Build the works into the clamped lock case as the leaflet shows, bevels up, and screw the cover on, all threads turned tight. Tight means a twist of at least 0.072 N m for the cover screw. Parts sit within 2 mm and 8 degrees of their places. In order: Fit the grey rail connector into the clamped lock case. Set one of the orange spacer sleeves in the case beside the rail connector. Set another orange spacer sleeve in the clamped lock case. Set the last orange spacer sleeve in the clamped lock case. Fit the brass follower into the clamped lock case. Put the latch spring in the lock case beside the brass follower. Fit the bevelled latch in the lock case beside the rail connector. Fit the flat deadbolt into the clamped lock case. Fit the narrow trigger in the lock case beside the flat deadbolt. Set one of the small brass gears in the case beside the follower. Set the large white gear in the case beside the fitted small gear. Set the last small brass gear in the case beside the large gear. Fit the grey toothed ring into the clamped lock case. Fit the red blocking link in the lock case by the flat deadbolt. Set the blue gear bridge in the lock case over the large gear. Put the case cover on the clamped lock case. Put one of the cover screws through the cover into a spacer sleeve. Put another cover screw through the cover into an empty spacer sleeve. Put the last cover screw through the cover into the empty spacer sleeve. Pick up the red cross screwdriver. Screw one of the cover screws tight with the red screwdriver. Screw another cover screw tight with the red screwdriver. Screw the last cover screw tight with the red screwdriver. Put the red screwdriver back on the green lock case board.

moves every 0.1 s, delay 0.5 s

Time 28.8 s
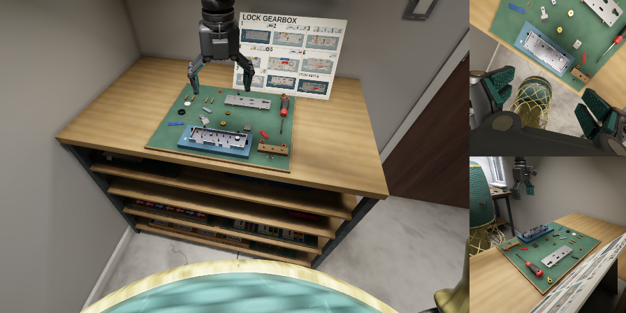C549 R492581377500600500600500509112e574467309

hold
B505500496
B517500486
B532499474
B545499465
R502502503 B551498461
B550498460
B543499467
B531499477
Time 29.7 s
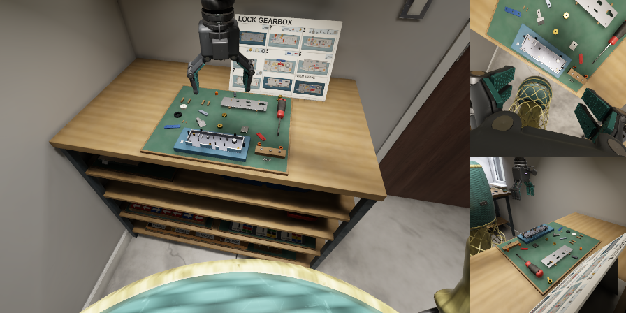C549 R492580377501600500600499509112e574467309

B516500487
R498498497
hold
hold
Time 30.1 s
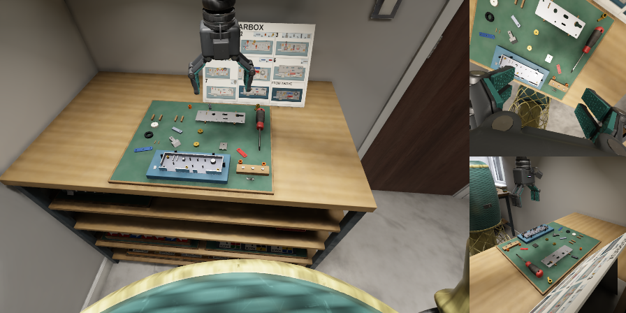C549 R492581377500600500600500509112e574467307

hold
hold
hold
hold
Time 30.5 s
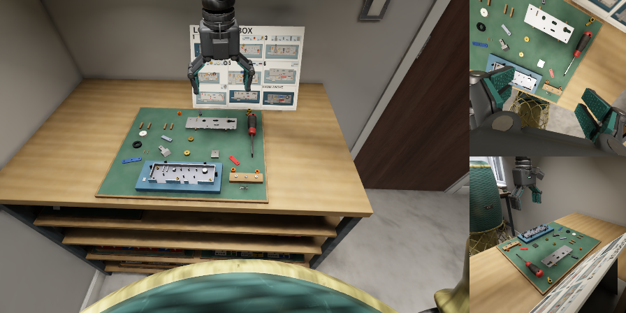C549 R492580377500600500600500509112e575467309

hold
hold
R495503502
R488508504
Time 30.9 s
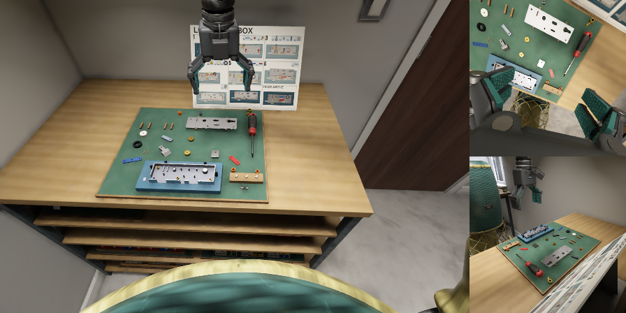C549 R492581377500600500600500509112e574467309

R479515507500496500500
R472520510500492500460
R466524512500488500460
R462527514501484501460e475522532
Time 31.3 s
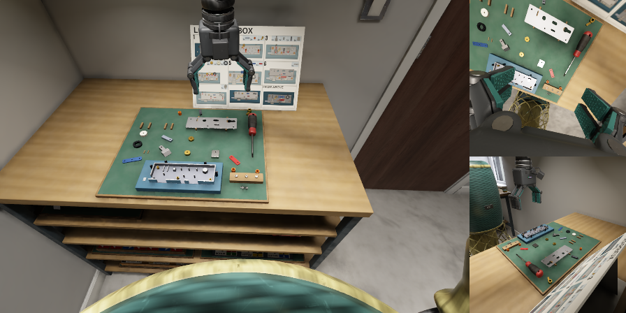C549 R492581377500600500600500509112e574467309

R461528514501482501460e476526534
R462528514500480500460
R462528514500479500465
R461528514501478501500
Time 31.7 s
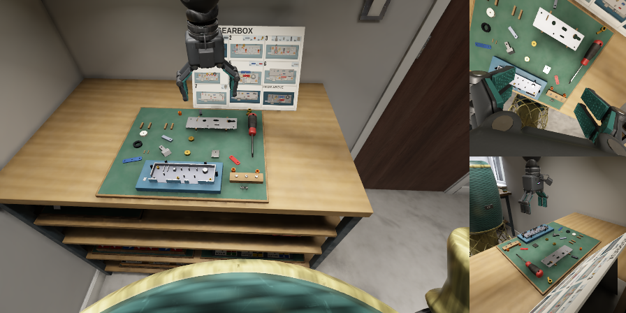C549 R480589381501600499598499520094e563472319

R461527514501478501500
R462527514501479501500e474534526
R461528514501480501500
R463530514500481500500
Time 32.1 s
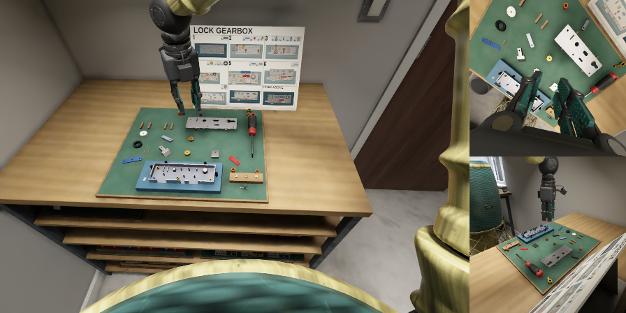C549 R465600387501600499590500544022e555481330

R469532511500484500500
R476534508501487501500
R487528505501492501500e489522511
R495520502501496501500
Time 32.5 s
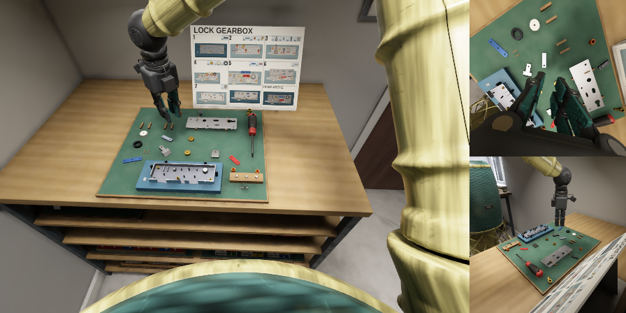C549 R446614394500600500569500573022e539499344

R499510501501498501500
R500503500
hold
hold
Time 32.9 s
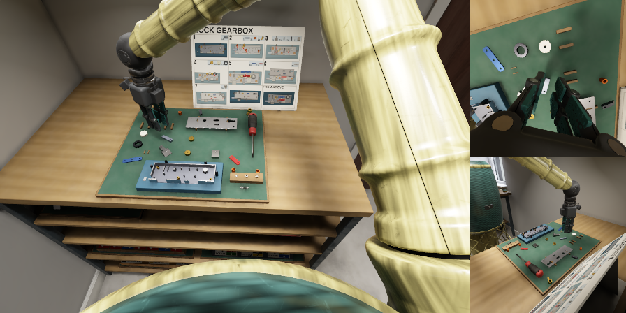C549 R435628398500600499553500585022e530512351

R501502500
R501504500
R501508499
R501511499
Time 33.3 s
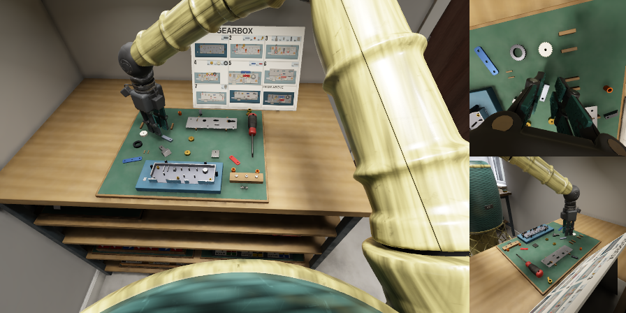C549 R435631398500600500552500586022e529513352

R501512500
R501512500
R500510500
R500506500
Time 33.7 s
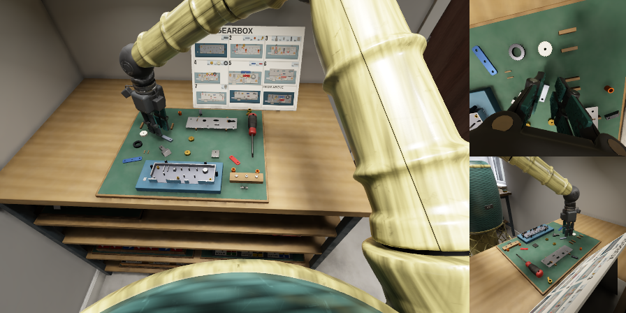C549 R435632398500600500552500586022e529513352

R500502500
hold
R500500499500500500486
hold
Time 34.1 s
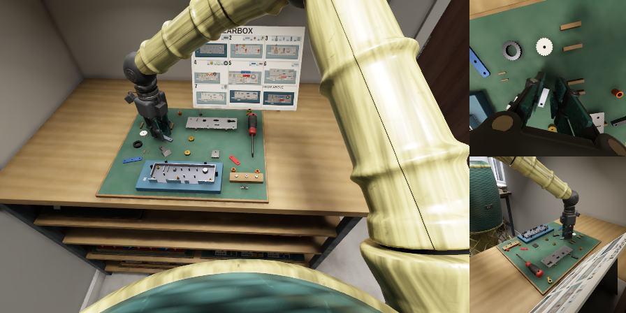C549 R436638398500600500552500586022e528516353

hold
hold
hold
R500499500500500500495
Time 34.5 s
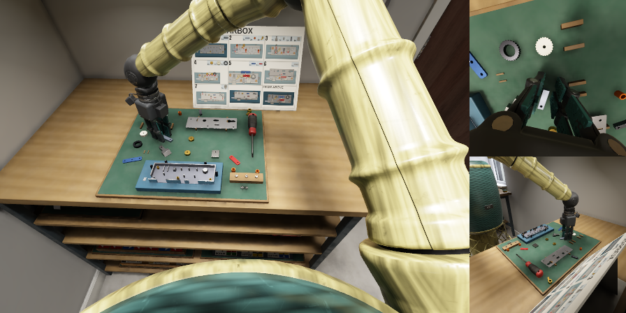C549 R436639398500600500552500586022e528516353

hold
hold
hold
R500494500
R500486500e504495498
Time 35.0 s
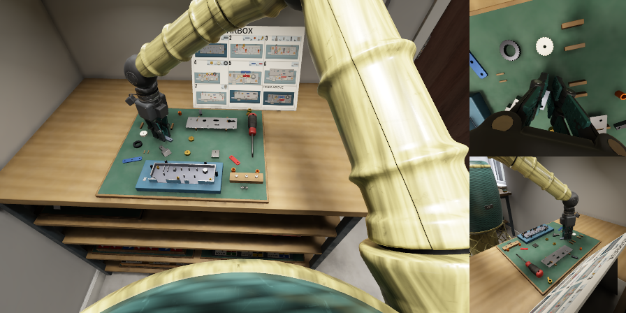C549 R436639398500600500552500586011e528516353

R500475499500498499500e507490496
R500468497500495499500e508486494
R499467485500492500500e509481491
R498472471500490500500e510478489
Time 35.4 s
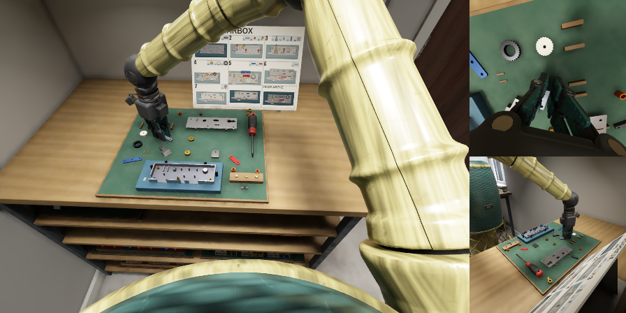C549 R436638398500600500552500586011e528516353

R497483459500488500500e507480489
R496494451499487500500e504484490
R497501449499487499500e501487491
R497501449499487499500e500488491
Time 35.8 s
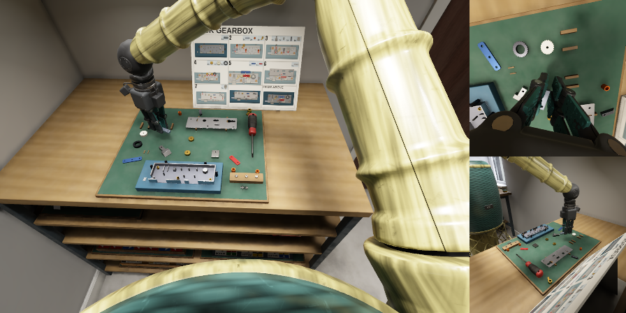C549 R436627397500600500547500588011e530512351

R497500448499487500500e498488491
R497502449499488500500e496489491
R497507456500490500500e493493493
R498513464499492500500
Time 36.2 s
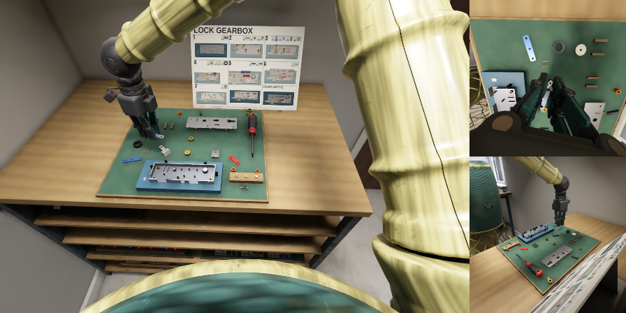C549 R434621378500600501530499595011e533503346

R499517479499495500500
R499517493
R500511499
R500503500
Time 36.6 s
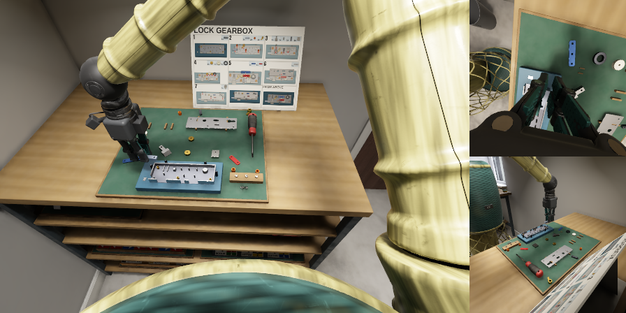C549 R433621356500600501512499599011e532497342

hold
hold
hold
R499501500
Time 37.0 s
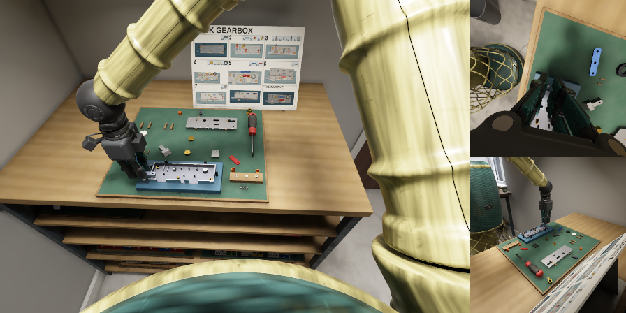C549 R432628348500600500505500600011e528497341

R498501500
R499502500
R500503500
R500504500
R500504500
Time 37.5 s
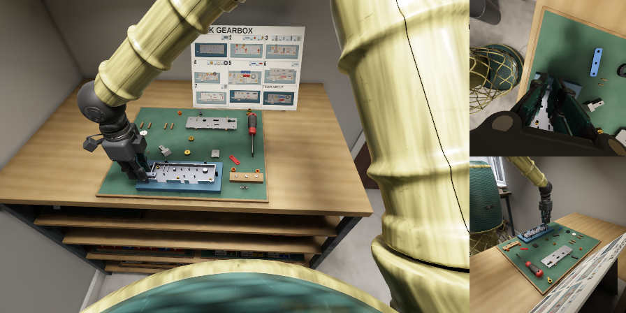C549 R432628348500600500506500600011e528498341

R500504500
R500503500
R500503500
R500503500
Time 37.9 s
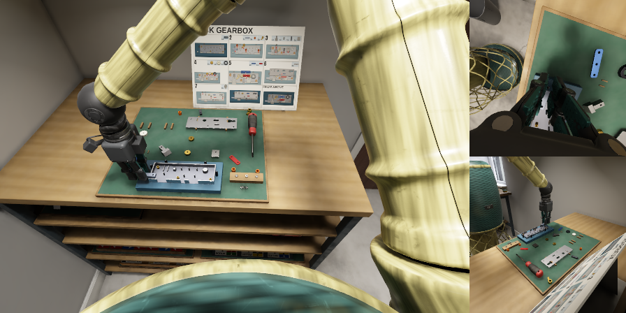C549 R432629348500600500506500600011e527498342

R500502500
R500501500
hold
hold
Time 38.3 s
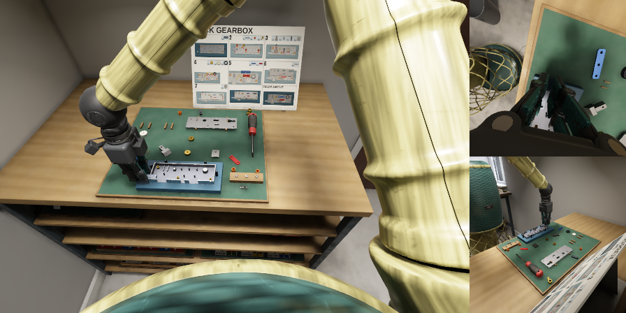C549 R432631348500600500506500600011e526499342

R500500500500499500510
R500500500500499500504
R500499500
R500493500e504498500
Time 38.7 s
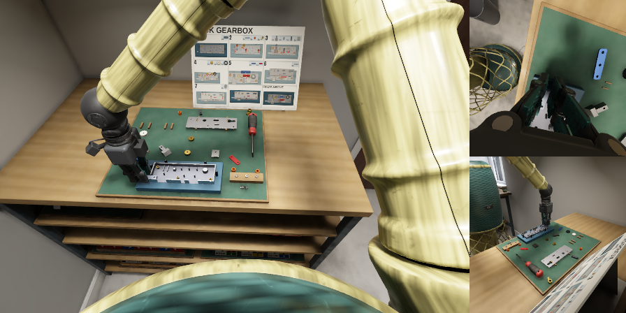C549 R432632348500600500506500600011e526499342

R500486500e507496499
R501477506e512493498
R502472515500500500507e515494499
R503480532e516503506
R505492547e514513513
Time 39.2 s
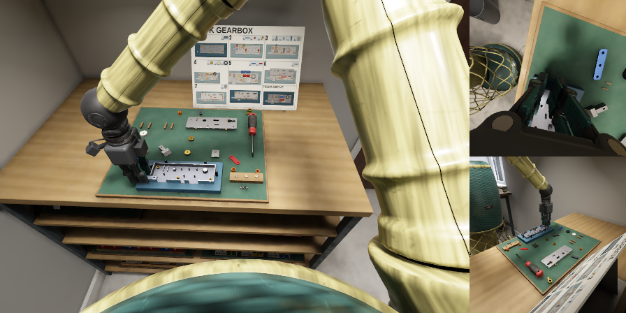C549 R432632348500600500505500600015e526499342

R506499554e512518515
R506500555e510519515
R506499554e507520514
R506500554e505519513
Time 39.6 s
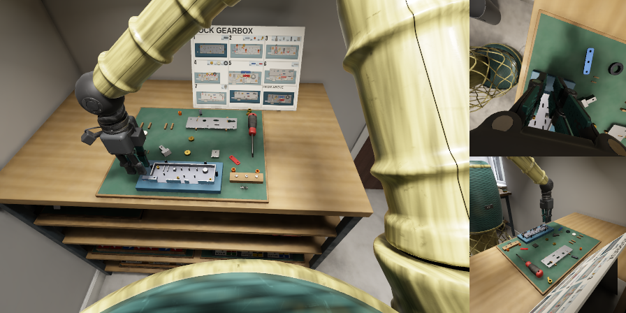C549 R432623352500600500505500600015e531497342

R506501554e503520513
R506500554e501520512
R506499554e499522511
R505499555e497523511
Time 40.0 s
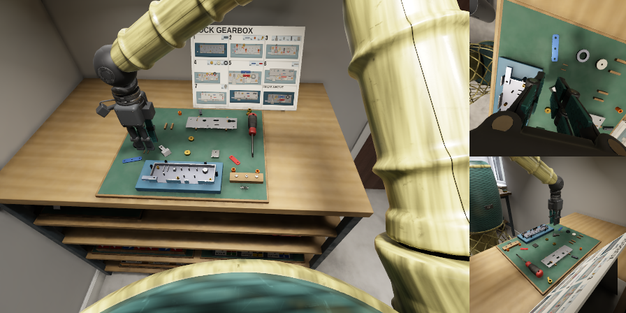C549 R435621374500600499505501600022e537504348

R505500555e494523510
R505502552e491525510
R504512542
R503522530
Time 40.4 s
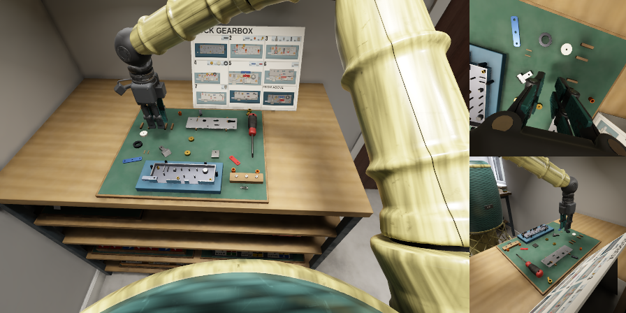C549 R438621401500600499505501600022e538516355

R501525516
R500522505
R499512499
R499504499
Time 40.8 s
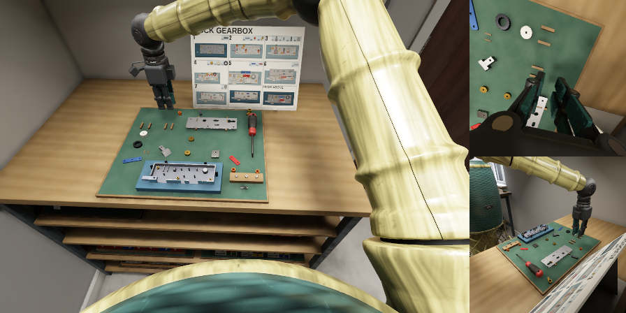C549 R441621422500600499505501600022e536525359

hold
hold
R500502499
R500505498
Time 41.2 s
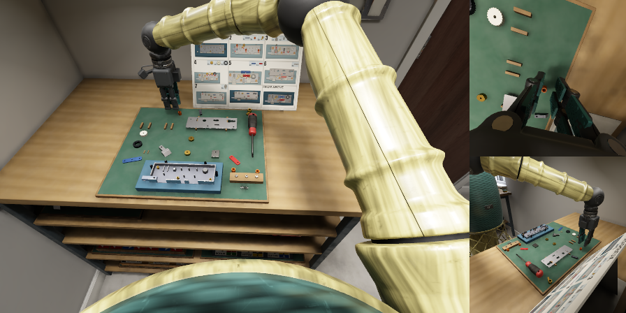C549 R442631430501600499505501600022e532533361

R501508499
R501510499
R500509499
R500506500
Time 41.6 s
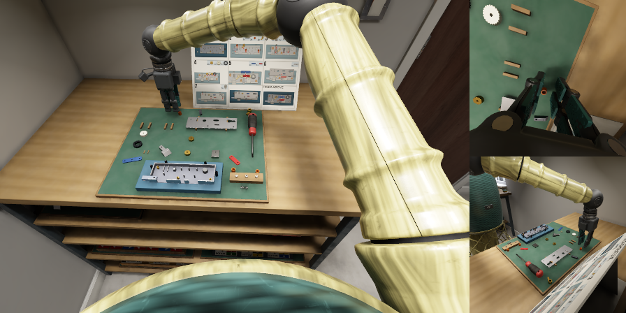C549 R442632430500600500505500600022e532533362

R500503500
hold
R500500500500500500487
hold
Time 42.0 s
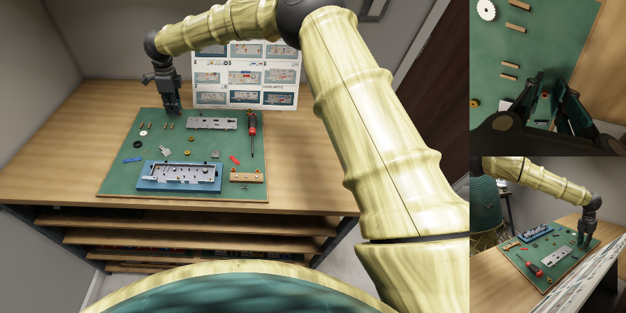C549 R442636429500600500505500600022e532535362

hold
hold
hold
R499499499500500500497
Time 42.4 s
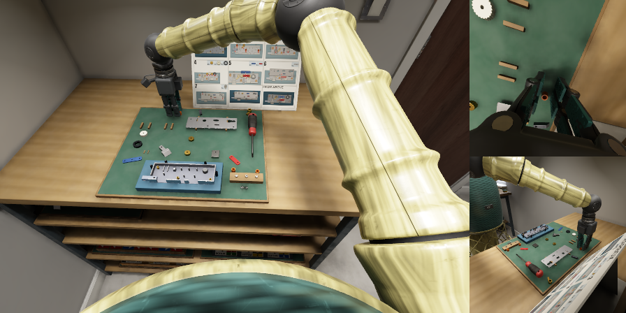C549 R442637430500600500505500600022e532535362

hold
R500500500
hold
R500499500
R500493500
R500486499e505495499
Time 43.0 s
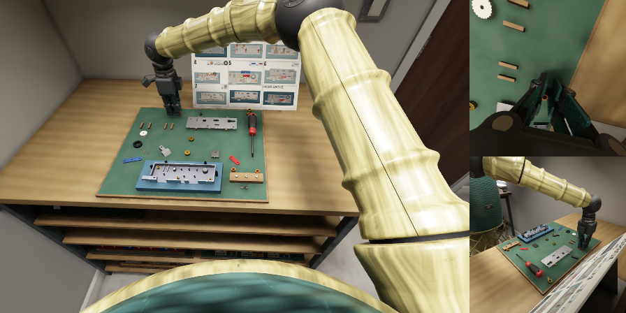C549 R442637429500600500505500600011e532535362

R500477499
R500469498
R499465488
R498468475
R498481462e514473490
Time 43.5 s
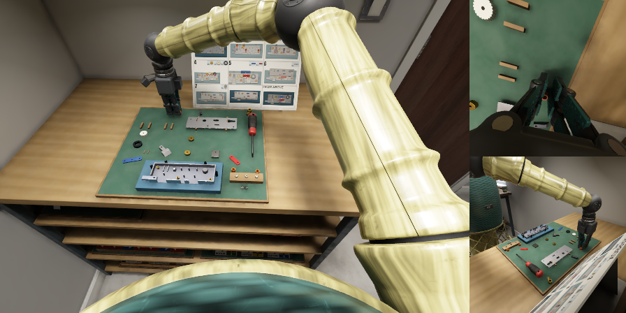C549 R442636430500600500505500600011e532535362

R497494452e514477491
R497501448
R497501448
R497500447e505479489
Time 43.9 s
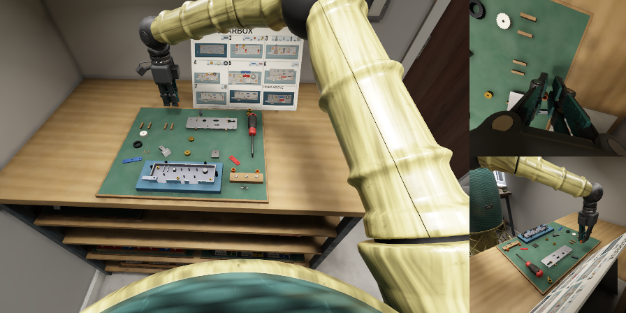C549 R442622426500600500505500600011e535524358

R497501448e504481490
R497501449e501481489
R496501448e498481488
R496501447e496482487
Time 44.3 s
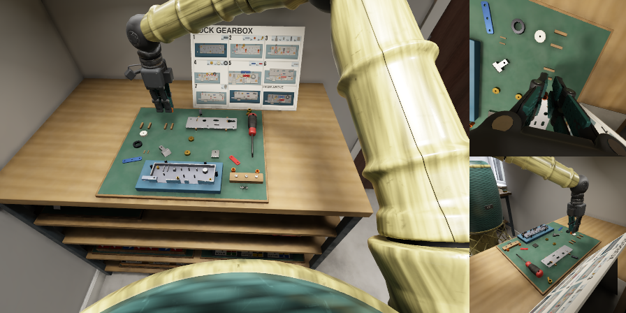C549 R441619408500600501505499600011e539516355

R496501449e495483487
R497506456e493488490
R498512464e491494494
R499516479e491501499
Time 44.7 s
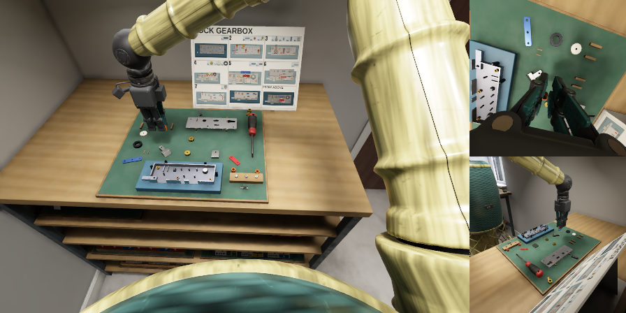C549 R439619386500600501505499600011e540506350

R499517492e493505503
R500511498e496506504
hold
hold
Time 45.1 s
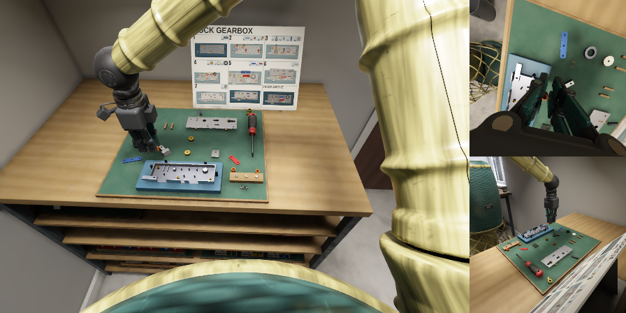C549 R437620364500600501505499600011e538498344

hold
hold
R500501501
R501501501
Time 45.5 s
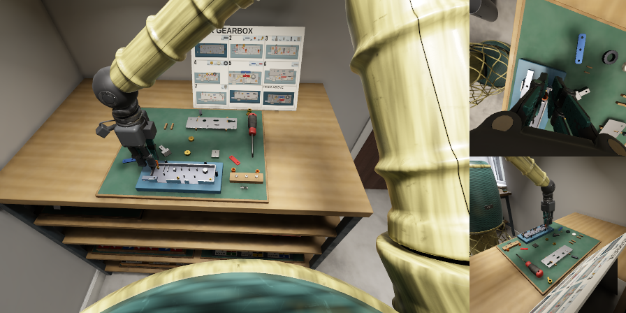C549 R437626358500600500505500600011e535499344

R501502500
R500503500
R500504500
R500504500
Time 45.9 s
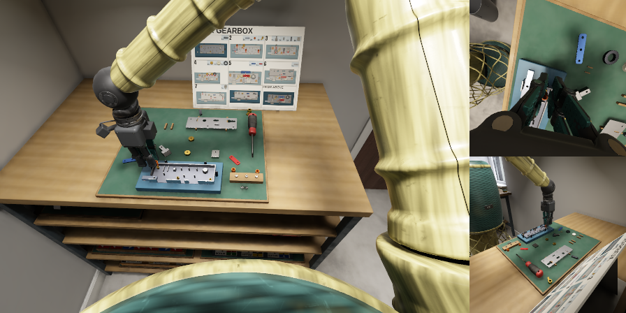C549 R437626358500600500505500600011e535500344

R500504499
R500504499
R500503500
hold
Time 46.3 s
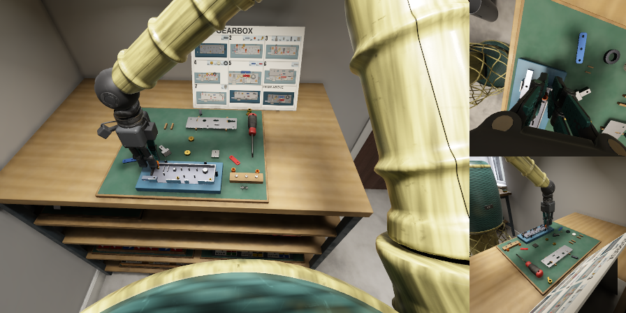C549 R437627358500600500505500600011e535500345

R500500500
hold
hold
hold
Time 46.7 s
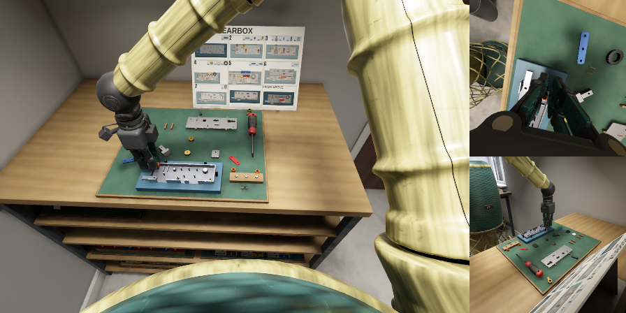C549 R437629358500600500505500600011e534501345

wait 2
R500500500500500500504
hold
R500497500
R500491500
R504484500500503500500
R511479501500508500500
R522482502500514500507
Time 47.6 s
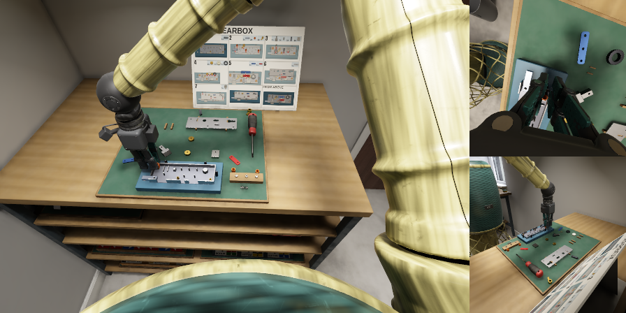C549 R437629358500600500505500600013e534501345

R535490503500520500500e525481488
R541497504500524500500e527482488
R542500504500527500500e523482486
R541500504500529500500e519481484
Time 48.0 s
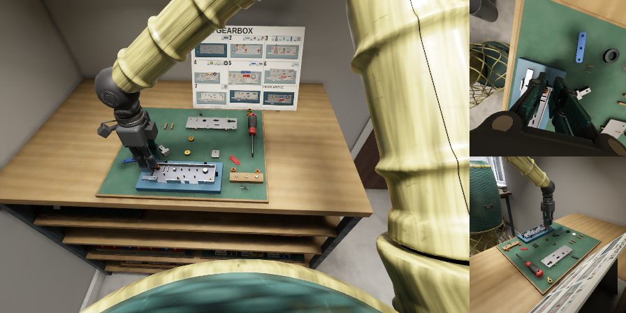C549 R438626358500600500507500600015e536498344

R540499504500530499500e517481482
R539499504500530499500
R539500504500530500500
R539499504500531500500
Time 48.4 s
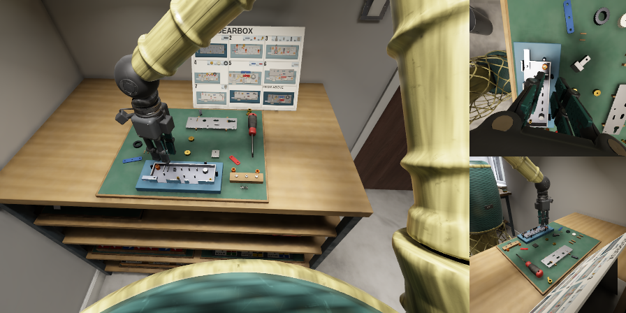C549 R452621359500600500534500594022e546490338

R540499504500530499500e513485483
R540500504500529499500e513487484
R541501504499528500500e512487484
R536507504500524500500e505491489
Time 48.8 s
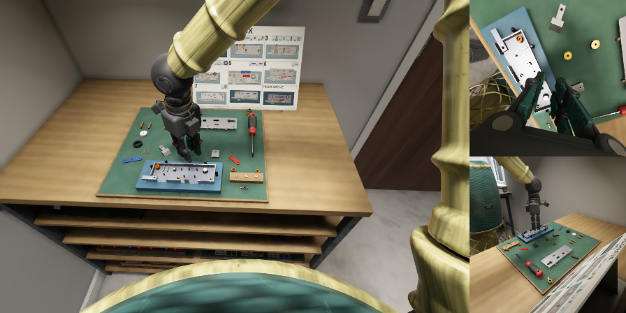C549 R469620361500600500572500569022e553481330

R525518503500520499500
R514525502500515499500
R504522501500509499500
R500514500500504500500
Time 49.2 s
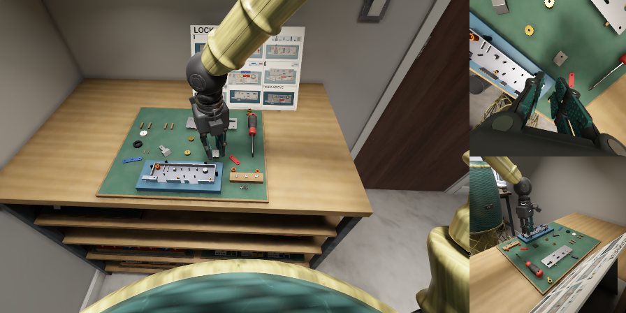C549 R487621363500600500595500530022e559475322

hold
hold
hold
hold
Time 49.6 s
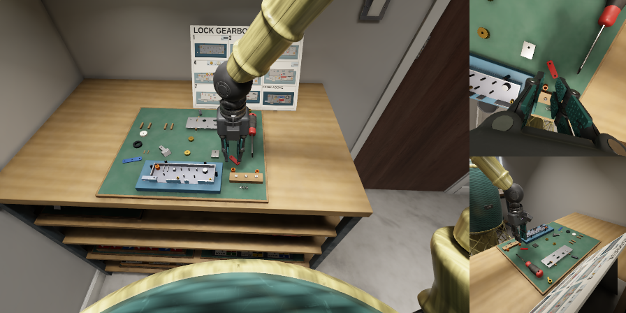C549 R499629364500600500600500497022e556474321

hold
R500502499
R500506499
R499509499
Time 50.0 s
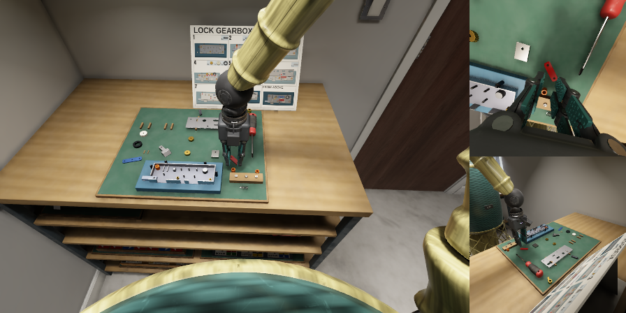C549 R499631364500600500600500495022e555474322

R498511499
R499509499
R500506500
R500503500
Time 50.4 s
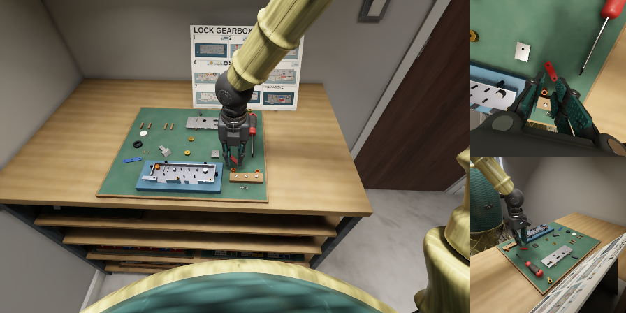C549 R499632364500600500600500495022e554475323

hold
R500500500
R500500500500500500487
hold
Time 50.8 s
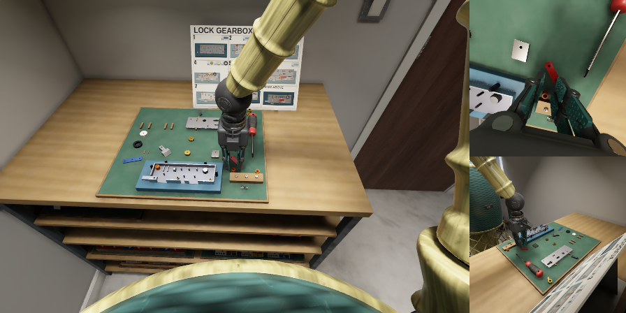C549 R499636363500600500600500495022e552476325

hold
hold
R500500500501500499497
R500500500501500500497
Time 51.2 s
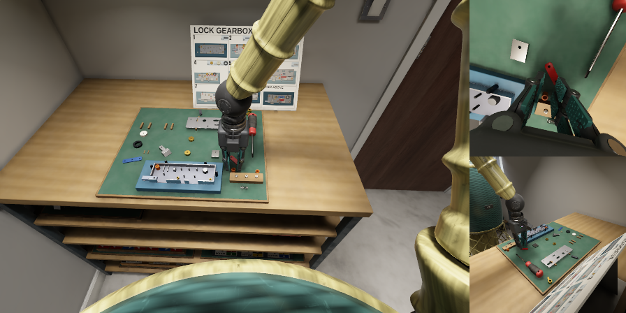C549 R499637363500600500600500495022e551477325

R500499499500500500500
R500500500
hold
hold
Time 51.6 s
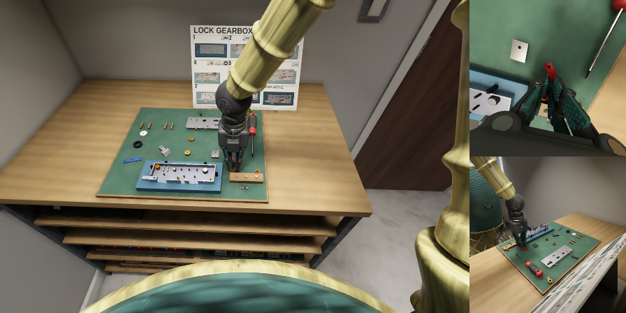C549 R499637363500600500600500495011e551477325

hold
R500493500e508498498
R500485500
R500475499
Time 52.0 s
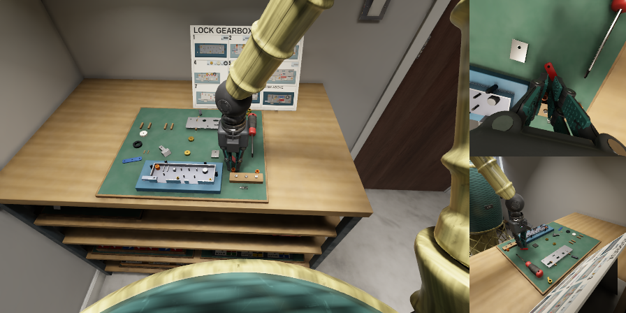C549 R499637363500600500600500495011e550476325

R497467498
R483468495
R468474491e492492489
R455486489
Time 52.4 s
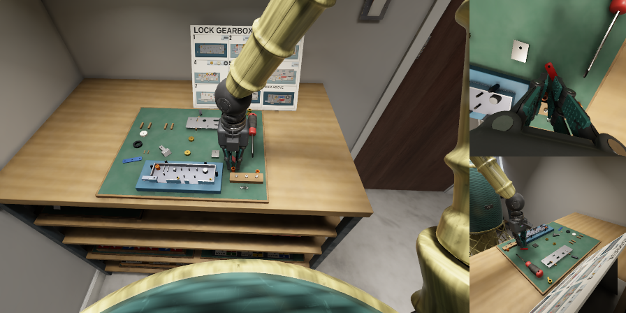C549 R499635363500600500600500495011e552476324

R449496487
R448501486
R449502486e463506502
R454506488
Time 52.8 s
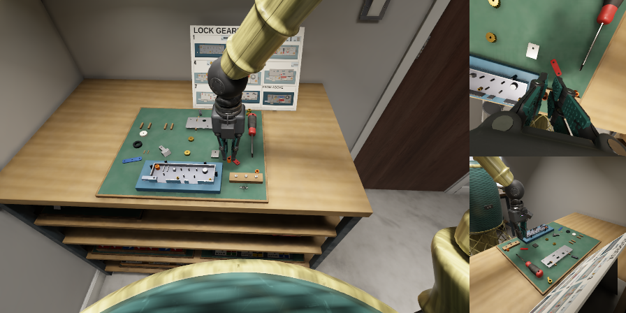C549 R492620362500600501600500495011e554470316

R463511490
R477515494
R491516498
R499511500
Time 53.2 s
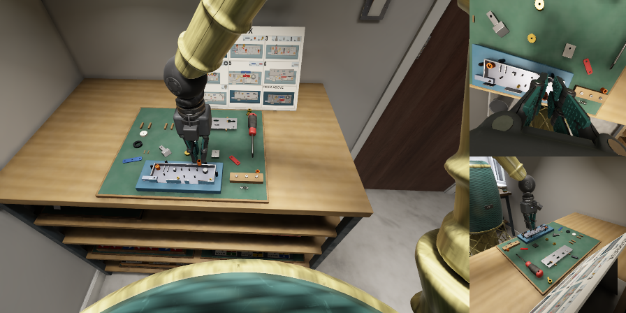C549 R472619356501600500600499495011e542470315

hold
hold
hold
hold
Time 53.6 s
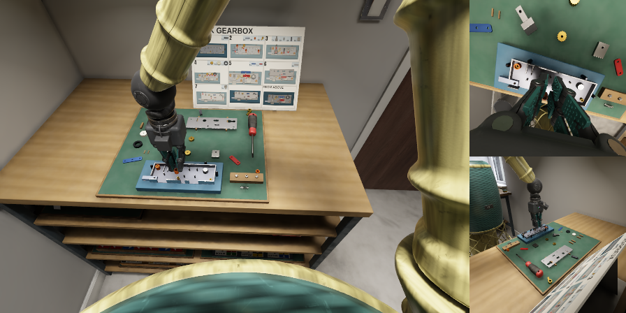C549 R459625353501600500600499495011e528473317

hold
R500501499
R500503498
R500504499
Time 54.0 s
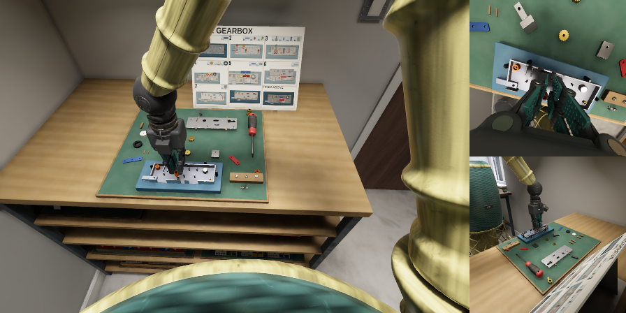C549 R458626353500600500600500495011e526475318

R500504500
R500504500
R500505500
R500505500
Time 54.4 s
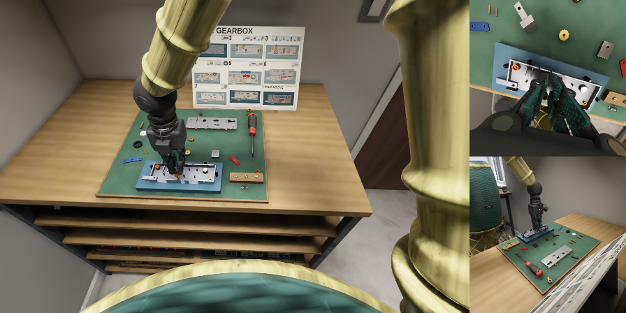C549 R458627353500600500600500495011e526475318

hold
hold
R500500499
hold
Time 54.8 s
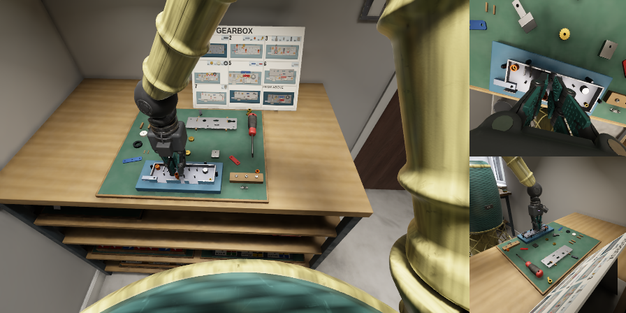C549 R458629353500600500600500495011e524476319

R500500500500500500504
hold
R500499500
R500494500
R502487500e512495498
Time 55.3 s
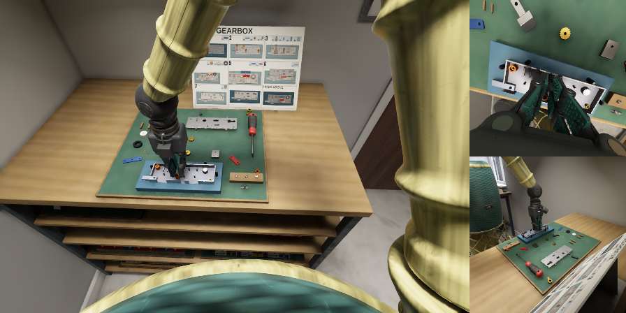C549 R458630353500600500600500495011e523476319

R511481501
R522479503500500500507
R537485505
R548495507
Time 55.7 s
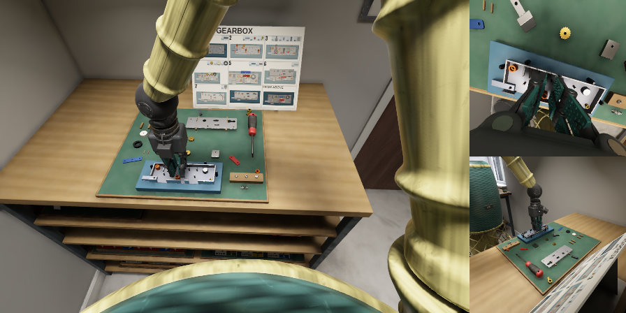C549 R459629353500600500600500495015e524475318

R553500509e542496500
R554500509e544497500
R554500508
R553499507
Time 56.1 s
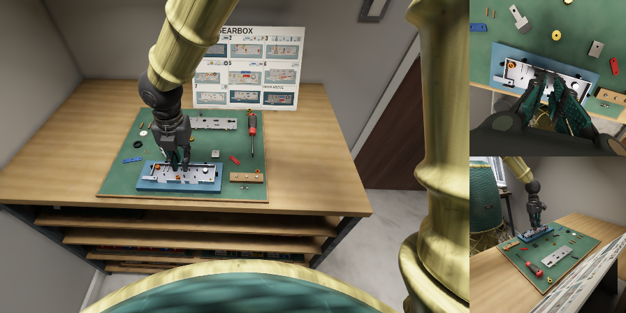C549 R464622353500600500600500495016e532472316

R553499508
R551502508e539501496
R541513506
R529522505
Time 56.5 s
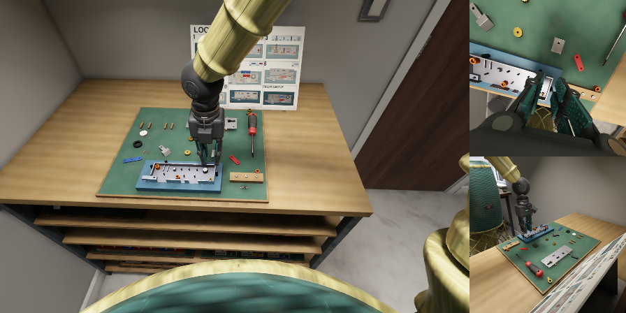C549 R486621357500600500600500495022e550469315

R514524503
R503520501
R500511500
hold
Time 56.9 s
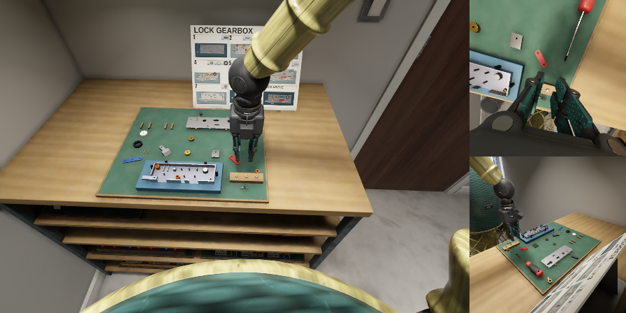C549 R509621360499600500600501495022e568469313

hold
hold
hold
hold
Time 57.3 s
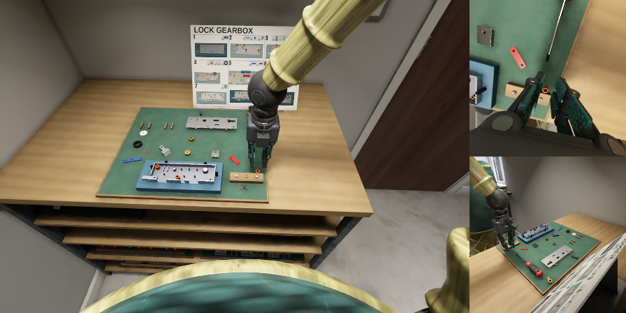C549 R517631361500600500600500495022e569472318

R500502500
R499505501
R499508501
R500510500
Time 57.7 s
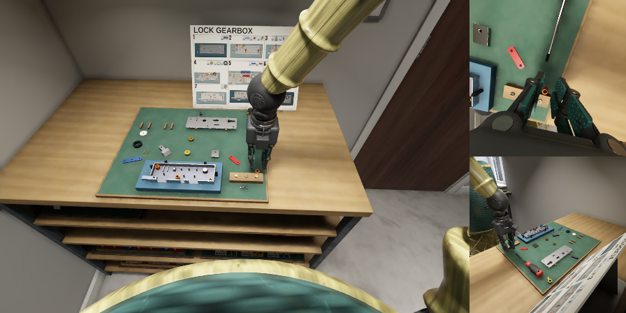C549 R517632361500600500600500495022e567472318

R500509500
R500507500
hold
hold
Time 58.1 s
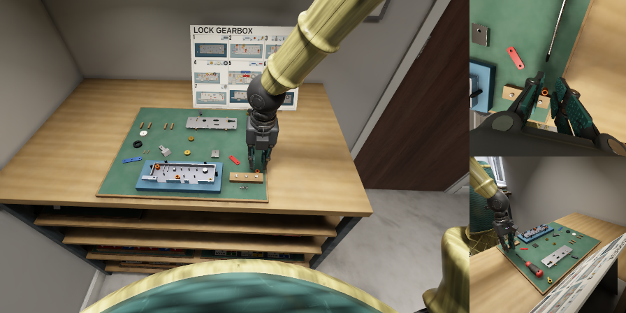C549 R517633361500600500600500495022e566473320

R500500499500500500487
hold
hold
R499499500500500500497
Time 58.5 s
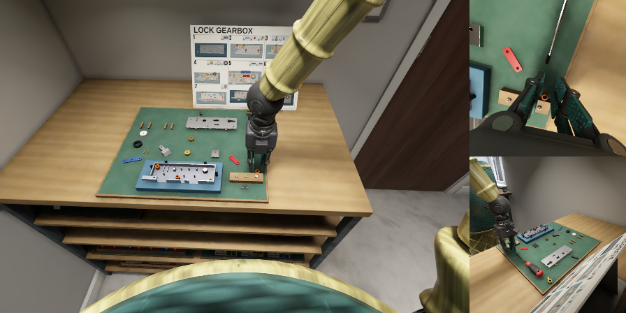C549 R517637361500600500600500495022e564474322

hold
R500500500
hold
hold
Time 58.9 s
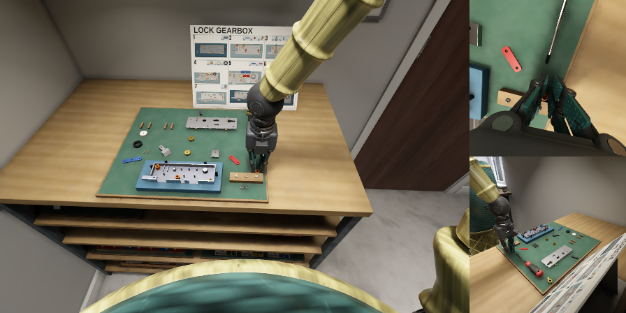C549 R517637361500600500600500495012e563474322

hold
R500494500
R500486500500501500500e511495493
R500477499500504500500e515490486
R498471498500509500500e512486480
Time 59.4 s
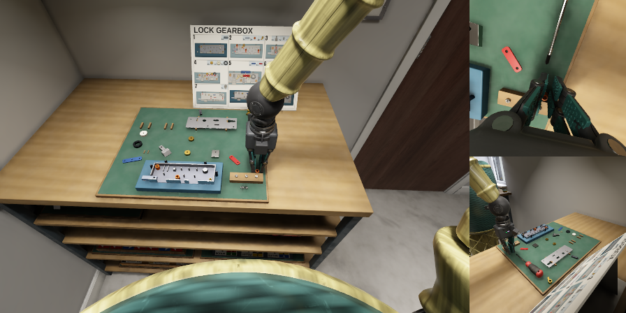C549 R517637361500600500600500495011e563474322

R488469495500514500500e498484476
R476472491500519500500e483483477
R466484488500522500500e466486483
R460495486500523500500e454490488
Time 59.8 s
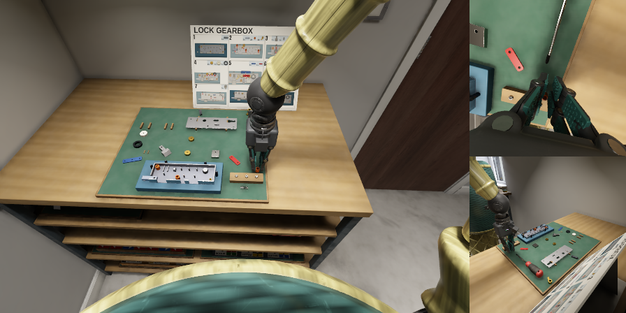C549 R517633361500600500600500494011e566473320

R458500485499522500500e450494489
R458501484499521501500e452496489
R463506486500518501500e457499493
R470511489500514501500e463503498
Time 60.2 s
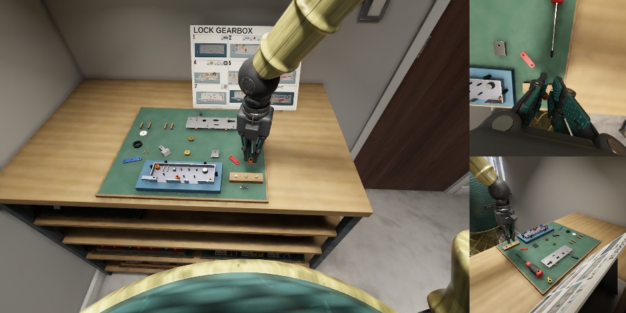C549 R510620359500600501595500470011e565466310

R481515494500508501500e475506503
R492515498500504501500e486507507
R499509499e495504506
Re500501502
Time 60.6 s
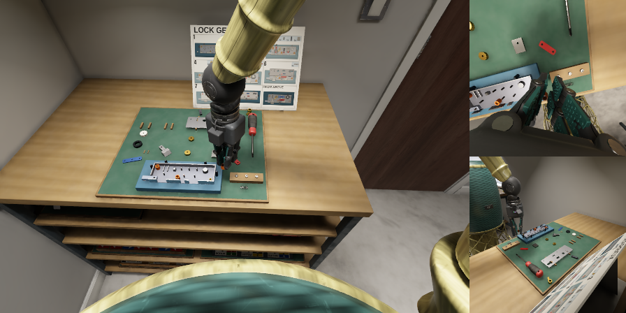C549 R492621352500600500581500441011e543463305

hold
hold
hold
R500501500
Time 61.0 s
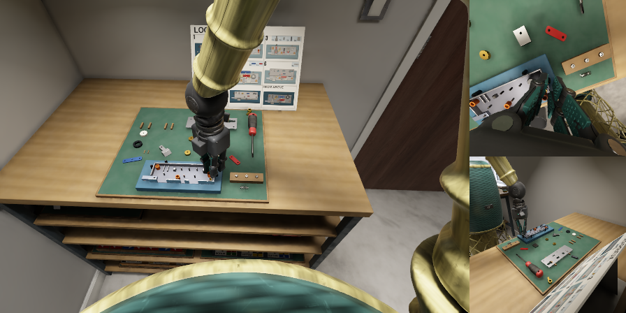C549 R485627349500600500573500432011e531465305

R500502499
R500502499
R500503499
R500503500
R500503500
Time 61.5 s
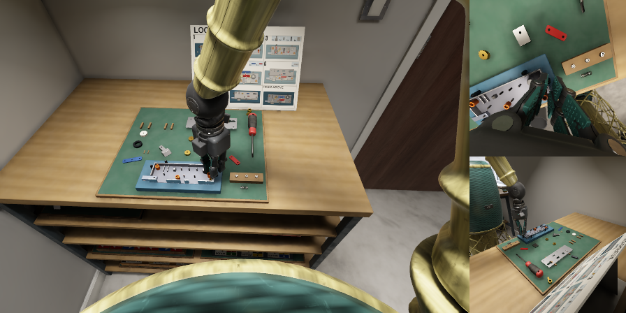C549 R485627349500600500573500432011e530465306

R499503500
R499504500
hold
hold
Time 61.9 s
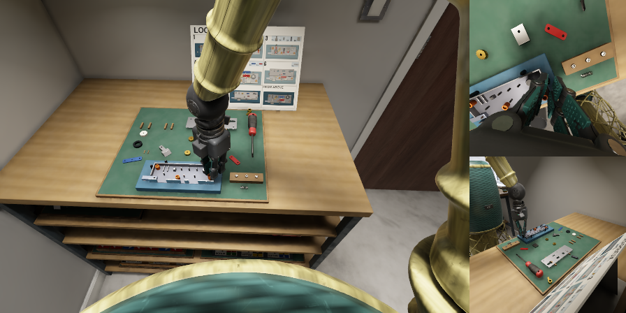C549 R485628349500600500573500432011e530466306

hold
hold
hold
hold
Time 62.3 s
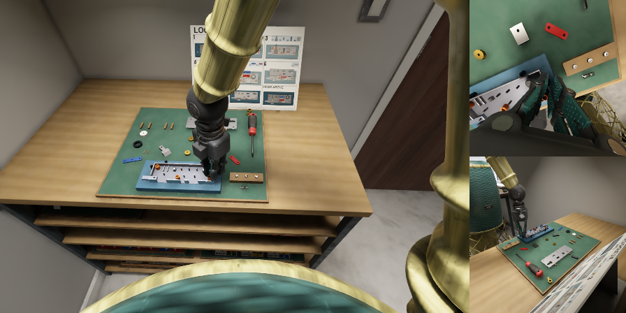C549 R485629349500600500573500432011e529467307

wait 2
R500500500500500500504
hold
R500498500
R500492500
R501486503500498500500
R504482511500491499500
R507483521500484499507
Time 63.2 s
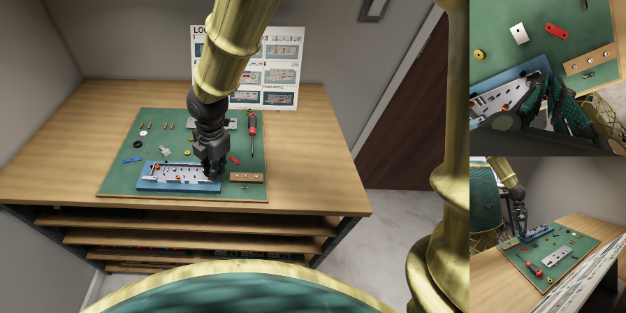C549 R485629349500600500573500432014e529467307

R510490531500477500500
R511497538500471500500
R512500539500468500500e541520534
R511500537500466500500e542522533
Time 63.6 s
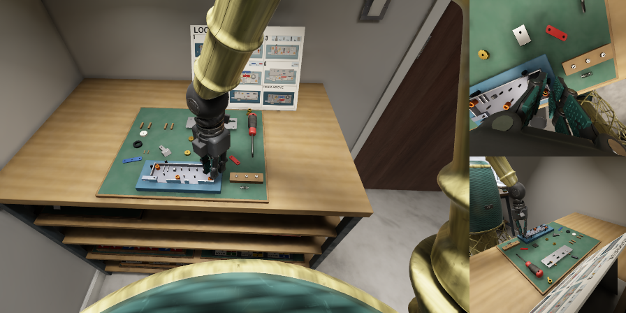C549 R486625351500600500575500434015e533465306

R511500535501465500500e539524529
R510500535501464499500e537526527
R509500534500464499500e535527525
R510500534500463500500
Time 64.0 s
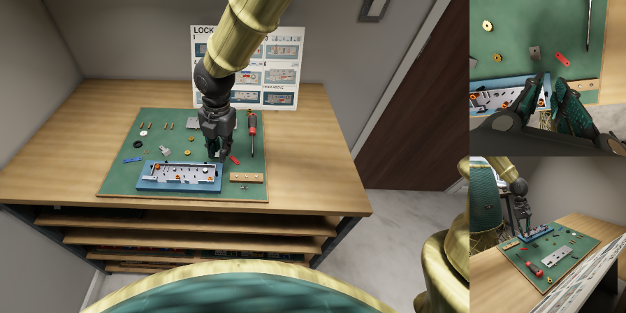C549 R489621363500600500592500461022e545468313

R510500533501463500500
R510500533501463500500
R509500533500462500500
R509500533500463500500e526531519
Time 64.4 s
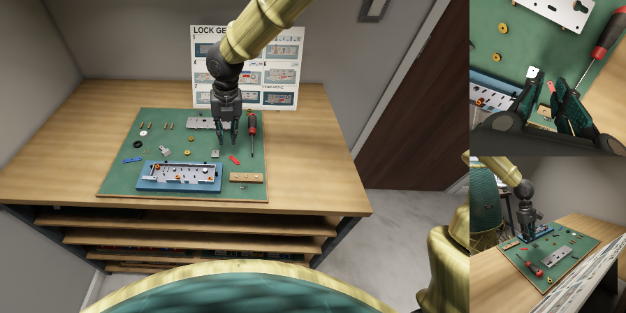C549 R494621379500600500599500513022e563479327

R510500534501463500500
R510499535501463500500
R510499535501464500500
R510500536501465500500e513528514
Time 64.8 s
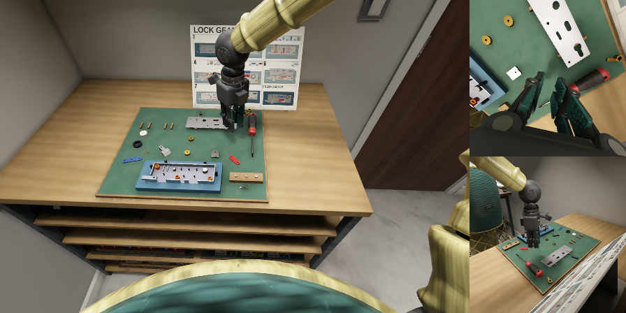C549 R499621394500600500576500565022e577491337

R511500537501467500500e510529514
R511504536500469500500
R508513529501472500500
R504521520501478500500
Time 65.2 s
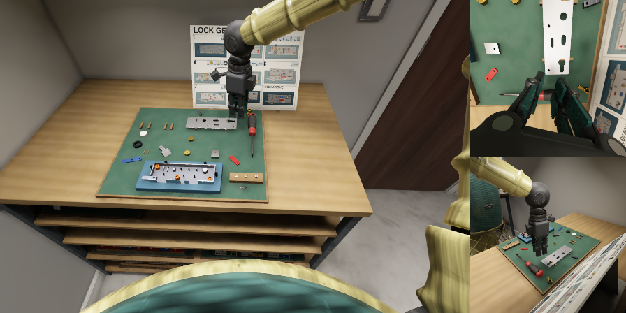C549 R504621409500600500530500596022e586504344

R502522510501486500500
R500517503501492500500
R499508499
R499502498500499500500
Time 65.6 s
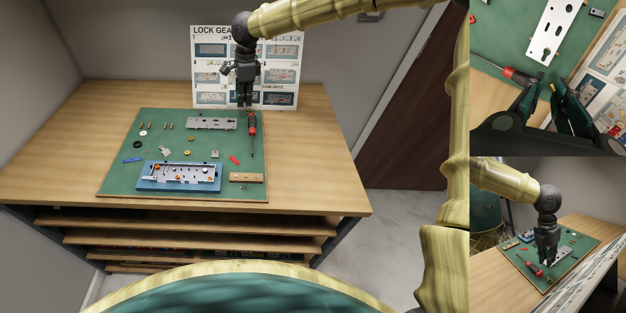C549 R509622425500600499480501598022e590517350

R500500499
hold
R500500500
R499503499
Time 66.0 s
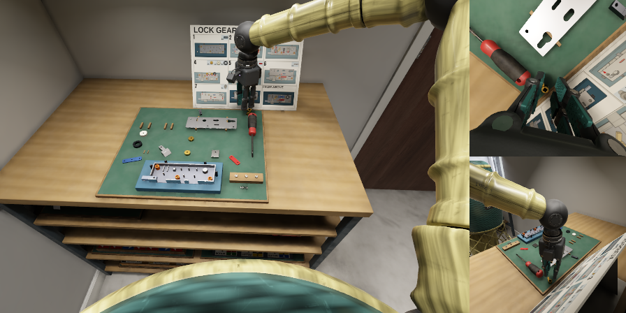C549 R511631431500600500457500590022e590524354

R499507499
R500511500500499500500e502508503
R500512500
R500511500
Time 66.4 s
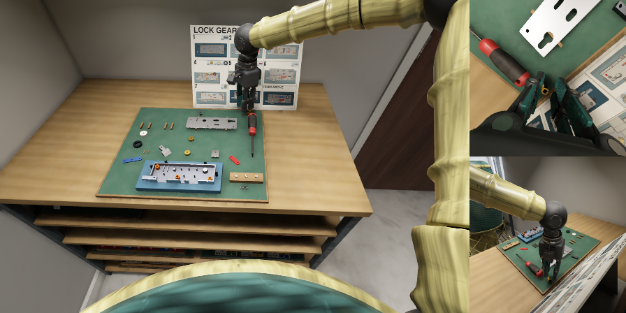C549 R511632431500600500456500590022e590525354

R500507499
hold
hold
R500501500500500500490
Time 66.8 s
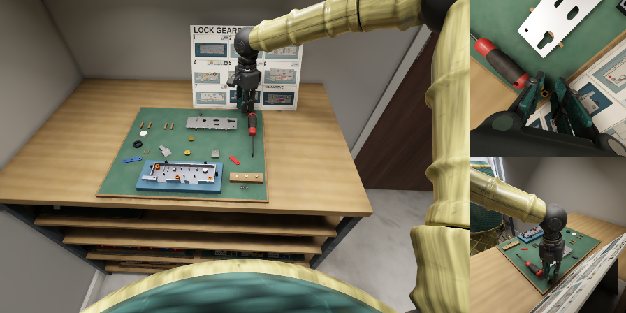C549 R511634430500600500455500589022e590526355

hold
R499500500500500500493
hold
hold
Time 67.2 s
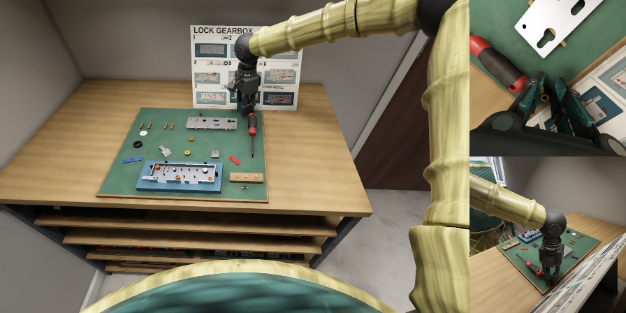C549 R511638430500600500455500589022e590528356

hold
R500494500
R500486500
R500474500
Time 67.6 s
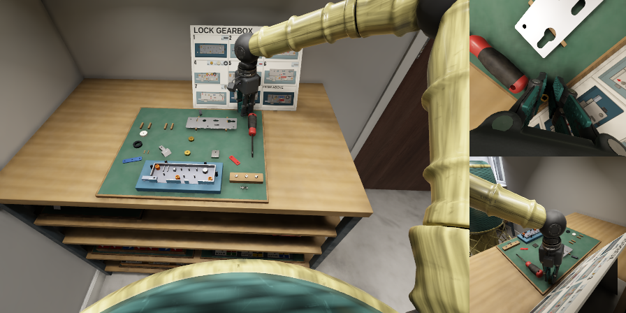C549 R511638430500600500455500589015e590528356

R498466498e505486492
R491465488500501500500
R484470478500502500500
R475482468500503500500
R469494461
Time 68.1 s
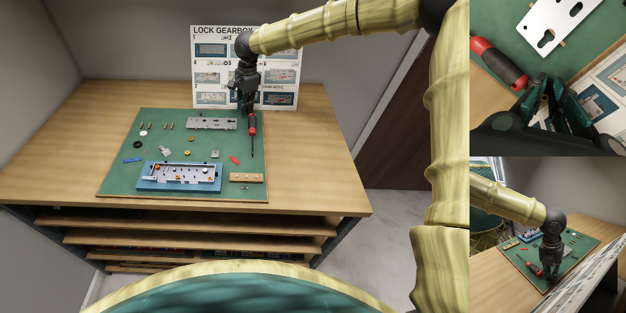C549 R511634430500600500455500589015e590525354

R467500459499502500500e487486496
R468501459499503500500e486488497
R468500459499503500500e484488497
R467499458500503500500e482487497
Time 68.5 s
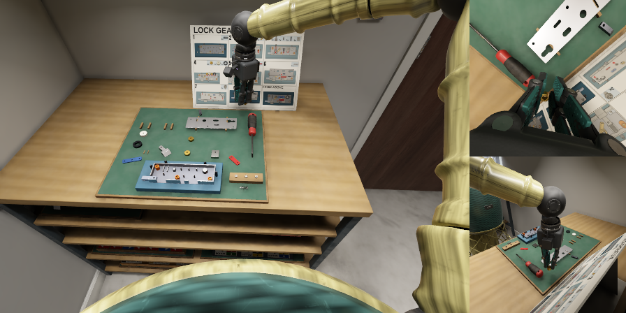C549 R507621426500600500456500590015e591518351

R467500458500503500500
R467500458499503500500
R468501459499502500500
R468501459499502500500e475489497
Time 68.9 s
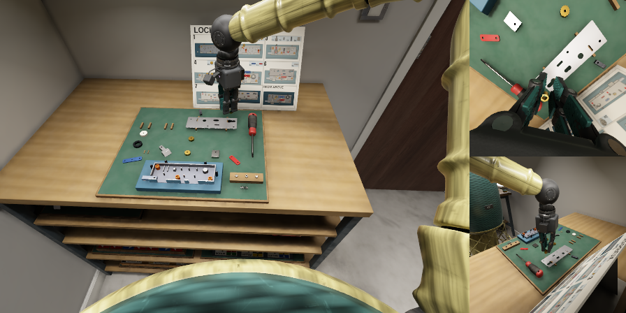C549 R494619408500600500460500592015e585511348

R468500459499503500500e475490497
R468500458500503500500e472489495
R468500458500502500500
R468500459500502501500
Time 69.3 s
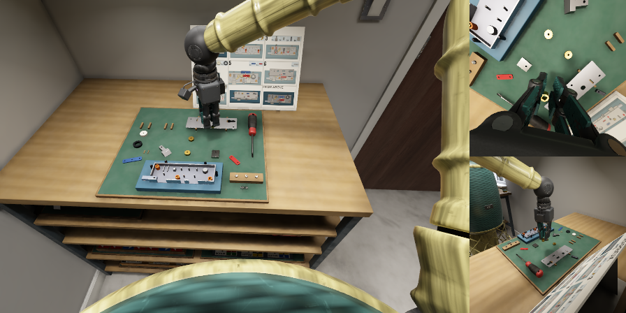C549 R477619388500600500465500593015e573503346

R471505464
R476510469499501500500
R485515481499501500500e480504503
R494516493e490507506
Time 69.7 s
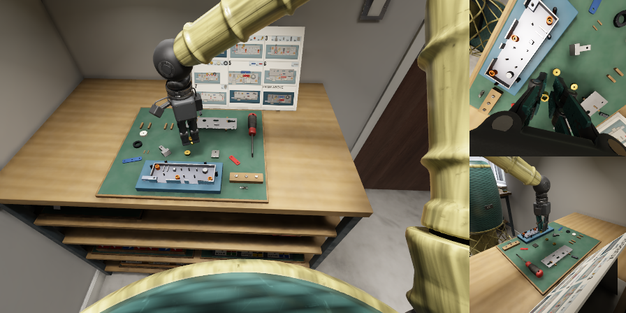C549 R464619372501600500468500595015e563499345

R499511499e496506504
hold
hold
hold
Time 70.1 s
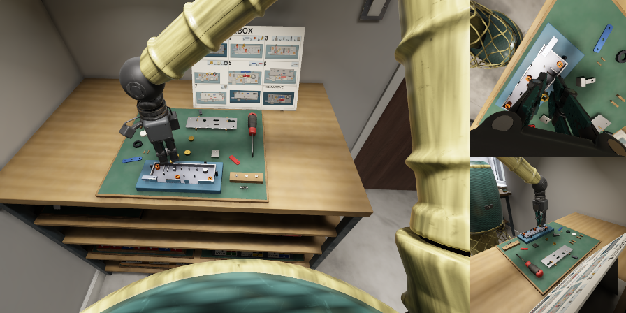C549 R452621356500600500470500595015e549495342

R500500500
R500501500500498500500
R500502501500496500500
R500502501
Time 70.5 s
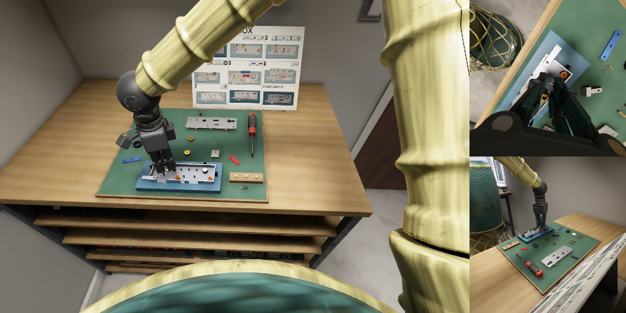C549 R450626354500600500470500596015e546497344

R501503500
R500503500
R500504500
R500504500
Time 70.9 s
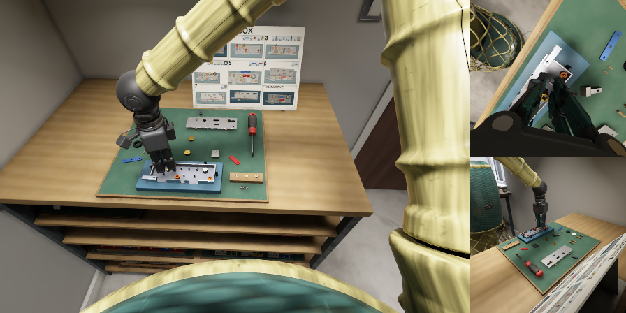C549 R450626354500600500469500595015e546497344

R500504500
hold
R500501500
hold
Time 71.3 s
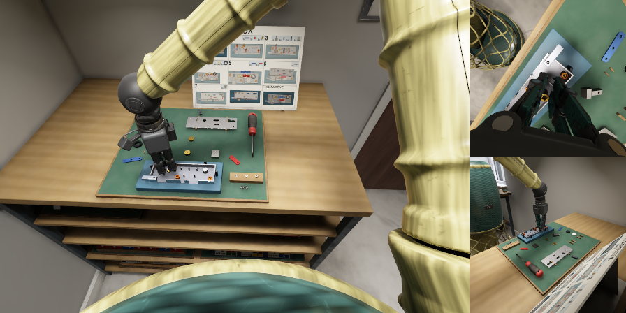C549 R450628354500600500467500594015e546498345

hold
R500501500500500500510
R500501500500500500504
R500497500
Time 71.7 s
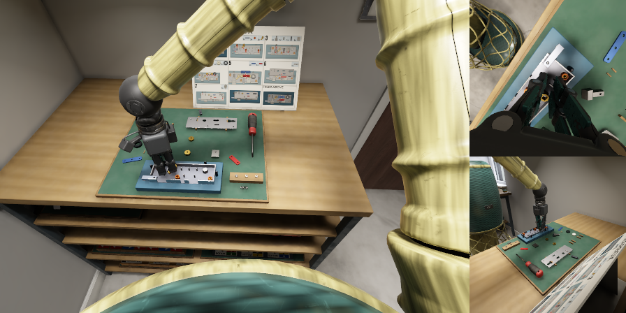C549 R450629354500600500467500594015e546498345

R500490499
R504484498500497500500
R513479496500493500500
R525482493500488500515e534494497
R537491489500482500500e542499499
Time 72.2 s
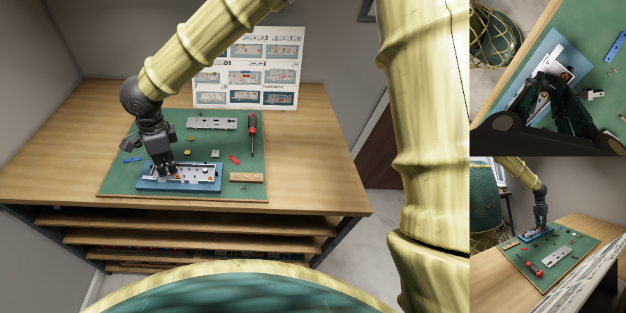C549 R450629354500600500467500594019e546498345

R544498487500478500500e547503499
R544500487500476500500
R543500487500474499500
R542500487500473499500
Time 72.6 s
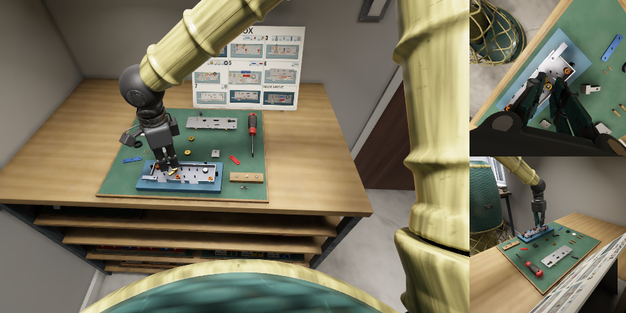C549 R454622353500600500460500592019e551496343

R542500488499473499500e549511495
R543500488499474499500e550514494
R543501488500475500500e549513491
R543501487500475500500e549512487
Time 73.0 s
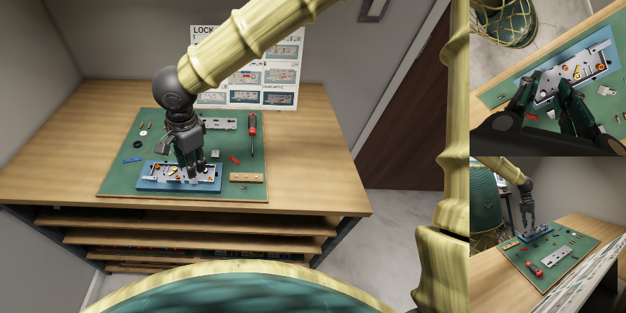C549 R472621348499600501432499573034e571496342

R537509489500478499500e539514491
R525521493500482499500e521517501
R513527497499487499500e506516508
R504524499499492499500e497512510
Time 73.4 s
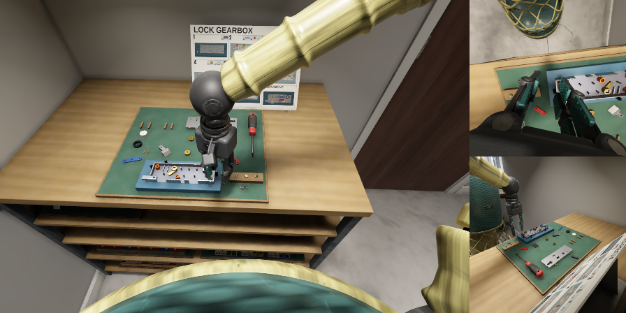C549 R491621342499600500408499540034e592500339

R500515499e495507508
R500506499500499500500
hold
hold
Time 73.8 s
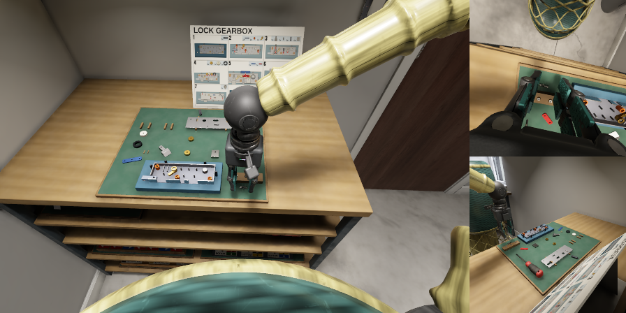C549 R506629338500600500400500508034e609508337

hold
hold
R499502501
R500505502501501500500
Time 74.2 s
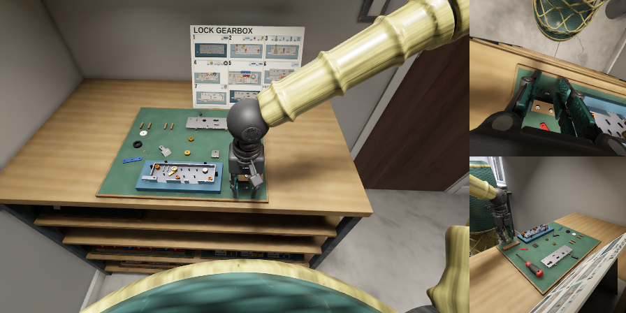C549 R506633338500600500400500505034e608511339

R500509502500502500500
R500511502500503500500
R500510502
R500507500
R500504499
hold
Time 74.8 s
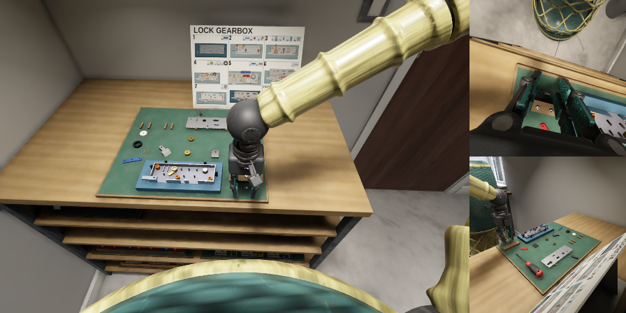C549 R506634338500600500400500506034e608511339

R499500500
R499500500500500500486
hold
hold
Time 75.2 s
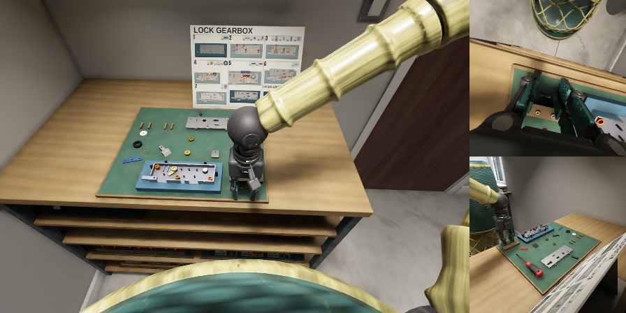C549 R506638339500600500400500508034e606512341

hold
hold
R500499500500500500496
hold
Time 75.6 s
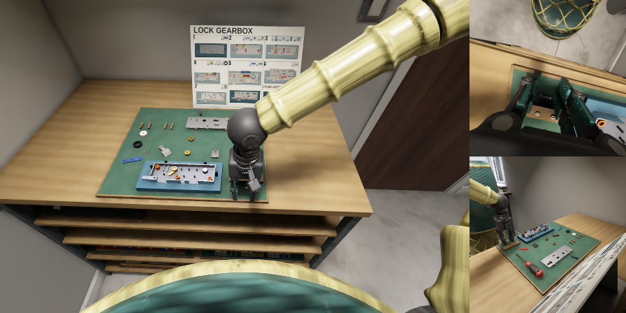C549 R506638339500600500400500508033e606513341

hold
hold
R499494500e503499498
R499485500500501500500e506495494
R500475499500507500500e508488488
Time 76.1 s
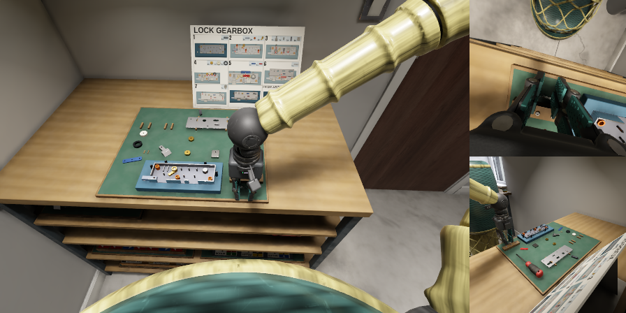C549 R506638339500600500400500508023e606512341

R499468501500514500500e507482484
R491468509500521499500e498481488
R483473519500526499500
R476485527500530500500
R474495531500532500500e470490508
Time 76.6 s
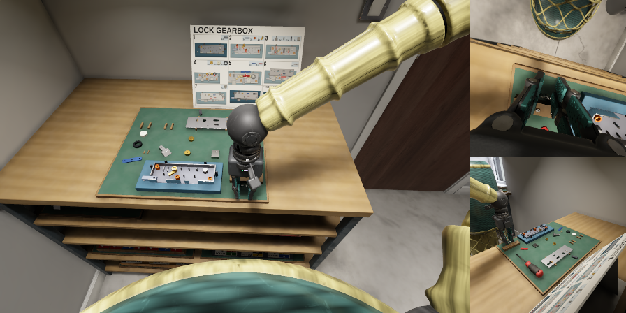C549 R506635339500600500400500509023e607512340

R474500532500534500500e468494510
R474500532501535501500e467493508
R474500530501535501500e467492507
R474499530501535500500e465492506
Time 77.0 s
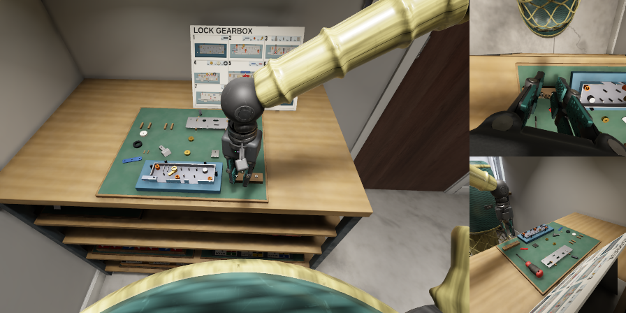C549 R503622343500600500407500538023e606503335

R474500530501534500500e465493505
R474500531500534500500e465494504
R474499531500534500500e464495504
R474500531501534500500e464497504
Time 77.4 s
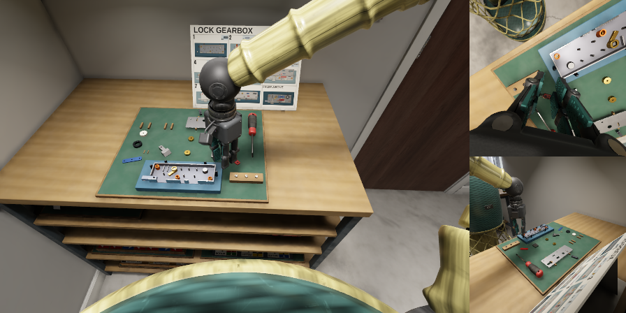C549 R491621357500600500438500579023e592500338

R474506531501532500500e463500505
R476514528501530501500e463504507
R485525518501526501500e469507507
R495534507501520500500e476508507
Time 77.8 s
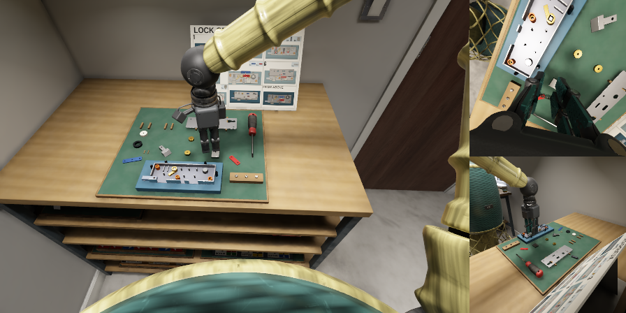C549 R479621372500600499493501600023e573497342

R500531501501512500500e484509506
R501523499501505500500
R501514499
R500506499500500500500
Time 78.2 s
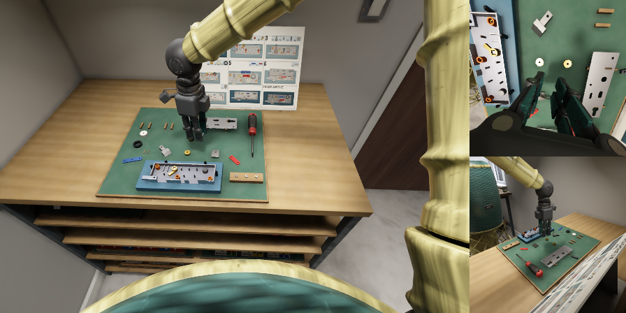C549 R469624384500600499536501593023e560498344

hold
hold
hold
R500500500500500500510
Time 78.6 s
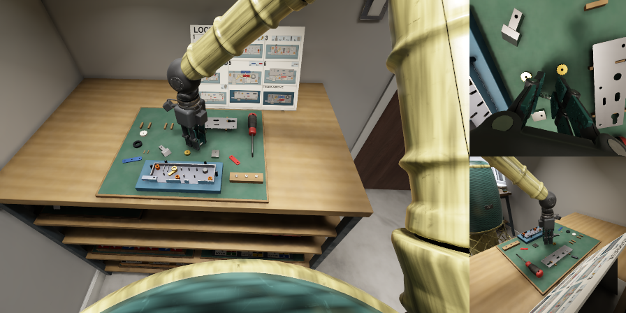C549 R468637385500600500554500584023e552502347

R500500500500500500504
R500497500
R500491500
R501489500500506500500
R502490500500517500500
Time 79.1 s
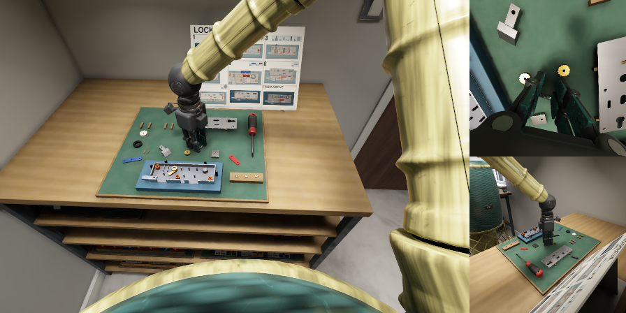C549 R468638385500600500554500584023e552502348

R502493500500529500488e491486490
R502494501500539500500e485483487
R503496500500544500500e479481484
R504496501500545500500e477481482
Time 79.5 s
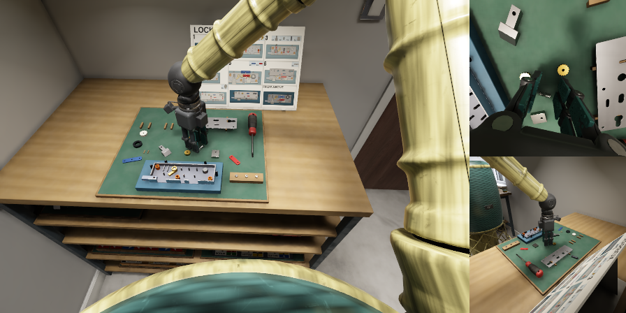C549 R468636385500600500554500584033e552501347

R504498500500545500500e476483482
R504499501500546500500e475485483
R505499501500543500500
R505499501500537500500
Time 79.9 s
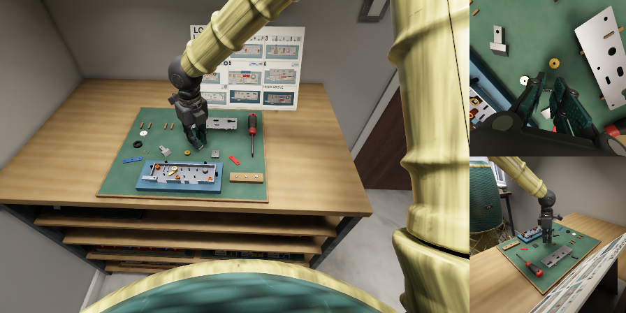C549 R469633386500600500583500555019e548495342

R505500501500528500500
R505501501500517500500
R504501501500508500500
R502501500
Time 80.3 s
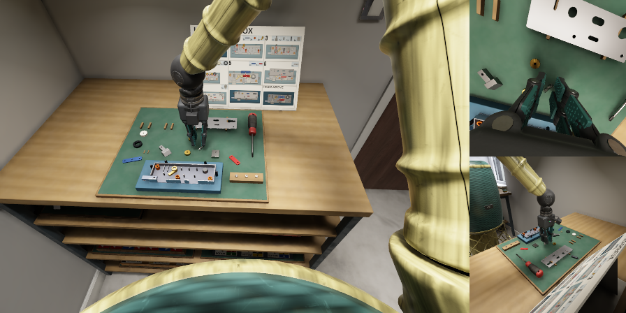C549 R471632386500600500599500489019e537487335

hold
R500500500500500500500
hold
R500501500
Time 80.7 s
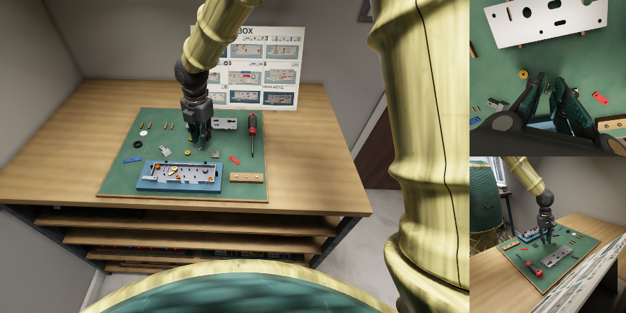C549 R473633386500600500585500447019e530484330

R500504499
R500508498
R500511499
R499511499e498506505
R499509500
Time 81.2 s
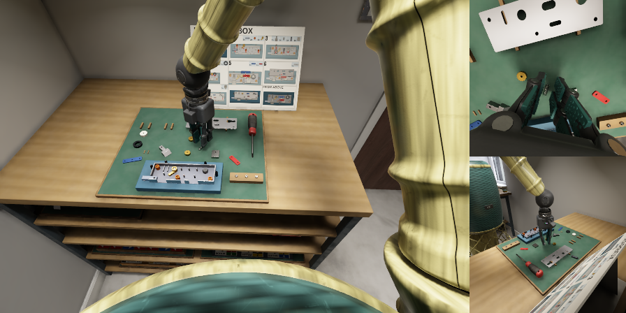C549 R473633386500600500584500446019e530484330

R500506500
hold
hold
R500499500500500500488
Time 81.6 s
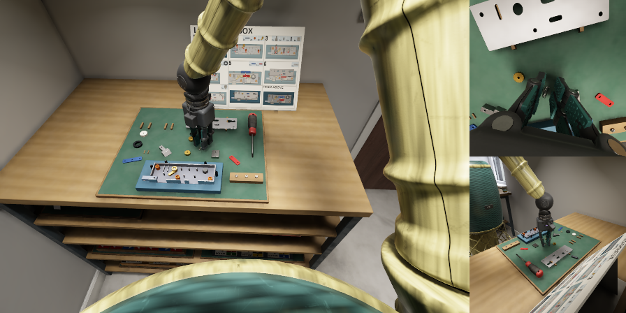C549 R473637386500600500584500446019e529485331

hold
hold
hold
hold
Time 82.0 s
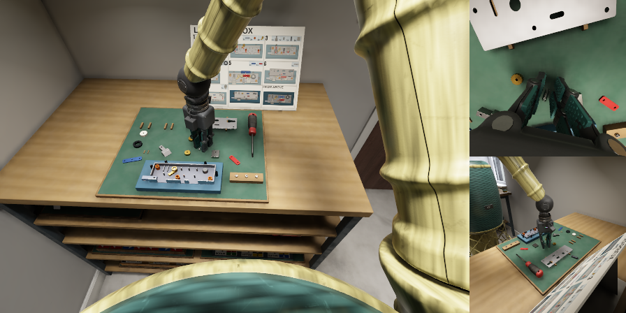C549 R473639386500600500584500446019e528487332

R500500499500500500497
R500500499500500500505
R500500500
hold
hold
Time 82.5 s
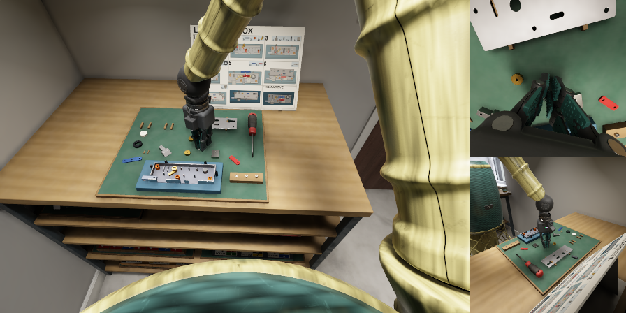C549 R473639386500600500584500446008e528487332

hold
R500494500
R500487500500497500500
R500480499500487500500
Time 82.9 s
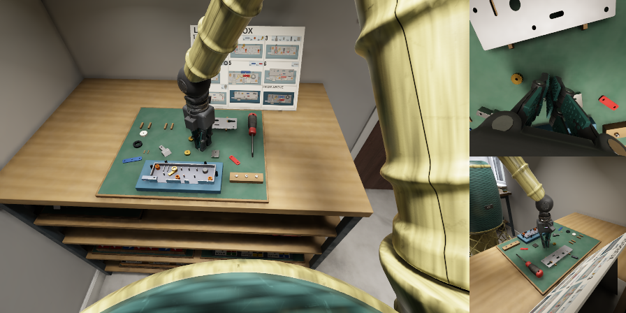C549 R473639386500600500584500446008e528487332

R500477499500476500500
R499475499500466500500e533497503
R498476497500460500500e537500507
R495480493500457500500e533503508
R491485488500456500500e527506509
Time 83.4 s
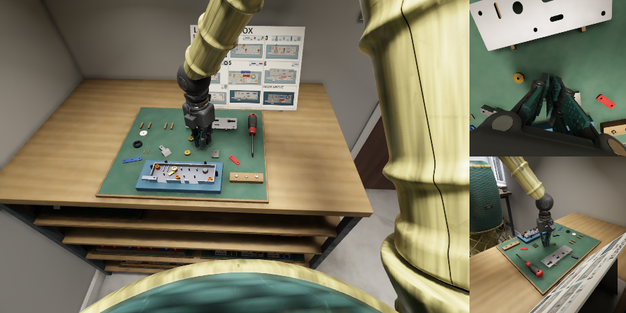C549 R473635386500600500586500450008e531485331

R488492484500455499500e521510511
R487497483500454499500e517513513
R487500483499454500500e515516514
R487501484499454500500e514517514
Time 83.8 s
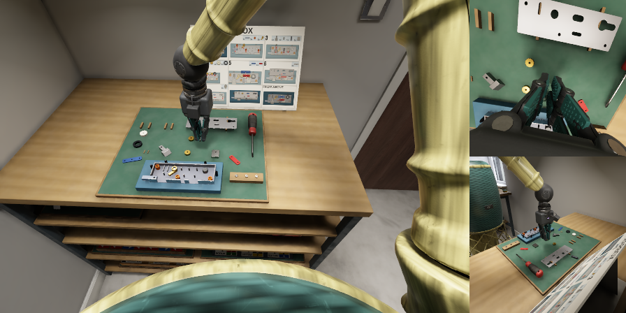C549 R473625385500600500600500493008e542484332

R488501484500454500500e513518514
R488500483500454500500e511517514
R488500483500454500500e509517514
R487501483499454500500e507519514
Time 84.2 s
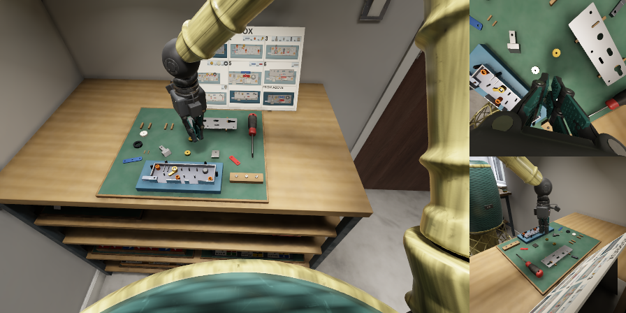C549 R468621379500600501581499558008e552488336

R487501484499455500500e506519513
R487500484500455500500e504518512
R487500482500454500500e502517512
R486500481500454500500e500517511
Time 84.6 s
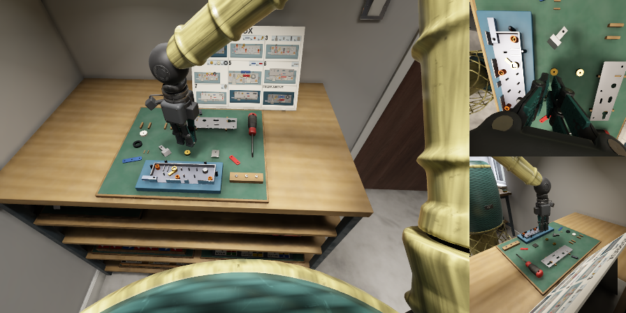C549 R462621371500600500515499599008e558497344

R485501481499455500500e496516510
R485502481499457500500e495517510
R487507482500461500500e494518511
R490513485500467500500
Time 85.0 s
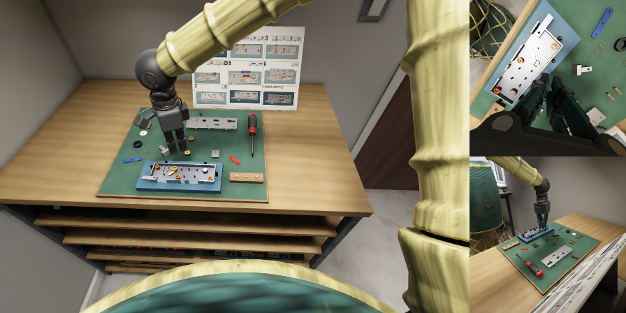C549 R457621365500600500456500590008e560503348

R493515491500477501500
R497515496499487501500
R500509499
R500503500500499500500
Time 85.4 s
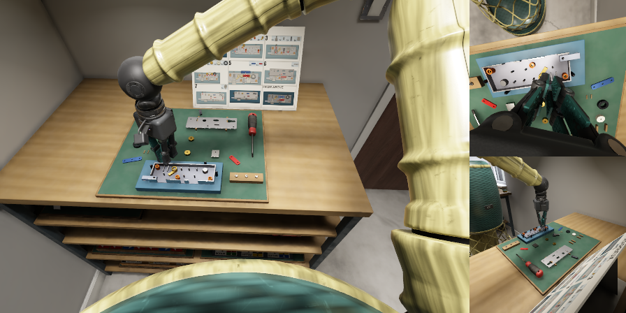C549 R451621357500600500409500542008e558510353

hold
hold
hold
hold
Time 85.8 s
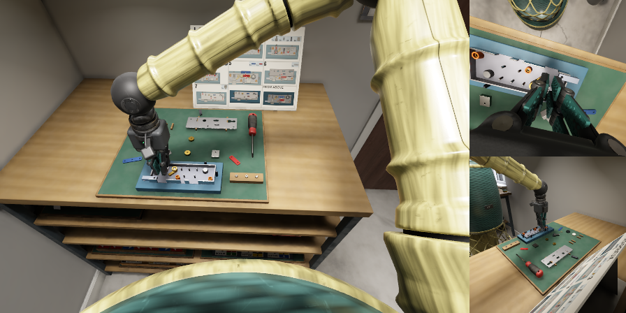C549 R448628353500600500400500505008e556517357

R500501500
R500503500
R500504500
R500504500
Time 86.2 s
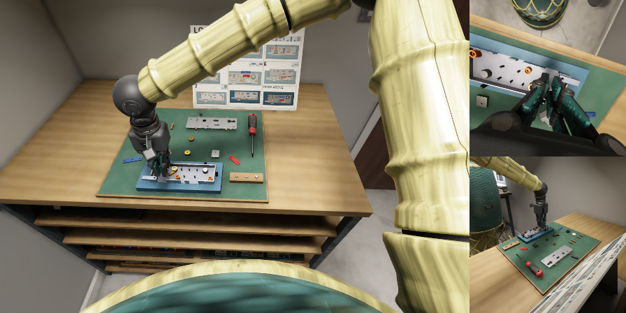C549 R448628353500600500400500505008e556517356

R500504500
R499504500
R499504501
hold
hold
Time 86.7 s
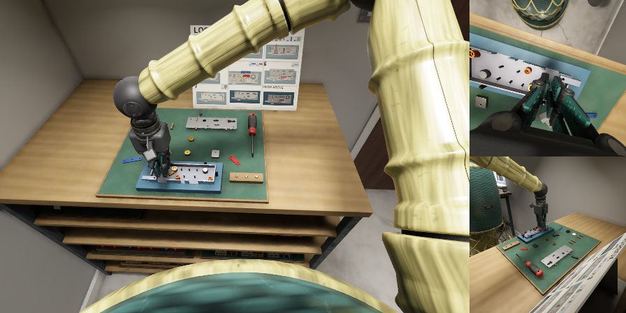C549 R448629353500600500400500505008e555517357

hold
R500500500500500500510
R500500500500500500504
R500497500
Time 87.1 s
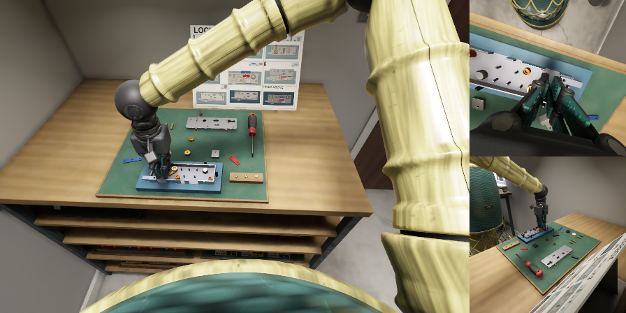C549 R448631353500600500400500505008e555518357

R500492499e503498499
R499485501500505500500e503494497
R498481504500514500500e502488494
R496482510500523500510e498485492
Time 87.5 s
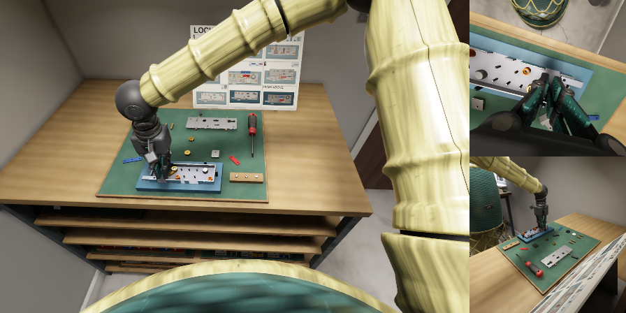C549 R448631353500600500400500505017e555518357

R494487517500532500500e493486492
R492493521500538500500e489488493
R492497522500540500500e486490494
R492499522500541500500e484490493
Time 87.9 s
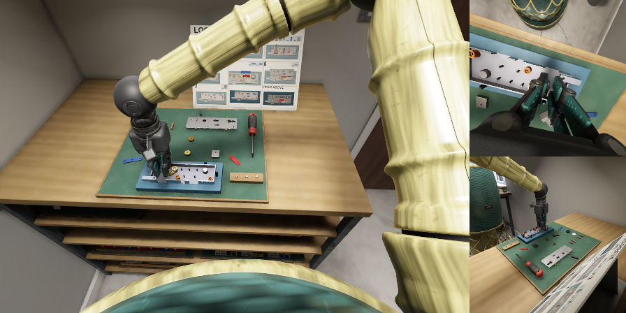C549 R448628353500600500400500508012e556517356

R492499521500541500500e483489493
R493500521500541500500e483489493
R492499521501542500500e482489492
R492500520501542500500e481490491
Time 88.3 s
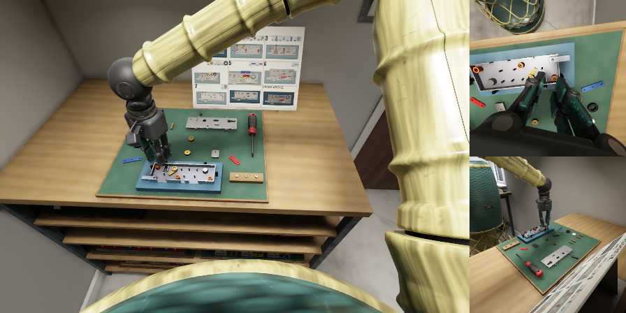C549 R445622360500600500414500551022e553511353

R493500521500541500500e480491491
R492501522500541500500e479492492
R492505521500540500500e477495493
R494511517501537500500e478498494
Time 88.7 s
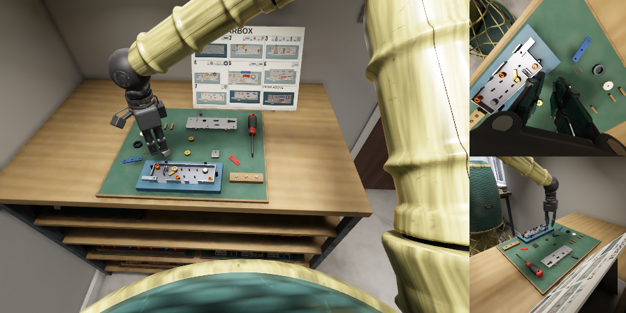C549 R442622370500600499461500592022e546506350

R496517511501532500500e480500496
R499518505501524500500e483501497
R500516502500515500500
R500511500500508500500
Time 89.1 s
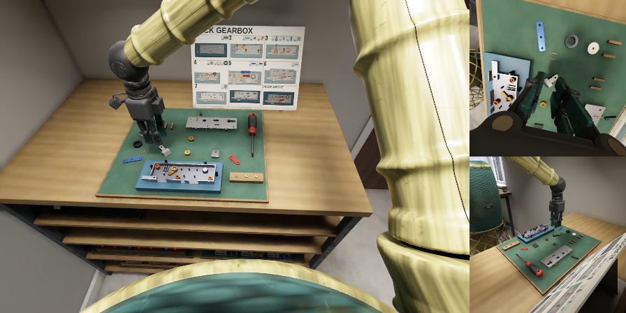C549 R439622379500600499523500597022e537503347

hold
hold
hold
hold
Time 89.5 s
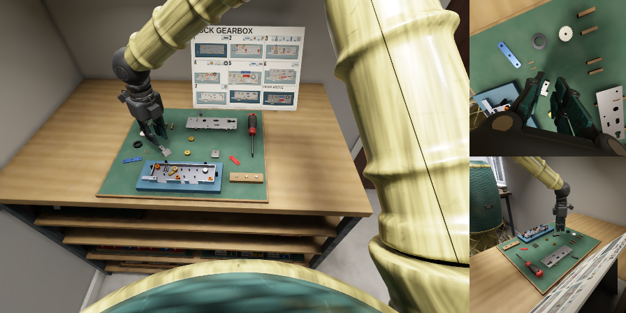C549 R437629384500600500566500575022e528503345

R499503500
R499505499
R500508499
R500510500
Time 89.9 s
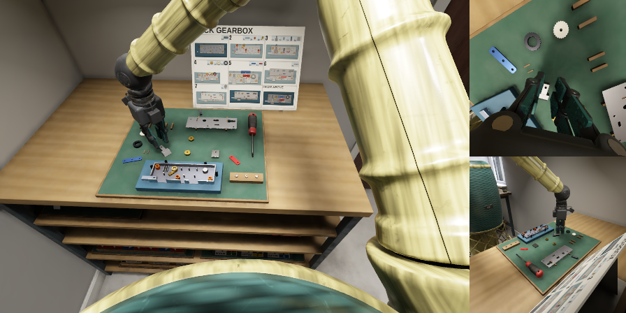C549 R437631384500600500571500570022e527503345

R500509500
R500507500
hold
hold
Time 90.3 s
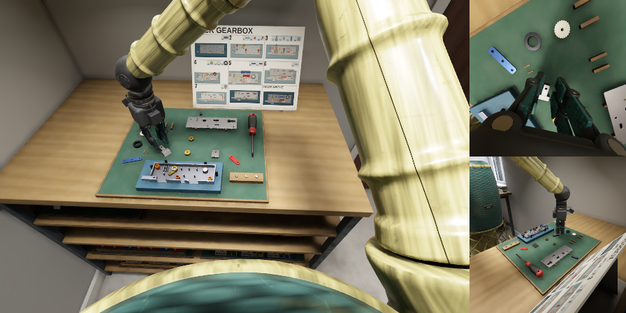C549 R437634384500600500571500570022e526504346

R500500500500501500485
hold
hold
hold
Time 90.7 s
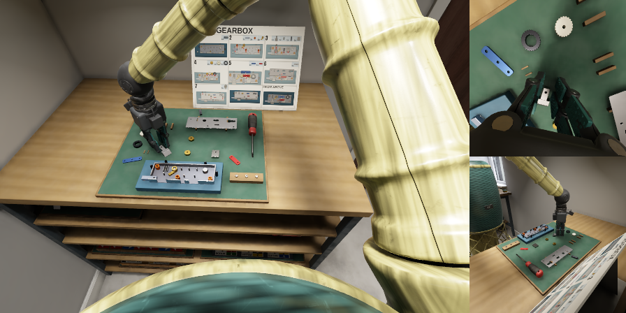C549 R437637384500600500571500570022e525505346

hold
hold
R500494499
R500486499
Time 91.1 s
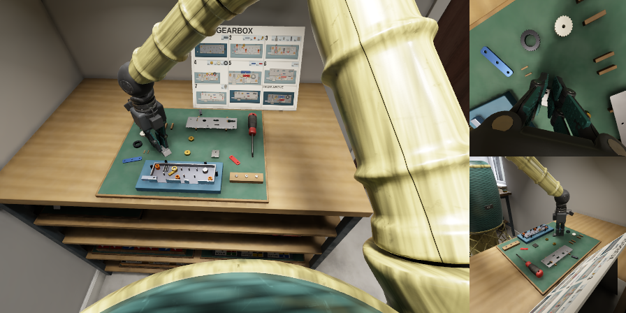C549 R437637384500600500572500570011e525505346

R500477500500505500500
R500471498500511500500e506482489
R503469489500517500500e506475483
R508472478500522500500
R512483469500525500500
R513494463499526500500
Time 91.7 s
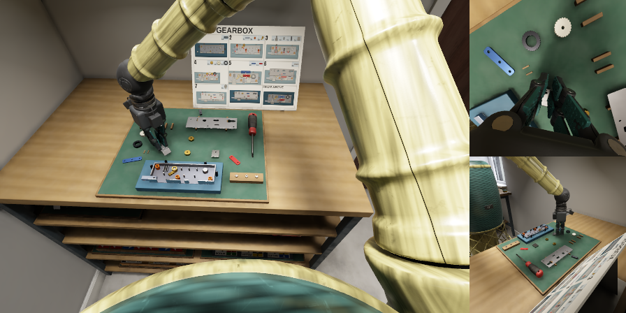C549 R437634384500600500572500570011e525504345

R514500461499526500500e493473471
R515501461500525500500e492474470
R514505464500522500500
R511510470499517500500
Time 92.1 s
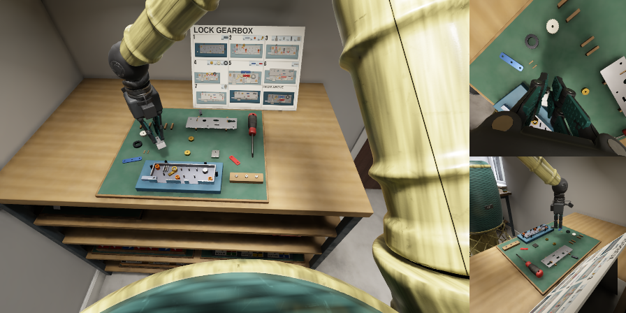C549 R439622379500600500587500550011e527493337

R506515483499510499500
R503515494499504499500
R501509498499502500500
hold
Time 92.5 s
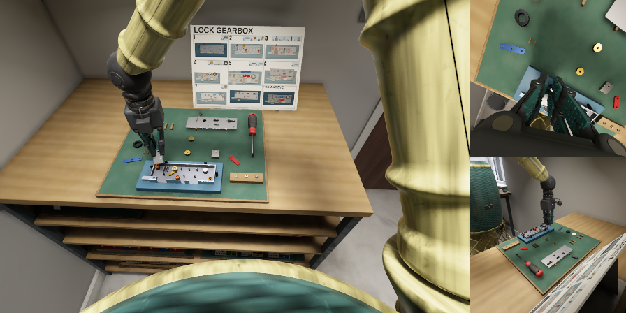C549 R445620363500600501599500513011e524480323

hold
hold
hold
R500501499
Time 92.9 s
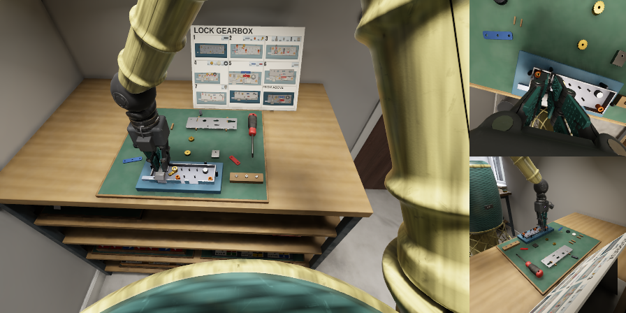C549 R448626354500600500600500496011e519477318

hold
R500502499
R500503500
R500504500
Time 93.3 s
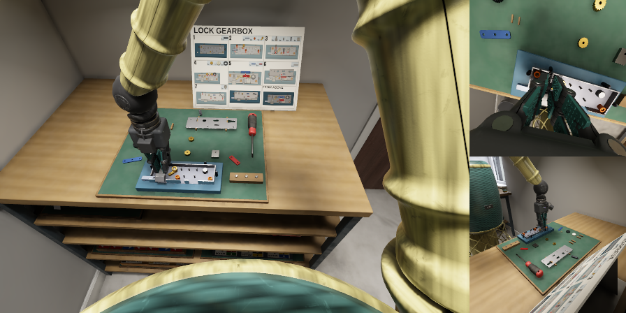C549 R448627354500600500600500495011e518477319

R500504500
R500504500
R500504500
hold
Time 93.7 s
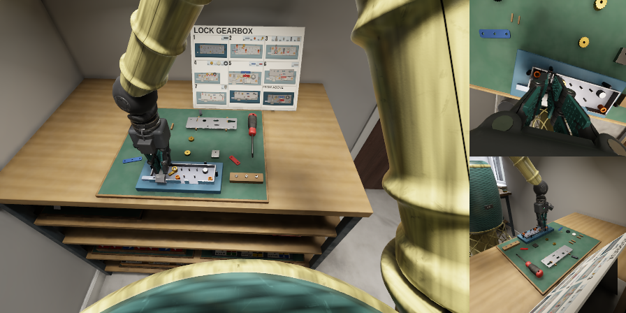C549 R448627354500600500600500495011e518478319

hold
R500500500
hold
R500500500500499500510
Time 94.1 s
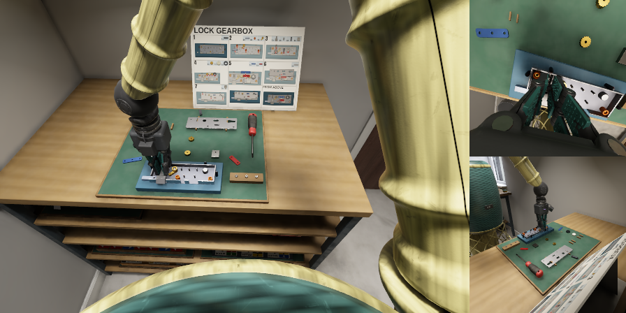C549 R448629354500600500600500495011e517478319

R500500500500499500503
R500499499
R500494499
R501488500501499500500
R504483502501490500500e519495502
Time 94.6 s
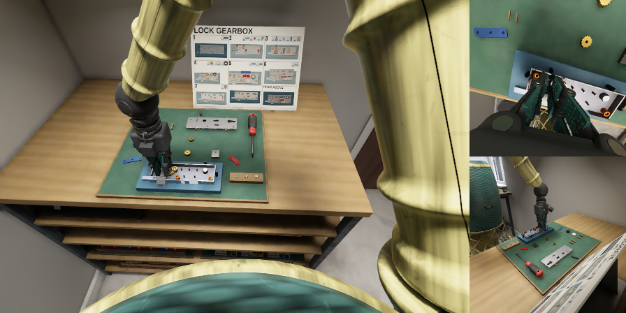C549 R448630354500600500600500495011e517479319

R508482504500479500520
R516488508499469500500
R521494511499462500500
R521498511500459500500
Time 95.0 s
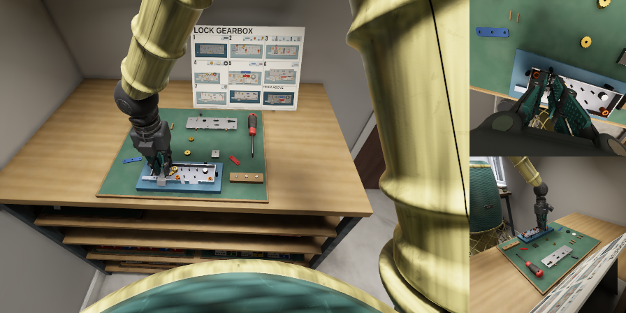C549 R448628354500600500600500496014e517478319

R520499510500458499500e543517525
R519500509500457499500e542521525
R519500509500456500500e540521522
R518500509500456500500e539521520
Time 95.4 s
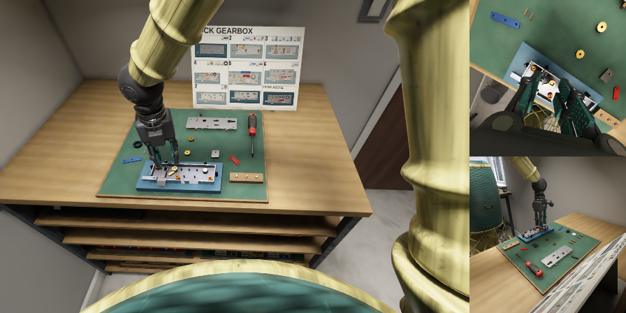C549 R453622356500600500595500532034e529478323

R517500508500456500500e537523518
R517500509500456500500e535523516
R517500509500456500500e534523514
R517500509500456500500e533523513
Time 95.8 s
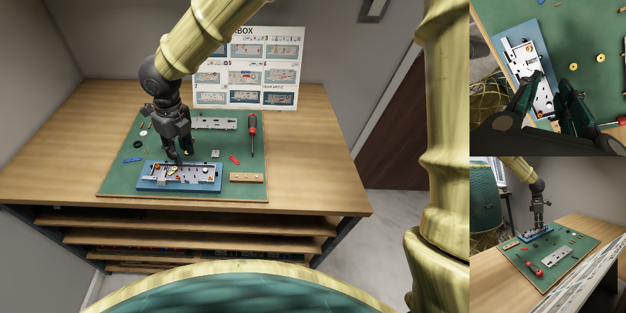C549 R462621361500600500556500583034e548485334

R517500509500456500500e532523511
R518500509501456500500e531522509
R519502509501457500500e529522507
R518506509500457500500e526523507
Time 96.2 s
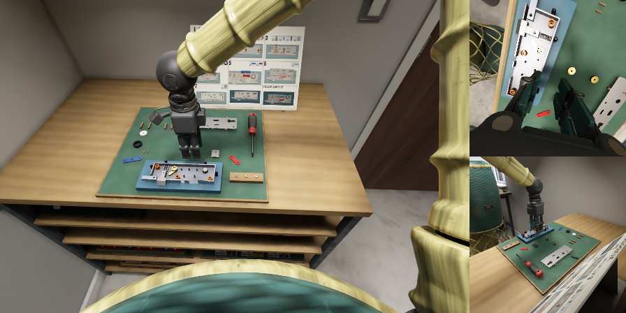C549 R470621365500600500492500600034e565495341

R515513508500458499500e521525509
R509518505500463499500
R504521502500469500500
R501519500500478500500
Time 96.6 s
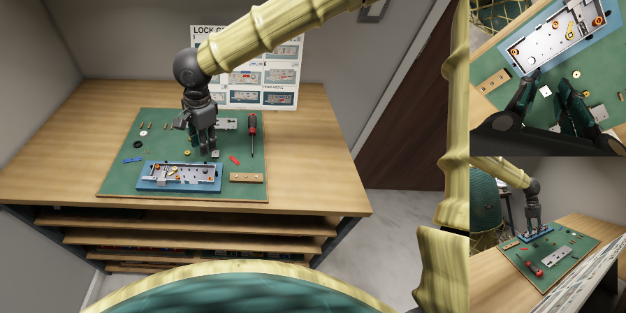C549 R479622370500600501426499567034e583507347

R500514499500487500500
R499507500
R499502500
hold
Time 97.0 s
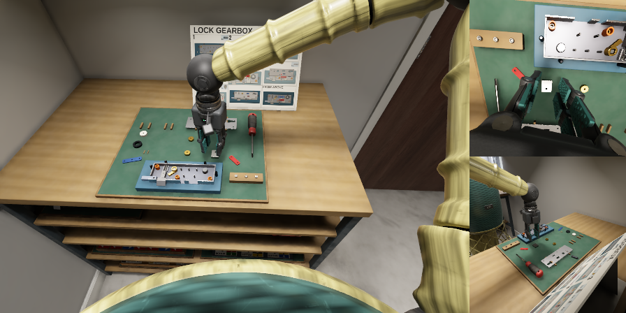C549 R484628372500600500402500522034e589515350

hold
R500502500
R500505501
R500508501e500507503
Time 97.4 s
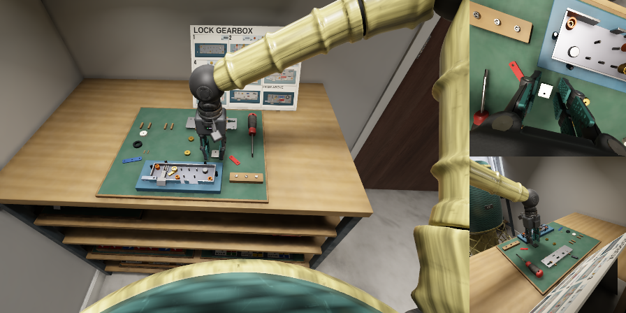C549 R484633372500600500400500505034e589520352

R500510501e500508504
R500510501
R500507500
hold
hold
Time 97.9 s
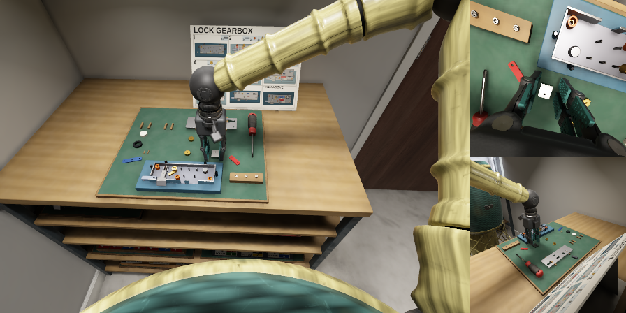C549 R484634372500600500400500505034e589521353

R500500500500500500487
hold
hold
R500500500500500500495
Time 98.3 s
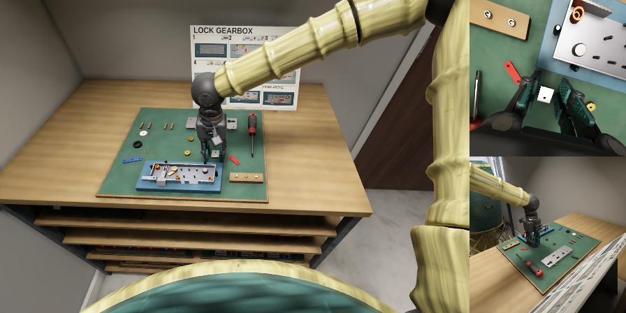C549 R484638372500600500400500505034e588523354

hold
hold
R500493500
R500485500
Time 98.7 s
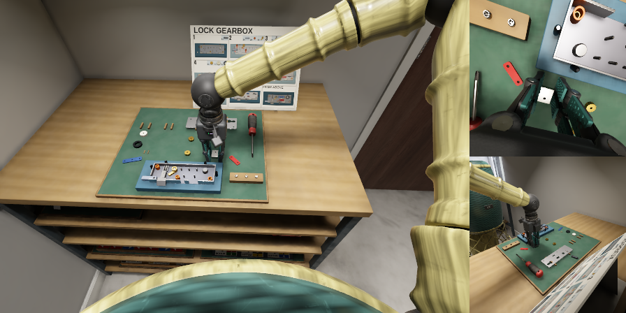C549 R484638372500600500400500505024e588523354

R499473499e506488492
R498466495e506485490
R492470481e499482491
R484478466e489482494
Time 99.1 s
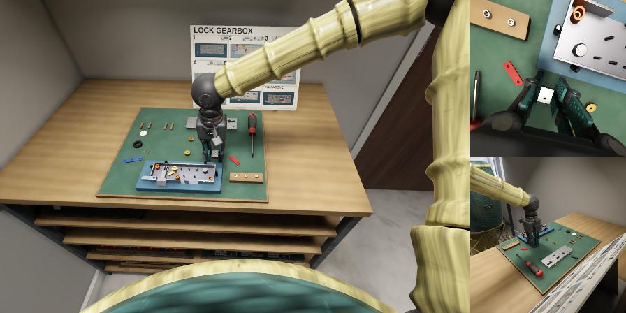C549 R484638373500600500400500505024e588523354

R478489456e481484497
R477498452e475487499
R480505456e474491501
R483509464e476496503
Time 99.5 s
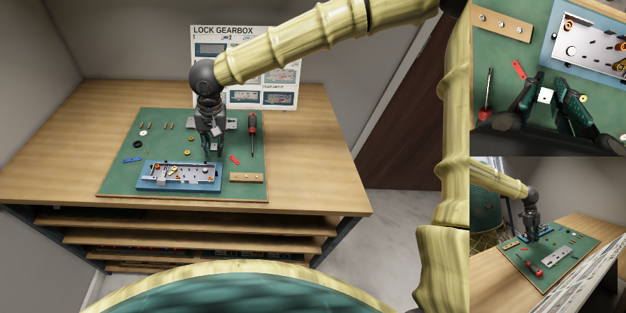C549 R484628372500600500400500505024e590518351

R489514477e482502505
R496516491e488506505
R499510498e496505504
R500503500500499500500e499503502
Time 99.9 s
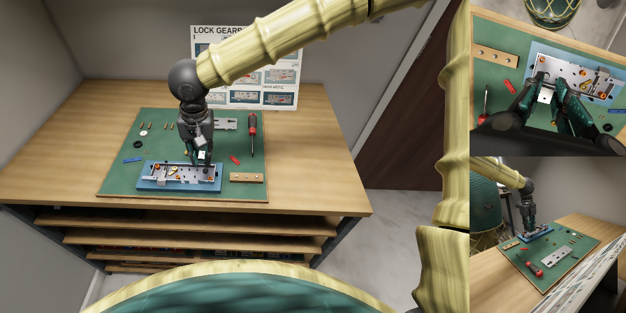C549 R475622354500600501400500505024e583510349

hold
R500500499
R500500500
R501501501
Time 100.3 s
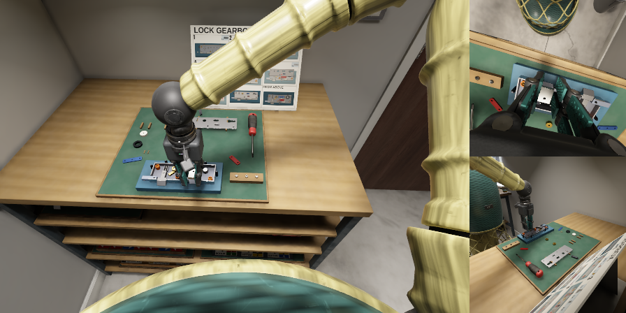C549 R470628343500600500400500505024e574510351

R500501502
R500502502
R500503501
R500504500
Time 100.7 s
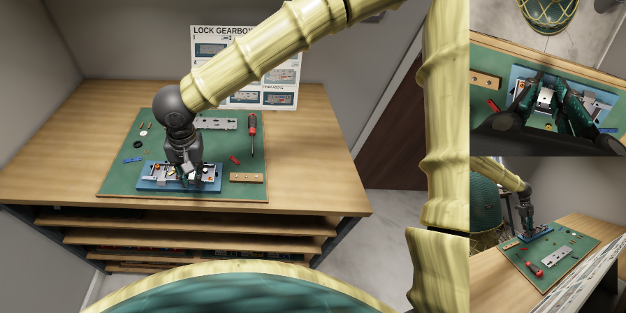C549 R470628343500600500400500504024e574511351

R500504499
R500504500
R500504500
R500504500
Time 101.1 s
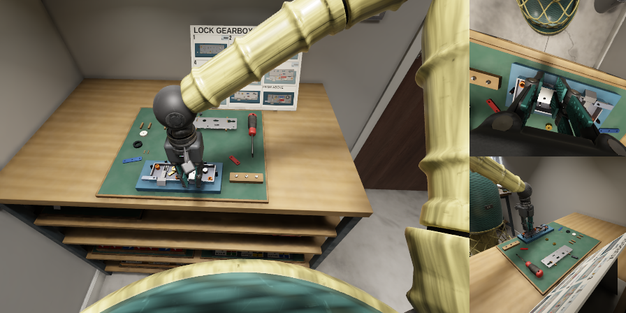C549 R470629344500600500400500504024e574511351

R500504500
R500503500
hold
hold
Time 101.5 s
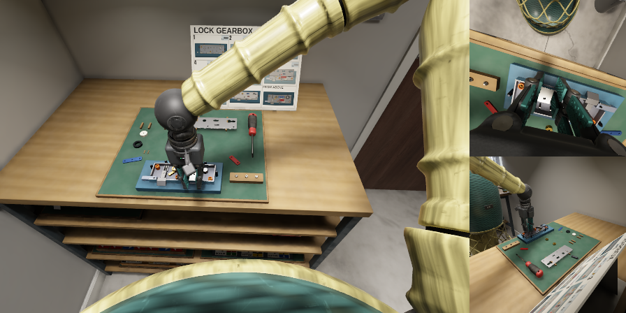C549 R470631344500600500400500504024e573512352

R500500500500500500510
R500500500500500500503
R500499500
R499493499
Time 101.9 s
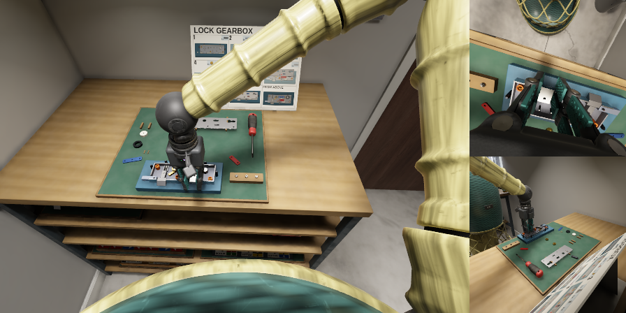C549 R470633344500600500400500504024e573512352

R499486500500501500500
R500478503500507500500e507491493
R500475509500514500492e508489491
R499481523500520500500e505491493
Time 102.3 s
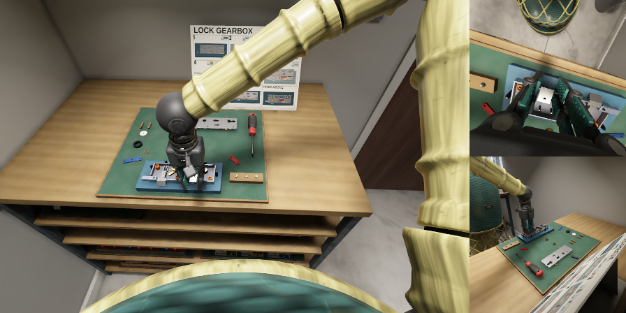C549 R470633344500600500400500504027e573512352

R497490536500525500500e500495497
R497497540500529500500e496498500
R497499540500532500500e493498500
R498499539500533500500e491497499
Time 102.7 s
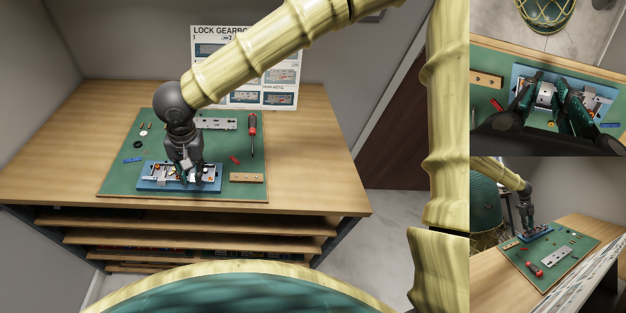C549 R470624346500600500401500515018e576508349

R498499538501534500500e490496499
R498499537501534500500e489496499
R498499536501534500500e487496499
R498500535500535500500e486496500
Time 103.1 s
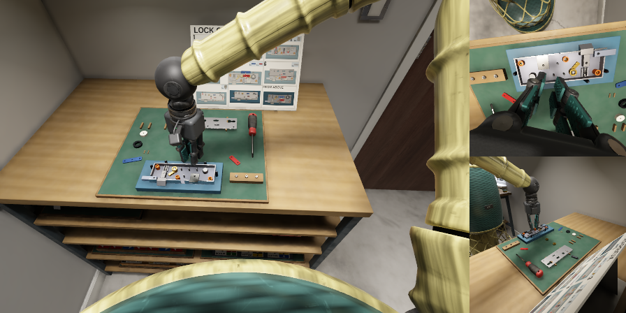C549 R469621360500600500413500550019e576507348

R498500535500536500500e484496500
R498500535501536500500e483497500
R498499535501535500500e483498500
R498499535501535500500e482498500
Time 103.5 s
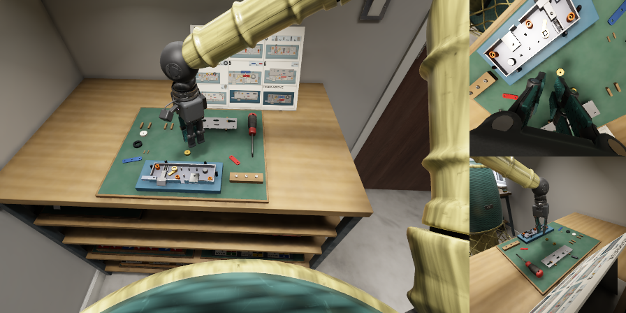C549 R469621379500600500455500590019e570505348

R498499535501536500500e481500501
R498500536500535500500
R498499537500534500500
R498499537501534500500
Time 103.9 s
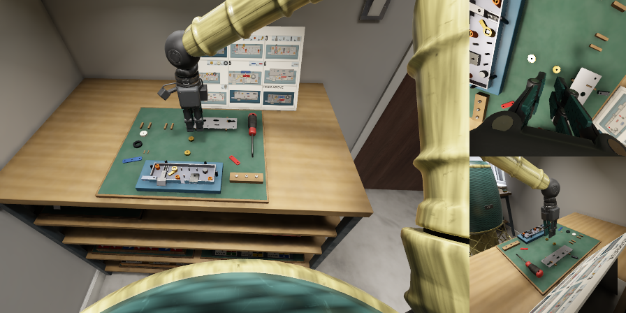C549 R468621392500600500502500600019e565505349

R497499538501533500500e479507504
R497500539501531500500e480512507
R498503539500529500500
R499512532500526500500
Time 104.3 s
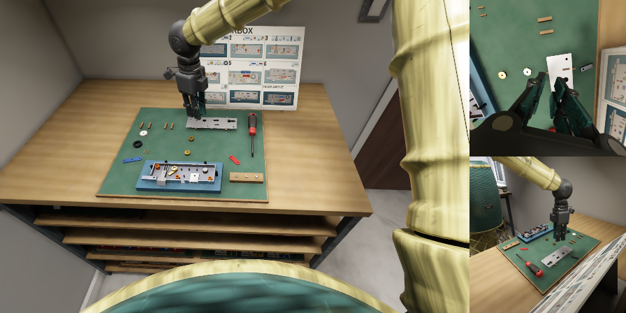C549 R468621409500600499553501585019e557505350

R498520522501521500500
R499523511501514500500
R500519503501508500500
R501511500501504500500
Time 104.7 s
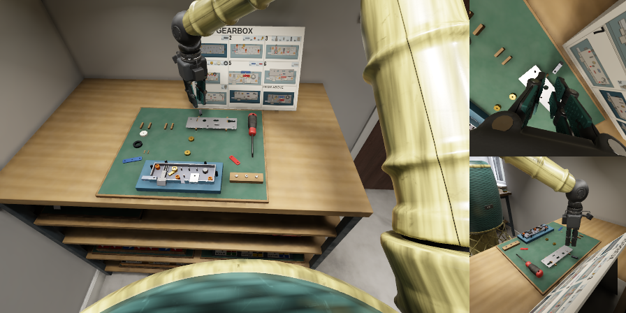C549 R467621426500600500587500549019e547509352

hold
hold
hold
R500502499
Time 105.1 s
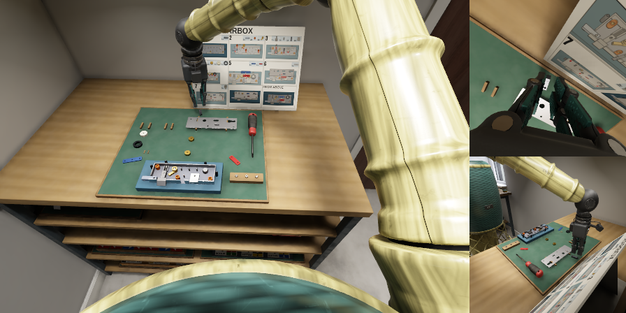C549 R467630434500600499597500523019e540516355

R499504499
R499507500
R499510500e502508504
R500511500e502508504
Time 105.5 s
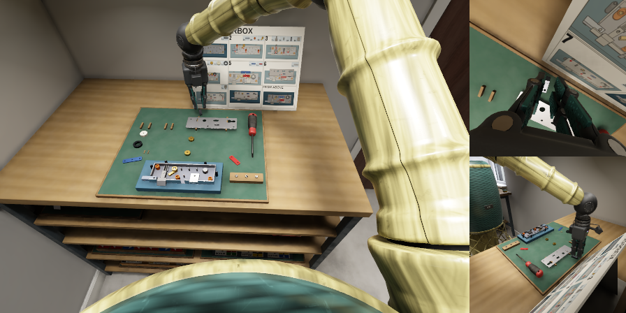C549 R467632434500600500598500520019e539517355

R500511500500499500500
R499508500
R499506499
hold
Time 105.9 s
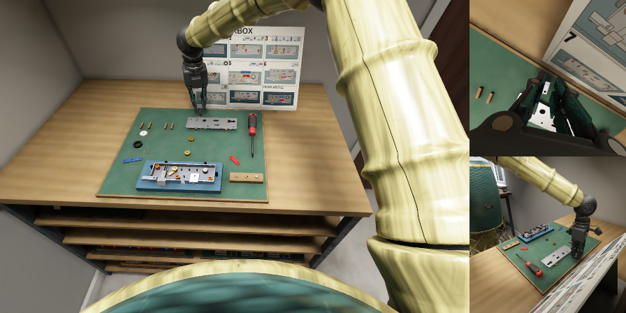C549 R467634434500600500598500521019e538517356

hold
R500499500500500500488
hold
hold
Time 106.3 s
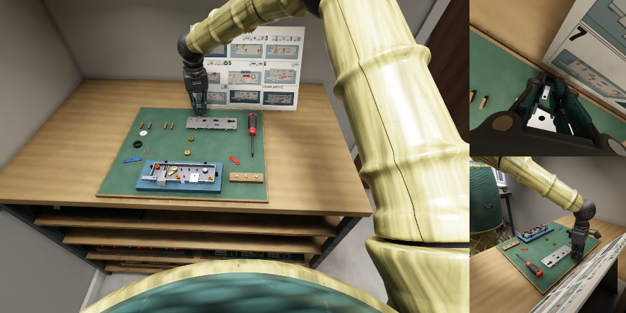C549 R466638434500600500598500521019e538520357

hold
hold
R500500500500500500497
hold
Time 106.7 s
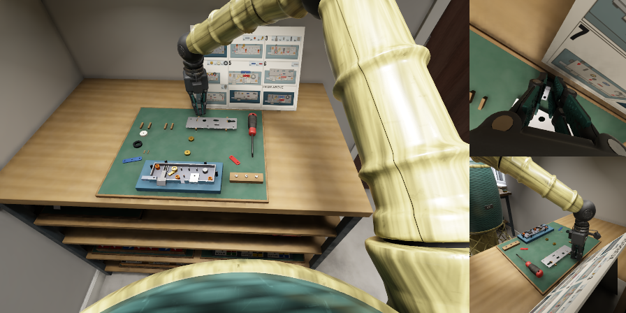C549 R466638434500600500598500521009e538521357

R500500500500500500497
R500500500500500500497
R500499500500500500497
R500493500500500500497
R500486499500499500497
R500476499500493500497
R500469498500486500497
R499467491500479500497
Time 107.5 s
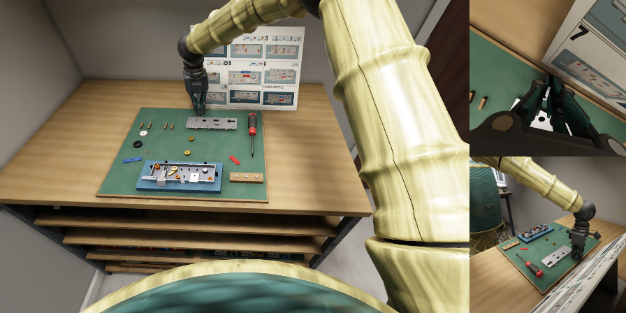C549 R466638434500600500598500521009e538521357

R499470481500474500497e519482492
R499481469500470500500e521484493
R499493463500469500497e521487494
R499501460500468499500e519491495
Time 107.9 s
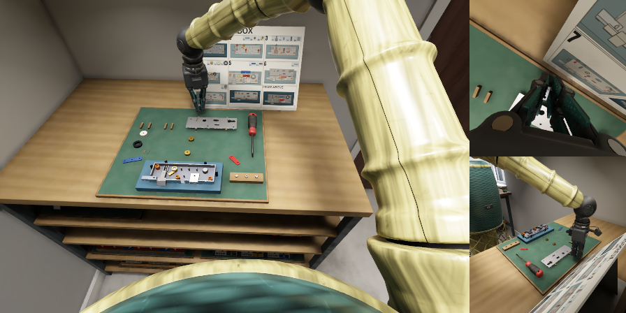C549 R467633434500600500597500526009e539518356

R498501461499467499497
R498500461499466500497
R499500462499465500497
R499500463499465500500e518500500
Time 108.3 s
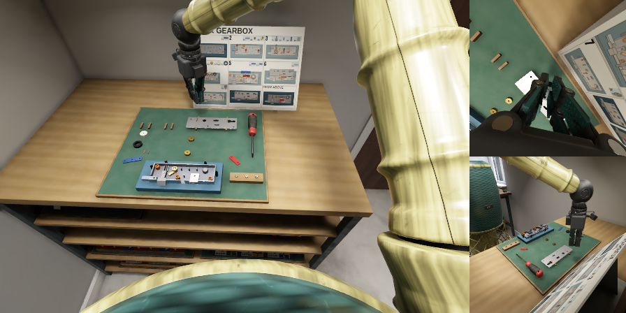C549 R466620426500600501580500560009e547510353

R499500464499465500500e518502501
R499501463500464500497e516502501
R498501463500464500500e514503501
R498500463499465500500e512503501
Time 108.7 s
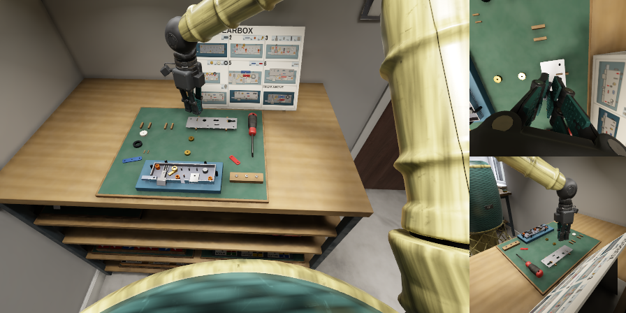C549 R465620409500600501541499591009e555506350

R499500463499465499500e512504501
R499500463500466499500e510504501
R498500462499466500500
R498500461499466500500
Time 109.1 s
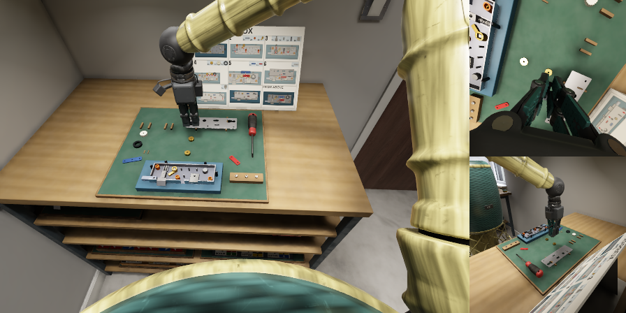C549 R465621392500600501487499599009e562506350

R499501461499468500500
R499501459499469500500e504504502
R499502458500471500500e502505502
R498506461500475500500e498505503
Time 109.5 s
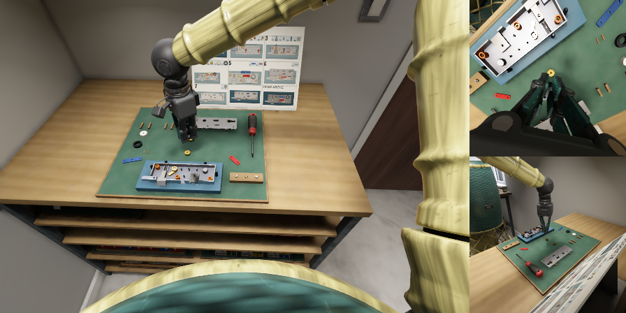C549 R464620376500600501438499579009e567507350

R498511467499479500500
R499515480499486500500
R500517492499492500500
R500511498
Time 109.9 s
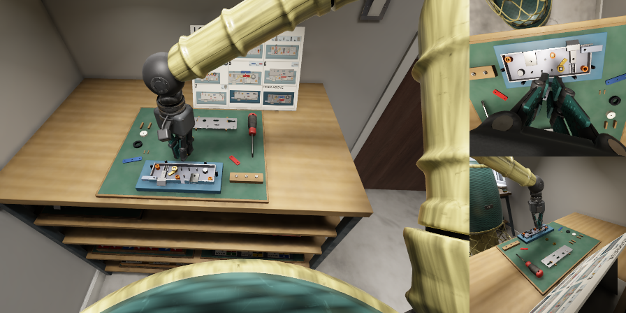C549 R463621359500600500408500539009e570508350

R500504500500499500500
hold
hold
hold
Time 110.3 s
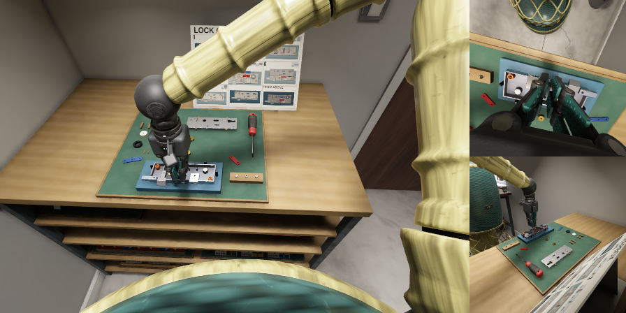C549 R462625345500600501400500508009e568510352

R500501502
R500502502
R500502501
R499503500
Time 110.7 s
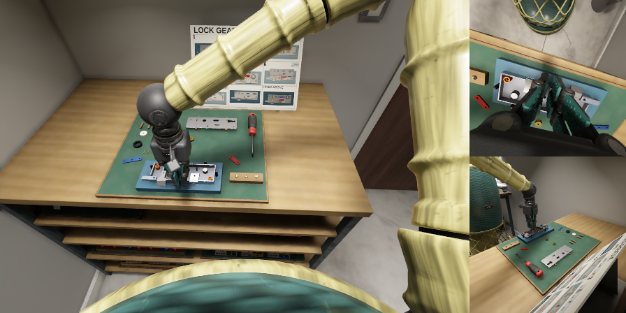C549 R462628344500600500400500504009e567511353

R499504499
hold
R500501500
hold
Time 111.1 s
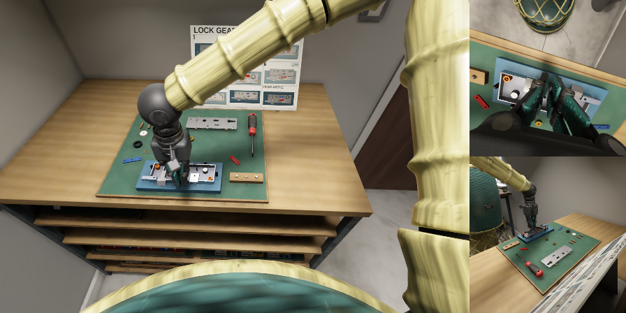C549 R462628345500600500400500505009e567511353

hold
hold
R500499500500500500503
hold
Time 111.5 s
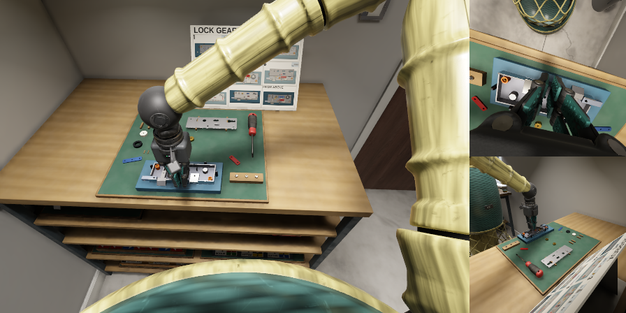C549 R462630345500600500400500505009e566512353

R500497500
R500493500
R499487504e505498498
R498481512e508498498
R498484525500500500517e508502500
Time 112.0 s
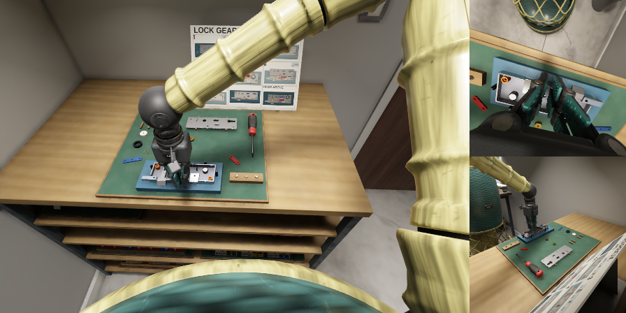C549 R462630345500600500400500505012e567512353

R497492538e505507503
R496499545e502512506
R496501548e500514508
R497509541
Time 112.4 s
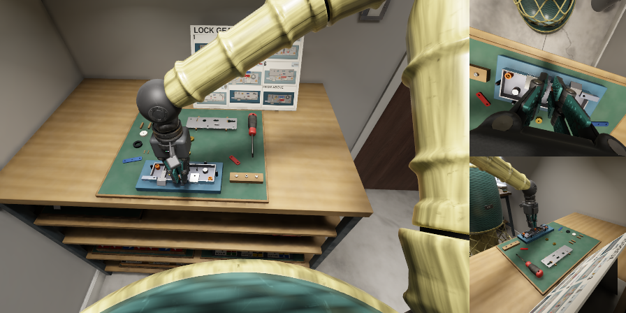C549 R462625347500600500400500505012e568511352

R499520526
R499525513
R499520504
R500512500
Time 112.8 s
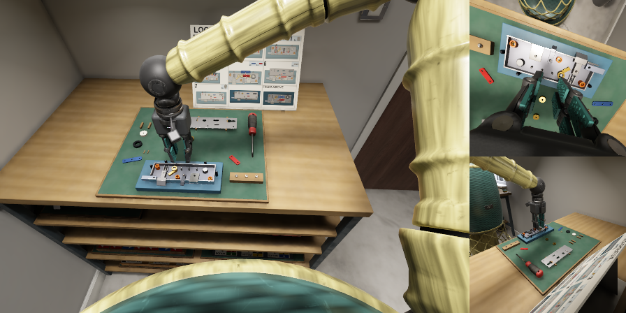C549 R461622364500600500400500505029e570514353

R500505499e500505502
hold
hold
hold
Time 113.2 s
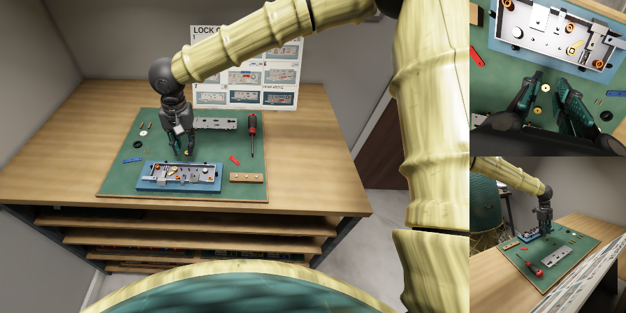C549 R461630374500600499400500505029e568520357

R500502500
R500505500
R500508501
R500510501
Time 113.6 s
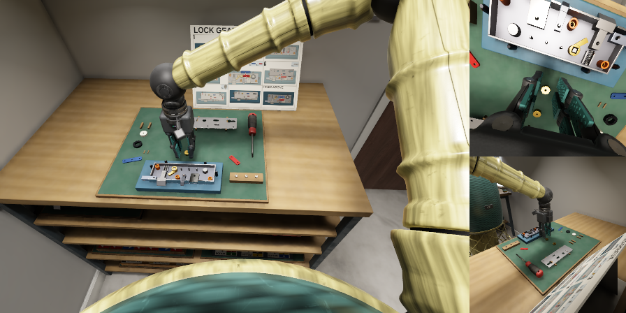C549 R461632374500600500400500505029e568522358

R500509500
R500506499
hold
R500501500
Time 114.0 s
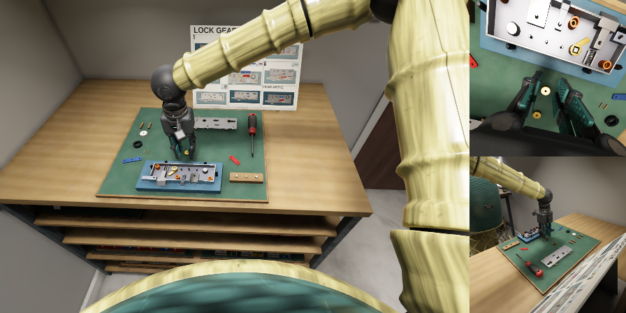C549 R461635374500600500400500505029e567523358

R500500500500500500487
hold
hold
hold
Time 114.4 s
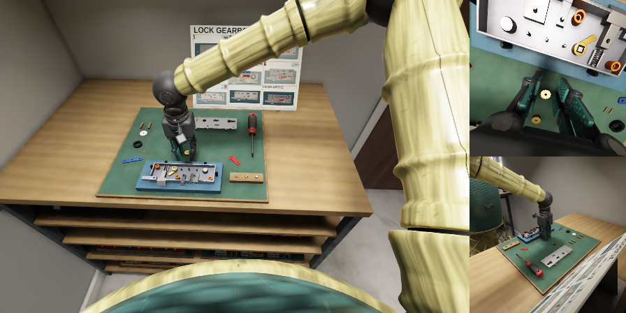C549 R461637374500600500400500505029e567524359

R499500500500500500496
hold
R500500500
hold
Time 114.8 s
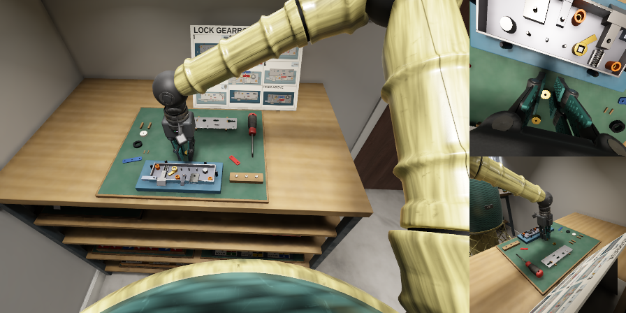C549 R461637374500600500400500505018e567524359

hold
R500495500
R500489500
R500481499e505493496
R499474497e506491495
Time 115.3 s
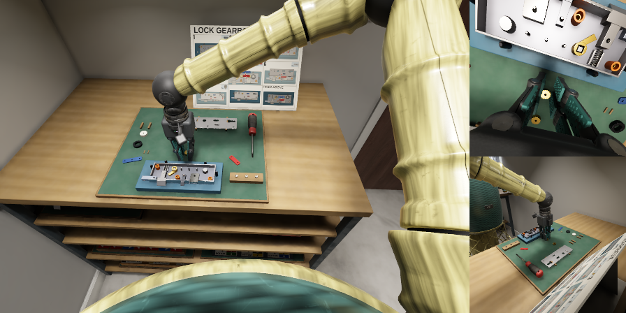C549 R461637374500600500400500505018e566524359

R499470490
R499472479
R498482466
R498494459e497487494
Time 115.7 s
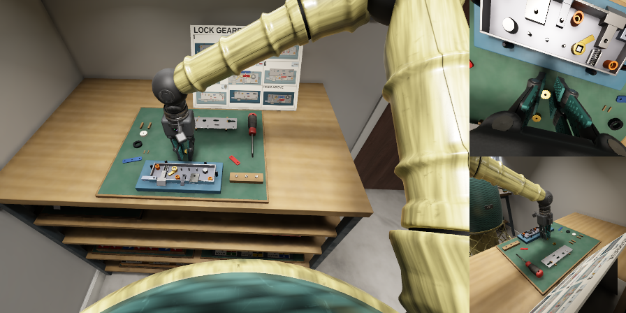C549 R461635374500600500400500505018e567523358

R499505463e495495498
R499511472e494499500
R499513483e495503502
R500512492
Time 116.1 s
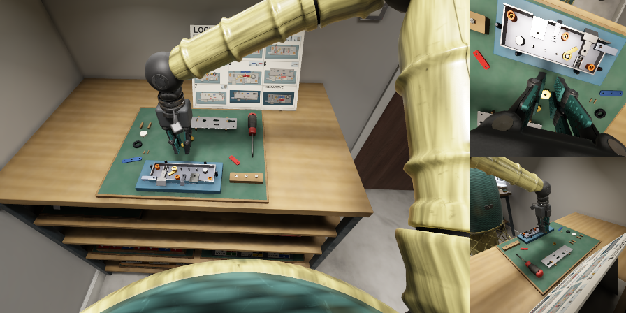C549 R460623369500600500400500505018e569516355

R500508498
hold
hold
hold
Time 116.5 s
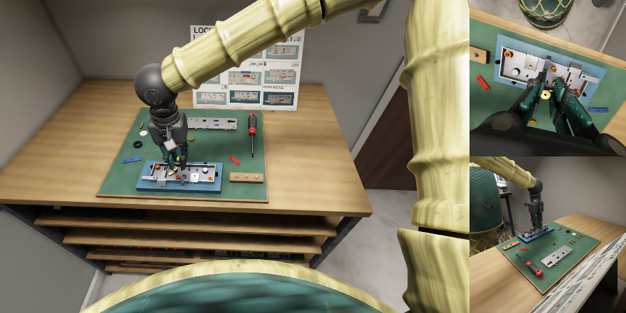C549 R460624354500600501400500505018e567512353

hold
R500501501
R500502501
R499503500
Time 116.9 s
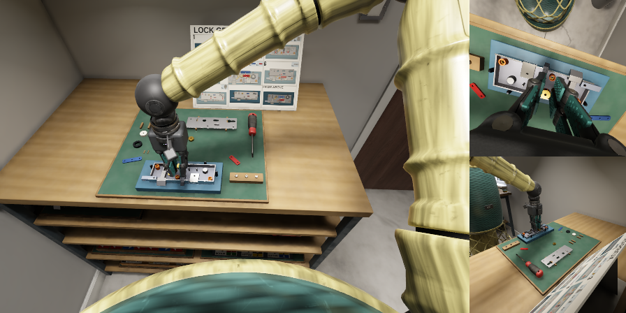C549 R460627352500600500400500505018e566514354

R499503500
R500504500
R500503500
hold
hold
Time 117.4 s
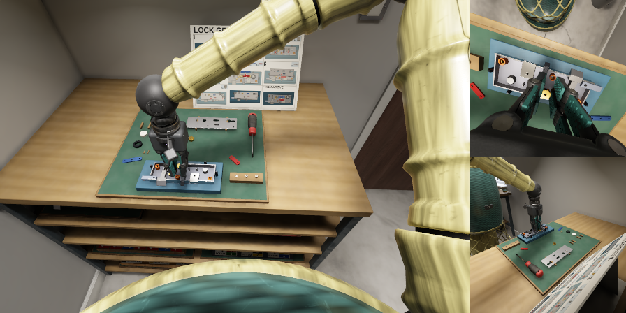C549 R459628352500600500400500505018e566514354

R500500500500500500510
R500500500500500500504
hold
hold
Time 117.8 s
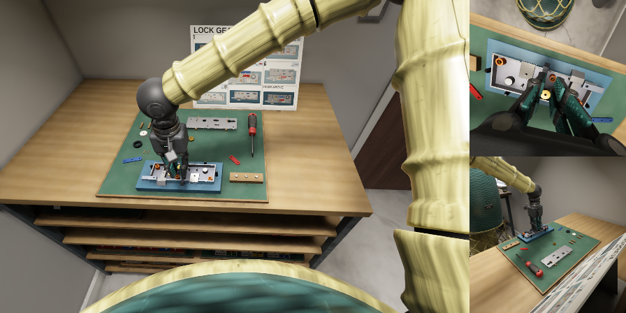C549 R459629352500600500400500505018e565514355

R500499499
R500494499
R499488501
R494482506
R488479512500500500514e496496498
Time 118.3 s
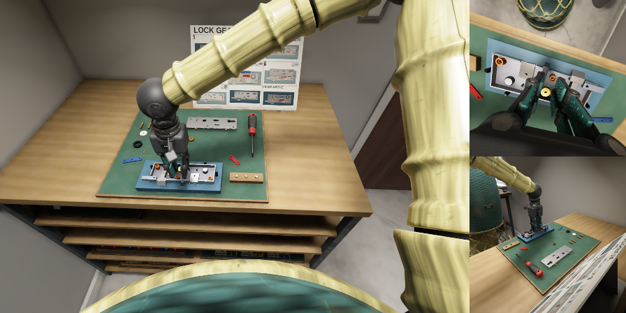C549 R460630353500600500400500505022e565514355

R479485523e488504503
R471494532e478510507
R466500536e471514509
R465500537e470514508
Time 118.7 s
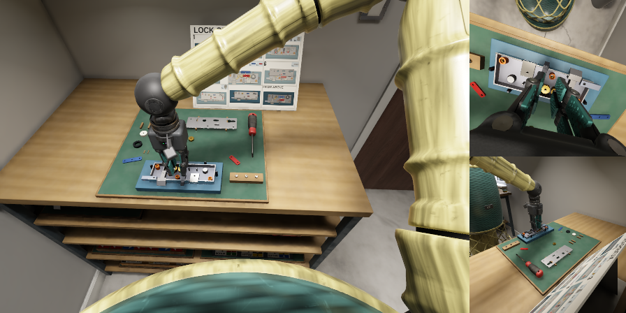C549 R459626353500600500400500505022e566513354

R465500537e469515507
R466500537e468516507
R466500537e468517506
R466500537e467517504
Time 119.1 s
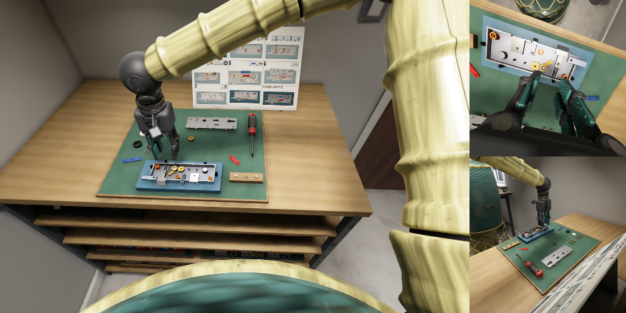C549 R447621366500600500400500505036e557516356

R465501537e465518503
R467504535e465519502
R477517525e474521503
R487528514e484521504
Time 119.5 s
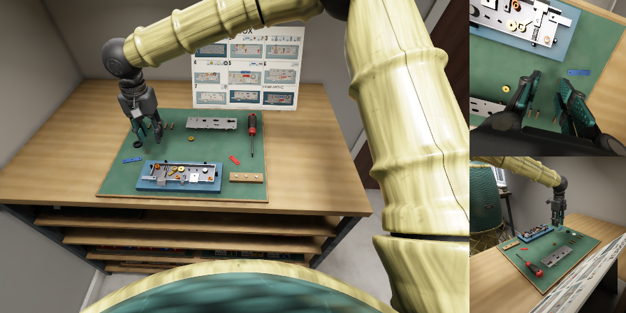C549 R435621381501600499400501505036e547521358

R495527506
R499519502
R500510499
hold
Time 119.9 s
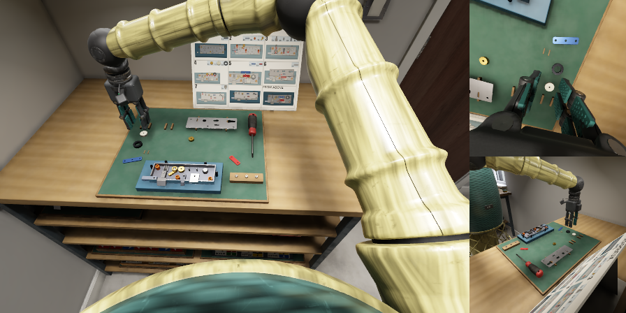C549 R421622396501600499400501505036e532530360

hold
hold
R500502500
R501505500
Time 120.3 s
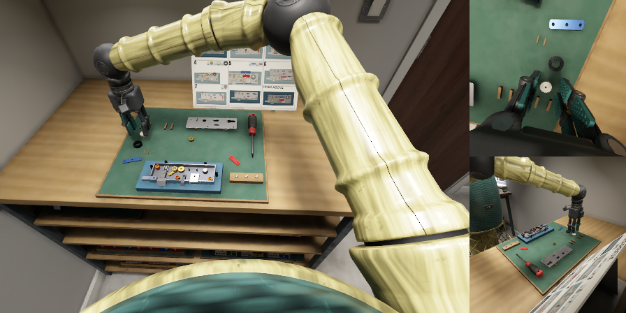C549 R419633399500600499400500505036e527537362

R501508501
R501509501
R500508500
R500506499
R500504500
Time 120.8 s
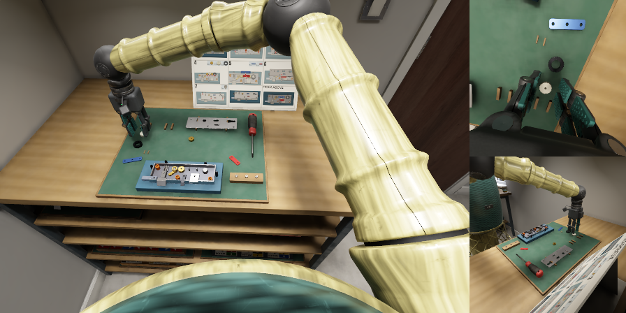C549 R419633399500600500400500505036e526537362

hold
hold
R500499499500500500485
hold
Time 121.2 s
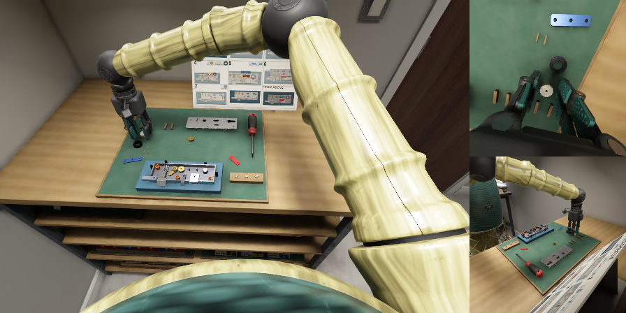C549 R419637399500600500400500505036e526539362

hold
hold
hold
R499500500500500500495
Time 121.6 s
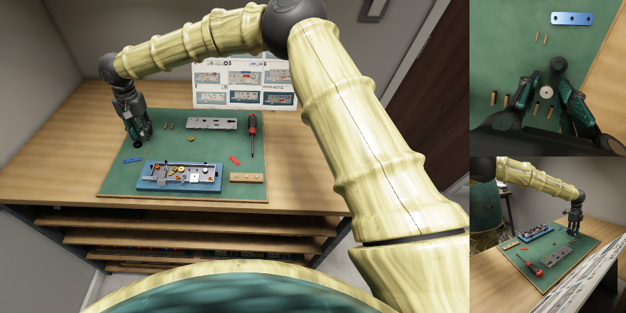C549 R419638399500600500400500505036e526539362

hold
R500500500
hold
R500499500
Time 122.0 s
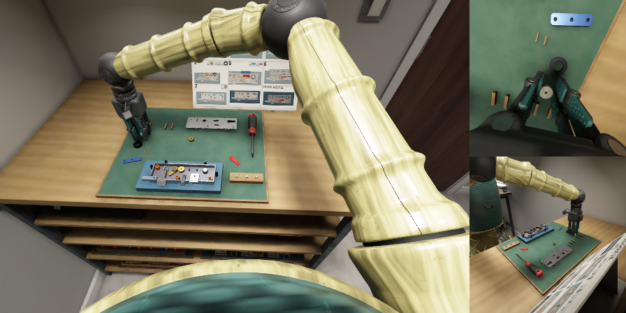C549 R419638399500600500400500505024e526539362

R500494500
R500486500e504495499
R500474499e505490498
R502466497e507483496
R512466489e517476495
R523472478e528473495
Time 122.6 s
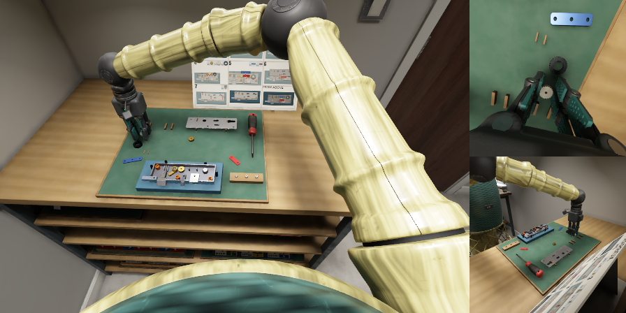C549 R419638399500600500400500505024e526539362

R533483469e536475496
R538495464e540479496
R539501462e540483496
R540501462e539483494
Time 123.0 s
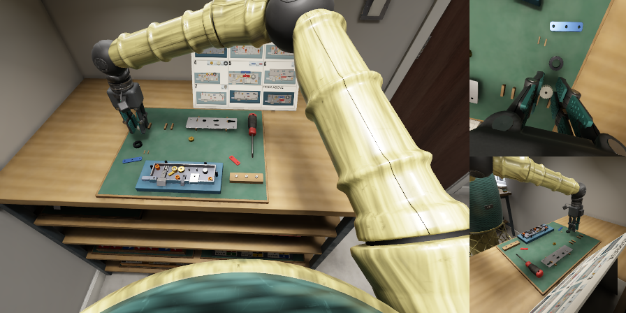C549 R419628398500600500400500505024e528534361

R540500462e537483493
R540500461e537485492
R540501461e536486491
R540502462e534489491
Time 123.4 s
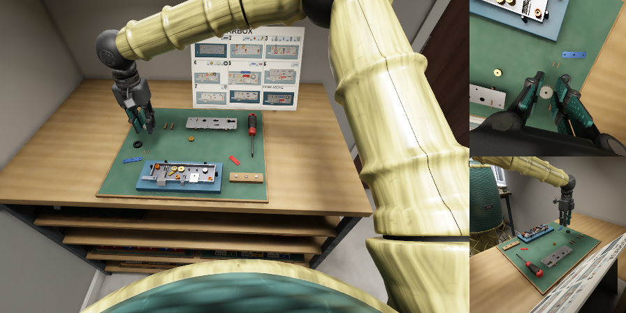C549 R432620386500600501400499505024e543523359

R536506467e529492492
R529513473e521497495
R516518484e509503500
R506518493e500506504
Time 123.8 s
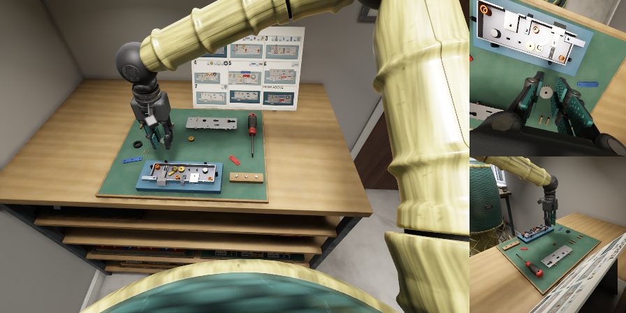C549 R449619369499600501400499505024e559516356

R501512498e497505504
Re499502501
hold
hold
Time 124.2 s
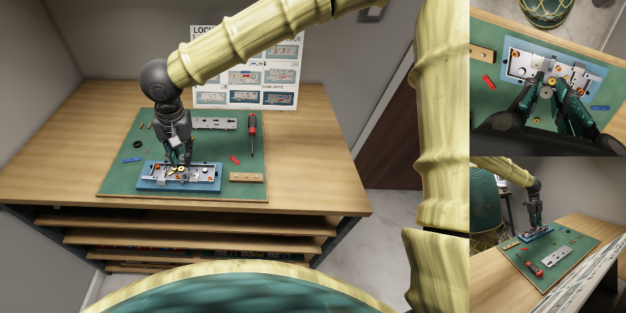C549 R464622355499600501400499505024e572511352

hold
R500501500
R500501500
R500502500
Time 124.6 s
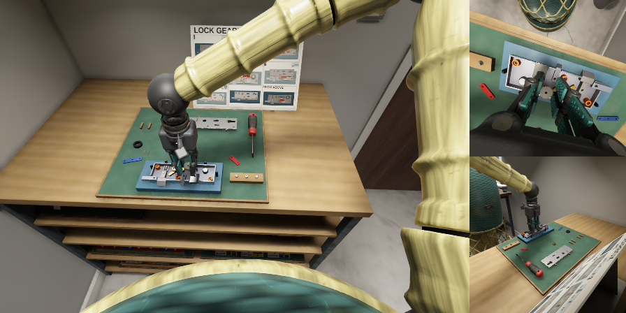C549 R465627353500600500400500505024e572513353

R500503500
R500504500
R500504500
hold
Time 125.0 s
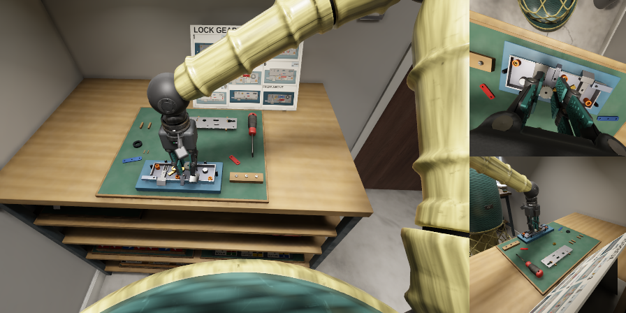C549 R466627353500600500400500505024e572513353

hold
hold
R500500500500500500510
R500500500500500500505
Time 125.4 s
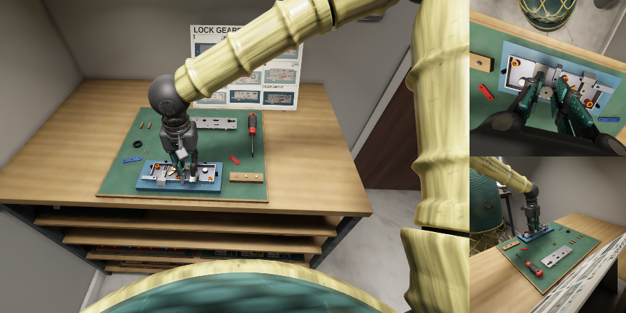C549 R466629353500600500400500505024e572514353

hold
hold
R499497500
R499492500
R499486504
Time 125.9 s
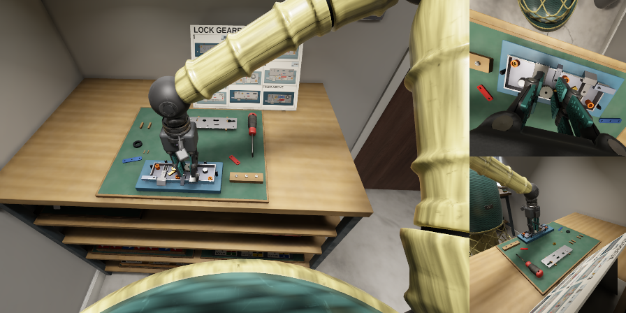C549 R466629353500600500400500505026e572514354

R499481511
R497483523e505501500
R495491536e502509505
R495498545e498512507
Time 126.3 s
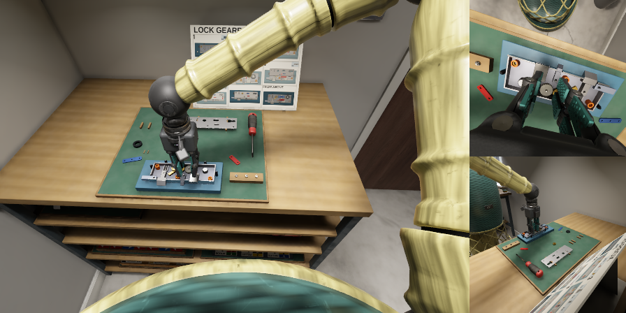C549 R465628353500600500400500505029e572513353

R495500548e496513507
R495501547e494514508
R494502547e492513508
R495511538e491515509
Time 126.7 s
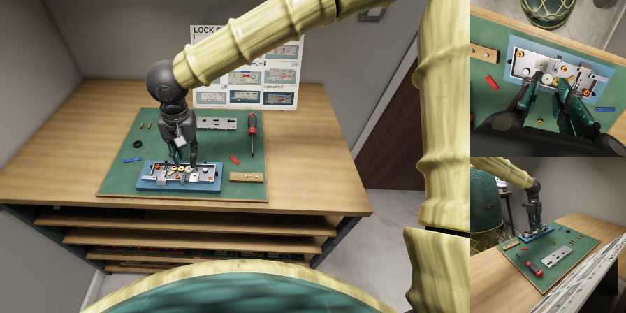C549 R465622359500600500400500505029e573512353

R497522523e492516508
R498526510e494514507
R499520503e496510505
R500513500
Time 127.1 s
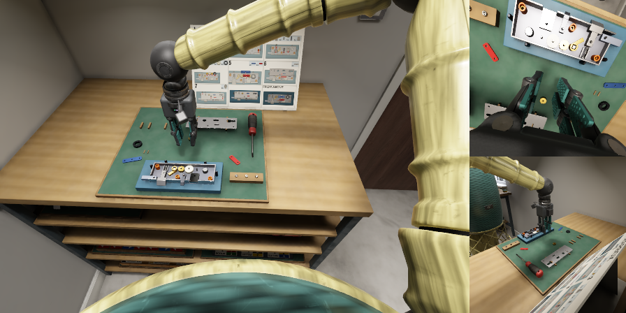C549 R463621379500600499400500505029e572518356

hold
hold
hold
hold
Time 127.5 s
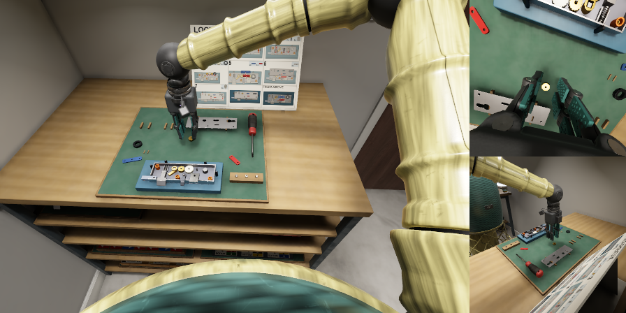C549 R462629390500600499400500505029e568525359

R500502499
R500505499
R500508500
R500510500
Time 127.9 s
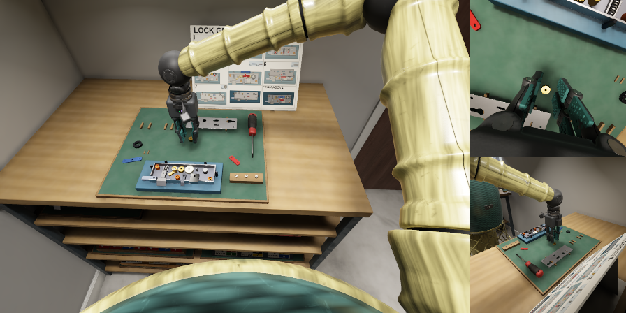C549 R462633391500600500400500505029e568527360

R500509500
R500506499
R500503499
R500501500
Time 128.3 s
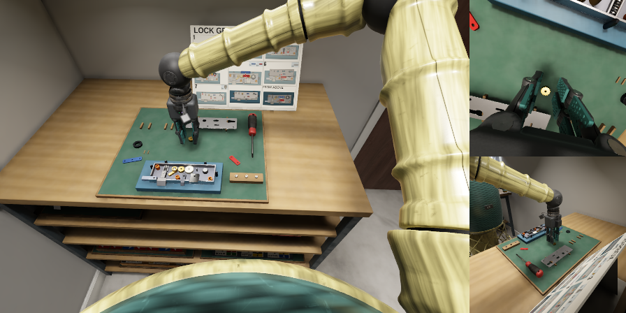C549 R462635390500600500400500505029e568527360

hold
R500500500500500500487
hold
hold
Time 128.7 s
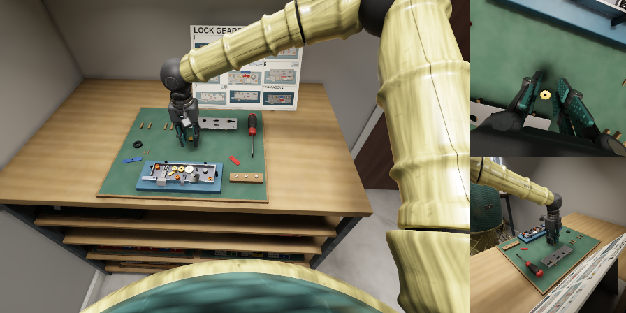C549 R462638390500600500400500505029e567529361

R500500500500500500497
hold
R500500500500500500497
R500500500500500500497
R500500500500500500497
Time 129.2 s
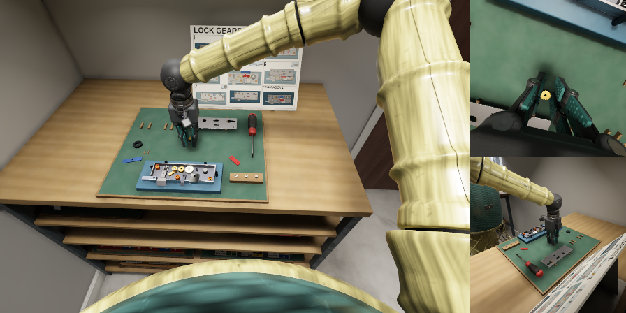C549 R462638390500600500400500505018e567529361

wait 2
R500494500
R500486500e504495497
R499475499e505490495
R500467496e506485493
R503466485e510479490
R508473470e514479488
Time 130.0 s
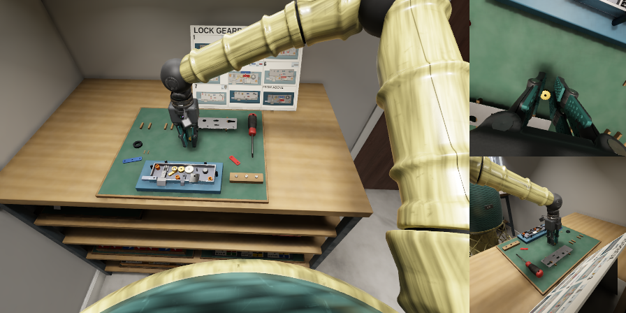C549 R462638390500600500400500505018e567529361

R510484458e515481488
R512495451e514484490
R513500449e513486491
R512502449e510487491
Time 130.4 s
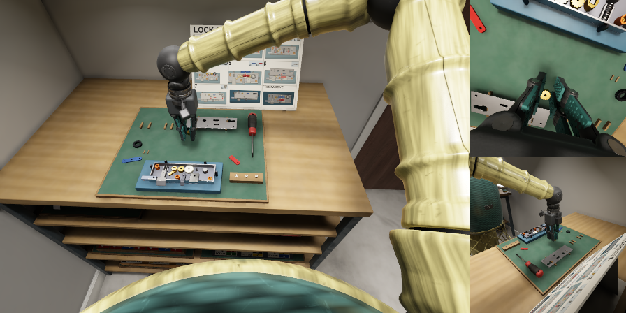C549 R462628390500600500400500505018e569524359

R511507455e506491493
R509512464e502496497
R505516479e499503502
R502516492e496506504
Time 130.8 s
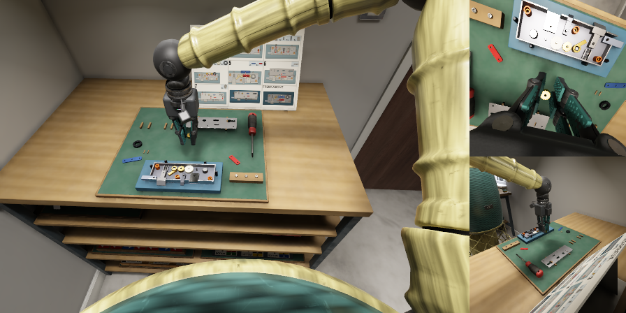C549 R467620370500600501400500505018e577514353

R501511498e497505503
Re499503502
hold
hold
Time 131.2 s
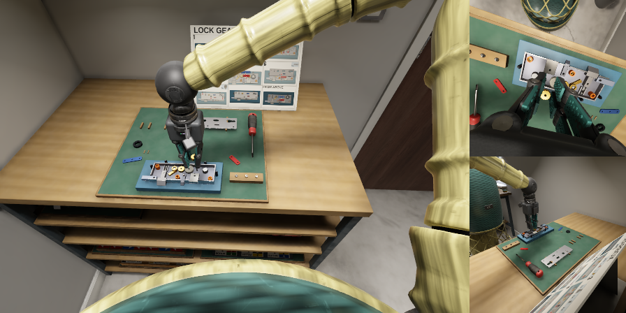C549 R471623354500600501400500505018e578511351

hold
R499500500
R500501500
R500502500
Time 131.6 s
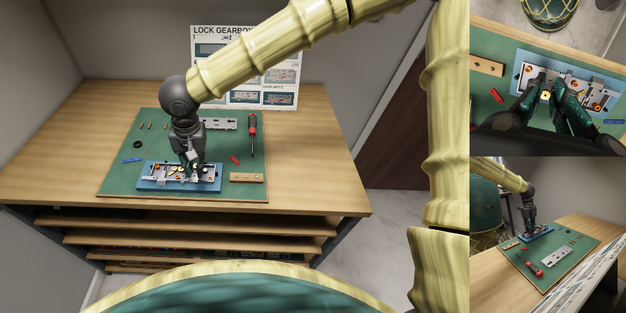C549 R471628352500600500400500505018e577513352

R500503500
R500504500
R499504500
hold
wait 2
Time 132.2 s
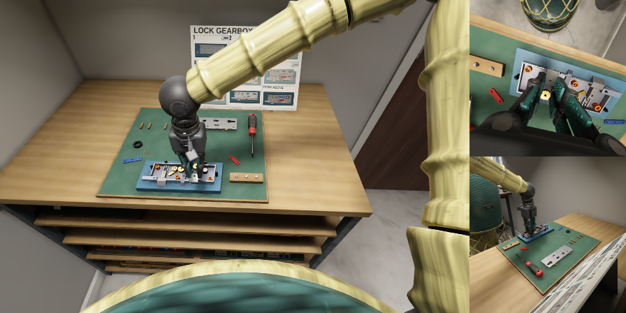C549 R471628352500600500400500505018e577513352

R500500500500500500504
hold
hold
hold
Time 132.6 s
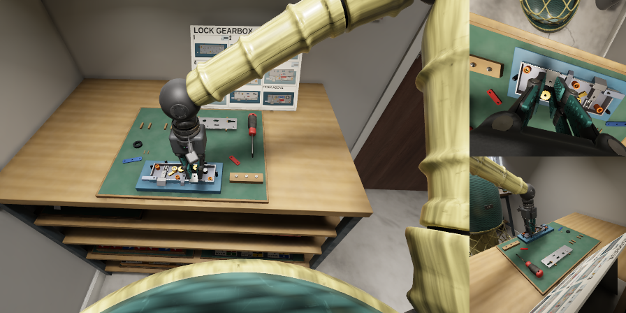C549 R471630352500600500400500505018e577514352

R500496499
R500491499
R496485502
R489479506e497494497
R478481512500500500518e486498501
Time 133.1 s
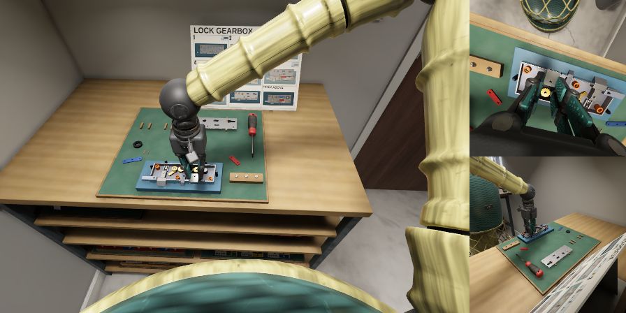C549 R471630352500600500400500505022e577514352

R466490519e472503506
R458498524e462508510
R455500526e460511510
R455500526e460512509
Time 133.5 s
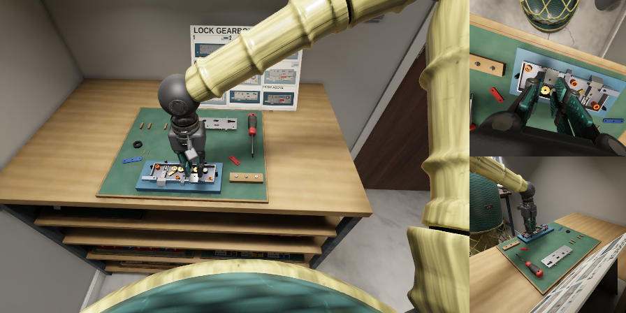C549 R471626352500600500400500505022e577512351

R456500525e460513507
R456500525e460513506
R455500526e459514505
R455500526e459514503
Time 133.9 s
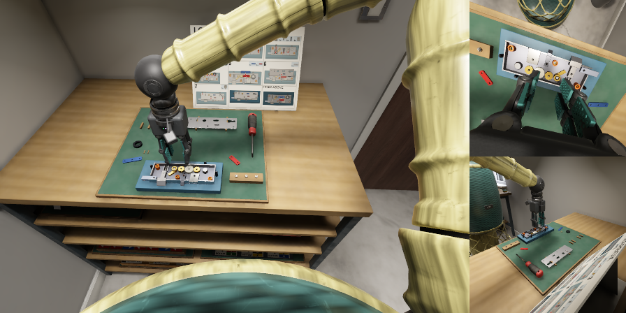C549 R455621361500600499400500505040e562514355

R456502525e458517502
R463509521e464518502
R476522514e475520504
R488528508e485518504
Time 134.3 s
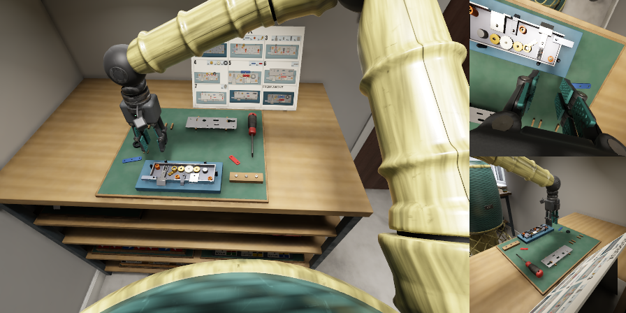C549 R438621371500600499400500505040e549519357

R497525504e493513503
R500515501e499507502
R500506499e500503501
R500501499501500500500
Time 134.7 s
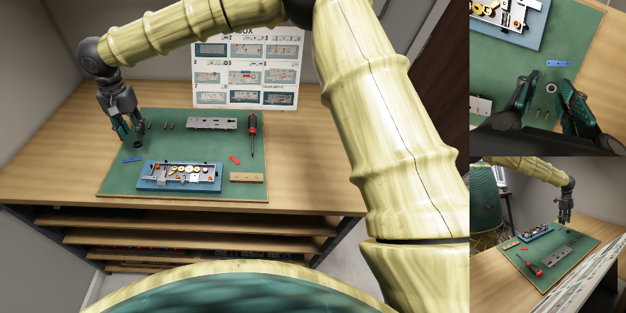C549 R420622382500600499400500505040e531526359

hold
hold
R501502501
R501505501
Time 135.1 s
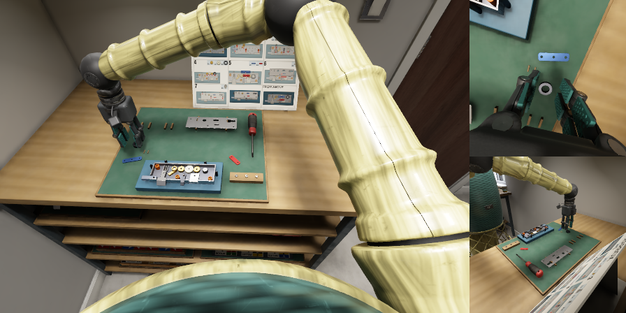C549 R417632384500600499400500505040e527532360

R500509500
R500510500
R500509500
R500506500
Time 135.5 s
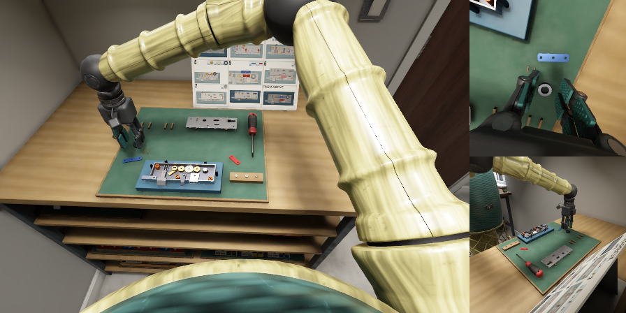C549 R417632384500600500400500505040e527532360

hold
hold
R500500500500500500486
hold
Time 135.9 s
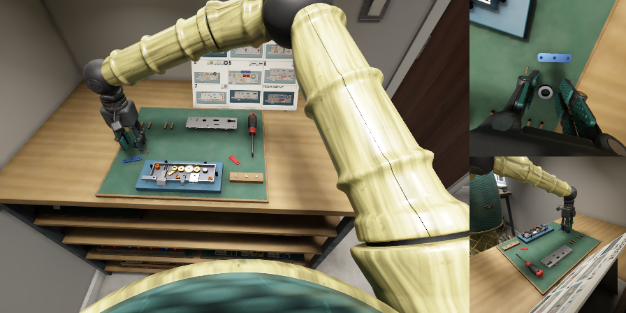C549 R417636384500600500400500505040e526534360

hold
hold
hold
R500500499500500500496
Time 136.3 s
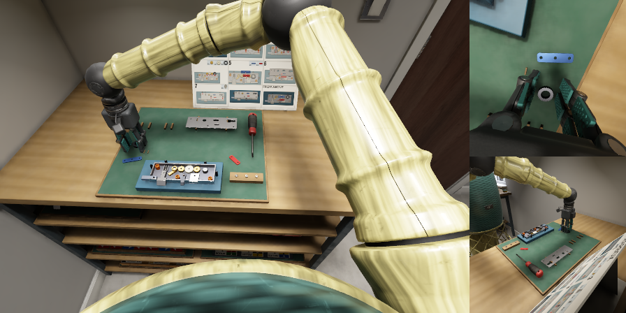C549 R417637384500600500400500505040e526534361

hold
hold
hold
R500494500
R500487500e503496500
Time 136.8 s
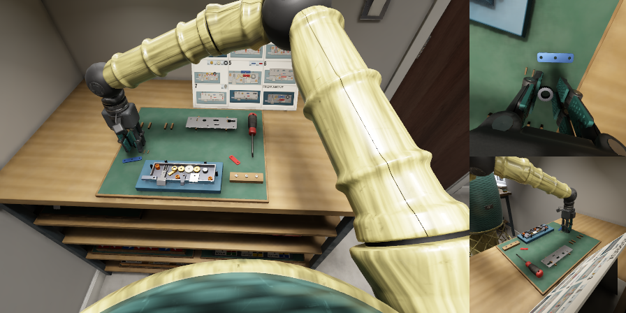C549 R417637385500600500400500505029e526534361

R500477500e505491498
R501469499e506485496
R510466494e514480495
R521468488e524476495
R533481482e534479497
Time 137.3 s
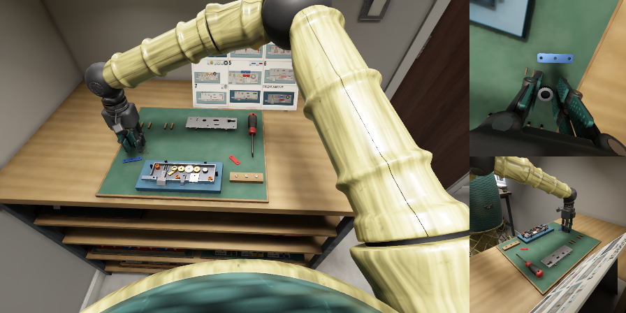C549 R417637384500600500400500505028e526534360

R542494478e539483498
R545501476e541485497
R545500476e541487496
R545500475e541488495
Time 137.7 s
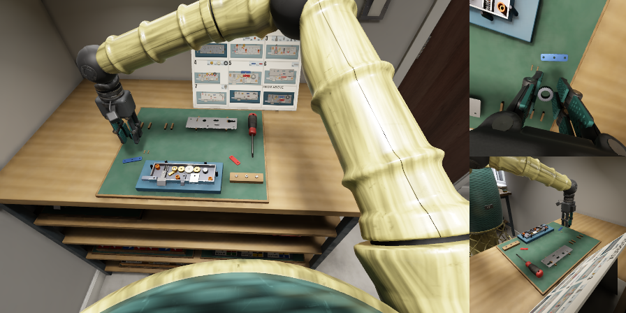C549 R419625383500600501400500505028e530527359

R546500475e541488493
R545501476e540490492
R545501476e540491491
R545500475499500499500e540492490
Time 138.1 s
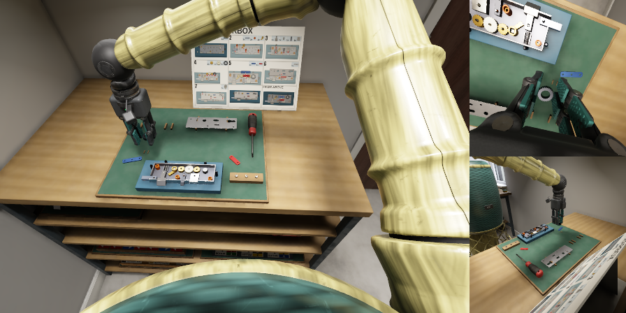C549 R435620374499600501400499505028e546519357

R544501476e539493489
R538508479e532497492
R529515484e522502496
R516518491e510506501
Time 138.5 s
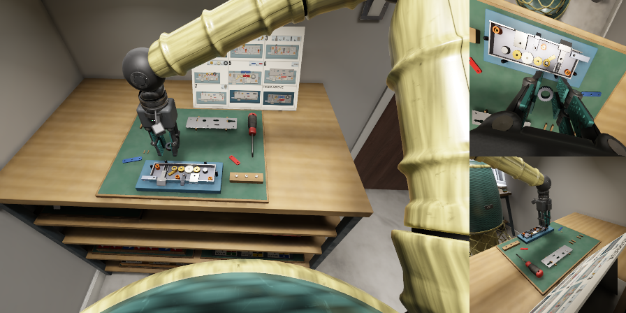C549 R454619363499600501400499505028e565513354

R506516497
R501510500
hold
hold
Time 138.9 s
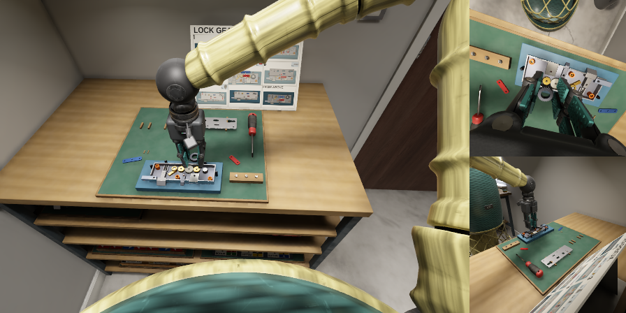C549 R473621353499600501400499505028e581510350

hold
hold
R500501500
R500502501
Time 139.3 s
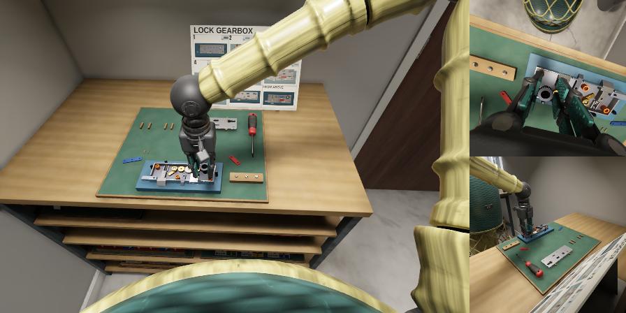C549 R478627351500600500400500505028e584513350

R500503501
R500503500
R500504499
R500503500
hold
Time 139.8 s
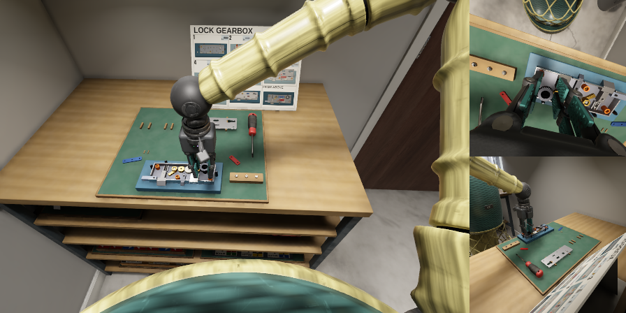C549 R478628351500600500400500505028e584513350

R499500500
hold
hold
R500500500500500500510
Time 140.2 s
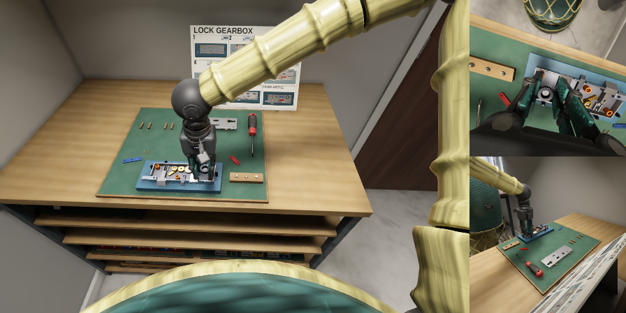C549 R478629351500600500400500505028e583513351

R500500500500500500504
hold
hold
R500496500
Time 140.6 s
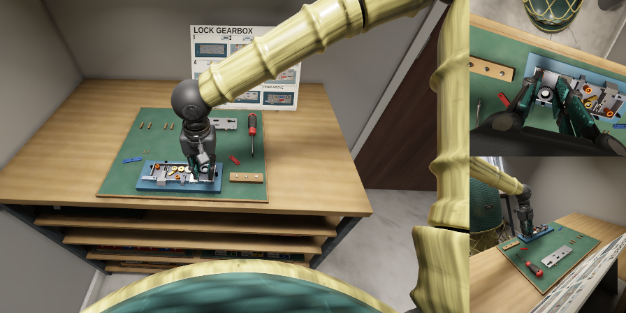C549 R477630351500600500400500505028e583514351

R500491500
R502487501500506500500
R504485503500517500500e507492493
R508487507500528500521
R511491510500537500500
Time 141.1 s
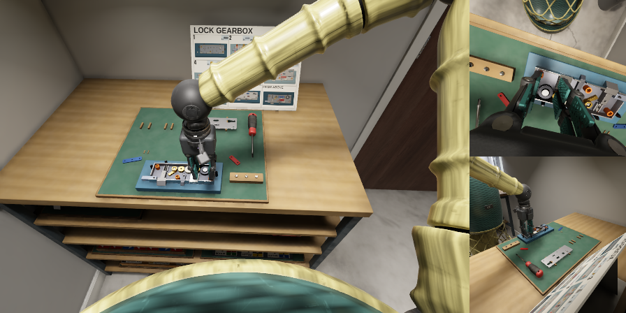C549 R477630351500600500400500505032e583514351

R513495511500542500500e504484488
R512498511500544500500e503486490
R512500511500544500500e501485489
R511500510500544500500e498484489
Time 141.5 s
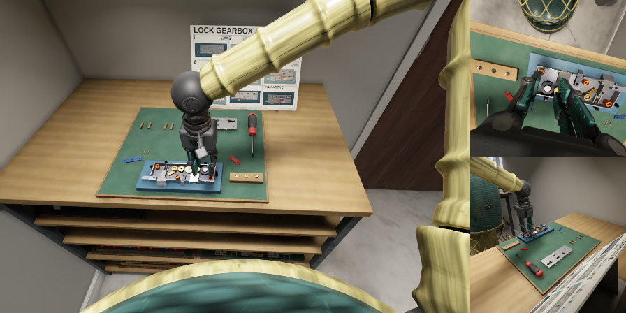C549 R479624352500600500402500522033e586509347

R511499509500545499500e496483488
R510499509500545499500e494482488
R510499509500546500500e493482487
R510499509500546500500e492481487
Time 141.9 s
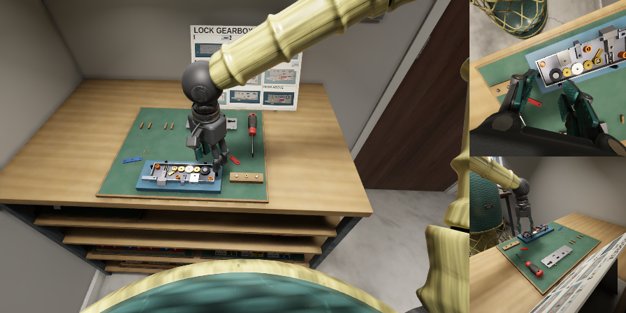C549 R484622357500600500429500570053e587504344

R510500509500545500500e489481487
R510499509500545500500e488481487
R510499509500545500500e486481486
R510499509500545500500e484481486
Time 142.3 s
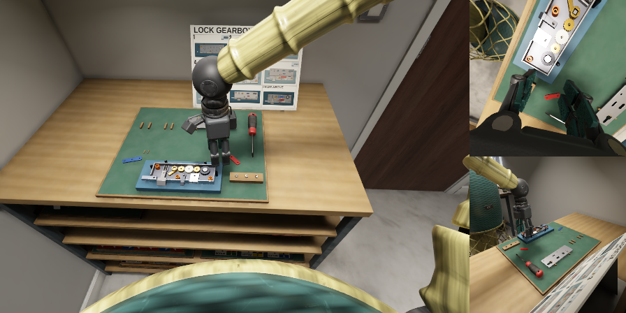C549 R489622361500600500498500600053e585494337

R510500509500545500500e482482486
R510500509500545499500e480482486
R511501509500545499500e478483486
R511503509501545500500e476484487
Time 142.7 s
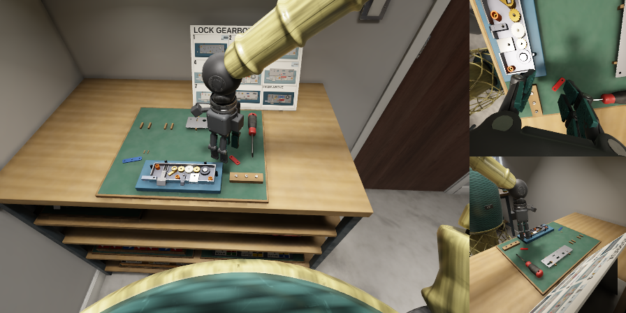C549 R494622365500600500563500578053e580486331

R509507508501545500500e472487490
R507511507500544500500
R504515505500541500500
R502516503500537500500
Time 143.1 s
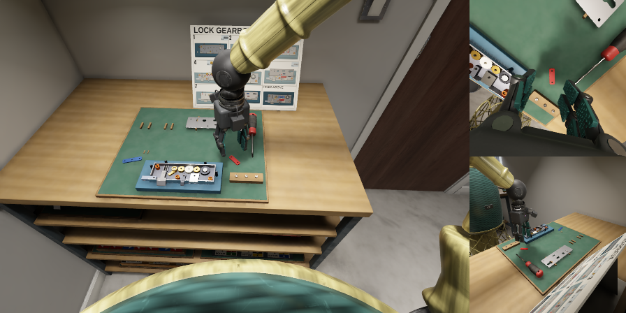C549 R498622368500600500596500528053e574480327

R501514501500528500500
R501513500501518500500
R500509500501509500500e490503503
R500504500500503500500e499502503
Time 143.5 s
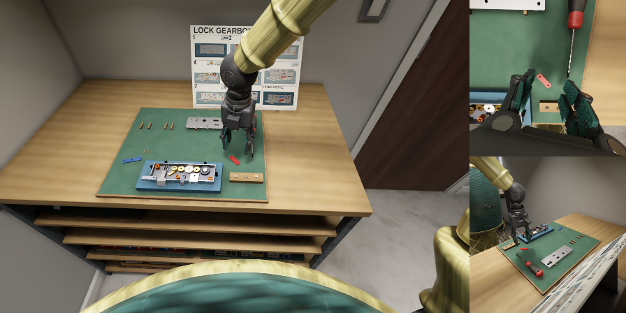C549 R502625372500600500592500461053e562475323

hold
hold
hold
hold
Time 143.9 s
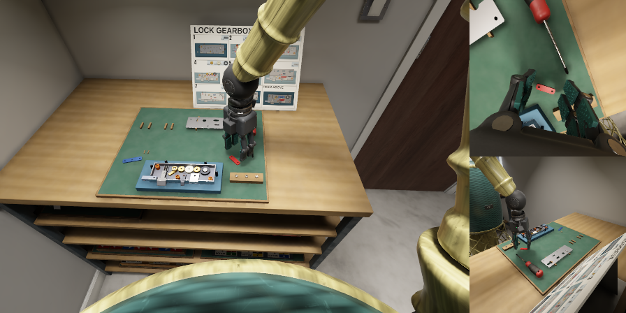C549 R503632373500600500567500425053e549474322

R499502499
R499506499
R499510499
R500512499
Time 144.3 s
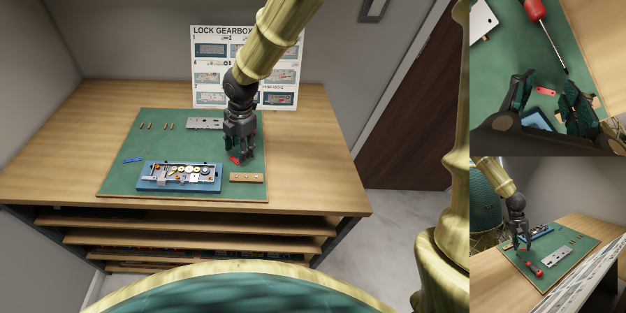C549 R503633373500600500564500424054e548475323

R500510499
R500507500
R500504500
hold
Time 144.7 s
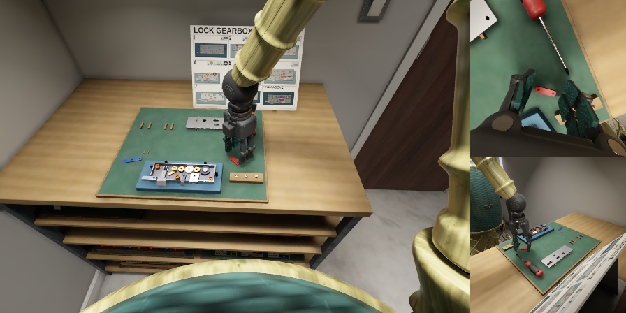C549 R503636372500600500565500424053e547476324

hold
R500501500500500500487
hold
hold
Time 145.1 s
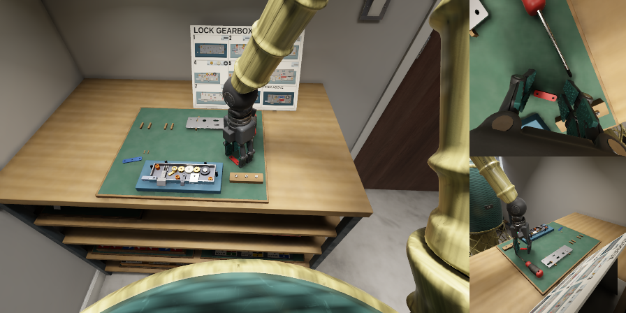C549 R503639372500600500565500424054e545478326

hold
R499501500501500500496
R499501500501500500496
hold
hold
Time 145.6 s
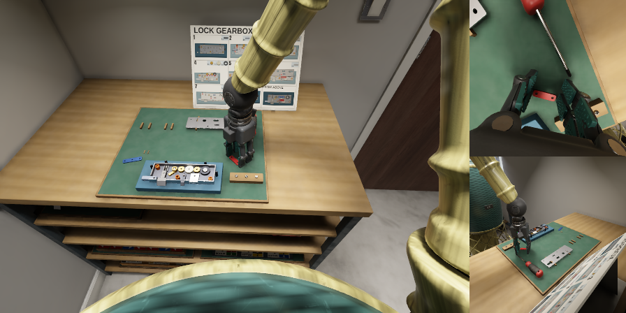C549 R503639372500600499565500424043e546478326

hold
hold
R499496500
R499489500500499500500
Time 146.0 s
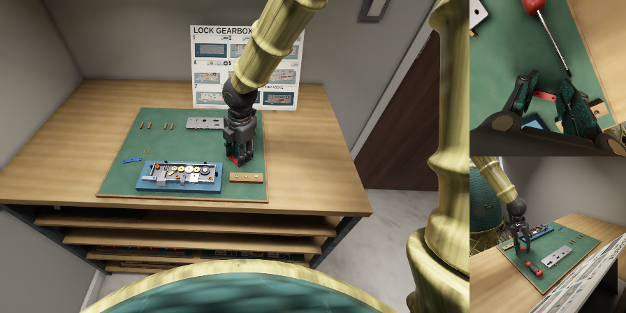C549 R503639372500600500565500424043e545477326

R500478499500496500500
R499470498500492500500e523488487
R493467495500487500500
R484469492499483500500
R473481486499481500500
R464493482500479500500
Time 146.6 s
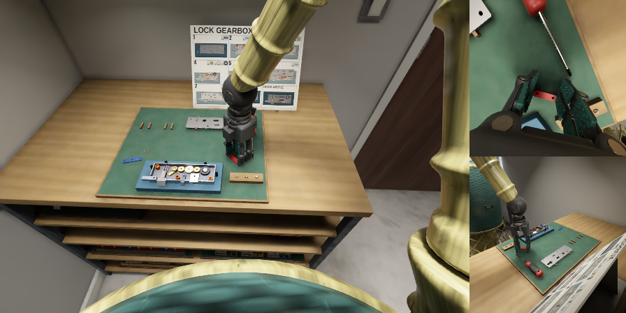C549 R503637372500600500565500424043e546476324

R461500480500478500500e486504505
R460501479500477500500e488506507
R461500479500478500500e486507507
R462501480499480500500
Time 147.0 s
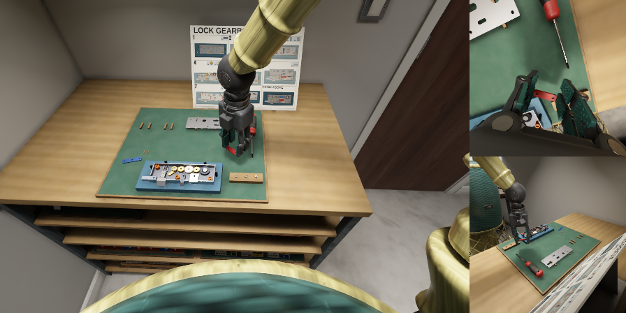C549 R498622370500600500580500440043e554471318

R466507482499484500500
R473513486500488501500
R484516492500492501500
R494515497500496500500
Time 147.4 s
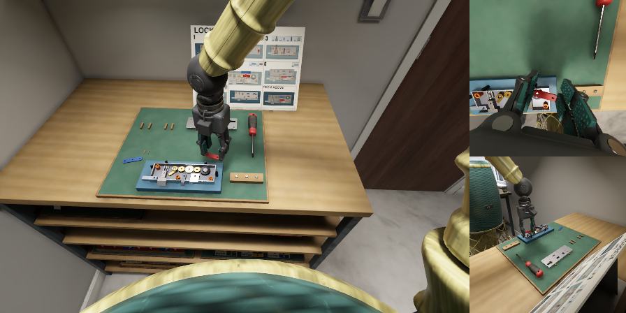C549 R483622362500600501594500467043e549472319

R499509499
hold
hold
R501500500
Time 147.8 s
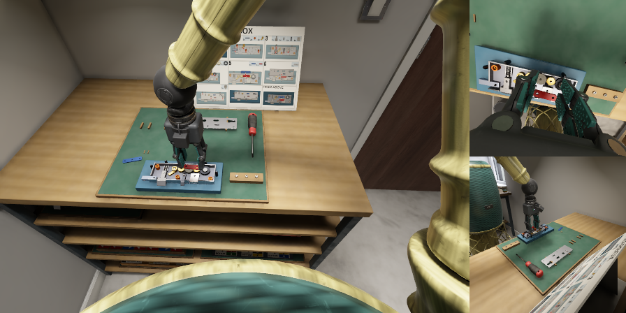C549 R467625354500600500600500493043e538476323

hold
R500500500
R500500499
R500501499
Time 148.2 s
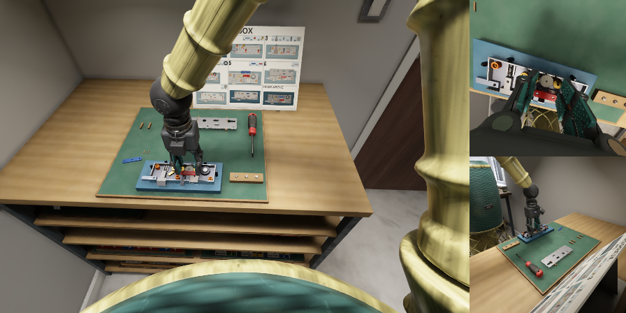C549 R466628353500600500600500495043e536477323

R500502499
R500503499
hold
R500502500
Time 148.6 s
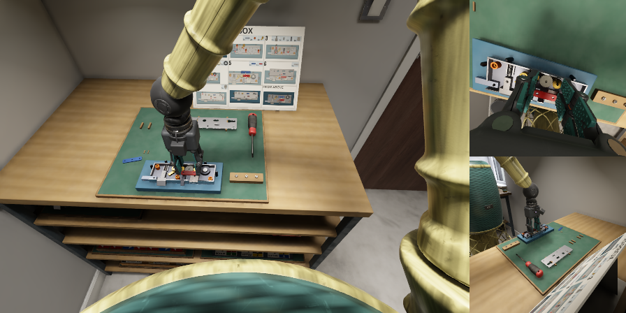C549 R467628354500600500600500495043e536477323

hold
hold
hold
R499500499500500500510
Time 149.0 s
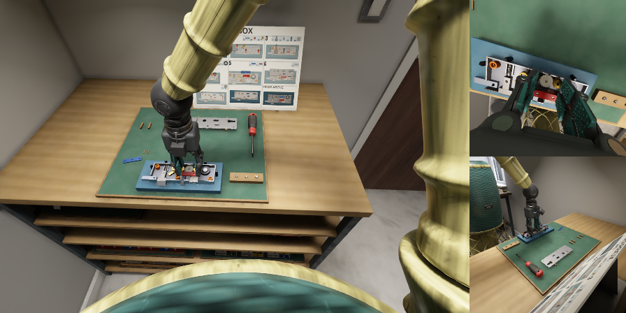C549 R467629353500600500600500495043e536477323

R499500499500500500504
R500499500
R500494500
R499487500500498500500e512497499
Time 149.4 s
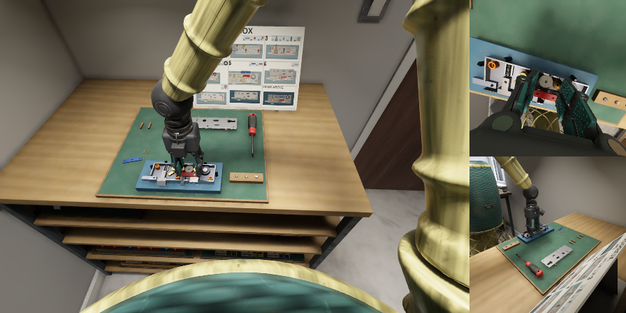C549 R467630353500600500600500495043e535477324

R494481502500493500500
R487479504500487500477
R476485508500479500500
R466494511499473500500
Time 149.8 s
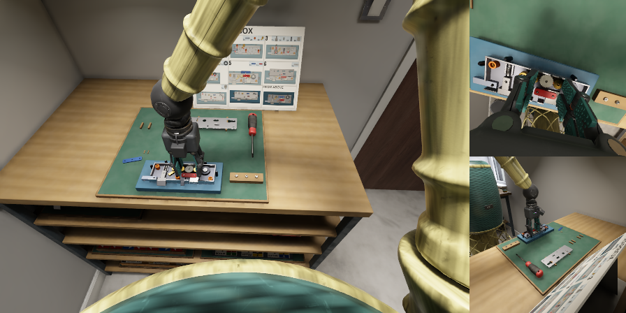C549 R467629353500600500600500495047e535477324

R463499513499469500500
R464501513500467500500e494528527
R466500511500466500500e494529526
R467500510500465500500e492528523
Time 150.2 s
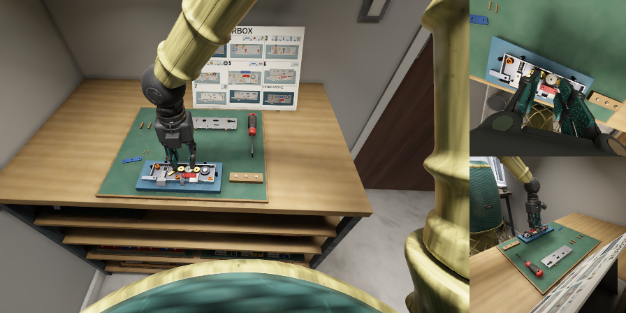C549 R462621355500600501600500510025e540476324

R467500511500465501500e490527521
R466501511501465501500e489528520
R466500511501465501500
R466501511500466500500
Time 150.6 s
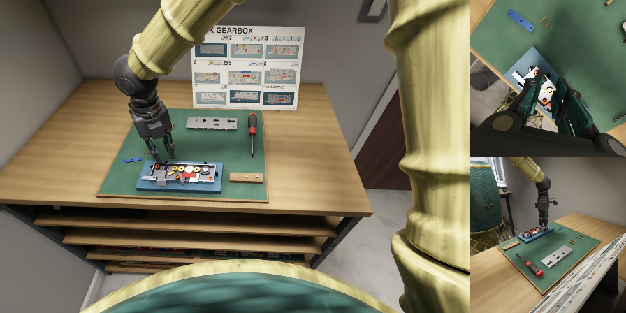C549 R447621360501600500584500555024e539487334

R466504511500467500500
R468509510500469501500e481531514
R478519507501473501500e487530514
R490527504501478501500
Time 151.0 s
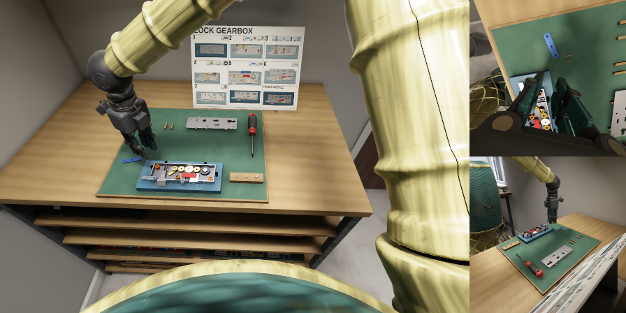C549 R430621366500600500538500593024e533502346

R498525501500486500500
R500518500500492500500
R500510499
hold
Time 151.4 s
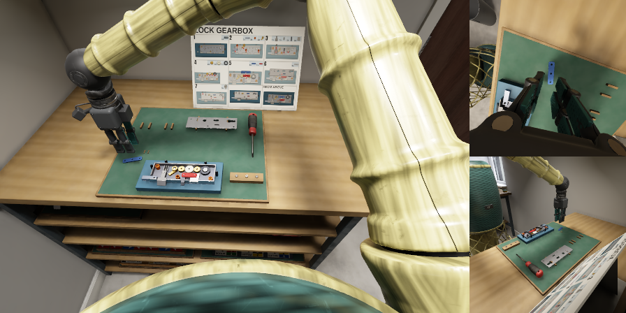C549 R418623370500600499497501600024e526512351

hold
R500499500
hold
R500502500
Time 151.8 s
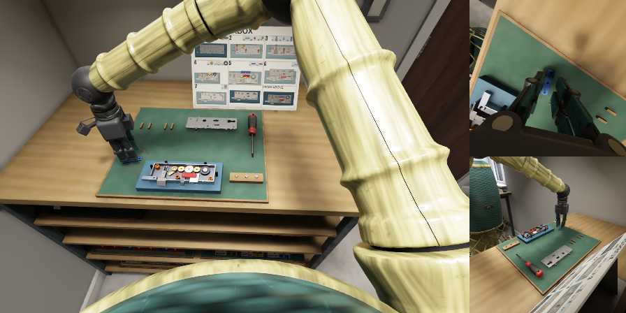C549 R417633371500600500477500597024e523521355

R500505500
R500508500
R500510501
R500509500e500507503
R500507500
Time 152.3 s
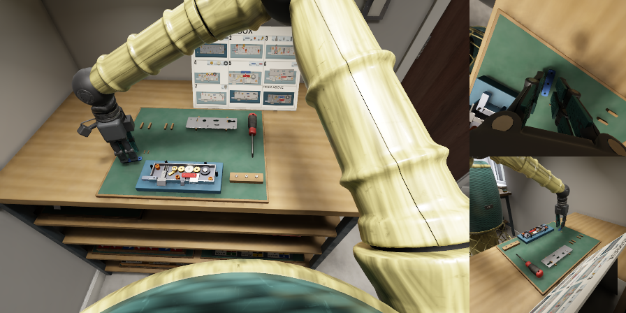C549 R417634371500600500477500597024e523521355

hold
hold
R500501500500501500487
hold
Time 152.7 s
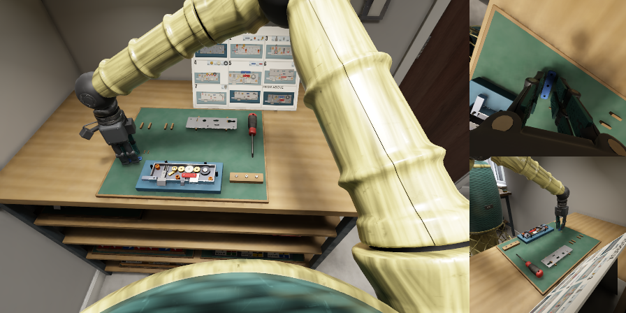C549 R417637371500600500478500597024e522523355

R500501499500500500500
hold
hold
R500501500500500500495
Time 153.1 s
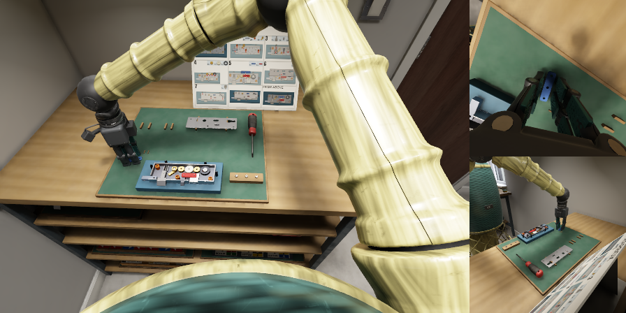C549 R417639371500600500478500597024e522524356

hold
hold
R500495499
R500487499
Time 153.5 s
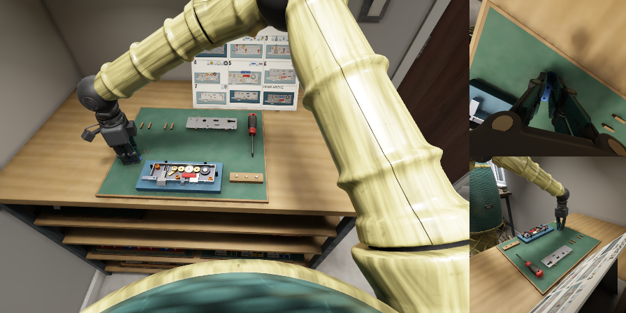C549 R417639371500600500478500598015e522524356

R500474500500501500500
R502465499500503500500e510483494
R514465495500504500500e520479494
R528471491500505500500e530475494
R541482488499507500500e537475494
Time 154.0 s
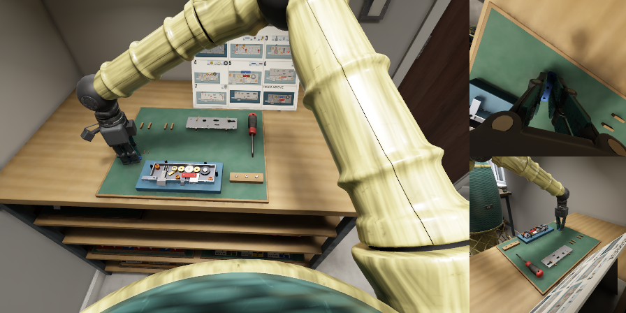C549 R417637371500600500478500598015e522524355

R549494486499508500500e541479494
R551500485499508500500e542482494
R551501484499507499500e541483493
R552500484500507499500e541484491
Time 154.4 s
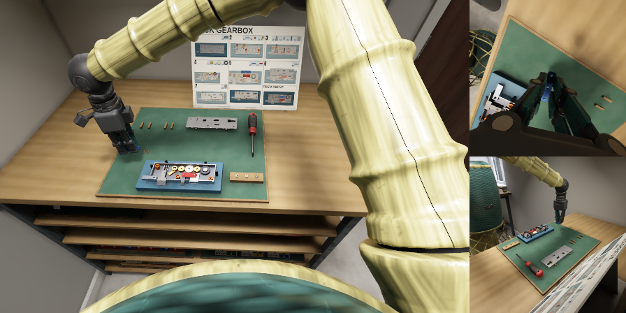C549 R421623370500600501483499598015e527516353

R551502484500507499500e540486490
R544507486499506499500e533491492
R535513490499504499500e524496496
R520518495e510502501
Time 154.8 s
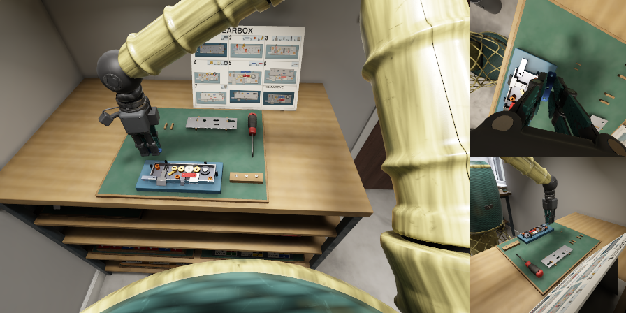C549 R444621362499600500495500600015e549504349

R507518498500501499500e499505504
R501511499e496504503
hold
hold
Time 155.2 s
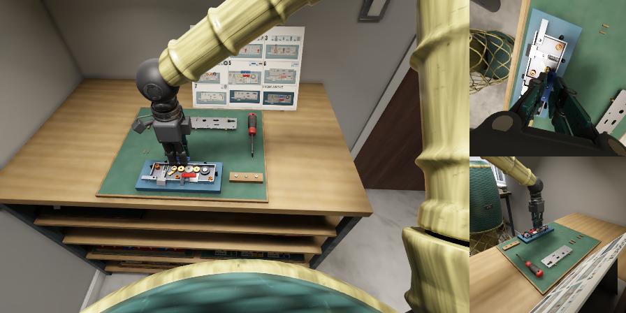C549 R462622357499600500503500600015e561500346

R500500500
hold
hold
R499500500
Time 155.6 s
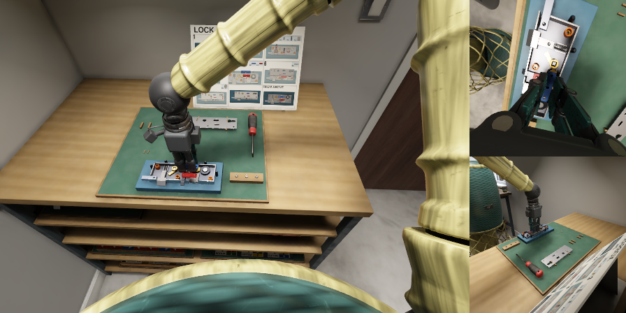C549 R466628355500600500505500600015e564501346

hold
hold
R500500500
hold
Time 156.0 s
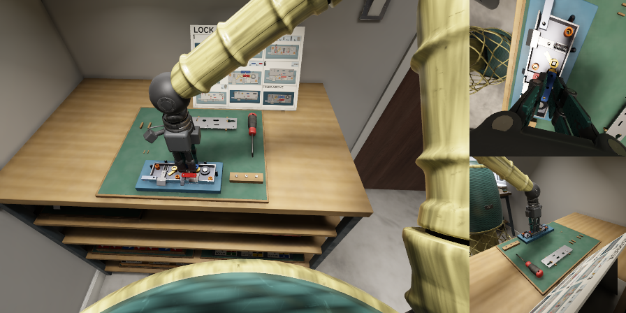C549 R466628356500600500505500600015e564501346

hold
R500501500
R500502500500501500500
R500503500
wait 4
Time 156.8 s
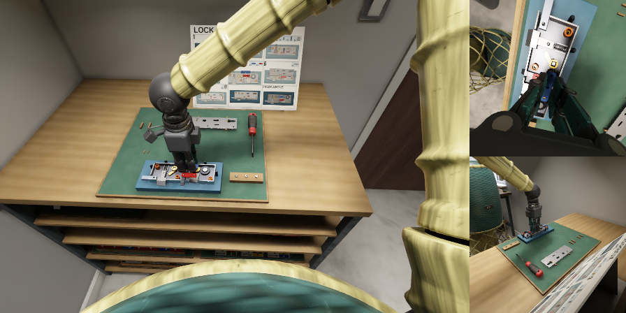C549 R465629356500600500505500600015e563501347

hold
hold
R500500499
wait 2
R500499500
hold
R500500500500500500510
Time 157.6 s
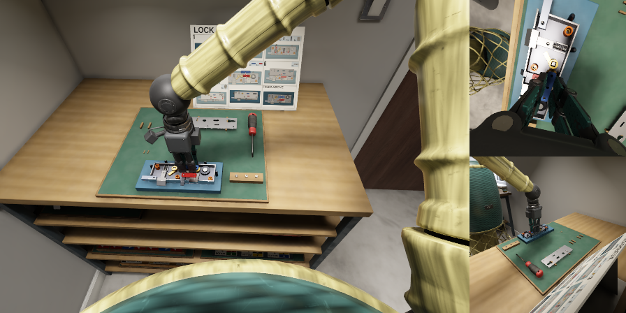C549 R466630356500600500505500600015e563501347

R500500500500500500503
R499499500
R499493500
R500487501
R503481511
R506480524500500500540
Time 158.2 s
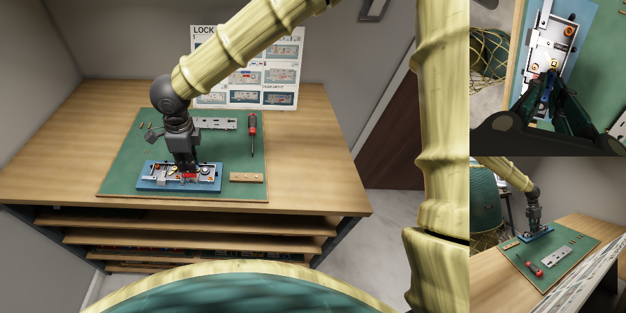C549 R466629356500600500505500600018e563501347

R508487538500500501540e518509504
R510495549500499500540e517517510
R512499554500499500540e513519511
R512500554500500500540e509517509
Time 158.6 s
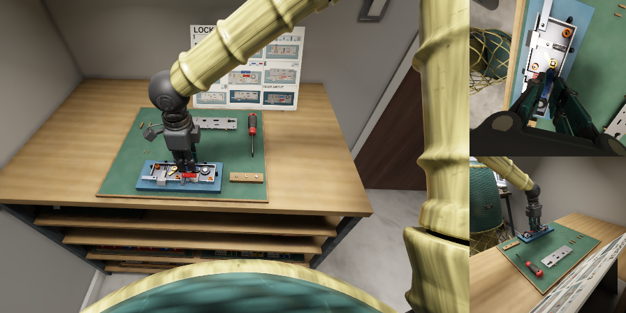C549 R466627356500600500506500600018e564500346

R511500554501500500540e506517509
R511499554501500500540e504517510
R511500554501500500518e502517510
R511503552e499518510
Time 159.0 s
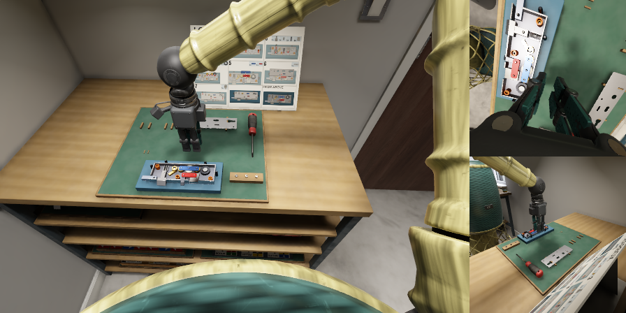C549 R469621372500600500505500600018e571503347

R509515540
R505527526
R502528512
R500521503
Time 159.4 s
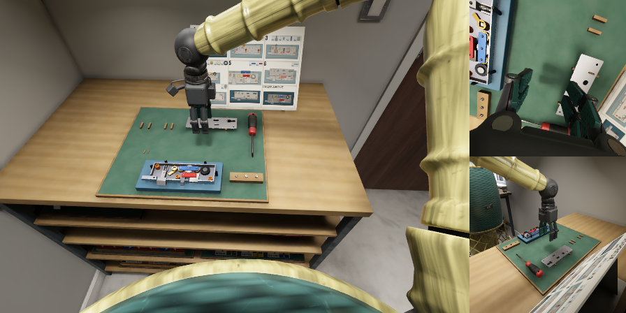C549 R476621398500600499505501600069e575514353

R499511499
hold
hold
hold
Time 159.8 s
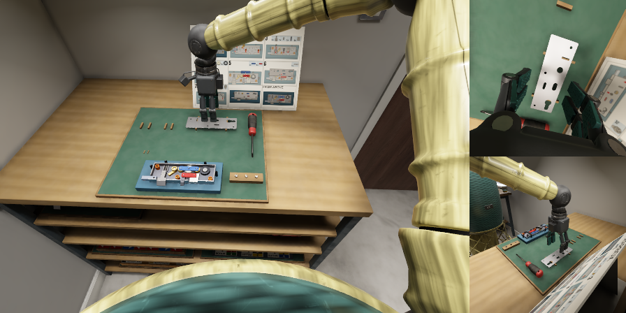C549 R479627413500600499505501600069e573520356

R500502500
R500505500
R500508500e501507503
R499509501500501500500
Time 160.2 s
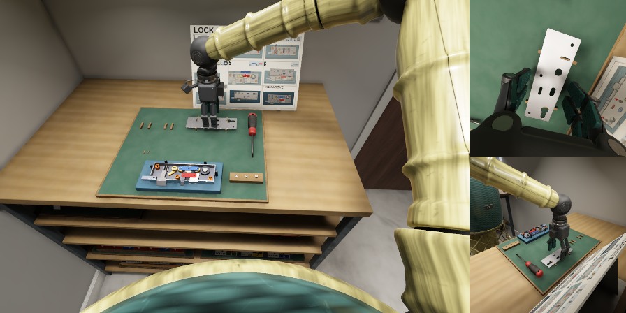C549 R479633414500600500505500600069e572522358

R500508501
R500506500
hold
hold
R500500500500500500485
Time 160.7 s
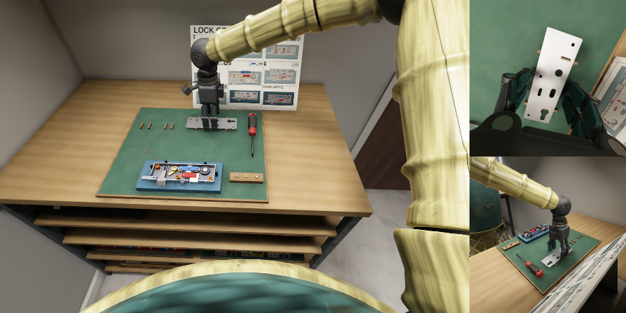C549 R479636414500600500505500600069e572525359

hold
hold
hold
hold
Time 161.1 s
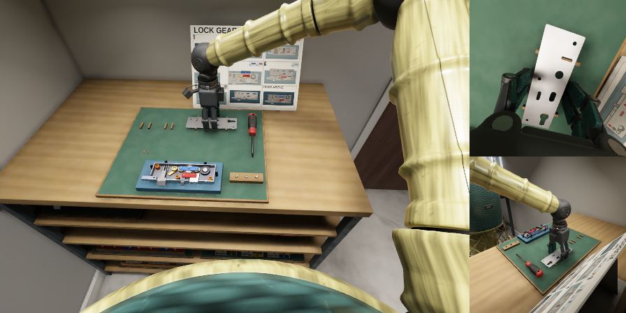C549 R479638414500600500506500600069e571525359

R499499499500500500493
R499499499500500500504
R500499500
hold
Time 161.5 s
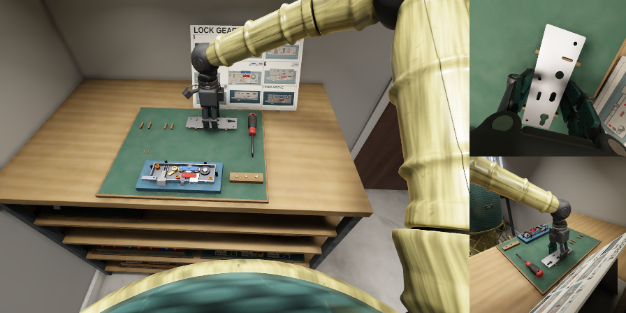C549 R479638414500600500506500600059e571525359

hold
hold
R499493499
R499486499
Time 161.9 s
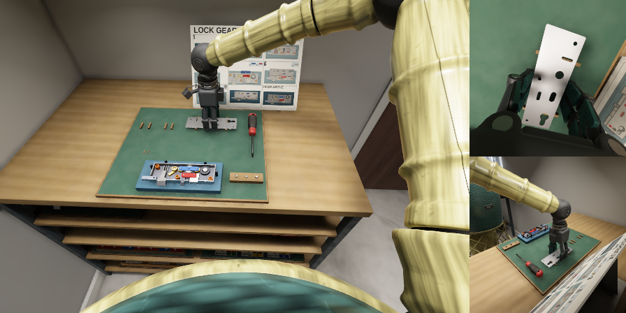C549 R479638414500600500506500600059e571525359

R500474500
R499466497e507486492
R496467484
R492474469
R488484457
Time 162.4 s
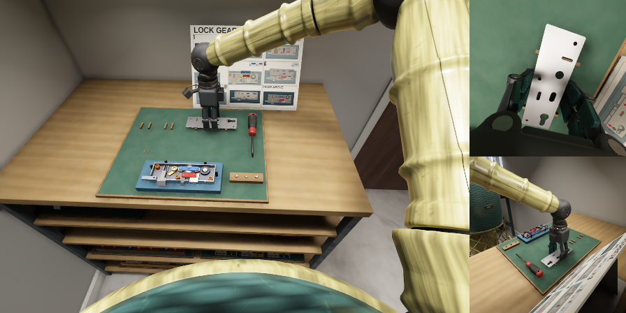C549 R479637414500600500506500600059e571525359

R486495451e499483491
R486500449e498487493
R487501449e495486493
R487500448499499500500e491484492
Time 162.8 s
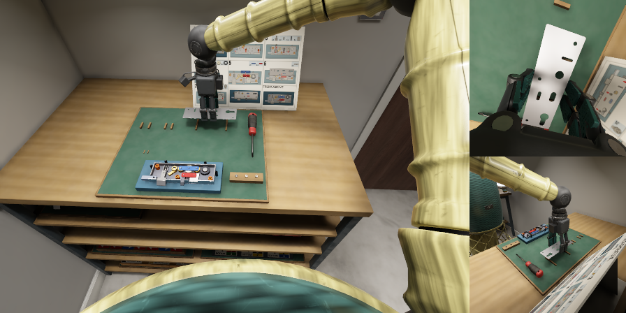C549 R478625411500600500506500600059e573518355

R486500448e489485492
R486500449e487485492
R487501450e485486492
R488505455e484490494
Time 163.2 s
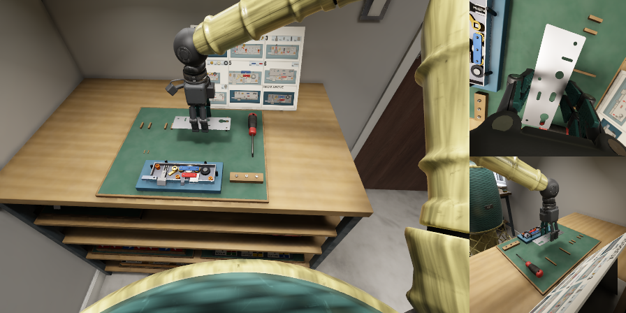C549 R472621388500600501506499600059e572507349

R490510463e483495497
R494515478e486501502
R497516492e491506505
R499510499
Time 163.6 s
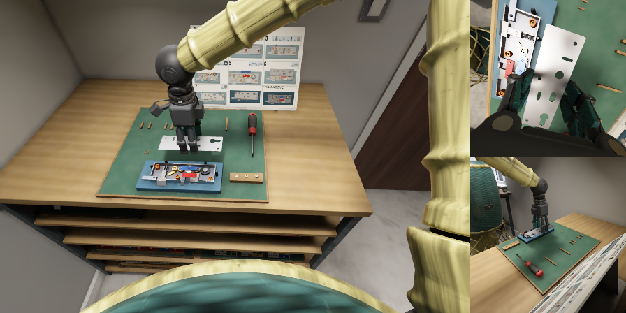C549 R467621369500600501505499600059e568502347

R500503500
hold
hold
hold
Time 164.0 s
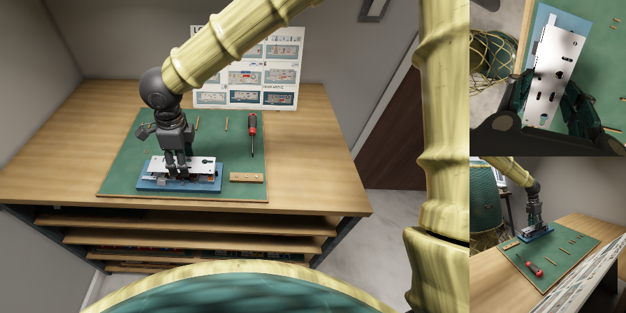C549 R462625353500600501505499600059e561499345

R500500500
R500501500
R500502500
R500502500
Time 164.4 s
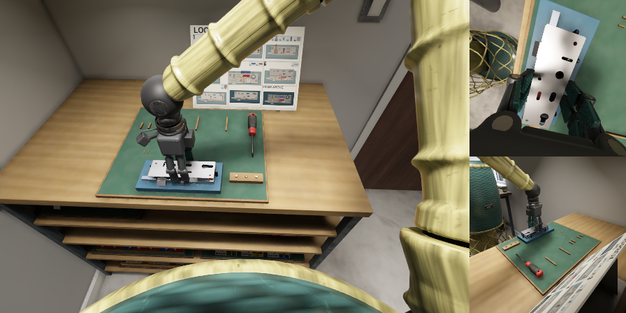C549 R462628352500600500505500600059e560500346

R500502500
R500503499
hold
R500499500
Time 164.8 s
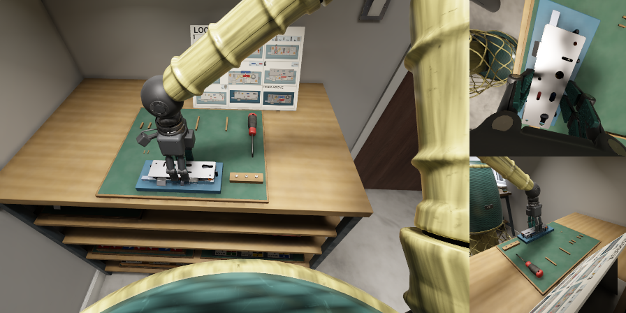C549 R462628352500600500505500600059e560500346

hold
hold
hold
hold
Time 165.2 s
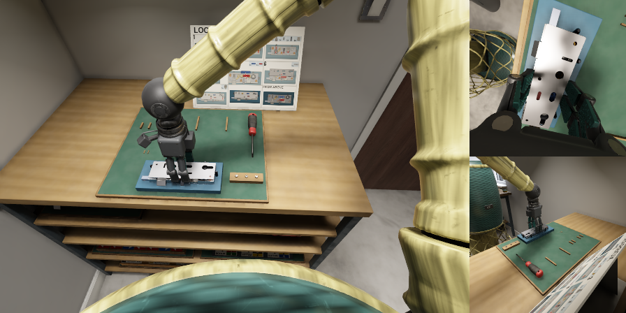C549 R462630352500600500505500600059e559501347

hold
R500500500500500500510
R500500500500501500503
hold
R500495499
R500489499500499500500
R507484498500494500500
R517481497500487500460
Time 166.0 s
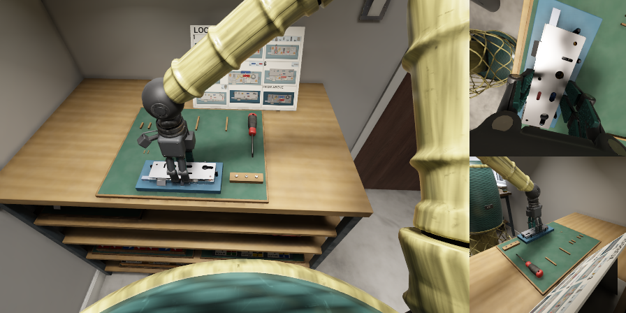C549 R462630352500600500505500600060e559501347

R528485496500479500460e538502497
R536494495500472500468e545510500
R540500494500467500500e547514499
R539500494500465499500e547514497
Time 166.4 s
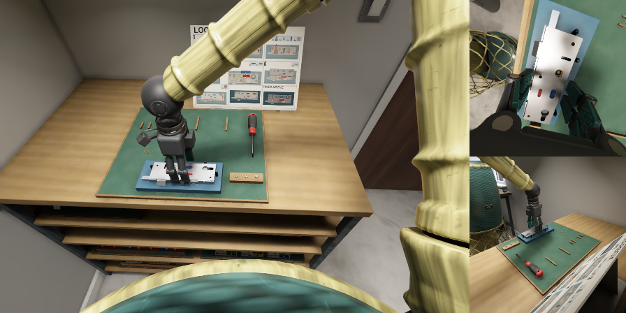C549 R462627352500600500505500600062e560499346

R538500494500465499500e546515496
R538501495500466500500e545515494
R534508495499469499500e538517496
R527516496499474499500e527518500
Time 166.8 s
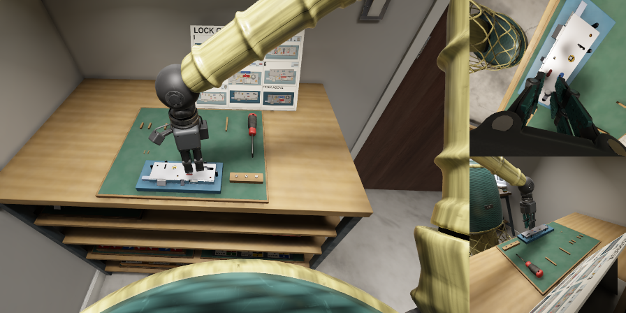C549 R473622351499600500475500597022e576500344

R515520498500482499500e513516504
R505519499500490500500
R501513499500495500500
R500504500
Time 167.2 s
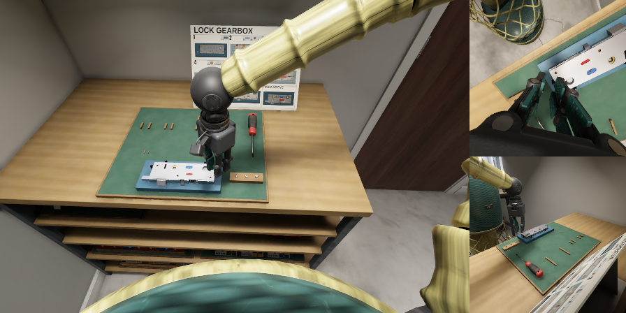C549 R491622348499600501430499571019e597507342

hold
hold
R499502500
R499505501
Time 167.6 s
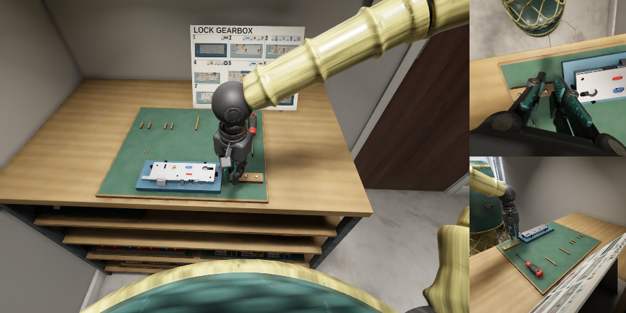C549 R499630347500600500412500547019e604514343

R500508501
R500509501
R500508501
R500506500
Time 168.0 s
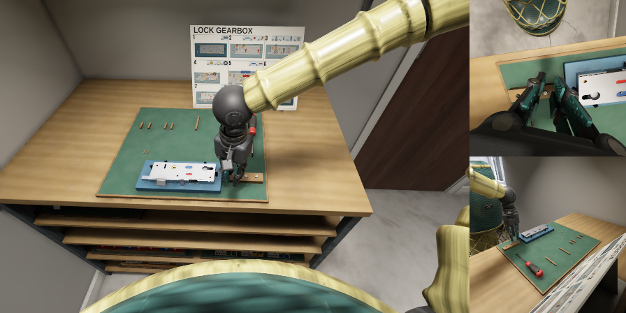C549 R499631347500600500411500546019e604514343

hold
hold
hold
R500501500500500500487
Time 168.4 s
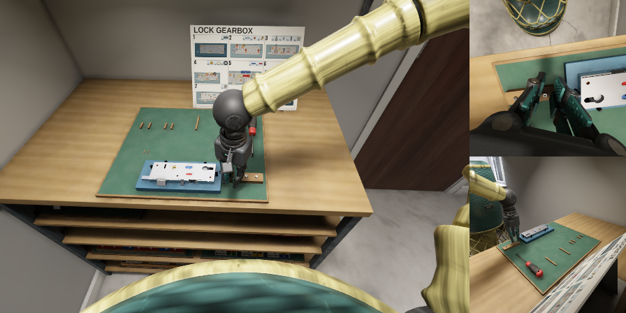C549 R499634347500600500411500546019e602516345

hold
hold
hold
hold
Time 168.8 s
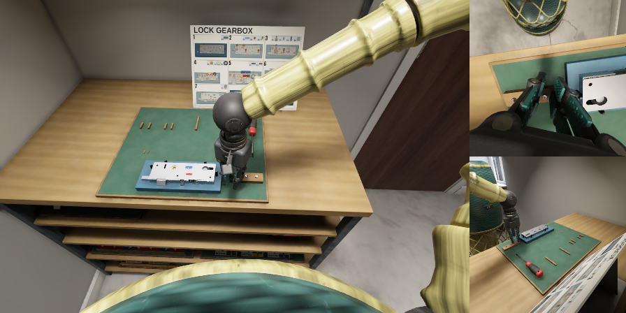C549 R499635347500600500411500546019e602516345

R499501500500500500497
hold
hold
R499495500
R499488500
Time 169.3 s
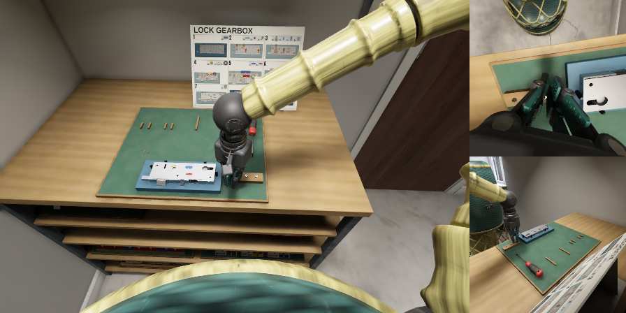C549 R499635347500600500411500546008e602516345

R500478499500504500500e509492492
R499471499500507500500
R489468501499511500500
R478470503499515500500
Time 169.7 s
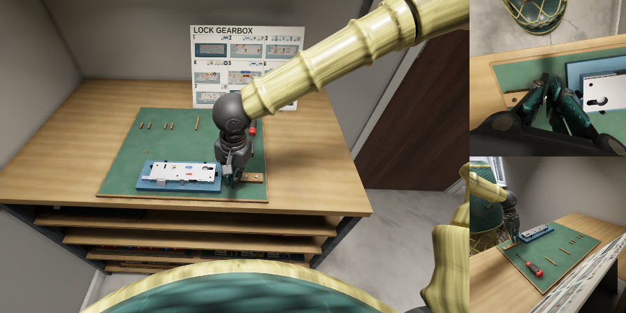C549 R499635347500600500411500547007e602515345

R466482506500517500500e469485504
R459494507500519500500e457490510
R456500507500520500500e452492511
R455500507500521500500e451492509
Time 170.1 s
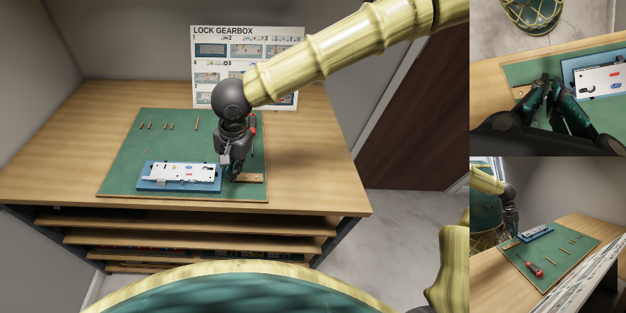C549 R498625347500600500415500553007e604512342

R456500506500521500500e453493507
R456500506501521500500e453494505
R456501507501521501500
R456500507500520501500
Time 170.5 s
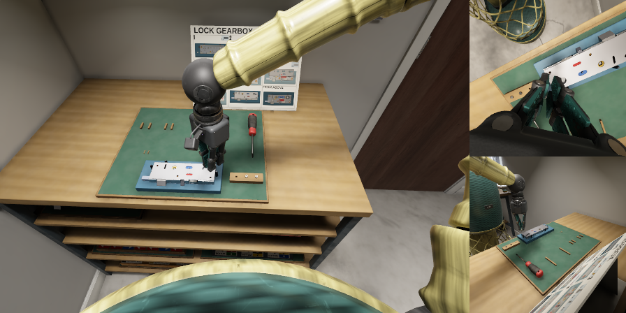C549 R483618350500600500433500574007e591505342

R455499507500519500500e455498501
R456501507501517500500e457501501
R461507506501514501500
R469512505500511501500
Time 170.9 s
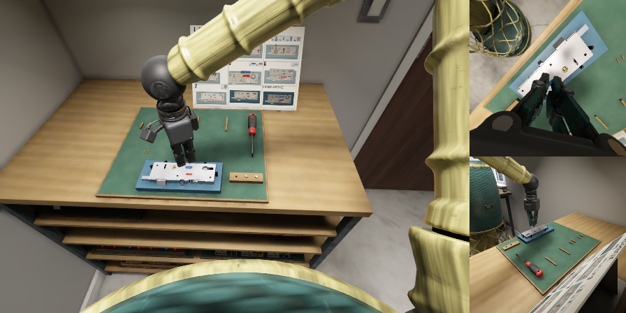C549 R463618353501600500460500592007e570501346

R482515503500507501500
R494515502501504501500
R500509500
hold
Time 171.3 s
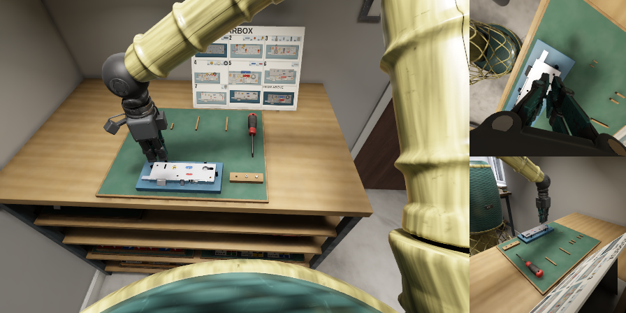C549 R444619356501600500487500599007e550501347

hold
R500500500
hold
R500501500
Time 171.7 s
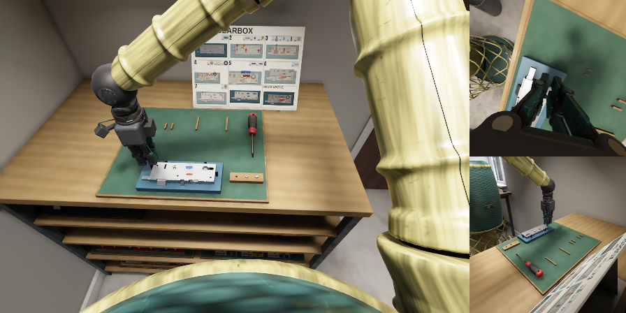C549 R437625358500600500497500600007e539503347

R500501500
R500502500
R501503500
R501504500
R500505500e500505503
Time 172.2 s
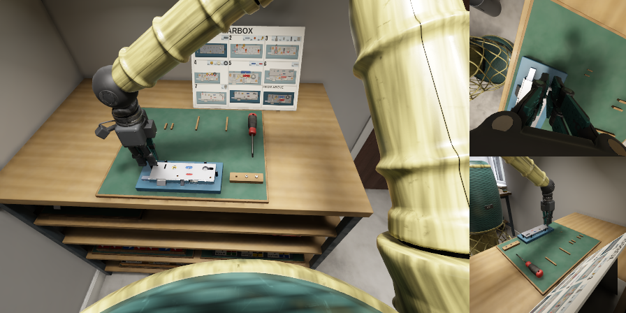C549 R437625358500600500496500600007e538503347

R500505500
R500504500
hold
hold
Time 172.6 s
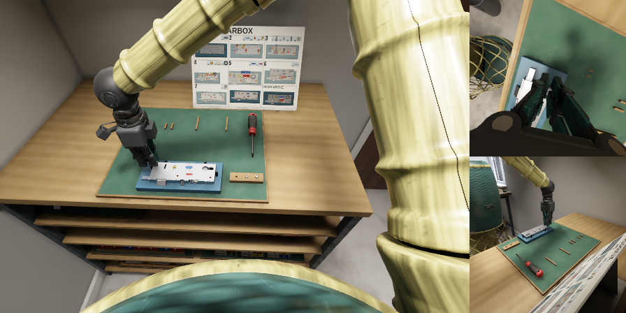C549 R437627358500600500496500600007e538504348

hold
hold
hold
hold
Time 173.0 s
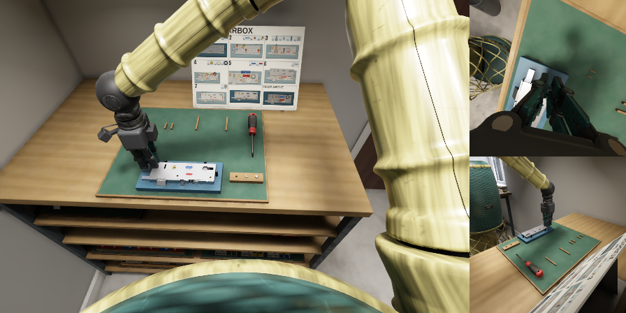C549 R437628358500600500496500600007e538505349

hold
R500500500500500500505
R500500500500500499504
hold
R500499500500500500500
R500499500
R500496500
R500491499
R506485499
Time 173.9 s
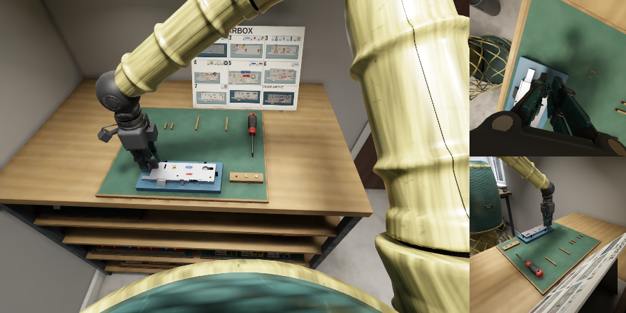C549 R437628358500600500496500600012e538505349

R516481498500500500507
R530485496e531488495
R542493496e540491496
R549498496e543492495
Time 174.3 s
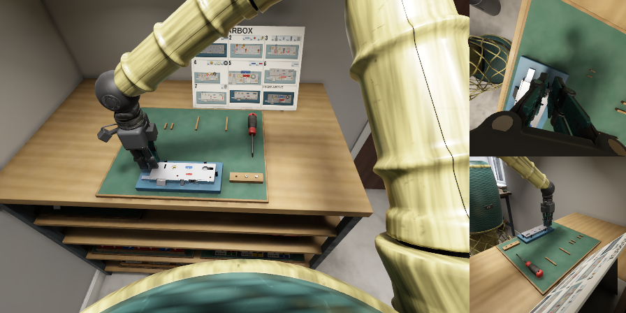C549 R437628358500600500496500600011e538505348

R551500495e544492493
R550500494e545493491
R550500494e545495490
R551500496e546496489
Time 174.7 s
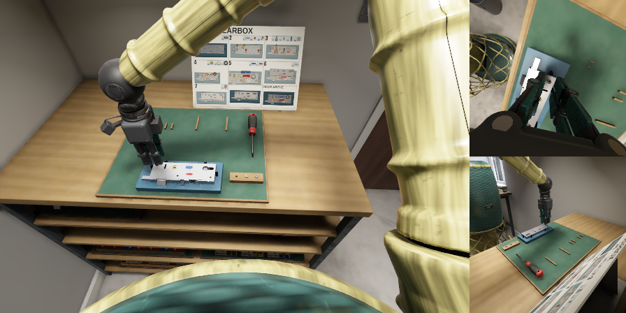C549 R445621357500600501496499600018e547500346

R551499496e547497487
R550500495e547499485
R550500495e547500483
R543507496e538504488
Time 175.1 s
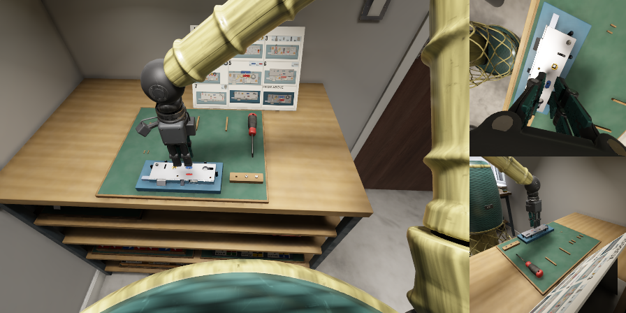C549 R466621355499600501496499600019e566496343

R532518497
R518523499
R506521500
R500513500
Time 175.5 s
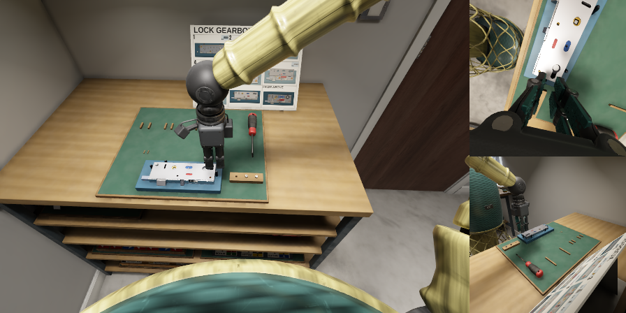C549 R489621352499600501496499600019e587495336

hold
hold
R500500500
R499503500
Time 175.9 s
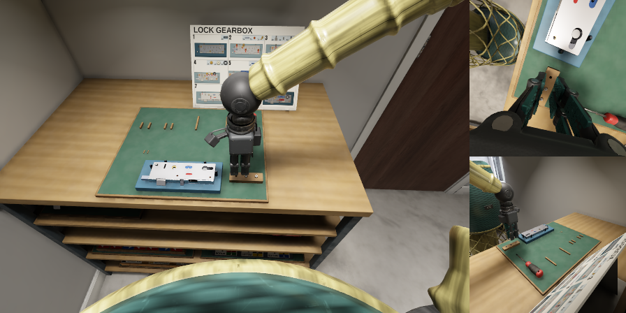C549 R503628351500600500496500600018e598498335

R499505501
R499508501
R500510500e498507507
R500509500
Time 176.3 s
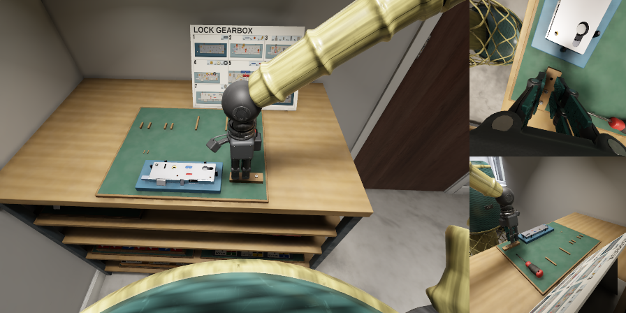C549 R503630351500600500496500600018e597498335

R500506501
R500503500
hold
hold
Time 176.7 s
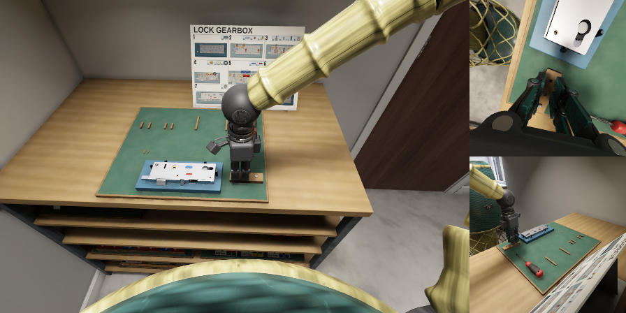C549 R503633351500600500496500600019e596499337

R500502500499500500491
R500502500499500500491
R500502500500500500489
hold
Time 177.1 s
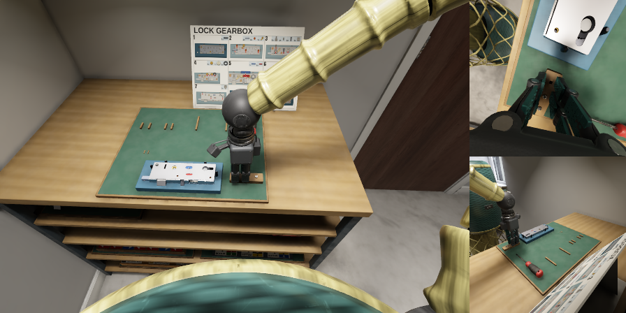C549 R503635351500600501496499600018e596501338

hold
hold
hold
R499501500500500500497
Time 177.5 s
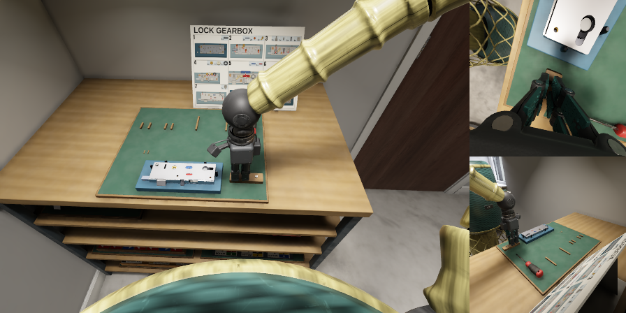C549 R503635351500600500496500600009e596501338

hold
hold
R500495500
R500488500
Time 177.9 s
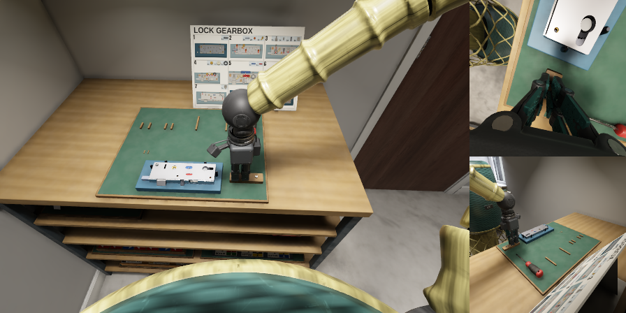C549 R503635351500600500496500600007e596501338

R500477499
R497468499e511489486
R485466498e501488490
R472471498e484488497
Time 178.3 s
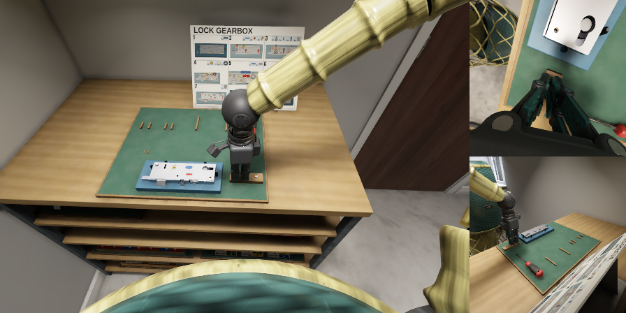C549 R503635351500600500496500600007e595501338

R459483497e466490506
R450495496e454495513
R448501496e449498514
R448501496e450500513
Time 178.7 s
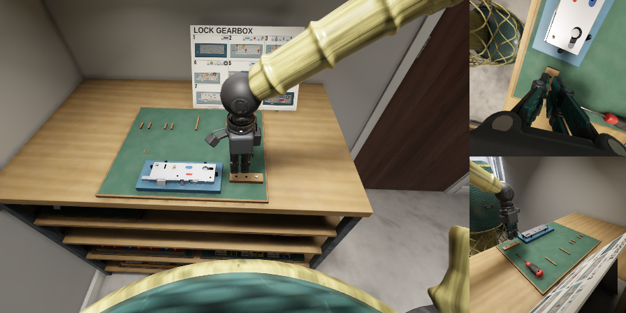C549 R502624351500600500496500600007e599497334

R448500496e451501511
R449501496e452503509
R455506497e457506508
R464512497e464508508
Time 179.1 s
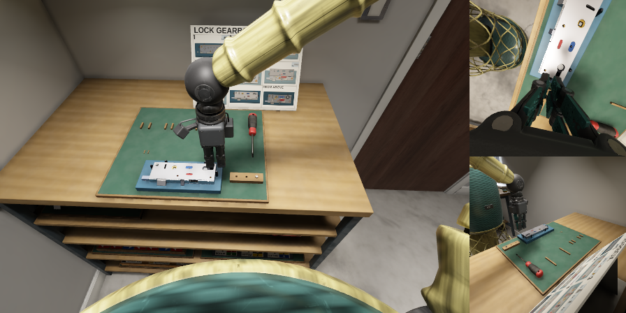C549 R484618350501600500496500600007e586493336

R479516499
R492516500
R499510500
hold
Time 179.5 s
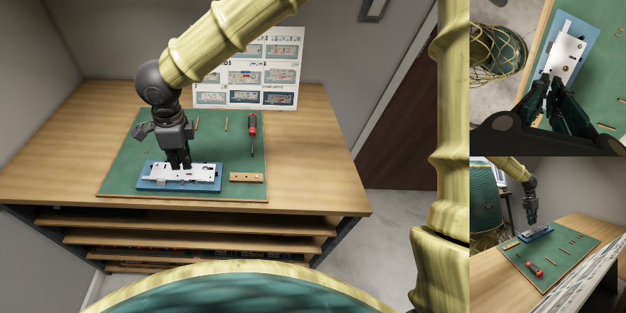C549 R459619348501600500496500600007e559494341

hold
hold
R501501500
R501502501
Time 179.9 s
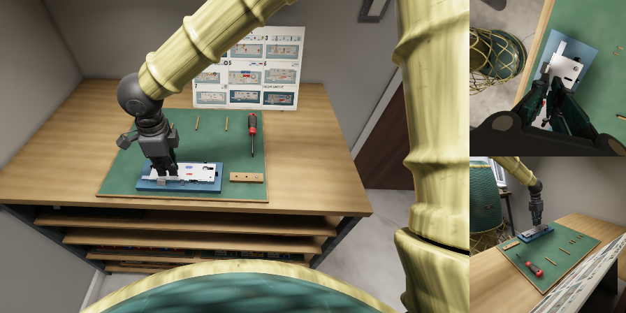C549 R453625348500600500496500600007e551497344

R500502500
R500503500
R500504500
R500504500
R500504500
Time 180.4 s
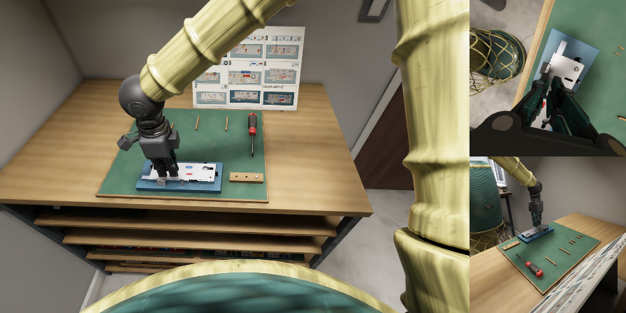C549 R454625348500600500496500600007e551497344

R500504500
hold
hold
hold
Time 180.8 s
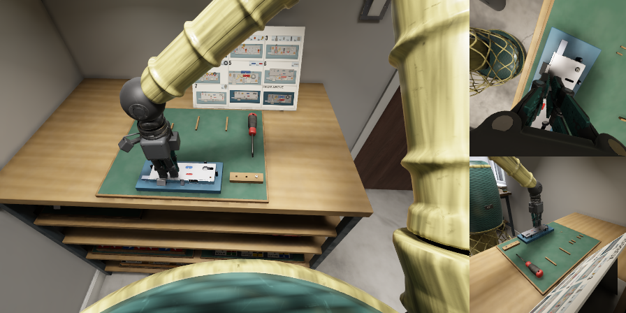C549 R454627348500600500496500600007e550497344

R500500500500500500510
R500500500500500500504
hold
hold
R500497500
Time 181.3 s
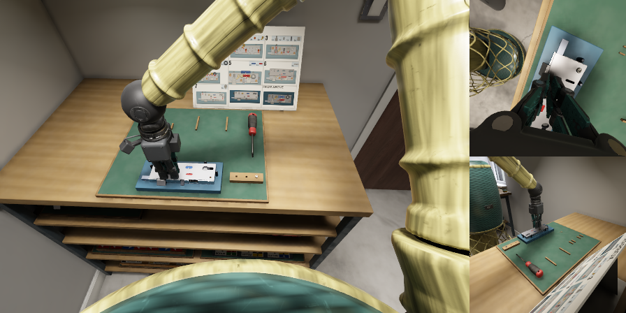C549 R454628348500600500496500600007e550498345

R500491500
R506485500e513495497
R517482500e524493495
R531485501500500500507e534492493
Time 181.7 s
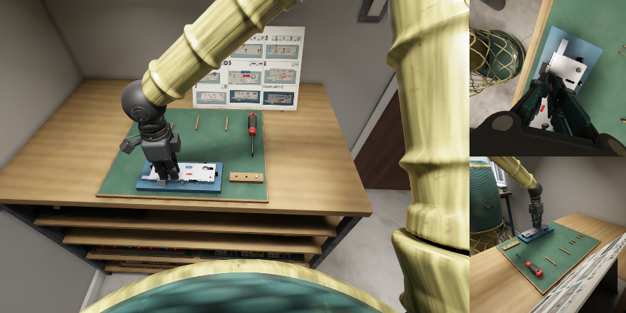C549 R454628348500600500496500600012e550498345

R543493502e542494492
R550498502e547497491
R552500502e549499490
R552500502e549499488
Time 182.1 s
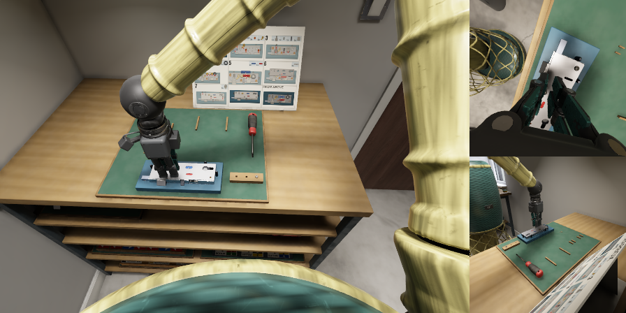C549 R455625348500600500496500600012e553496344

R552500503e549501487
R552500503e550503485
R551499503e550504482
R545506502e542507486
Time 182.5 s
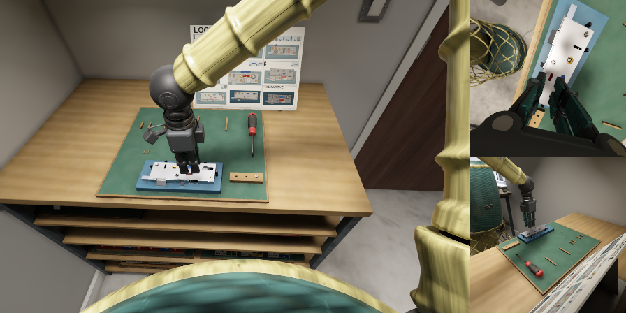C549 R472621349500600500496500600019e570493340

R535517501
R520523502
R507521501
R501514500
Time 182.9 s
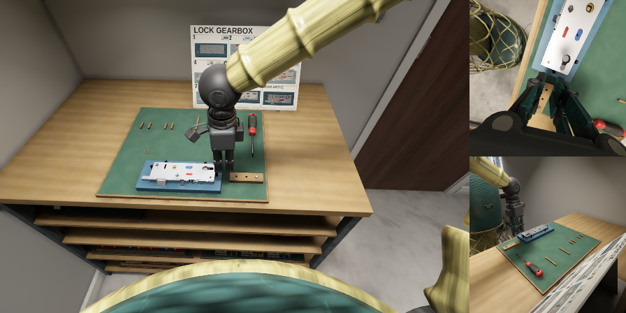C549 R495621350499600500496500600019e593494334

R500506500
hold
hold
hold
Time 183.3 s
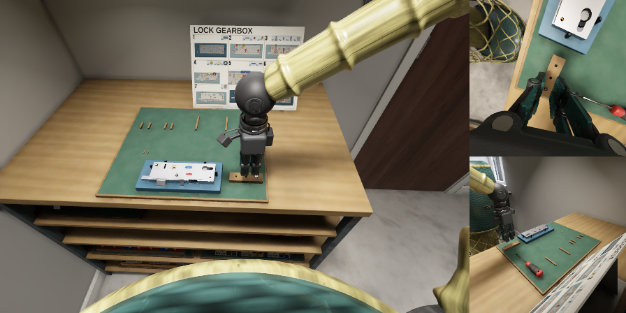C549 R510627350499600500496500600019e606498330

hold
R499502500
R499505500e500505504
R499508500
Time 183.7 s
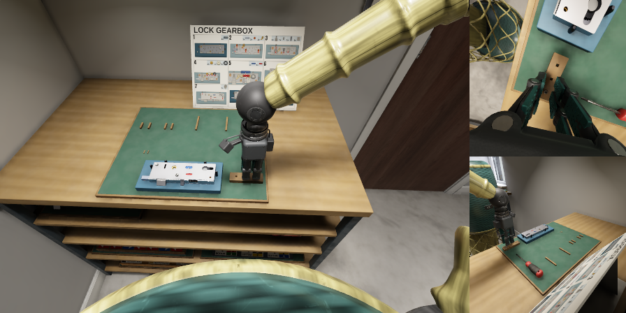C549 R511631350500600500496500600019e604499332

R500510501
R500509500
R500506500
R500503500
hold
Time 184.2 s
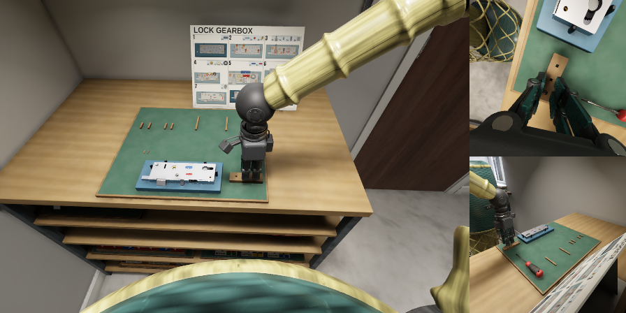C549 R511632350500600500496500600019e604500333

hold
R500502500500500500491
R500502500500500500488
hold
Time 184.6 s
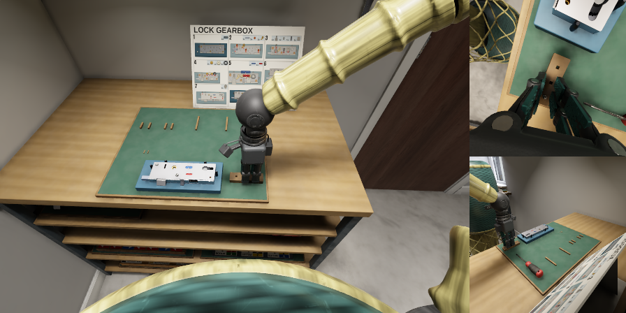C549 R511635351500600500496500600018e603501335

hold
hold
hold
hold
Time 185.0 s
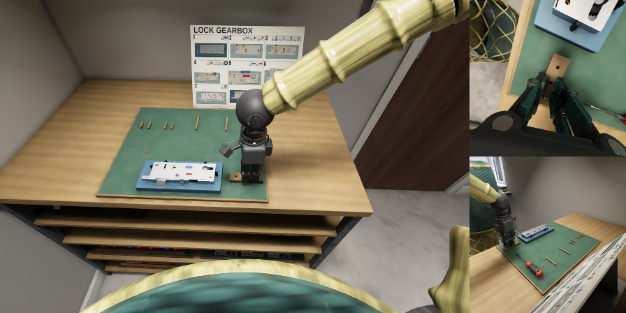C549 R511635351500600500496500600008e603501335

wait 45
R500496500
R500490500
R500480499
R498472499e510491487
R488468498e503490490
R478471497
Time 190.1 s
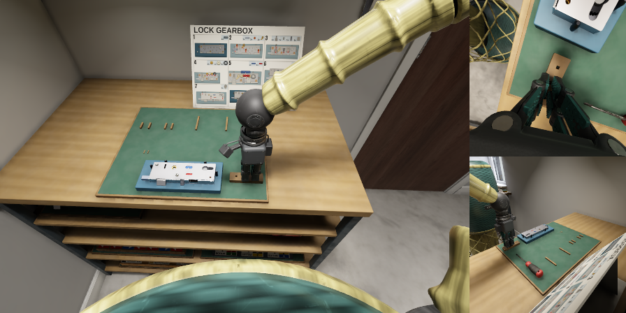C549 R511635351500600500496500600008e603501335

R465482495
R455494493
R452500493e453496517
R454502494e456500516
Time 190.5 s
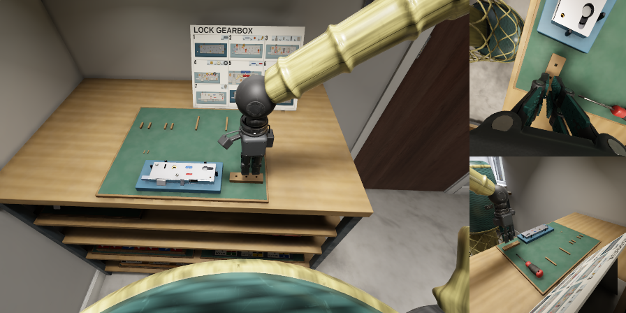C549 R509624350500600501496499600008e605497330

R461506494
R470510495
R482513498
R493514499
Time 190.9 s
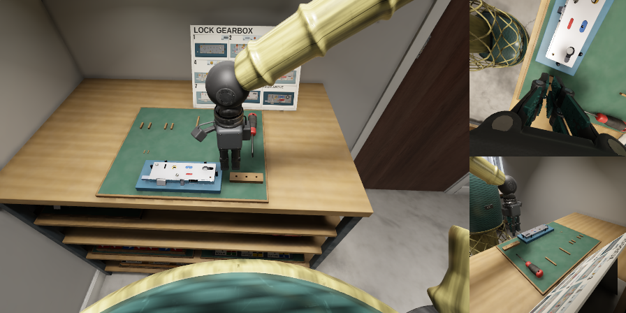C549 R494619348500600501496499600008e594492332

R499509499
hold
hold
hold
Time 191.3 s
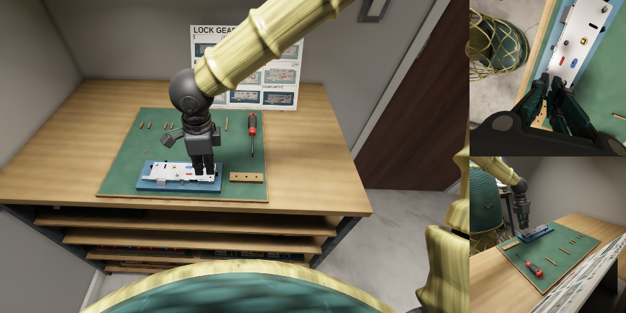C549 R478622346500600500496500600008e576492338

hold
R500500501
R500501501
R500502501
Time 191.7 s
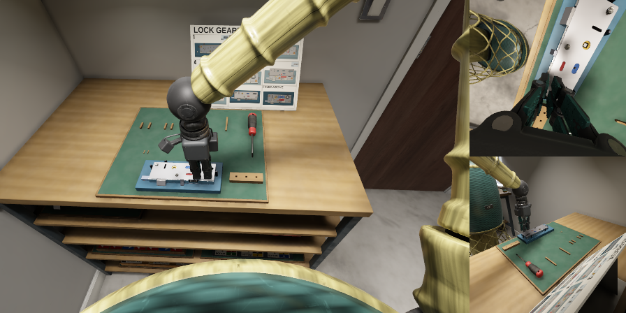C549 R477625346500600500496500600008e572493339

R500503500
R499504500e500505504
R499504500e500505504
R500504500e499502502
R500503499
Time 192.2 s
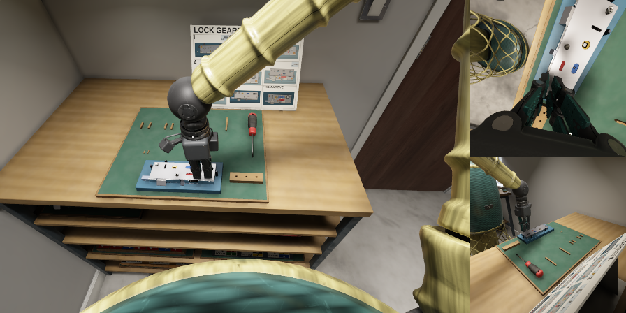C549 R477626346500600500496500600008e572493339

R500502499
hold
hold
hold
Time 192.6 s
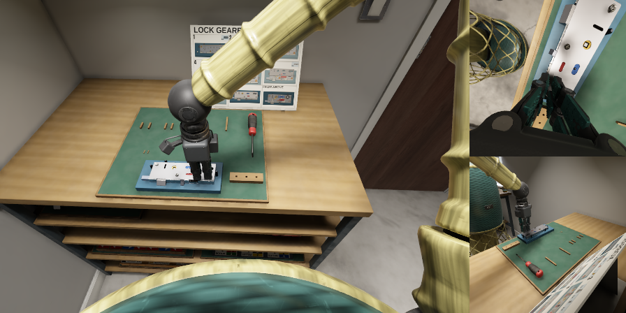C549 R477627346500600500496500600008e572495340

R500500500500500500504
hold
R500499500
R500494500
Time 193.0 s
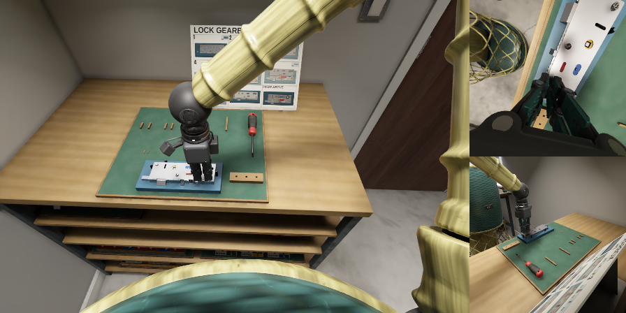C549 R477628346500600500496500600008e571495341

R501488502500501500500
R505484509500505500500
R510484518500509500536
R516490528500515500500e519500495
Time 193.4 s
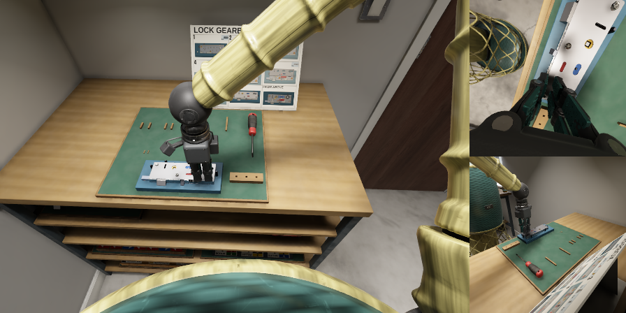C549 R477628346500600500496500600012e571495341

R520497535500520500500
R522500537500524500500
R521499536500526500500
R520498535500527500500e509499497
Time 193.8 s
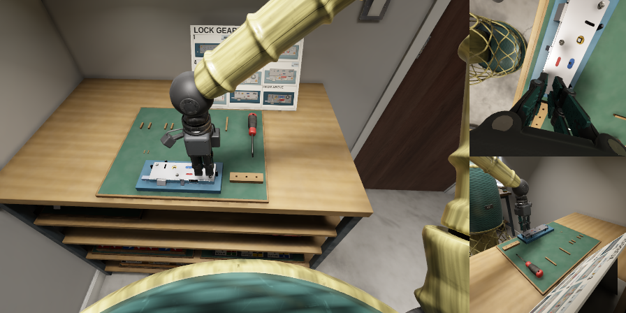C549 R479623349500600500501500600012e574493339

R520499535500528500500e507500498
R520500535500529499500e503499498
R520500534501528499500e501498498
R519499533501528500500e500497498
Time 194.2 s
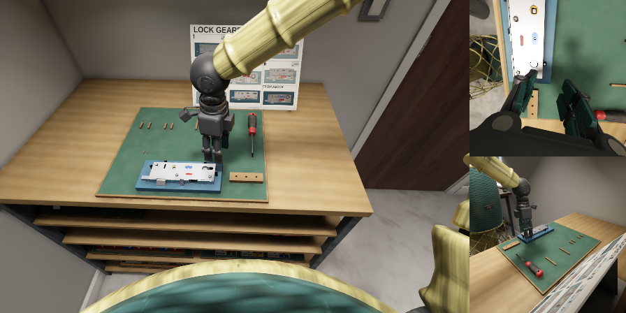C549 R488621364500600500533500594048e581493337

R520499534501529500500e499498499
R520500535500528500500e498500500
R520500535500527500500e498501501
R521499536501526499500e498502503
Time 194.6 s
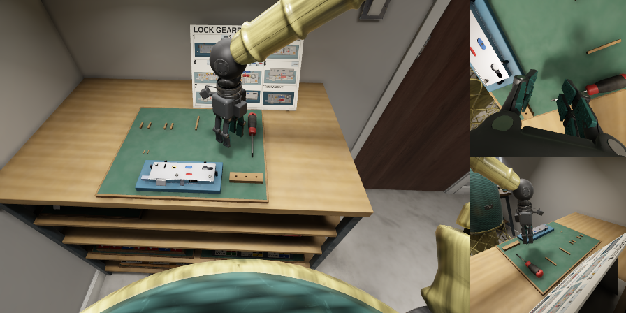C549 R498621381500600499573500568048e585493335

R521500535501524499500
R518507531500520500500
R514514525501516500500
R508517515501511500500
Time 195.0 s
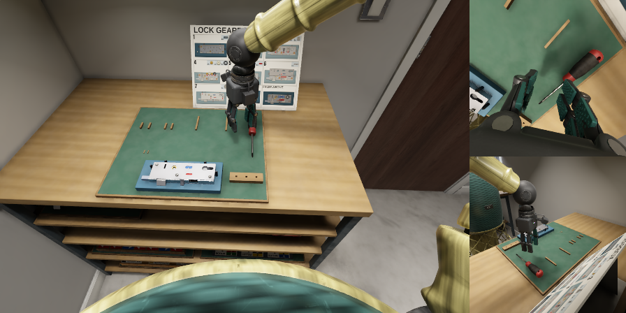C549 R506621394499600499593501536048e585493335

R502516504501506500500
R500510500
hold
hold
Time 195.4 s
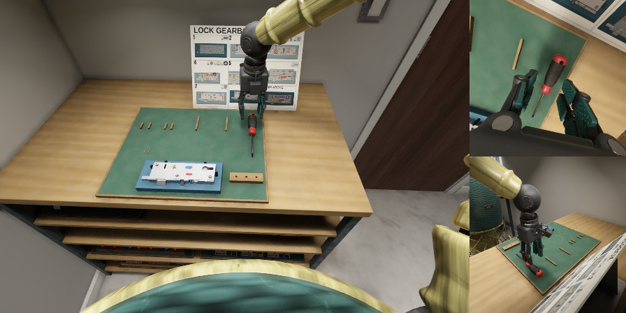C549 R515623409500600499600500503048e584495338

hold
R500502500
R500505500
R500510500
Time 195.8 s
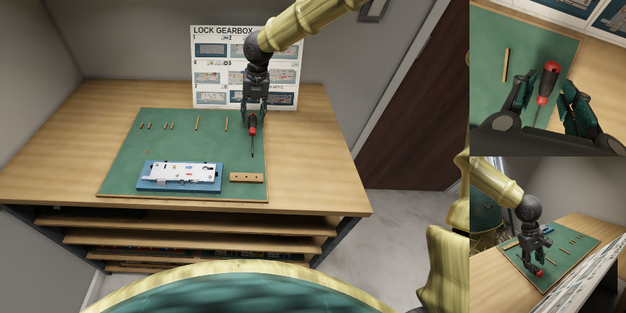C549 R517629411500600500600500494048e582497340

R500513500e499508506
R500515500e498509507
R500515500e497508507
R499511500500501500500e497506505
R499507500
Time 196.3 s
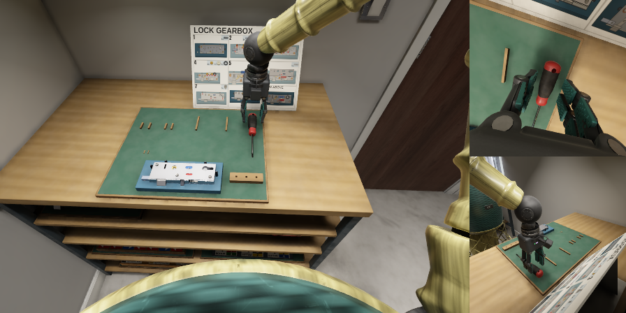C549 R517631411500600500600500495048e581498341

R500504499
hold
hold
R499499500500500500460
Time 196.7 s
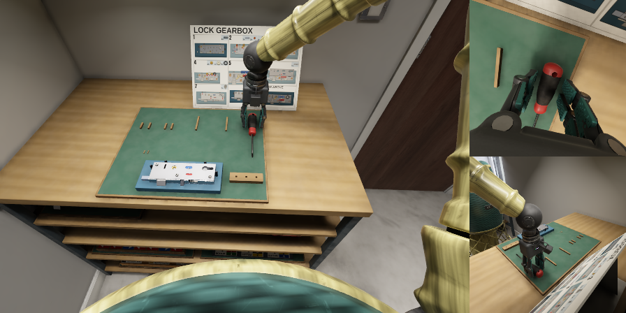C549 R517637411500600500600500494048e580502344

R499500500500500500460
R500500500500500500460
R500500500500500500490
R500500500500500500490
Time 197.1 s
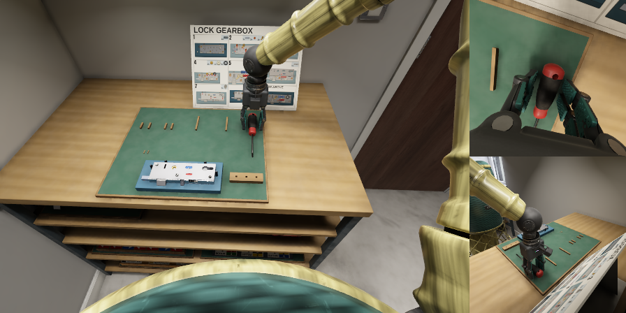C549 R517639411500600500600500494048e580502344

R500500500500500500490
hold
hold
hold
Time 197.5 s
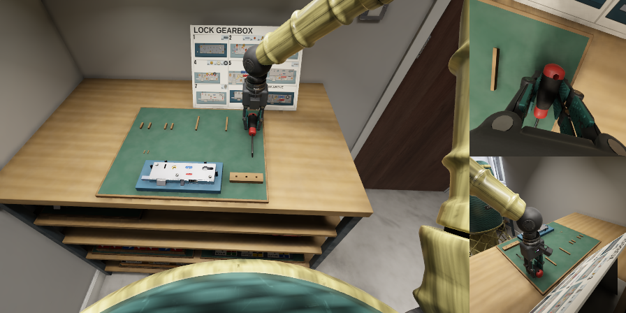C549 R517638411500600500600500494032e580502344

hold
Re505504502
Re515511504
Re522517505
R500500499499499500500e524520505
R499500499e523521505
R499500499500500500500e521519504
R499496498501500500500e515509500
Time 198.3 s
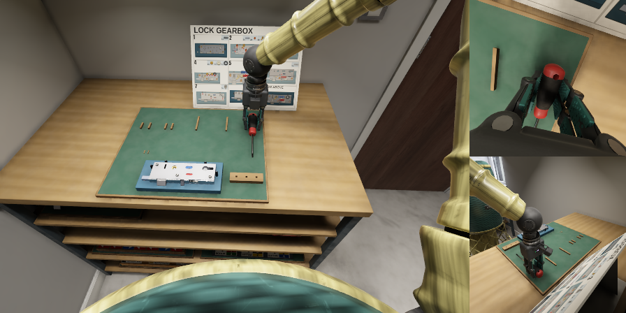C549 R517639411500600500600500494032e581503345

R499491496503500500500e507496495
R499485491506500500500
R499480487510500499500
R499479485512500499500
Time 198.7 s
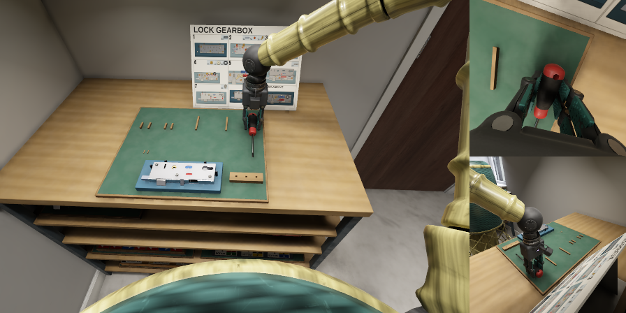C549 R517638411500600500600500494032e591510346

R498480484513500499500e493465477
R499481484514500499500e490465476
R500481483514500499500e486464474
R499482482513500499500e482465474
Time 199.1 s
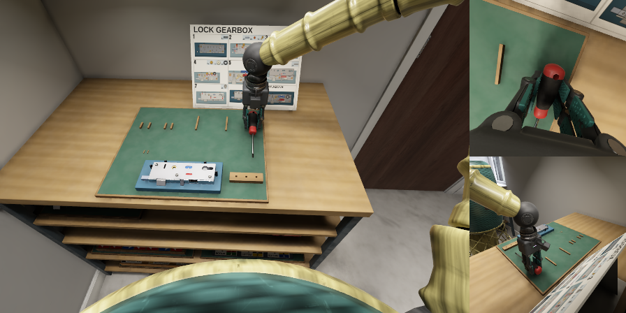C549 R517634408500600507600500494032e595509344

R499482481513500499500e482468474
R499484480514500498500e492477479
R499485478514500498500e497484483
R500488478513500499500
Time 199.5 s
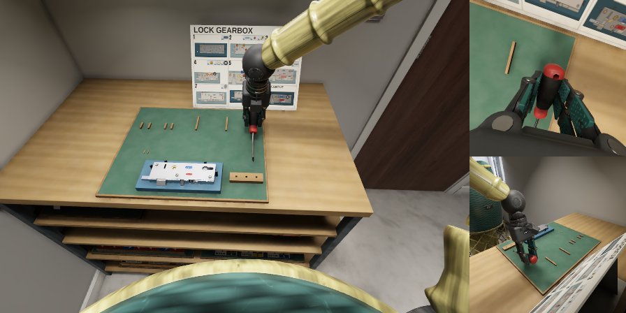C549 R516625402501596528600500495032e591494334

R499491479511500500500
R498495483508500500500
R499500487504500500500
R500503492
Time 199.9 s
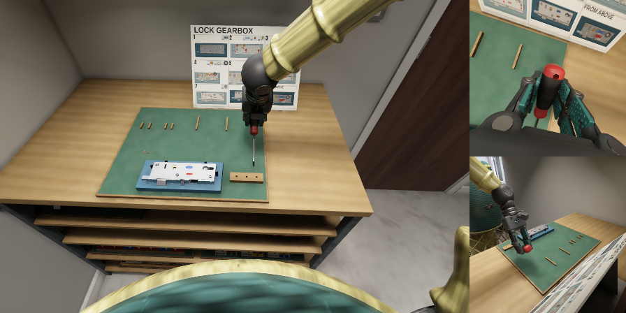C549 R515617392503586550600499495032e585479321

R500502495
R500499493496500499500
R499495490492500500500
R499490486488499500500
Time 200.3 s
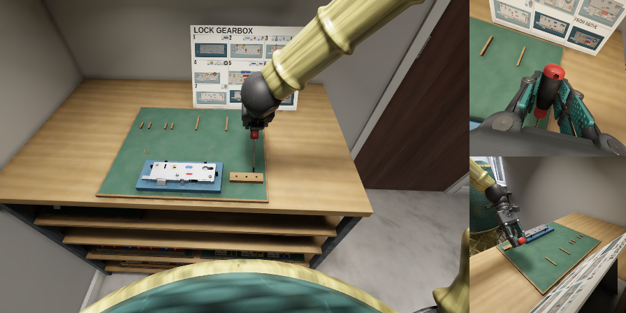C549 R515614385503579561600500495032e585477319

R500487482486499500500
R499485479485500500500
R498485479484500500500
R498487477483500501500
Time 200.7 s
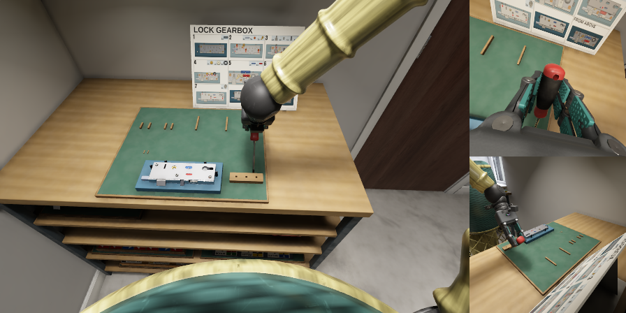C549 R515614383503579561600500494032e585476318

R498488475483500502500
R499490474483500502500
R498492474483500502500
R497494476484500502500
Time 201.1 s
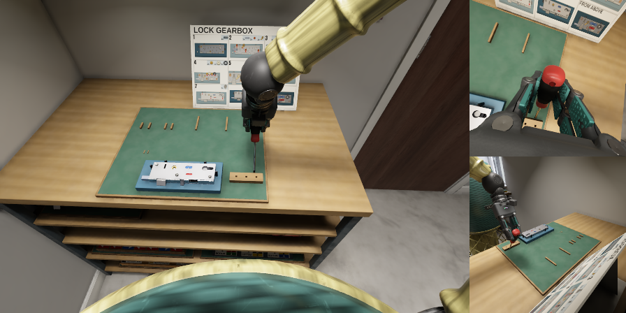C549 R515607375503591542600499495031e588470309

R498496478485500501500
R498498481487501501500
R499498486490500501500e513513508
R499495492493498501500e512510505
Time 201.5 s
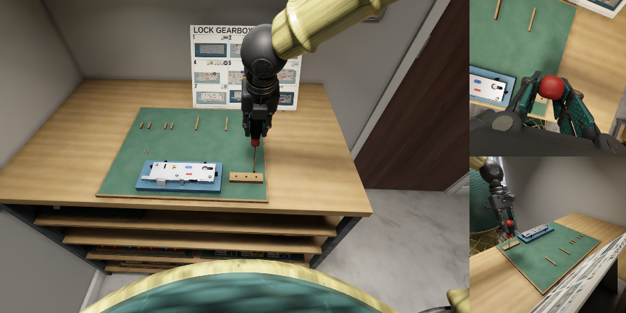C549 R514603366502597522600499495031e597473308

R500490497496494501500e511506501
R499485499498485500500e514507500
R499482499500475500500e517511501
R499481500500466500500e519514503
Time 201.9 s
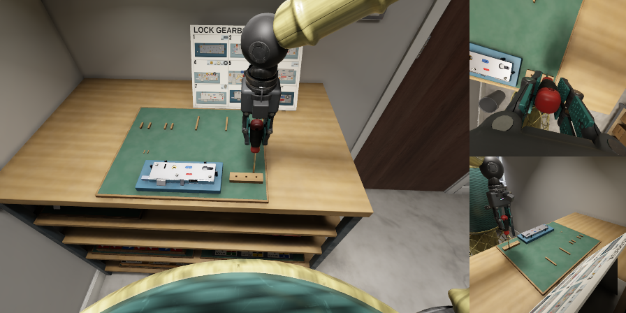C549 R513601357501600504600499495031e603477310

R499480500500459500500e520516505
R496482499500457500500e516517508
R492484497500456500500e509513509
R488489496500455501500e501508509
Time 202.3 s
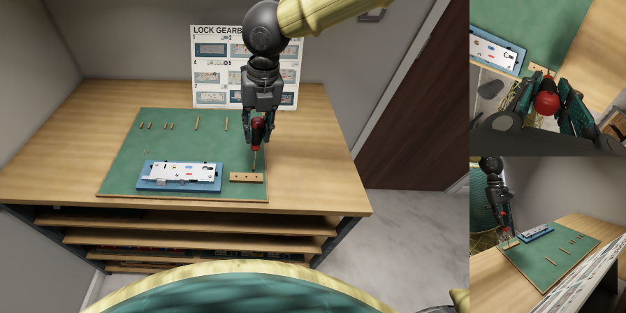C549 R513596355500600499599500512031e609481311

R484493496500454501500e497509512
R483497495500454500500e497513517
R484500495500455500500e497516519
R484501495500455501500e497516519
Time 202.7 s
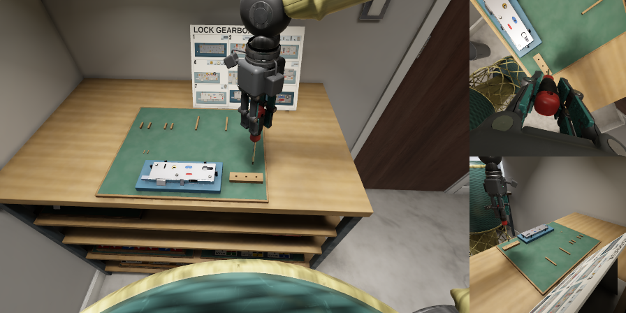C549 R512588355500600499574500567031e616488313

R484500495500454501500e496516519
R484500495500455501500e494516519
R484500494500455500500e493516519
R483500494500455501500e491515518
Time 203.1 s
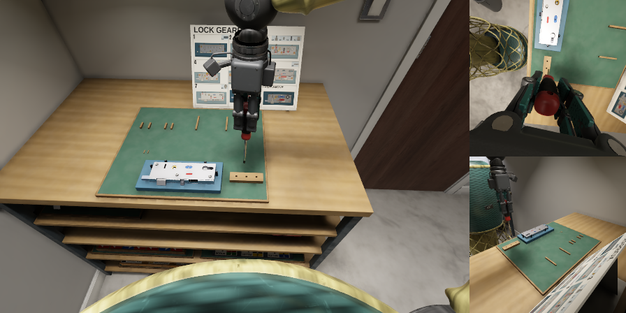C549 R506585353500600499513501599031e616492318

R483500494500455501500e490514517
R482500494500455501500e488514517
R481501494500456500500e486514518
R481502494500461500500e485514518
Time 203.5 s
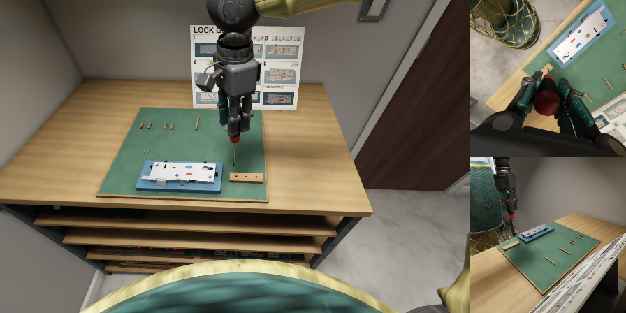C549 R499586351500600499447501585031e614499327

R482504495500466500500e486512516
R488507496500476501500e489511512
R493508497499485501500
R497505499
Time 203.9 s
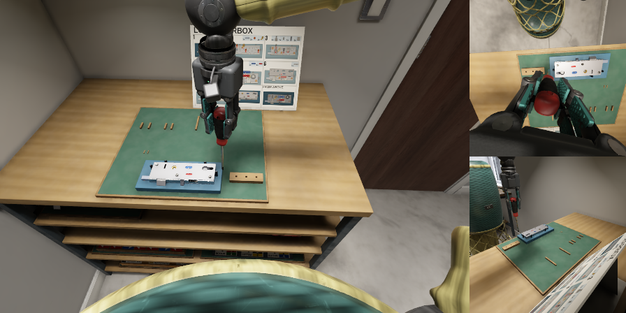C549 R491585349500600500405500532031e609506335

R499502500500498500500
R500500500501500500500
hold
R499499500500501500500
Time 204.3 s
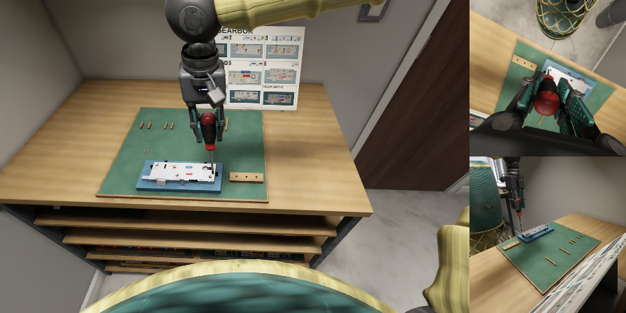C549 R485588347500600499401500488031e604511341

R497501502500508500500
R494502504500514500500
R496501502501512500500
R498501500501507500500
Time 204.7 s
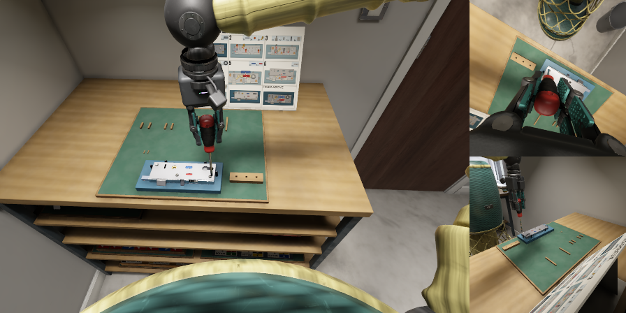C549 R484589347500600500401500484031e603512343

R500504500500503500500e499503502
R500506500500504500500e499504503
R500505500500517500500e498496498
R500502499500531500500e497486492
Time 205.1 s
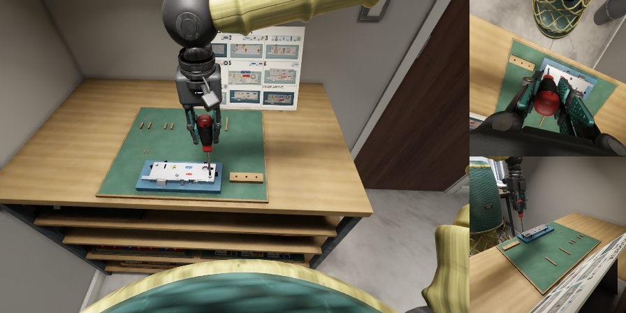C549 R483590348500600500400500499031e601510342

R500502499500541500500e495482489
R500502499500545499500
R500502499500547499500e492478487
R499502498501547499500
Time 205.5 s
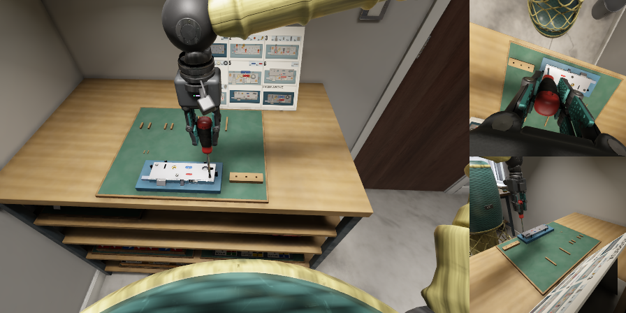C549 R483591348500600500400500507031e601511342

R499502499501547500500e490477486
R499502499501546500500
R499502500500546500500e488476483
R499502500500547500500e486476482
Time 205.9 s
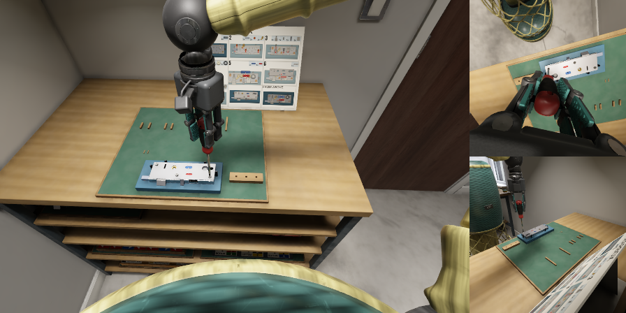C549 R483591347500600499429500571031e598500337

R498502500501547499500e484475481
R498502500501547499500
R498502500501547499500e480473478
R498502500501547500500
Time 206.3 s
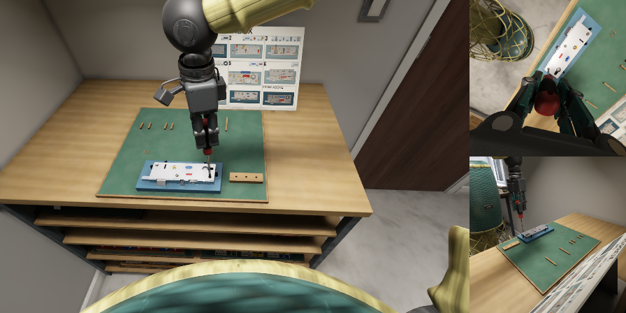C549 R483591347500600499483500598031e595493332

R499502501501547500500e476473475
R499501501501544500500
R499498501501527499500
R499494500502506499500e497495493
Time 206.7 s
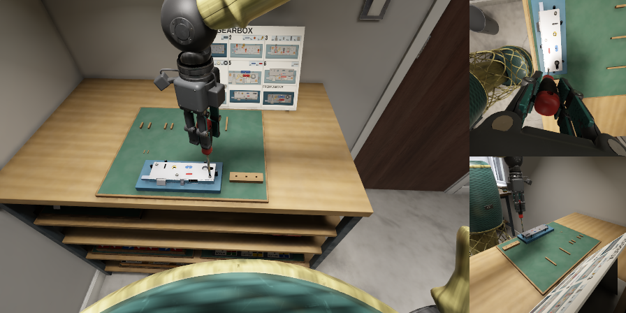C549 R482591347500600499552501586031e589482324

R500494500501479500500
R503497500500457500500
R503500501500449500500e526528527
R502500500500448500500
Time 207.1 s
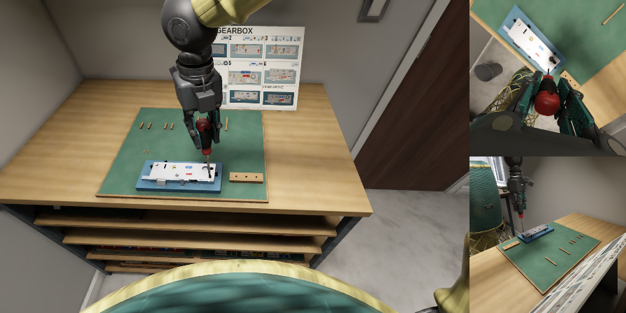C549 R482591347500600499593501537031e580471314

R502500500500447500500e522531526
R502500500500447500500
R502500501499447500500e517530522
R501500501499447500500
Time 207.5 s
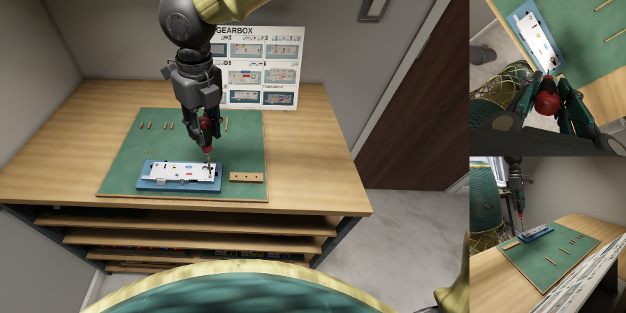C549 R482589347500600500571500570031e584474316

R501500502500448500500e513529519
R501500501500447500500
R501500501500447500500e510527517
R501500502500447500500
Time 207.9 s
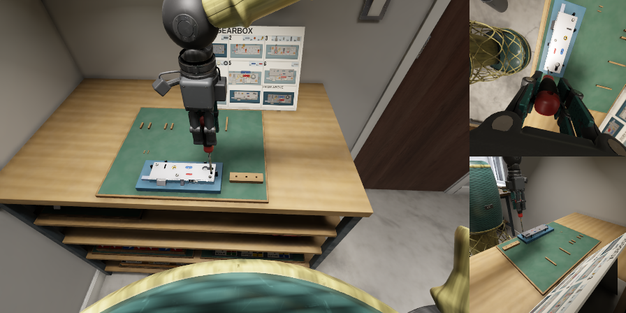C549 R484589347500600500498500600031e594487327

R500500502500448500500e507525514
R500500501500448500500
R500500501500447500500e505524513
R499500501500451500500
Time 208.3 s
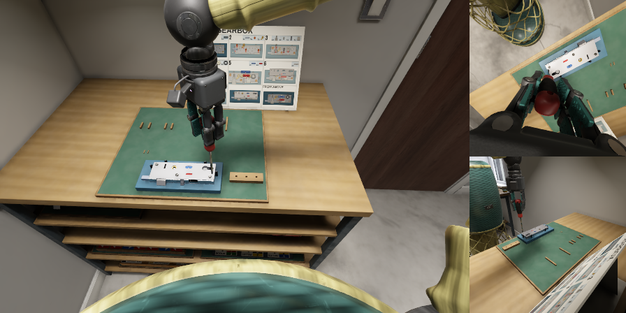C549 R484589348500600500420500561031e600503337

R499500500499470500500
R500500500500489500500
hold
hold
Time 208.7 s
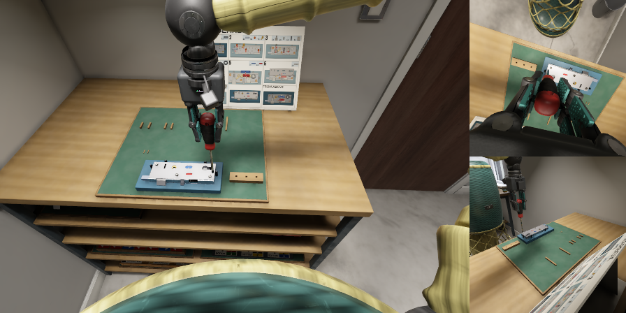C549 R485589349500600500400500495031e603510342

R496500497
R493501495
R494504496
R497506498500503500500
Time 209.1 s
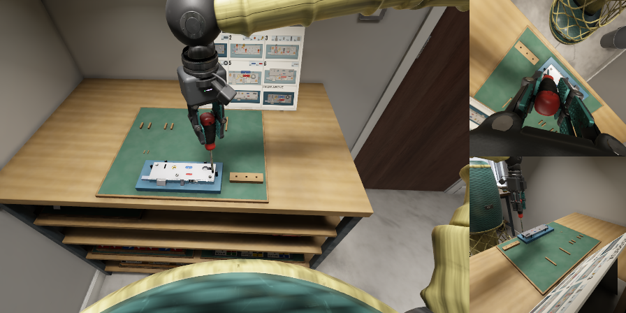C549 R485589349500600500409500459031e604516345

R500505500499517500500e499499500
R501502500500532500500e499491495
R501501499500544500500
R500501499501551499500e495477488
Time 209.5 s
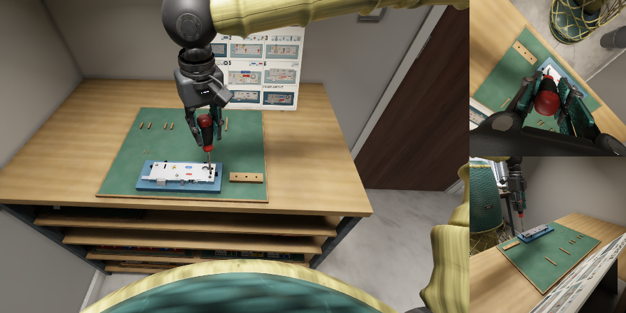C549 R483590348500600500409500459031e602516345

R500501499500554499500
R500501500500554499500e493475486
R500502499500553499500
R499502499501553499500e489474485
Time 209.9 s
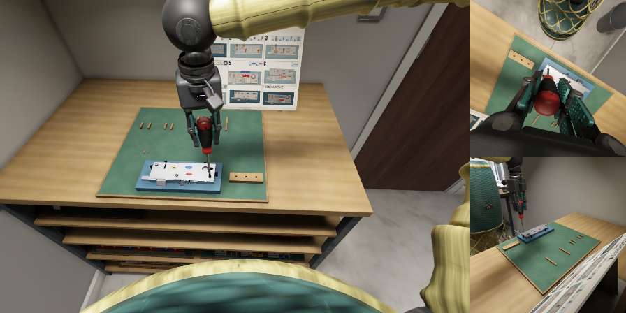C549 R483591348499600500400499491031e601514344

R499502499501554499500
R499502500500554499500e486472482
R499502500500554499500
R499502500500554499500e483471479
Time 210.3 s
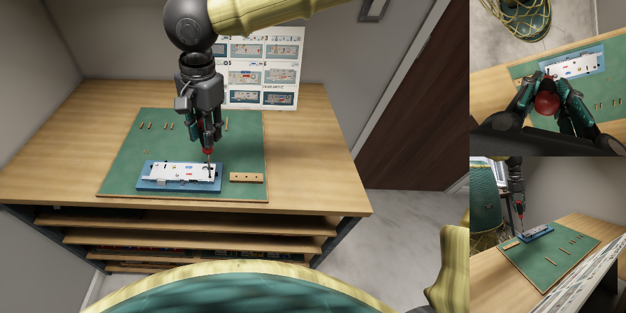C549 R483591347499600499425500566031e599504339

R499502500501553499500e481472478
R499502500501553499500
R499502501500554499500e475469474
R499502501500554499500e473470473
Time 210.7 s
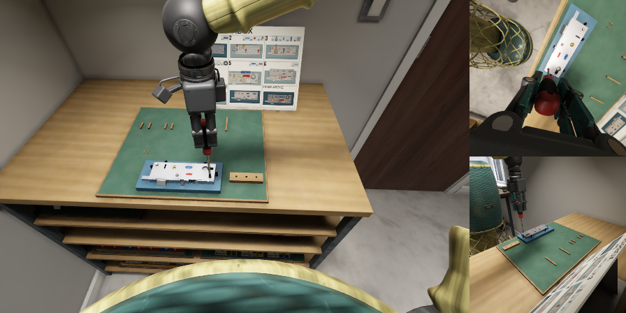C549 R483591347499600499497501600031e595492331

R499502501501553499500e470470471
R499502501501553499500
R499502501501553499500e463472466
R499502501501554499500
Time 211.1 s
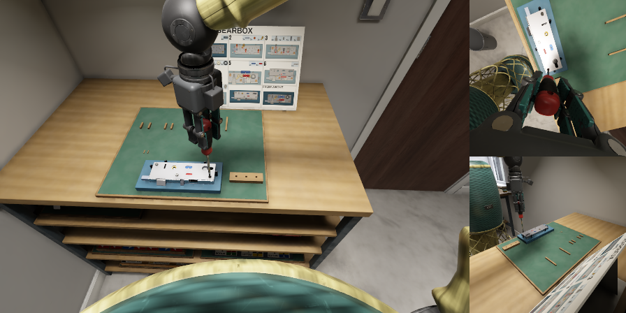C549 R482591347499600499571501571031e587480321

R499501502501554499500e458476464
R499501502501553499500
R499501502501553499500e455482463
R500501502502550499500e458485465
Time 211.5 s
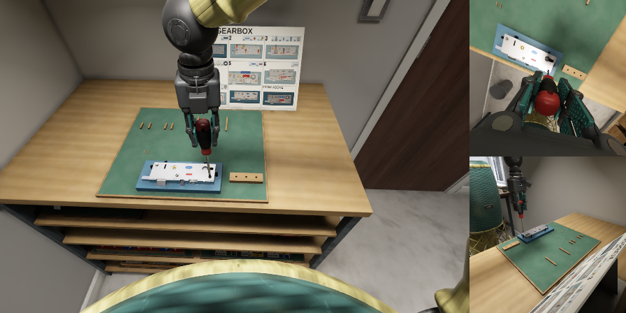C549 R482591347499600499600501497031e576467310

R500497501502531499500
R500493501503506500500
R500494501502479500500
R500498498500458500500e534510526
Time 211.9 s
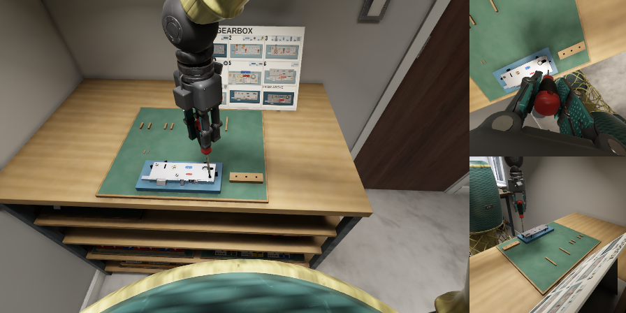C549 R482591347499600498566499425031e560458295

R500500499500449500500
R501501500500448500500e541519535
R500500498499448500500
R500500498499448500500e536525535
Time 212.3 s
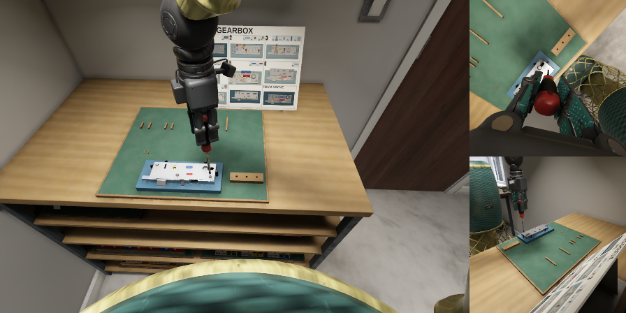C549 R482589348500600500547500412031e552454287

R501500499500448500500e534526533
R501500499500448500500
R501500499500448500500e529528530
R501500499500448500500
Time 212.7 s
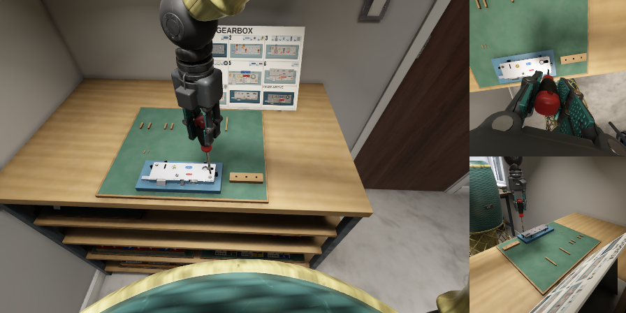C549 R482590347500600500596500471031e569462302

R501500500500448500500e524530527
R501500500500449500500
R501500500500448500500e519530524
R501500500500447500500
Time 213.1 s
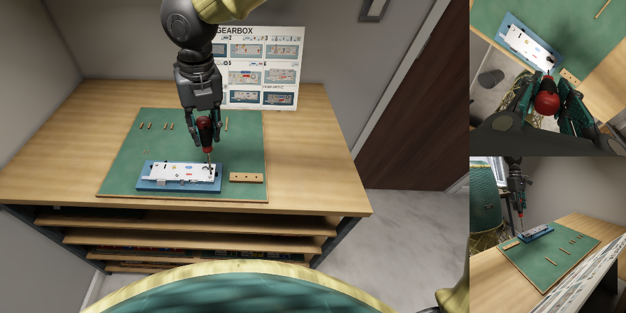C549 R483590347500600500588500548031e583473315

R501500500499448500500e515529521
R501500500499448500500
R501500501500448500500e512528518
R501500501500448500500
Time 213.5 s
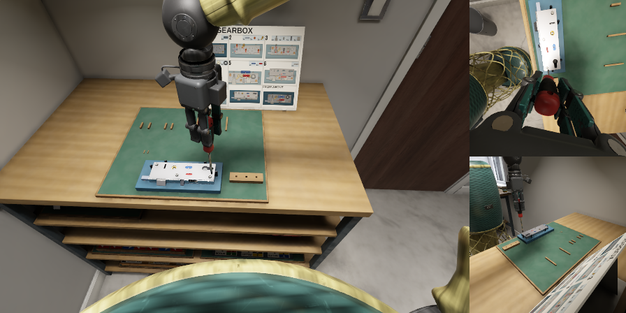C549 R483589347500600500536500593031e591483323

R501500501500448500500e509526516
R500500501500448500500
R500501500500448500500e506524514
R500500500500447501500
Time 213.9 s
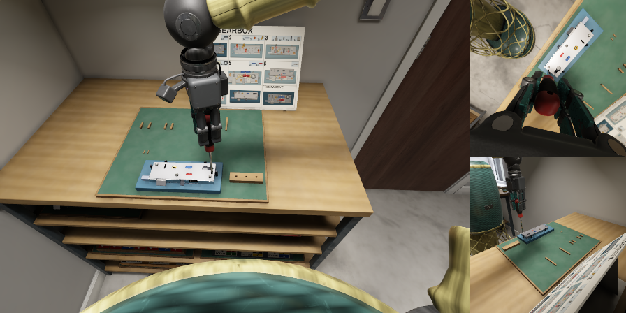C549 R484589347500600500459500591031e598495333

R500500501500447501500e505524512
R500500501500452500500
R499500500500470500500
hold
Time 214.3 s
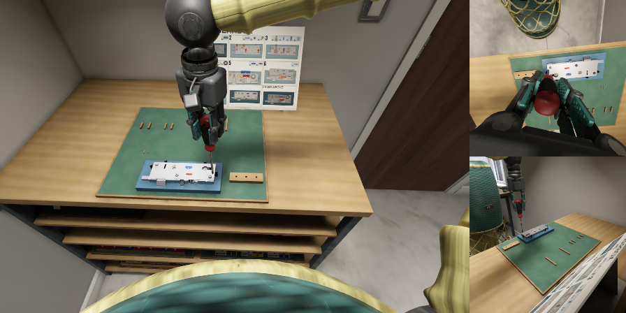C549 R485589348500600500406500534031e601507339

R499499499500498500500
hold
hold
R496500498
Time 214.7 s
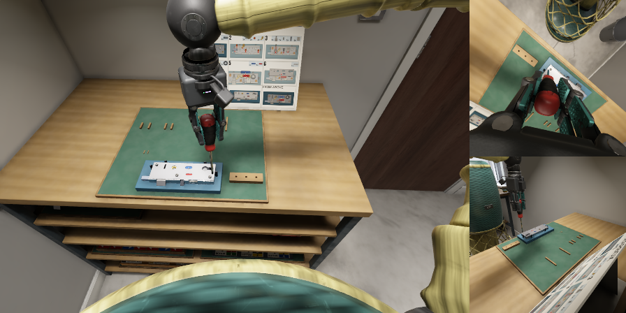C549 R485590348500600500407500463031e604517345

R493501497e493502504
R494504498
R498507499500503500500
R501505499500517500500
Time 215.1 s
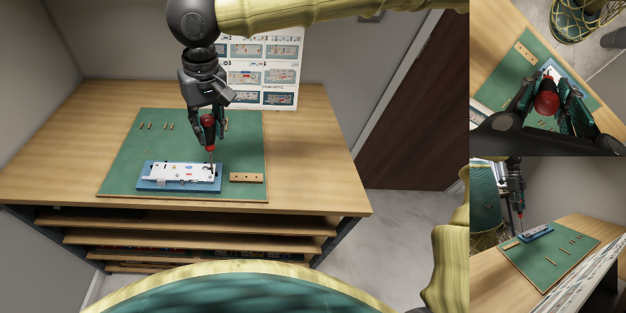C549 R485590348500600500409500459031e604517345

R501502499500532500500e498487493
R500502499500544499500e496483492
R499502499500551499500
R500502499500553499500e494477488
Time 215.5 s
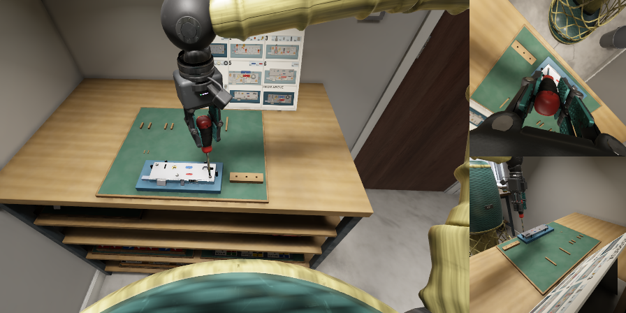C549 R483591348500600500409500459031e602518346

R500502499500554499500
R500502499500554500500e492476486
R499502499500554499500
R499502499500554499500e489474484
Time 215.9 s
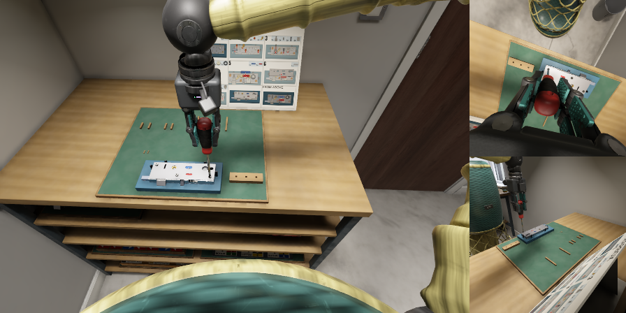C549 R483591347500600500401500511031e601513344

R499502500500554499500
R499502500500554499500e486473482
R499502500500554499500
R499502500501553499500e482471478
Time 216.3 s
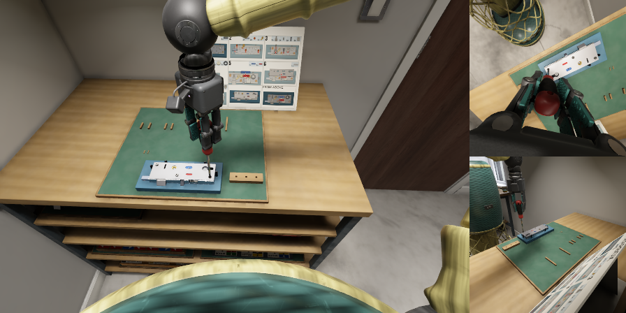C549 R483591347499600500439500580031e599502338

R499502500501554499500
R499502501500554499500e477470475
R499502501500553499500
R499502501501554499500e471470471
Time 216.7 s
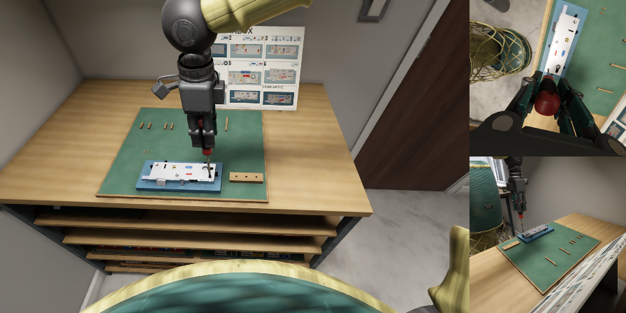C549 R482591347500600499517501599031e594491330

R499502501501554499500
R499502501501553499500e466472468
R499502502501553499500
R500502502501554500500e461475465
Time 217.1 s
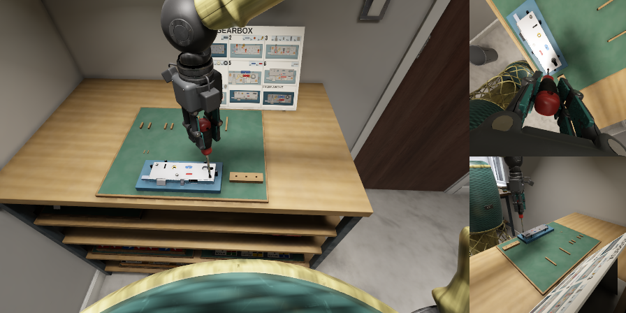C549 R482591347499600499584501555031e586478320

R500502502502554500500
R500502502502553499500e457480463
R500501502502550499500
R500497502502531500500
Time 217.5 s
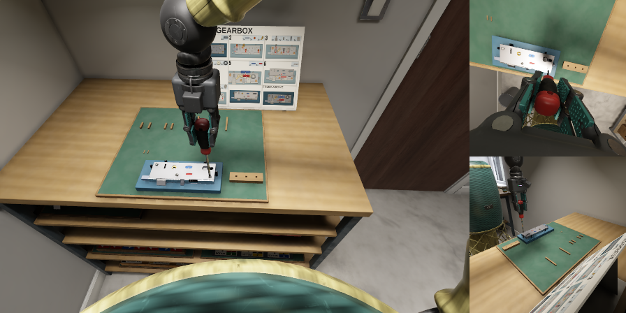C549 R482591347500600499597500477031e573466308

R500494501502507500500
R500494500502479500500e515502507
R500498498501458500500e533510525
R500500500500449500500
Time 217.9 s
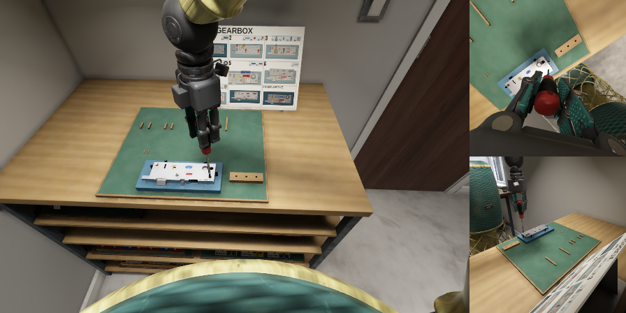C549 R482591348500600498551498414031e558457294

R501501500500448500500e540521536
R500500498500448500500
R500500498500448500500e535525534
R501500499499448500500
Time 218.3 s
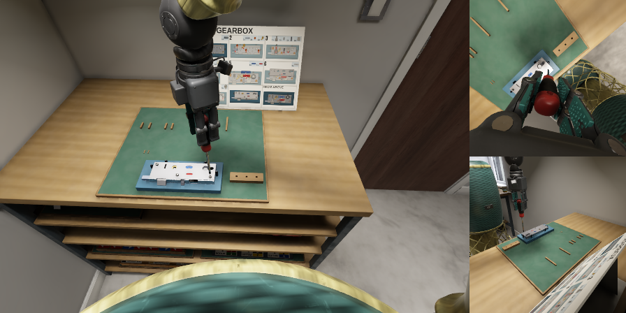C549 R482590348500600500555500416031e554455289

R501500499499448500500e530529531
R501500499500448500500e527529529
R501500499500448500500
R501500499500448500500e522530526
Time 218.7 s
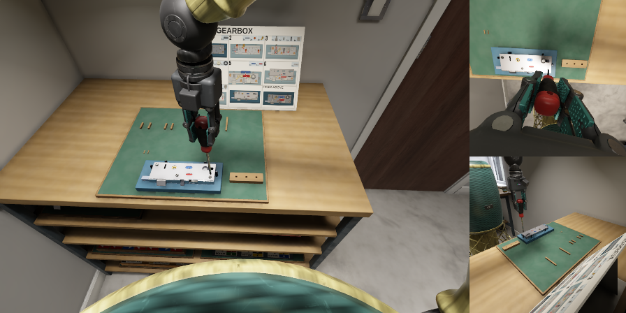C549 R482590347500600501598500481031e571463303

R501500500500448500500
R502500500500448500500e518529523
R501500500500448500500
R501501500500448500500e514529520
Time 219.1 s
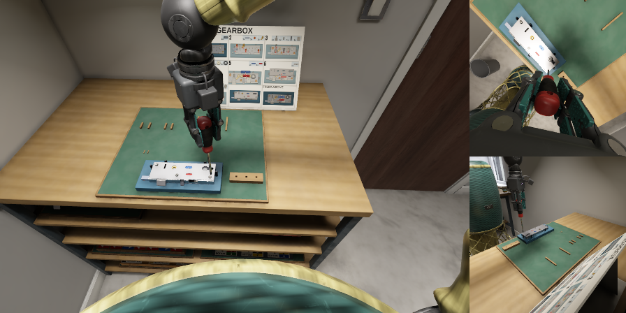C549 R483590347500600500576500565031e587478320

R501500500500448500500
R501500501500448500500e511527517
R501500501500448500500
R500500501500447500500e508526516
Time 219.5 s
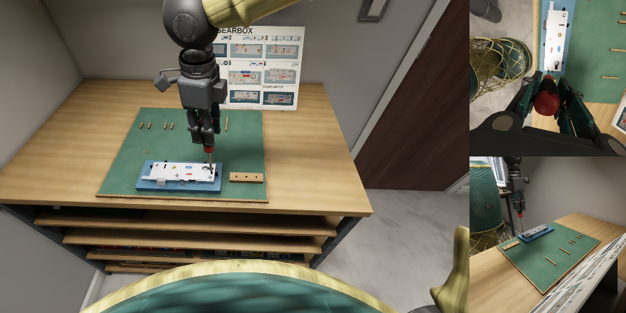C549 R484590347500600500517500599031e594488328

R500500500500448500500
R501500501500448500500e506525513
R501500501499447500500
R500500501499447500500e504524513
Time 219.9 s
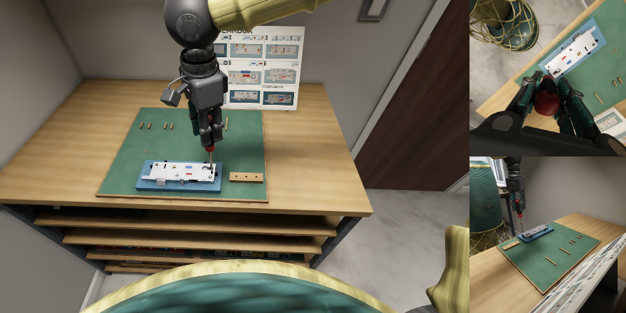C549 R484590348500600500434500575031e600502337

R499500501500452500500
R499500500500470500500
hold
hold
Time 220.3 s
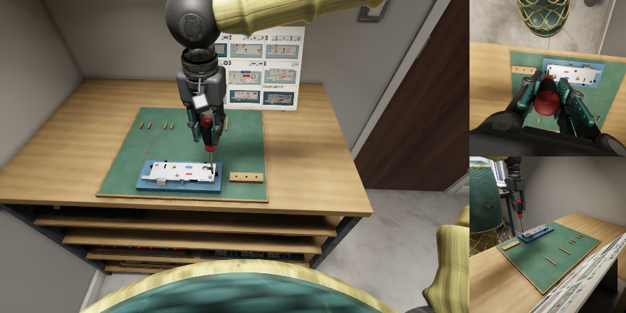C549 R485589348500600500401500515031e603510342

R500500500
hold
R496500498
R493501496
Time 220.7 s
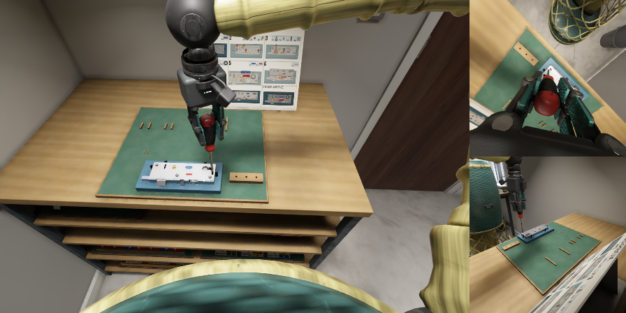C549 R485590348500600500409500459031e604519346

R495505497
R498507499500502500500e499505503
R500505500500516501500e500499499
R501503500500532500500e499489494
R500503499500544499500e497482491
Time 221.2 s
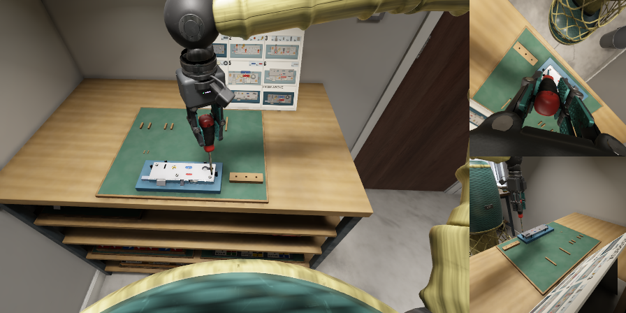C549 R484590348500600500409500459031e603518346

R499503498501551499500e495479490
R499503499500554499500
R500503499500554500500e494476487
R500503499500554499500
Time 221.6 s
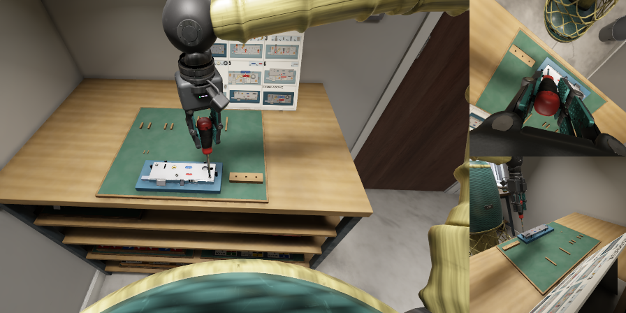C549 R483591348499600499402499482031e602517346

R499503499500555499500e490474485
R499503499500555499500e489475485
R499503500500554499500e487474484
R499503500500554499500e486473483
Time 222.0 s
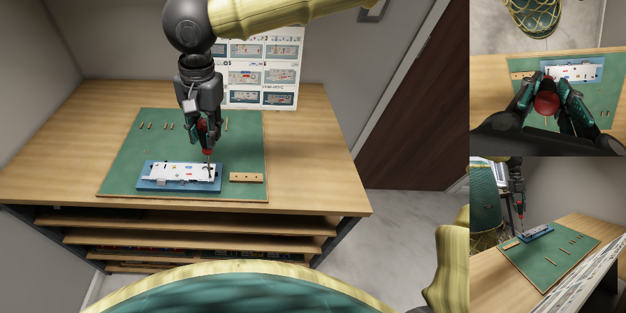C549 R483592347500600499413500549031e600509342

R499503500500555499500
R499503500500554499500e481470479
R499503500500554499500e479471479
R499503501500555499500e477471477
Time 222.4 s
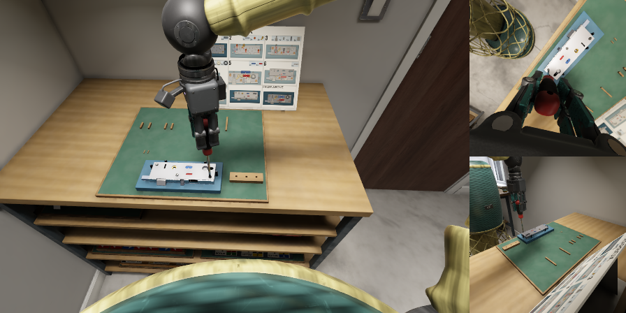C549 R482591347499600500486500599031e596495334

R499503501500554499500
R499503501500554499500e472470473
R499503501500555499500
R499503502500555499500e467472469
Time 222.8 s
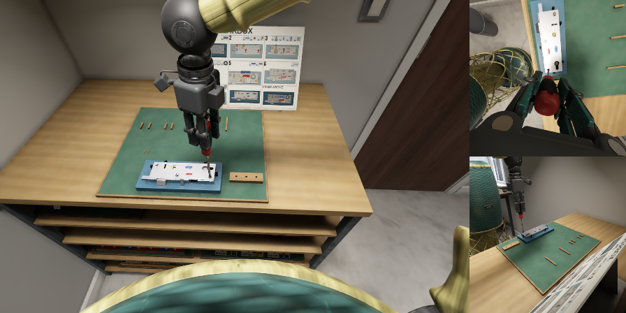C549 R482592347499600500554501584031e591486327

R499503502501554499500
R500503502501554499500e463475466
R500503502501555500500
R501503502501554500500e458478464
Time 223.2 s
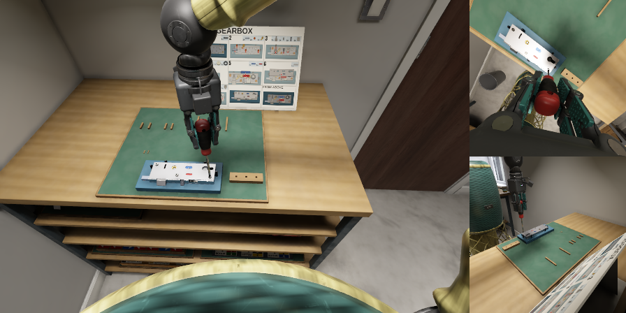C549 R482592347499600500598501518031e581473316

R501502502502551499500e459482466
R500498501502532499500
R500495501502508499500
R500495501502480500500
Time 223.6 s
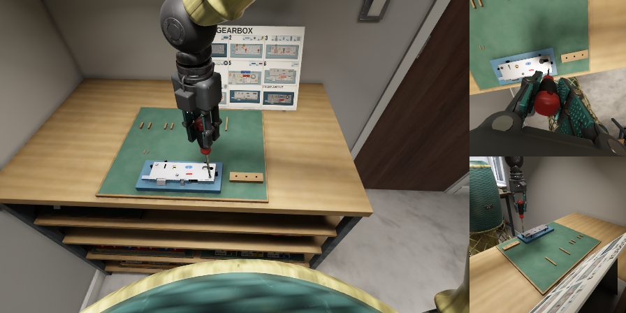C549 R482592347500600498574499433031e564460299

R501498499501458500500e532512524
R501500499500449500500
R500500500499448500500e538522535
R500500499500448500500
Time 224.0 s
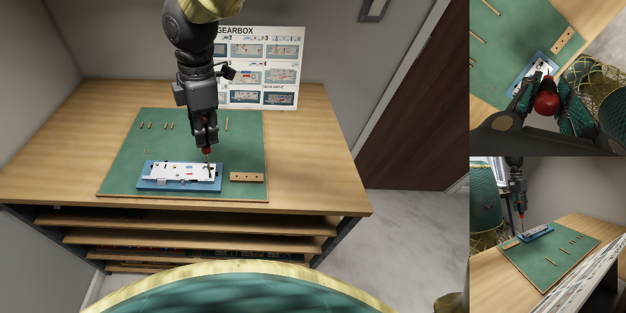C549 R482591348500600499535499406031e555455291

R500500498500448500500e534526534
R501500498500448500500
R501500499500448500500e529529531
R501500499500448500500
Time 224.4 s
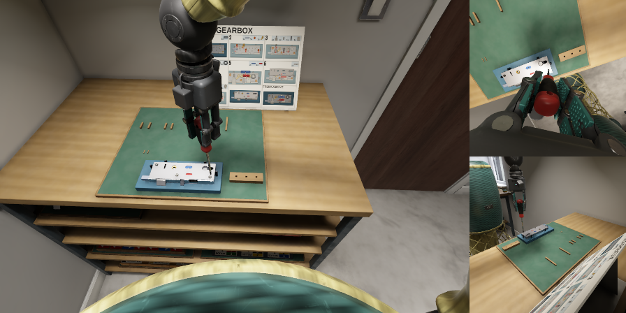C549 R482590347500600500583500444031e565459298

R501500499500448500500e523530527
R501500499500448499500
R502501500500448499500e518530524
R501500500499448500500
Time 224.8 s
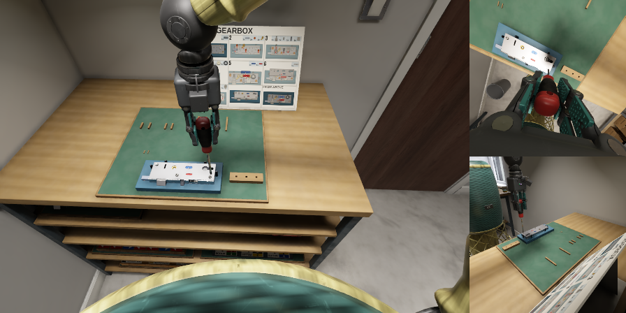C549 R482590347500600500598500521031e580470312

R501500500499448500500e516529521
R501500500500448500500
R501500500500448500500e512527517
R501500500500448500500
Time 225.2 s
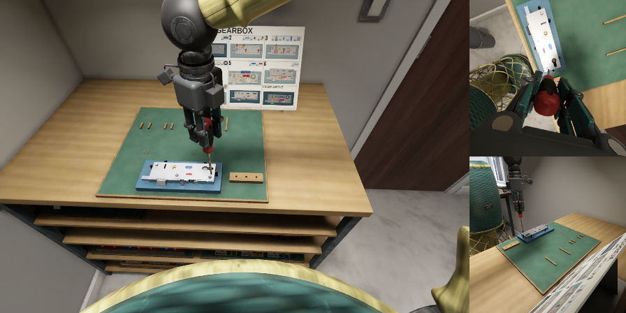C549 R483590347500600501545499589031e592486327

R502500501500448500500e510526516
R501500501500447500500
R500501501500448500500e507525514
R500500501500448500500
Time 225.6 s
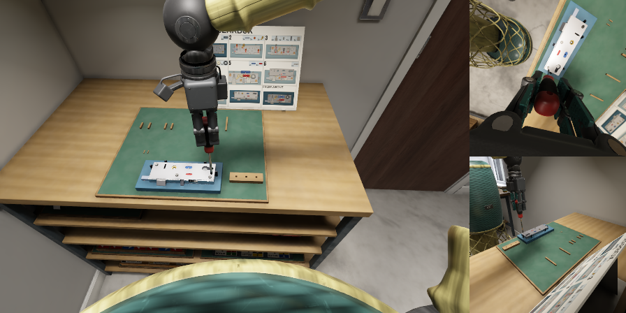C549 R484590347500600500477500597031e597495333

R501500501500448500500e505524512
R500500500499447500500
R499500501499451500500e502520510
R499500501500470500500
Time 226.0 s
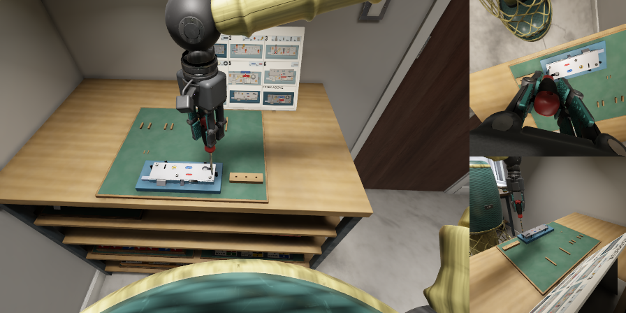C549 R484590348500600500414500552031e601507340

R500500500
R500499499500499500500
hold
R499500500
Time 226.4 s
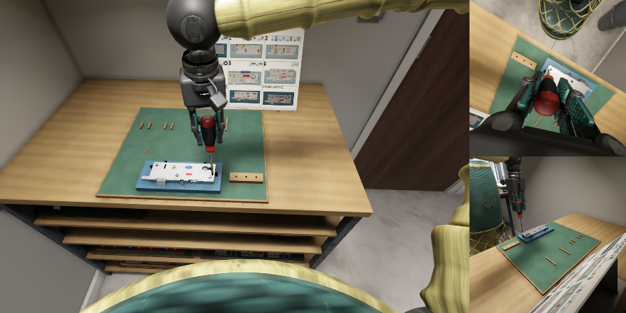C549 R485590348500600500403500475031e604517345

R496500499
R494500497
R495504498
R498507499500502500500
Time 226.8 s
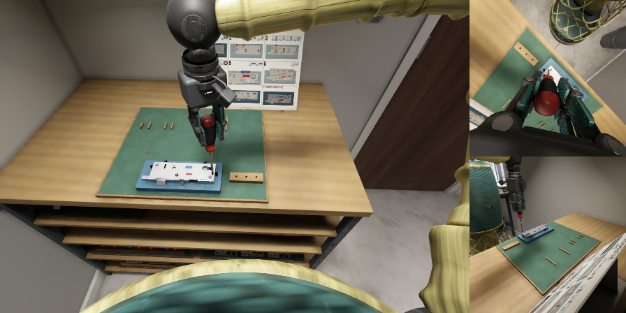C549 R485590348500600500409500459031e604520347

R500505500500516500500e499498499
R501503499500532500500e499491495
R500503499500544499500e497483492
R500503498500551499500e495478490
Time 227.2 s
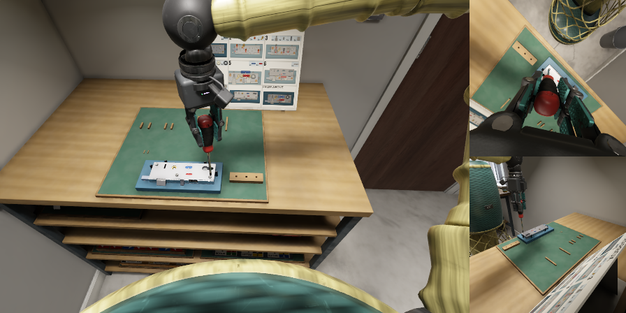C549 R483591348500600500409500459031e602520347

R500503498500554499500e495477489
R500503499500555499500
R500503499500555500500e493476486
R499503499500554499500e492477487
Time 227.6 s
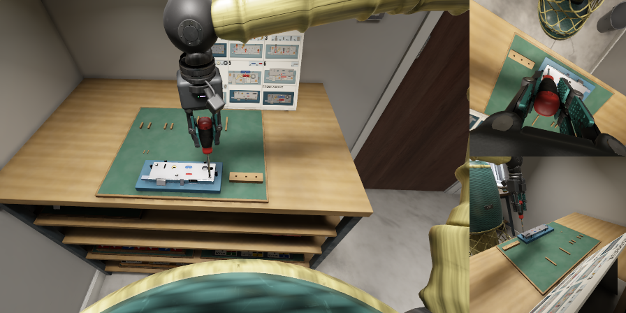C549 R483591348500600500400500500031e602516345

R499503499500554499500e489475486
R499503499500554499500
R499503499501554499500e486472483
R498503499501554499500
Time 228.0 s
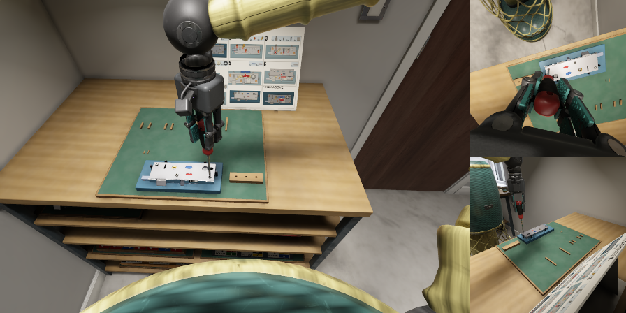C549 R483592347500600500425500566031e600508341

R498503500500554499500e482471480
R498503501500555499500e481472479
R498503501500554499500
R499503501500554499500e476469475
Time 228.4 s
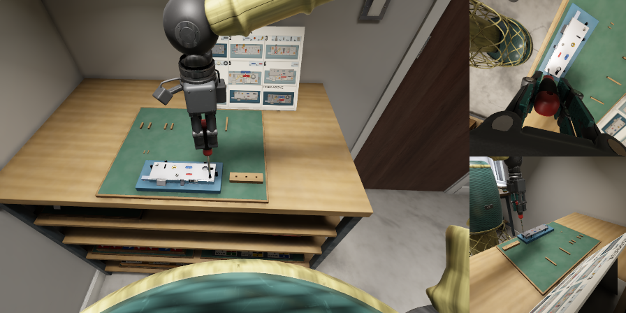C549 R483592346499600500506500600031e595494333

R499503501501555499500e474470474
R499503501501554499500
R499503502501555499500e468470469
R499503502501554499500
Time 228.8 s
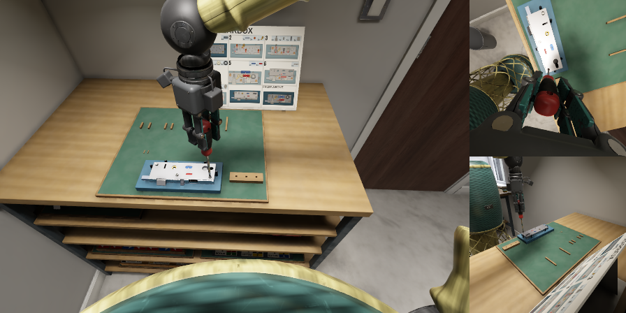C549 R482592346500600499570501571031e590485326

R499503503501554499500e462473466
R500503503501555499500
R500503503502555499500e458477464
R501502502502551499500
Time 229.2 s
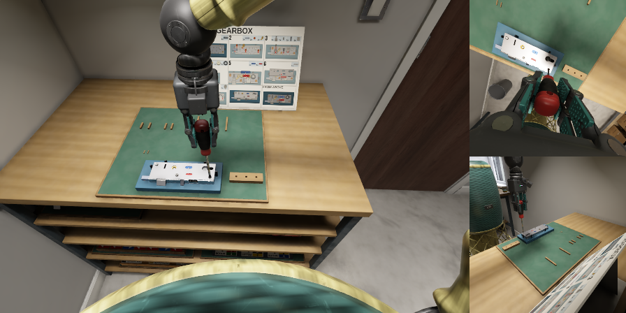C549 R481592347500600499599500488031e577469312

R501498502502532500500
R500495501503508500500
R500495500502480500500e513503506
R500498498501458499500e530513525
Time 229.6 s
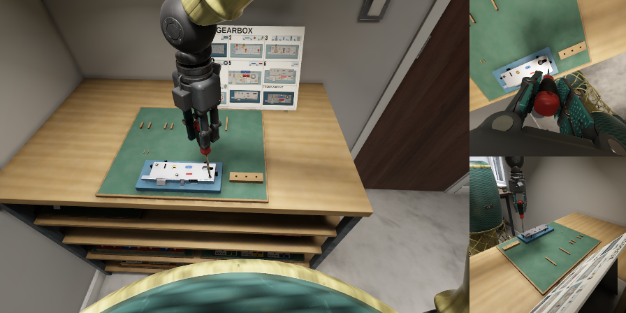C549 R481592348500600498567499426031e565461302

R501500499500449500500
R501500500499448500500e537522534
R500500498500448500500e535525534
R500500498500448500500
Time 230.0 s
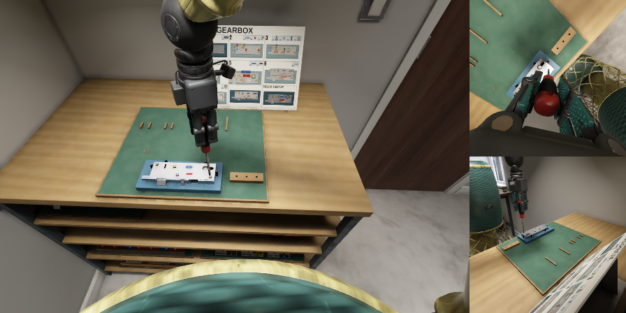C549 R482590348500600500540500408031e556456292

R501500498500448500500e530528531
R502500499500448500500
R502500499500448500500e525530528
R501500499500448500500
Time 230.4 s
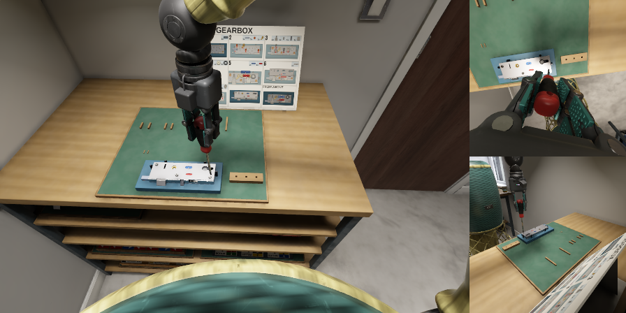C549 R482590347500600500592500462031e571463304

R501500499499448500500e520530525
R502500499499448500500
R502500500500448500500e516529521
R502500501500448500500
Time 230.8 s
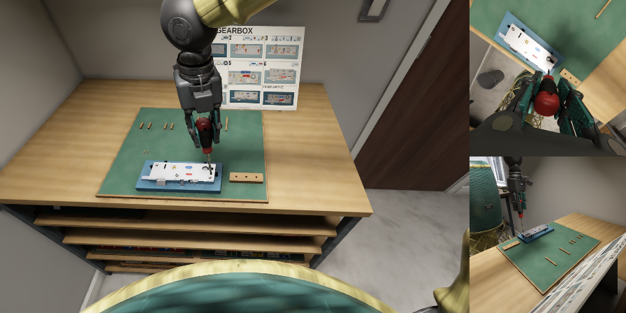C549 R483590347500600500588500548031e587478320

R501501501500448500500e513528518
R501501501500448500500
R501500501500448500500e510527516
R501499501500448500500
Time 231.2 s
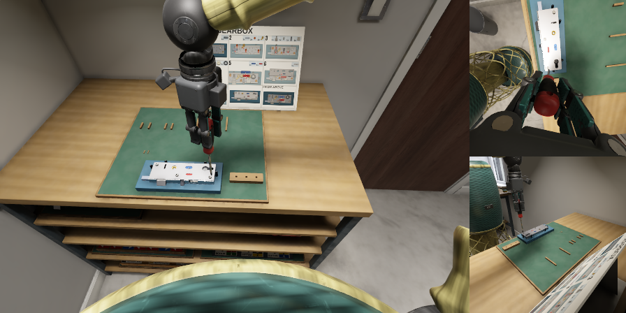C549 R484590347500600500536500593031e594488328

R501500501500447500500e507525514
R501500501500448500500
R500500501500448500500e505524513
R499500502500448500500
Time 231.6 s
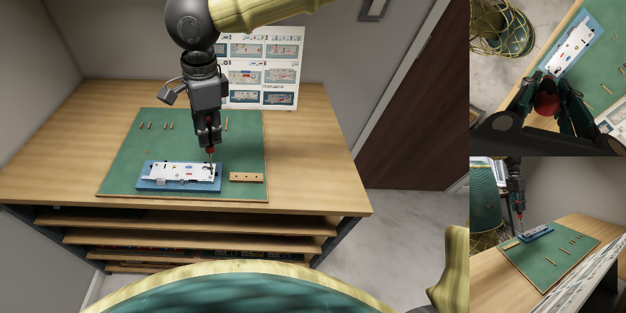C549 R484590347500600500459500591031e599500335

R499501502499447500500e503523512
R500500501500451500500
R500500500500470500500
hold
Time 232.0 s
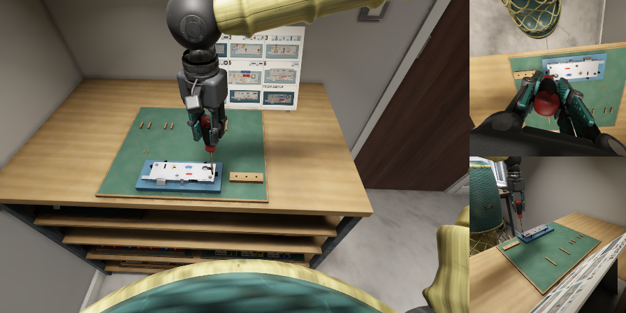C549 R485590348500600500406500534031e603511342

hold
hold
R496500499
R493500497e494502504
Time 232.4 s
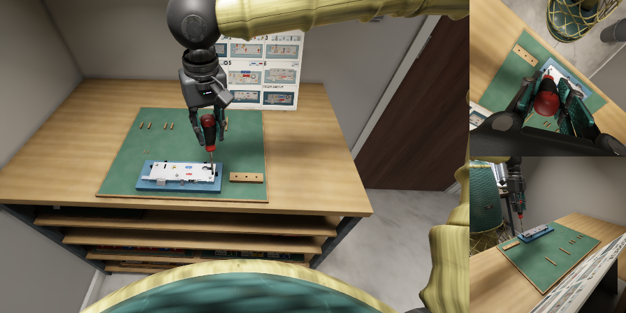C549 R485590349500600500408500460031e604521347

R494504498
R497507499500502500500
R500505499500516500500
R501503499500532500500e500488494
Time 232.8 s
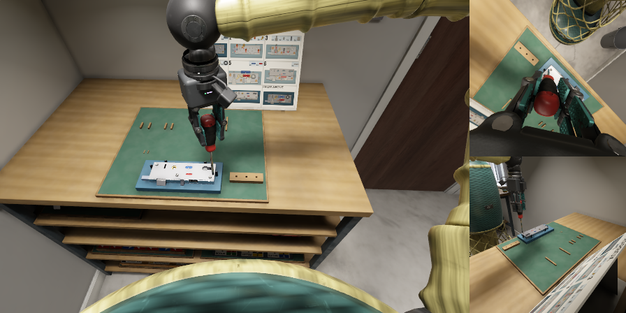C549 R484590349500600500409500459031e603521347

R501503499500543500500e499485492
R501503499500550499500e497481491
R500503498500552499500
R500503498500552499500e495478488
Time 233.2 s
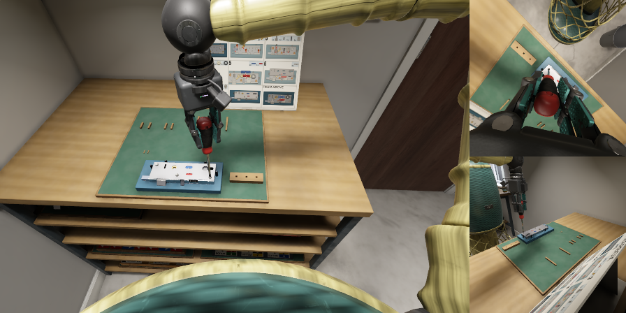C549 R483592348500600500407500463031e602522348

R500503498500552499500e495479488
R500503498500553500500e494477487
R499503499500553500500e492476487
R499503499500552499500
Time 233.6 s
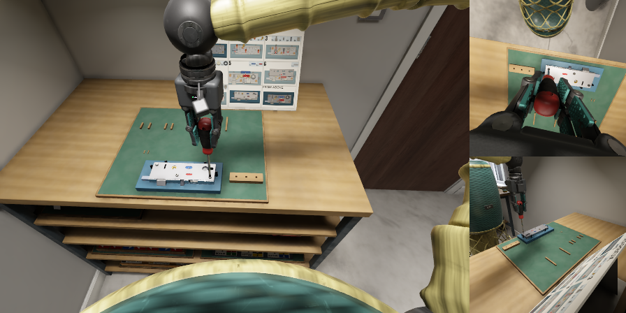C549 R483592348500600500404500529031e602515345

R498503499500552499500e488474485
R498503499500552499500
R498503499500552499500e485473482
R498503500500553499500e484474481
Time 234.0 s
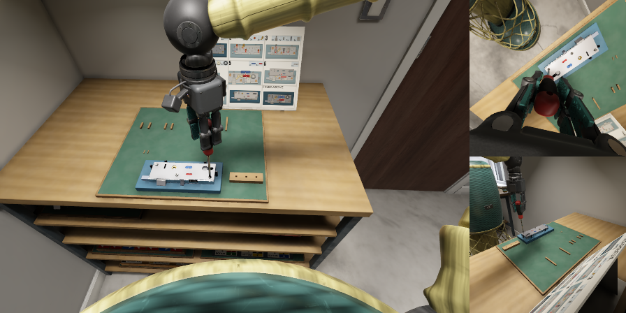C549 R483592347499600500453500588031e600505339

R498503500500553499500
R499503501501553500500e480471478
R499503501501552500500
R499503502500550500500e476473476
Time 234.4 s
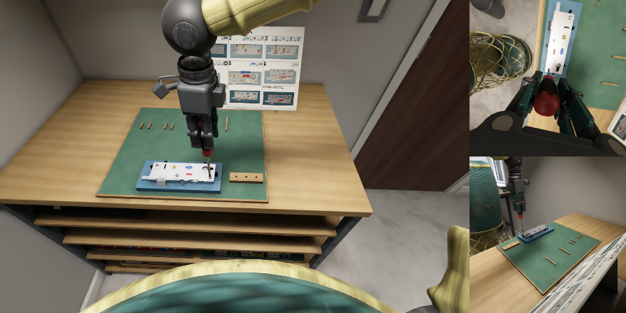C549 R482592346500600500528501596031e595493332

R498503502501539499500
R499503501501526499500e484486486
R500503501501520500500
R500503501501519500500
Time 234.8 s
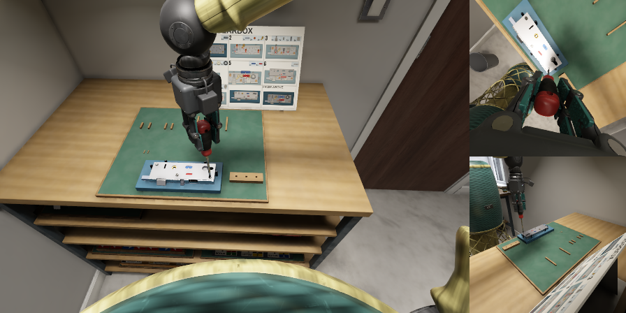C549 R482592346500600500588501547031e588481324

R500503501501519500500e488490490
R499503501501519500500
R499503501501519500500
R500503501501517500500
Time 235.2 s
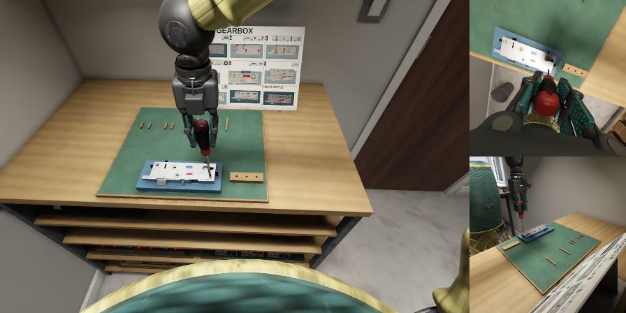C549 R482592347500600499600500497031e580472315

R500503501501511500500
hold
hold
R500499501501498500500
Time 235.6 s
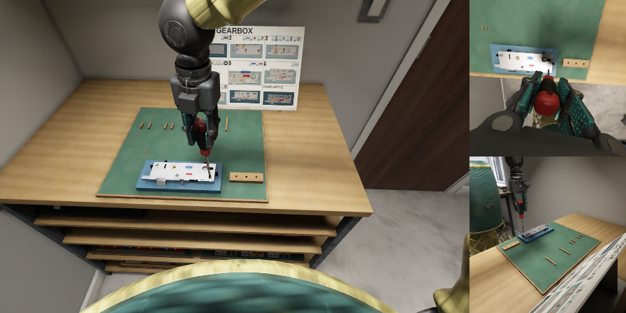C549 R481592347500600499594499467031e574467310

R499495500502494500500e506502501
R497492500502484500500
R496492500500473500500
R495492500499464500500
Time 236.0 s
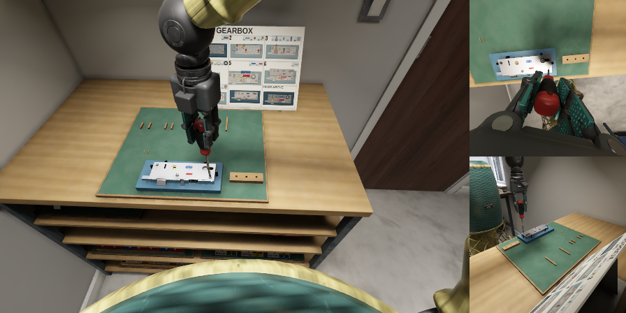C549 R481592347500600499591499458031e572466308

R493493501500458500500e519522525
R492495501500455500500e517526529
R491497500500454500500e512526528
R491499500500453500500e510526526
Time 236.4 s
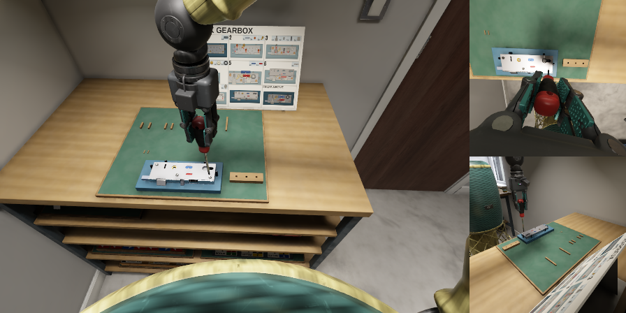C549 R480590347500600501597500475031e575467309

R492500500500453500500e507525525
R492500501499453500500e506525524
R492500501499454500500e504525523
R491500500500454500500e503525521
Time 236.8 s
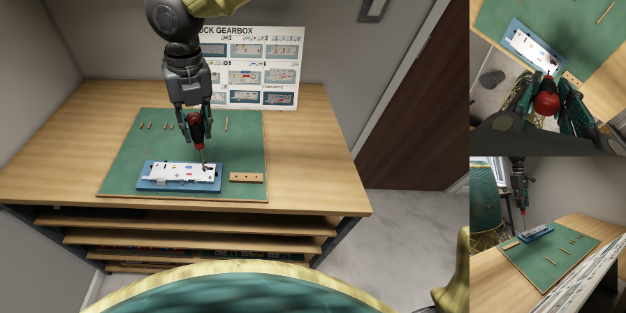C549 R477587348500600500592499538031e582476319

R491500500500453501500e502524520
R492500500500453500500e501524519
R493500500500453500500e500524518
R492500501500453500500e499523517
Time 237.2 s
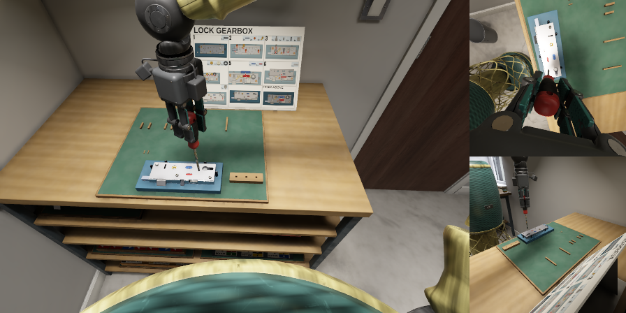C549 R474587348500600500544500590031e586487330

R491500501500454500500e498522517
R491500500500454500500e496522516
R491500500500454500500e496522515
R491501500499453500500e494522515
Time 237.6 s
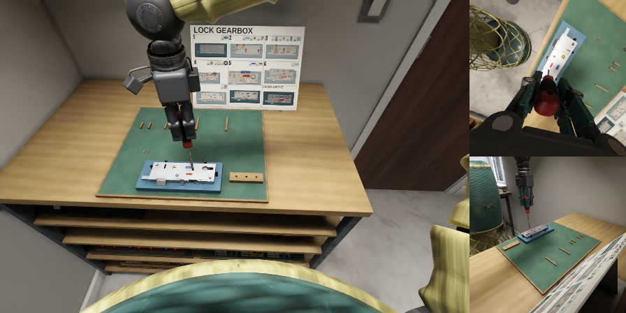C549 R470587348500600500475500597031e586498339

R490502500499454500500e493521514
R490503501500458501500e493519512
R491503501500465501500e493516510
R494504500500475500500e494513508
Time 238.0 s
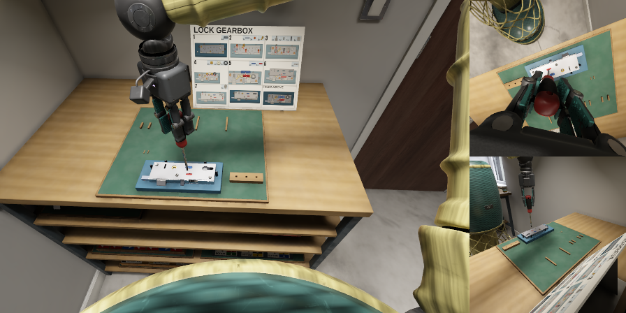C549 R467587349500600500418500557031e585508347

R496505499500484500500
hold
R500500500500498500500
hold
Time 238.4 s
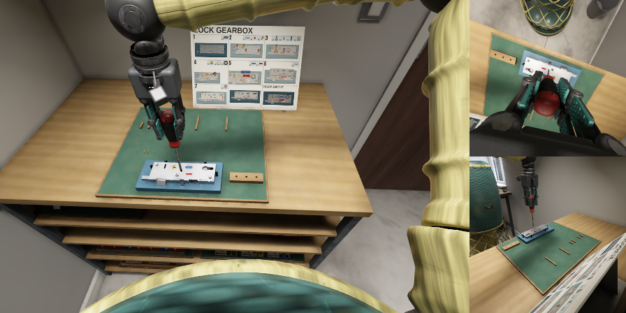C549 R463588349500600500400500495031e583517353

hold
R495501500500508500500
R492502500500516500500
R494501499501519500500e494493498
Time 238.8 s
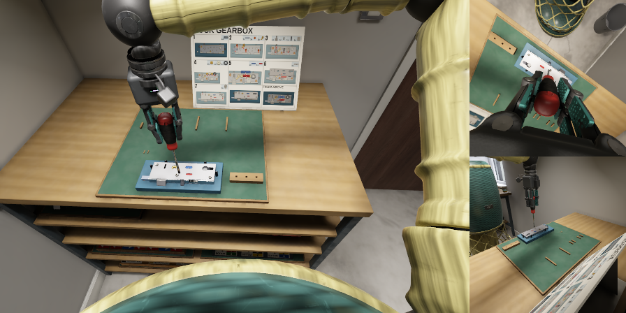C549 R461589349500600500403500475031e581521355

R498500499501517500500
R500504499500510500500
R500507499500506500500
R500505499500517500500
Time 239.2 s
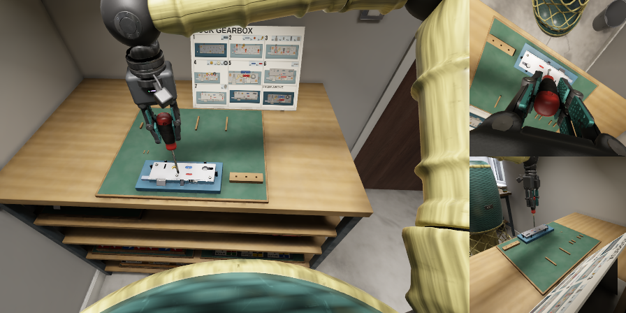C549 R460590349500600500402500483031e580521355

R500503499500532500500e499488494
R500503499500543500500
R500503499500550499500e495478488
R499503499500552499500
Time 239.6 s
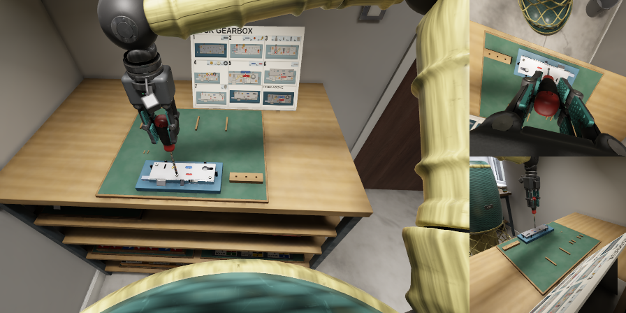C549 R459591349500600500400500503031e578518354

R499503498501552499500e492475486
R499503499501552499500
R499503499500552499500e490474484
R499503500500553499500
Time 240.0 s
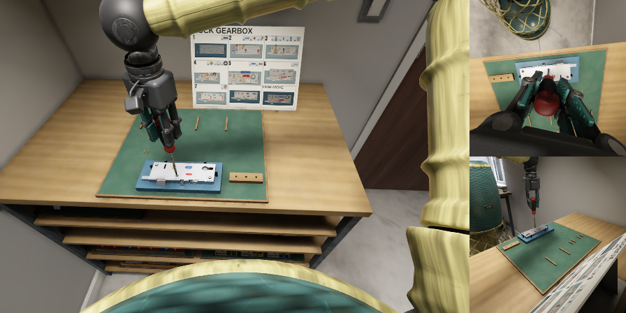C549 R459591349500600500421500561031e577510350

R498503500500553499500e487472480
R498503500501552499500e485473480
R498503500501552499500
R499503501500552500500e482471475
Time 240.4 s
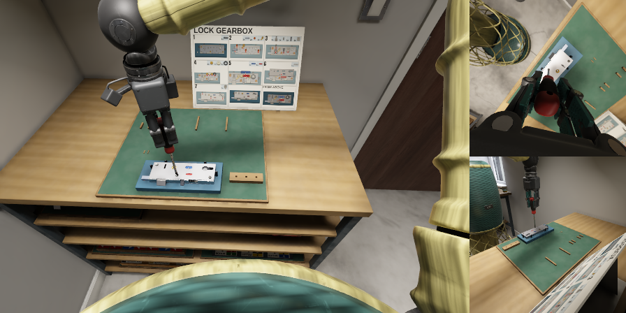C549 R459591348500600500477500597031e575502345

R499503501501549500500e482474476
R499499500501530499500
R499495500501507499500
R501495500500480500500
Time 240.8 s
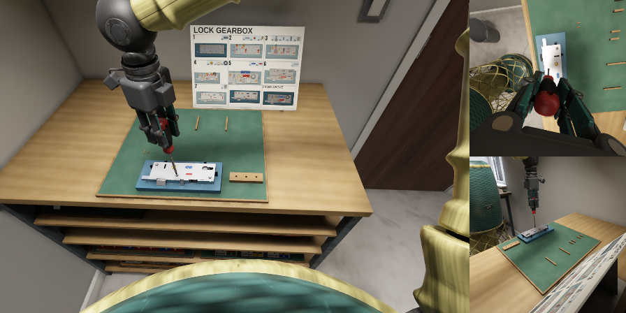C549 R458591348500600500553500585031e570490337

R502497500500458500500e517524522
R503500500500448500500
R502500501499447500500e517530525
R502500500500448500500
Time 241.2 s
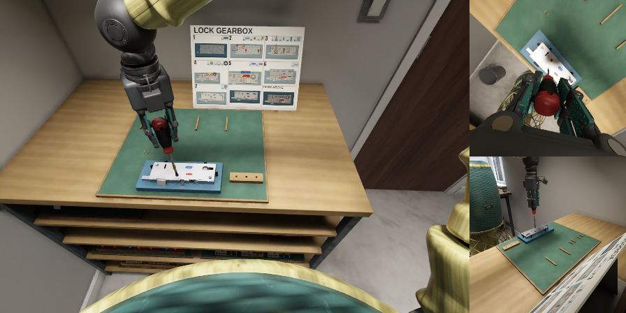C549 R458591348500600500590500544031e564480328

R502500500500448500500e513529521
R502500500500447500500
R502500502500447500500e511529519
R502500501500448500500
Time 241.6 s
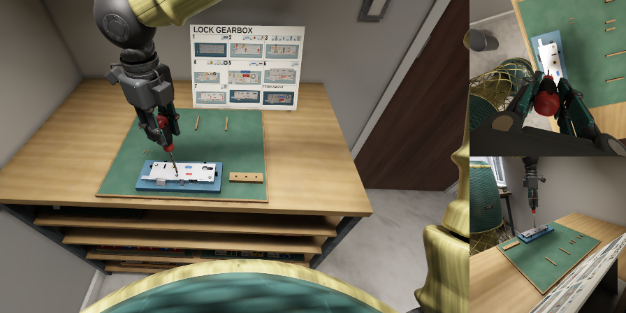C549 R459590348500600500547500588031e569487334

R502500501499448500500e507527516
R501500501500447500500e506528515
R501500502500447500500
R501500502500447500500e504525513
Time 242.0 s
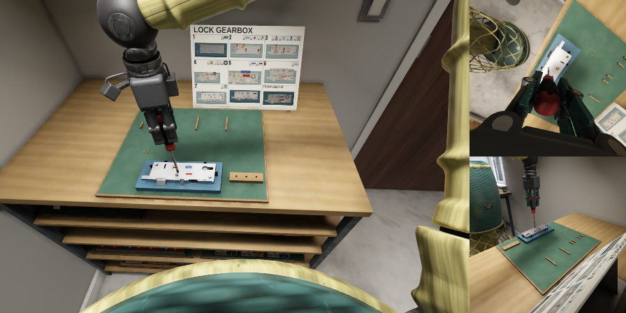C549 R460589349500600500469500595031e575500343

R500499501500447500500
R500500501500447500500e502524511
R500500502500451500500
R500500501500470500500
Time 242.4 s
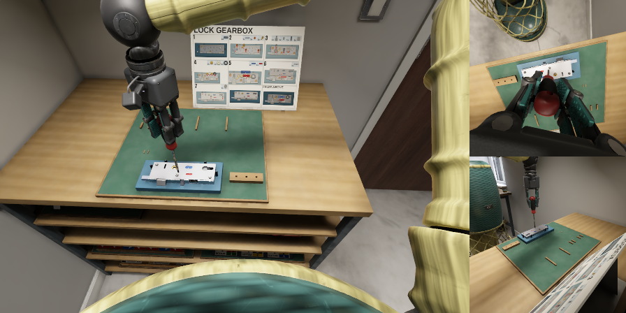C549 R461590349500600500410500544031e579512351

R499500500500490500500
hold
hold
R497500498
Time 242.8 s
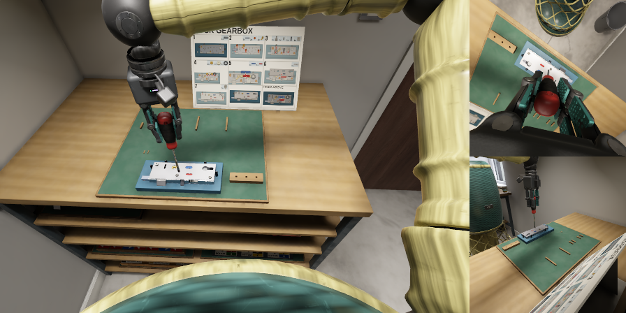C549 R461590350500600500406500466031e580522356

R494501495
R495504496e495504503
R498507499500503500500
R500505500500517500500
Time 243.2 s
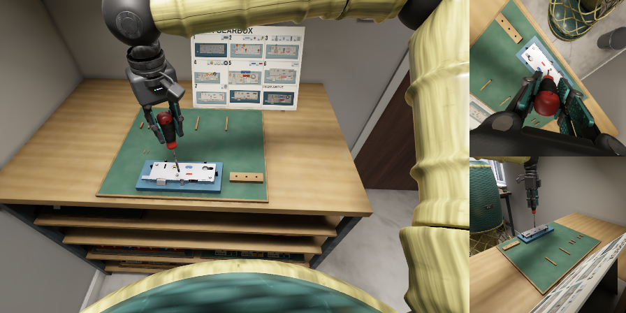C549 R461590350500600500413500450031e580525357

R500503499500532500500e499488495
R500503498500544499500e499484493
R500503498500551499500e498479490
R500503498500554500500e497477489
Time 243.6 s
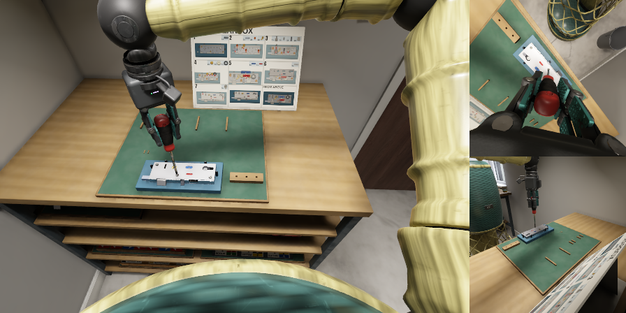C549 R459591349500600500413500451031e579525358

R500503498500554500500e496477488
R499503499500554499500e494475487
R498503499500555499500e493474486
R499503499500554499500e492474485
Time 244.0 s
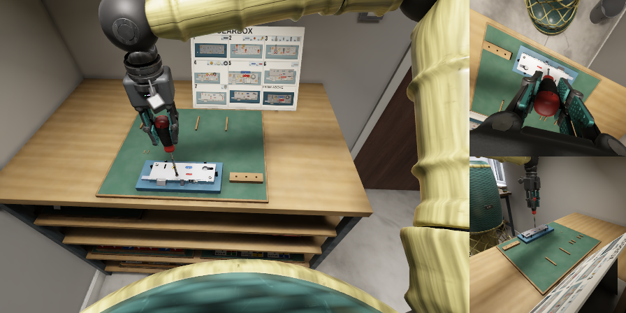C549 R459591349500600500400500501031e578521356

R499503499501554500500e492473484
R499503499501554500500
R498503500500554499500e487471481
R498503500500555499500e486473480
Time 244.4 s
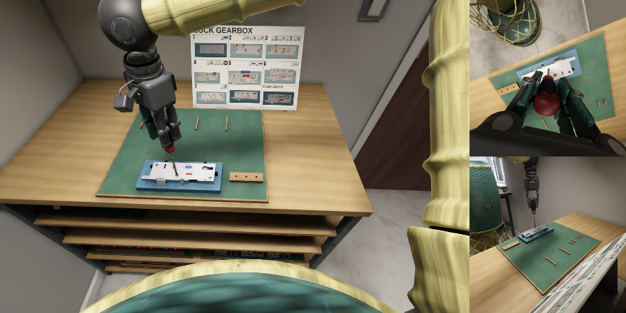C549 R459591349500600500432500573031e577511351

R498503500500554499500
R499503501500554500500e483471477
R499503501500555500500e482472476
R499503501500555499500e479471473
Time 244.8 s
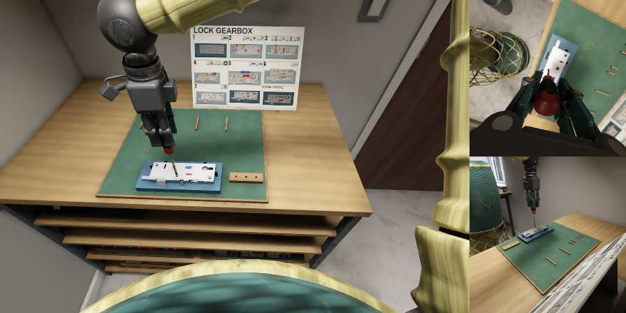C549 R458591348499600500507500600031e574499344

R499503501501554499500e477472471
R499503501501554499500
R499503502501554500500e472472467
R500503502501554500500
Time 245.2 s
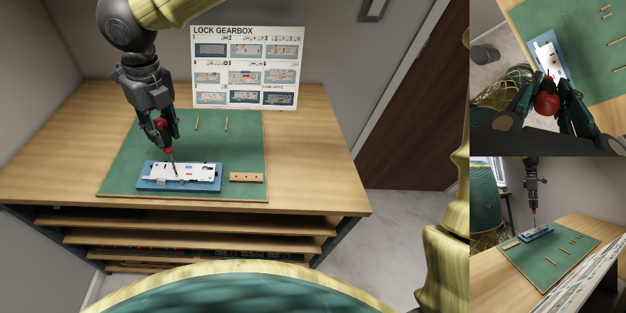C549 R458591349499600499577501564031e568486334

R500503503501554500500e469475463
R500503502501555500500e467478462
R500502502502551499500e466480463
R500499502502531499500
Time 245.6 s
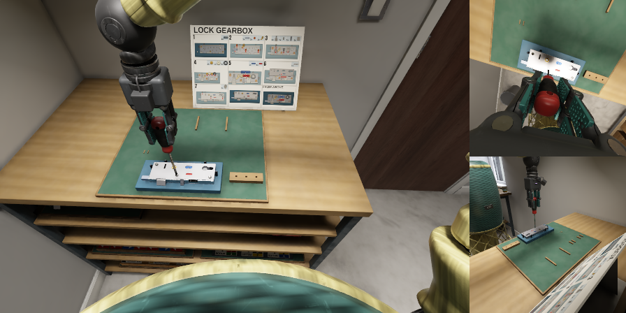C549 R458591349500600499599500487031e559474322

R500495501502508500500
R501494501502480500500
R501497500501458500500e525512524
R500500499500450500500e532520536
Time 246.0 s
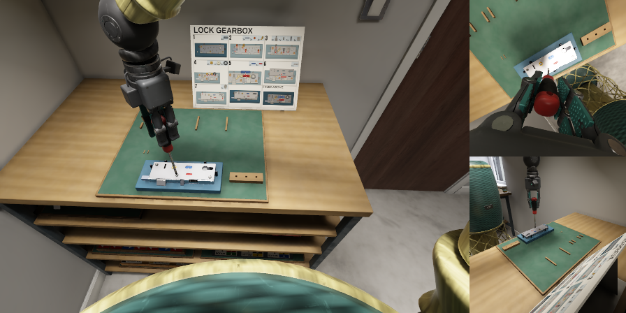C549 R458591349500600498552499414031e544463305

R500501499500448500500
R500500498499448500500e529525535
R500499497499448500500
R501500499500448500500e525528532
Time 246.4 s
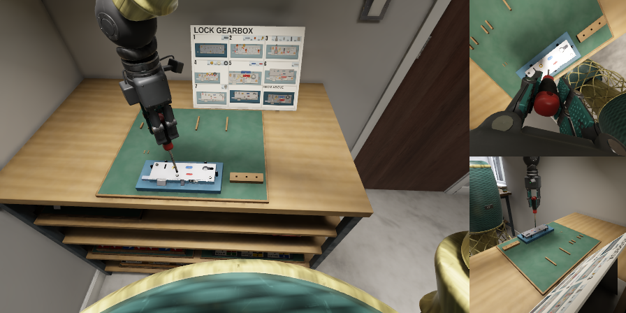C549 R458590349500600500563500422031e544462303

R501501499500448500500
R501500499500448500500e520529529
R501500498499448500500
R501500499499448500500e516530525
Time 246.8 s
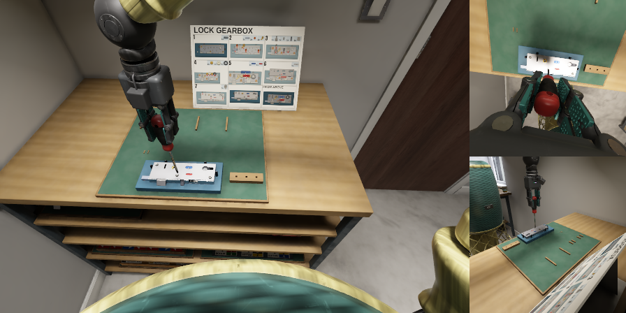C549 R458590349500600500599500490031e557471318

R501500500500448500500
R502500500500447500500e513529521
R502500499500447500500
R502501500500448500500e510528519
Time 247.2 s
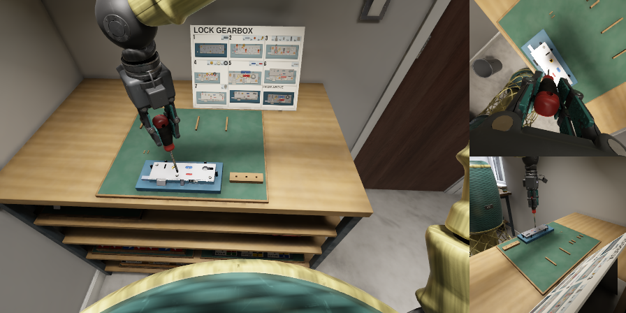C549 R459590349500600500577500564031e567483331

R502500500500448500500
R501500500500448500500e507527516
R501500501500448500500
R501500501499448500500e505527514
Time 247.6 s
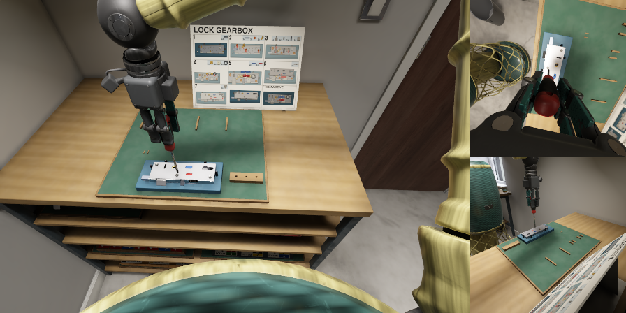C549 R460590349500600500507500600031e574496341

R501500501500448500500
R501500501500448500500e503524512
R500500501500447500500
R500501502500447500500e501524511
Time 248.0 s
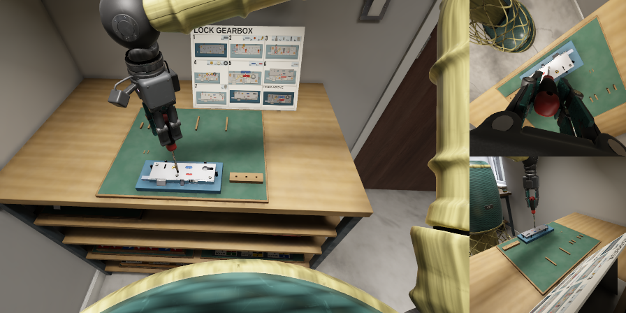C549 R460590349500600500434500575031e578508349

R500500502500451500500
R500500501500470500500
R499499500500490500500
R499499499
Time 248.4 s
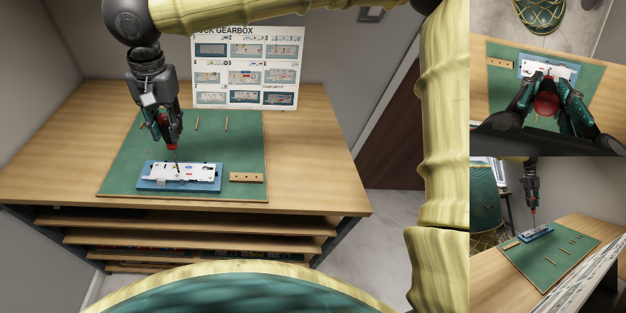C549 R461590350500600500400500505031e580519354

hold
hold
R496500498
R493501497e493503503
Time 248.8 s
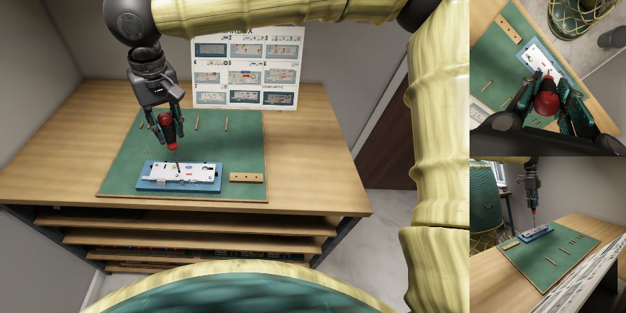C549 R461590350500600500413500451031e580526358

R494505498
R498508499500502500500
R501505499500516500500
R501504499500532500500e501490495
R500504499500544500500e500486493
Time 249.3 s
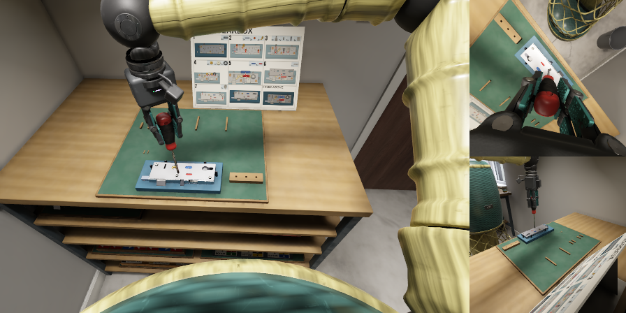C549 R460590350500600500413500451031e579526358

R500504499500551499500e499481492
R500504498500554500500e498478490
R500504498500554500500e497476488
R500504498500554500500e496476488
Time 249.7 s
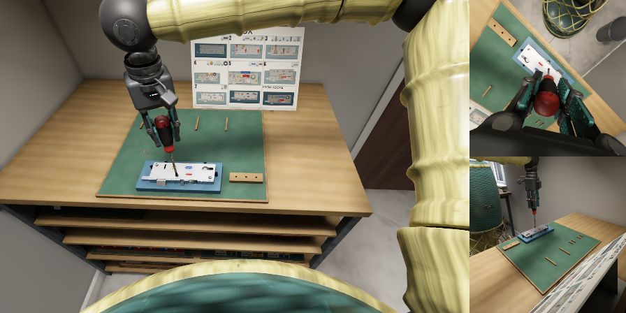C549 R459592350499600500406500466031e578526358

R499504498500554500500e494475487
R499504499500554499500e493475486
R499504499500555499500e492474485
R499504499500555500500e490473483
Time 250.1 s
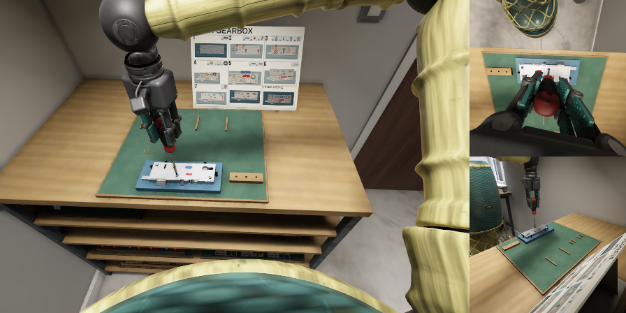C549 R459591349500600500409500540031e578518354

R498504499500554499500e488472482
R498504499500554499500e486472481
R498504500500554499500e486471480
R498504500500554500500e484471478
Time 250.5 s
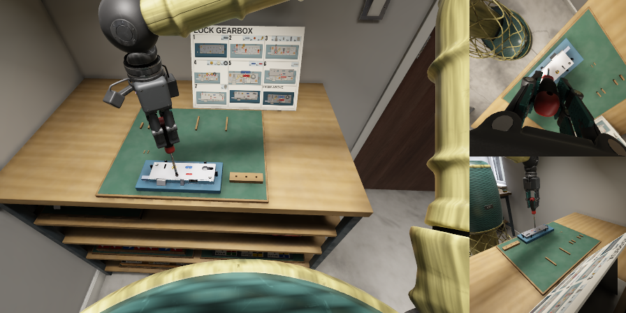C549 R459591348500600500467500594031e576507349

R498504500500554500500e482471476
R498504501500554500500e480472474
R498504501500555500500e479472473
R499504501501555500500e476472471
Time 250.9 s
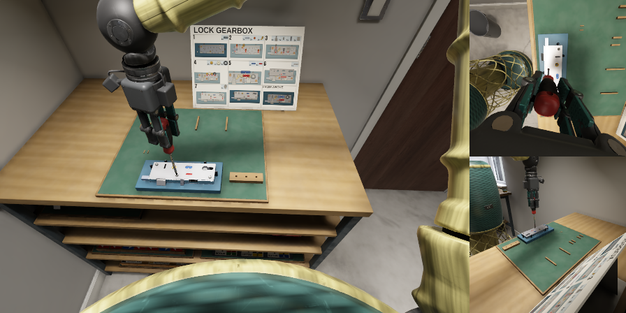C549 R458592348500600500555500584030e570492339

R499504502501554500500e474473469
R499504503501554500500e472474466
R500504503501554500500e469474464
R500504503501555500500e467475463
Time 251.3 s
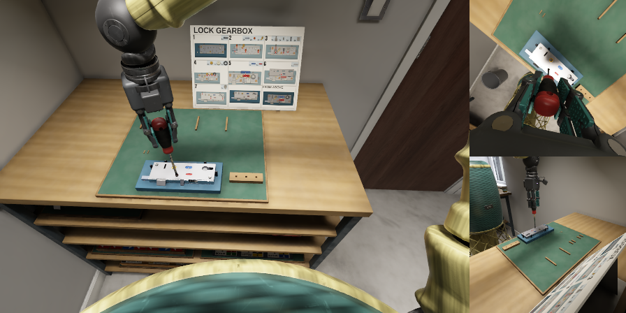C549 R458592348500600499598500517031e563479327

R500503502502551499500e467479463
R500500502502532499500
R500496501502507500500
R501495501502480500500
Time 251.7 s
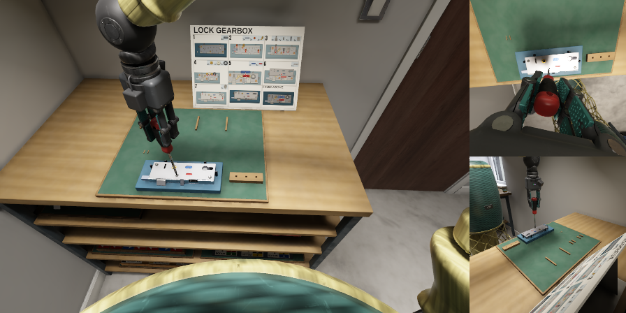C549 R457591349500600499586499449031e555471318

R501497500502458500500e523512524
R500500498500449500500
R500501499499448500500e529524536
R501501499499449500500e528527535
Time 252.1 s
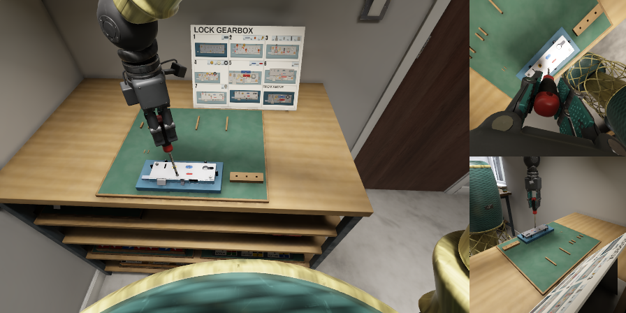C549 R458591349500600498544499410031e545463305

R501500498500448500500e526528533
R501500498500448500500
R501500498500448500500e520528528
R502500499500448500500
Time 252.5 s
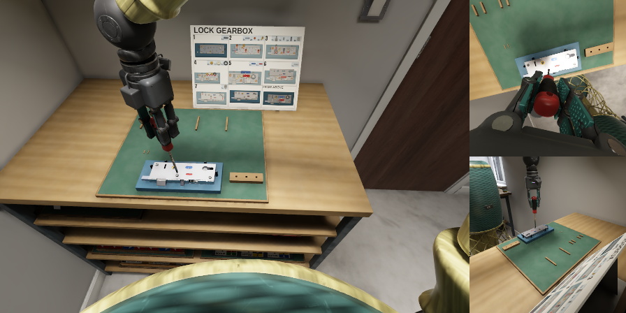C549 R458591349500600500592500461031e556470317

R502500499500448500500e517530526
R502500499500448500500
R502501500500448500500e513529522
R502500500499448500500
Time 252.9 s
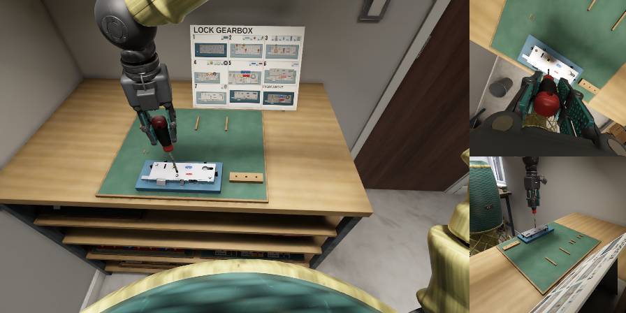C549 R458590349500600500596500530031e564479327

R502500500499448500500e510529519
R502500501500448500500e509529518
R501501501500448500500
R501500501500447500500e506526515
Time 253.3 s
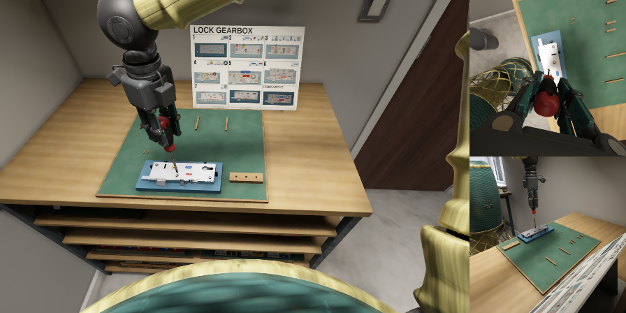C549 R459590349500600501536500593031e574495341

R501500501500448500500
R501500501500448500500e505525513
R500500501500448500500
R500500502500448500500e503523511
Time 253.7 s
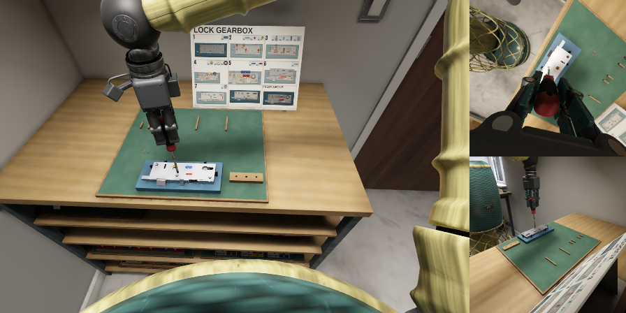C549 R460590349500600500468500595031e577504347

R500500501500447500500e502524511
R500500501500447500500
R499500501500452500500e500520509
R499499501500470500500
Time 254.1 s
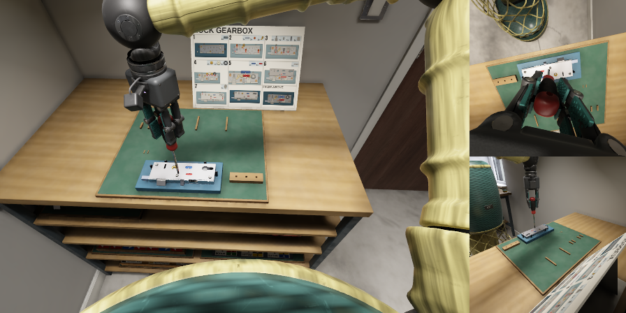C549 R461590350500600500406500534031e580518354

hold
hold
hold
R496500498
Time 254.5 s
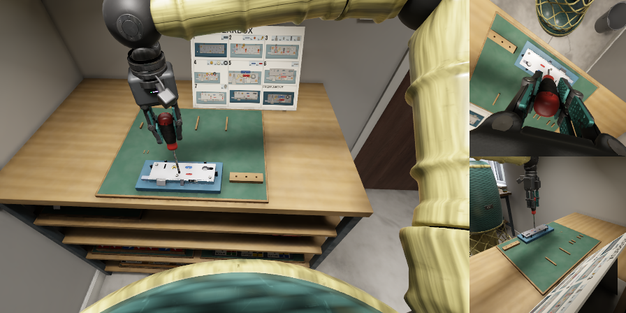C549 R461590350500600500406500466031e580525357

R493501497
R494504498
R497507499500502500500
R501505500500516501500e501499499
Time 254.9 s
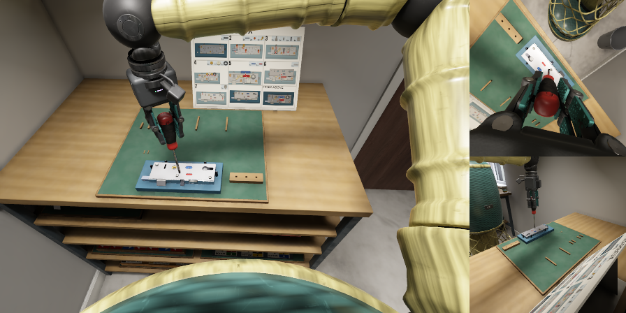C549 R461591351500600500413500451031e580529359

R502504499500532500500e502492496
R501504499500543500500e500485493
R500504498500549499500e499480491
R500504498500552499500e498479491
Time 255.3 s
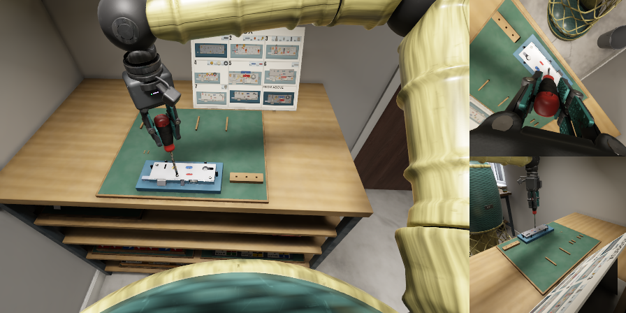C549 R459592350500600500413500451031e578528359

R500504497500554500500e498478490
R500504497500554500500e497477489
R499504497500554500500e495477488
R499504498500554500500e494475486
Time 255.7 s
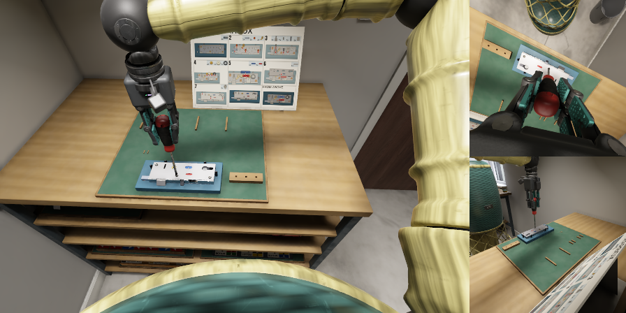C549 R459592350500600500400500509031e579522356

R498504498500554500500e493475486
R498504499500555500500e491475485
R498504499500554500500e489474484
R498504500500554500500e488472482
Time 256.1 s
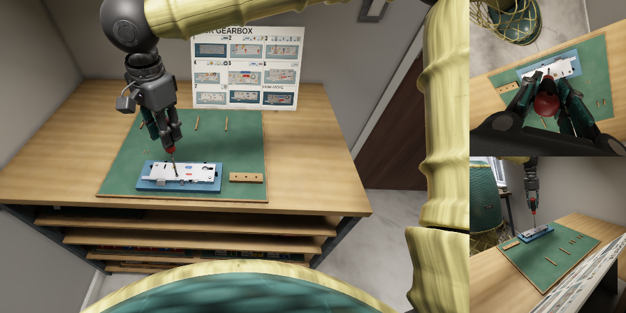C549 R459592349500600500438500579031e577512351

R498504500500554500500e486471480
R497504500500554500500e485472479
R497504501500554500500e483472478
R498504501500554500500e482472476
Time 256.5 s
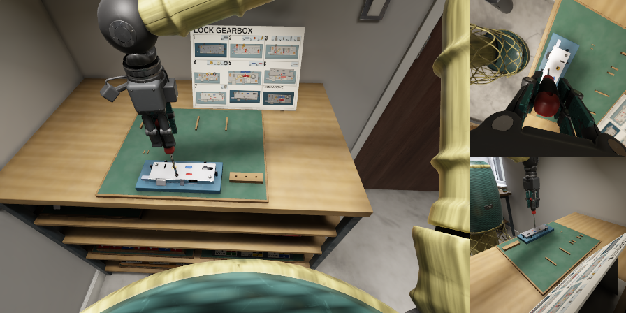C549 R459592348500600500515500599030e574500344

R498504502501555500500e481472474
R499504502501555500500e479472472
R499504503501554500500e477471470
R500504503501554500500e474472467
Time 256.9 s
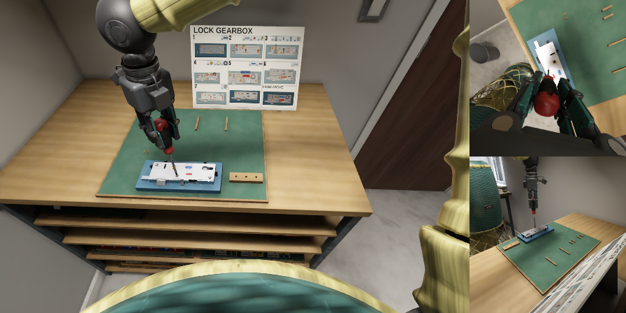C549 R458592348500600500576500565030e569491338

R500504503502554500500e472472464
R501504502502554499500e469474463
R501504502502552499500e467476462
R501500502502534499500e478483472
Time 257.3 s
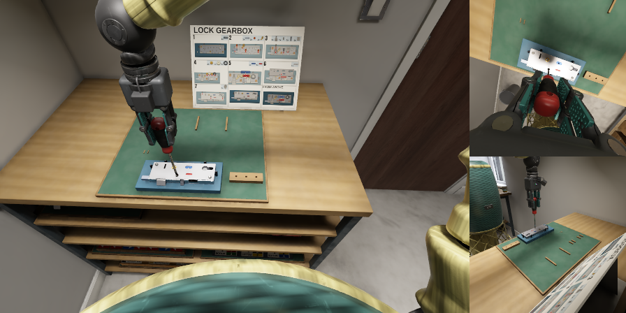C549 R457592349500600499599500489031e562479327

R501496501502511499500
R500495501502483499500
R500497500502460500500e521514523
R500500499500449500500
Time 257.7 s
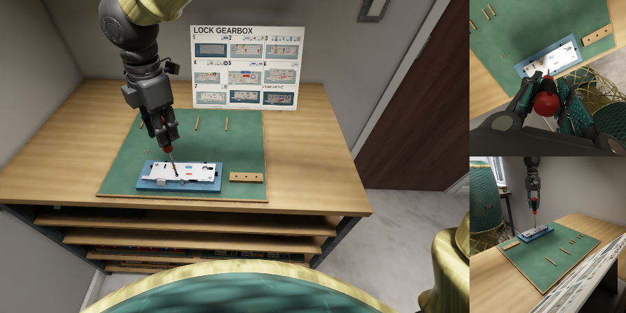C549 R458592349499600498561499421031e551468314

R500501499500448500500e528525535
R500500498500448500500
R500500498500448500500e523528532
R500500498499448500500
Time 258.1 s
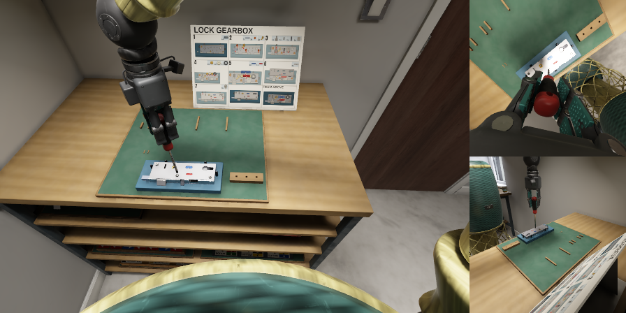C549 R458590350500600500561500421030e548464308

R501501499499448500500e519530529
R501500499500448500500
R501500498500448500500e515529524
R501500498500448500500
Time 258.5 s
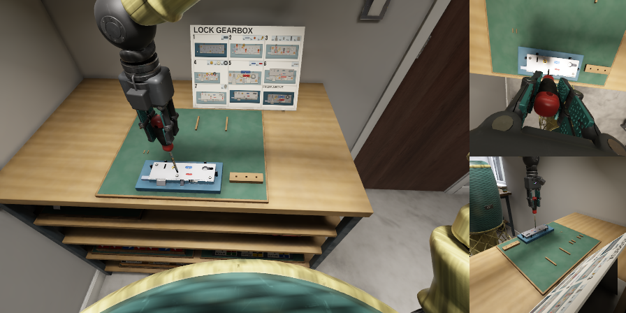C549 R458590349500600501600500499030e563478326

R502501499500448500500e513529521
R502500500500448500500
R502500499500447500500e510529519
R502500499500448500500
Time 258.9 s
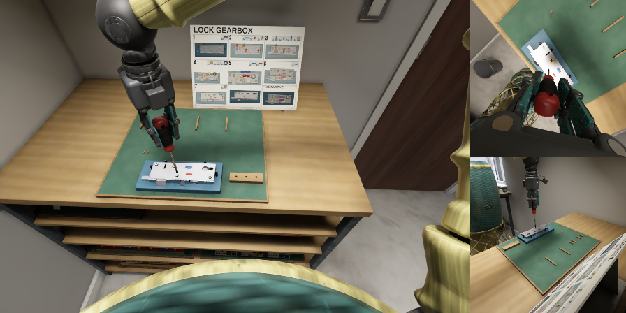C549 R458590349500600500578500563030e569487334

R502500500500448500500e508527516
R502500501500448500500
R502500501500448500500e505526513
R501500501500447500500
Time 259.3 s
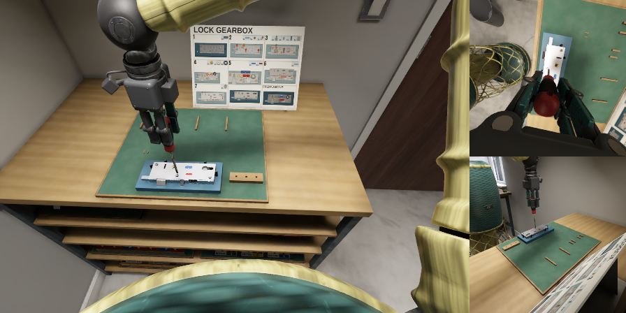C549 R459590349500600500510500600030e574499344

R501500502500448500500e503525512
R501500502500448500500
R501500502500447500500e502523510
R500500501500448500500
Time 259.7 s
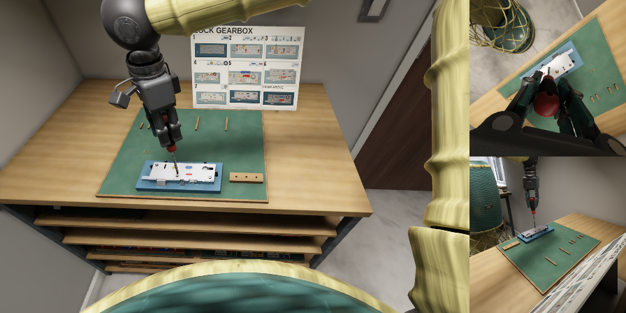C549 R460591349500600500435500576030e578511350

R500500501500450500500e500520508
R500500501500468500500
R500500500500489500500
R499500499500498500500
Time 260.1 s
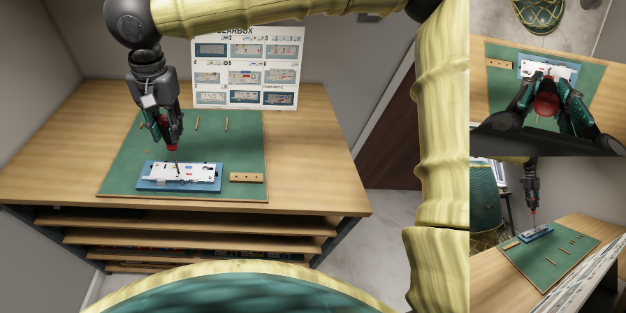C549 R461591350500600500400500507030e580522356

hold
hold
R496499499
R493499498
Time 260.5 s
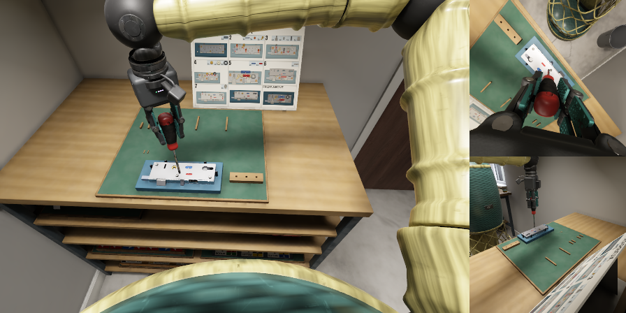C549 R461591350500600500413500451030e581530359

R494503498
R497506499500502500500e497506503
R500505500500515500500e499500500
R501503500500530500500e501490496
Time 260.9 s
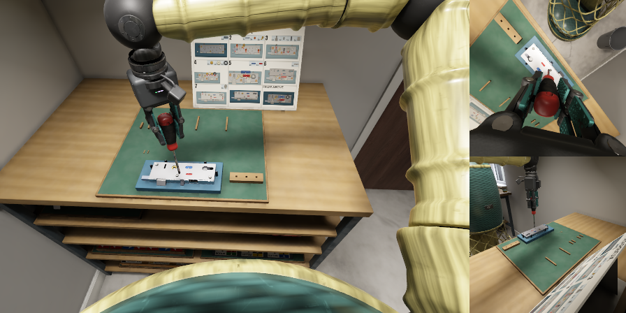C549 R461591350500600500413500450030e581530359

R501503499500542500500e501484493
R501503498500549499500e500481492
R500503498500552499500
R500503498500553499500e498478490
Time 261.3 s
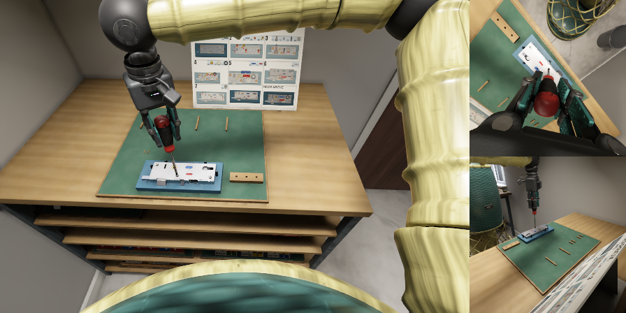C549 R459592350500600500409500459031e578530359

R500503498500554499500e497479490
R500503498500554500500e496477489
R499503498500555500500e495475487
R499503498500554499500e493474486
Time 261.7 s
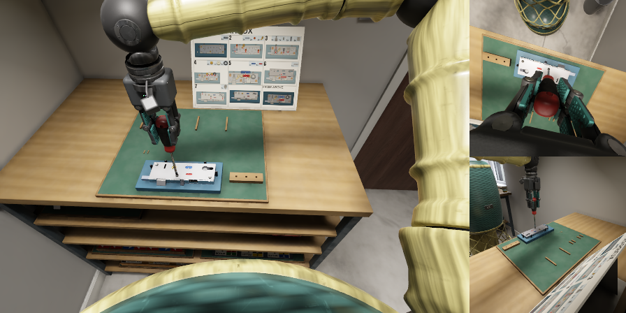C549 R459592349500600500401500517030e579524357

R498503498500554499500e492474485
R498503499500555499500e491473484
R498503499500554499500
R498503499500554500500e488472482
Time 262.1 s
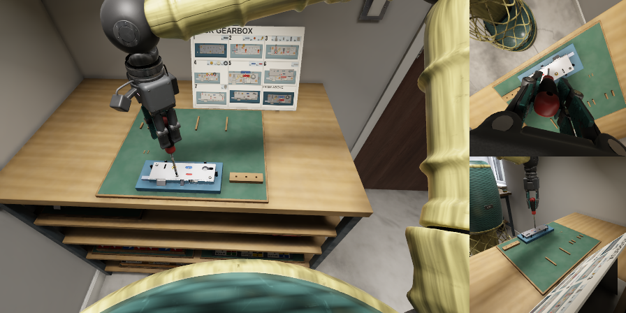C549 R459592349499600500445500583030e578514352

R498503500500554500500e488474482
R498503500500554500500e486473479
R498503501500554500500
R498503501500554500500e482471475
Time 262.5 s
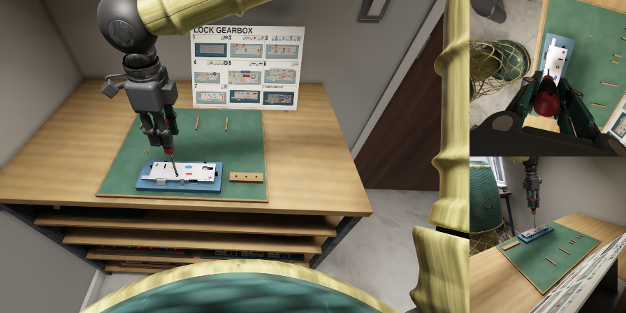C549 R459592348500600500523500597030e574502346

R498503501500555500500e480472475
R499503502500555500500e478472472
R499503502501554500500e476473470
R499503502501554500500
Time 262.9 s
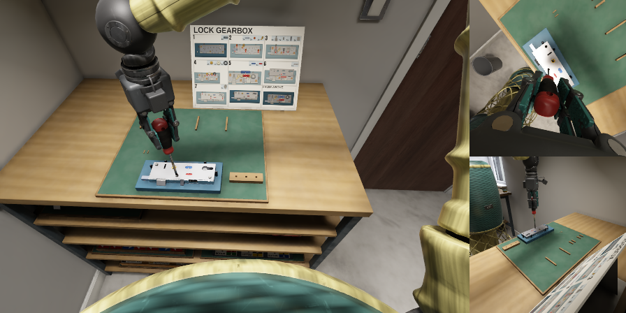C549 R458592348500600500591500541030e567486334

R500503503501555500500e470473465
R500503503501553499500e470476465
R500500503502536499500
R500496501
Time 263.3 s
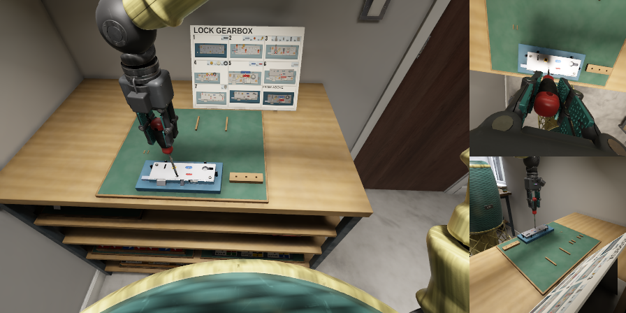C549 R457592349500600499596500471031e561477326

R501495500502485500500e509502504
R501496500502461500500e523514523
R501499499500450500500e528522533
R501500499499448500500
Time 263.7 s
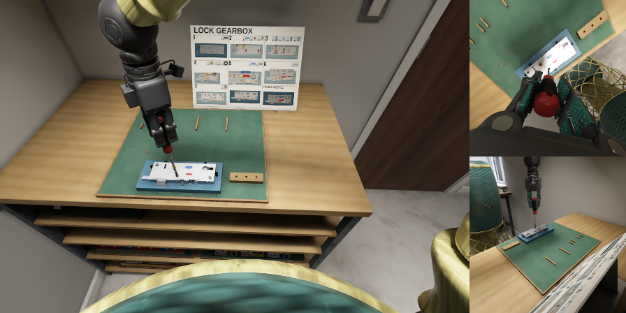C549 R458592349500600498546498411030e549466310

R500500498499448500500e525527532
R501500497500448500500e524529531
R502500498500448500500
R502500499500448500500e519529527
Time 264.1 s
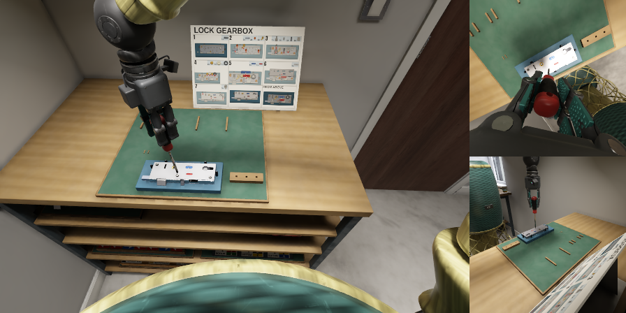C549 R458591349500600501574500433030e553468314

R501500499500448500500
R502501499500448500500e515530524
R502501499499448500500
R503500500499448500500e513529521
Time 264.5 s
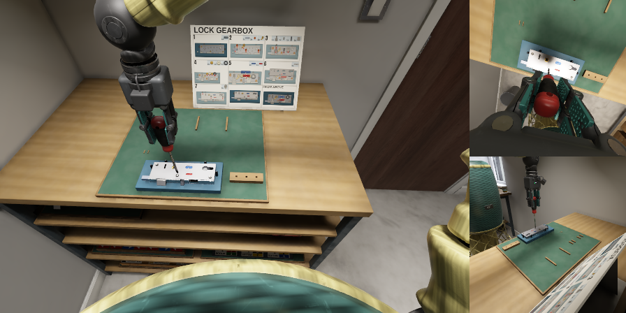C549 R458591348500600500600500506030e564479327

R502500500500448500500e511529519
R502500500500448500500
R502500501500448500500e508527516
R501500501500447500500
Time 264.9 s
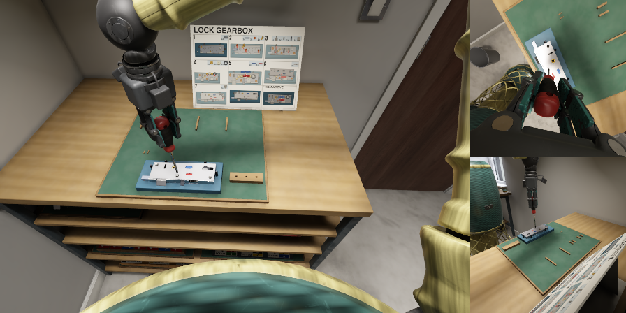C549 R459591348500600500565500576030e572492338

R501501502500447500500e506526514
R501500502500448500500
R501500501500448500500e504525513
R500499501500447500500
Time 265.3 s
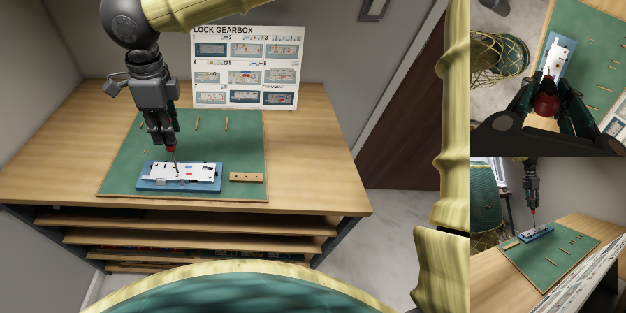C549 R460590349500600500492500600030e577504346

R500500502500448500500e502524511
R499500502500448500500
R499500502500448500500e500522509
R499500501500449500500
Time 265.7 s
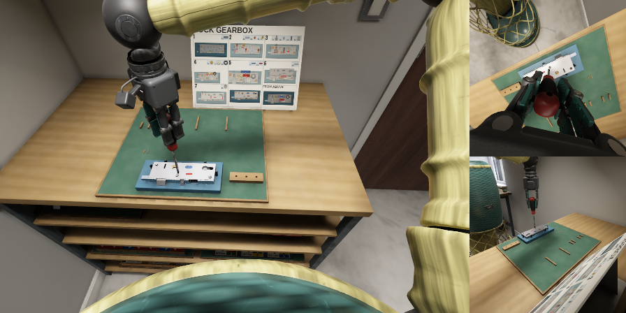C549 R461590350500600500423500563030e579515352

R500500500499466500500e500515506
R500500500500487500500
hold
R499500500500500500500
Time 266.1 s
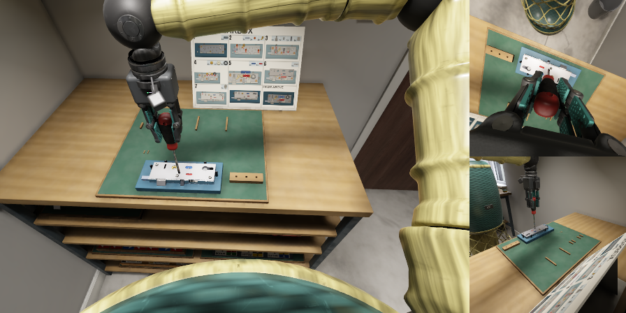C549 R461590351500600500402500479030e580528358

hold
hold
R497500498
R493500497
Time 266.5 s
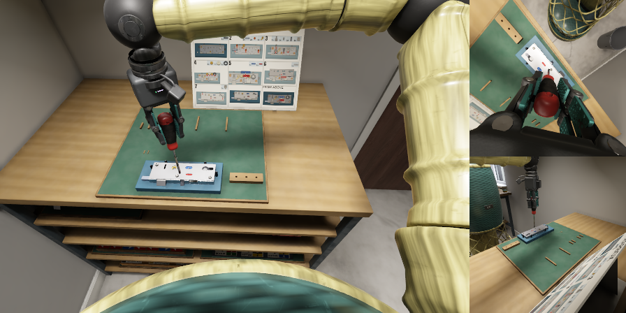C549 R461591351500600500413500450030e580532360

R493503498
R497506499500501500500
R501505499500513500500
R502503499500529500500e502492496
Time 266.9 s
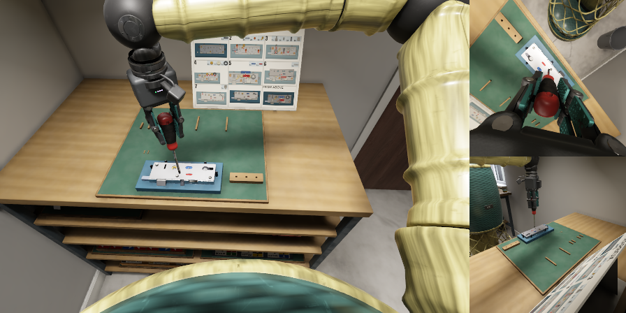C549 R461591351500600500413500451030e580532360

R501503499500541500500e501489495
R501503498500548499500
R501503498500551499500e499480492
R501503497500551499500
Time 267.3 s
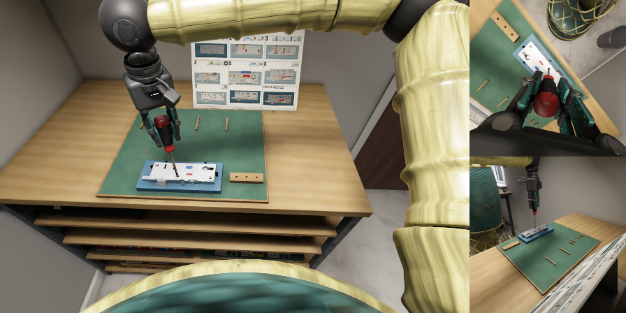C549 R459592350500600500412500453031e578532360

R500503497500552500500e498480491
R500503497500553500500
R499503497500554500500e495477488
R498503498500554500500
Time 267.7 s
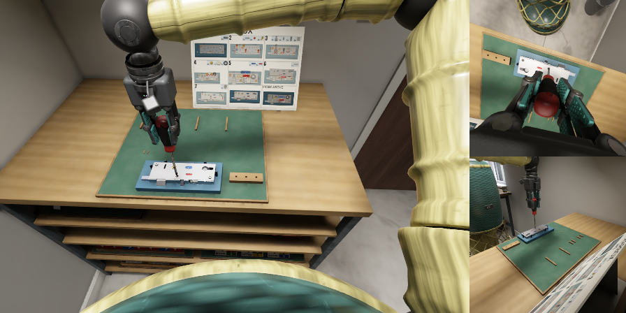C549 R459592350500600500403500524030e579523357

R497503498500554500500e492476487
R497503499500554500500
R497503500500554500500e491475485
R497503500500554500500
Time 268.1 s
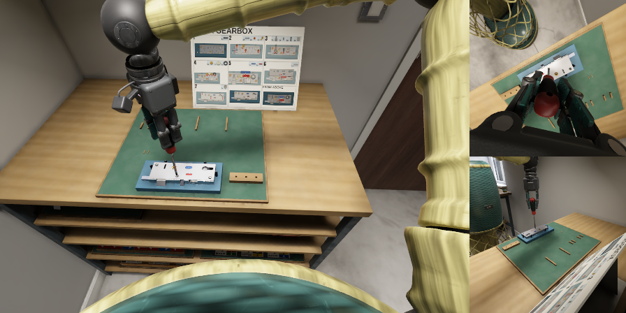C549 R460592349500600500441500581030e578516353

R498504500501554500500e490473482
R498504501501554500500e489474482
R498504502501554500500e487472479
R498504503501554500500e485471477
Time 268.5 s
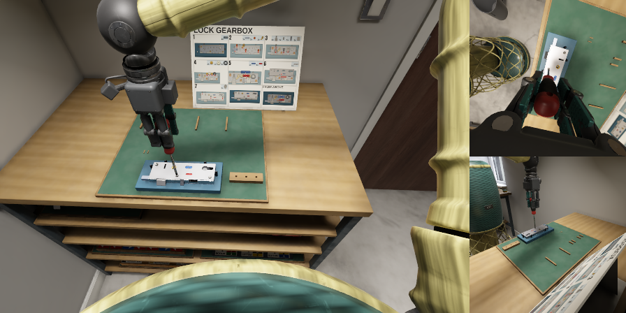C549 R459592348500600500518500598030e575504347

R499504503501545500500e486475479
R499503502502530500500e489482484
R499503502502522500500
R500503502501519500500
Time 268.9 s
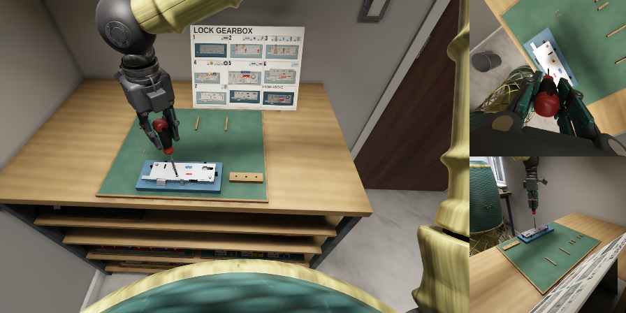C549 R458592348500600499584500554030e570493340

R500503502501518500500
R500503501502519500500e492489489
R500503501502519500500
R500503501502519500500
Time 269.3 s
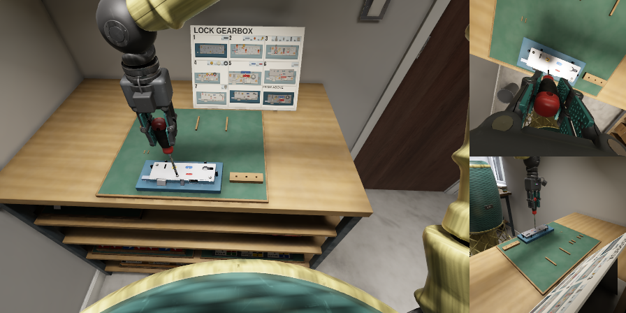C549 R458592349500600499600500499030e565483332

R500503501502514500500
hold
hold
R499503502
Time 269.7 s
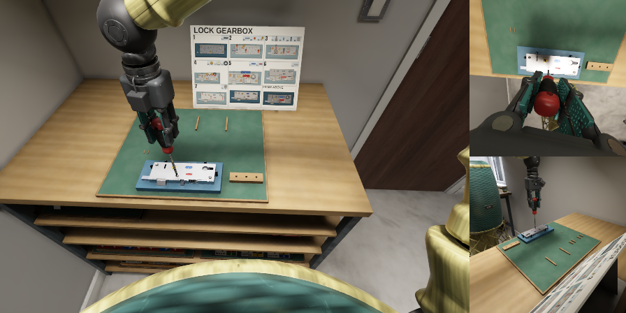C549 R458592349500600499596500471030e562479328

R499500502501498500500
R499496502502494500500
R498493502502483500500e508507507
R497492501502471501500e513514515
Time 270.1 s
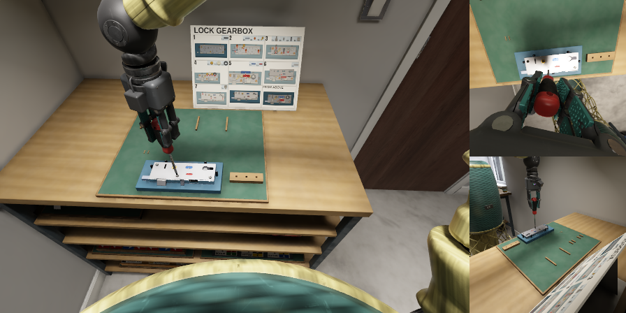C549 R458592349500600499590500457030e560476324

R497494502500462501500e514520521
R496495503499456500500e512524524
R495496503500454500500e510527524
R494497503500453500500e508527523
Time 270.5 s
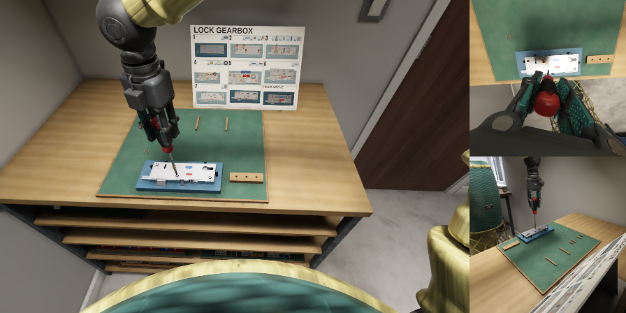C549 R458591349501600499593499464030e560476324

R494497503500452500500e506527522
R494498504500452500500e505527521
R495500504500453500500e503526520
R495500503500452500500e502526519
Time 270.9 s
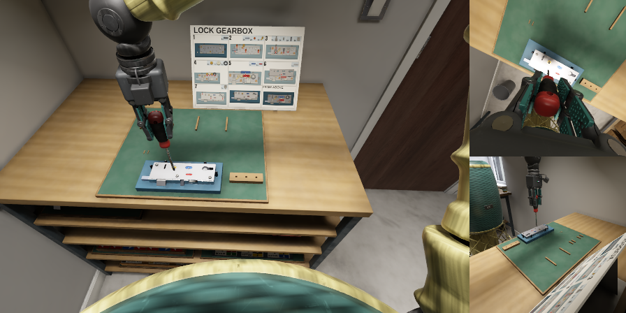C549 R456588351500600500597500523030e566484332

R495500503500452500500e501525517
R495500503500453500500e500524516
R495500503500452500500e500524515
R495500503500452500500e499524514
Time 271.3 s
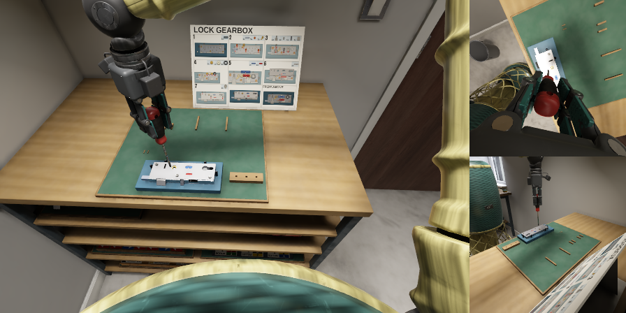C549 R454587352500600500557500582030e569496342

R494500503500452500500e498523513
R494500504500452501500e497522512
R494501503500453500500e497521511
R495500503500453500500e496521510
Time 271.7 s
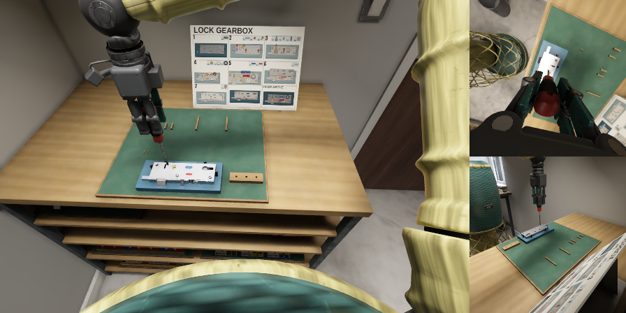C549 R451587354500600500488500599030e570507350

R494500504500453500500e495521510
R493501505500453500500e495520509
R493502504500457500500e494518508
R494503503500463500500e495516507
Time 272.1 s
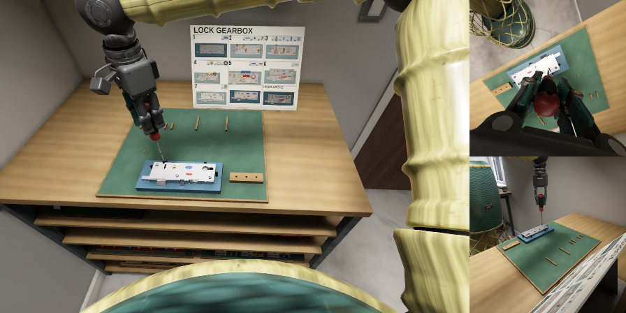C549 R449587356500600500425500566030e569517356

R496504502500473500500
R497504502500484501500
R499502501500492501500
R500501500
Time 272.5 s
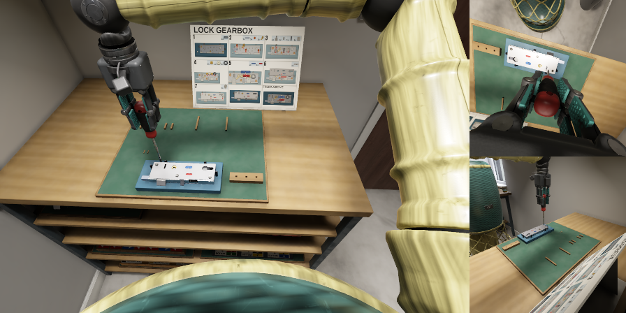C549 R447588358500600500400500501030e567526360

hold
hold
R495500499500493499500
R491501500500486500500e490506503
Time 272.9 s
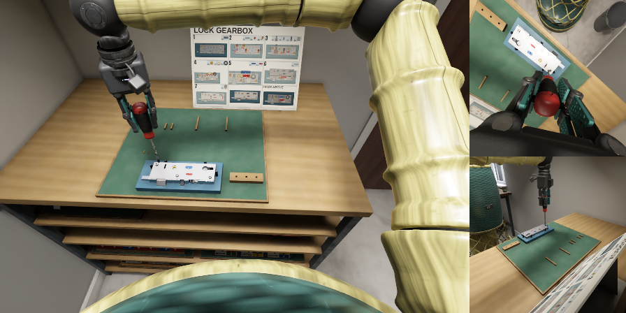C549 R445589359500600500406500467030e565532362

R493502500500488500500e494507503
Re498504501
R501503500
R500506499500502500500
R499505499500516500500
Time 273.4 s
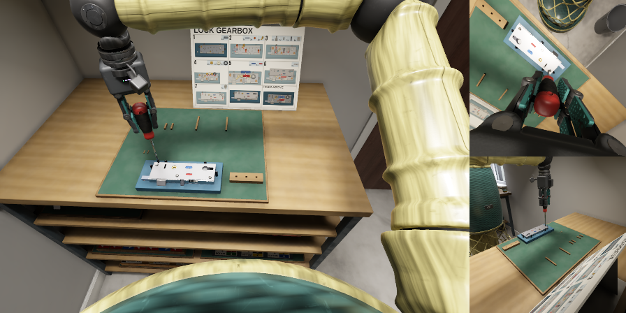C549 R444590359500600500408500462030e564532363

R500503499500532500500e500490497
R500503499500544500500e500488496
R499503499500550500500e499484494
R499503499500552500500e498482493
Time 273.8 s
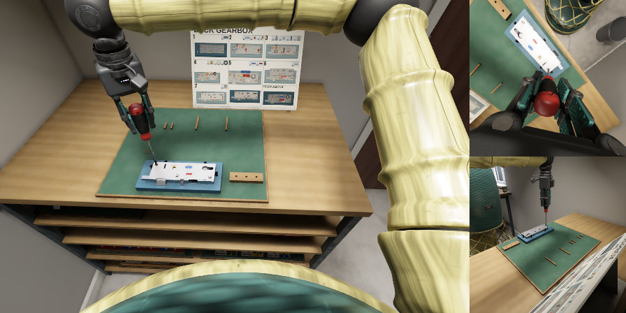C549 R443591359500600500412500452030e562534363

R499503498501553499500e498480492
R499503499501554500500
R498503500500554500500e496479490
R498503500500554499500e495481491
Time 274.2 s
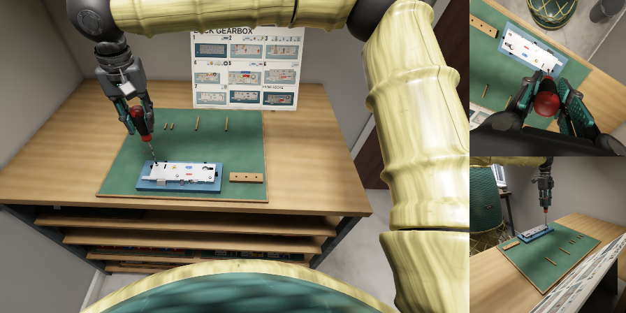C549 R443592359500600500400500502030e562529361

R498503500500553499500
R499504500501553500500e495476488
R499504500501554500500e494477487
R499504501500554499500e492476486
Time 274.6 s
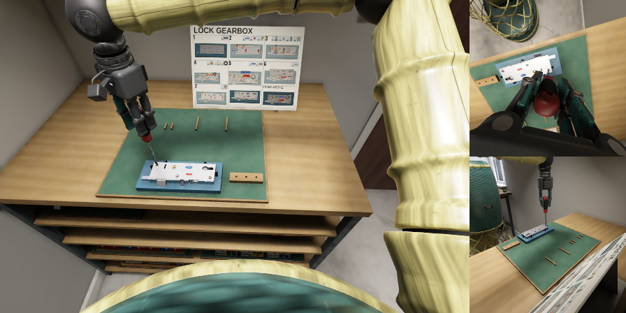C549 R442592358500600500425500566030e562521358

R498504501500554499500e490475484
R499504501501554499500e489474483
R499503501501550499500e490476483
R500499501500531500500
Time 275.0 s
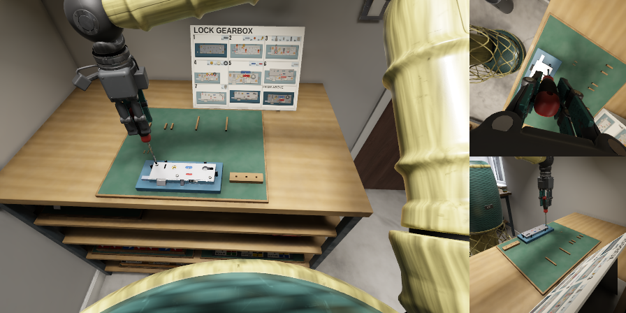C549 R442592358499600500505500600030e559509352

R500496500500507500500
R500495500500479500500
R501497499501458500500e508519514
R502500500500449500500
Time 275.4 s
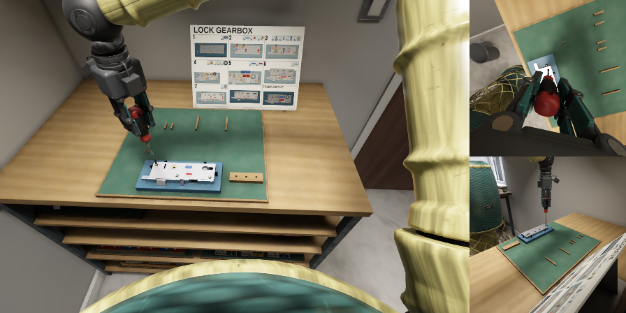C549 R441591359500600500569500572030e556501347

R502500500500448500500e509526517
R502499500500448500500
R502500499500447500500e507526515
R501500500500447500500
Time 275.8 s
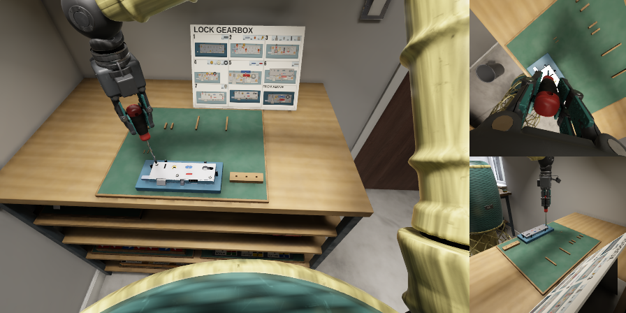C549 R441590359500600500572500570030e557501347

R502500501500447500500e505524512
R502499500500447500500
R502500500500447500500e504524511
R501500501500447500500
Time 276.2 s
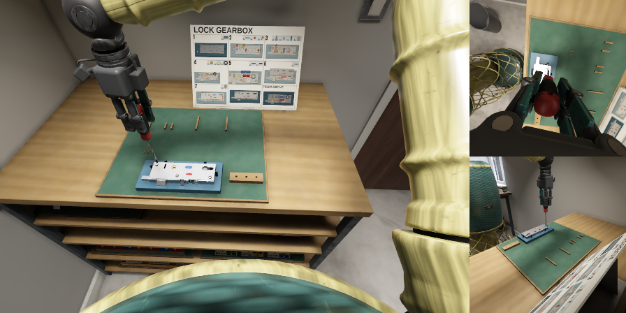C549 R442590359500600500510500599030e560509352

R501501502500448500500e502522509
R501500502500448500500
R502500501500448500500e502519507
R501499501500448500500e501522508
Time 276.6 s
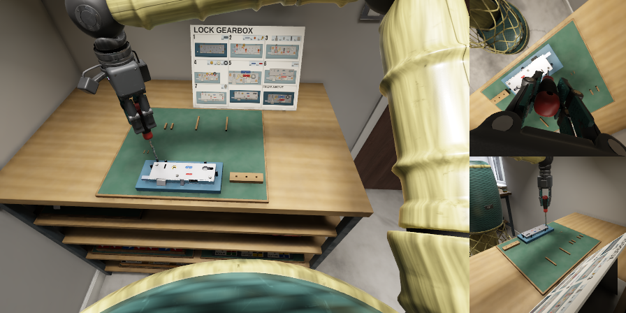C549 R443590359500600500435500576030e563519357

R501500502500451500500
R500500501500469500500
R499499499500489500500
hold
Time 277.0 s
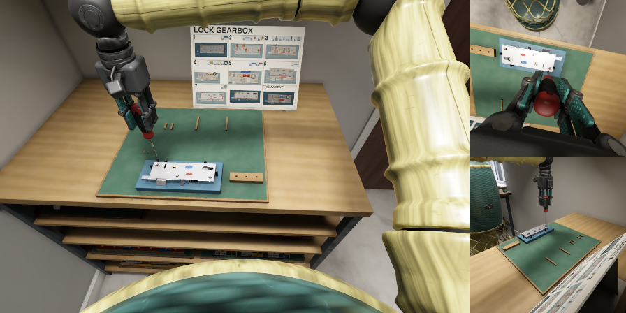C549 R444590360500600500400500507030e564529361

R500500500
hold
hold
R497500497
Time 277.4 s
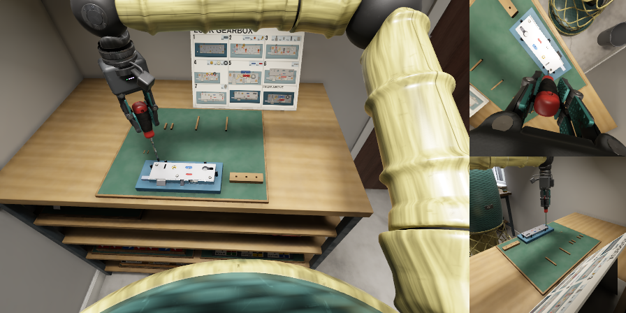C549 R444590360500600500417500444030e564535363

R494501495e494502501
R495504496e495505502
R498507498500503500500
R500505499500516500500
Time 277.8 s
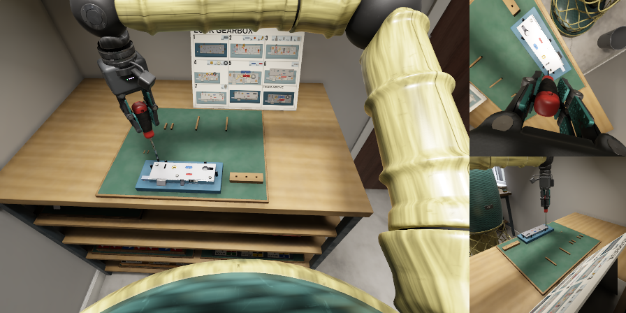C549 R444590360500600500418500443030e564535364

R500503499500532500500e500491497
R499503499500543500500
R499503499500549499500e499483494
R499503499500551500500e499485494
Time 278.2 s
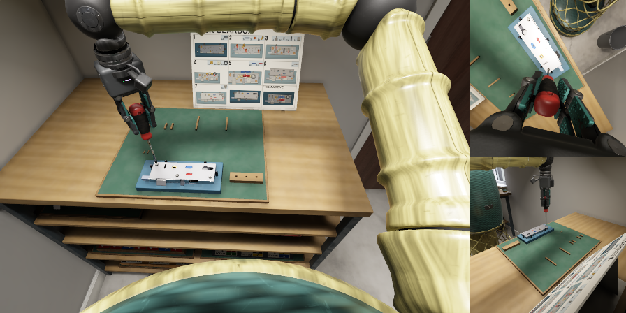C549 R443591359500600500418500443030e563536364

R499503499500551500500e499484494
R499503499500553500500e498482493
R498503499500554500500
R498503500500554499500e496478490
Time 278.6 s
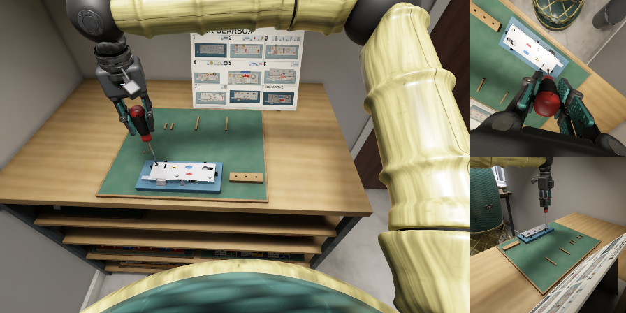C549 R443592359500600500402500481030e563532363

R498503500500554499500e495479490
R499503500500554500500e496478489
R499503500500554500500e495477488
R499503501500554499500e493477487
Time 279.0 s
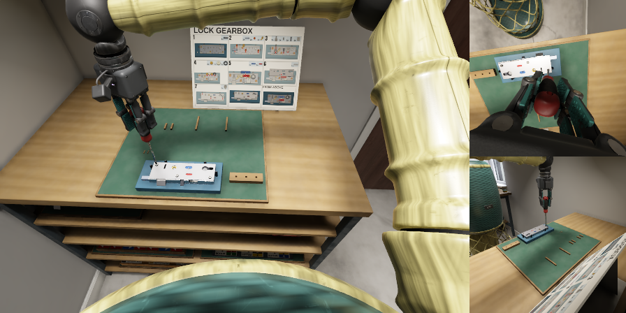C549 R442592358500600500417500556030e562525360

R499503501500554499500e492476486
R499503501500554499500e491475485
R499504501500554499500e490474483
R500504501500554499500e489474482
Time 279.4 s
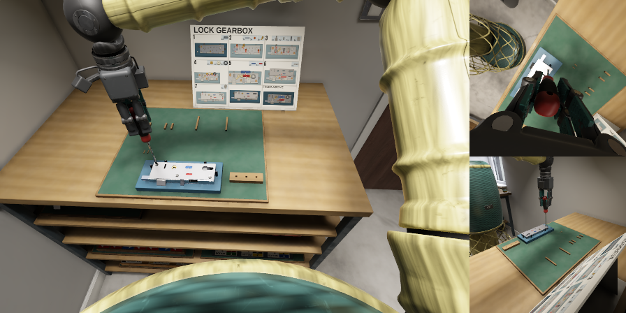C549 R442591358500600500484500599030e560515355

R500504501500555499500e488473481
R500504502500554499500e486473479
R500504502500554499500e485473477
R500504501501554500500e484473475
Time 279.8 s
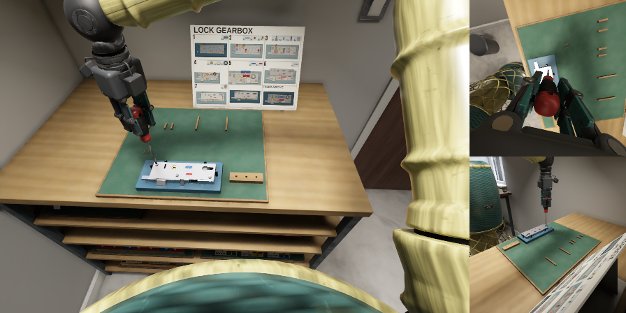C549 R441592359500600500568501573030e556501347

R501504501501554499500e482472473
R501504502501554499500e480473471
R501503502501553499500e478474469
R501500501502536499500
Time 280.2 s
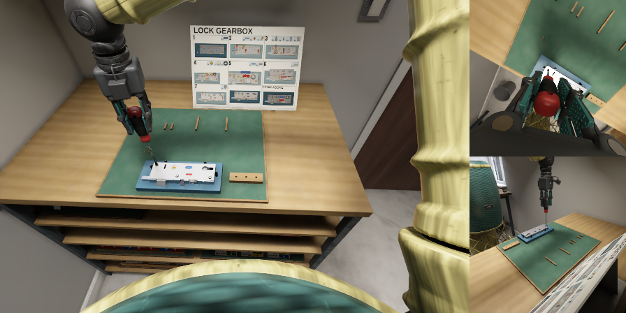C549 R441592359500600499600500500030e551490338

R500496501
R500495501502485500500e506503506
R500496501501461500500e516516521
R500499500500450500500e519524528
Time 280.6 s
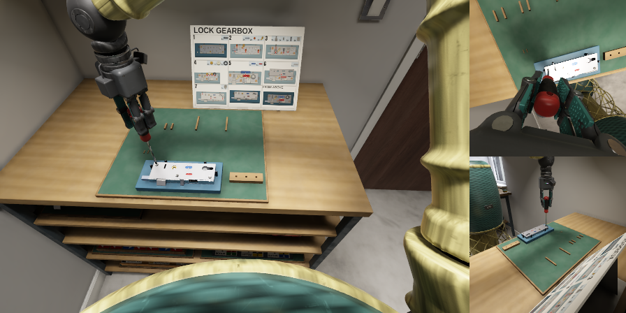C549 R442592359500600499576499435030e546481330

R499500500500448500500
R499500499500448500500e517527527
R500500498500448500500
R501501499500448500500e514528523
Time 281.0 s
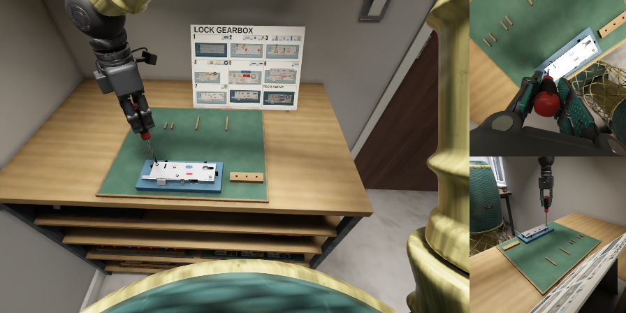C549 R442590360500600500560500420030e544477326

R500500499499448500500
R500500499499448500500e510528520
R500500498500448500500e510527519
R501500499501448500500
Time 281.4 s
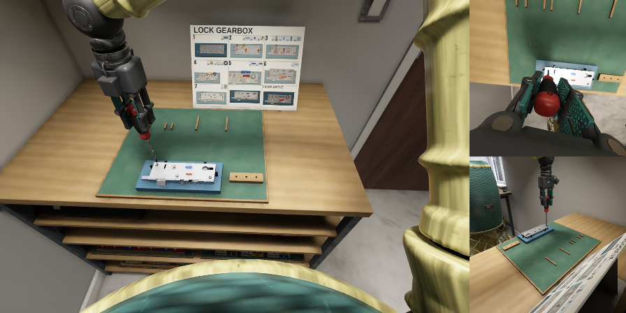C549 R442590359500600500599500486030e552488337

R502500499500448500500e508525515
R502500499500448500500
R501501500500448500500e506525514
R501500499500448500500
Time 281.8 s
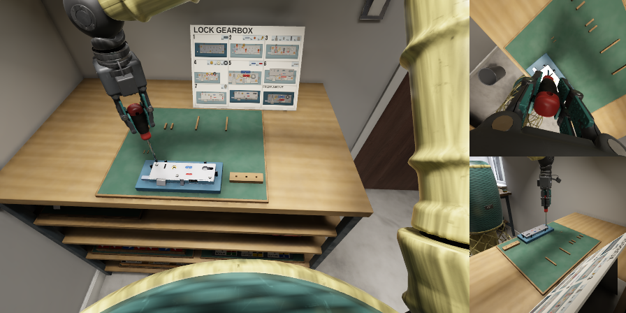C549 R442590359500600500580501561030e557500346

R502500499500447500500e505524512
R502499500500447500500
R502500500500448500500e503523510
R501500501500448500500
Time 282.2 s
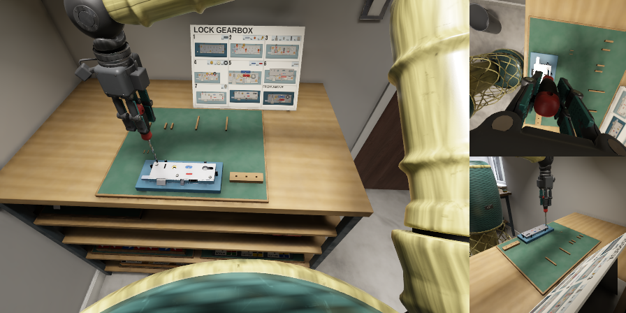C549 R443590359500600500512500599030e561511353

R501501501500448500500e502522509
R501500501500448500500
R501500501500448500500e501519507
R501499501500448500500e501520507
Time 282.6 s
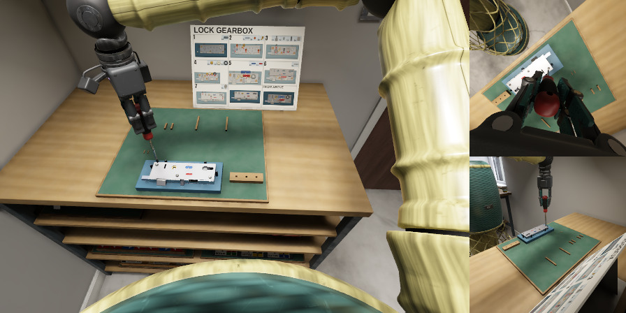C549 R444590359500600500437500578030e563521358

R501500501500449500500
R500500501500465500500e500512504
hold
R500500500500498500500
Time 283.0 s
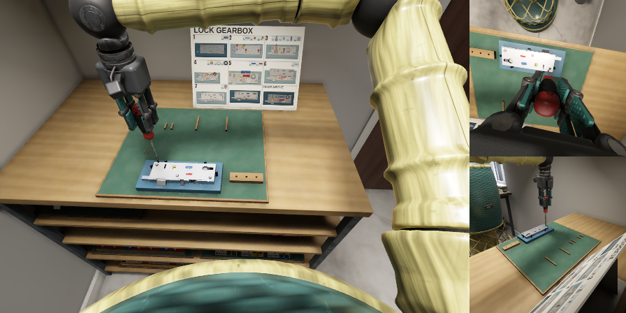C549 R444590359500600500400500500030e564532362

hold
hold
R497500498
R493501496
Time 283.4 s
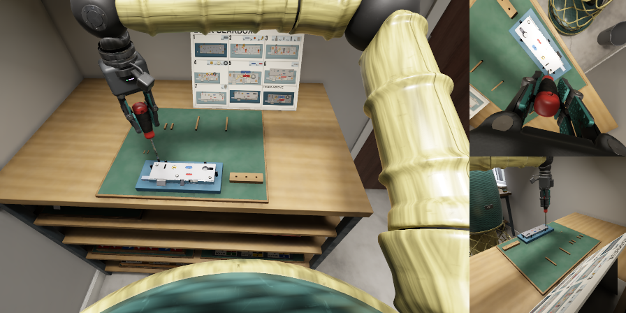C549 R445590360500600500417500444030e564537364

R494504496
R498507498500501500500
R500506500500513500500e500500500
R500504500500529500500e501494498
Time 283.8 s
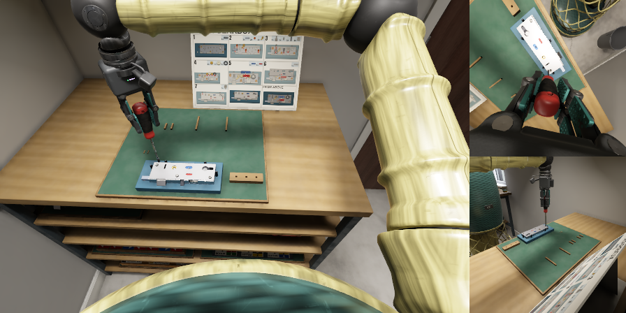C549 R445590360500600500418500443030e564538364

R500504499500541499500e500488496
R500504499500548499500e500485495
R500504499500551500500e499483494
R499504499500552500500e499482493
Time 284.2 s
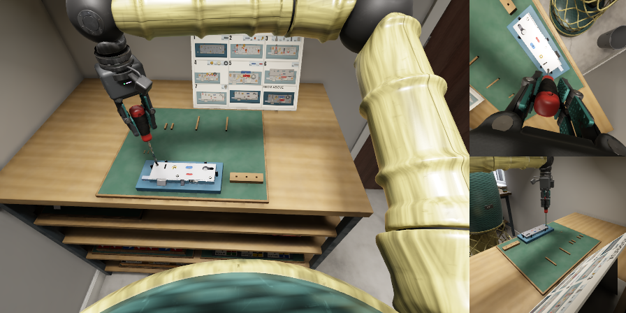C549 R443592359500600500418500443030e562538365

R499504499500552499500e497482493
R498504499500551499500e497482493
R499504499500552499500e496480492
R499504500500554499500e496479491
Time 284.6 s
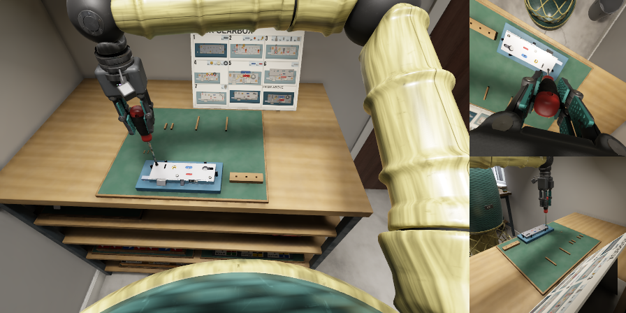C549 R443592359500600500400500496030e563533363

R499504500500554499500e495478490
R498504500500554499500e494477489
R498504500500554499500e493477488
R499504501500554499500e493476487
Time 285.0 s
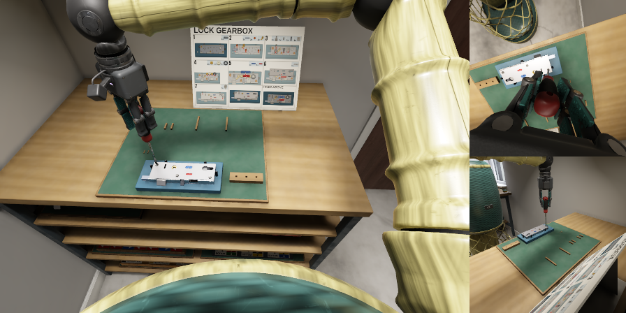C549 R442592358500600500433500574030e562522359

R499504501500555499500e492476486
R499505501500555499500e491475484
R499505501501554499500e489474483
R499505501501554499500e488474482
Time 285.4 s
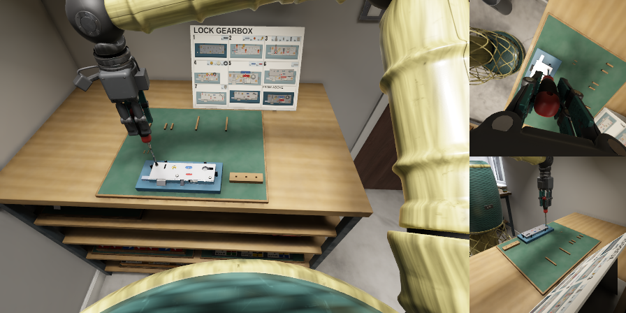C549 R442592358499600500498500600030e561515355

R500505502500555499500e487473480
R500505502500554500500e486473479
R500505502501554499500e484472477
R500505501501555499500e482472475
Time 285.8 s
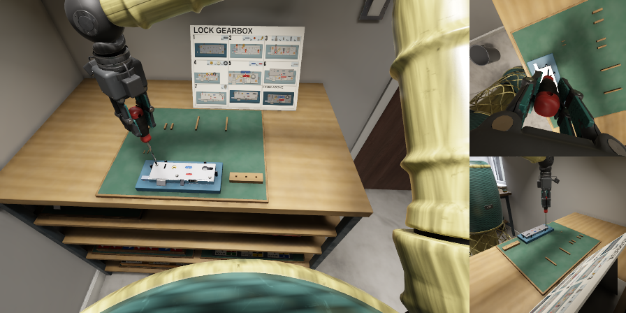C549 R441592359499600499571501570030e558504349

R500505502501554499500e480472473
R501505502501554499500e478473471
R501502502502542499500e482478475
R500498501502521499500
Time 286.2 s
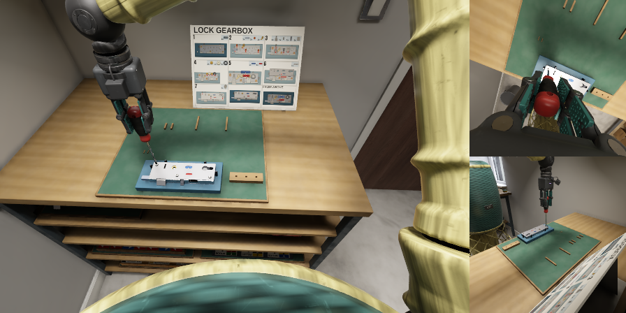C549 R441592359499600499600501496030e553493341

R500496501502494499500
R500496501501467500500e511512514
R500498500501452500500e518523525
R500501500500449500500
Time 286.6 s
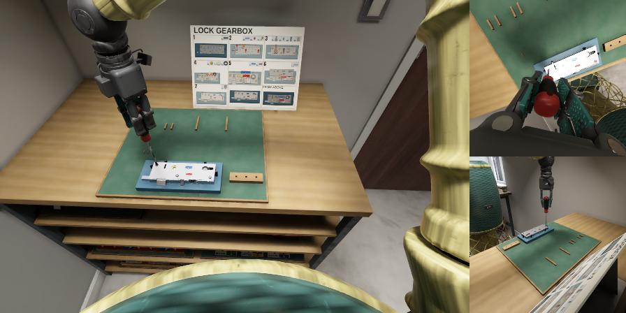C549 R442592359499600498560499420030e545480328

R500501499500448500500e516527526
R499500498500448500500
R500500499499448500500e513528523
R500500499499448500500e512529522
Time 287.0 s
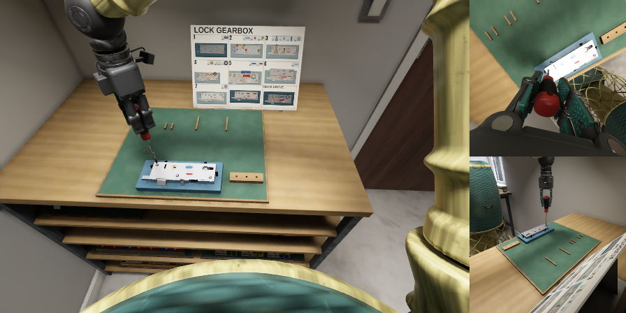C549 R442591359500600500570500429030e547481330

R501500499500448500500e511527519
R501500498500448500500
R501500498500448500500e508525516
R501500499500448500500
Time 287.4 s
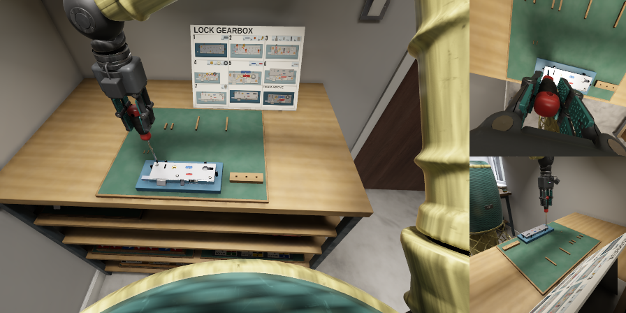C549 R442591359500600501600500499030e554492340

R501501500500448500500e507526515
R501500500500448500500
R502500500500447500500e506524512
R502500500500447500500
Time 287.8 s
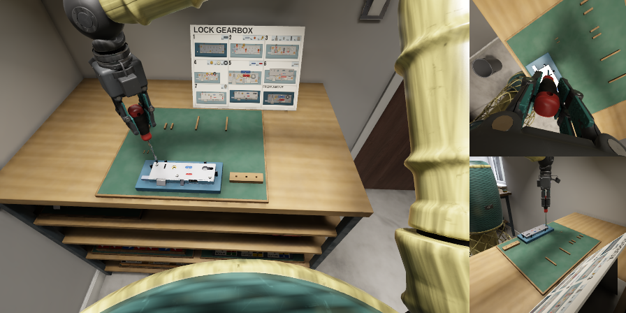C549 R442591359500600500570500571030e558504349

R502500500500448500500e504522510
R501499500500448500500e503525511
R501500501500448500500
R501500501500448500500e502518507
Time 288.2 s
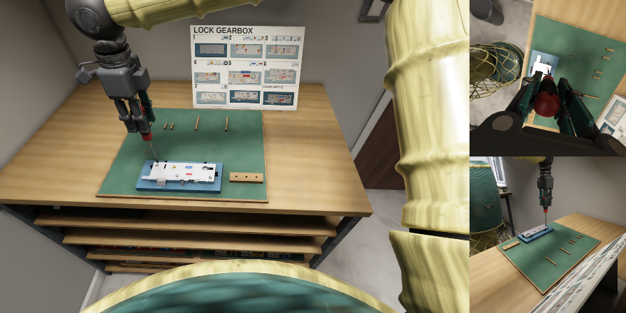C549 R443591359500600500499500600030e561515355

R501500501500447500500e501519507
R501500501500447500500e501520507
R501500502500448500500e500520507
R500500501500448500500
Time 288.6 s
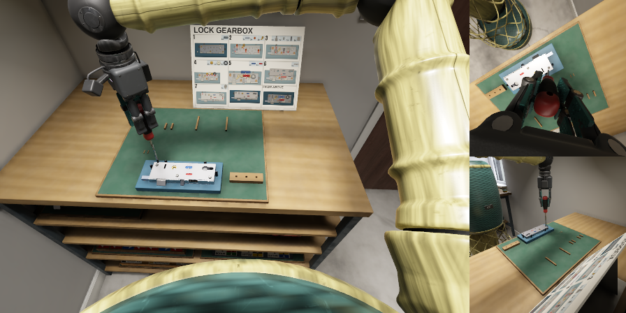C549 R444591359500600500427500569030e563525360

R500500500500459500500e499513504
R500500500500481500500
R500500500500496500500
hold
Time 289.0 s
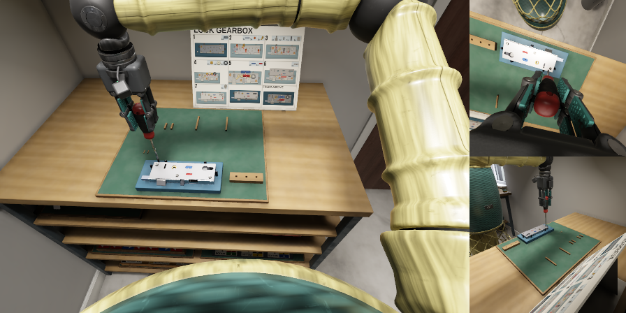C549 R444591360500600500401500486030e564536364

R499499499500500500500
R497499499
R495499497
R494502496
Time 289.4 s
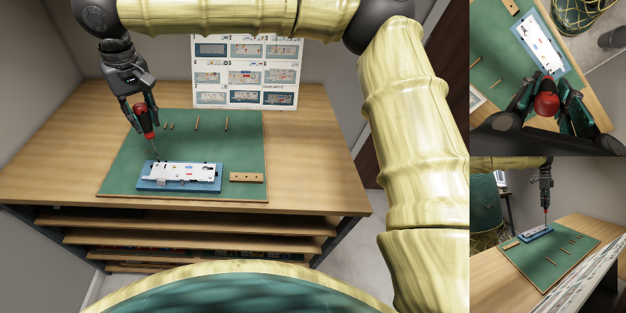C549 R445591360500600500418500443030e564539365

R496506497
R499506499500509500500
R501503500500524500500e501494498
R501503499500538500500e501491497
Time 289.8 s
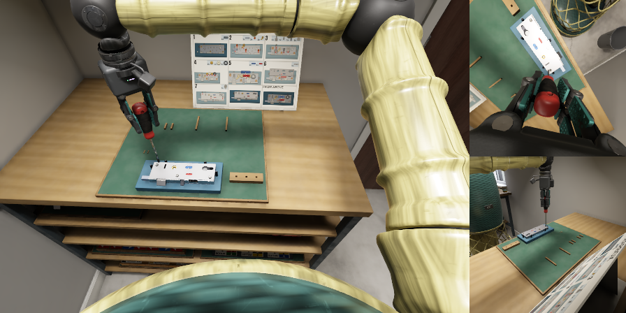C549 R444591360500600500418500443030e563539365

R500503499500547499500e500487496
R500503499500551499500e499484495
R499503499500551499500e499483494
R499503499500551500500e498482493
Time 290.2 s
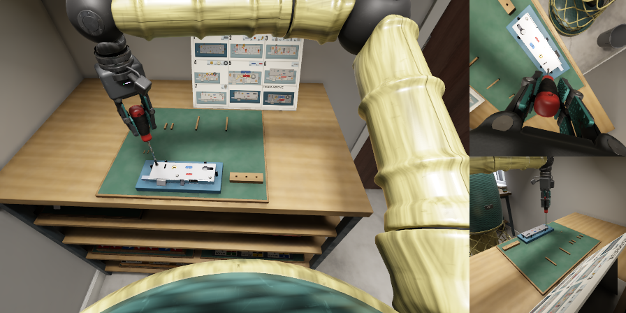C549 R443592359500600500415500447030e562538365

R499503499500552500500e498482493
R499503499500552500500e498481492
R499503499500553500500e497479491
R499503499500554499500e496479491
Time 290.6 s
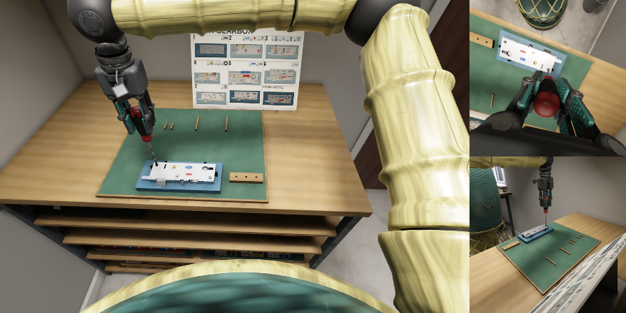C549 R443592359500600500401500510030e563533363

R498503500500554499500e495478490
R498503500500554499500e494477489
R499503500500554499500e494477488
R499503500500554500500e494476487
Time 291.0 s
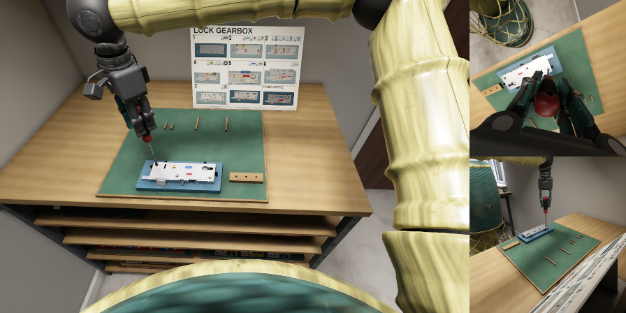C549 R442592358500600500444500583030e562522359

R499503501500554500500e493475485
R499504501500555499500e491475484
R499504501500555499500e490475483
R499504501501554499500e489473482
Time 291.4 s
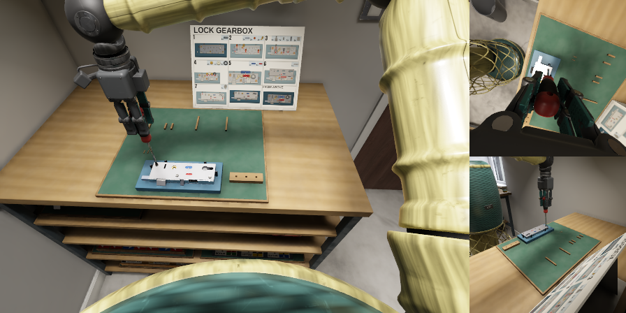C549 R442592358500600500522500598030e560512354

R500504501501554500500e488473481
R500504502501554500500e487473479
R500504502500554500500e485473477
R500504502501554500500e483472474
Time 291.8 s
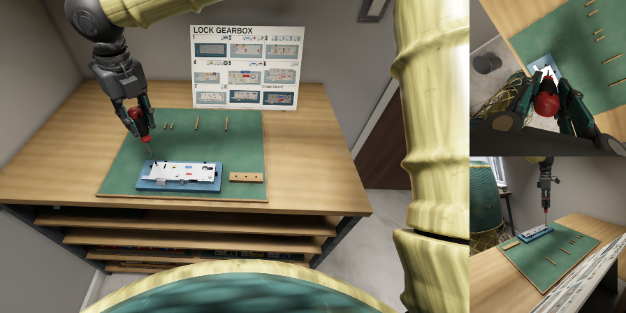C549 R441592359500600499580501559030e557504349

R500504502501555499500e480472472
R500502502501548499500e481475474
R500498501502527499500
R500495501502502500500
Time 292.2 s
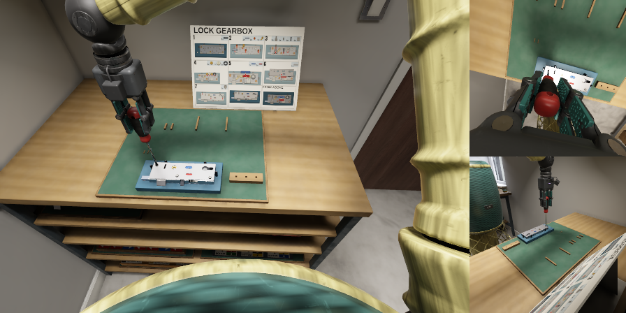C549 R441592359500600499598500482030e553493341

R501495501502475500500e510509511
R501498500501456500500e516521523
R500500500500449500500
R499500499499448500500e516528525
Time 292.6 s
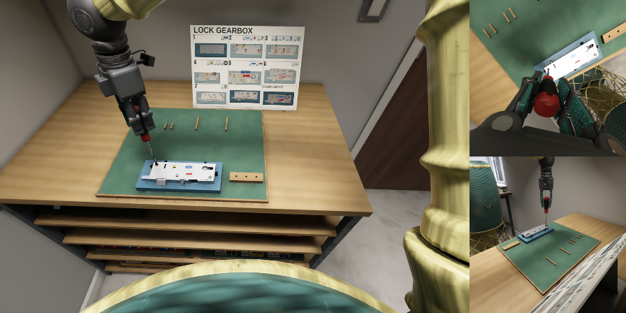C549 R442592359500600498554499416030e545481329

R500500498500448500500
R501500499500447500500e513529523
R501500499500447500500
R501501499500448500500e509527519
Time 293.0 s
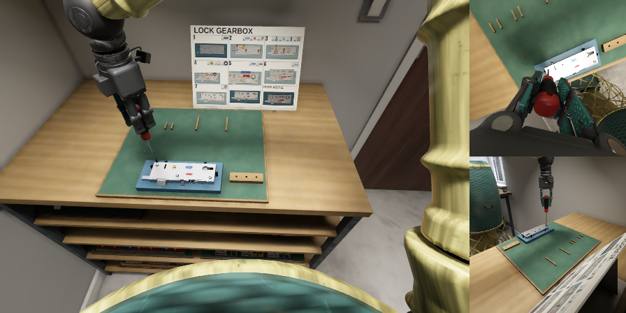C549 R442591359500600501579500438030e549485334

R501500498500448500500
R501500499500448500500e507526516
R501500499500448500500e506527516
R501501500500448500500
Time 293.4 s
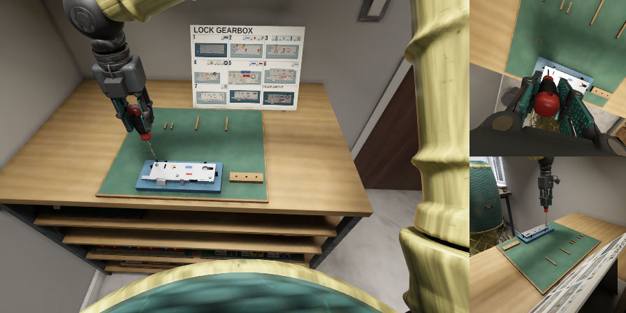C549 R442590359500600500599500514030e556497344

R501500500500448500500e505523512
R502499499500448500500e505525512
R502500500500448500500e504524511
R501501501500448500500
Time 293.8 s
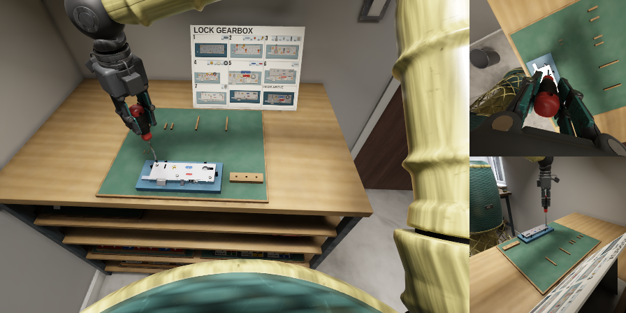C549 R443591359500600500551500586030e561511353

R501500501500447500500e502521509
R501499500500448500500e502522509
R501500501500448500500e502520508
R501500501500447500500e501519507
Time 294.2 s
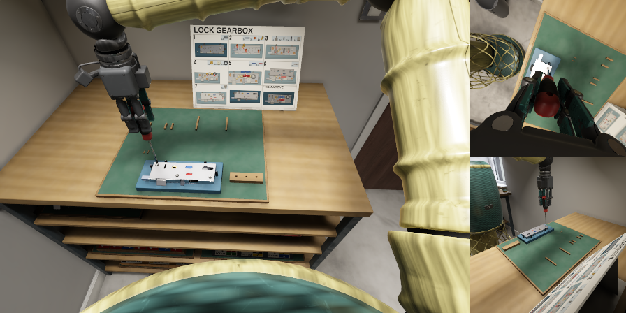C549 R443590359500600500475500597030e563521358

R501500501500448500500
R500500501500448500500e500518506
R500500502500448500500
R500501501500454500500e500516505
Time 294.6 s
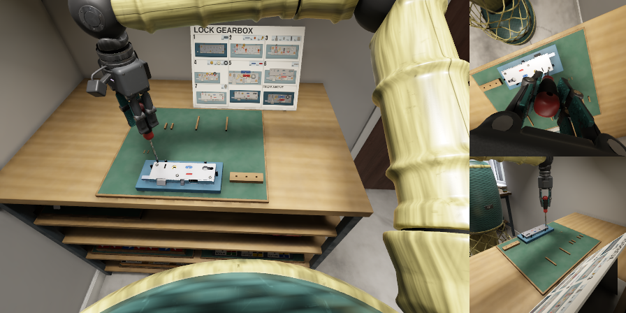C549 R444590359500600500413500550030e564530362

R500499500500474500500
hold
R500499500500499500500
hold
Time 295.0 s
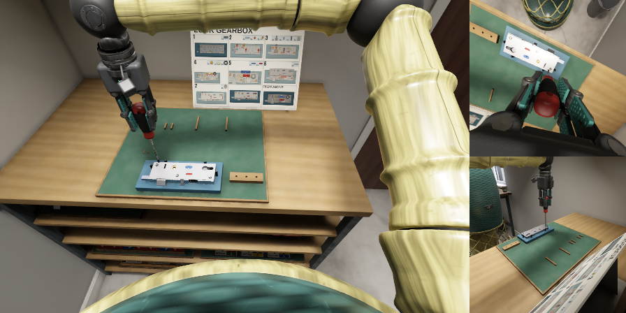C549 R444590360500600500402500482030e564536364

hold
R496501497
R493501496
R494504497
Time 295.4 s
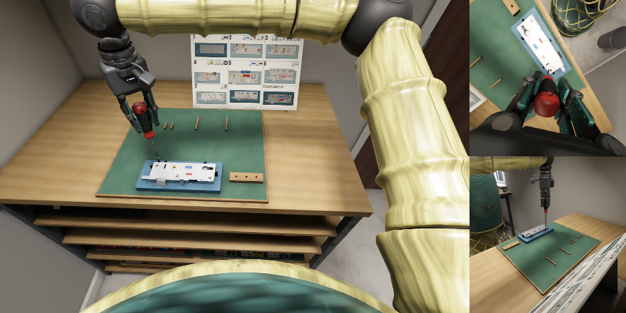C549 R444590360500600500418500443030e564540365

R498507499500503500500
R500505499500516501500e501501500
R501504499500532500500e501496499
R500504499500543499500e501489497
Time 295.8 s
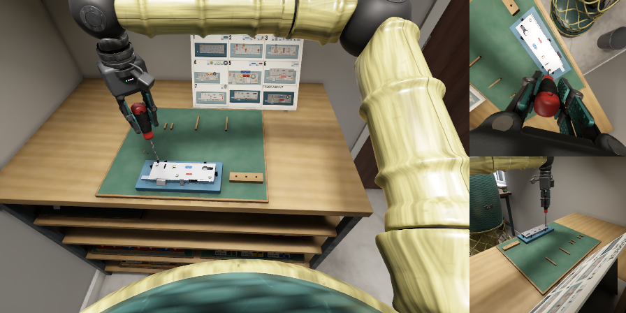C549 R443591360500600500418500443030e563540365

R500504499500549499500e501485495
R500504499500551500500e500483494
R500504499500551500500e500483494
R500504499500552499500e499483494
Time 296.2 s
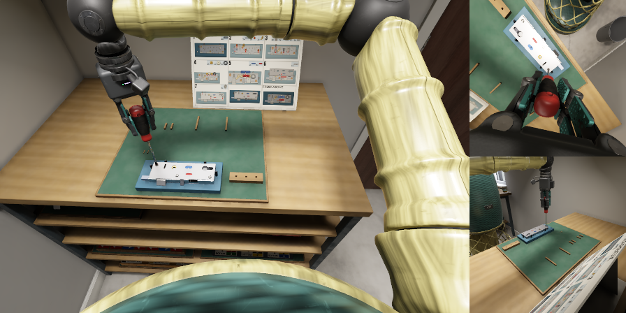C549 R442592359499600500409500457030e562539365

R499504499500552499500e499483494
R499504499500552499500e498482493
R499504499500551500500e497481492
R499504499500552499500e497479491
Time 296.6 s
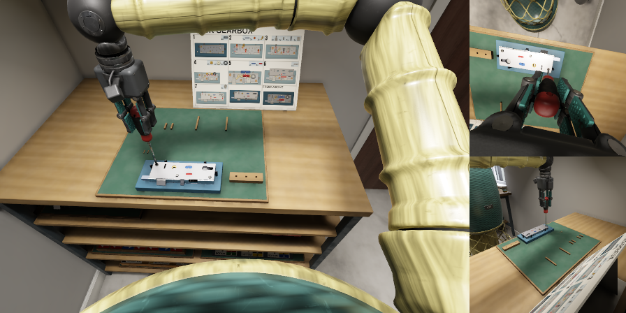C549 R443592359499600500404500528030e562533363

R499504499500554499500e496478490
R499504499500555499500e495478489
R499504499500554499500e494477488
R499504500500554499500e493477488
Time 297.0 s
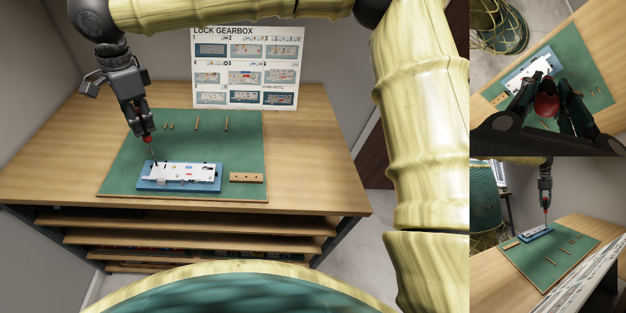C549 R442592359500600500452500588030e562525360

R499504500500554499500e492476487
R499504501500554499500e491475485
R499504501500554499500e489475484
R499504501500554499500e488474482
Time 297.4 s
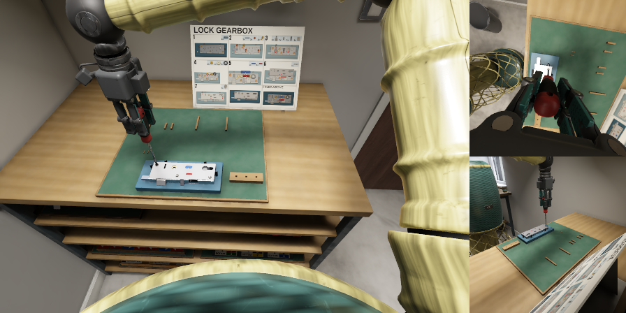C549 R442592358499600500530500595030e561516356

R499504501501555499500e487473480
R499504501501555499500e486473479
R500505502501554500500e485472478
R500504502501554500500e483472476
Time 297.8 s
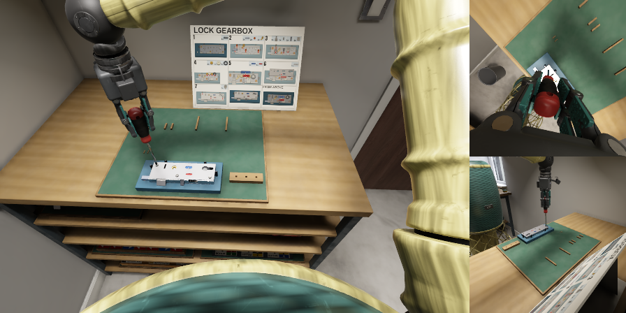C549 R442592358500600500590501544030e558505350

R500504502501554499500e481472473
R500502502501540499500e485478478
R500498501501518499500
R500496501501491500500
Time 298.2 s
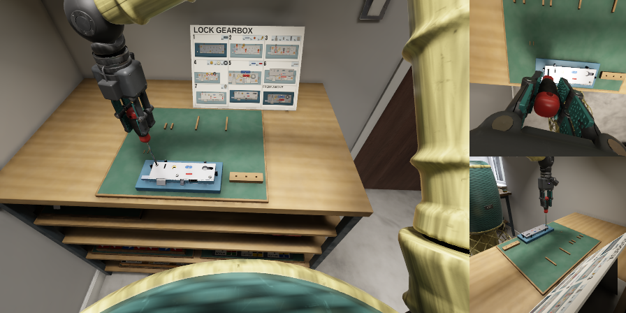C549 R441592359500600499593500464030e553494342

R501496500501466500500e512515515
R501498499501452500500e517524523
R500500499500448500500
R500501499500447500500e514527523
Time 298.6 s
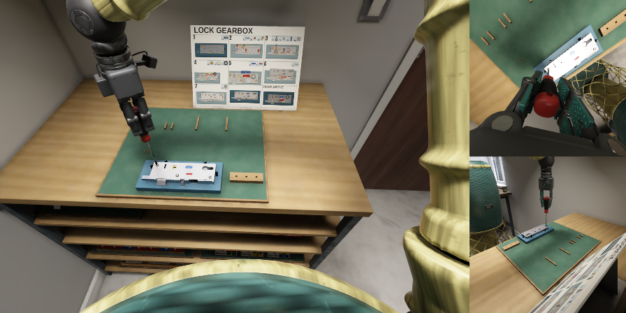C549 R442592359500600499552499414030e547483332

R500500499500448500500
R502500499500448500500e512528521
R502500499500448500500
R501501499500448500500e509527517
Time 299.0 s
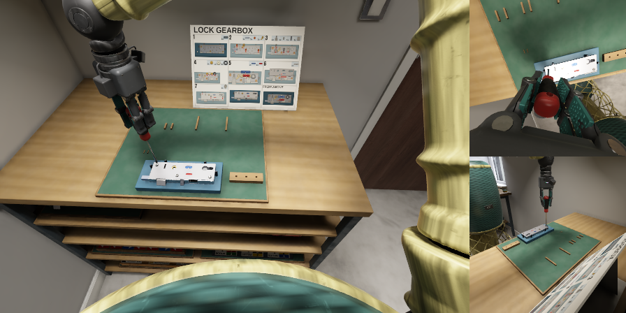C549 R442591359500600500588500453030e551488337

R501500499500448500500
R501500500500448500500e506525515
R502500500500447500500e506526515
R502501500500448500500e505525513
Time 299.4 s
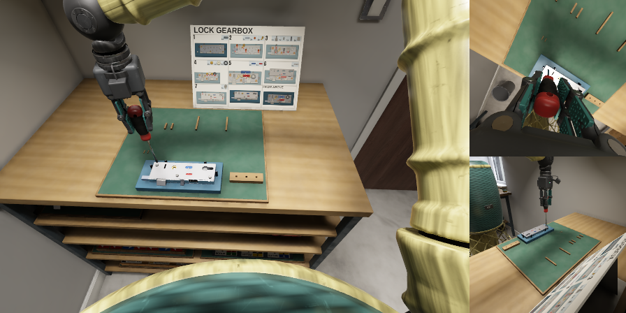C549 R442591359500600500595500531030e557500346

R502500500500448500500e504523511
R501499500500448500500e503522510
R501500500500448500500
R501501501500447500500e502521509
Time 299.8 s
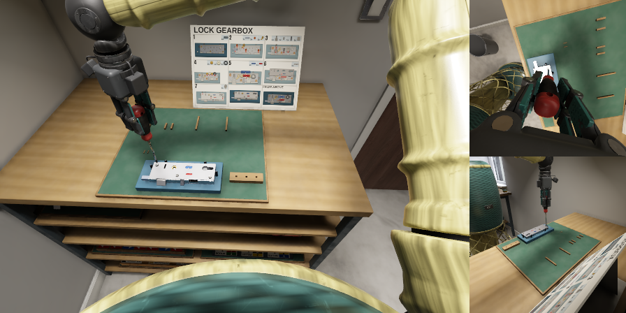C549 R443591359500600500535500594030e562514355

R501500501500448500500e501522509
R501500502500448500500e501521508
R501500502500448500500e500519507
R500499501500447500500e500517506
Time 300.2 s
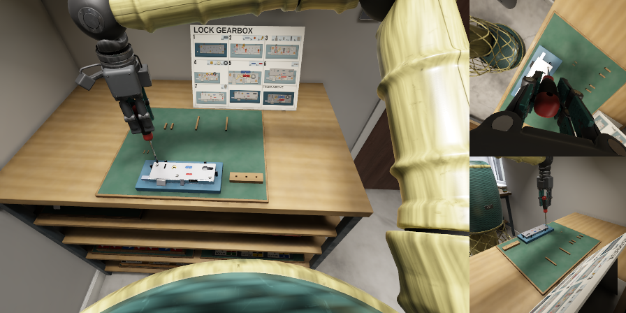C549 R444591359500600500458500591030e563523359

R500500501500447500500e499518506
R500500501500448500500
R499500501500448501500e499517505
R499500500500462500500
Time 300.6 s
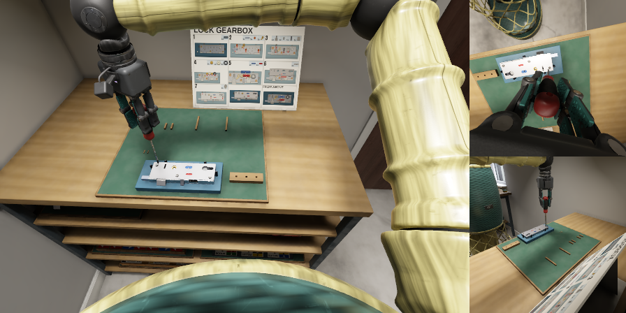C549 R444591360500600500409500542030e564531362

R500500500500483500500
hold
hold
R499500499500500500500
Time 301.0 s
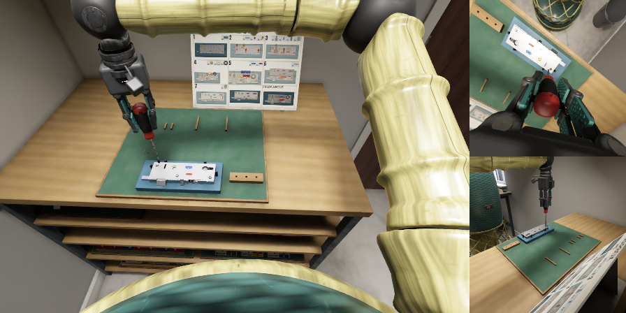C549 R444591360500600500406500465030e564538364

R496500498
R493501496
R495504497
R498506499500503500500e498506502
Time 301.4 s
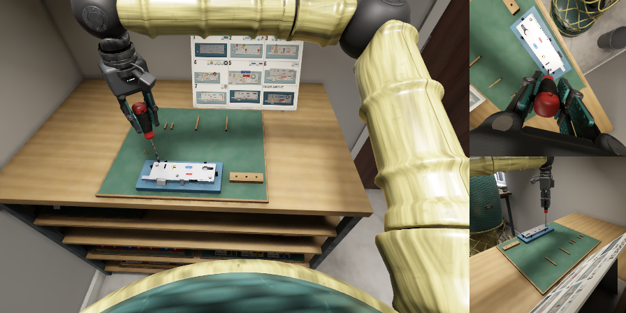C549 R444591361500600500418500443030e564541365

R500505499500516500500e501500500
R501504499500532500500e502493498
R501504499500543500500e502490497
R500504499500548499500e501487496
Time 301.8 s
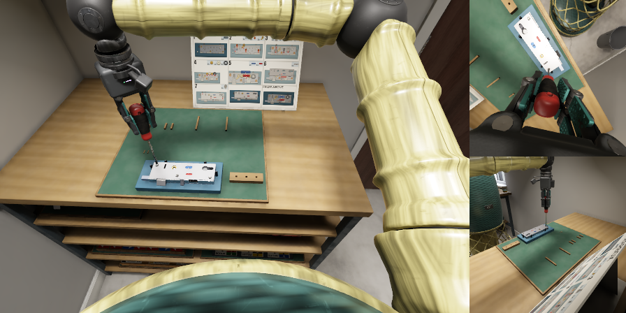C549 R442591360500600500418500443030e562541365

R500504499500550499500e500485495
R500504499500551500500e501483494
R500504498500552500500e501483494
R500504498500552500500e499484494
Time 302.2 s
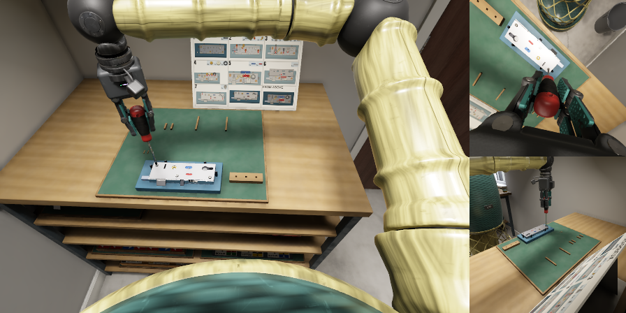C549 R442592359500600500404500472030e562540365

R500504499500553500500e499482493
R499504499500553499500e498481493
R499504499500554499500e496480492
R499504499500554499500e496479491
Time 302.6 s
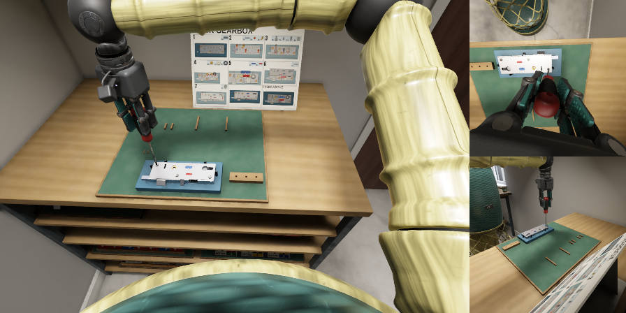C549 R443592359500600500411500546030e562533363

R499504499500554499500e495478490
R498504499500554499500e494478489
R498504500500553499500e493477488
R498504500500552500500e493477487
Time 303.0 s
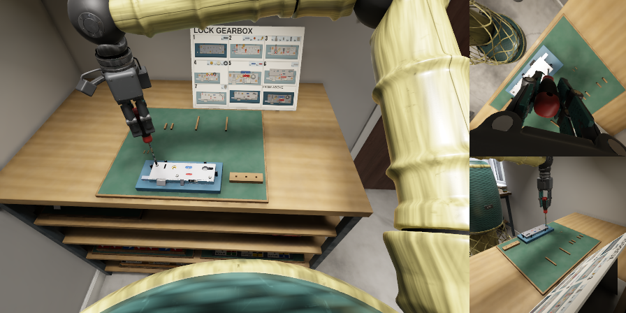C549 R443592358500600500471500596030e562525360

R499504500500542500500e494482490
R499504500500529500500e495488493
R499504500500521500500e496491495
R499504500500519500500e496492495
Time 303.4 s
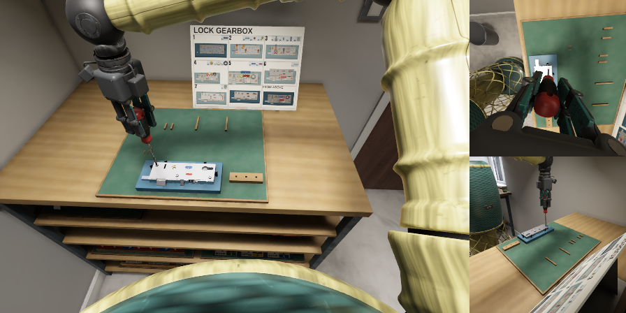C549 R442592358500600500549500587030e561515355

R499504500500518500500e496492495
R499504501500518500500e497493495
R500504501500519500500e497493495
R500504501500519500500e497492495
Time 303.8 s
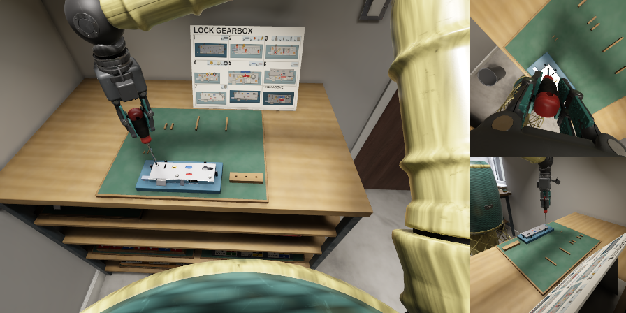C549 R442592358500600500588500548030e558507351

R500504500500513500500e497494496
Re498498499
hold
hold
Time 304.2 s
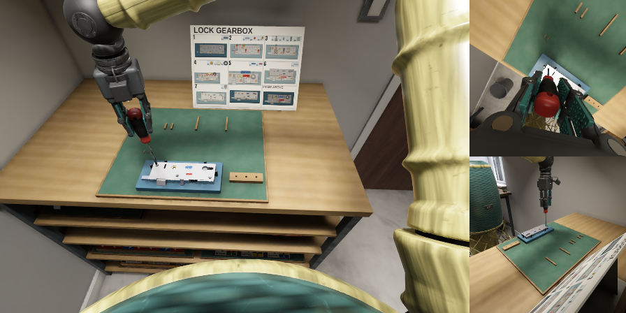C549 R441592358500600500597500523030e557503348

R500498500
R501492500
R507481502500501500500
R516474504499501500500e519494495
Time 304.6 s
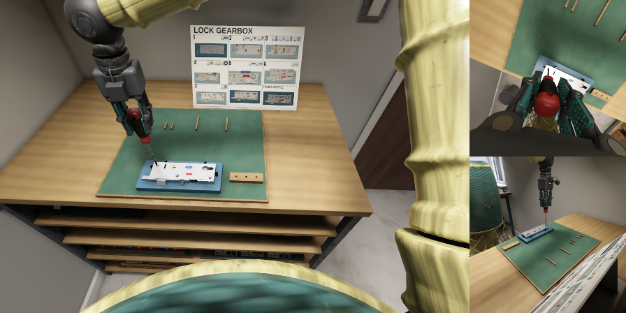C549 R441592358500600500600500509030e556501347

R530483509498501500500e532502498
R542495515497502499500e540506500
R547499517496502499500e544509500
R547499515495502500500e543509498
R546500515495502500500e542510496
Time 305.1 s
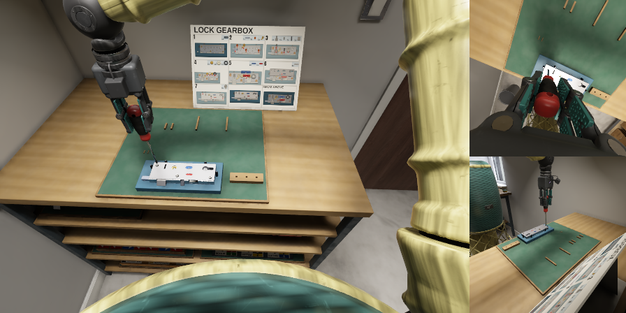C549 R443589358500600499600500508030e558499345

R546500516496502499500e540511496
R546500516496502499500e538512495
R545499516495502499500e537511493
R545499515495502499500e536512493
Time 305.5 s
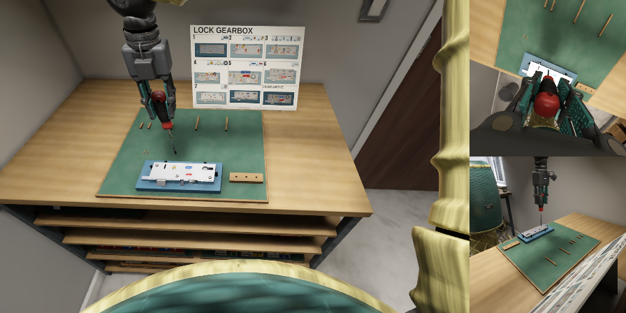C549 R459584364500600495600500506030e574501344

R546499515496503499500e535512492
R546499516496503500500e534512490
R545501515496502500500e531513490
R539511514496501499500e526515494
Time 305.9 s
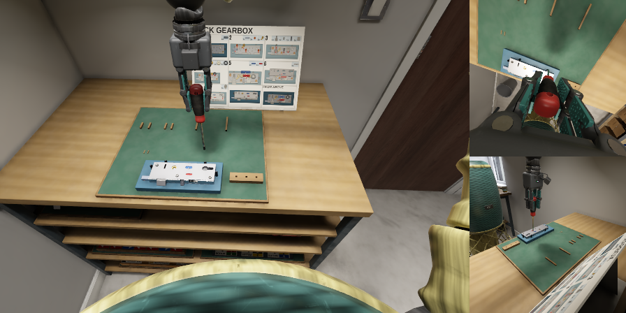C549 R483584371500599487600501502030e597507341

R531522511496501499500
R517532507497502499500
R506536502498501500500e504516507
R499530499499500500500e501515508
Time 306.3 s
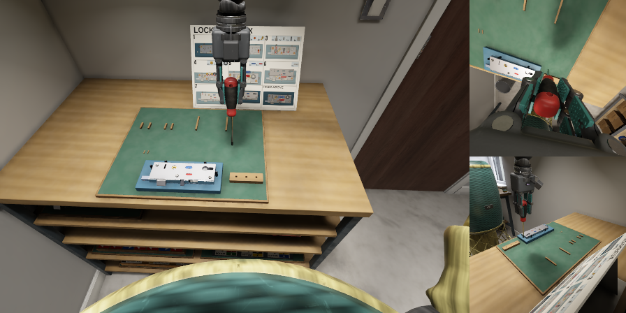C549 R503584378499598481600501498030e613513337

R499522500499501500500
R499514502
R500509506
R500509514502500500500
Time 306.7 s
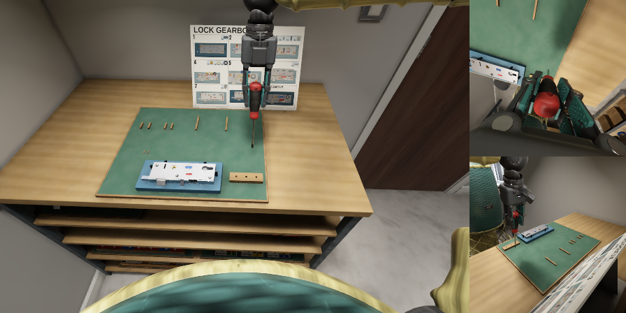C549 R515595382499597475600500495030e618520338

R500513522504500500500
R500518527505500500500e494509508
R500522530507500501500e496512508
R500527529509501501500e497512507
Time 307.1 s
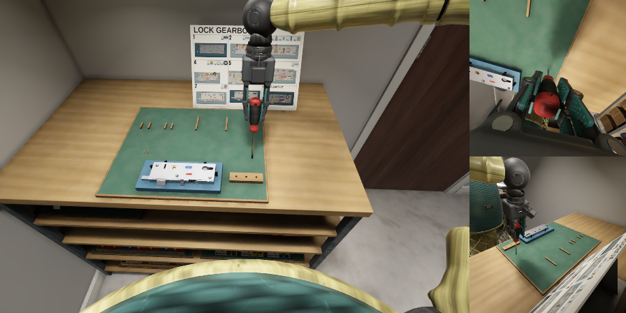C549 R515604382499596474600500495030e618523340

R500532528510501501500
R499536525511501501500
R500535524511500501500e498511506
R501534519510500500500e498513507
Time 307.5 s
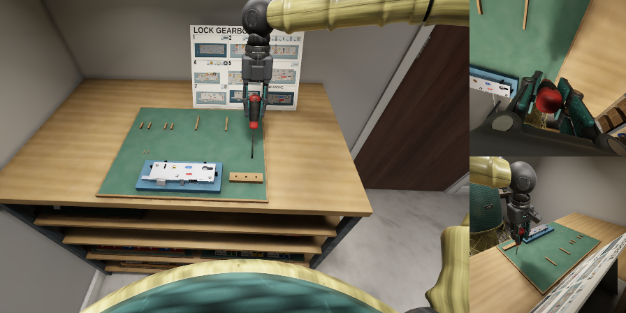C549 R515607391500597475600499496031e614524343

R501533515509500500500e498512506
R500529511507500500500e497509505
R500524507505500499500e497508505
R500519505
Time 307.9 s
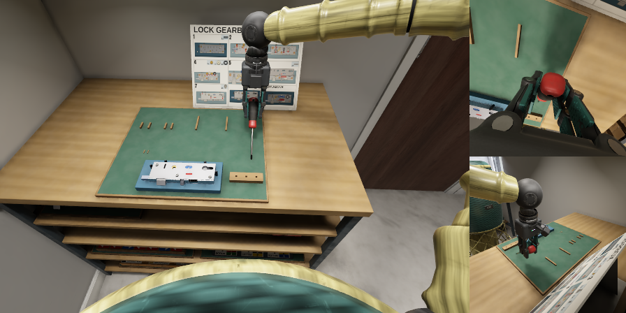C549 R516619404500599487600499495031e612528346

R500515503
R500509502
hold
hold
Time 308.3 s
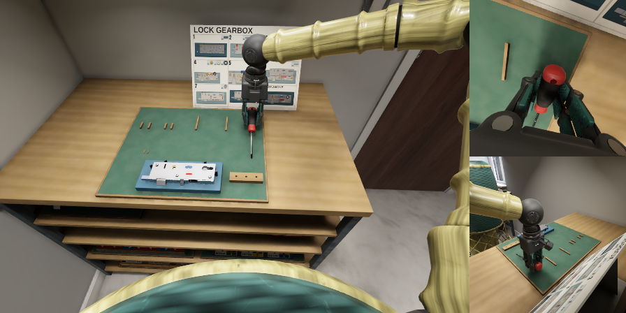C549 R516633410499600496600500495031e610534350

R500500500500500500500
hold
hold
hold
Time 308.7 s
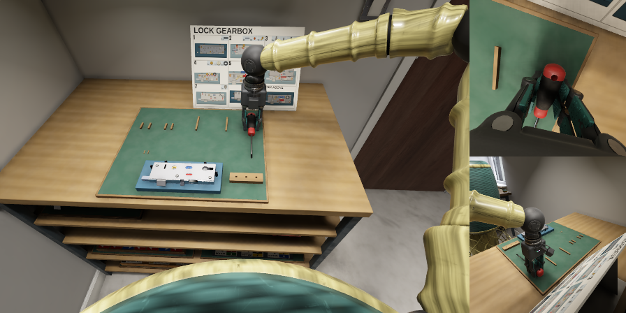C549 R516639411500600498600499494030e609537351

hold
hold
hold
hold
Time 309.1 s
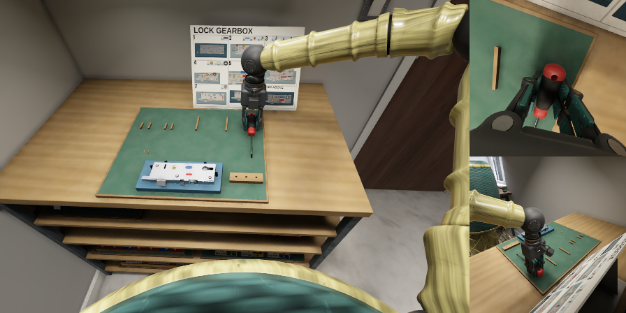C549 R516639411500600498600499494030e609537351

hold
hold
hold
hold
R500500500500500500514
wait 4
R499497500501500500500
R499493501502499500500
R500484501
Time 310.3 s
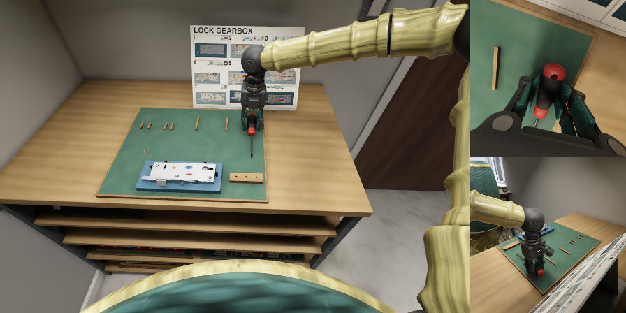C549 R516639411500600498600499494044e609537351

R500475500501500500516
R499466499e505487492
R499461499e505487492
R500463500e504486492
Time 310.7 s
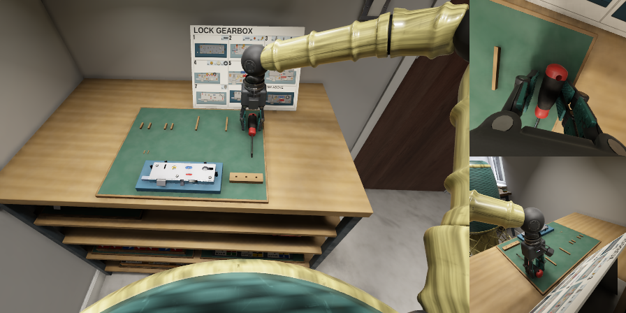C549 R516639411500600498600499494044e609536351

R500468500
R499477499
R499484500
R500492500
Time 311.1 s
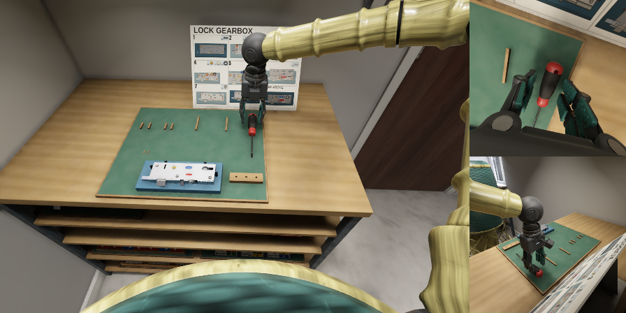C549 R516628411500600500600500495058e611531348

hold
hold
hold
hold
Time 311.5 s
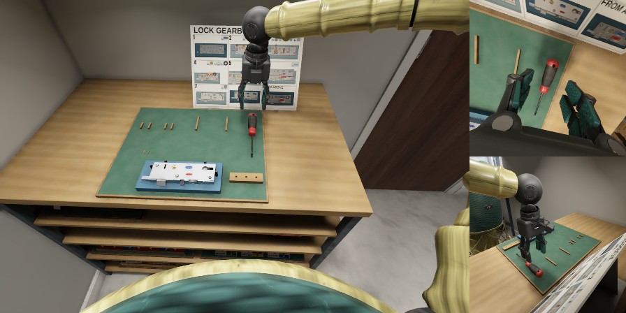C549 R516614411500600500600500495060e612525345

hold
hold
hold
hold
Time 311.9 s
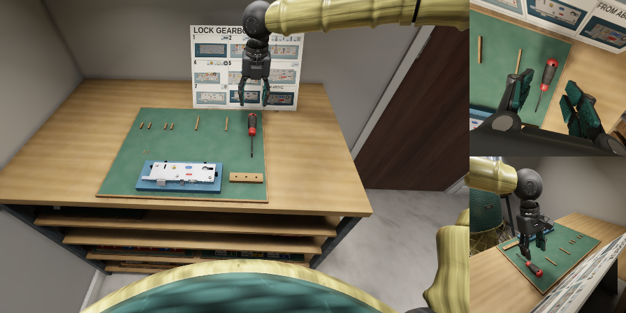C549 R516612411500600500600500495060e611524345

hold
hold
hold
hold
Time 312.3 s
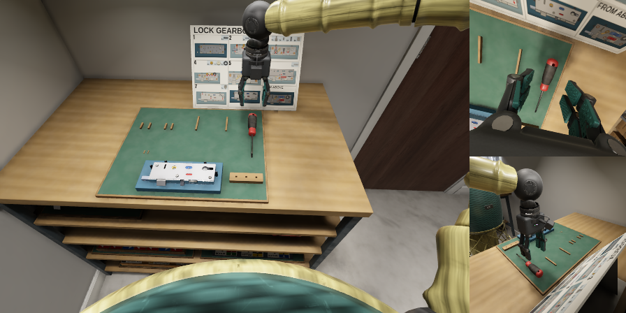C549 R516612411500600500600500495060e611524345

hold
hold
hold
hold
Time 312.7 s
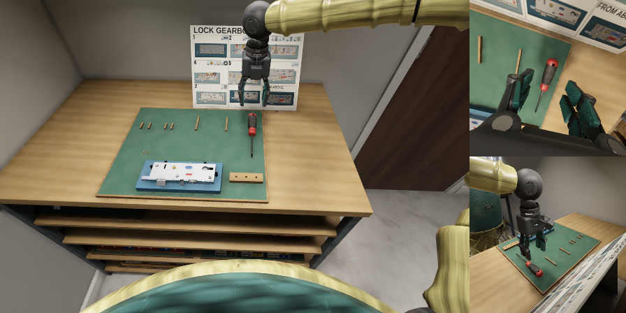C549 R516612411500600500600500495060e611524345

done
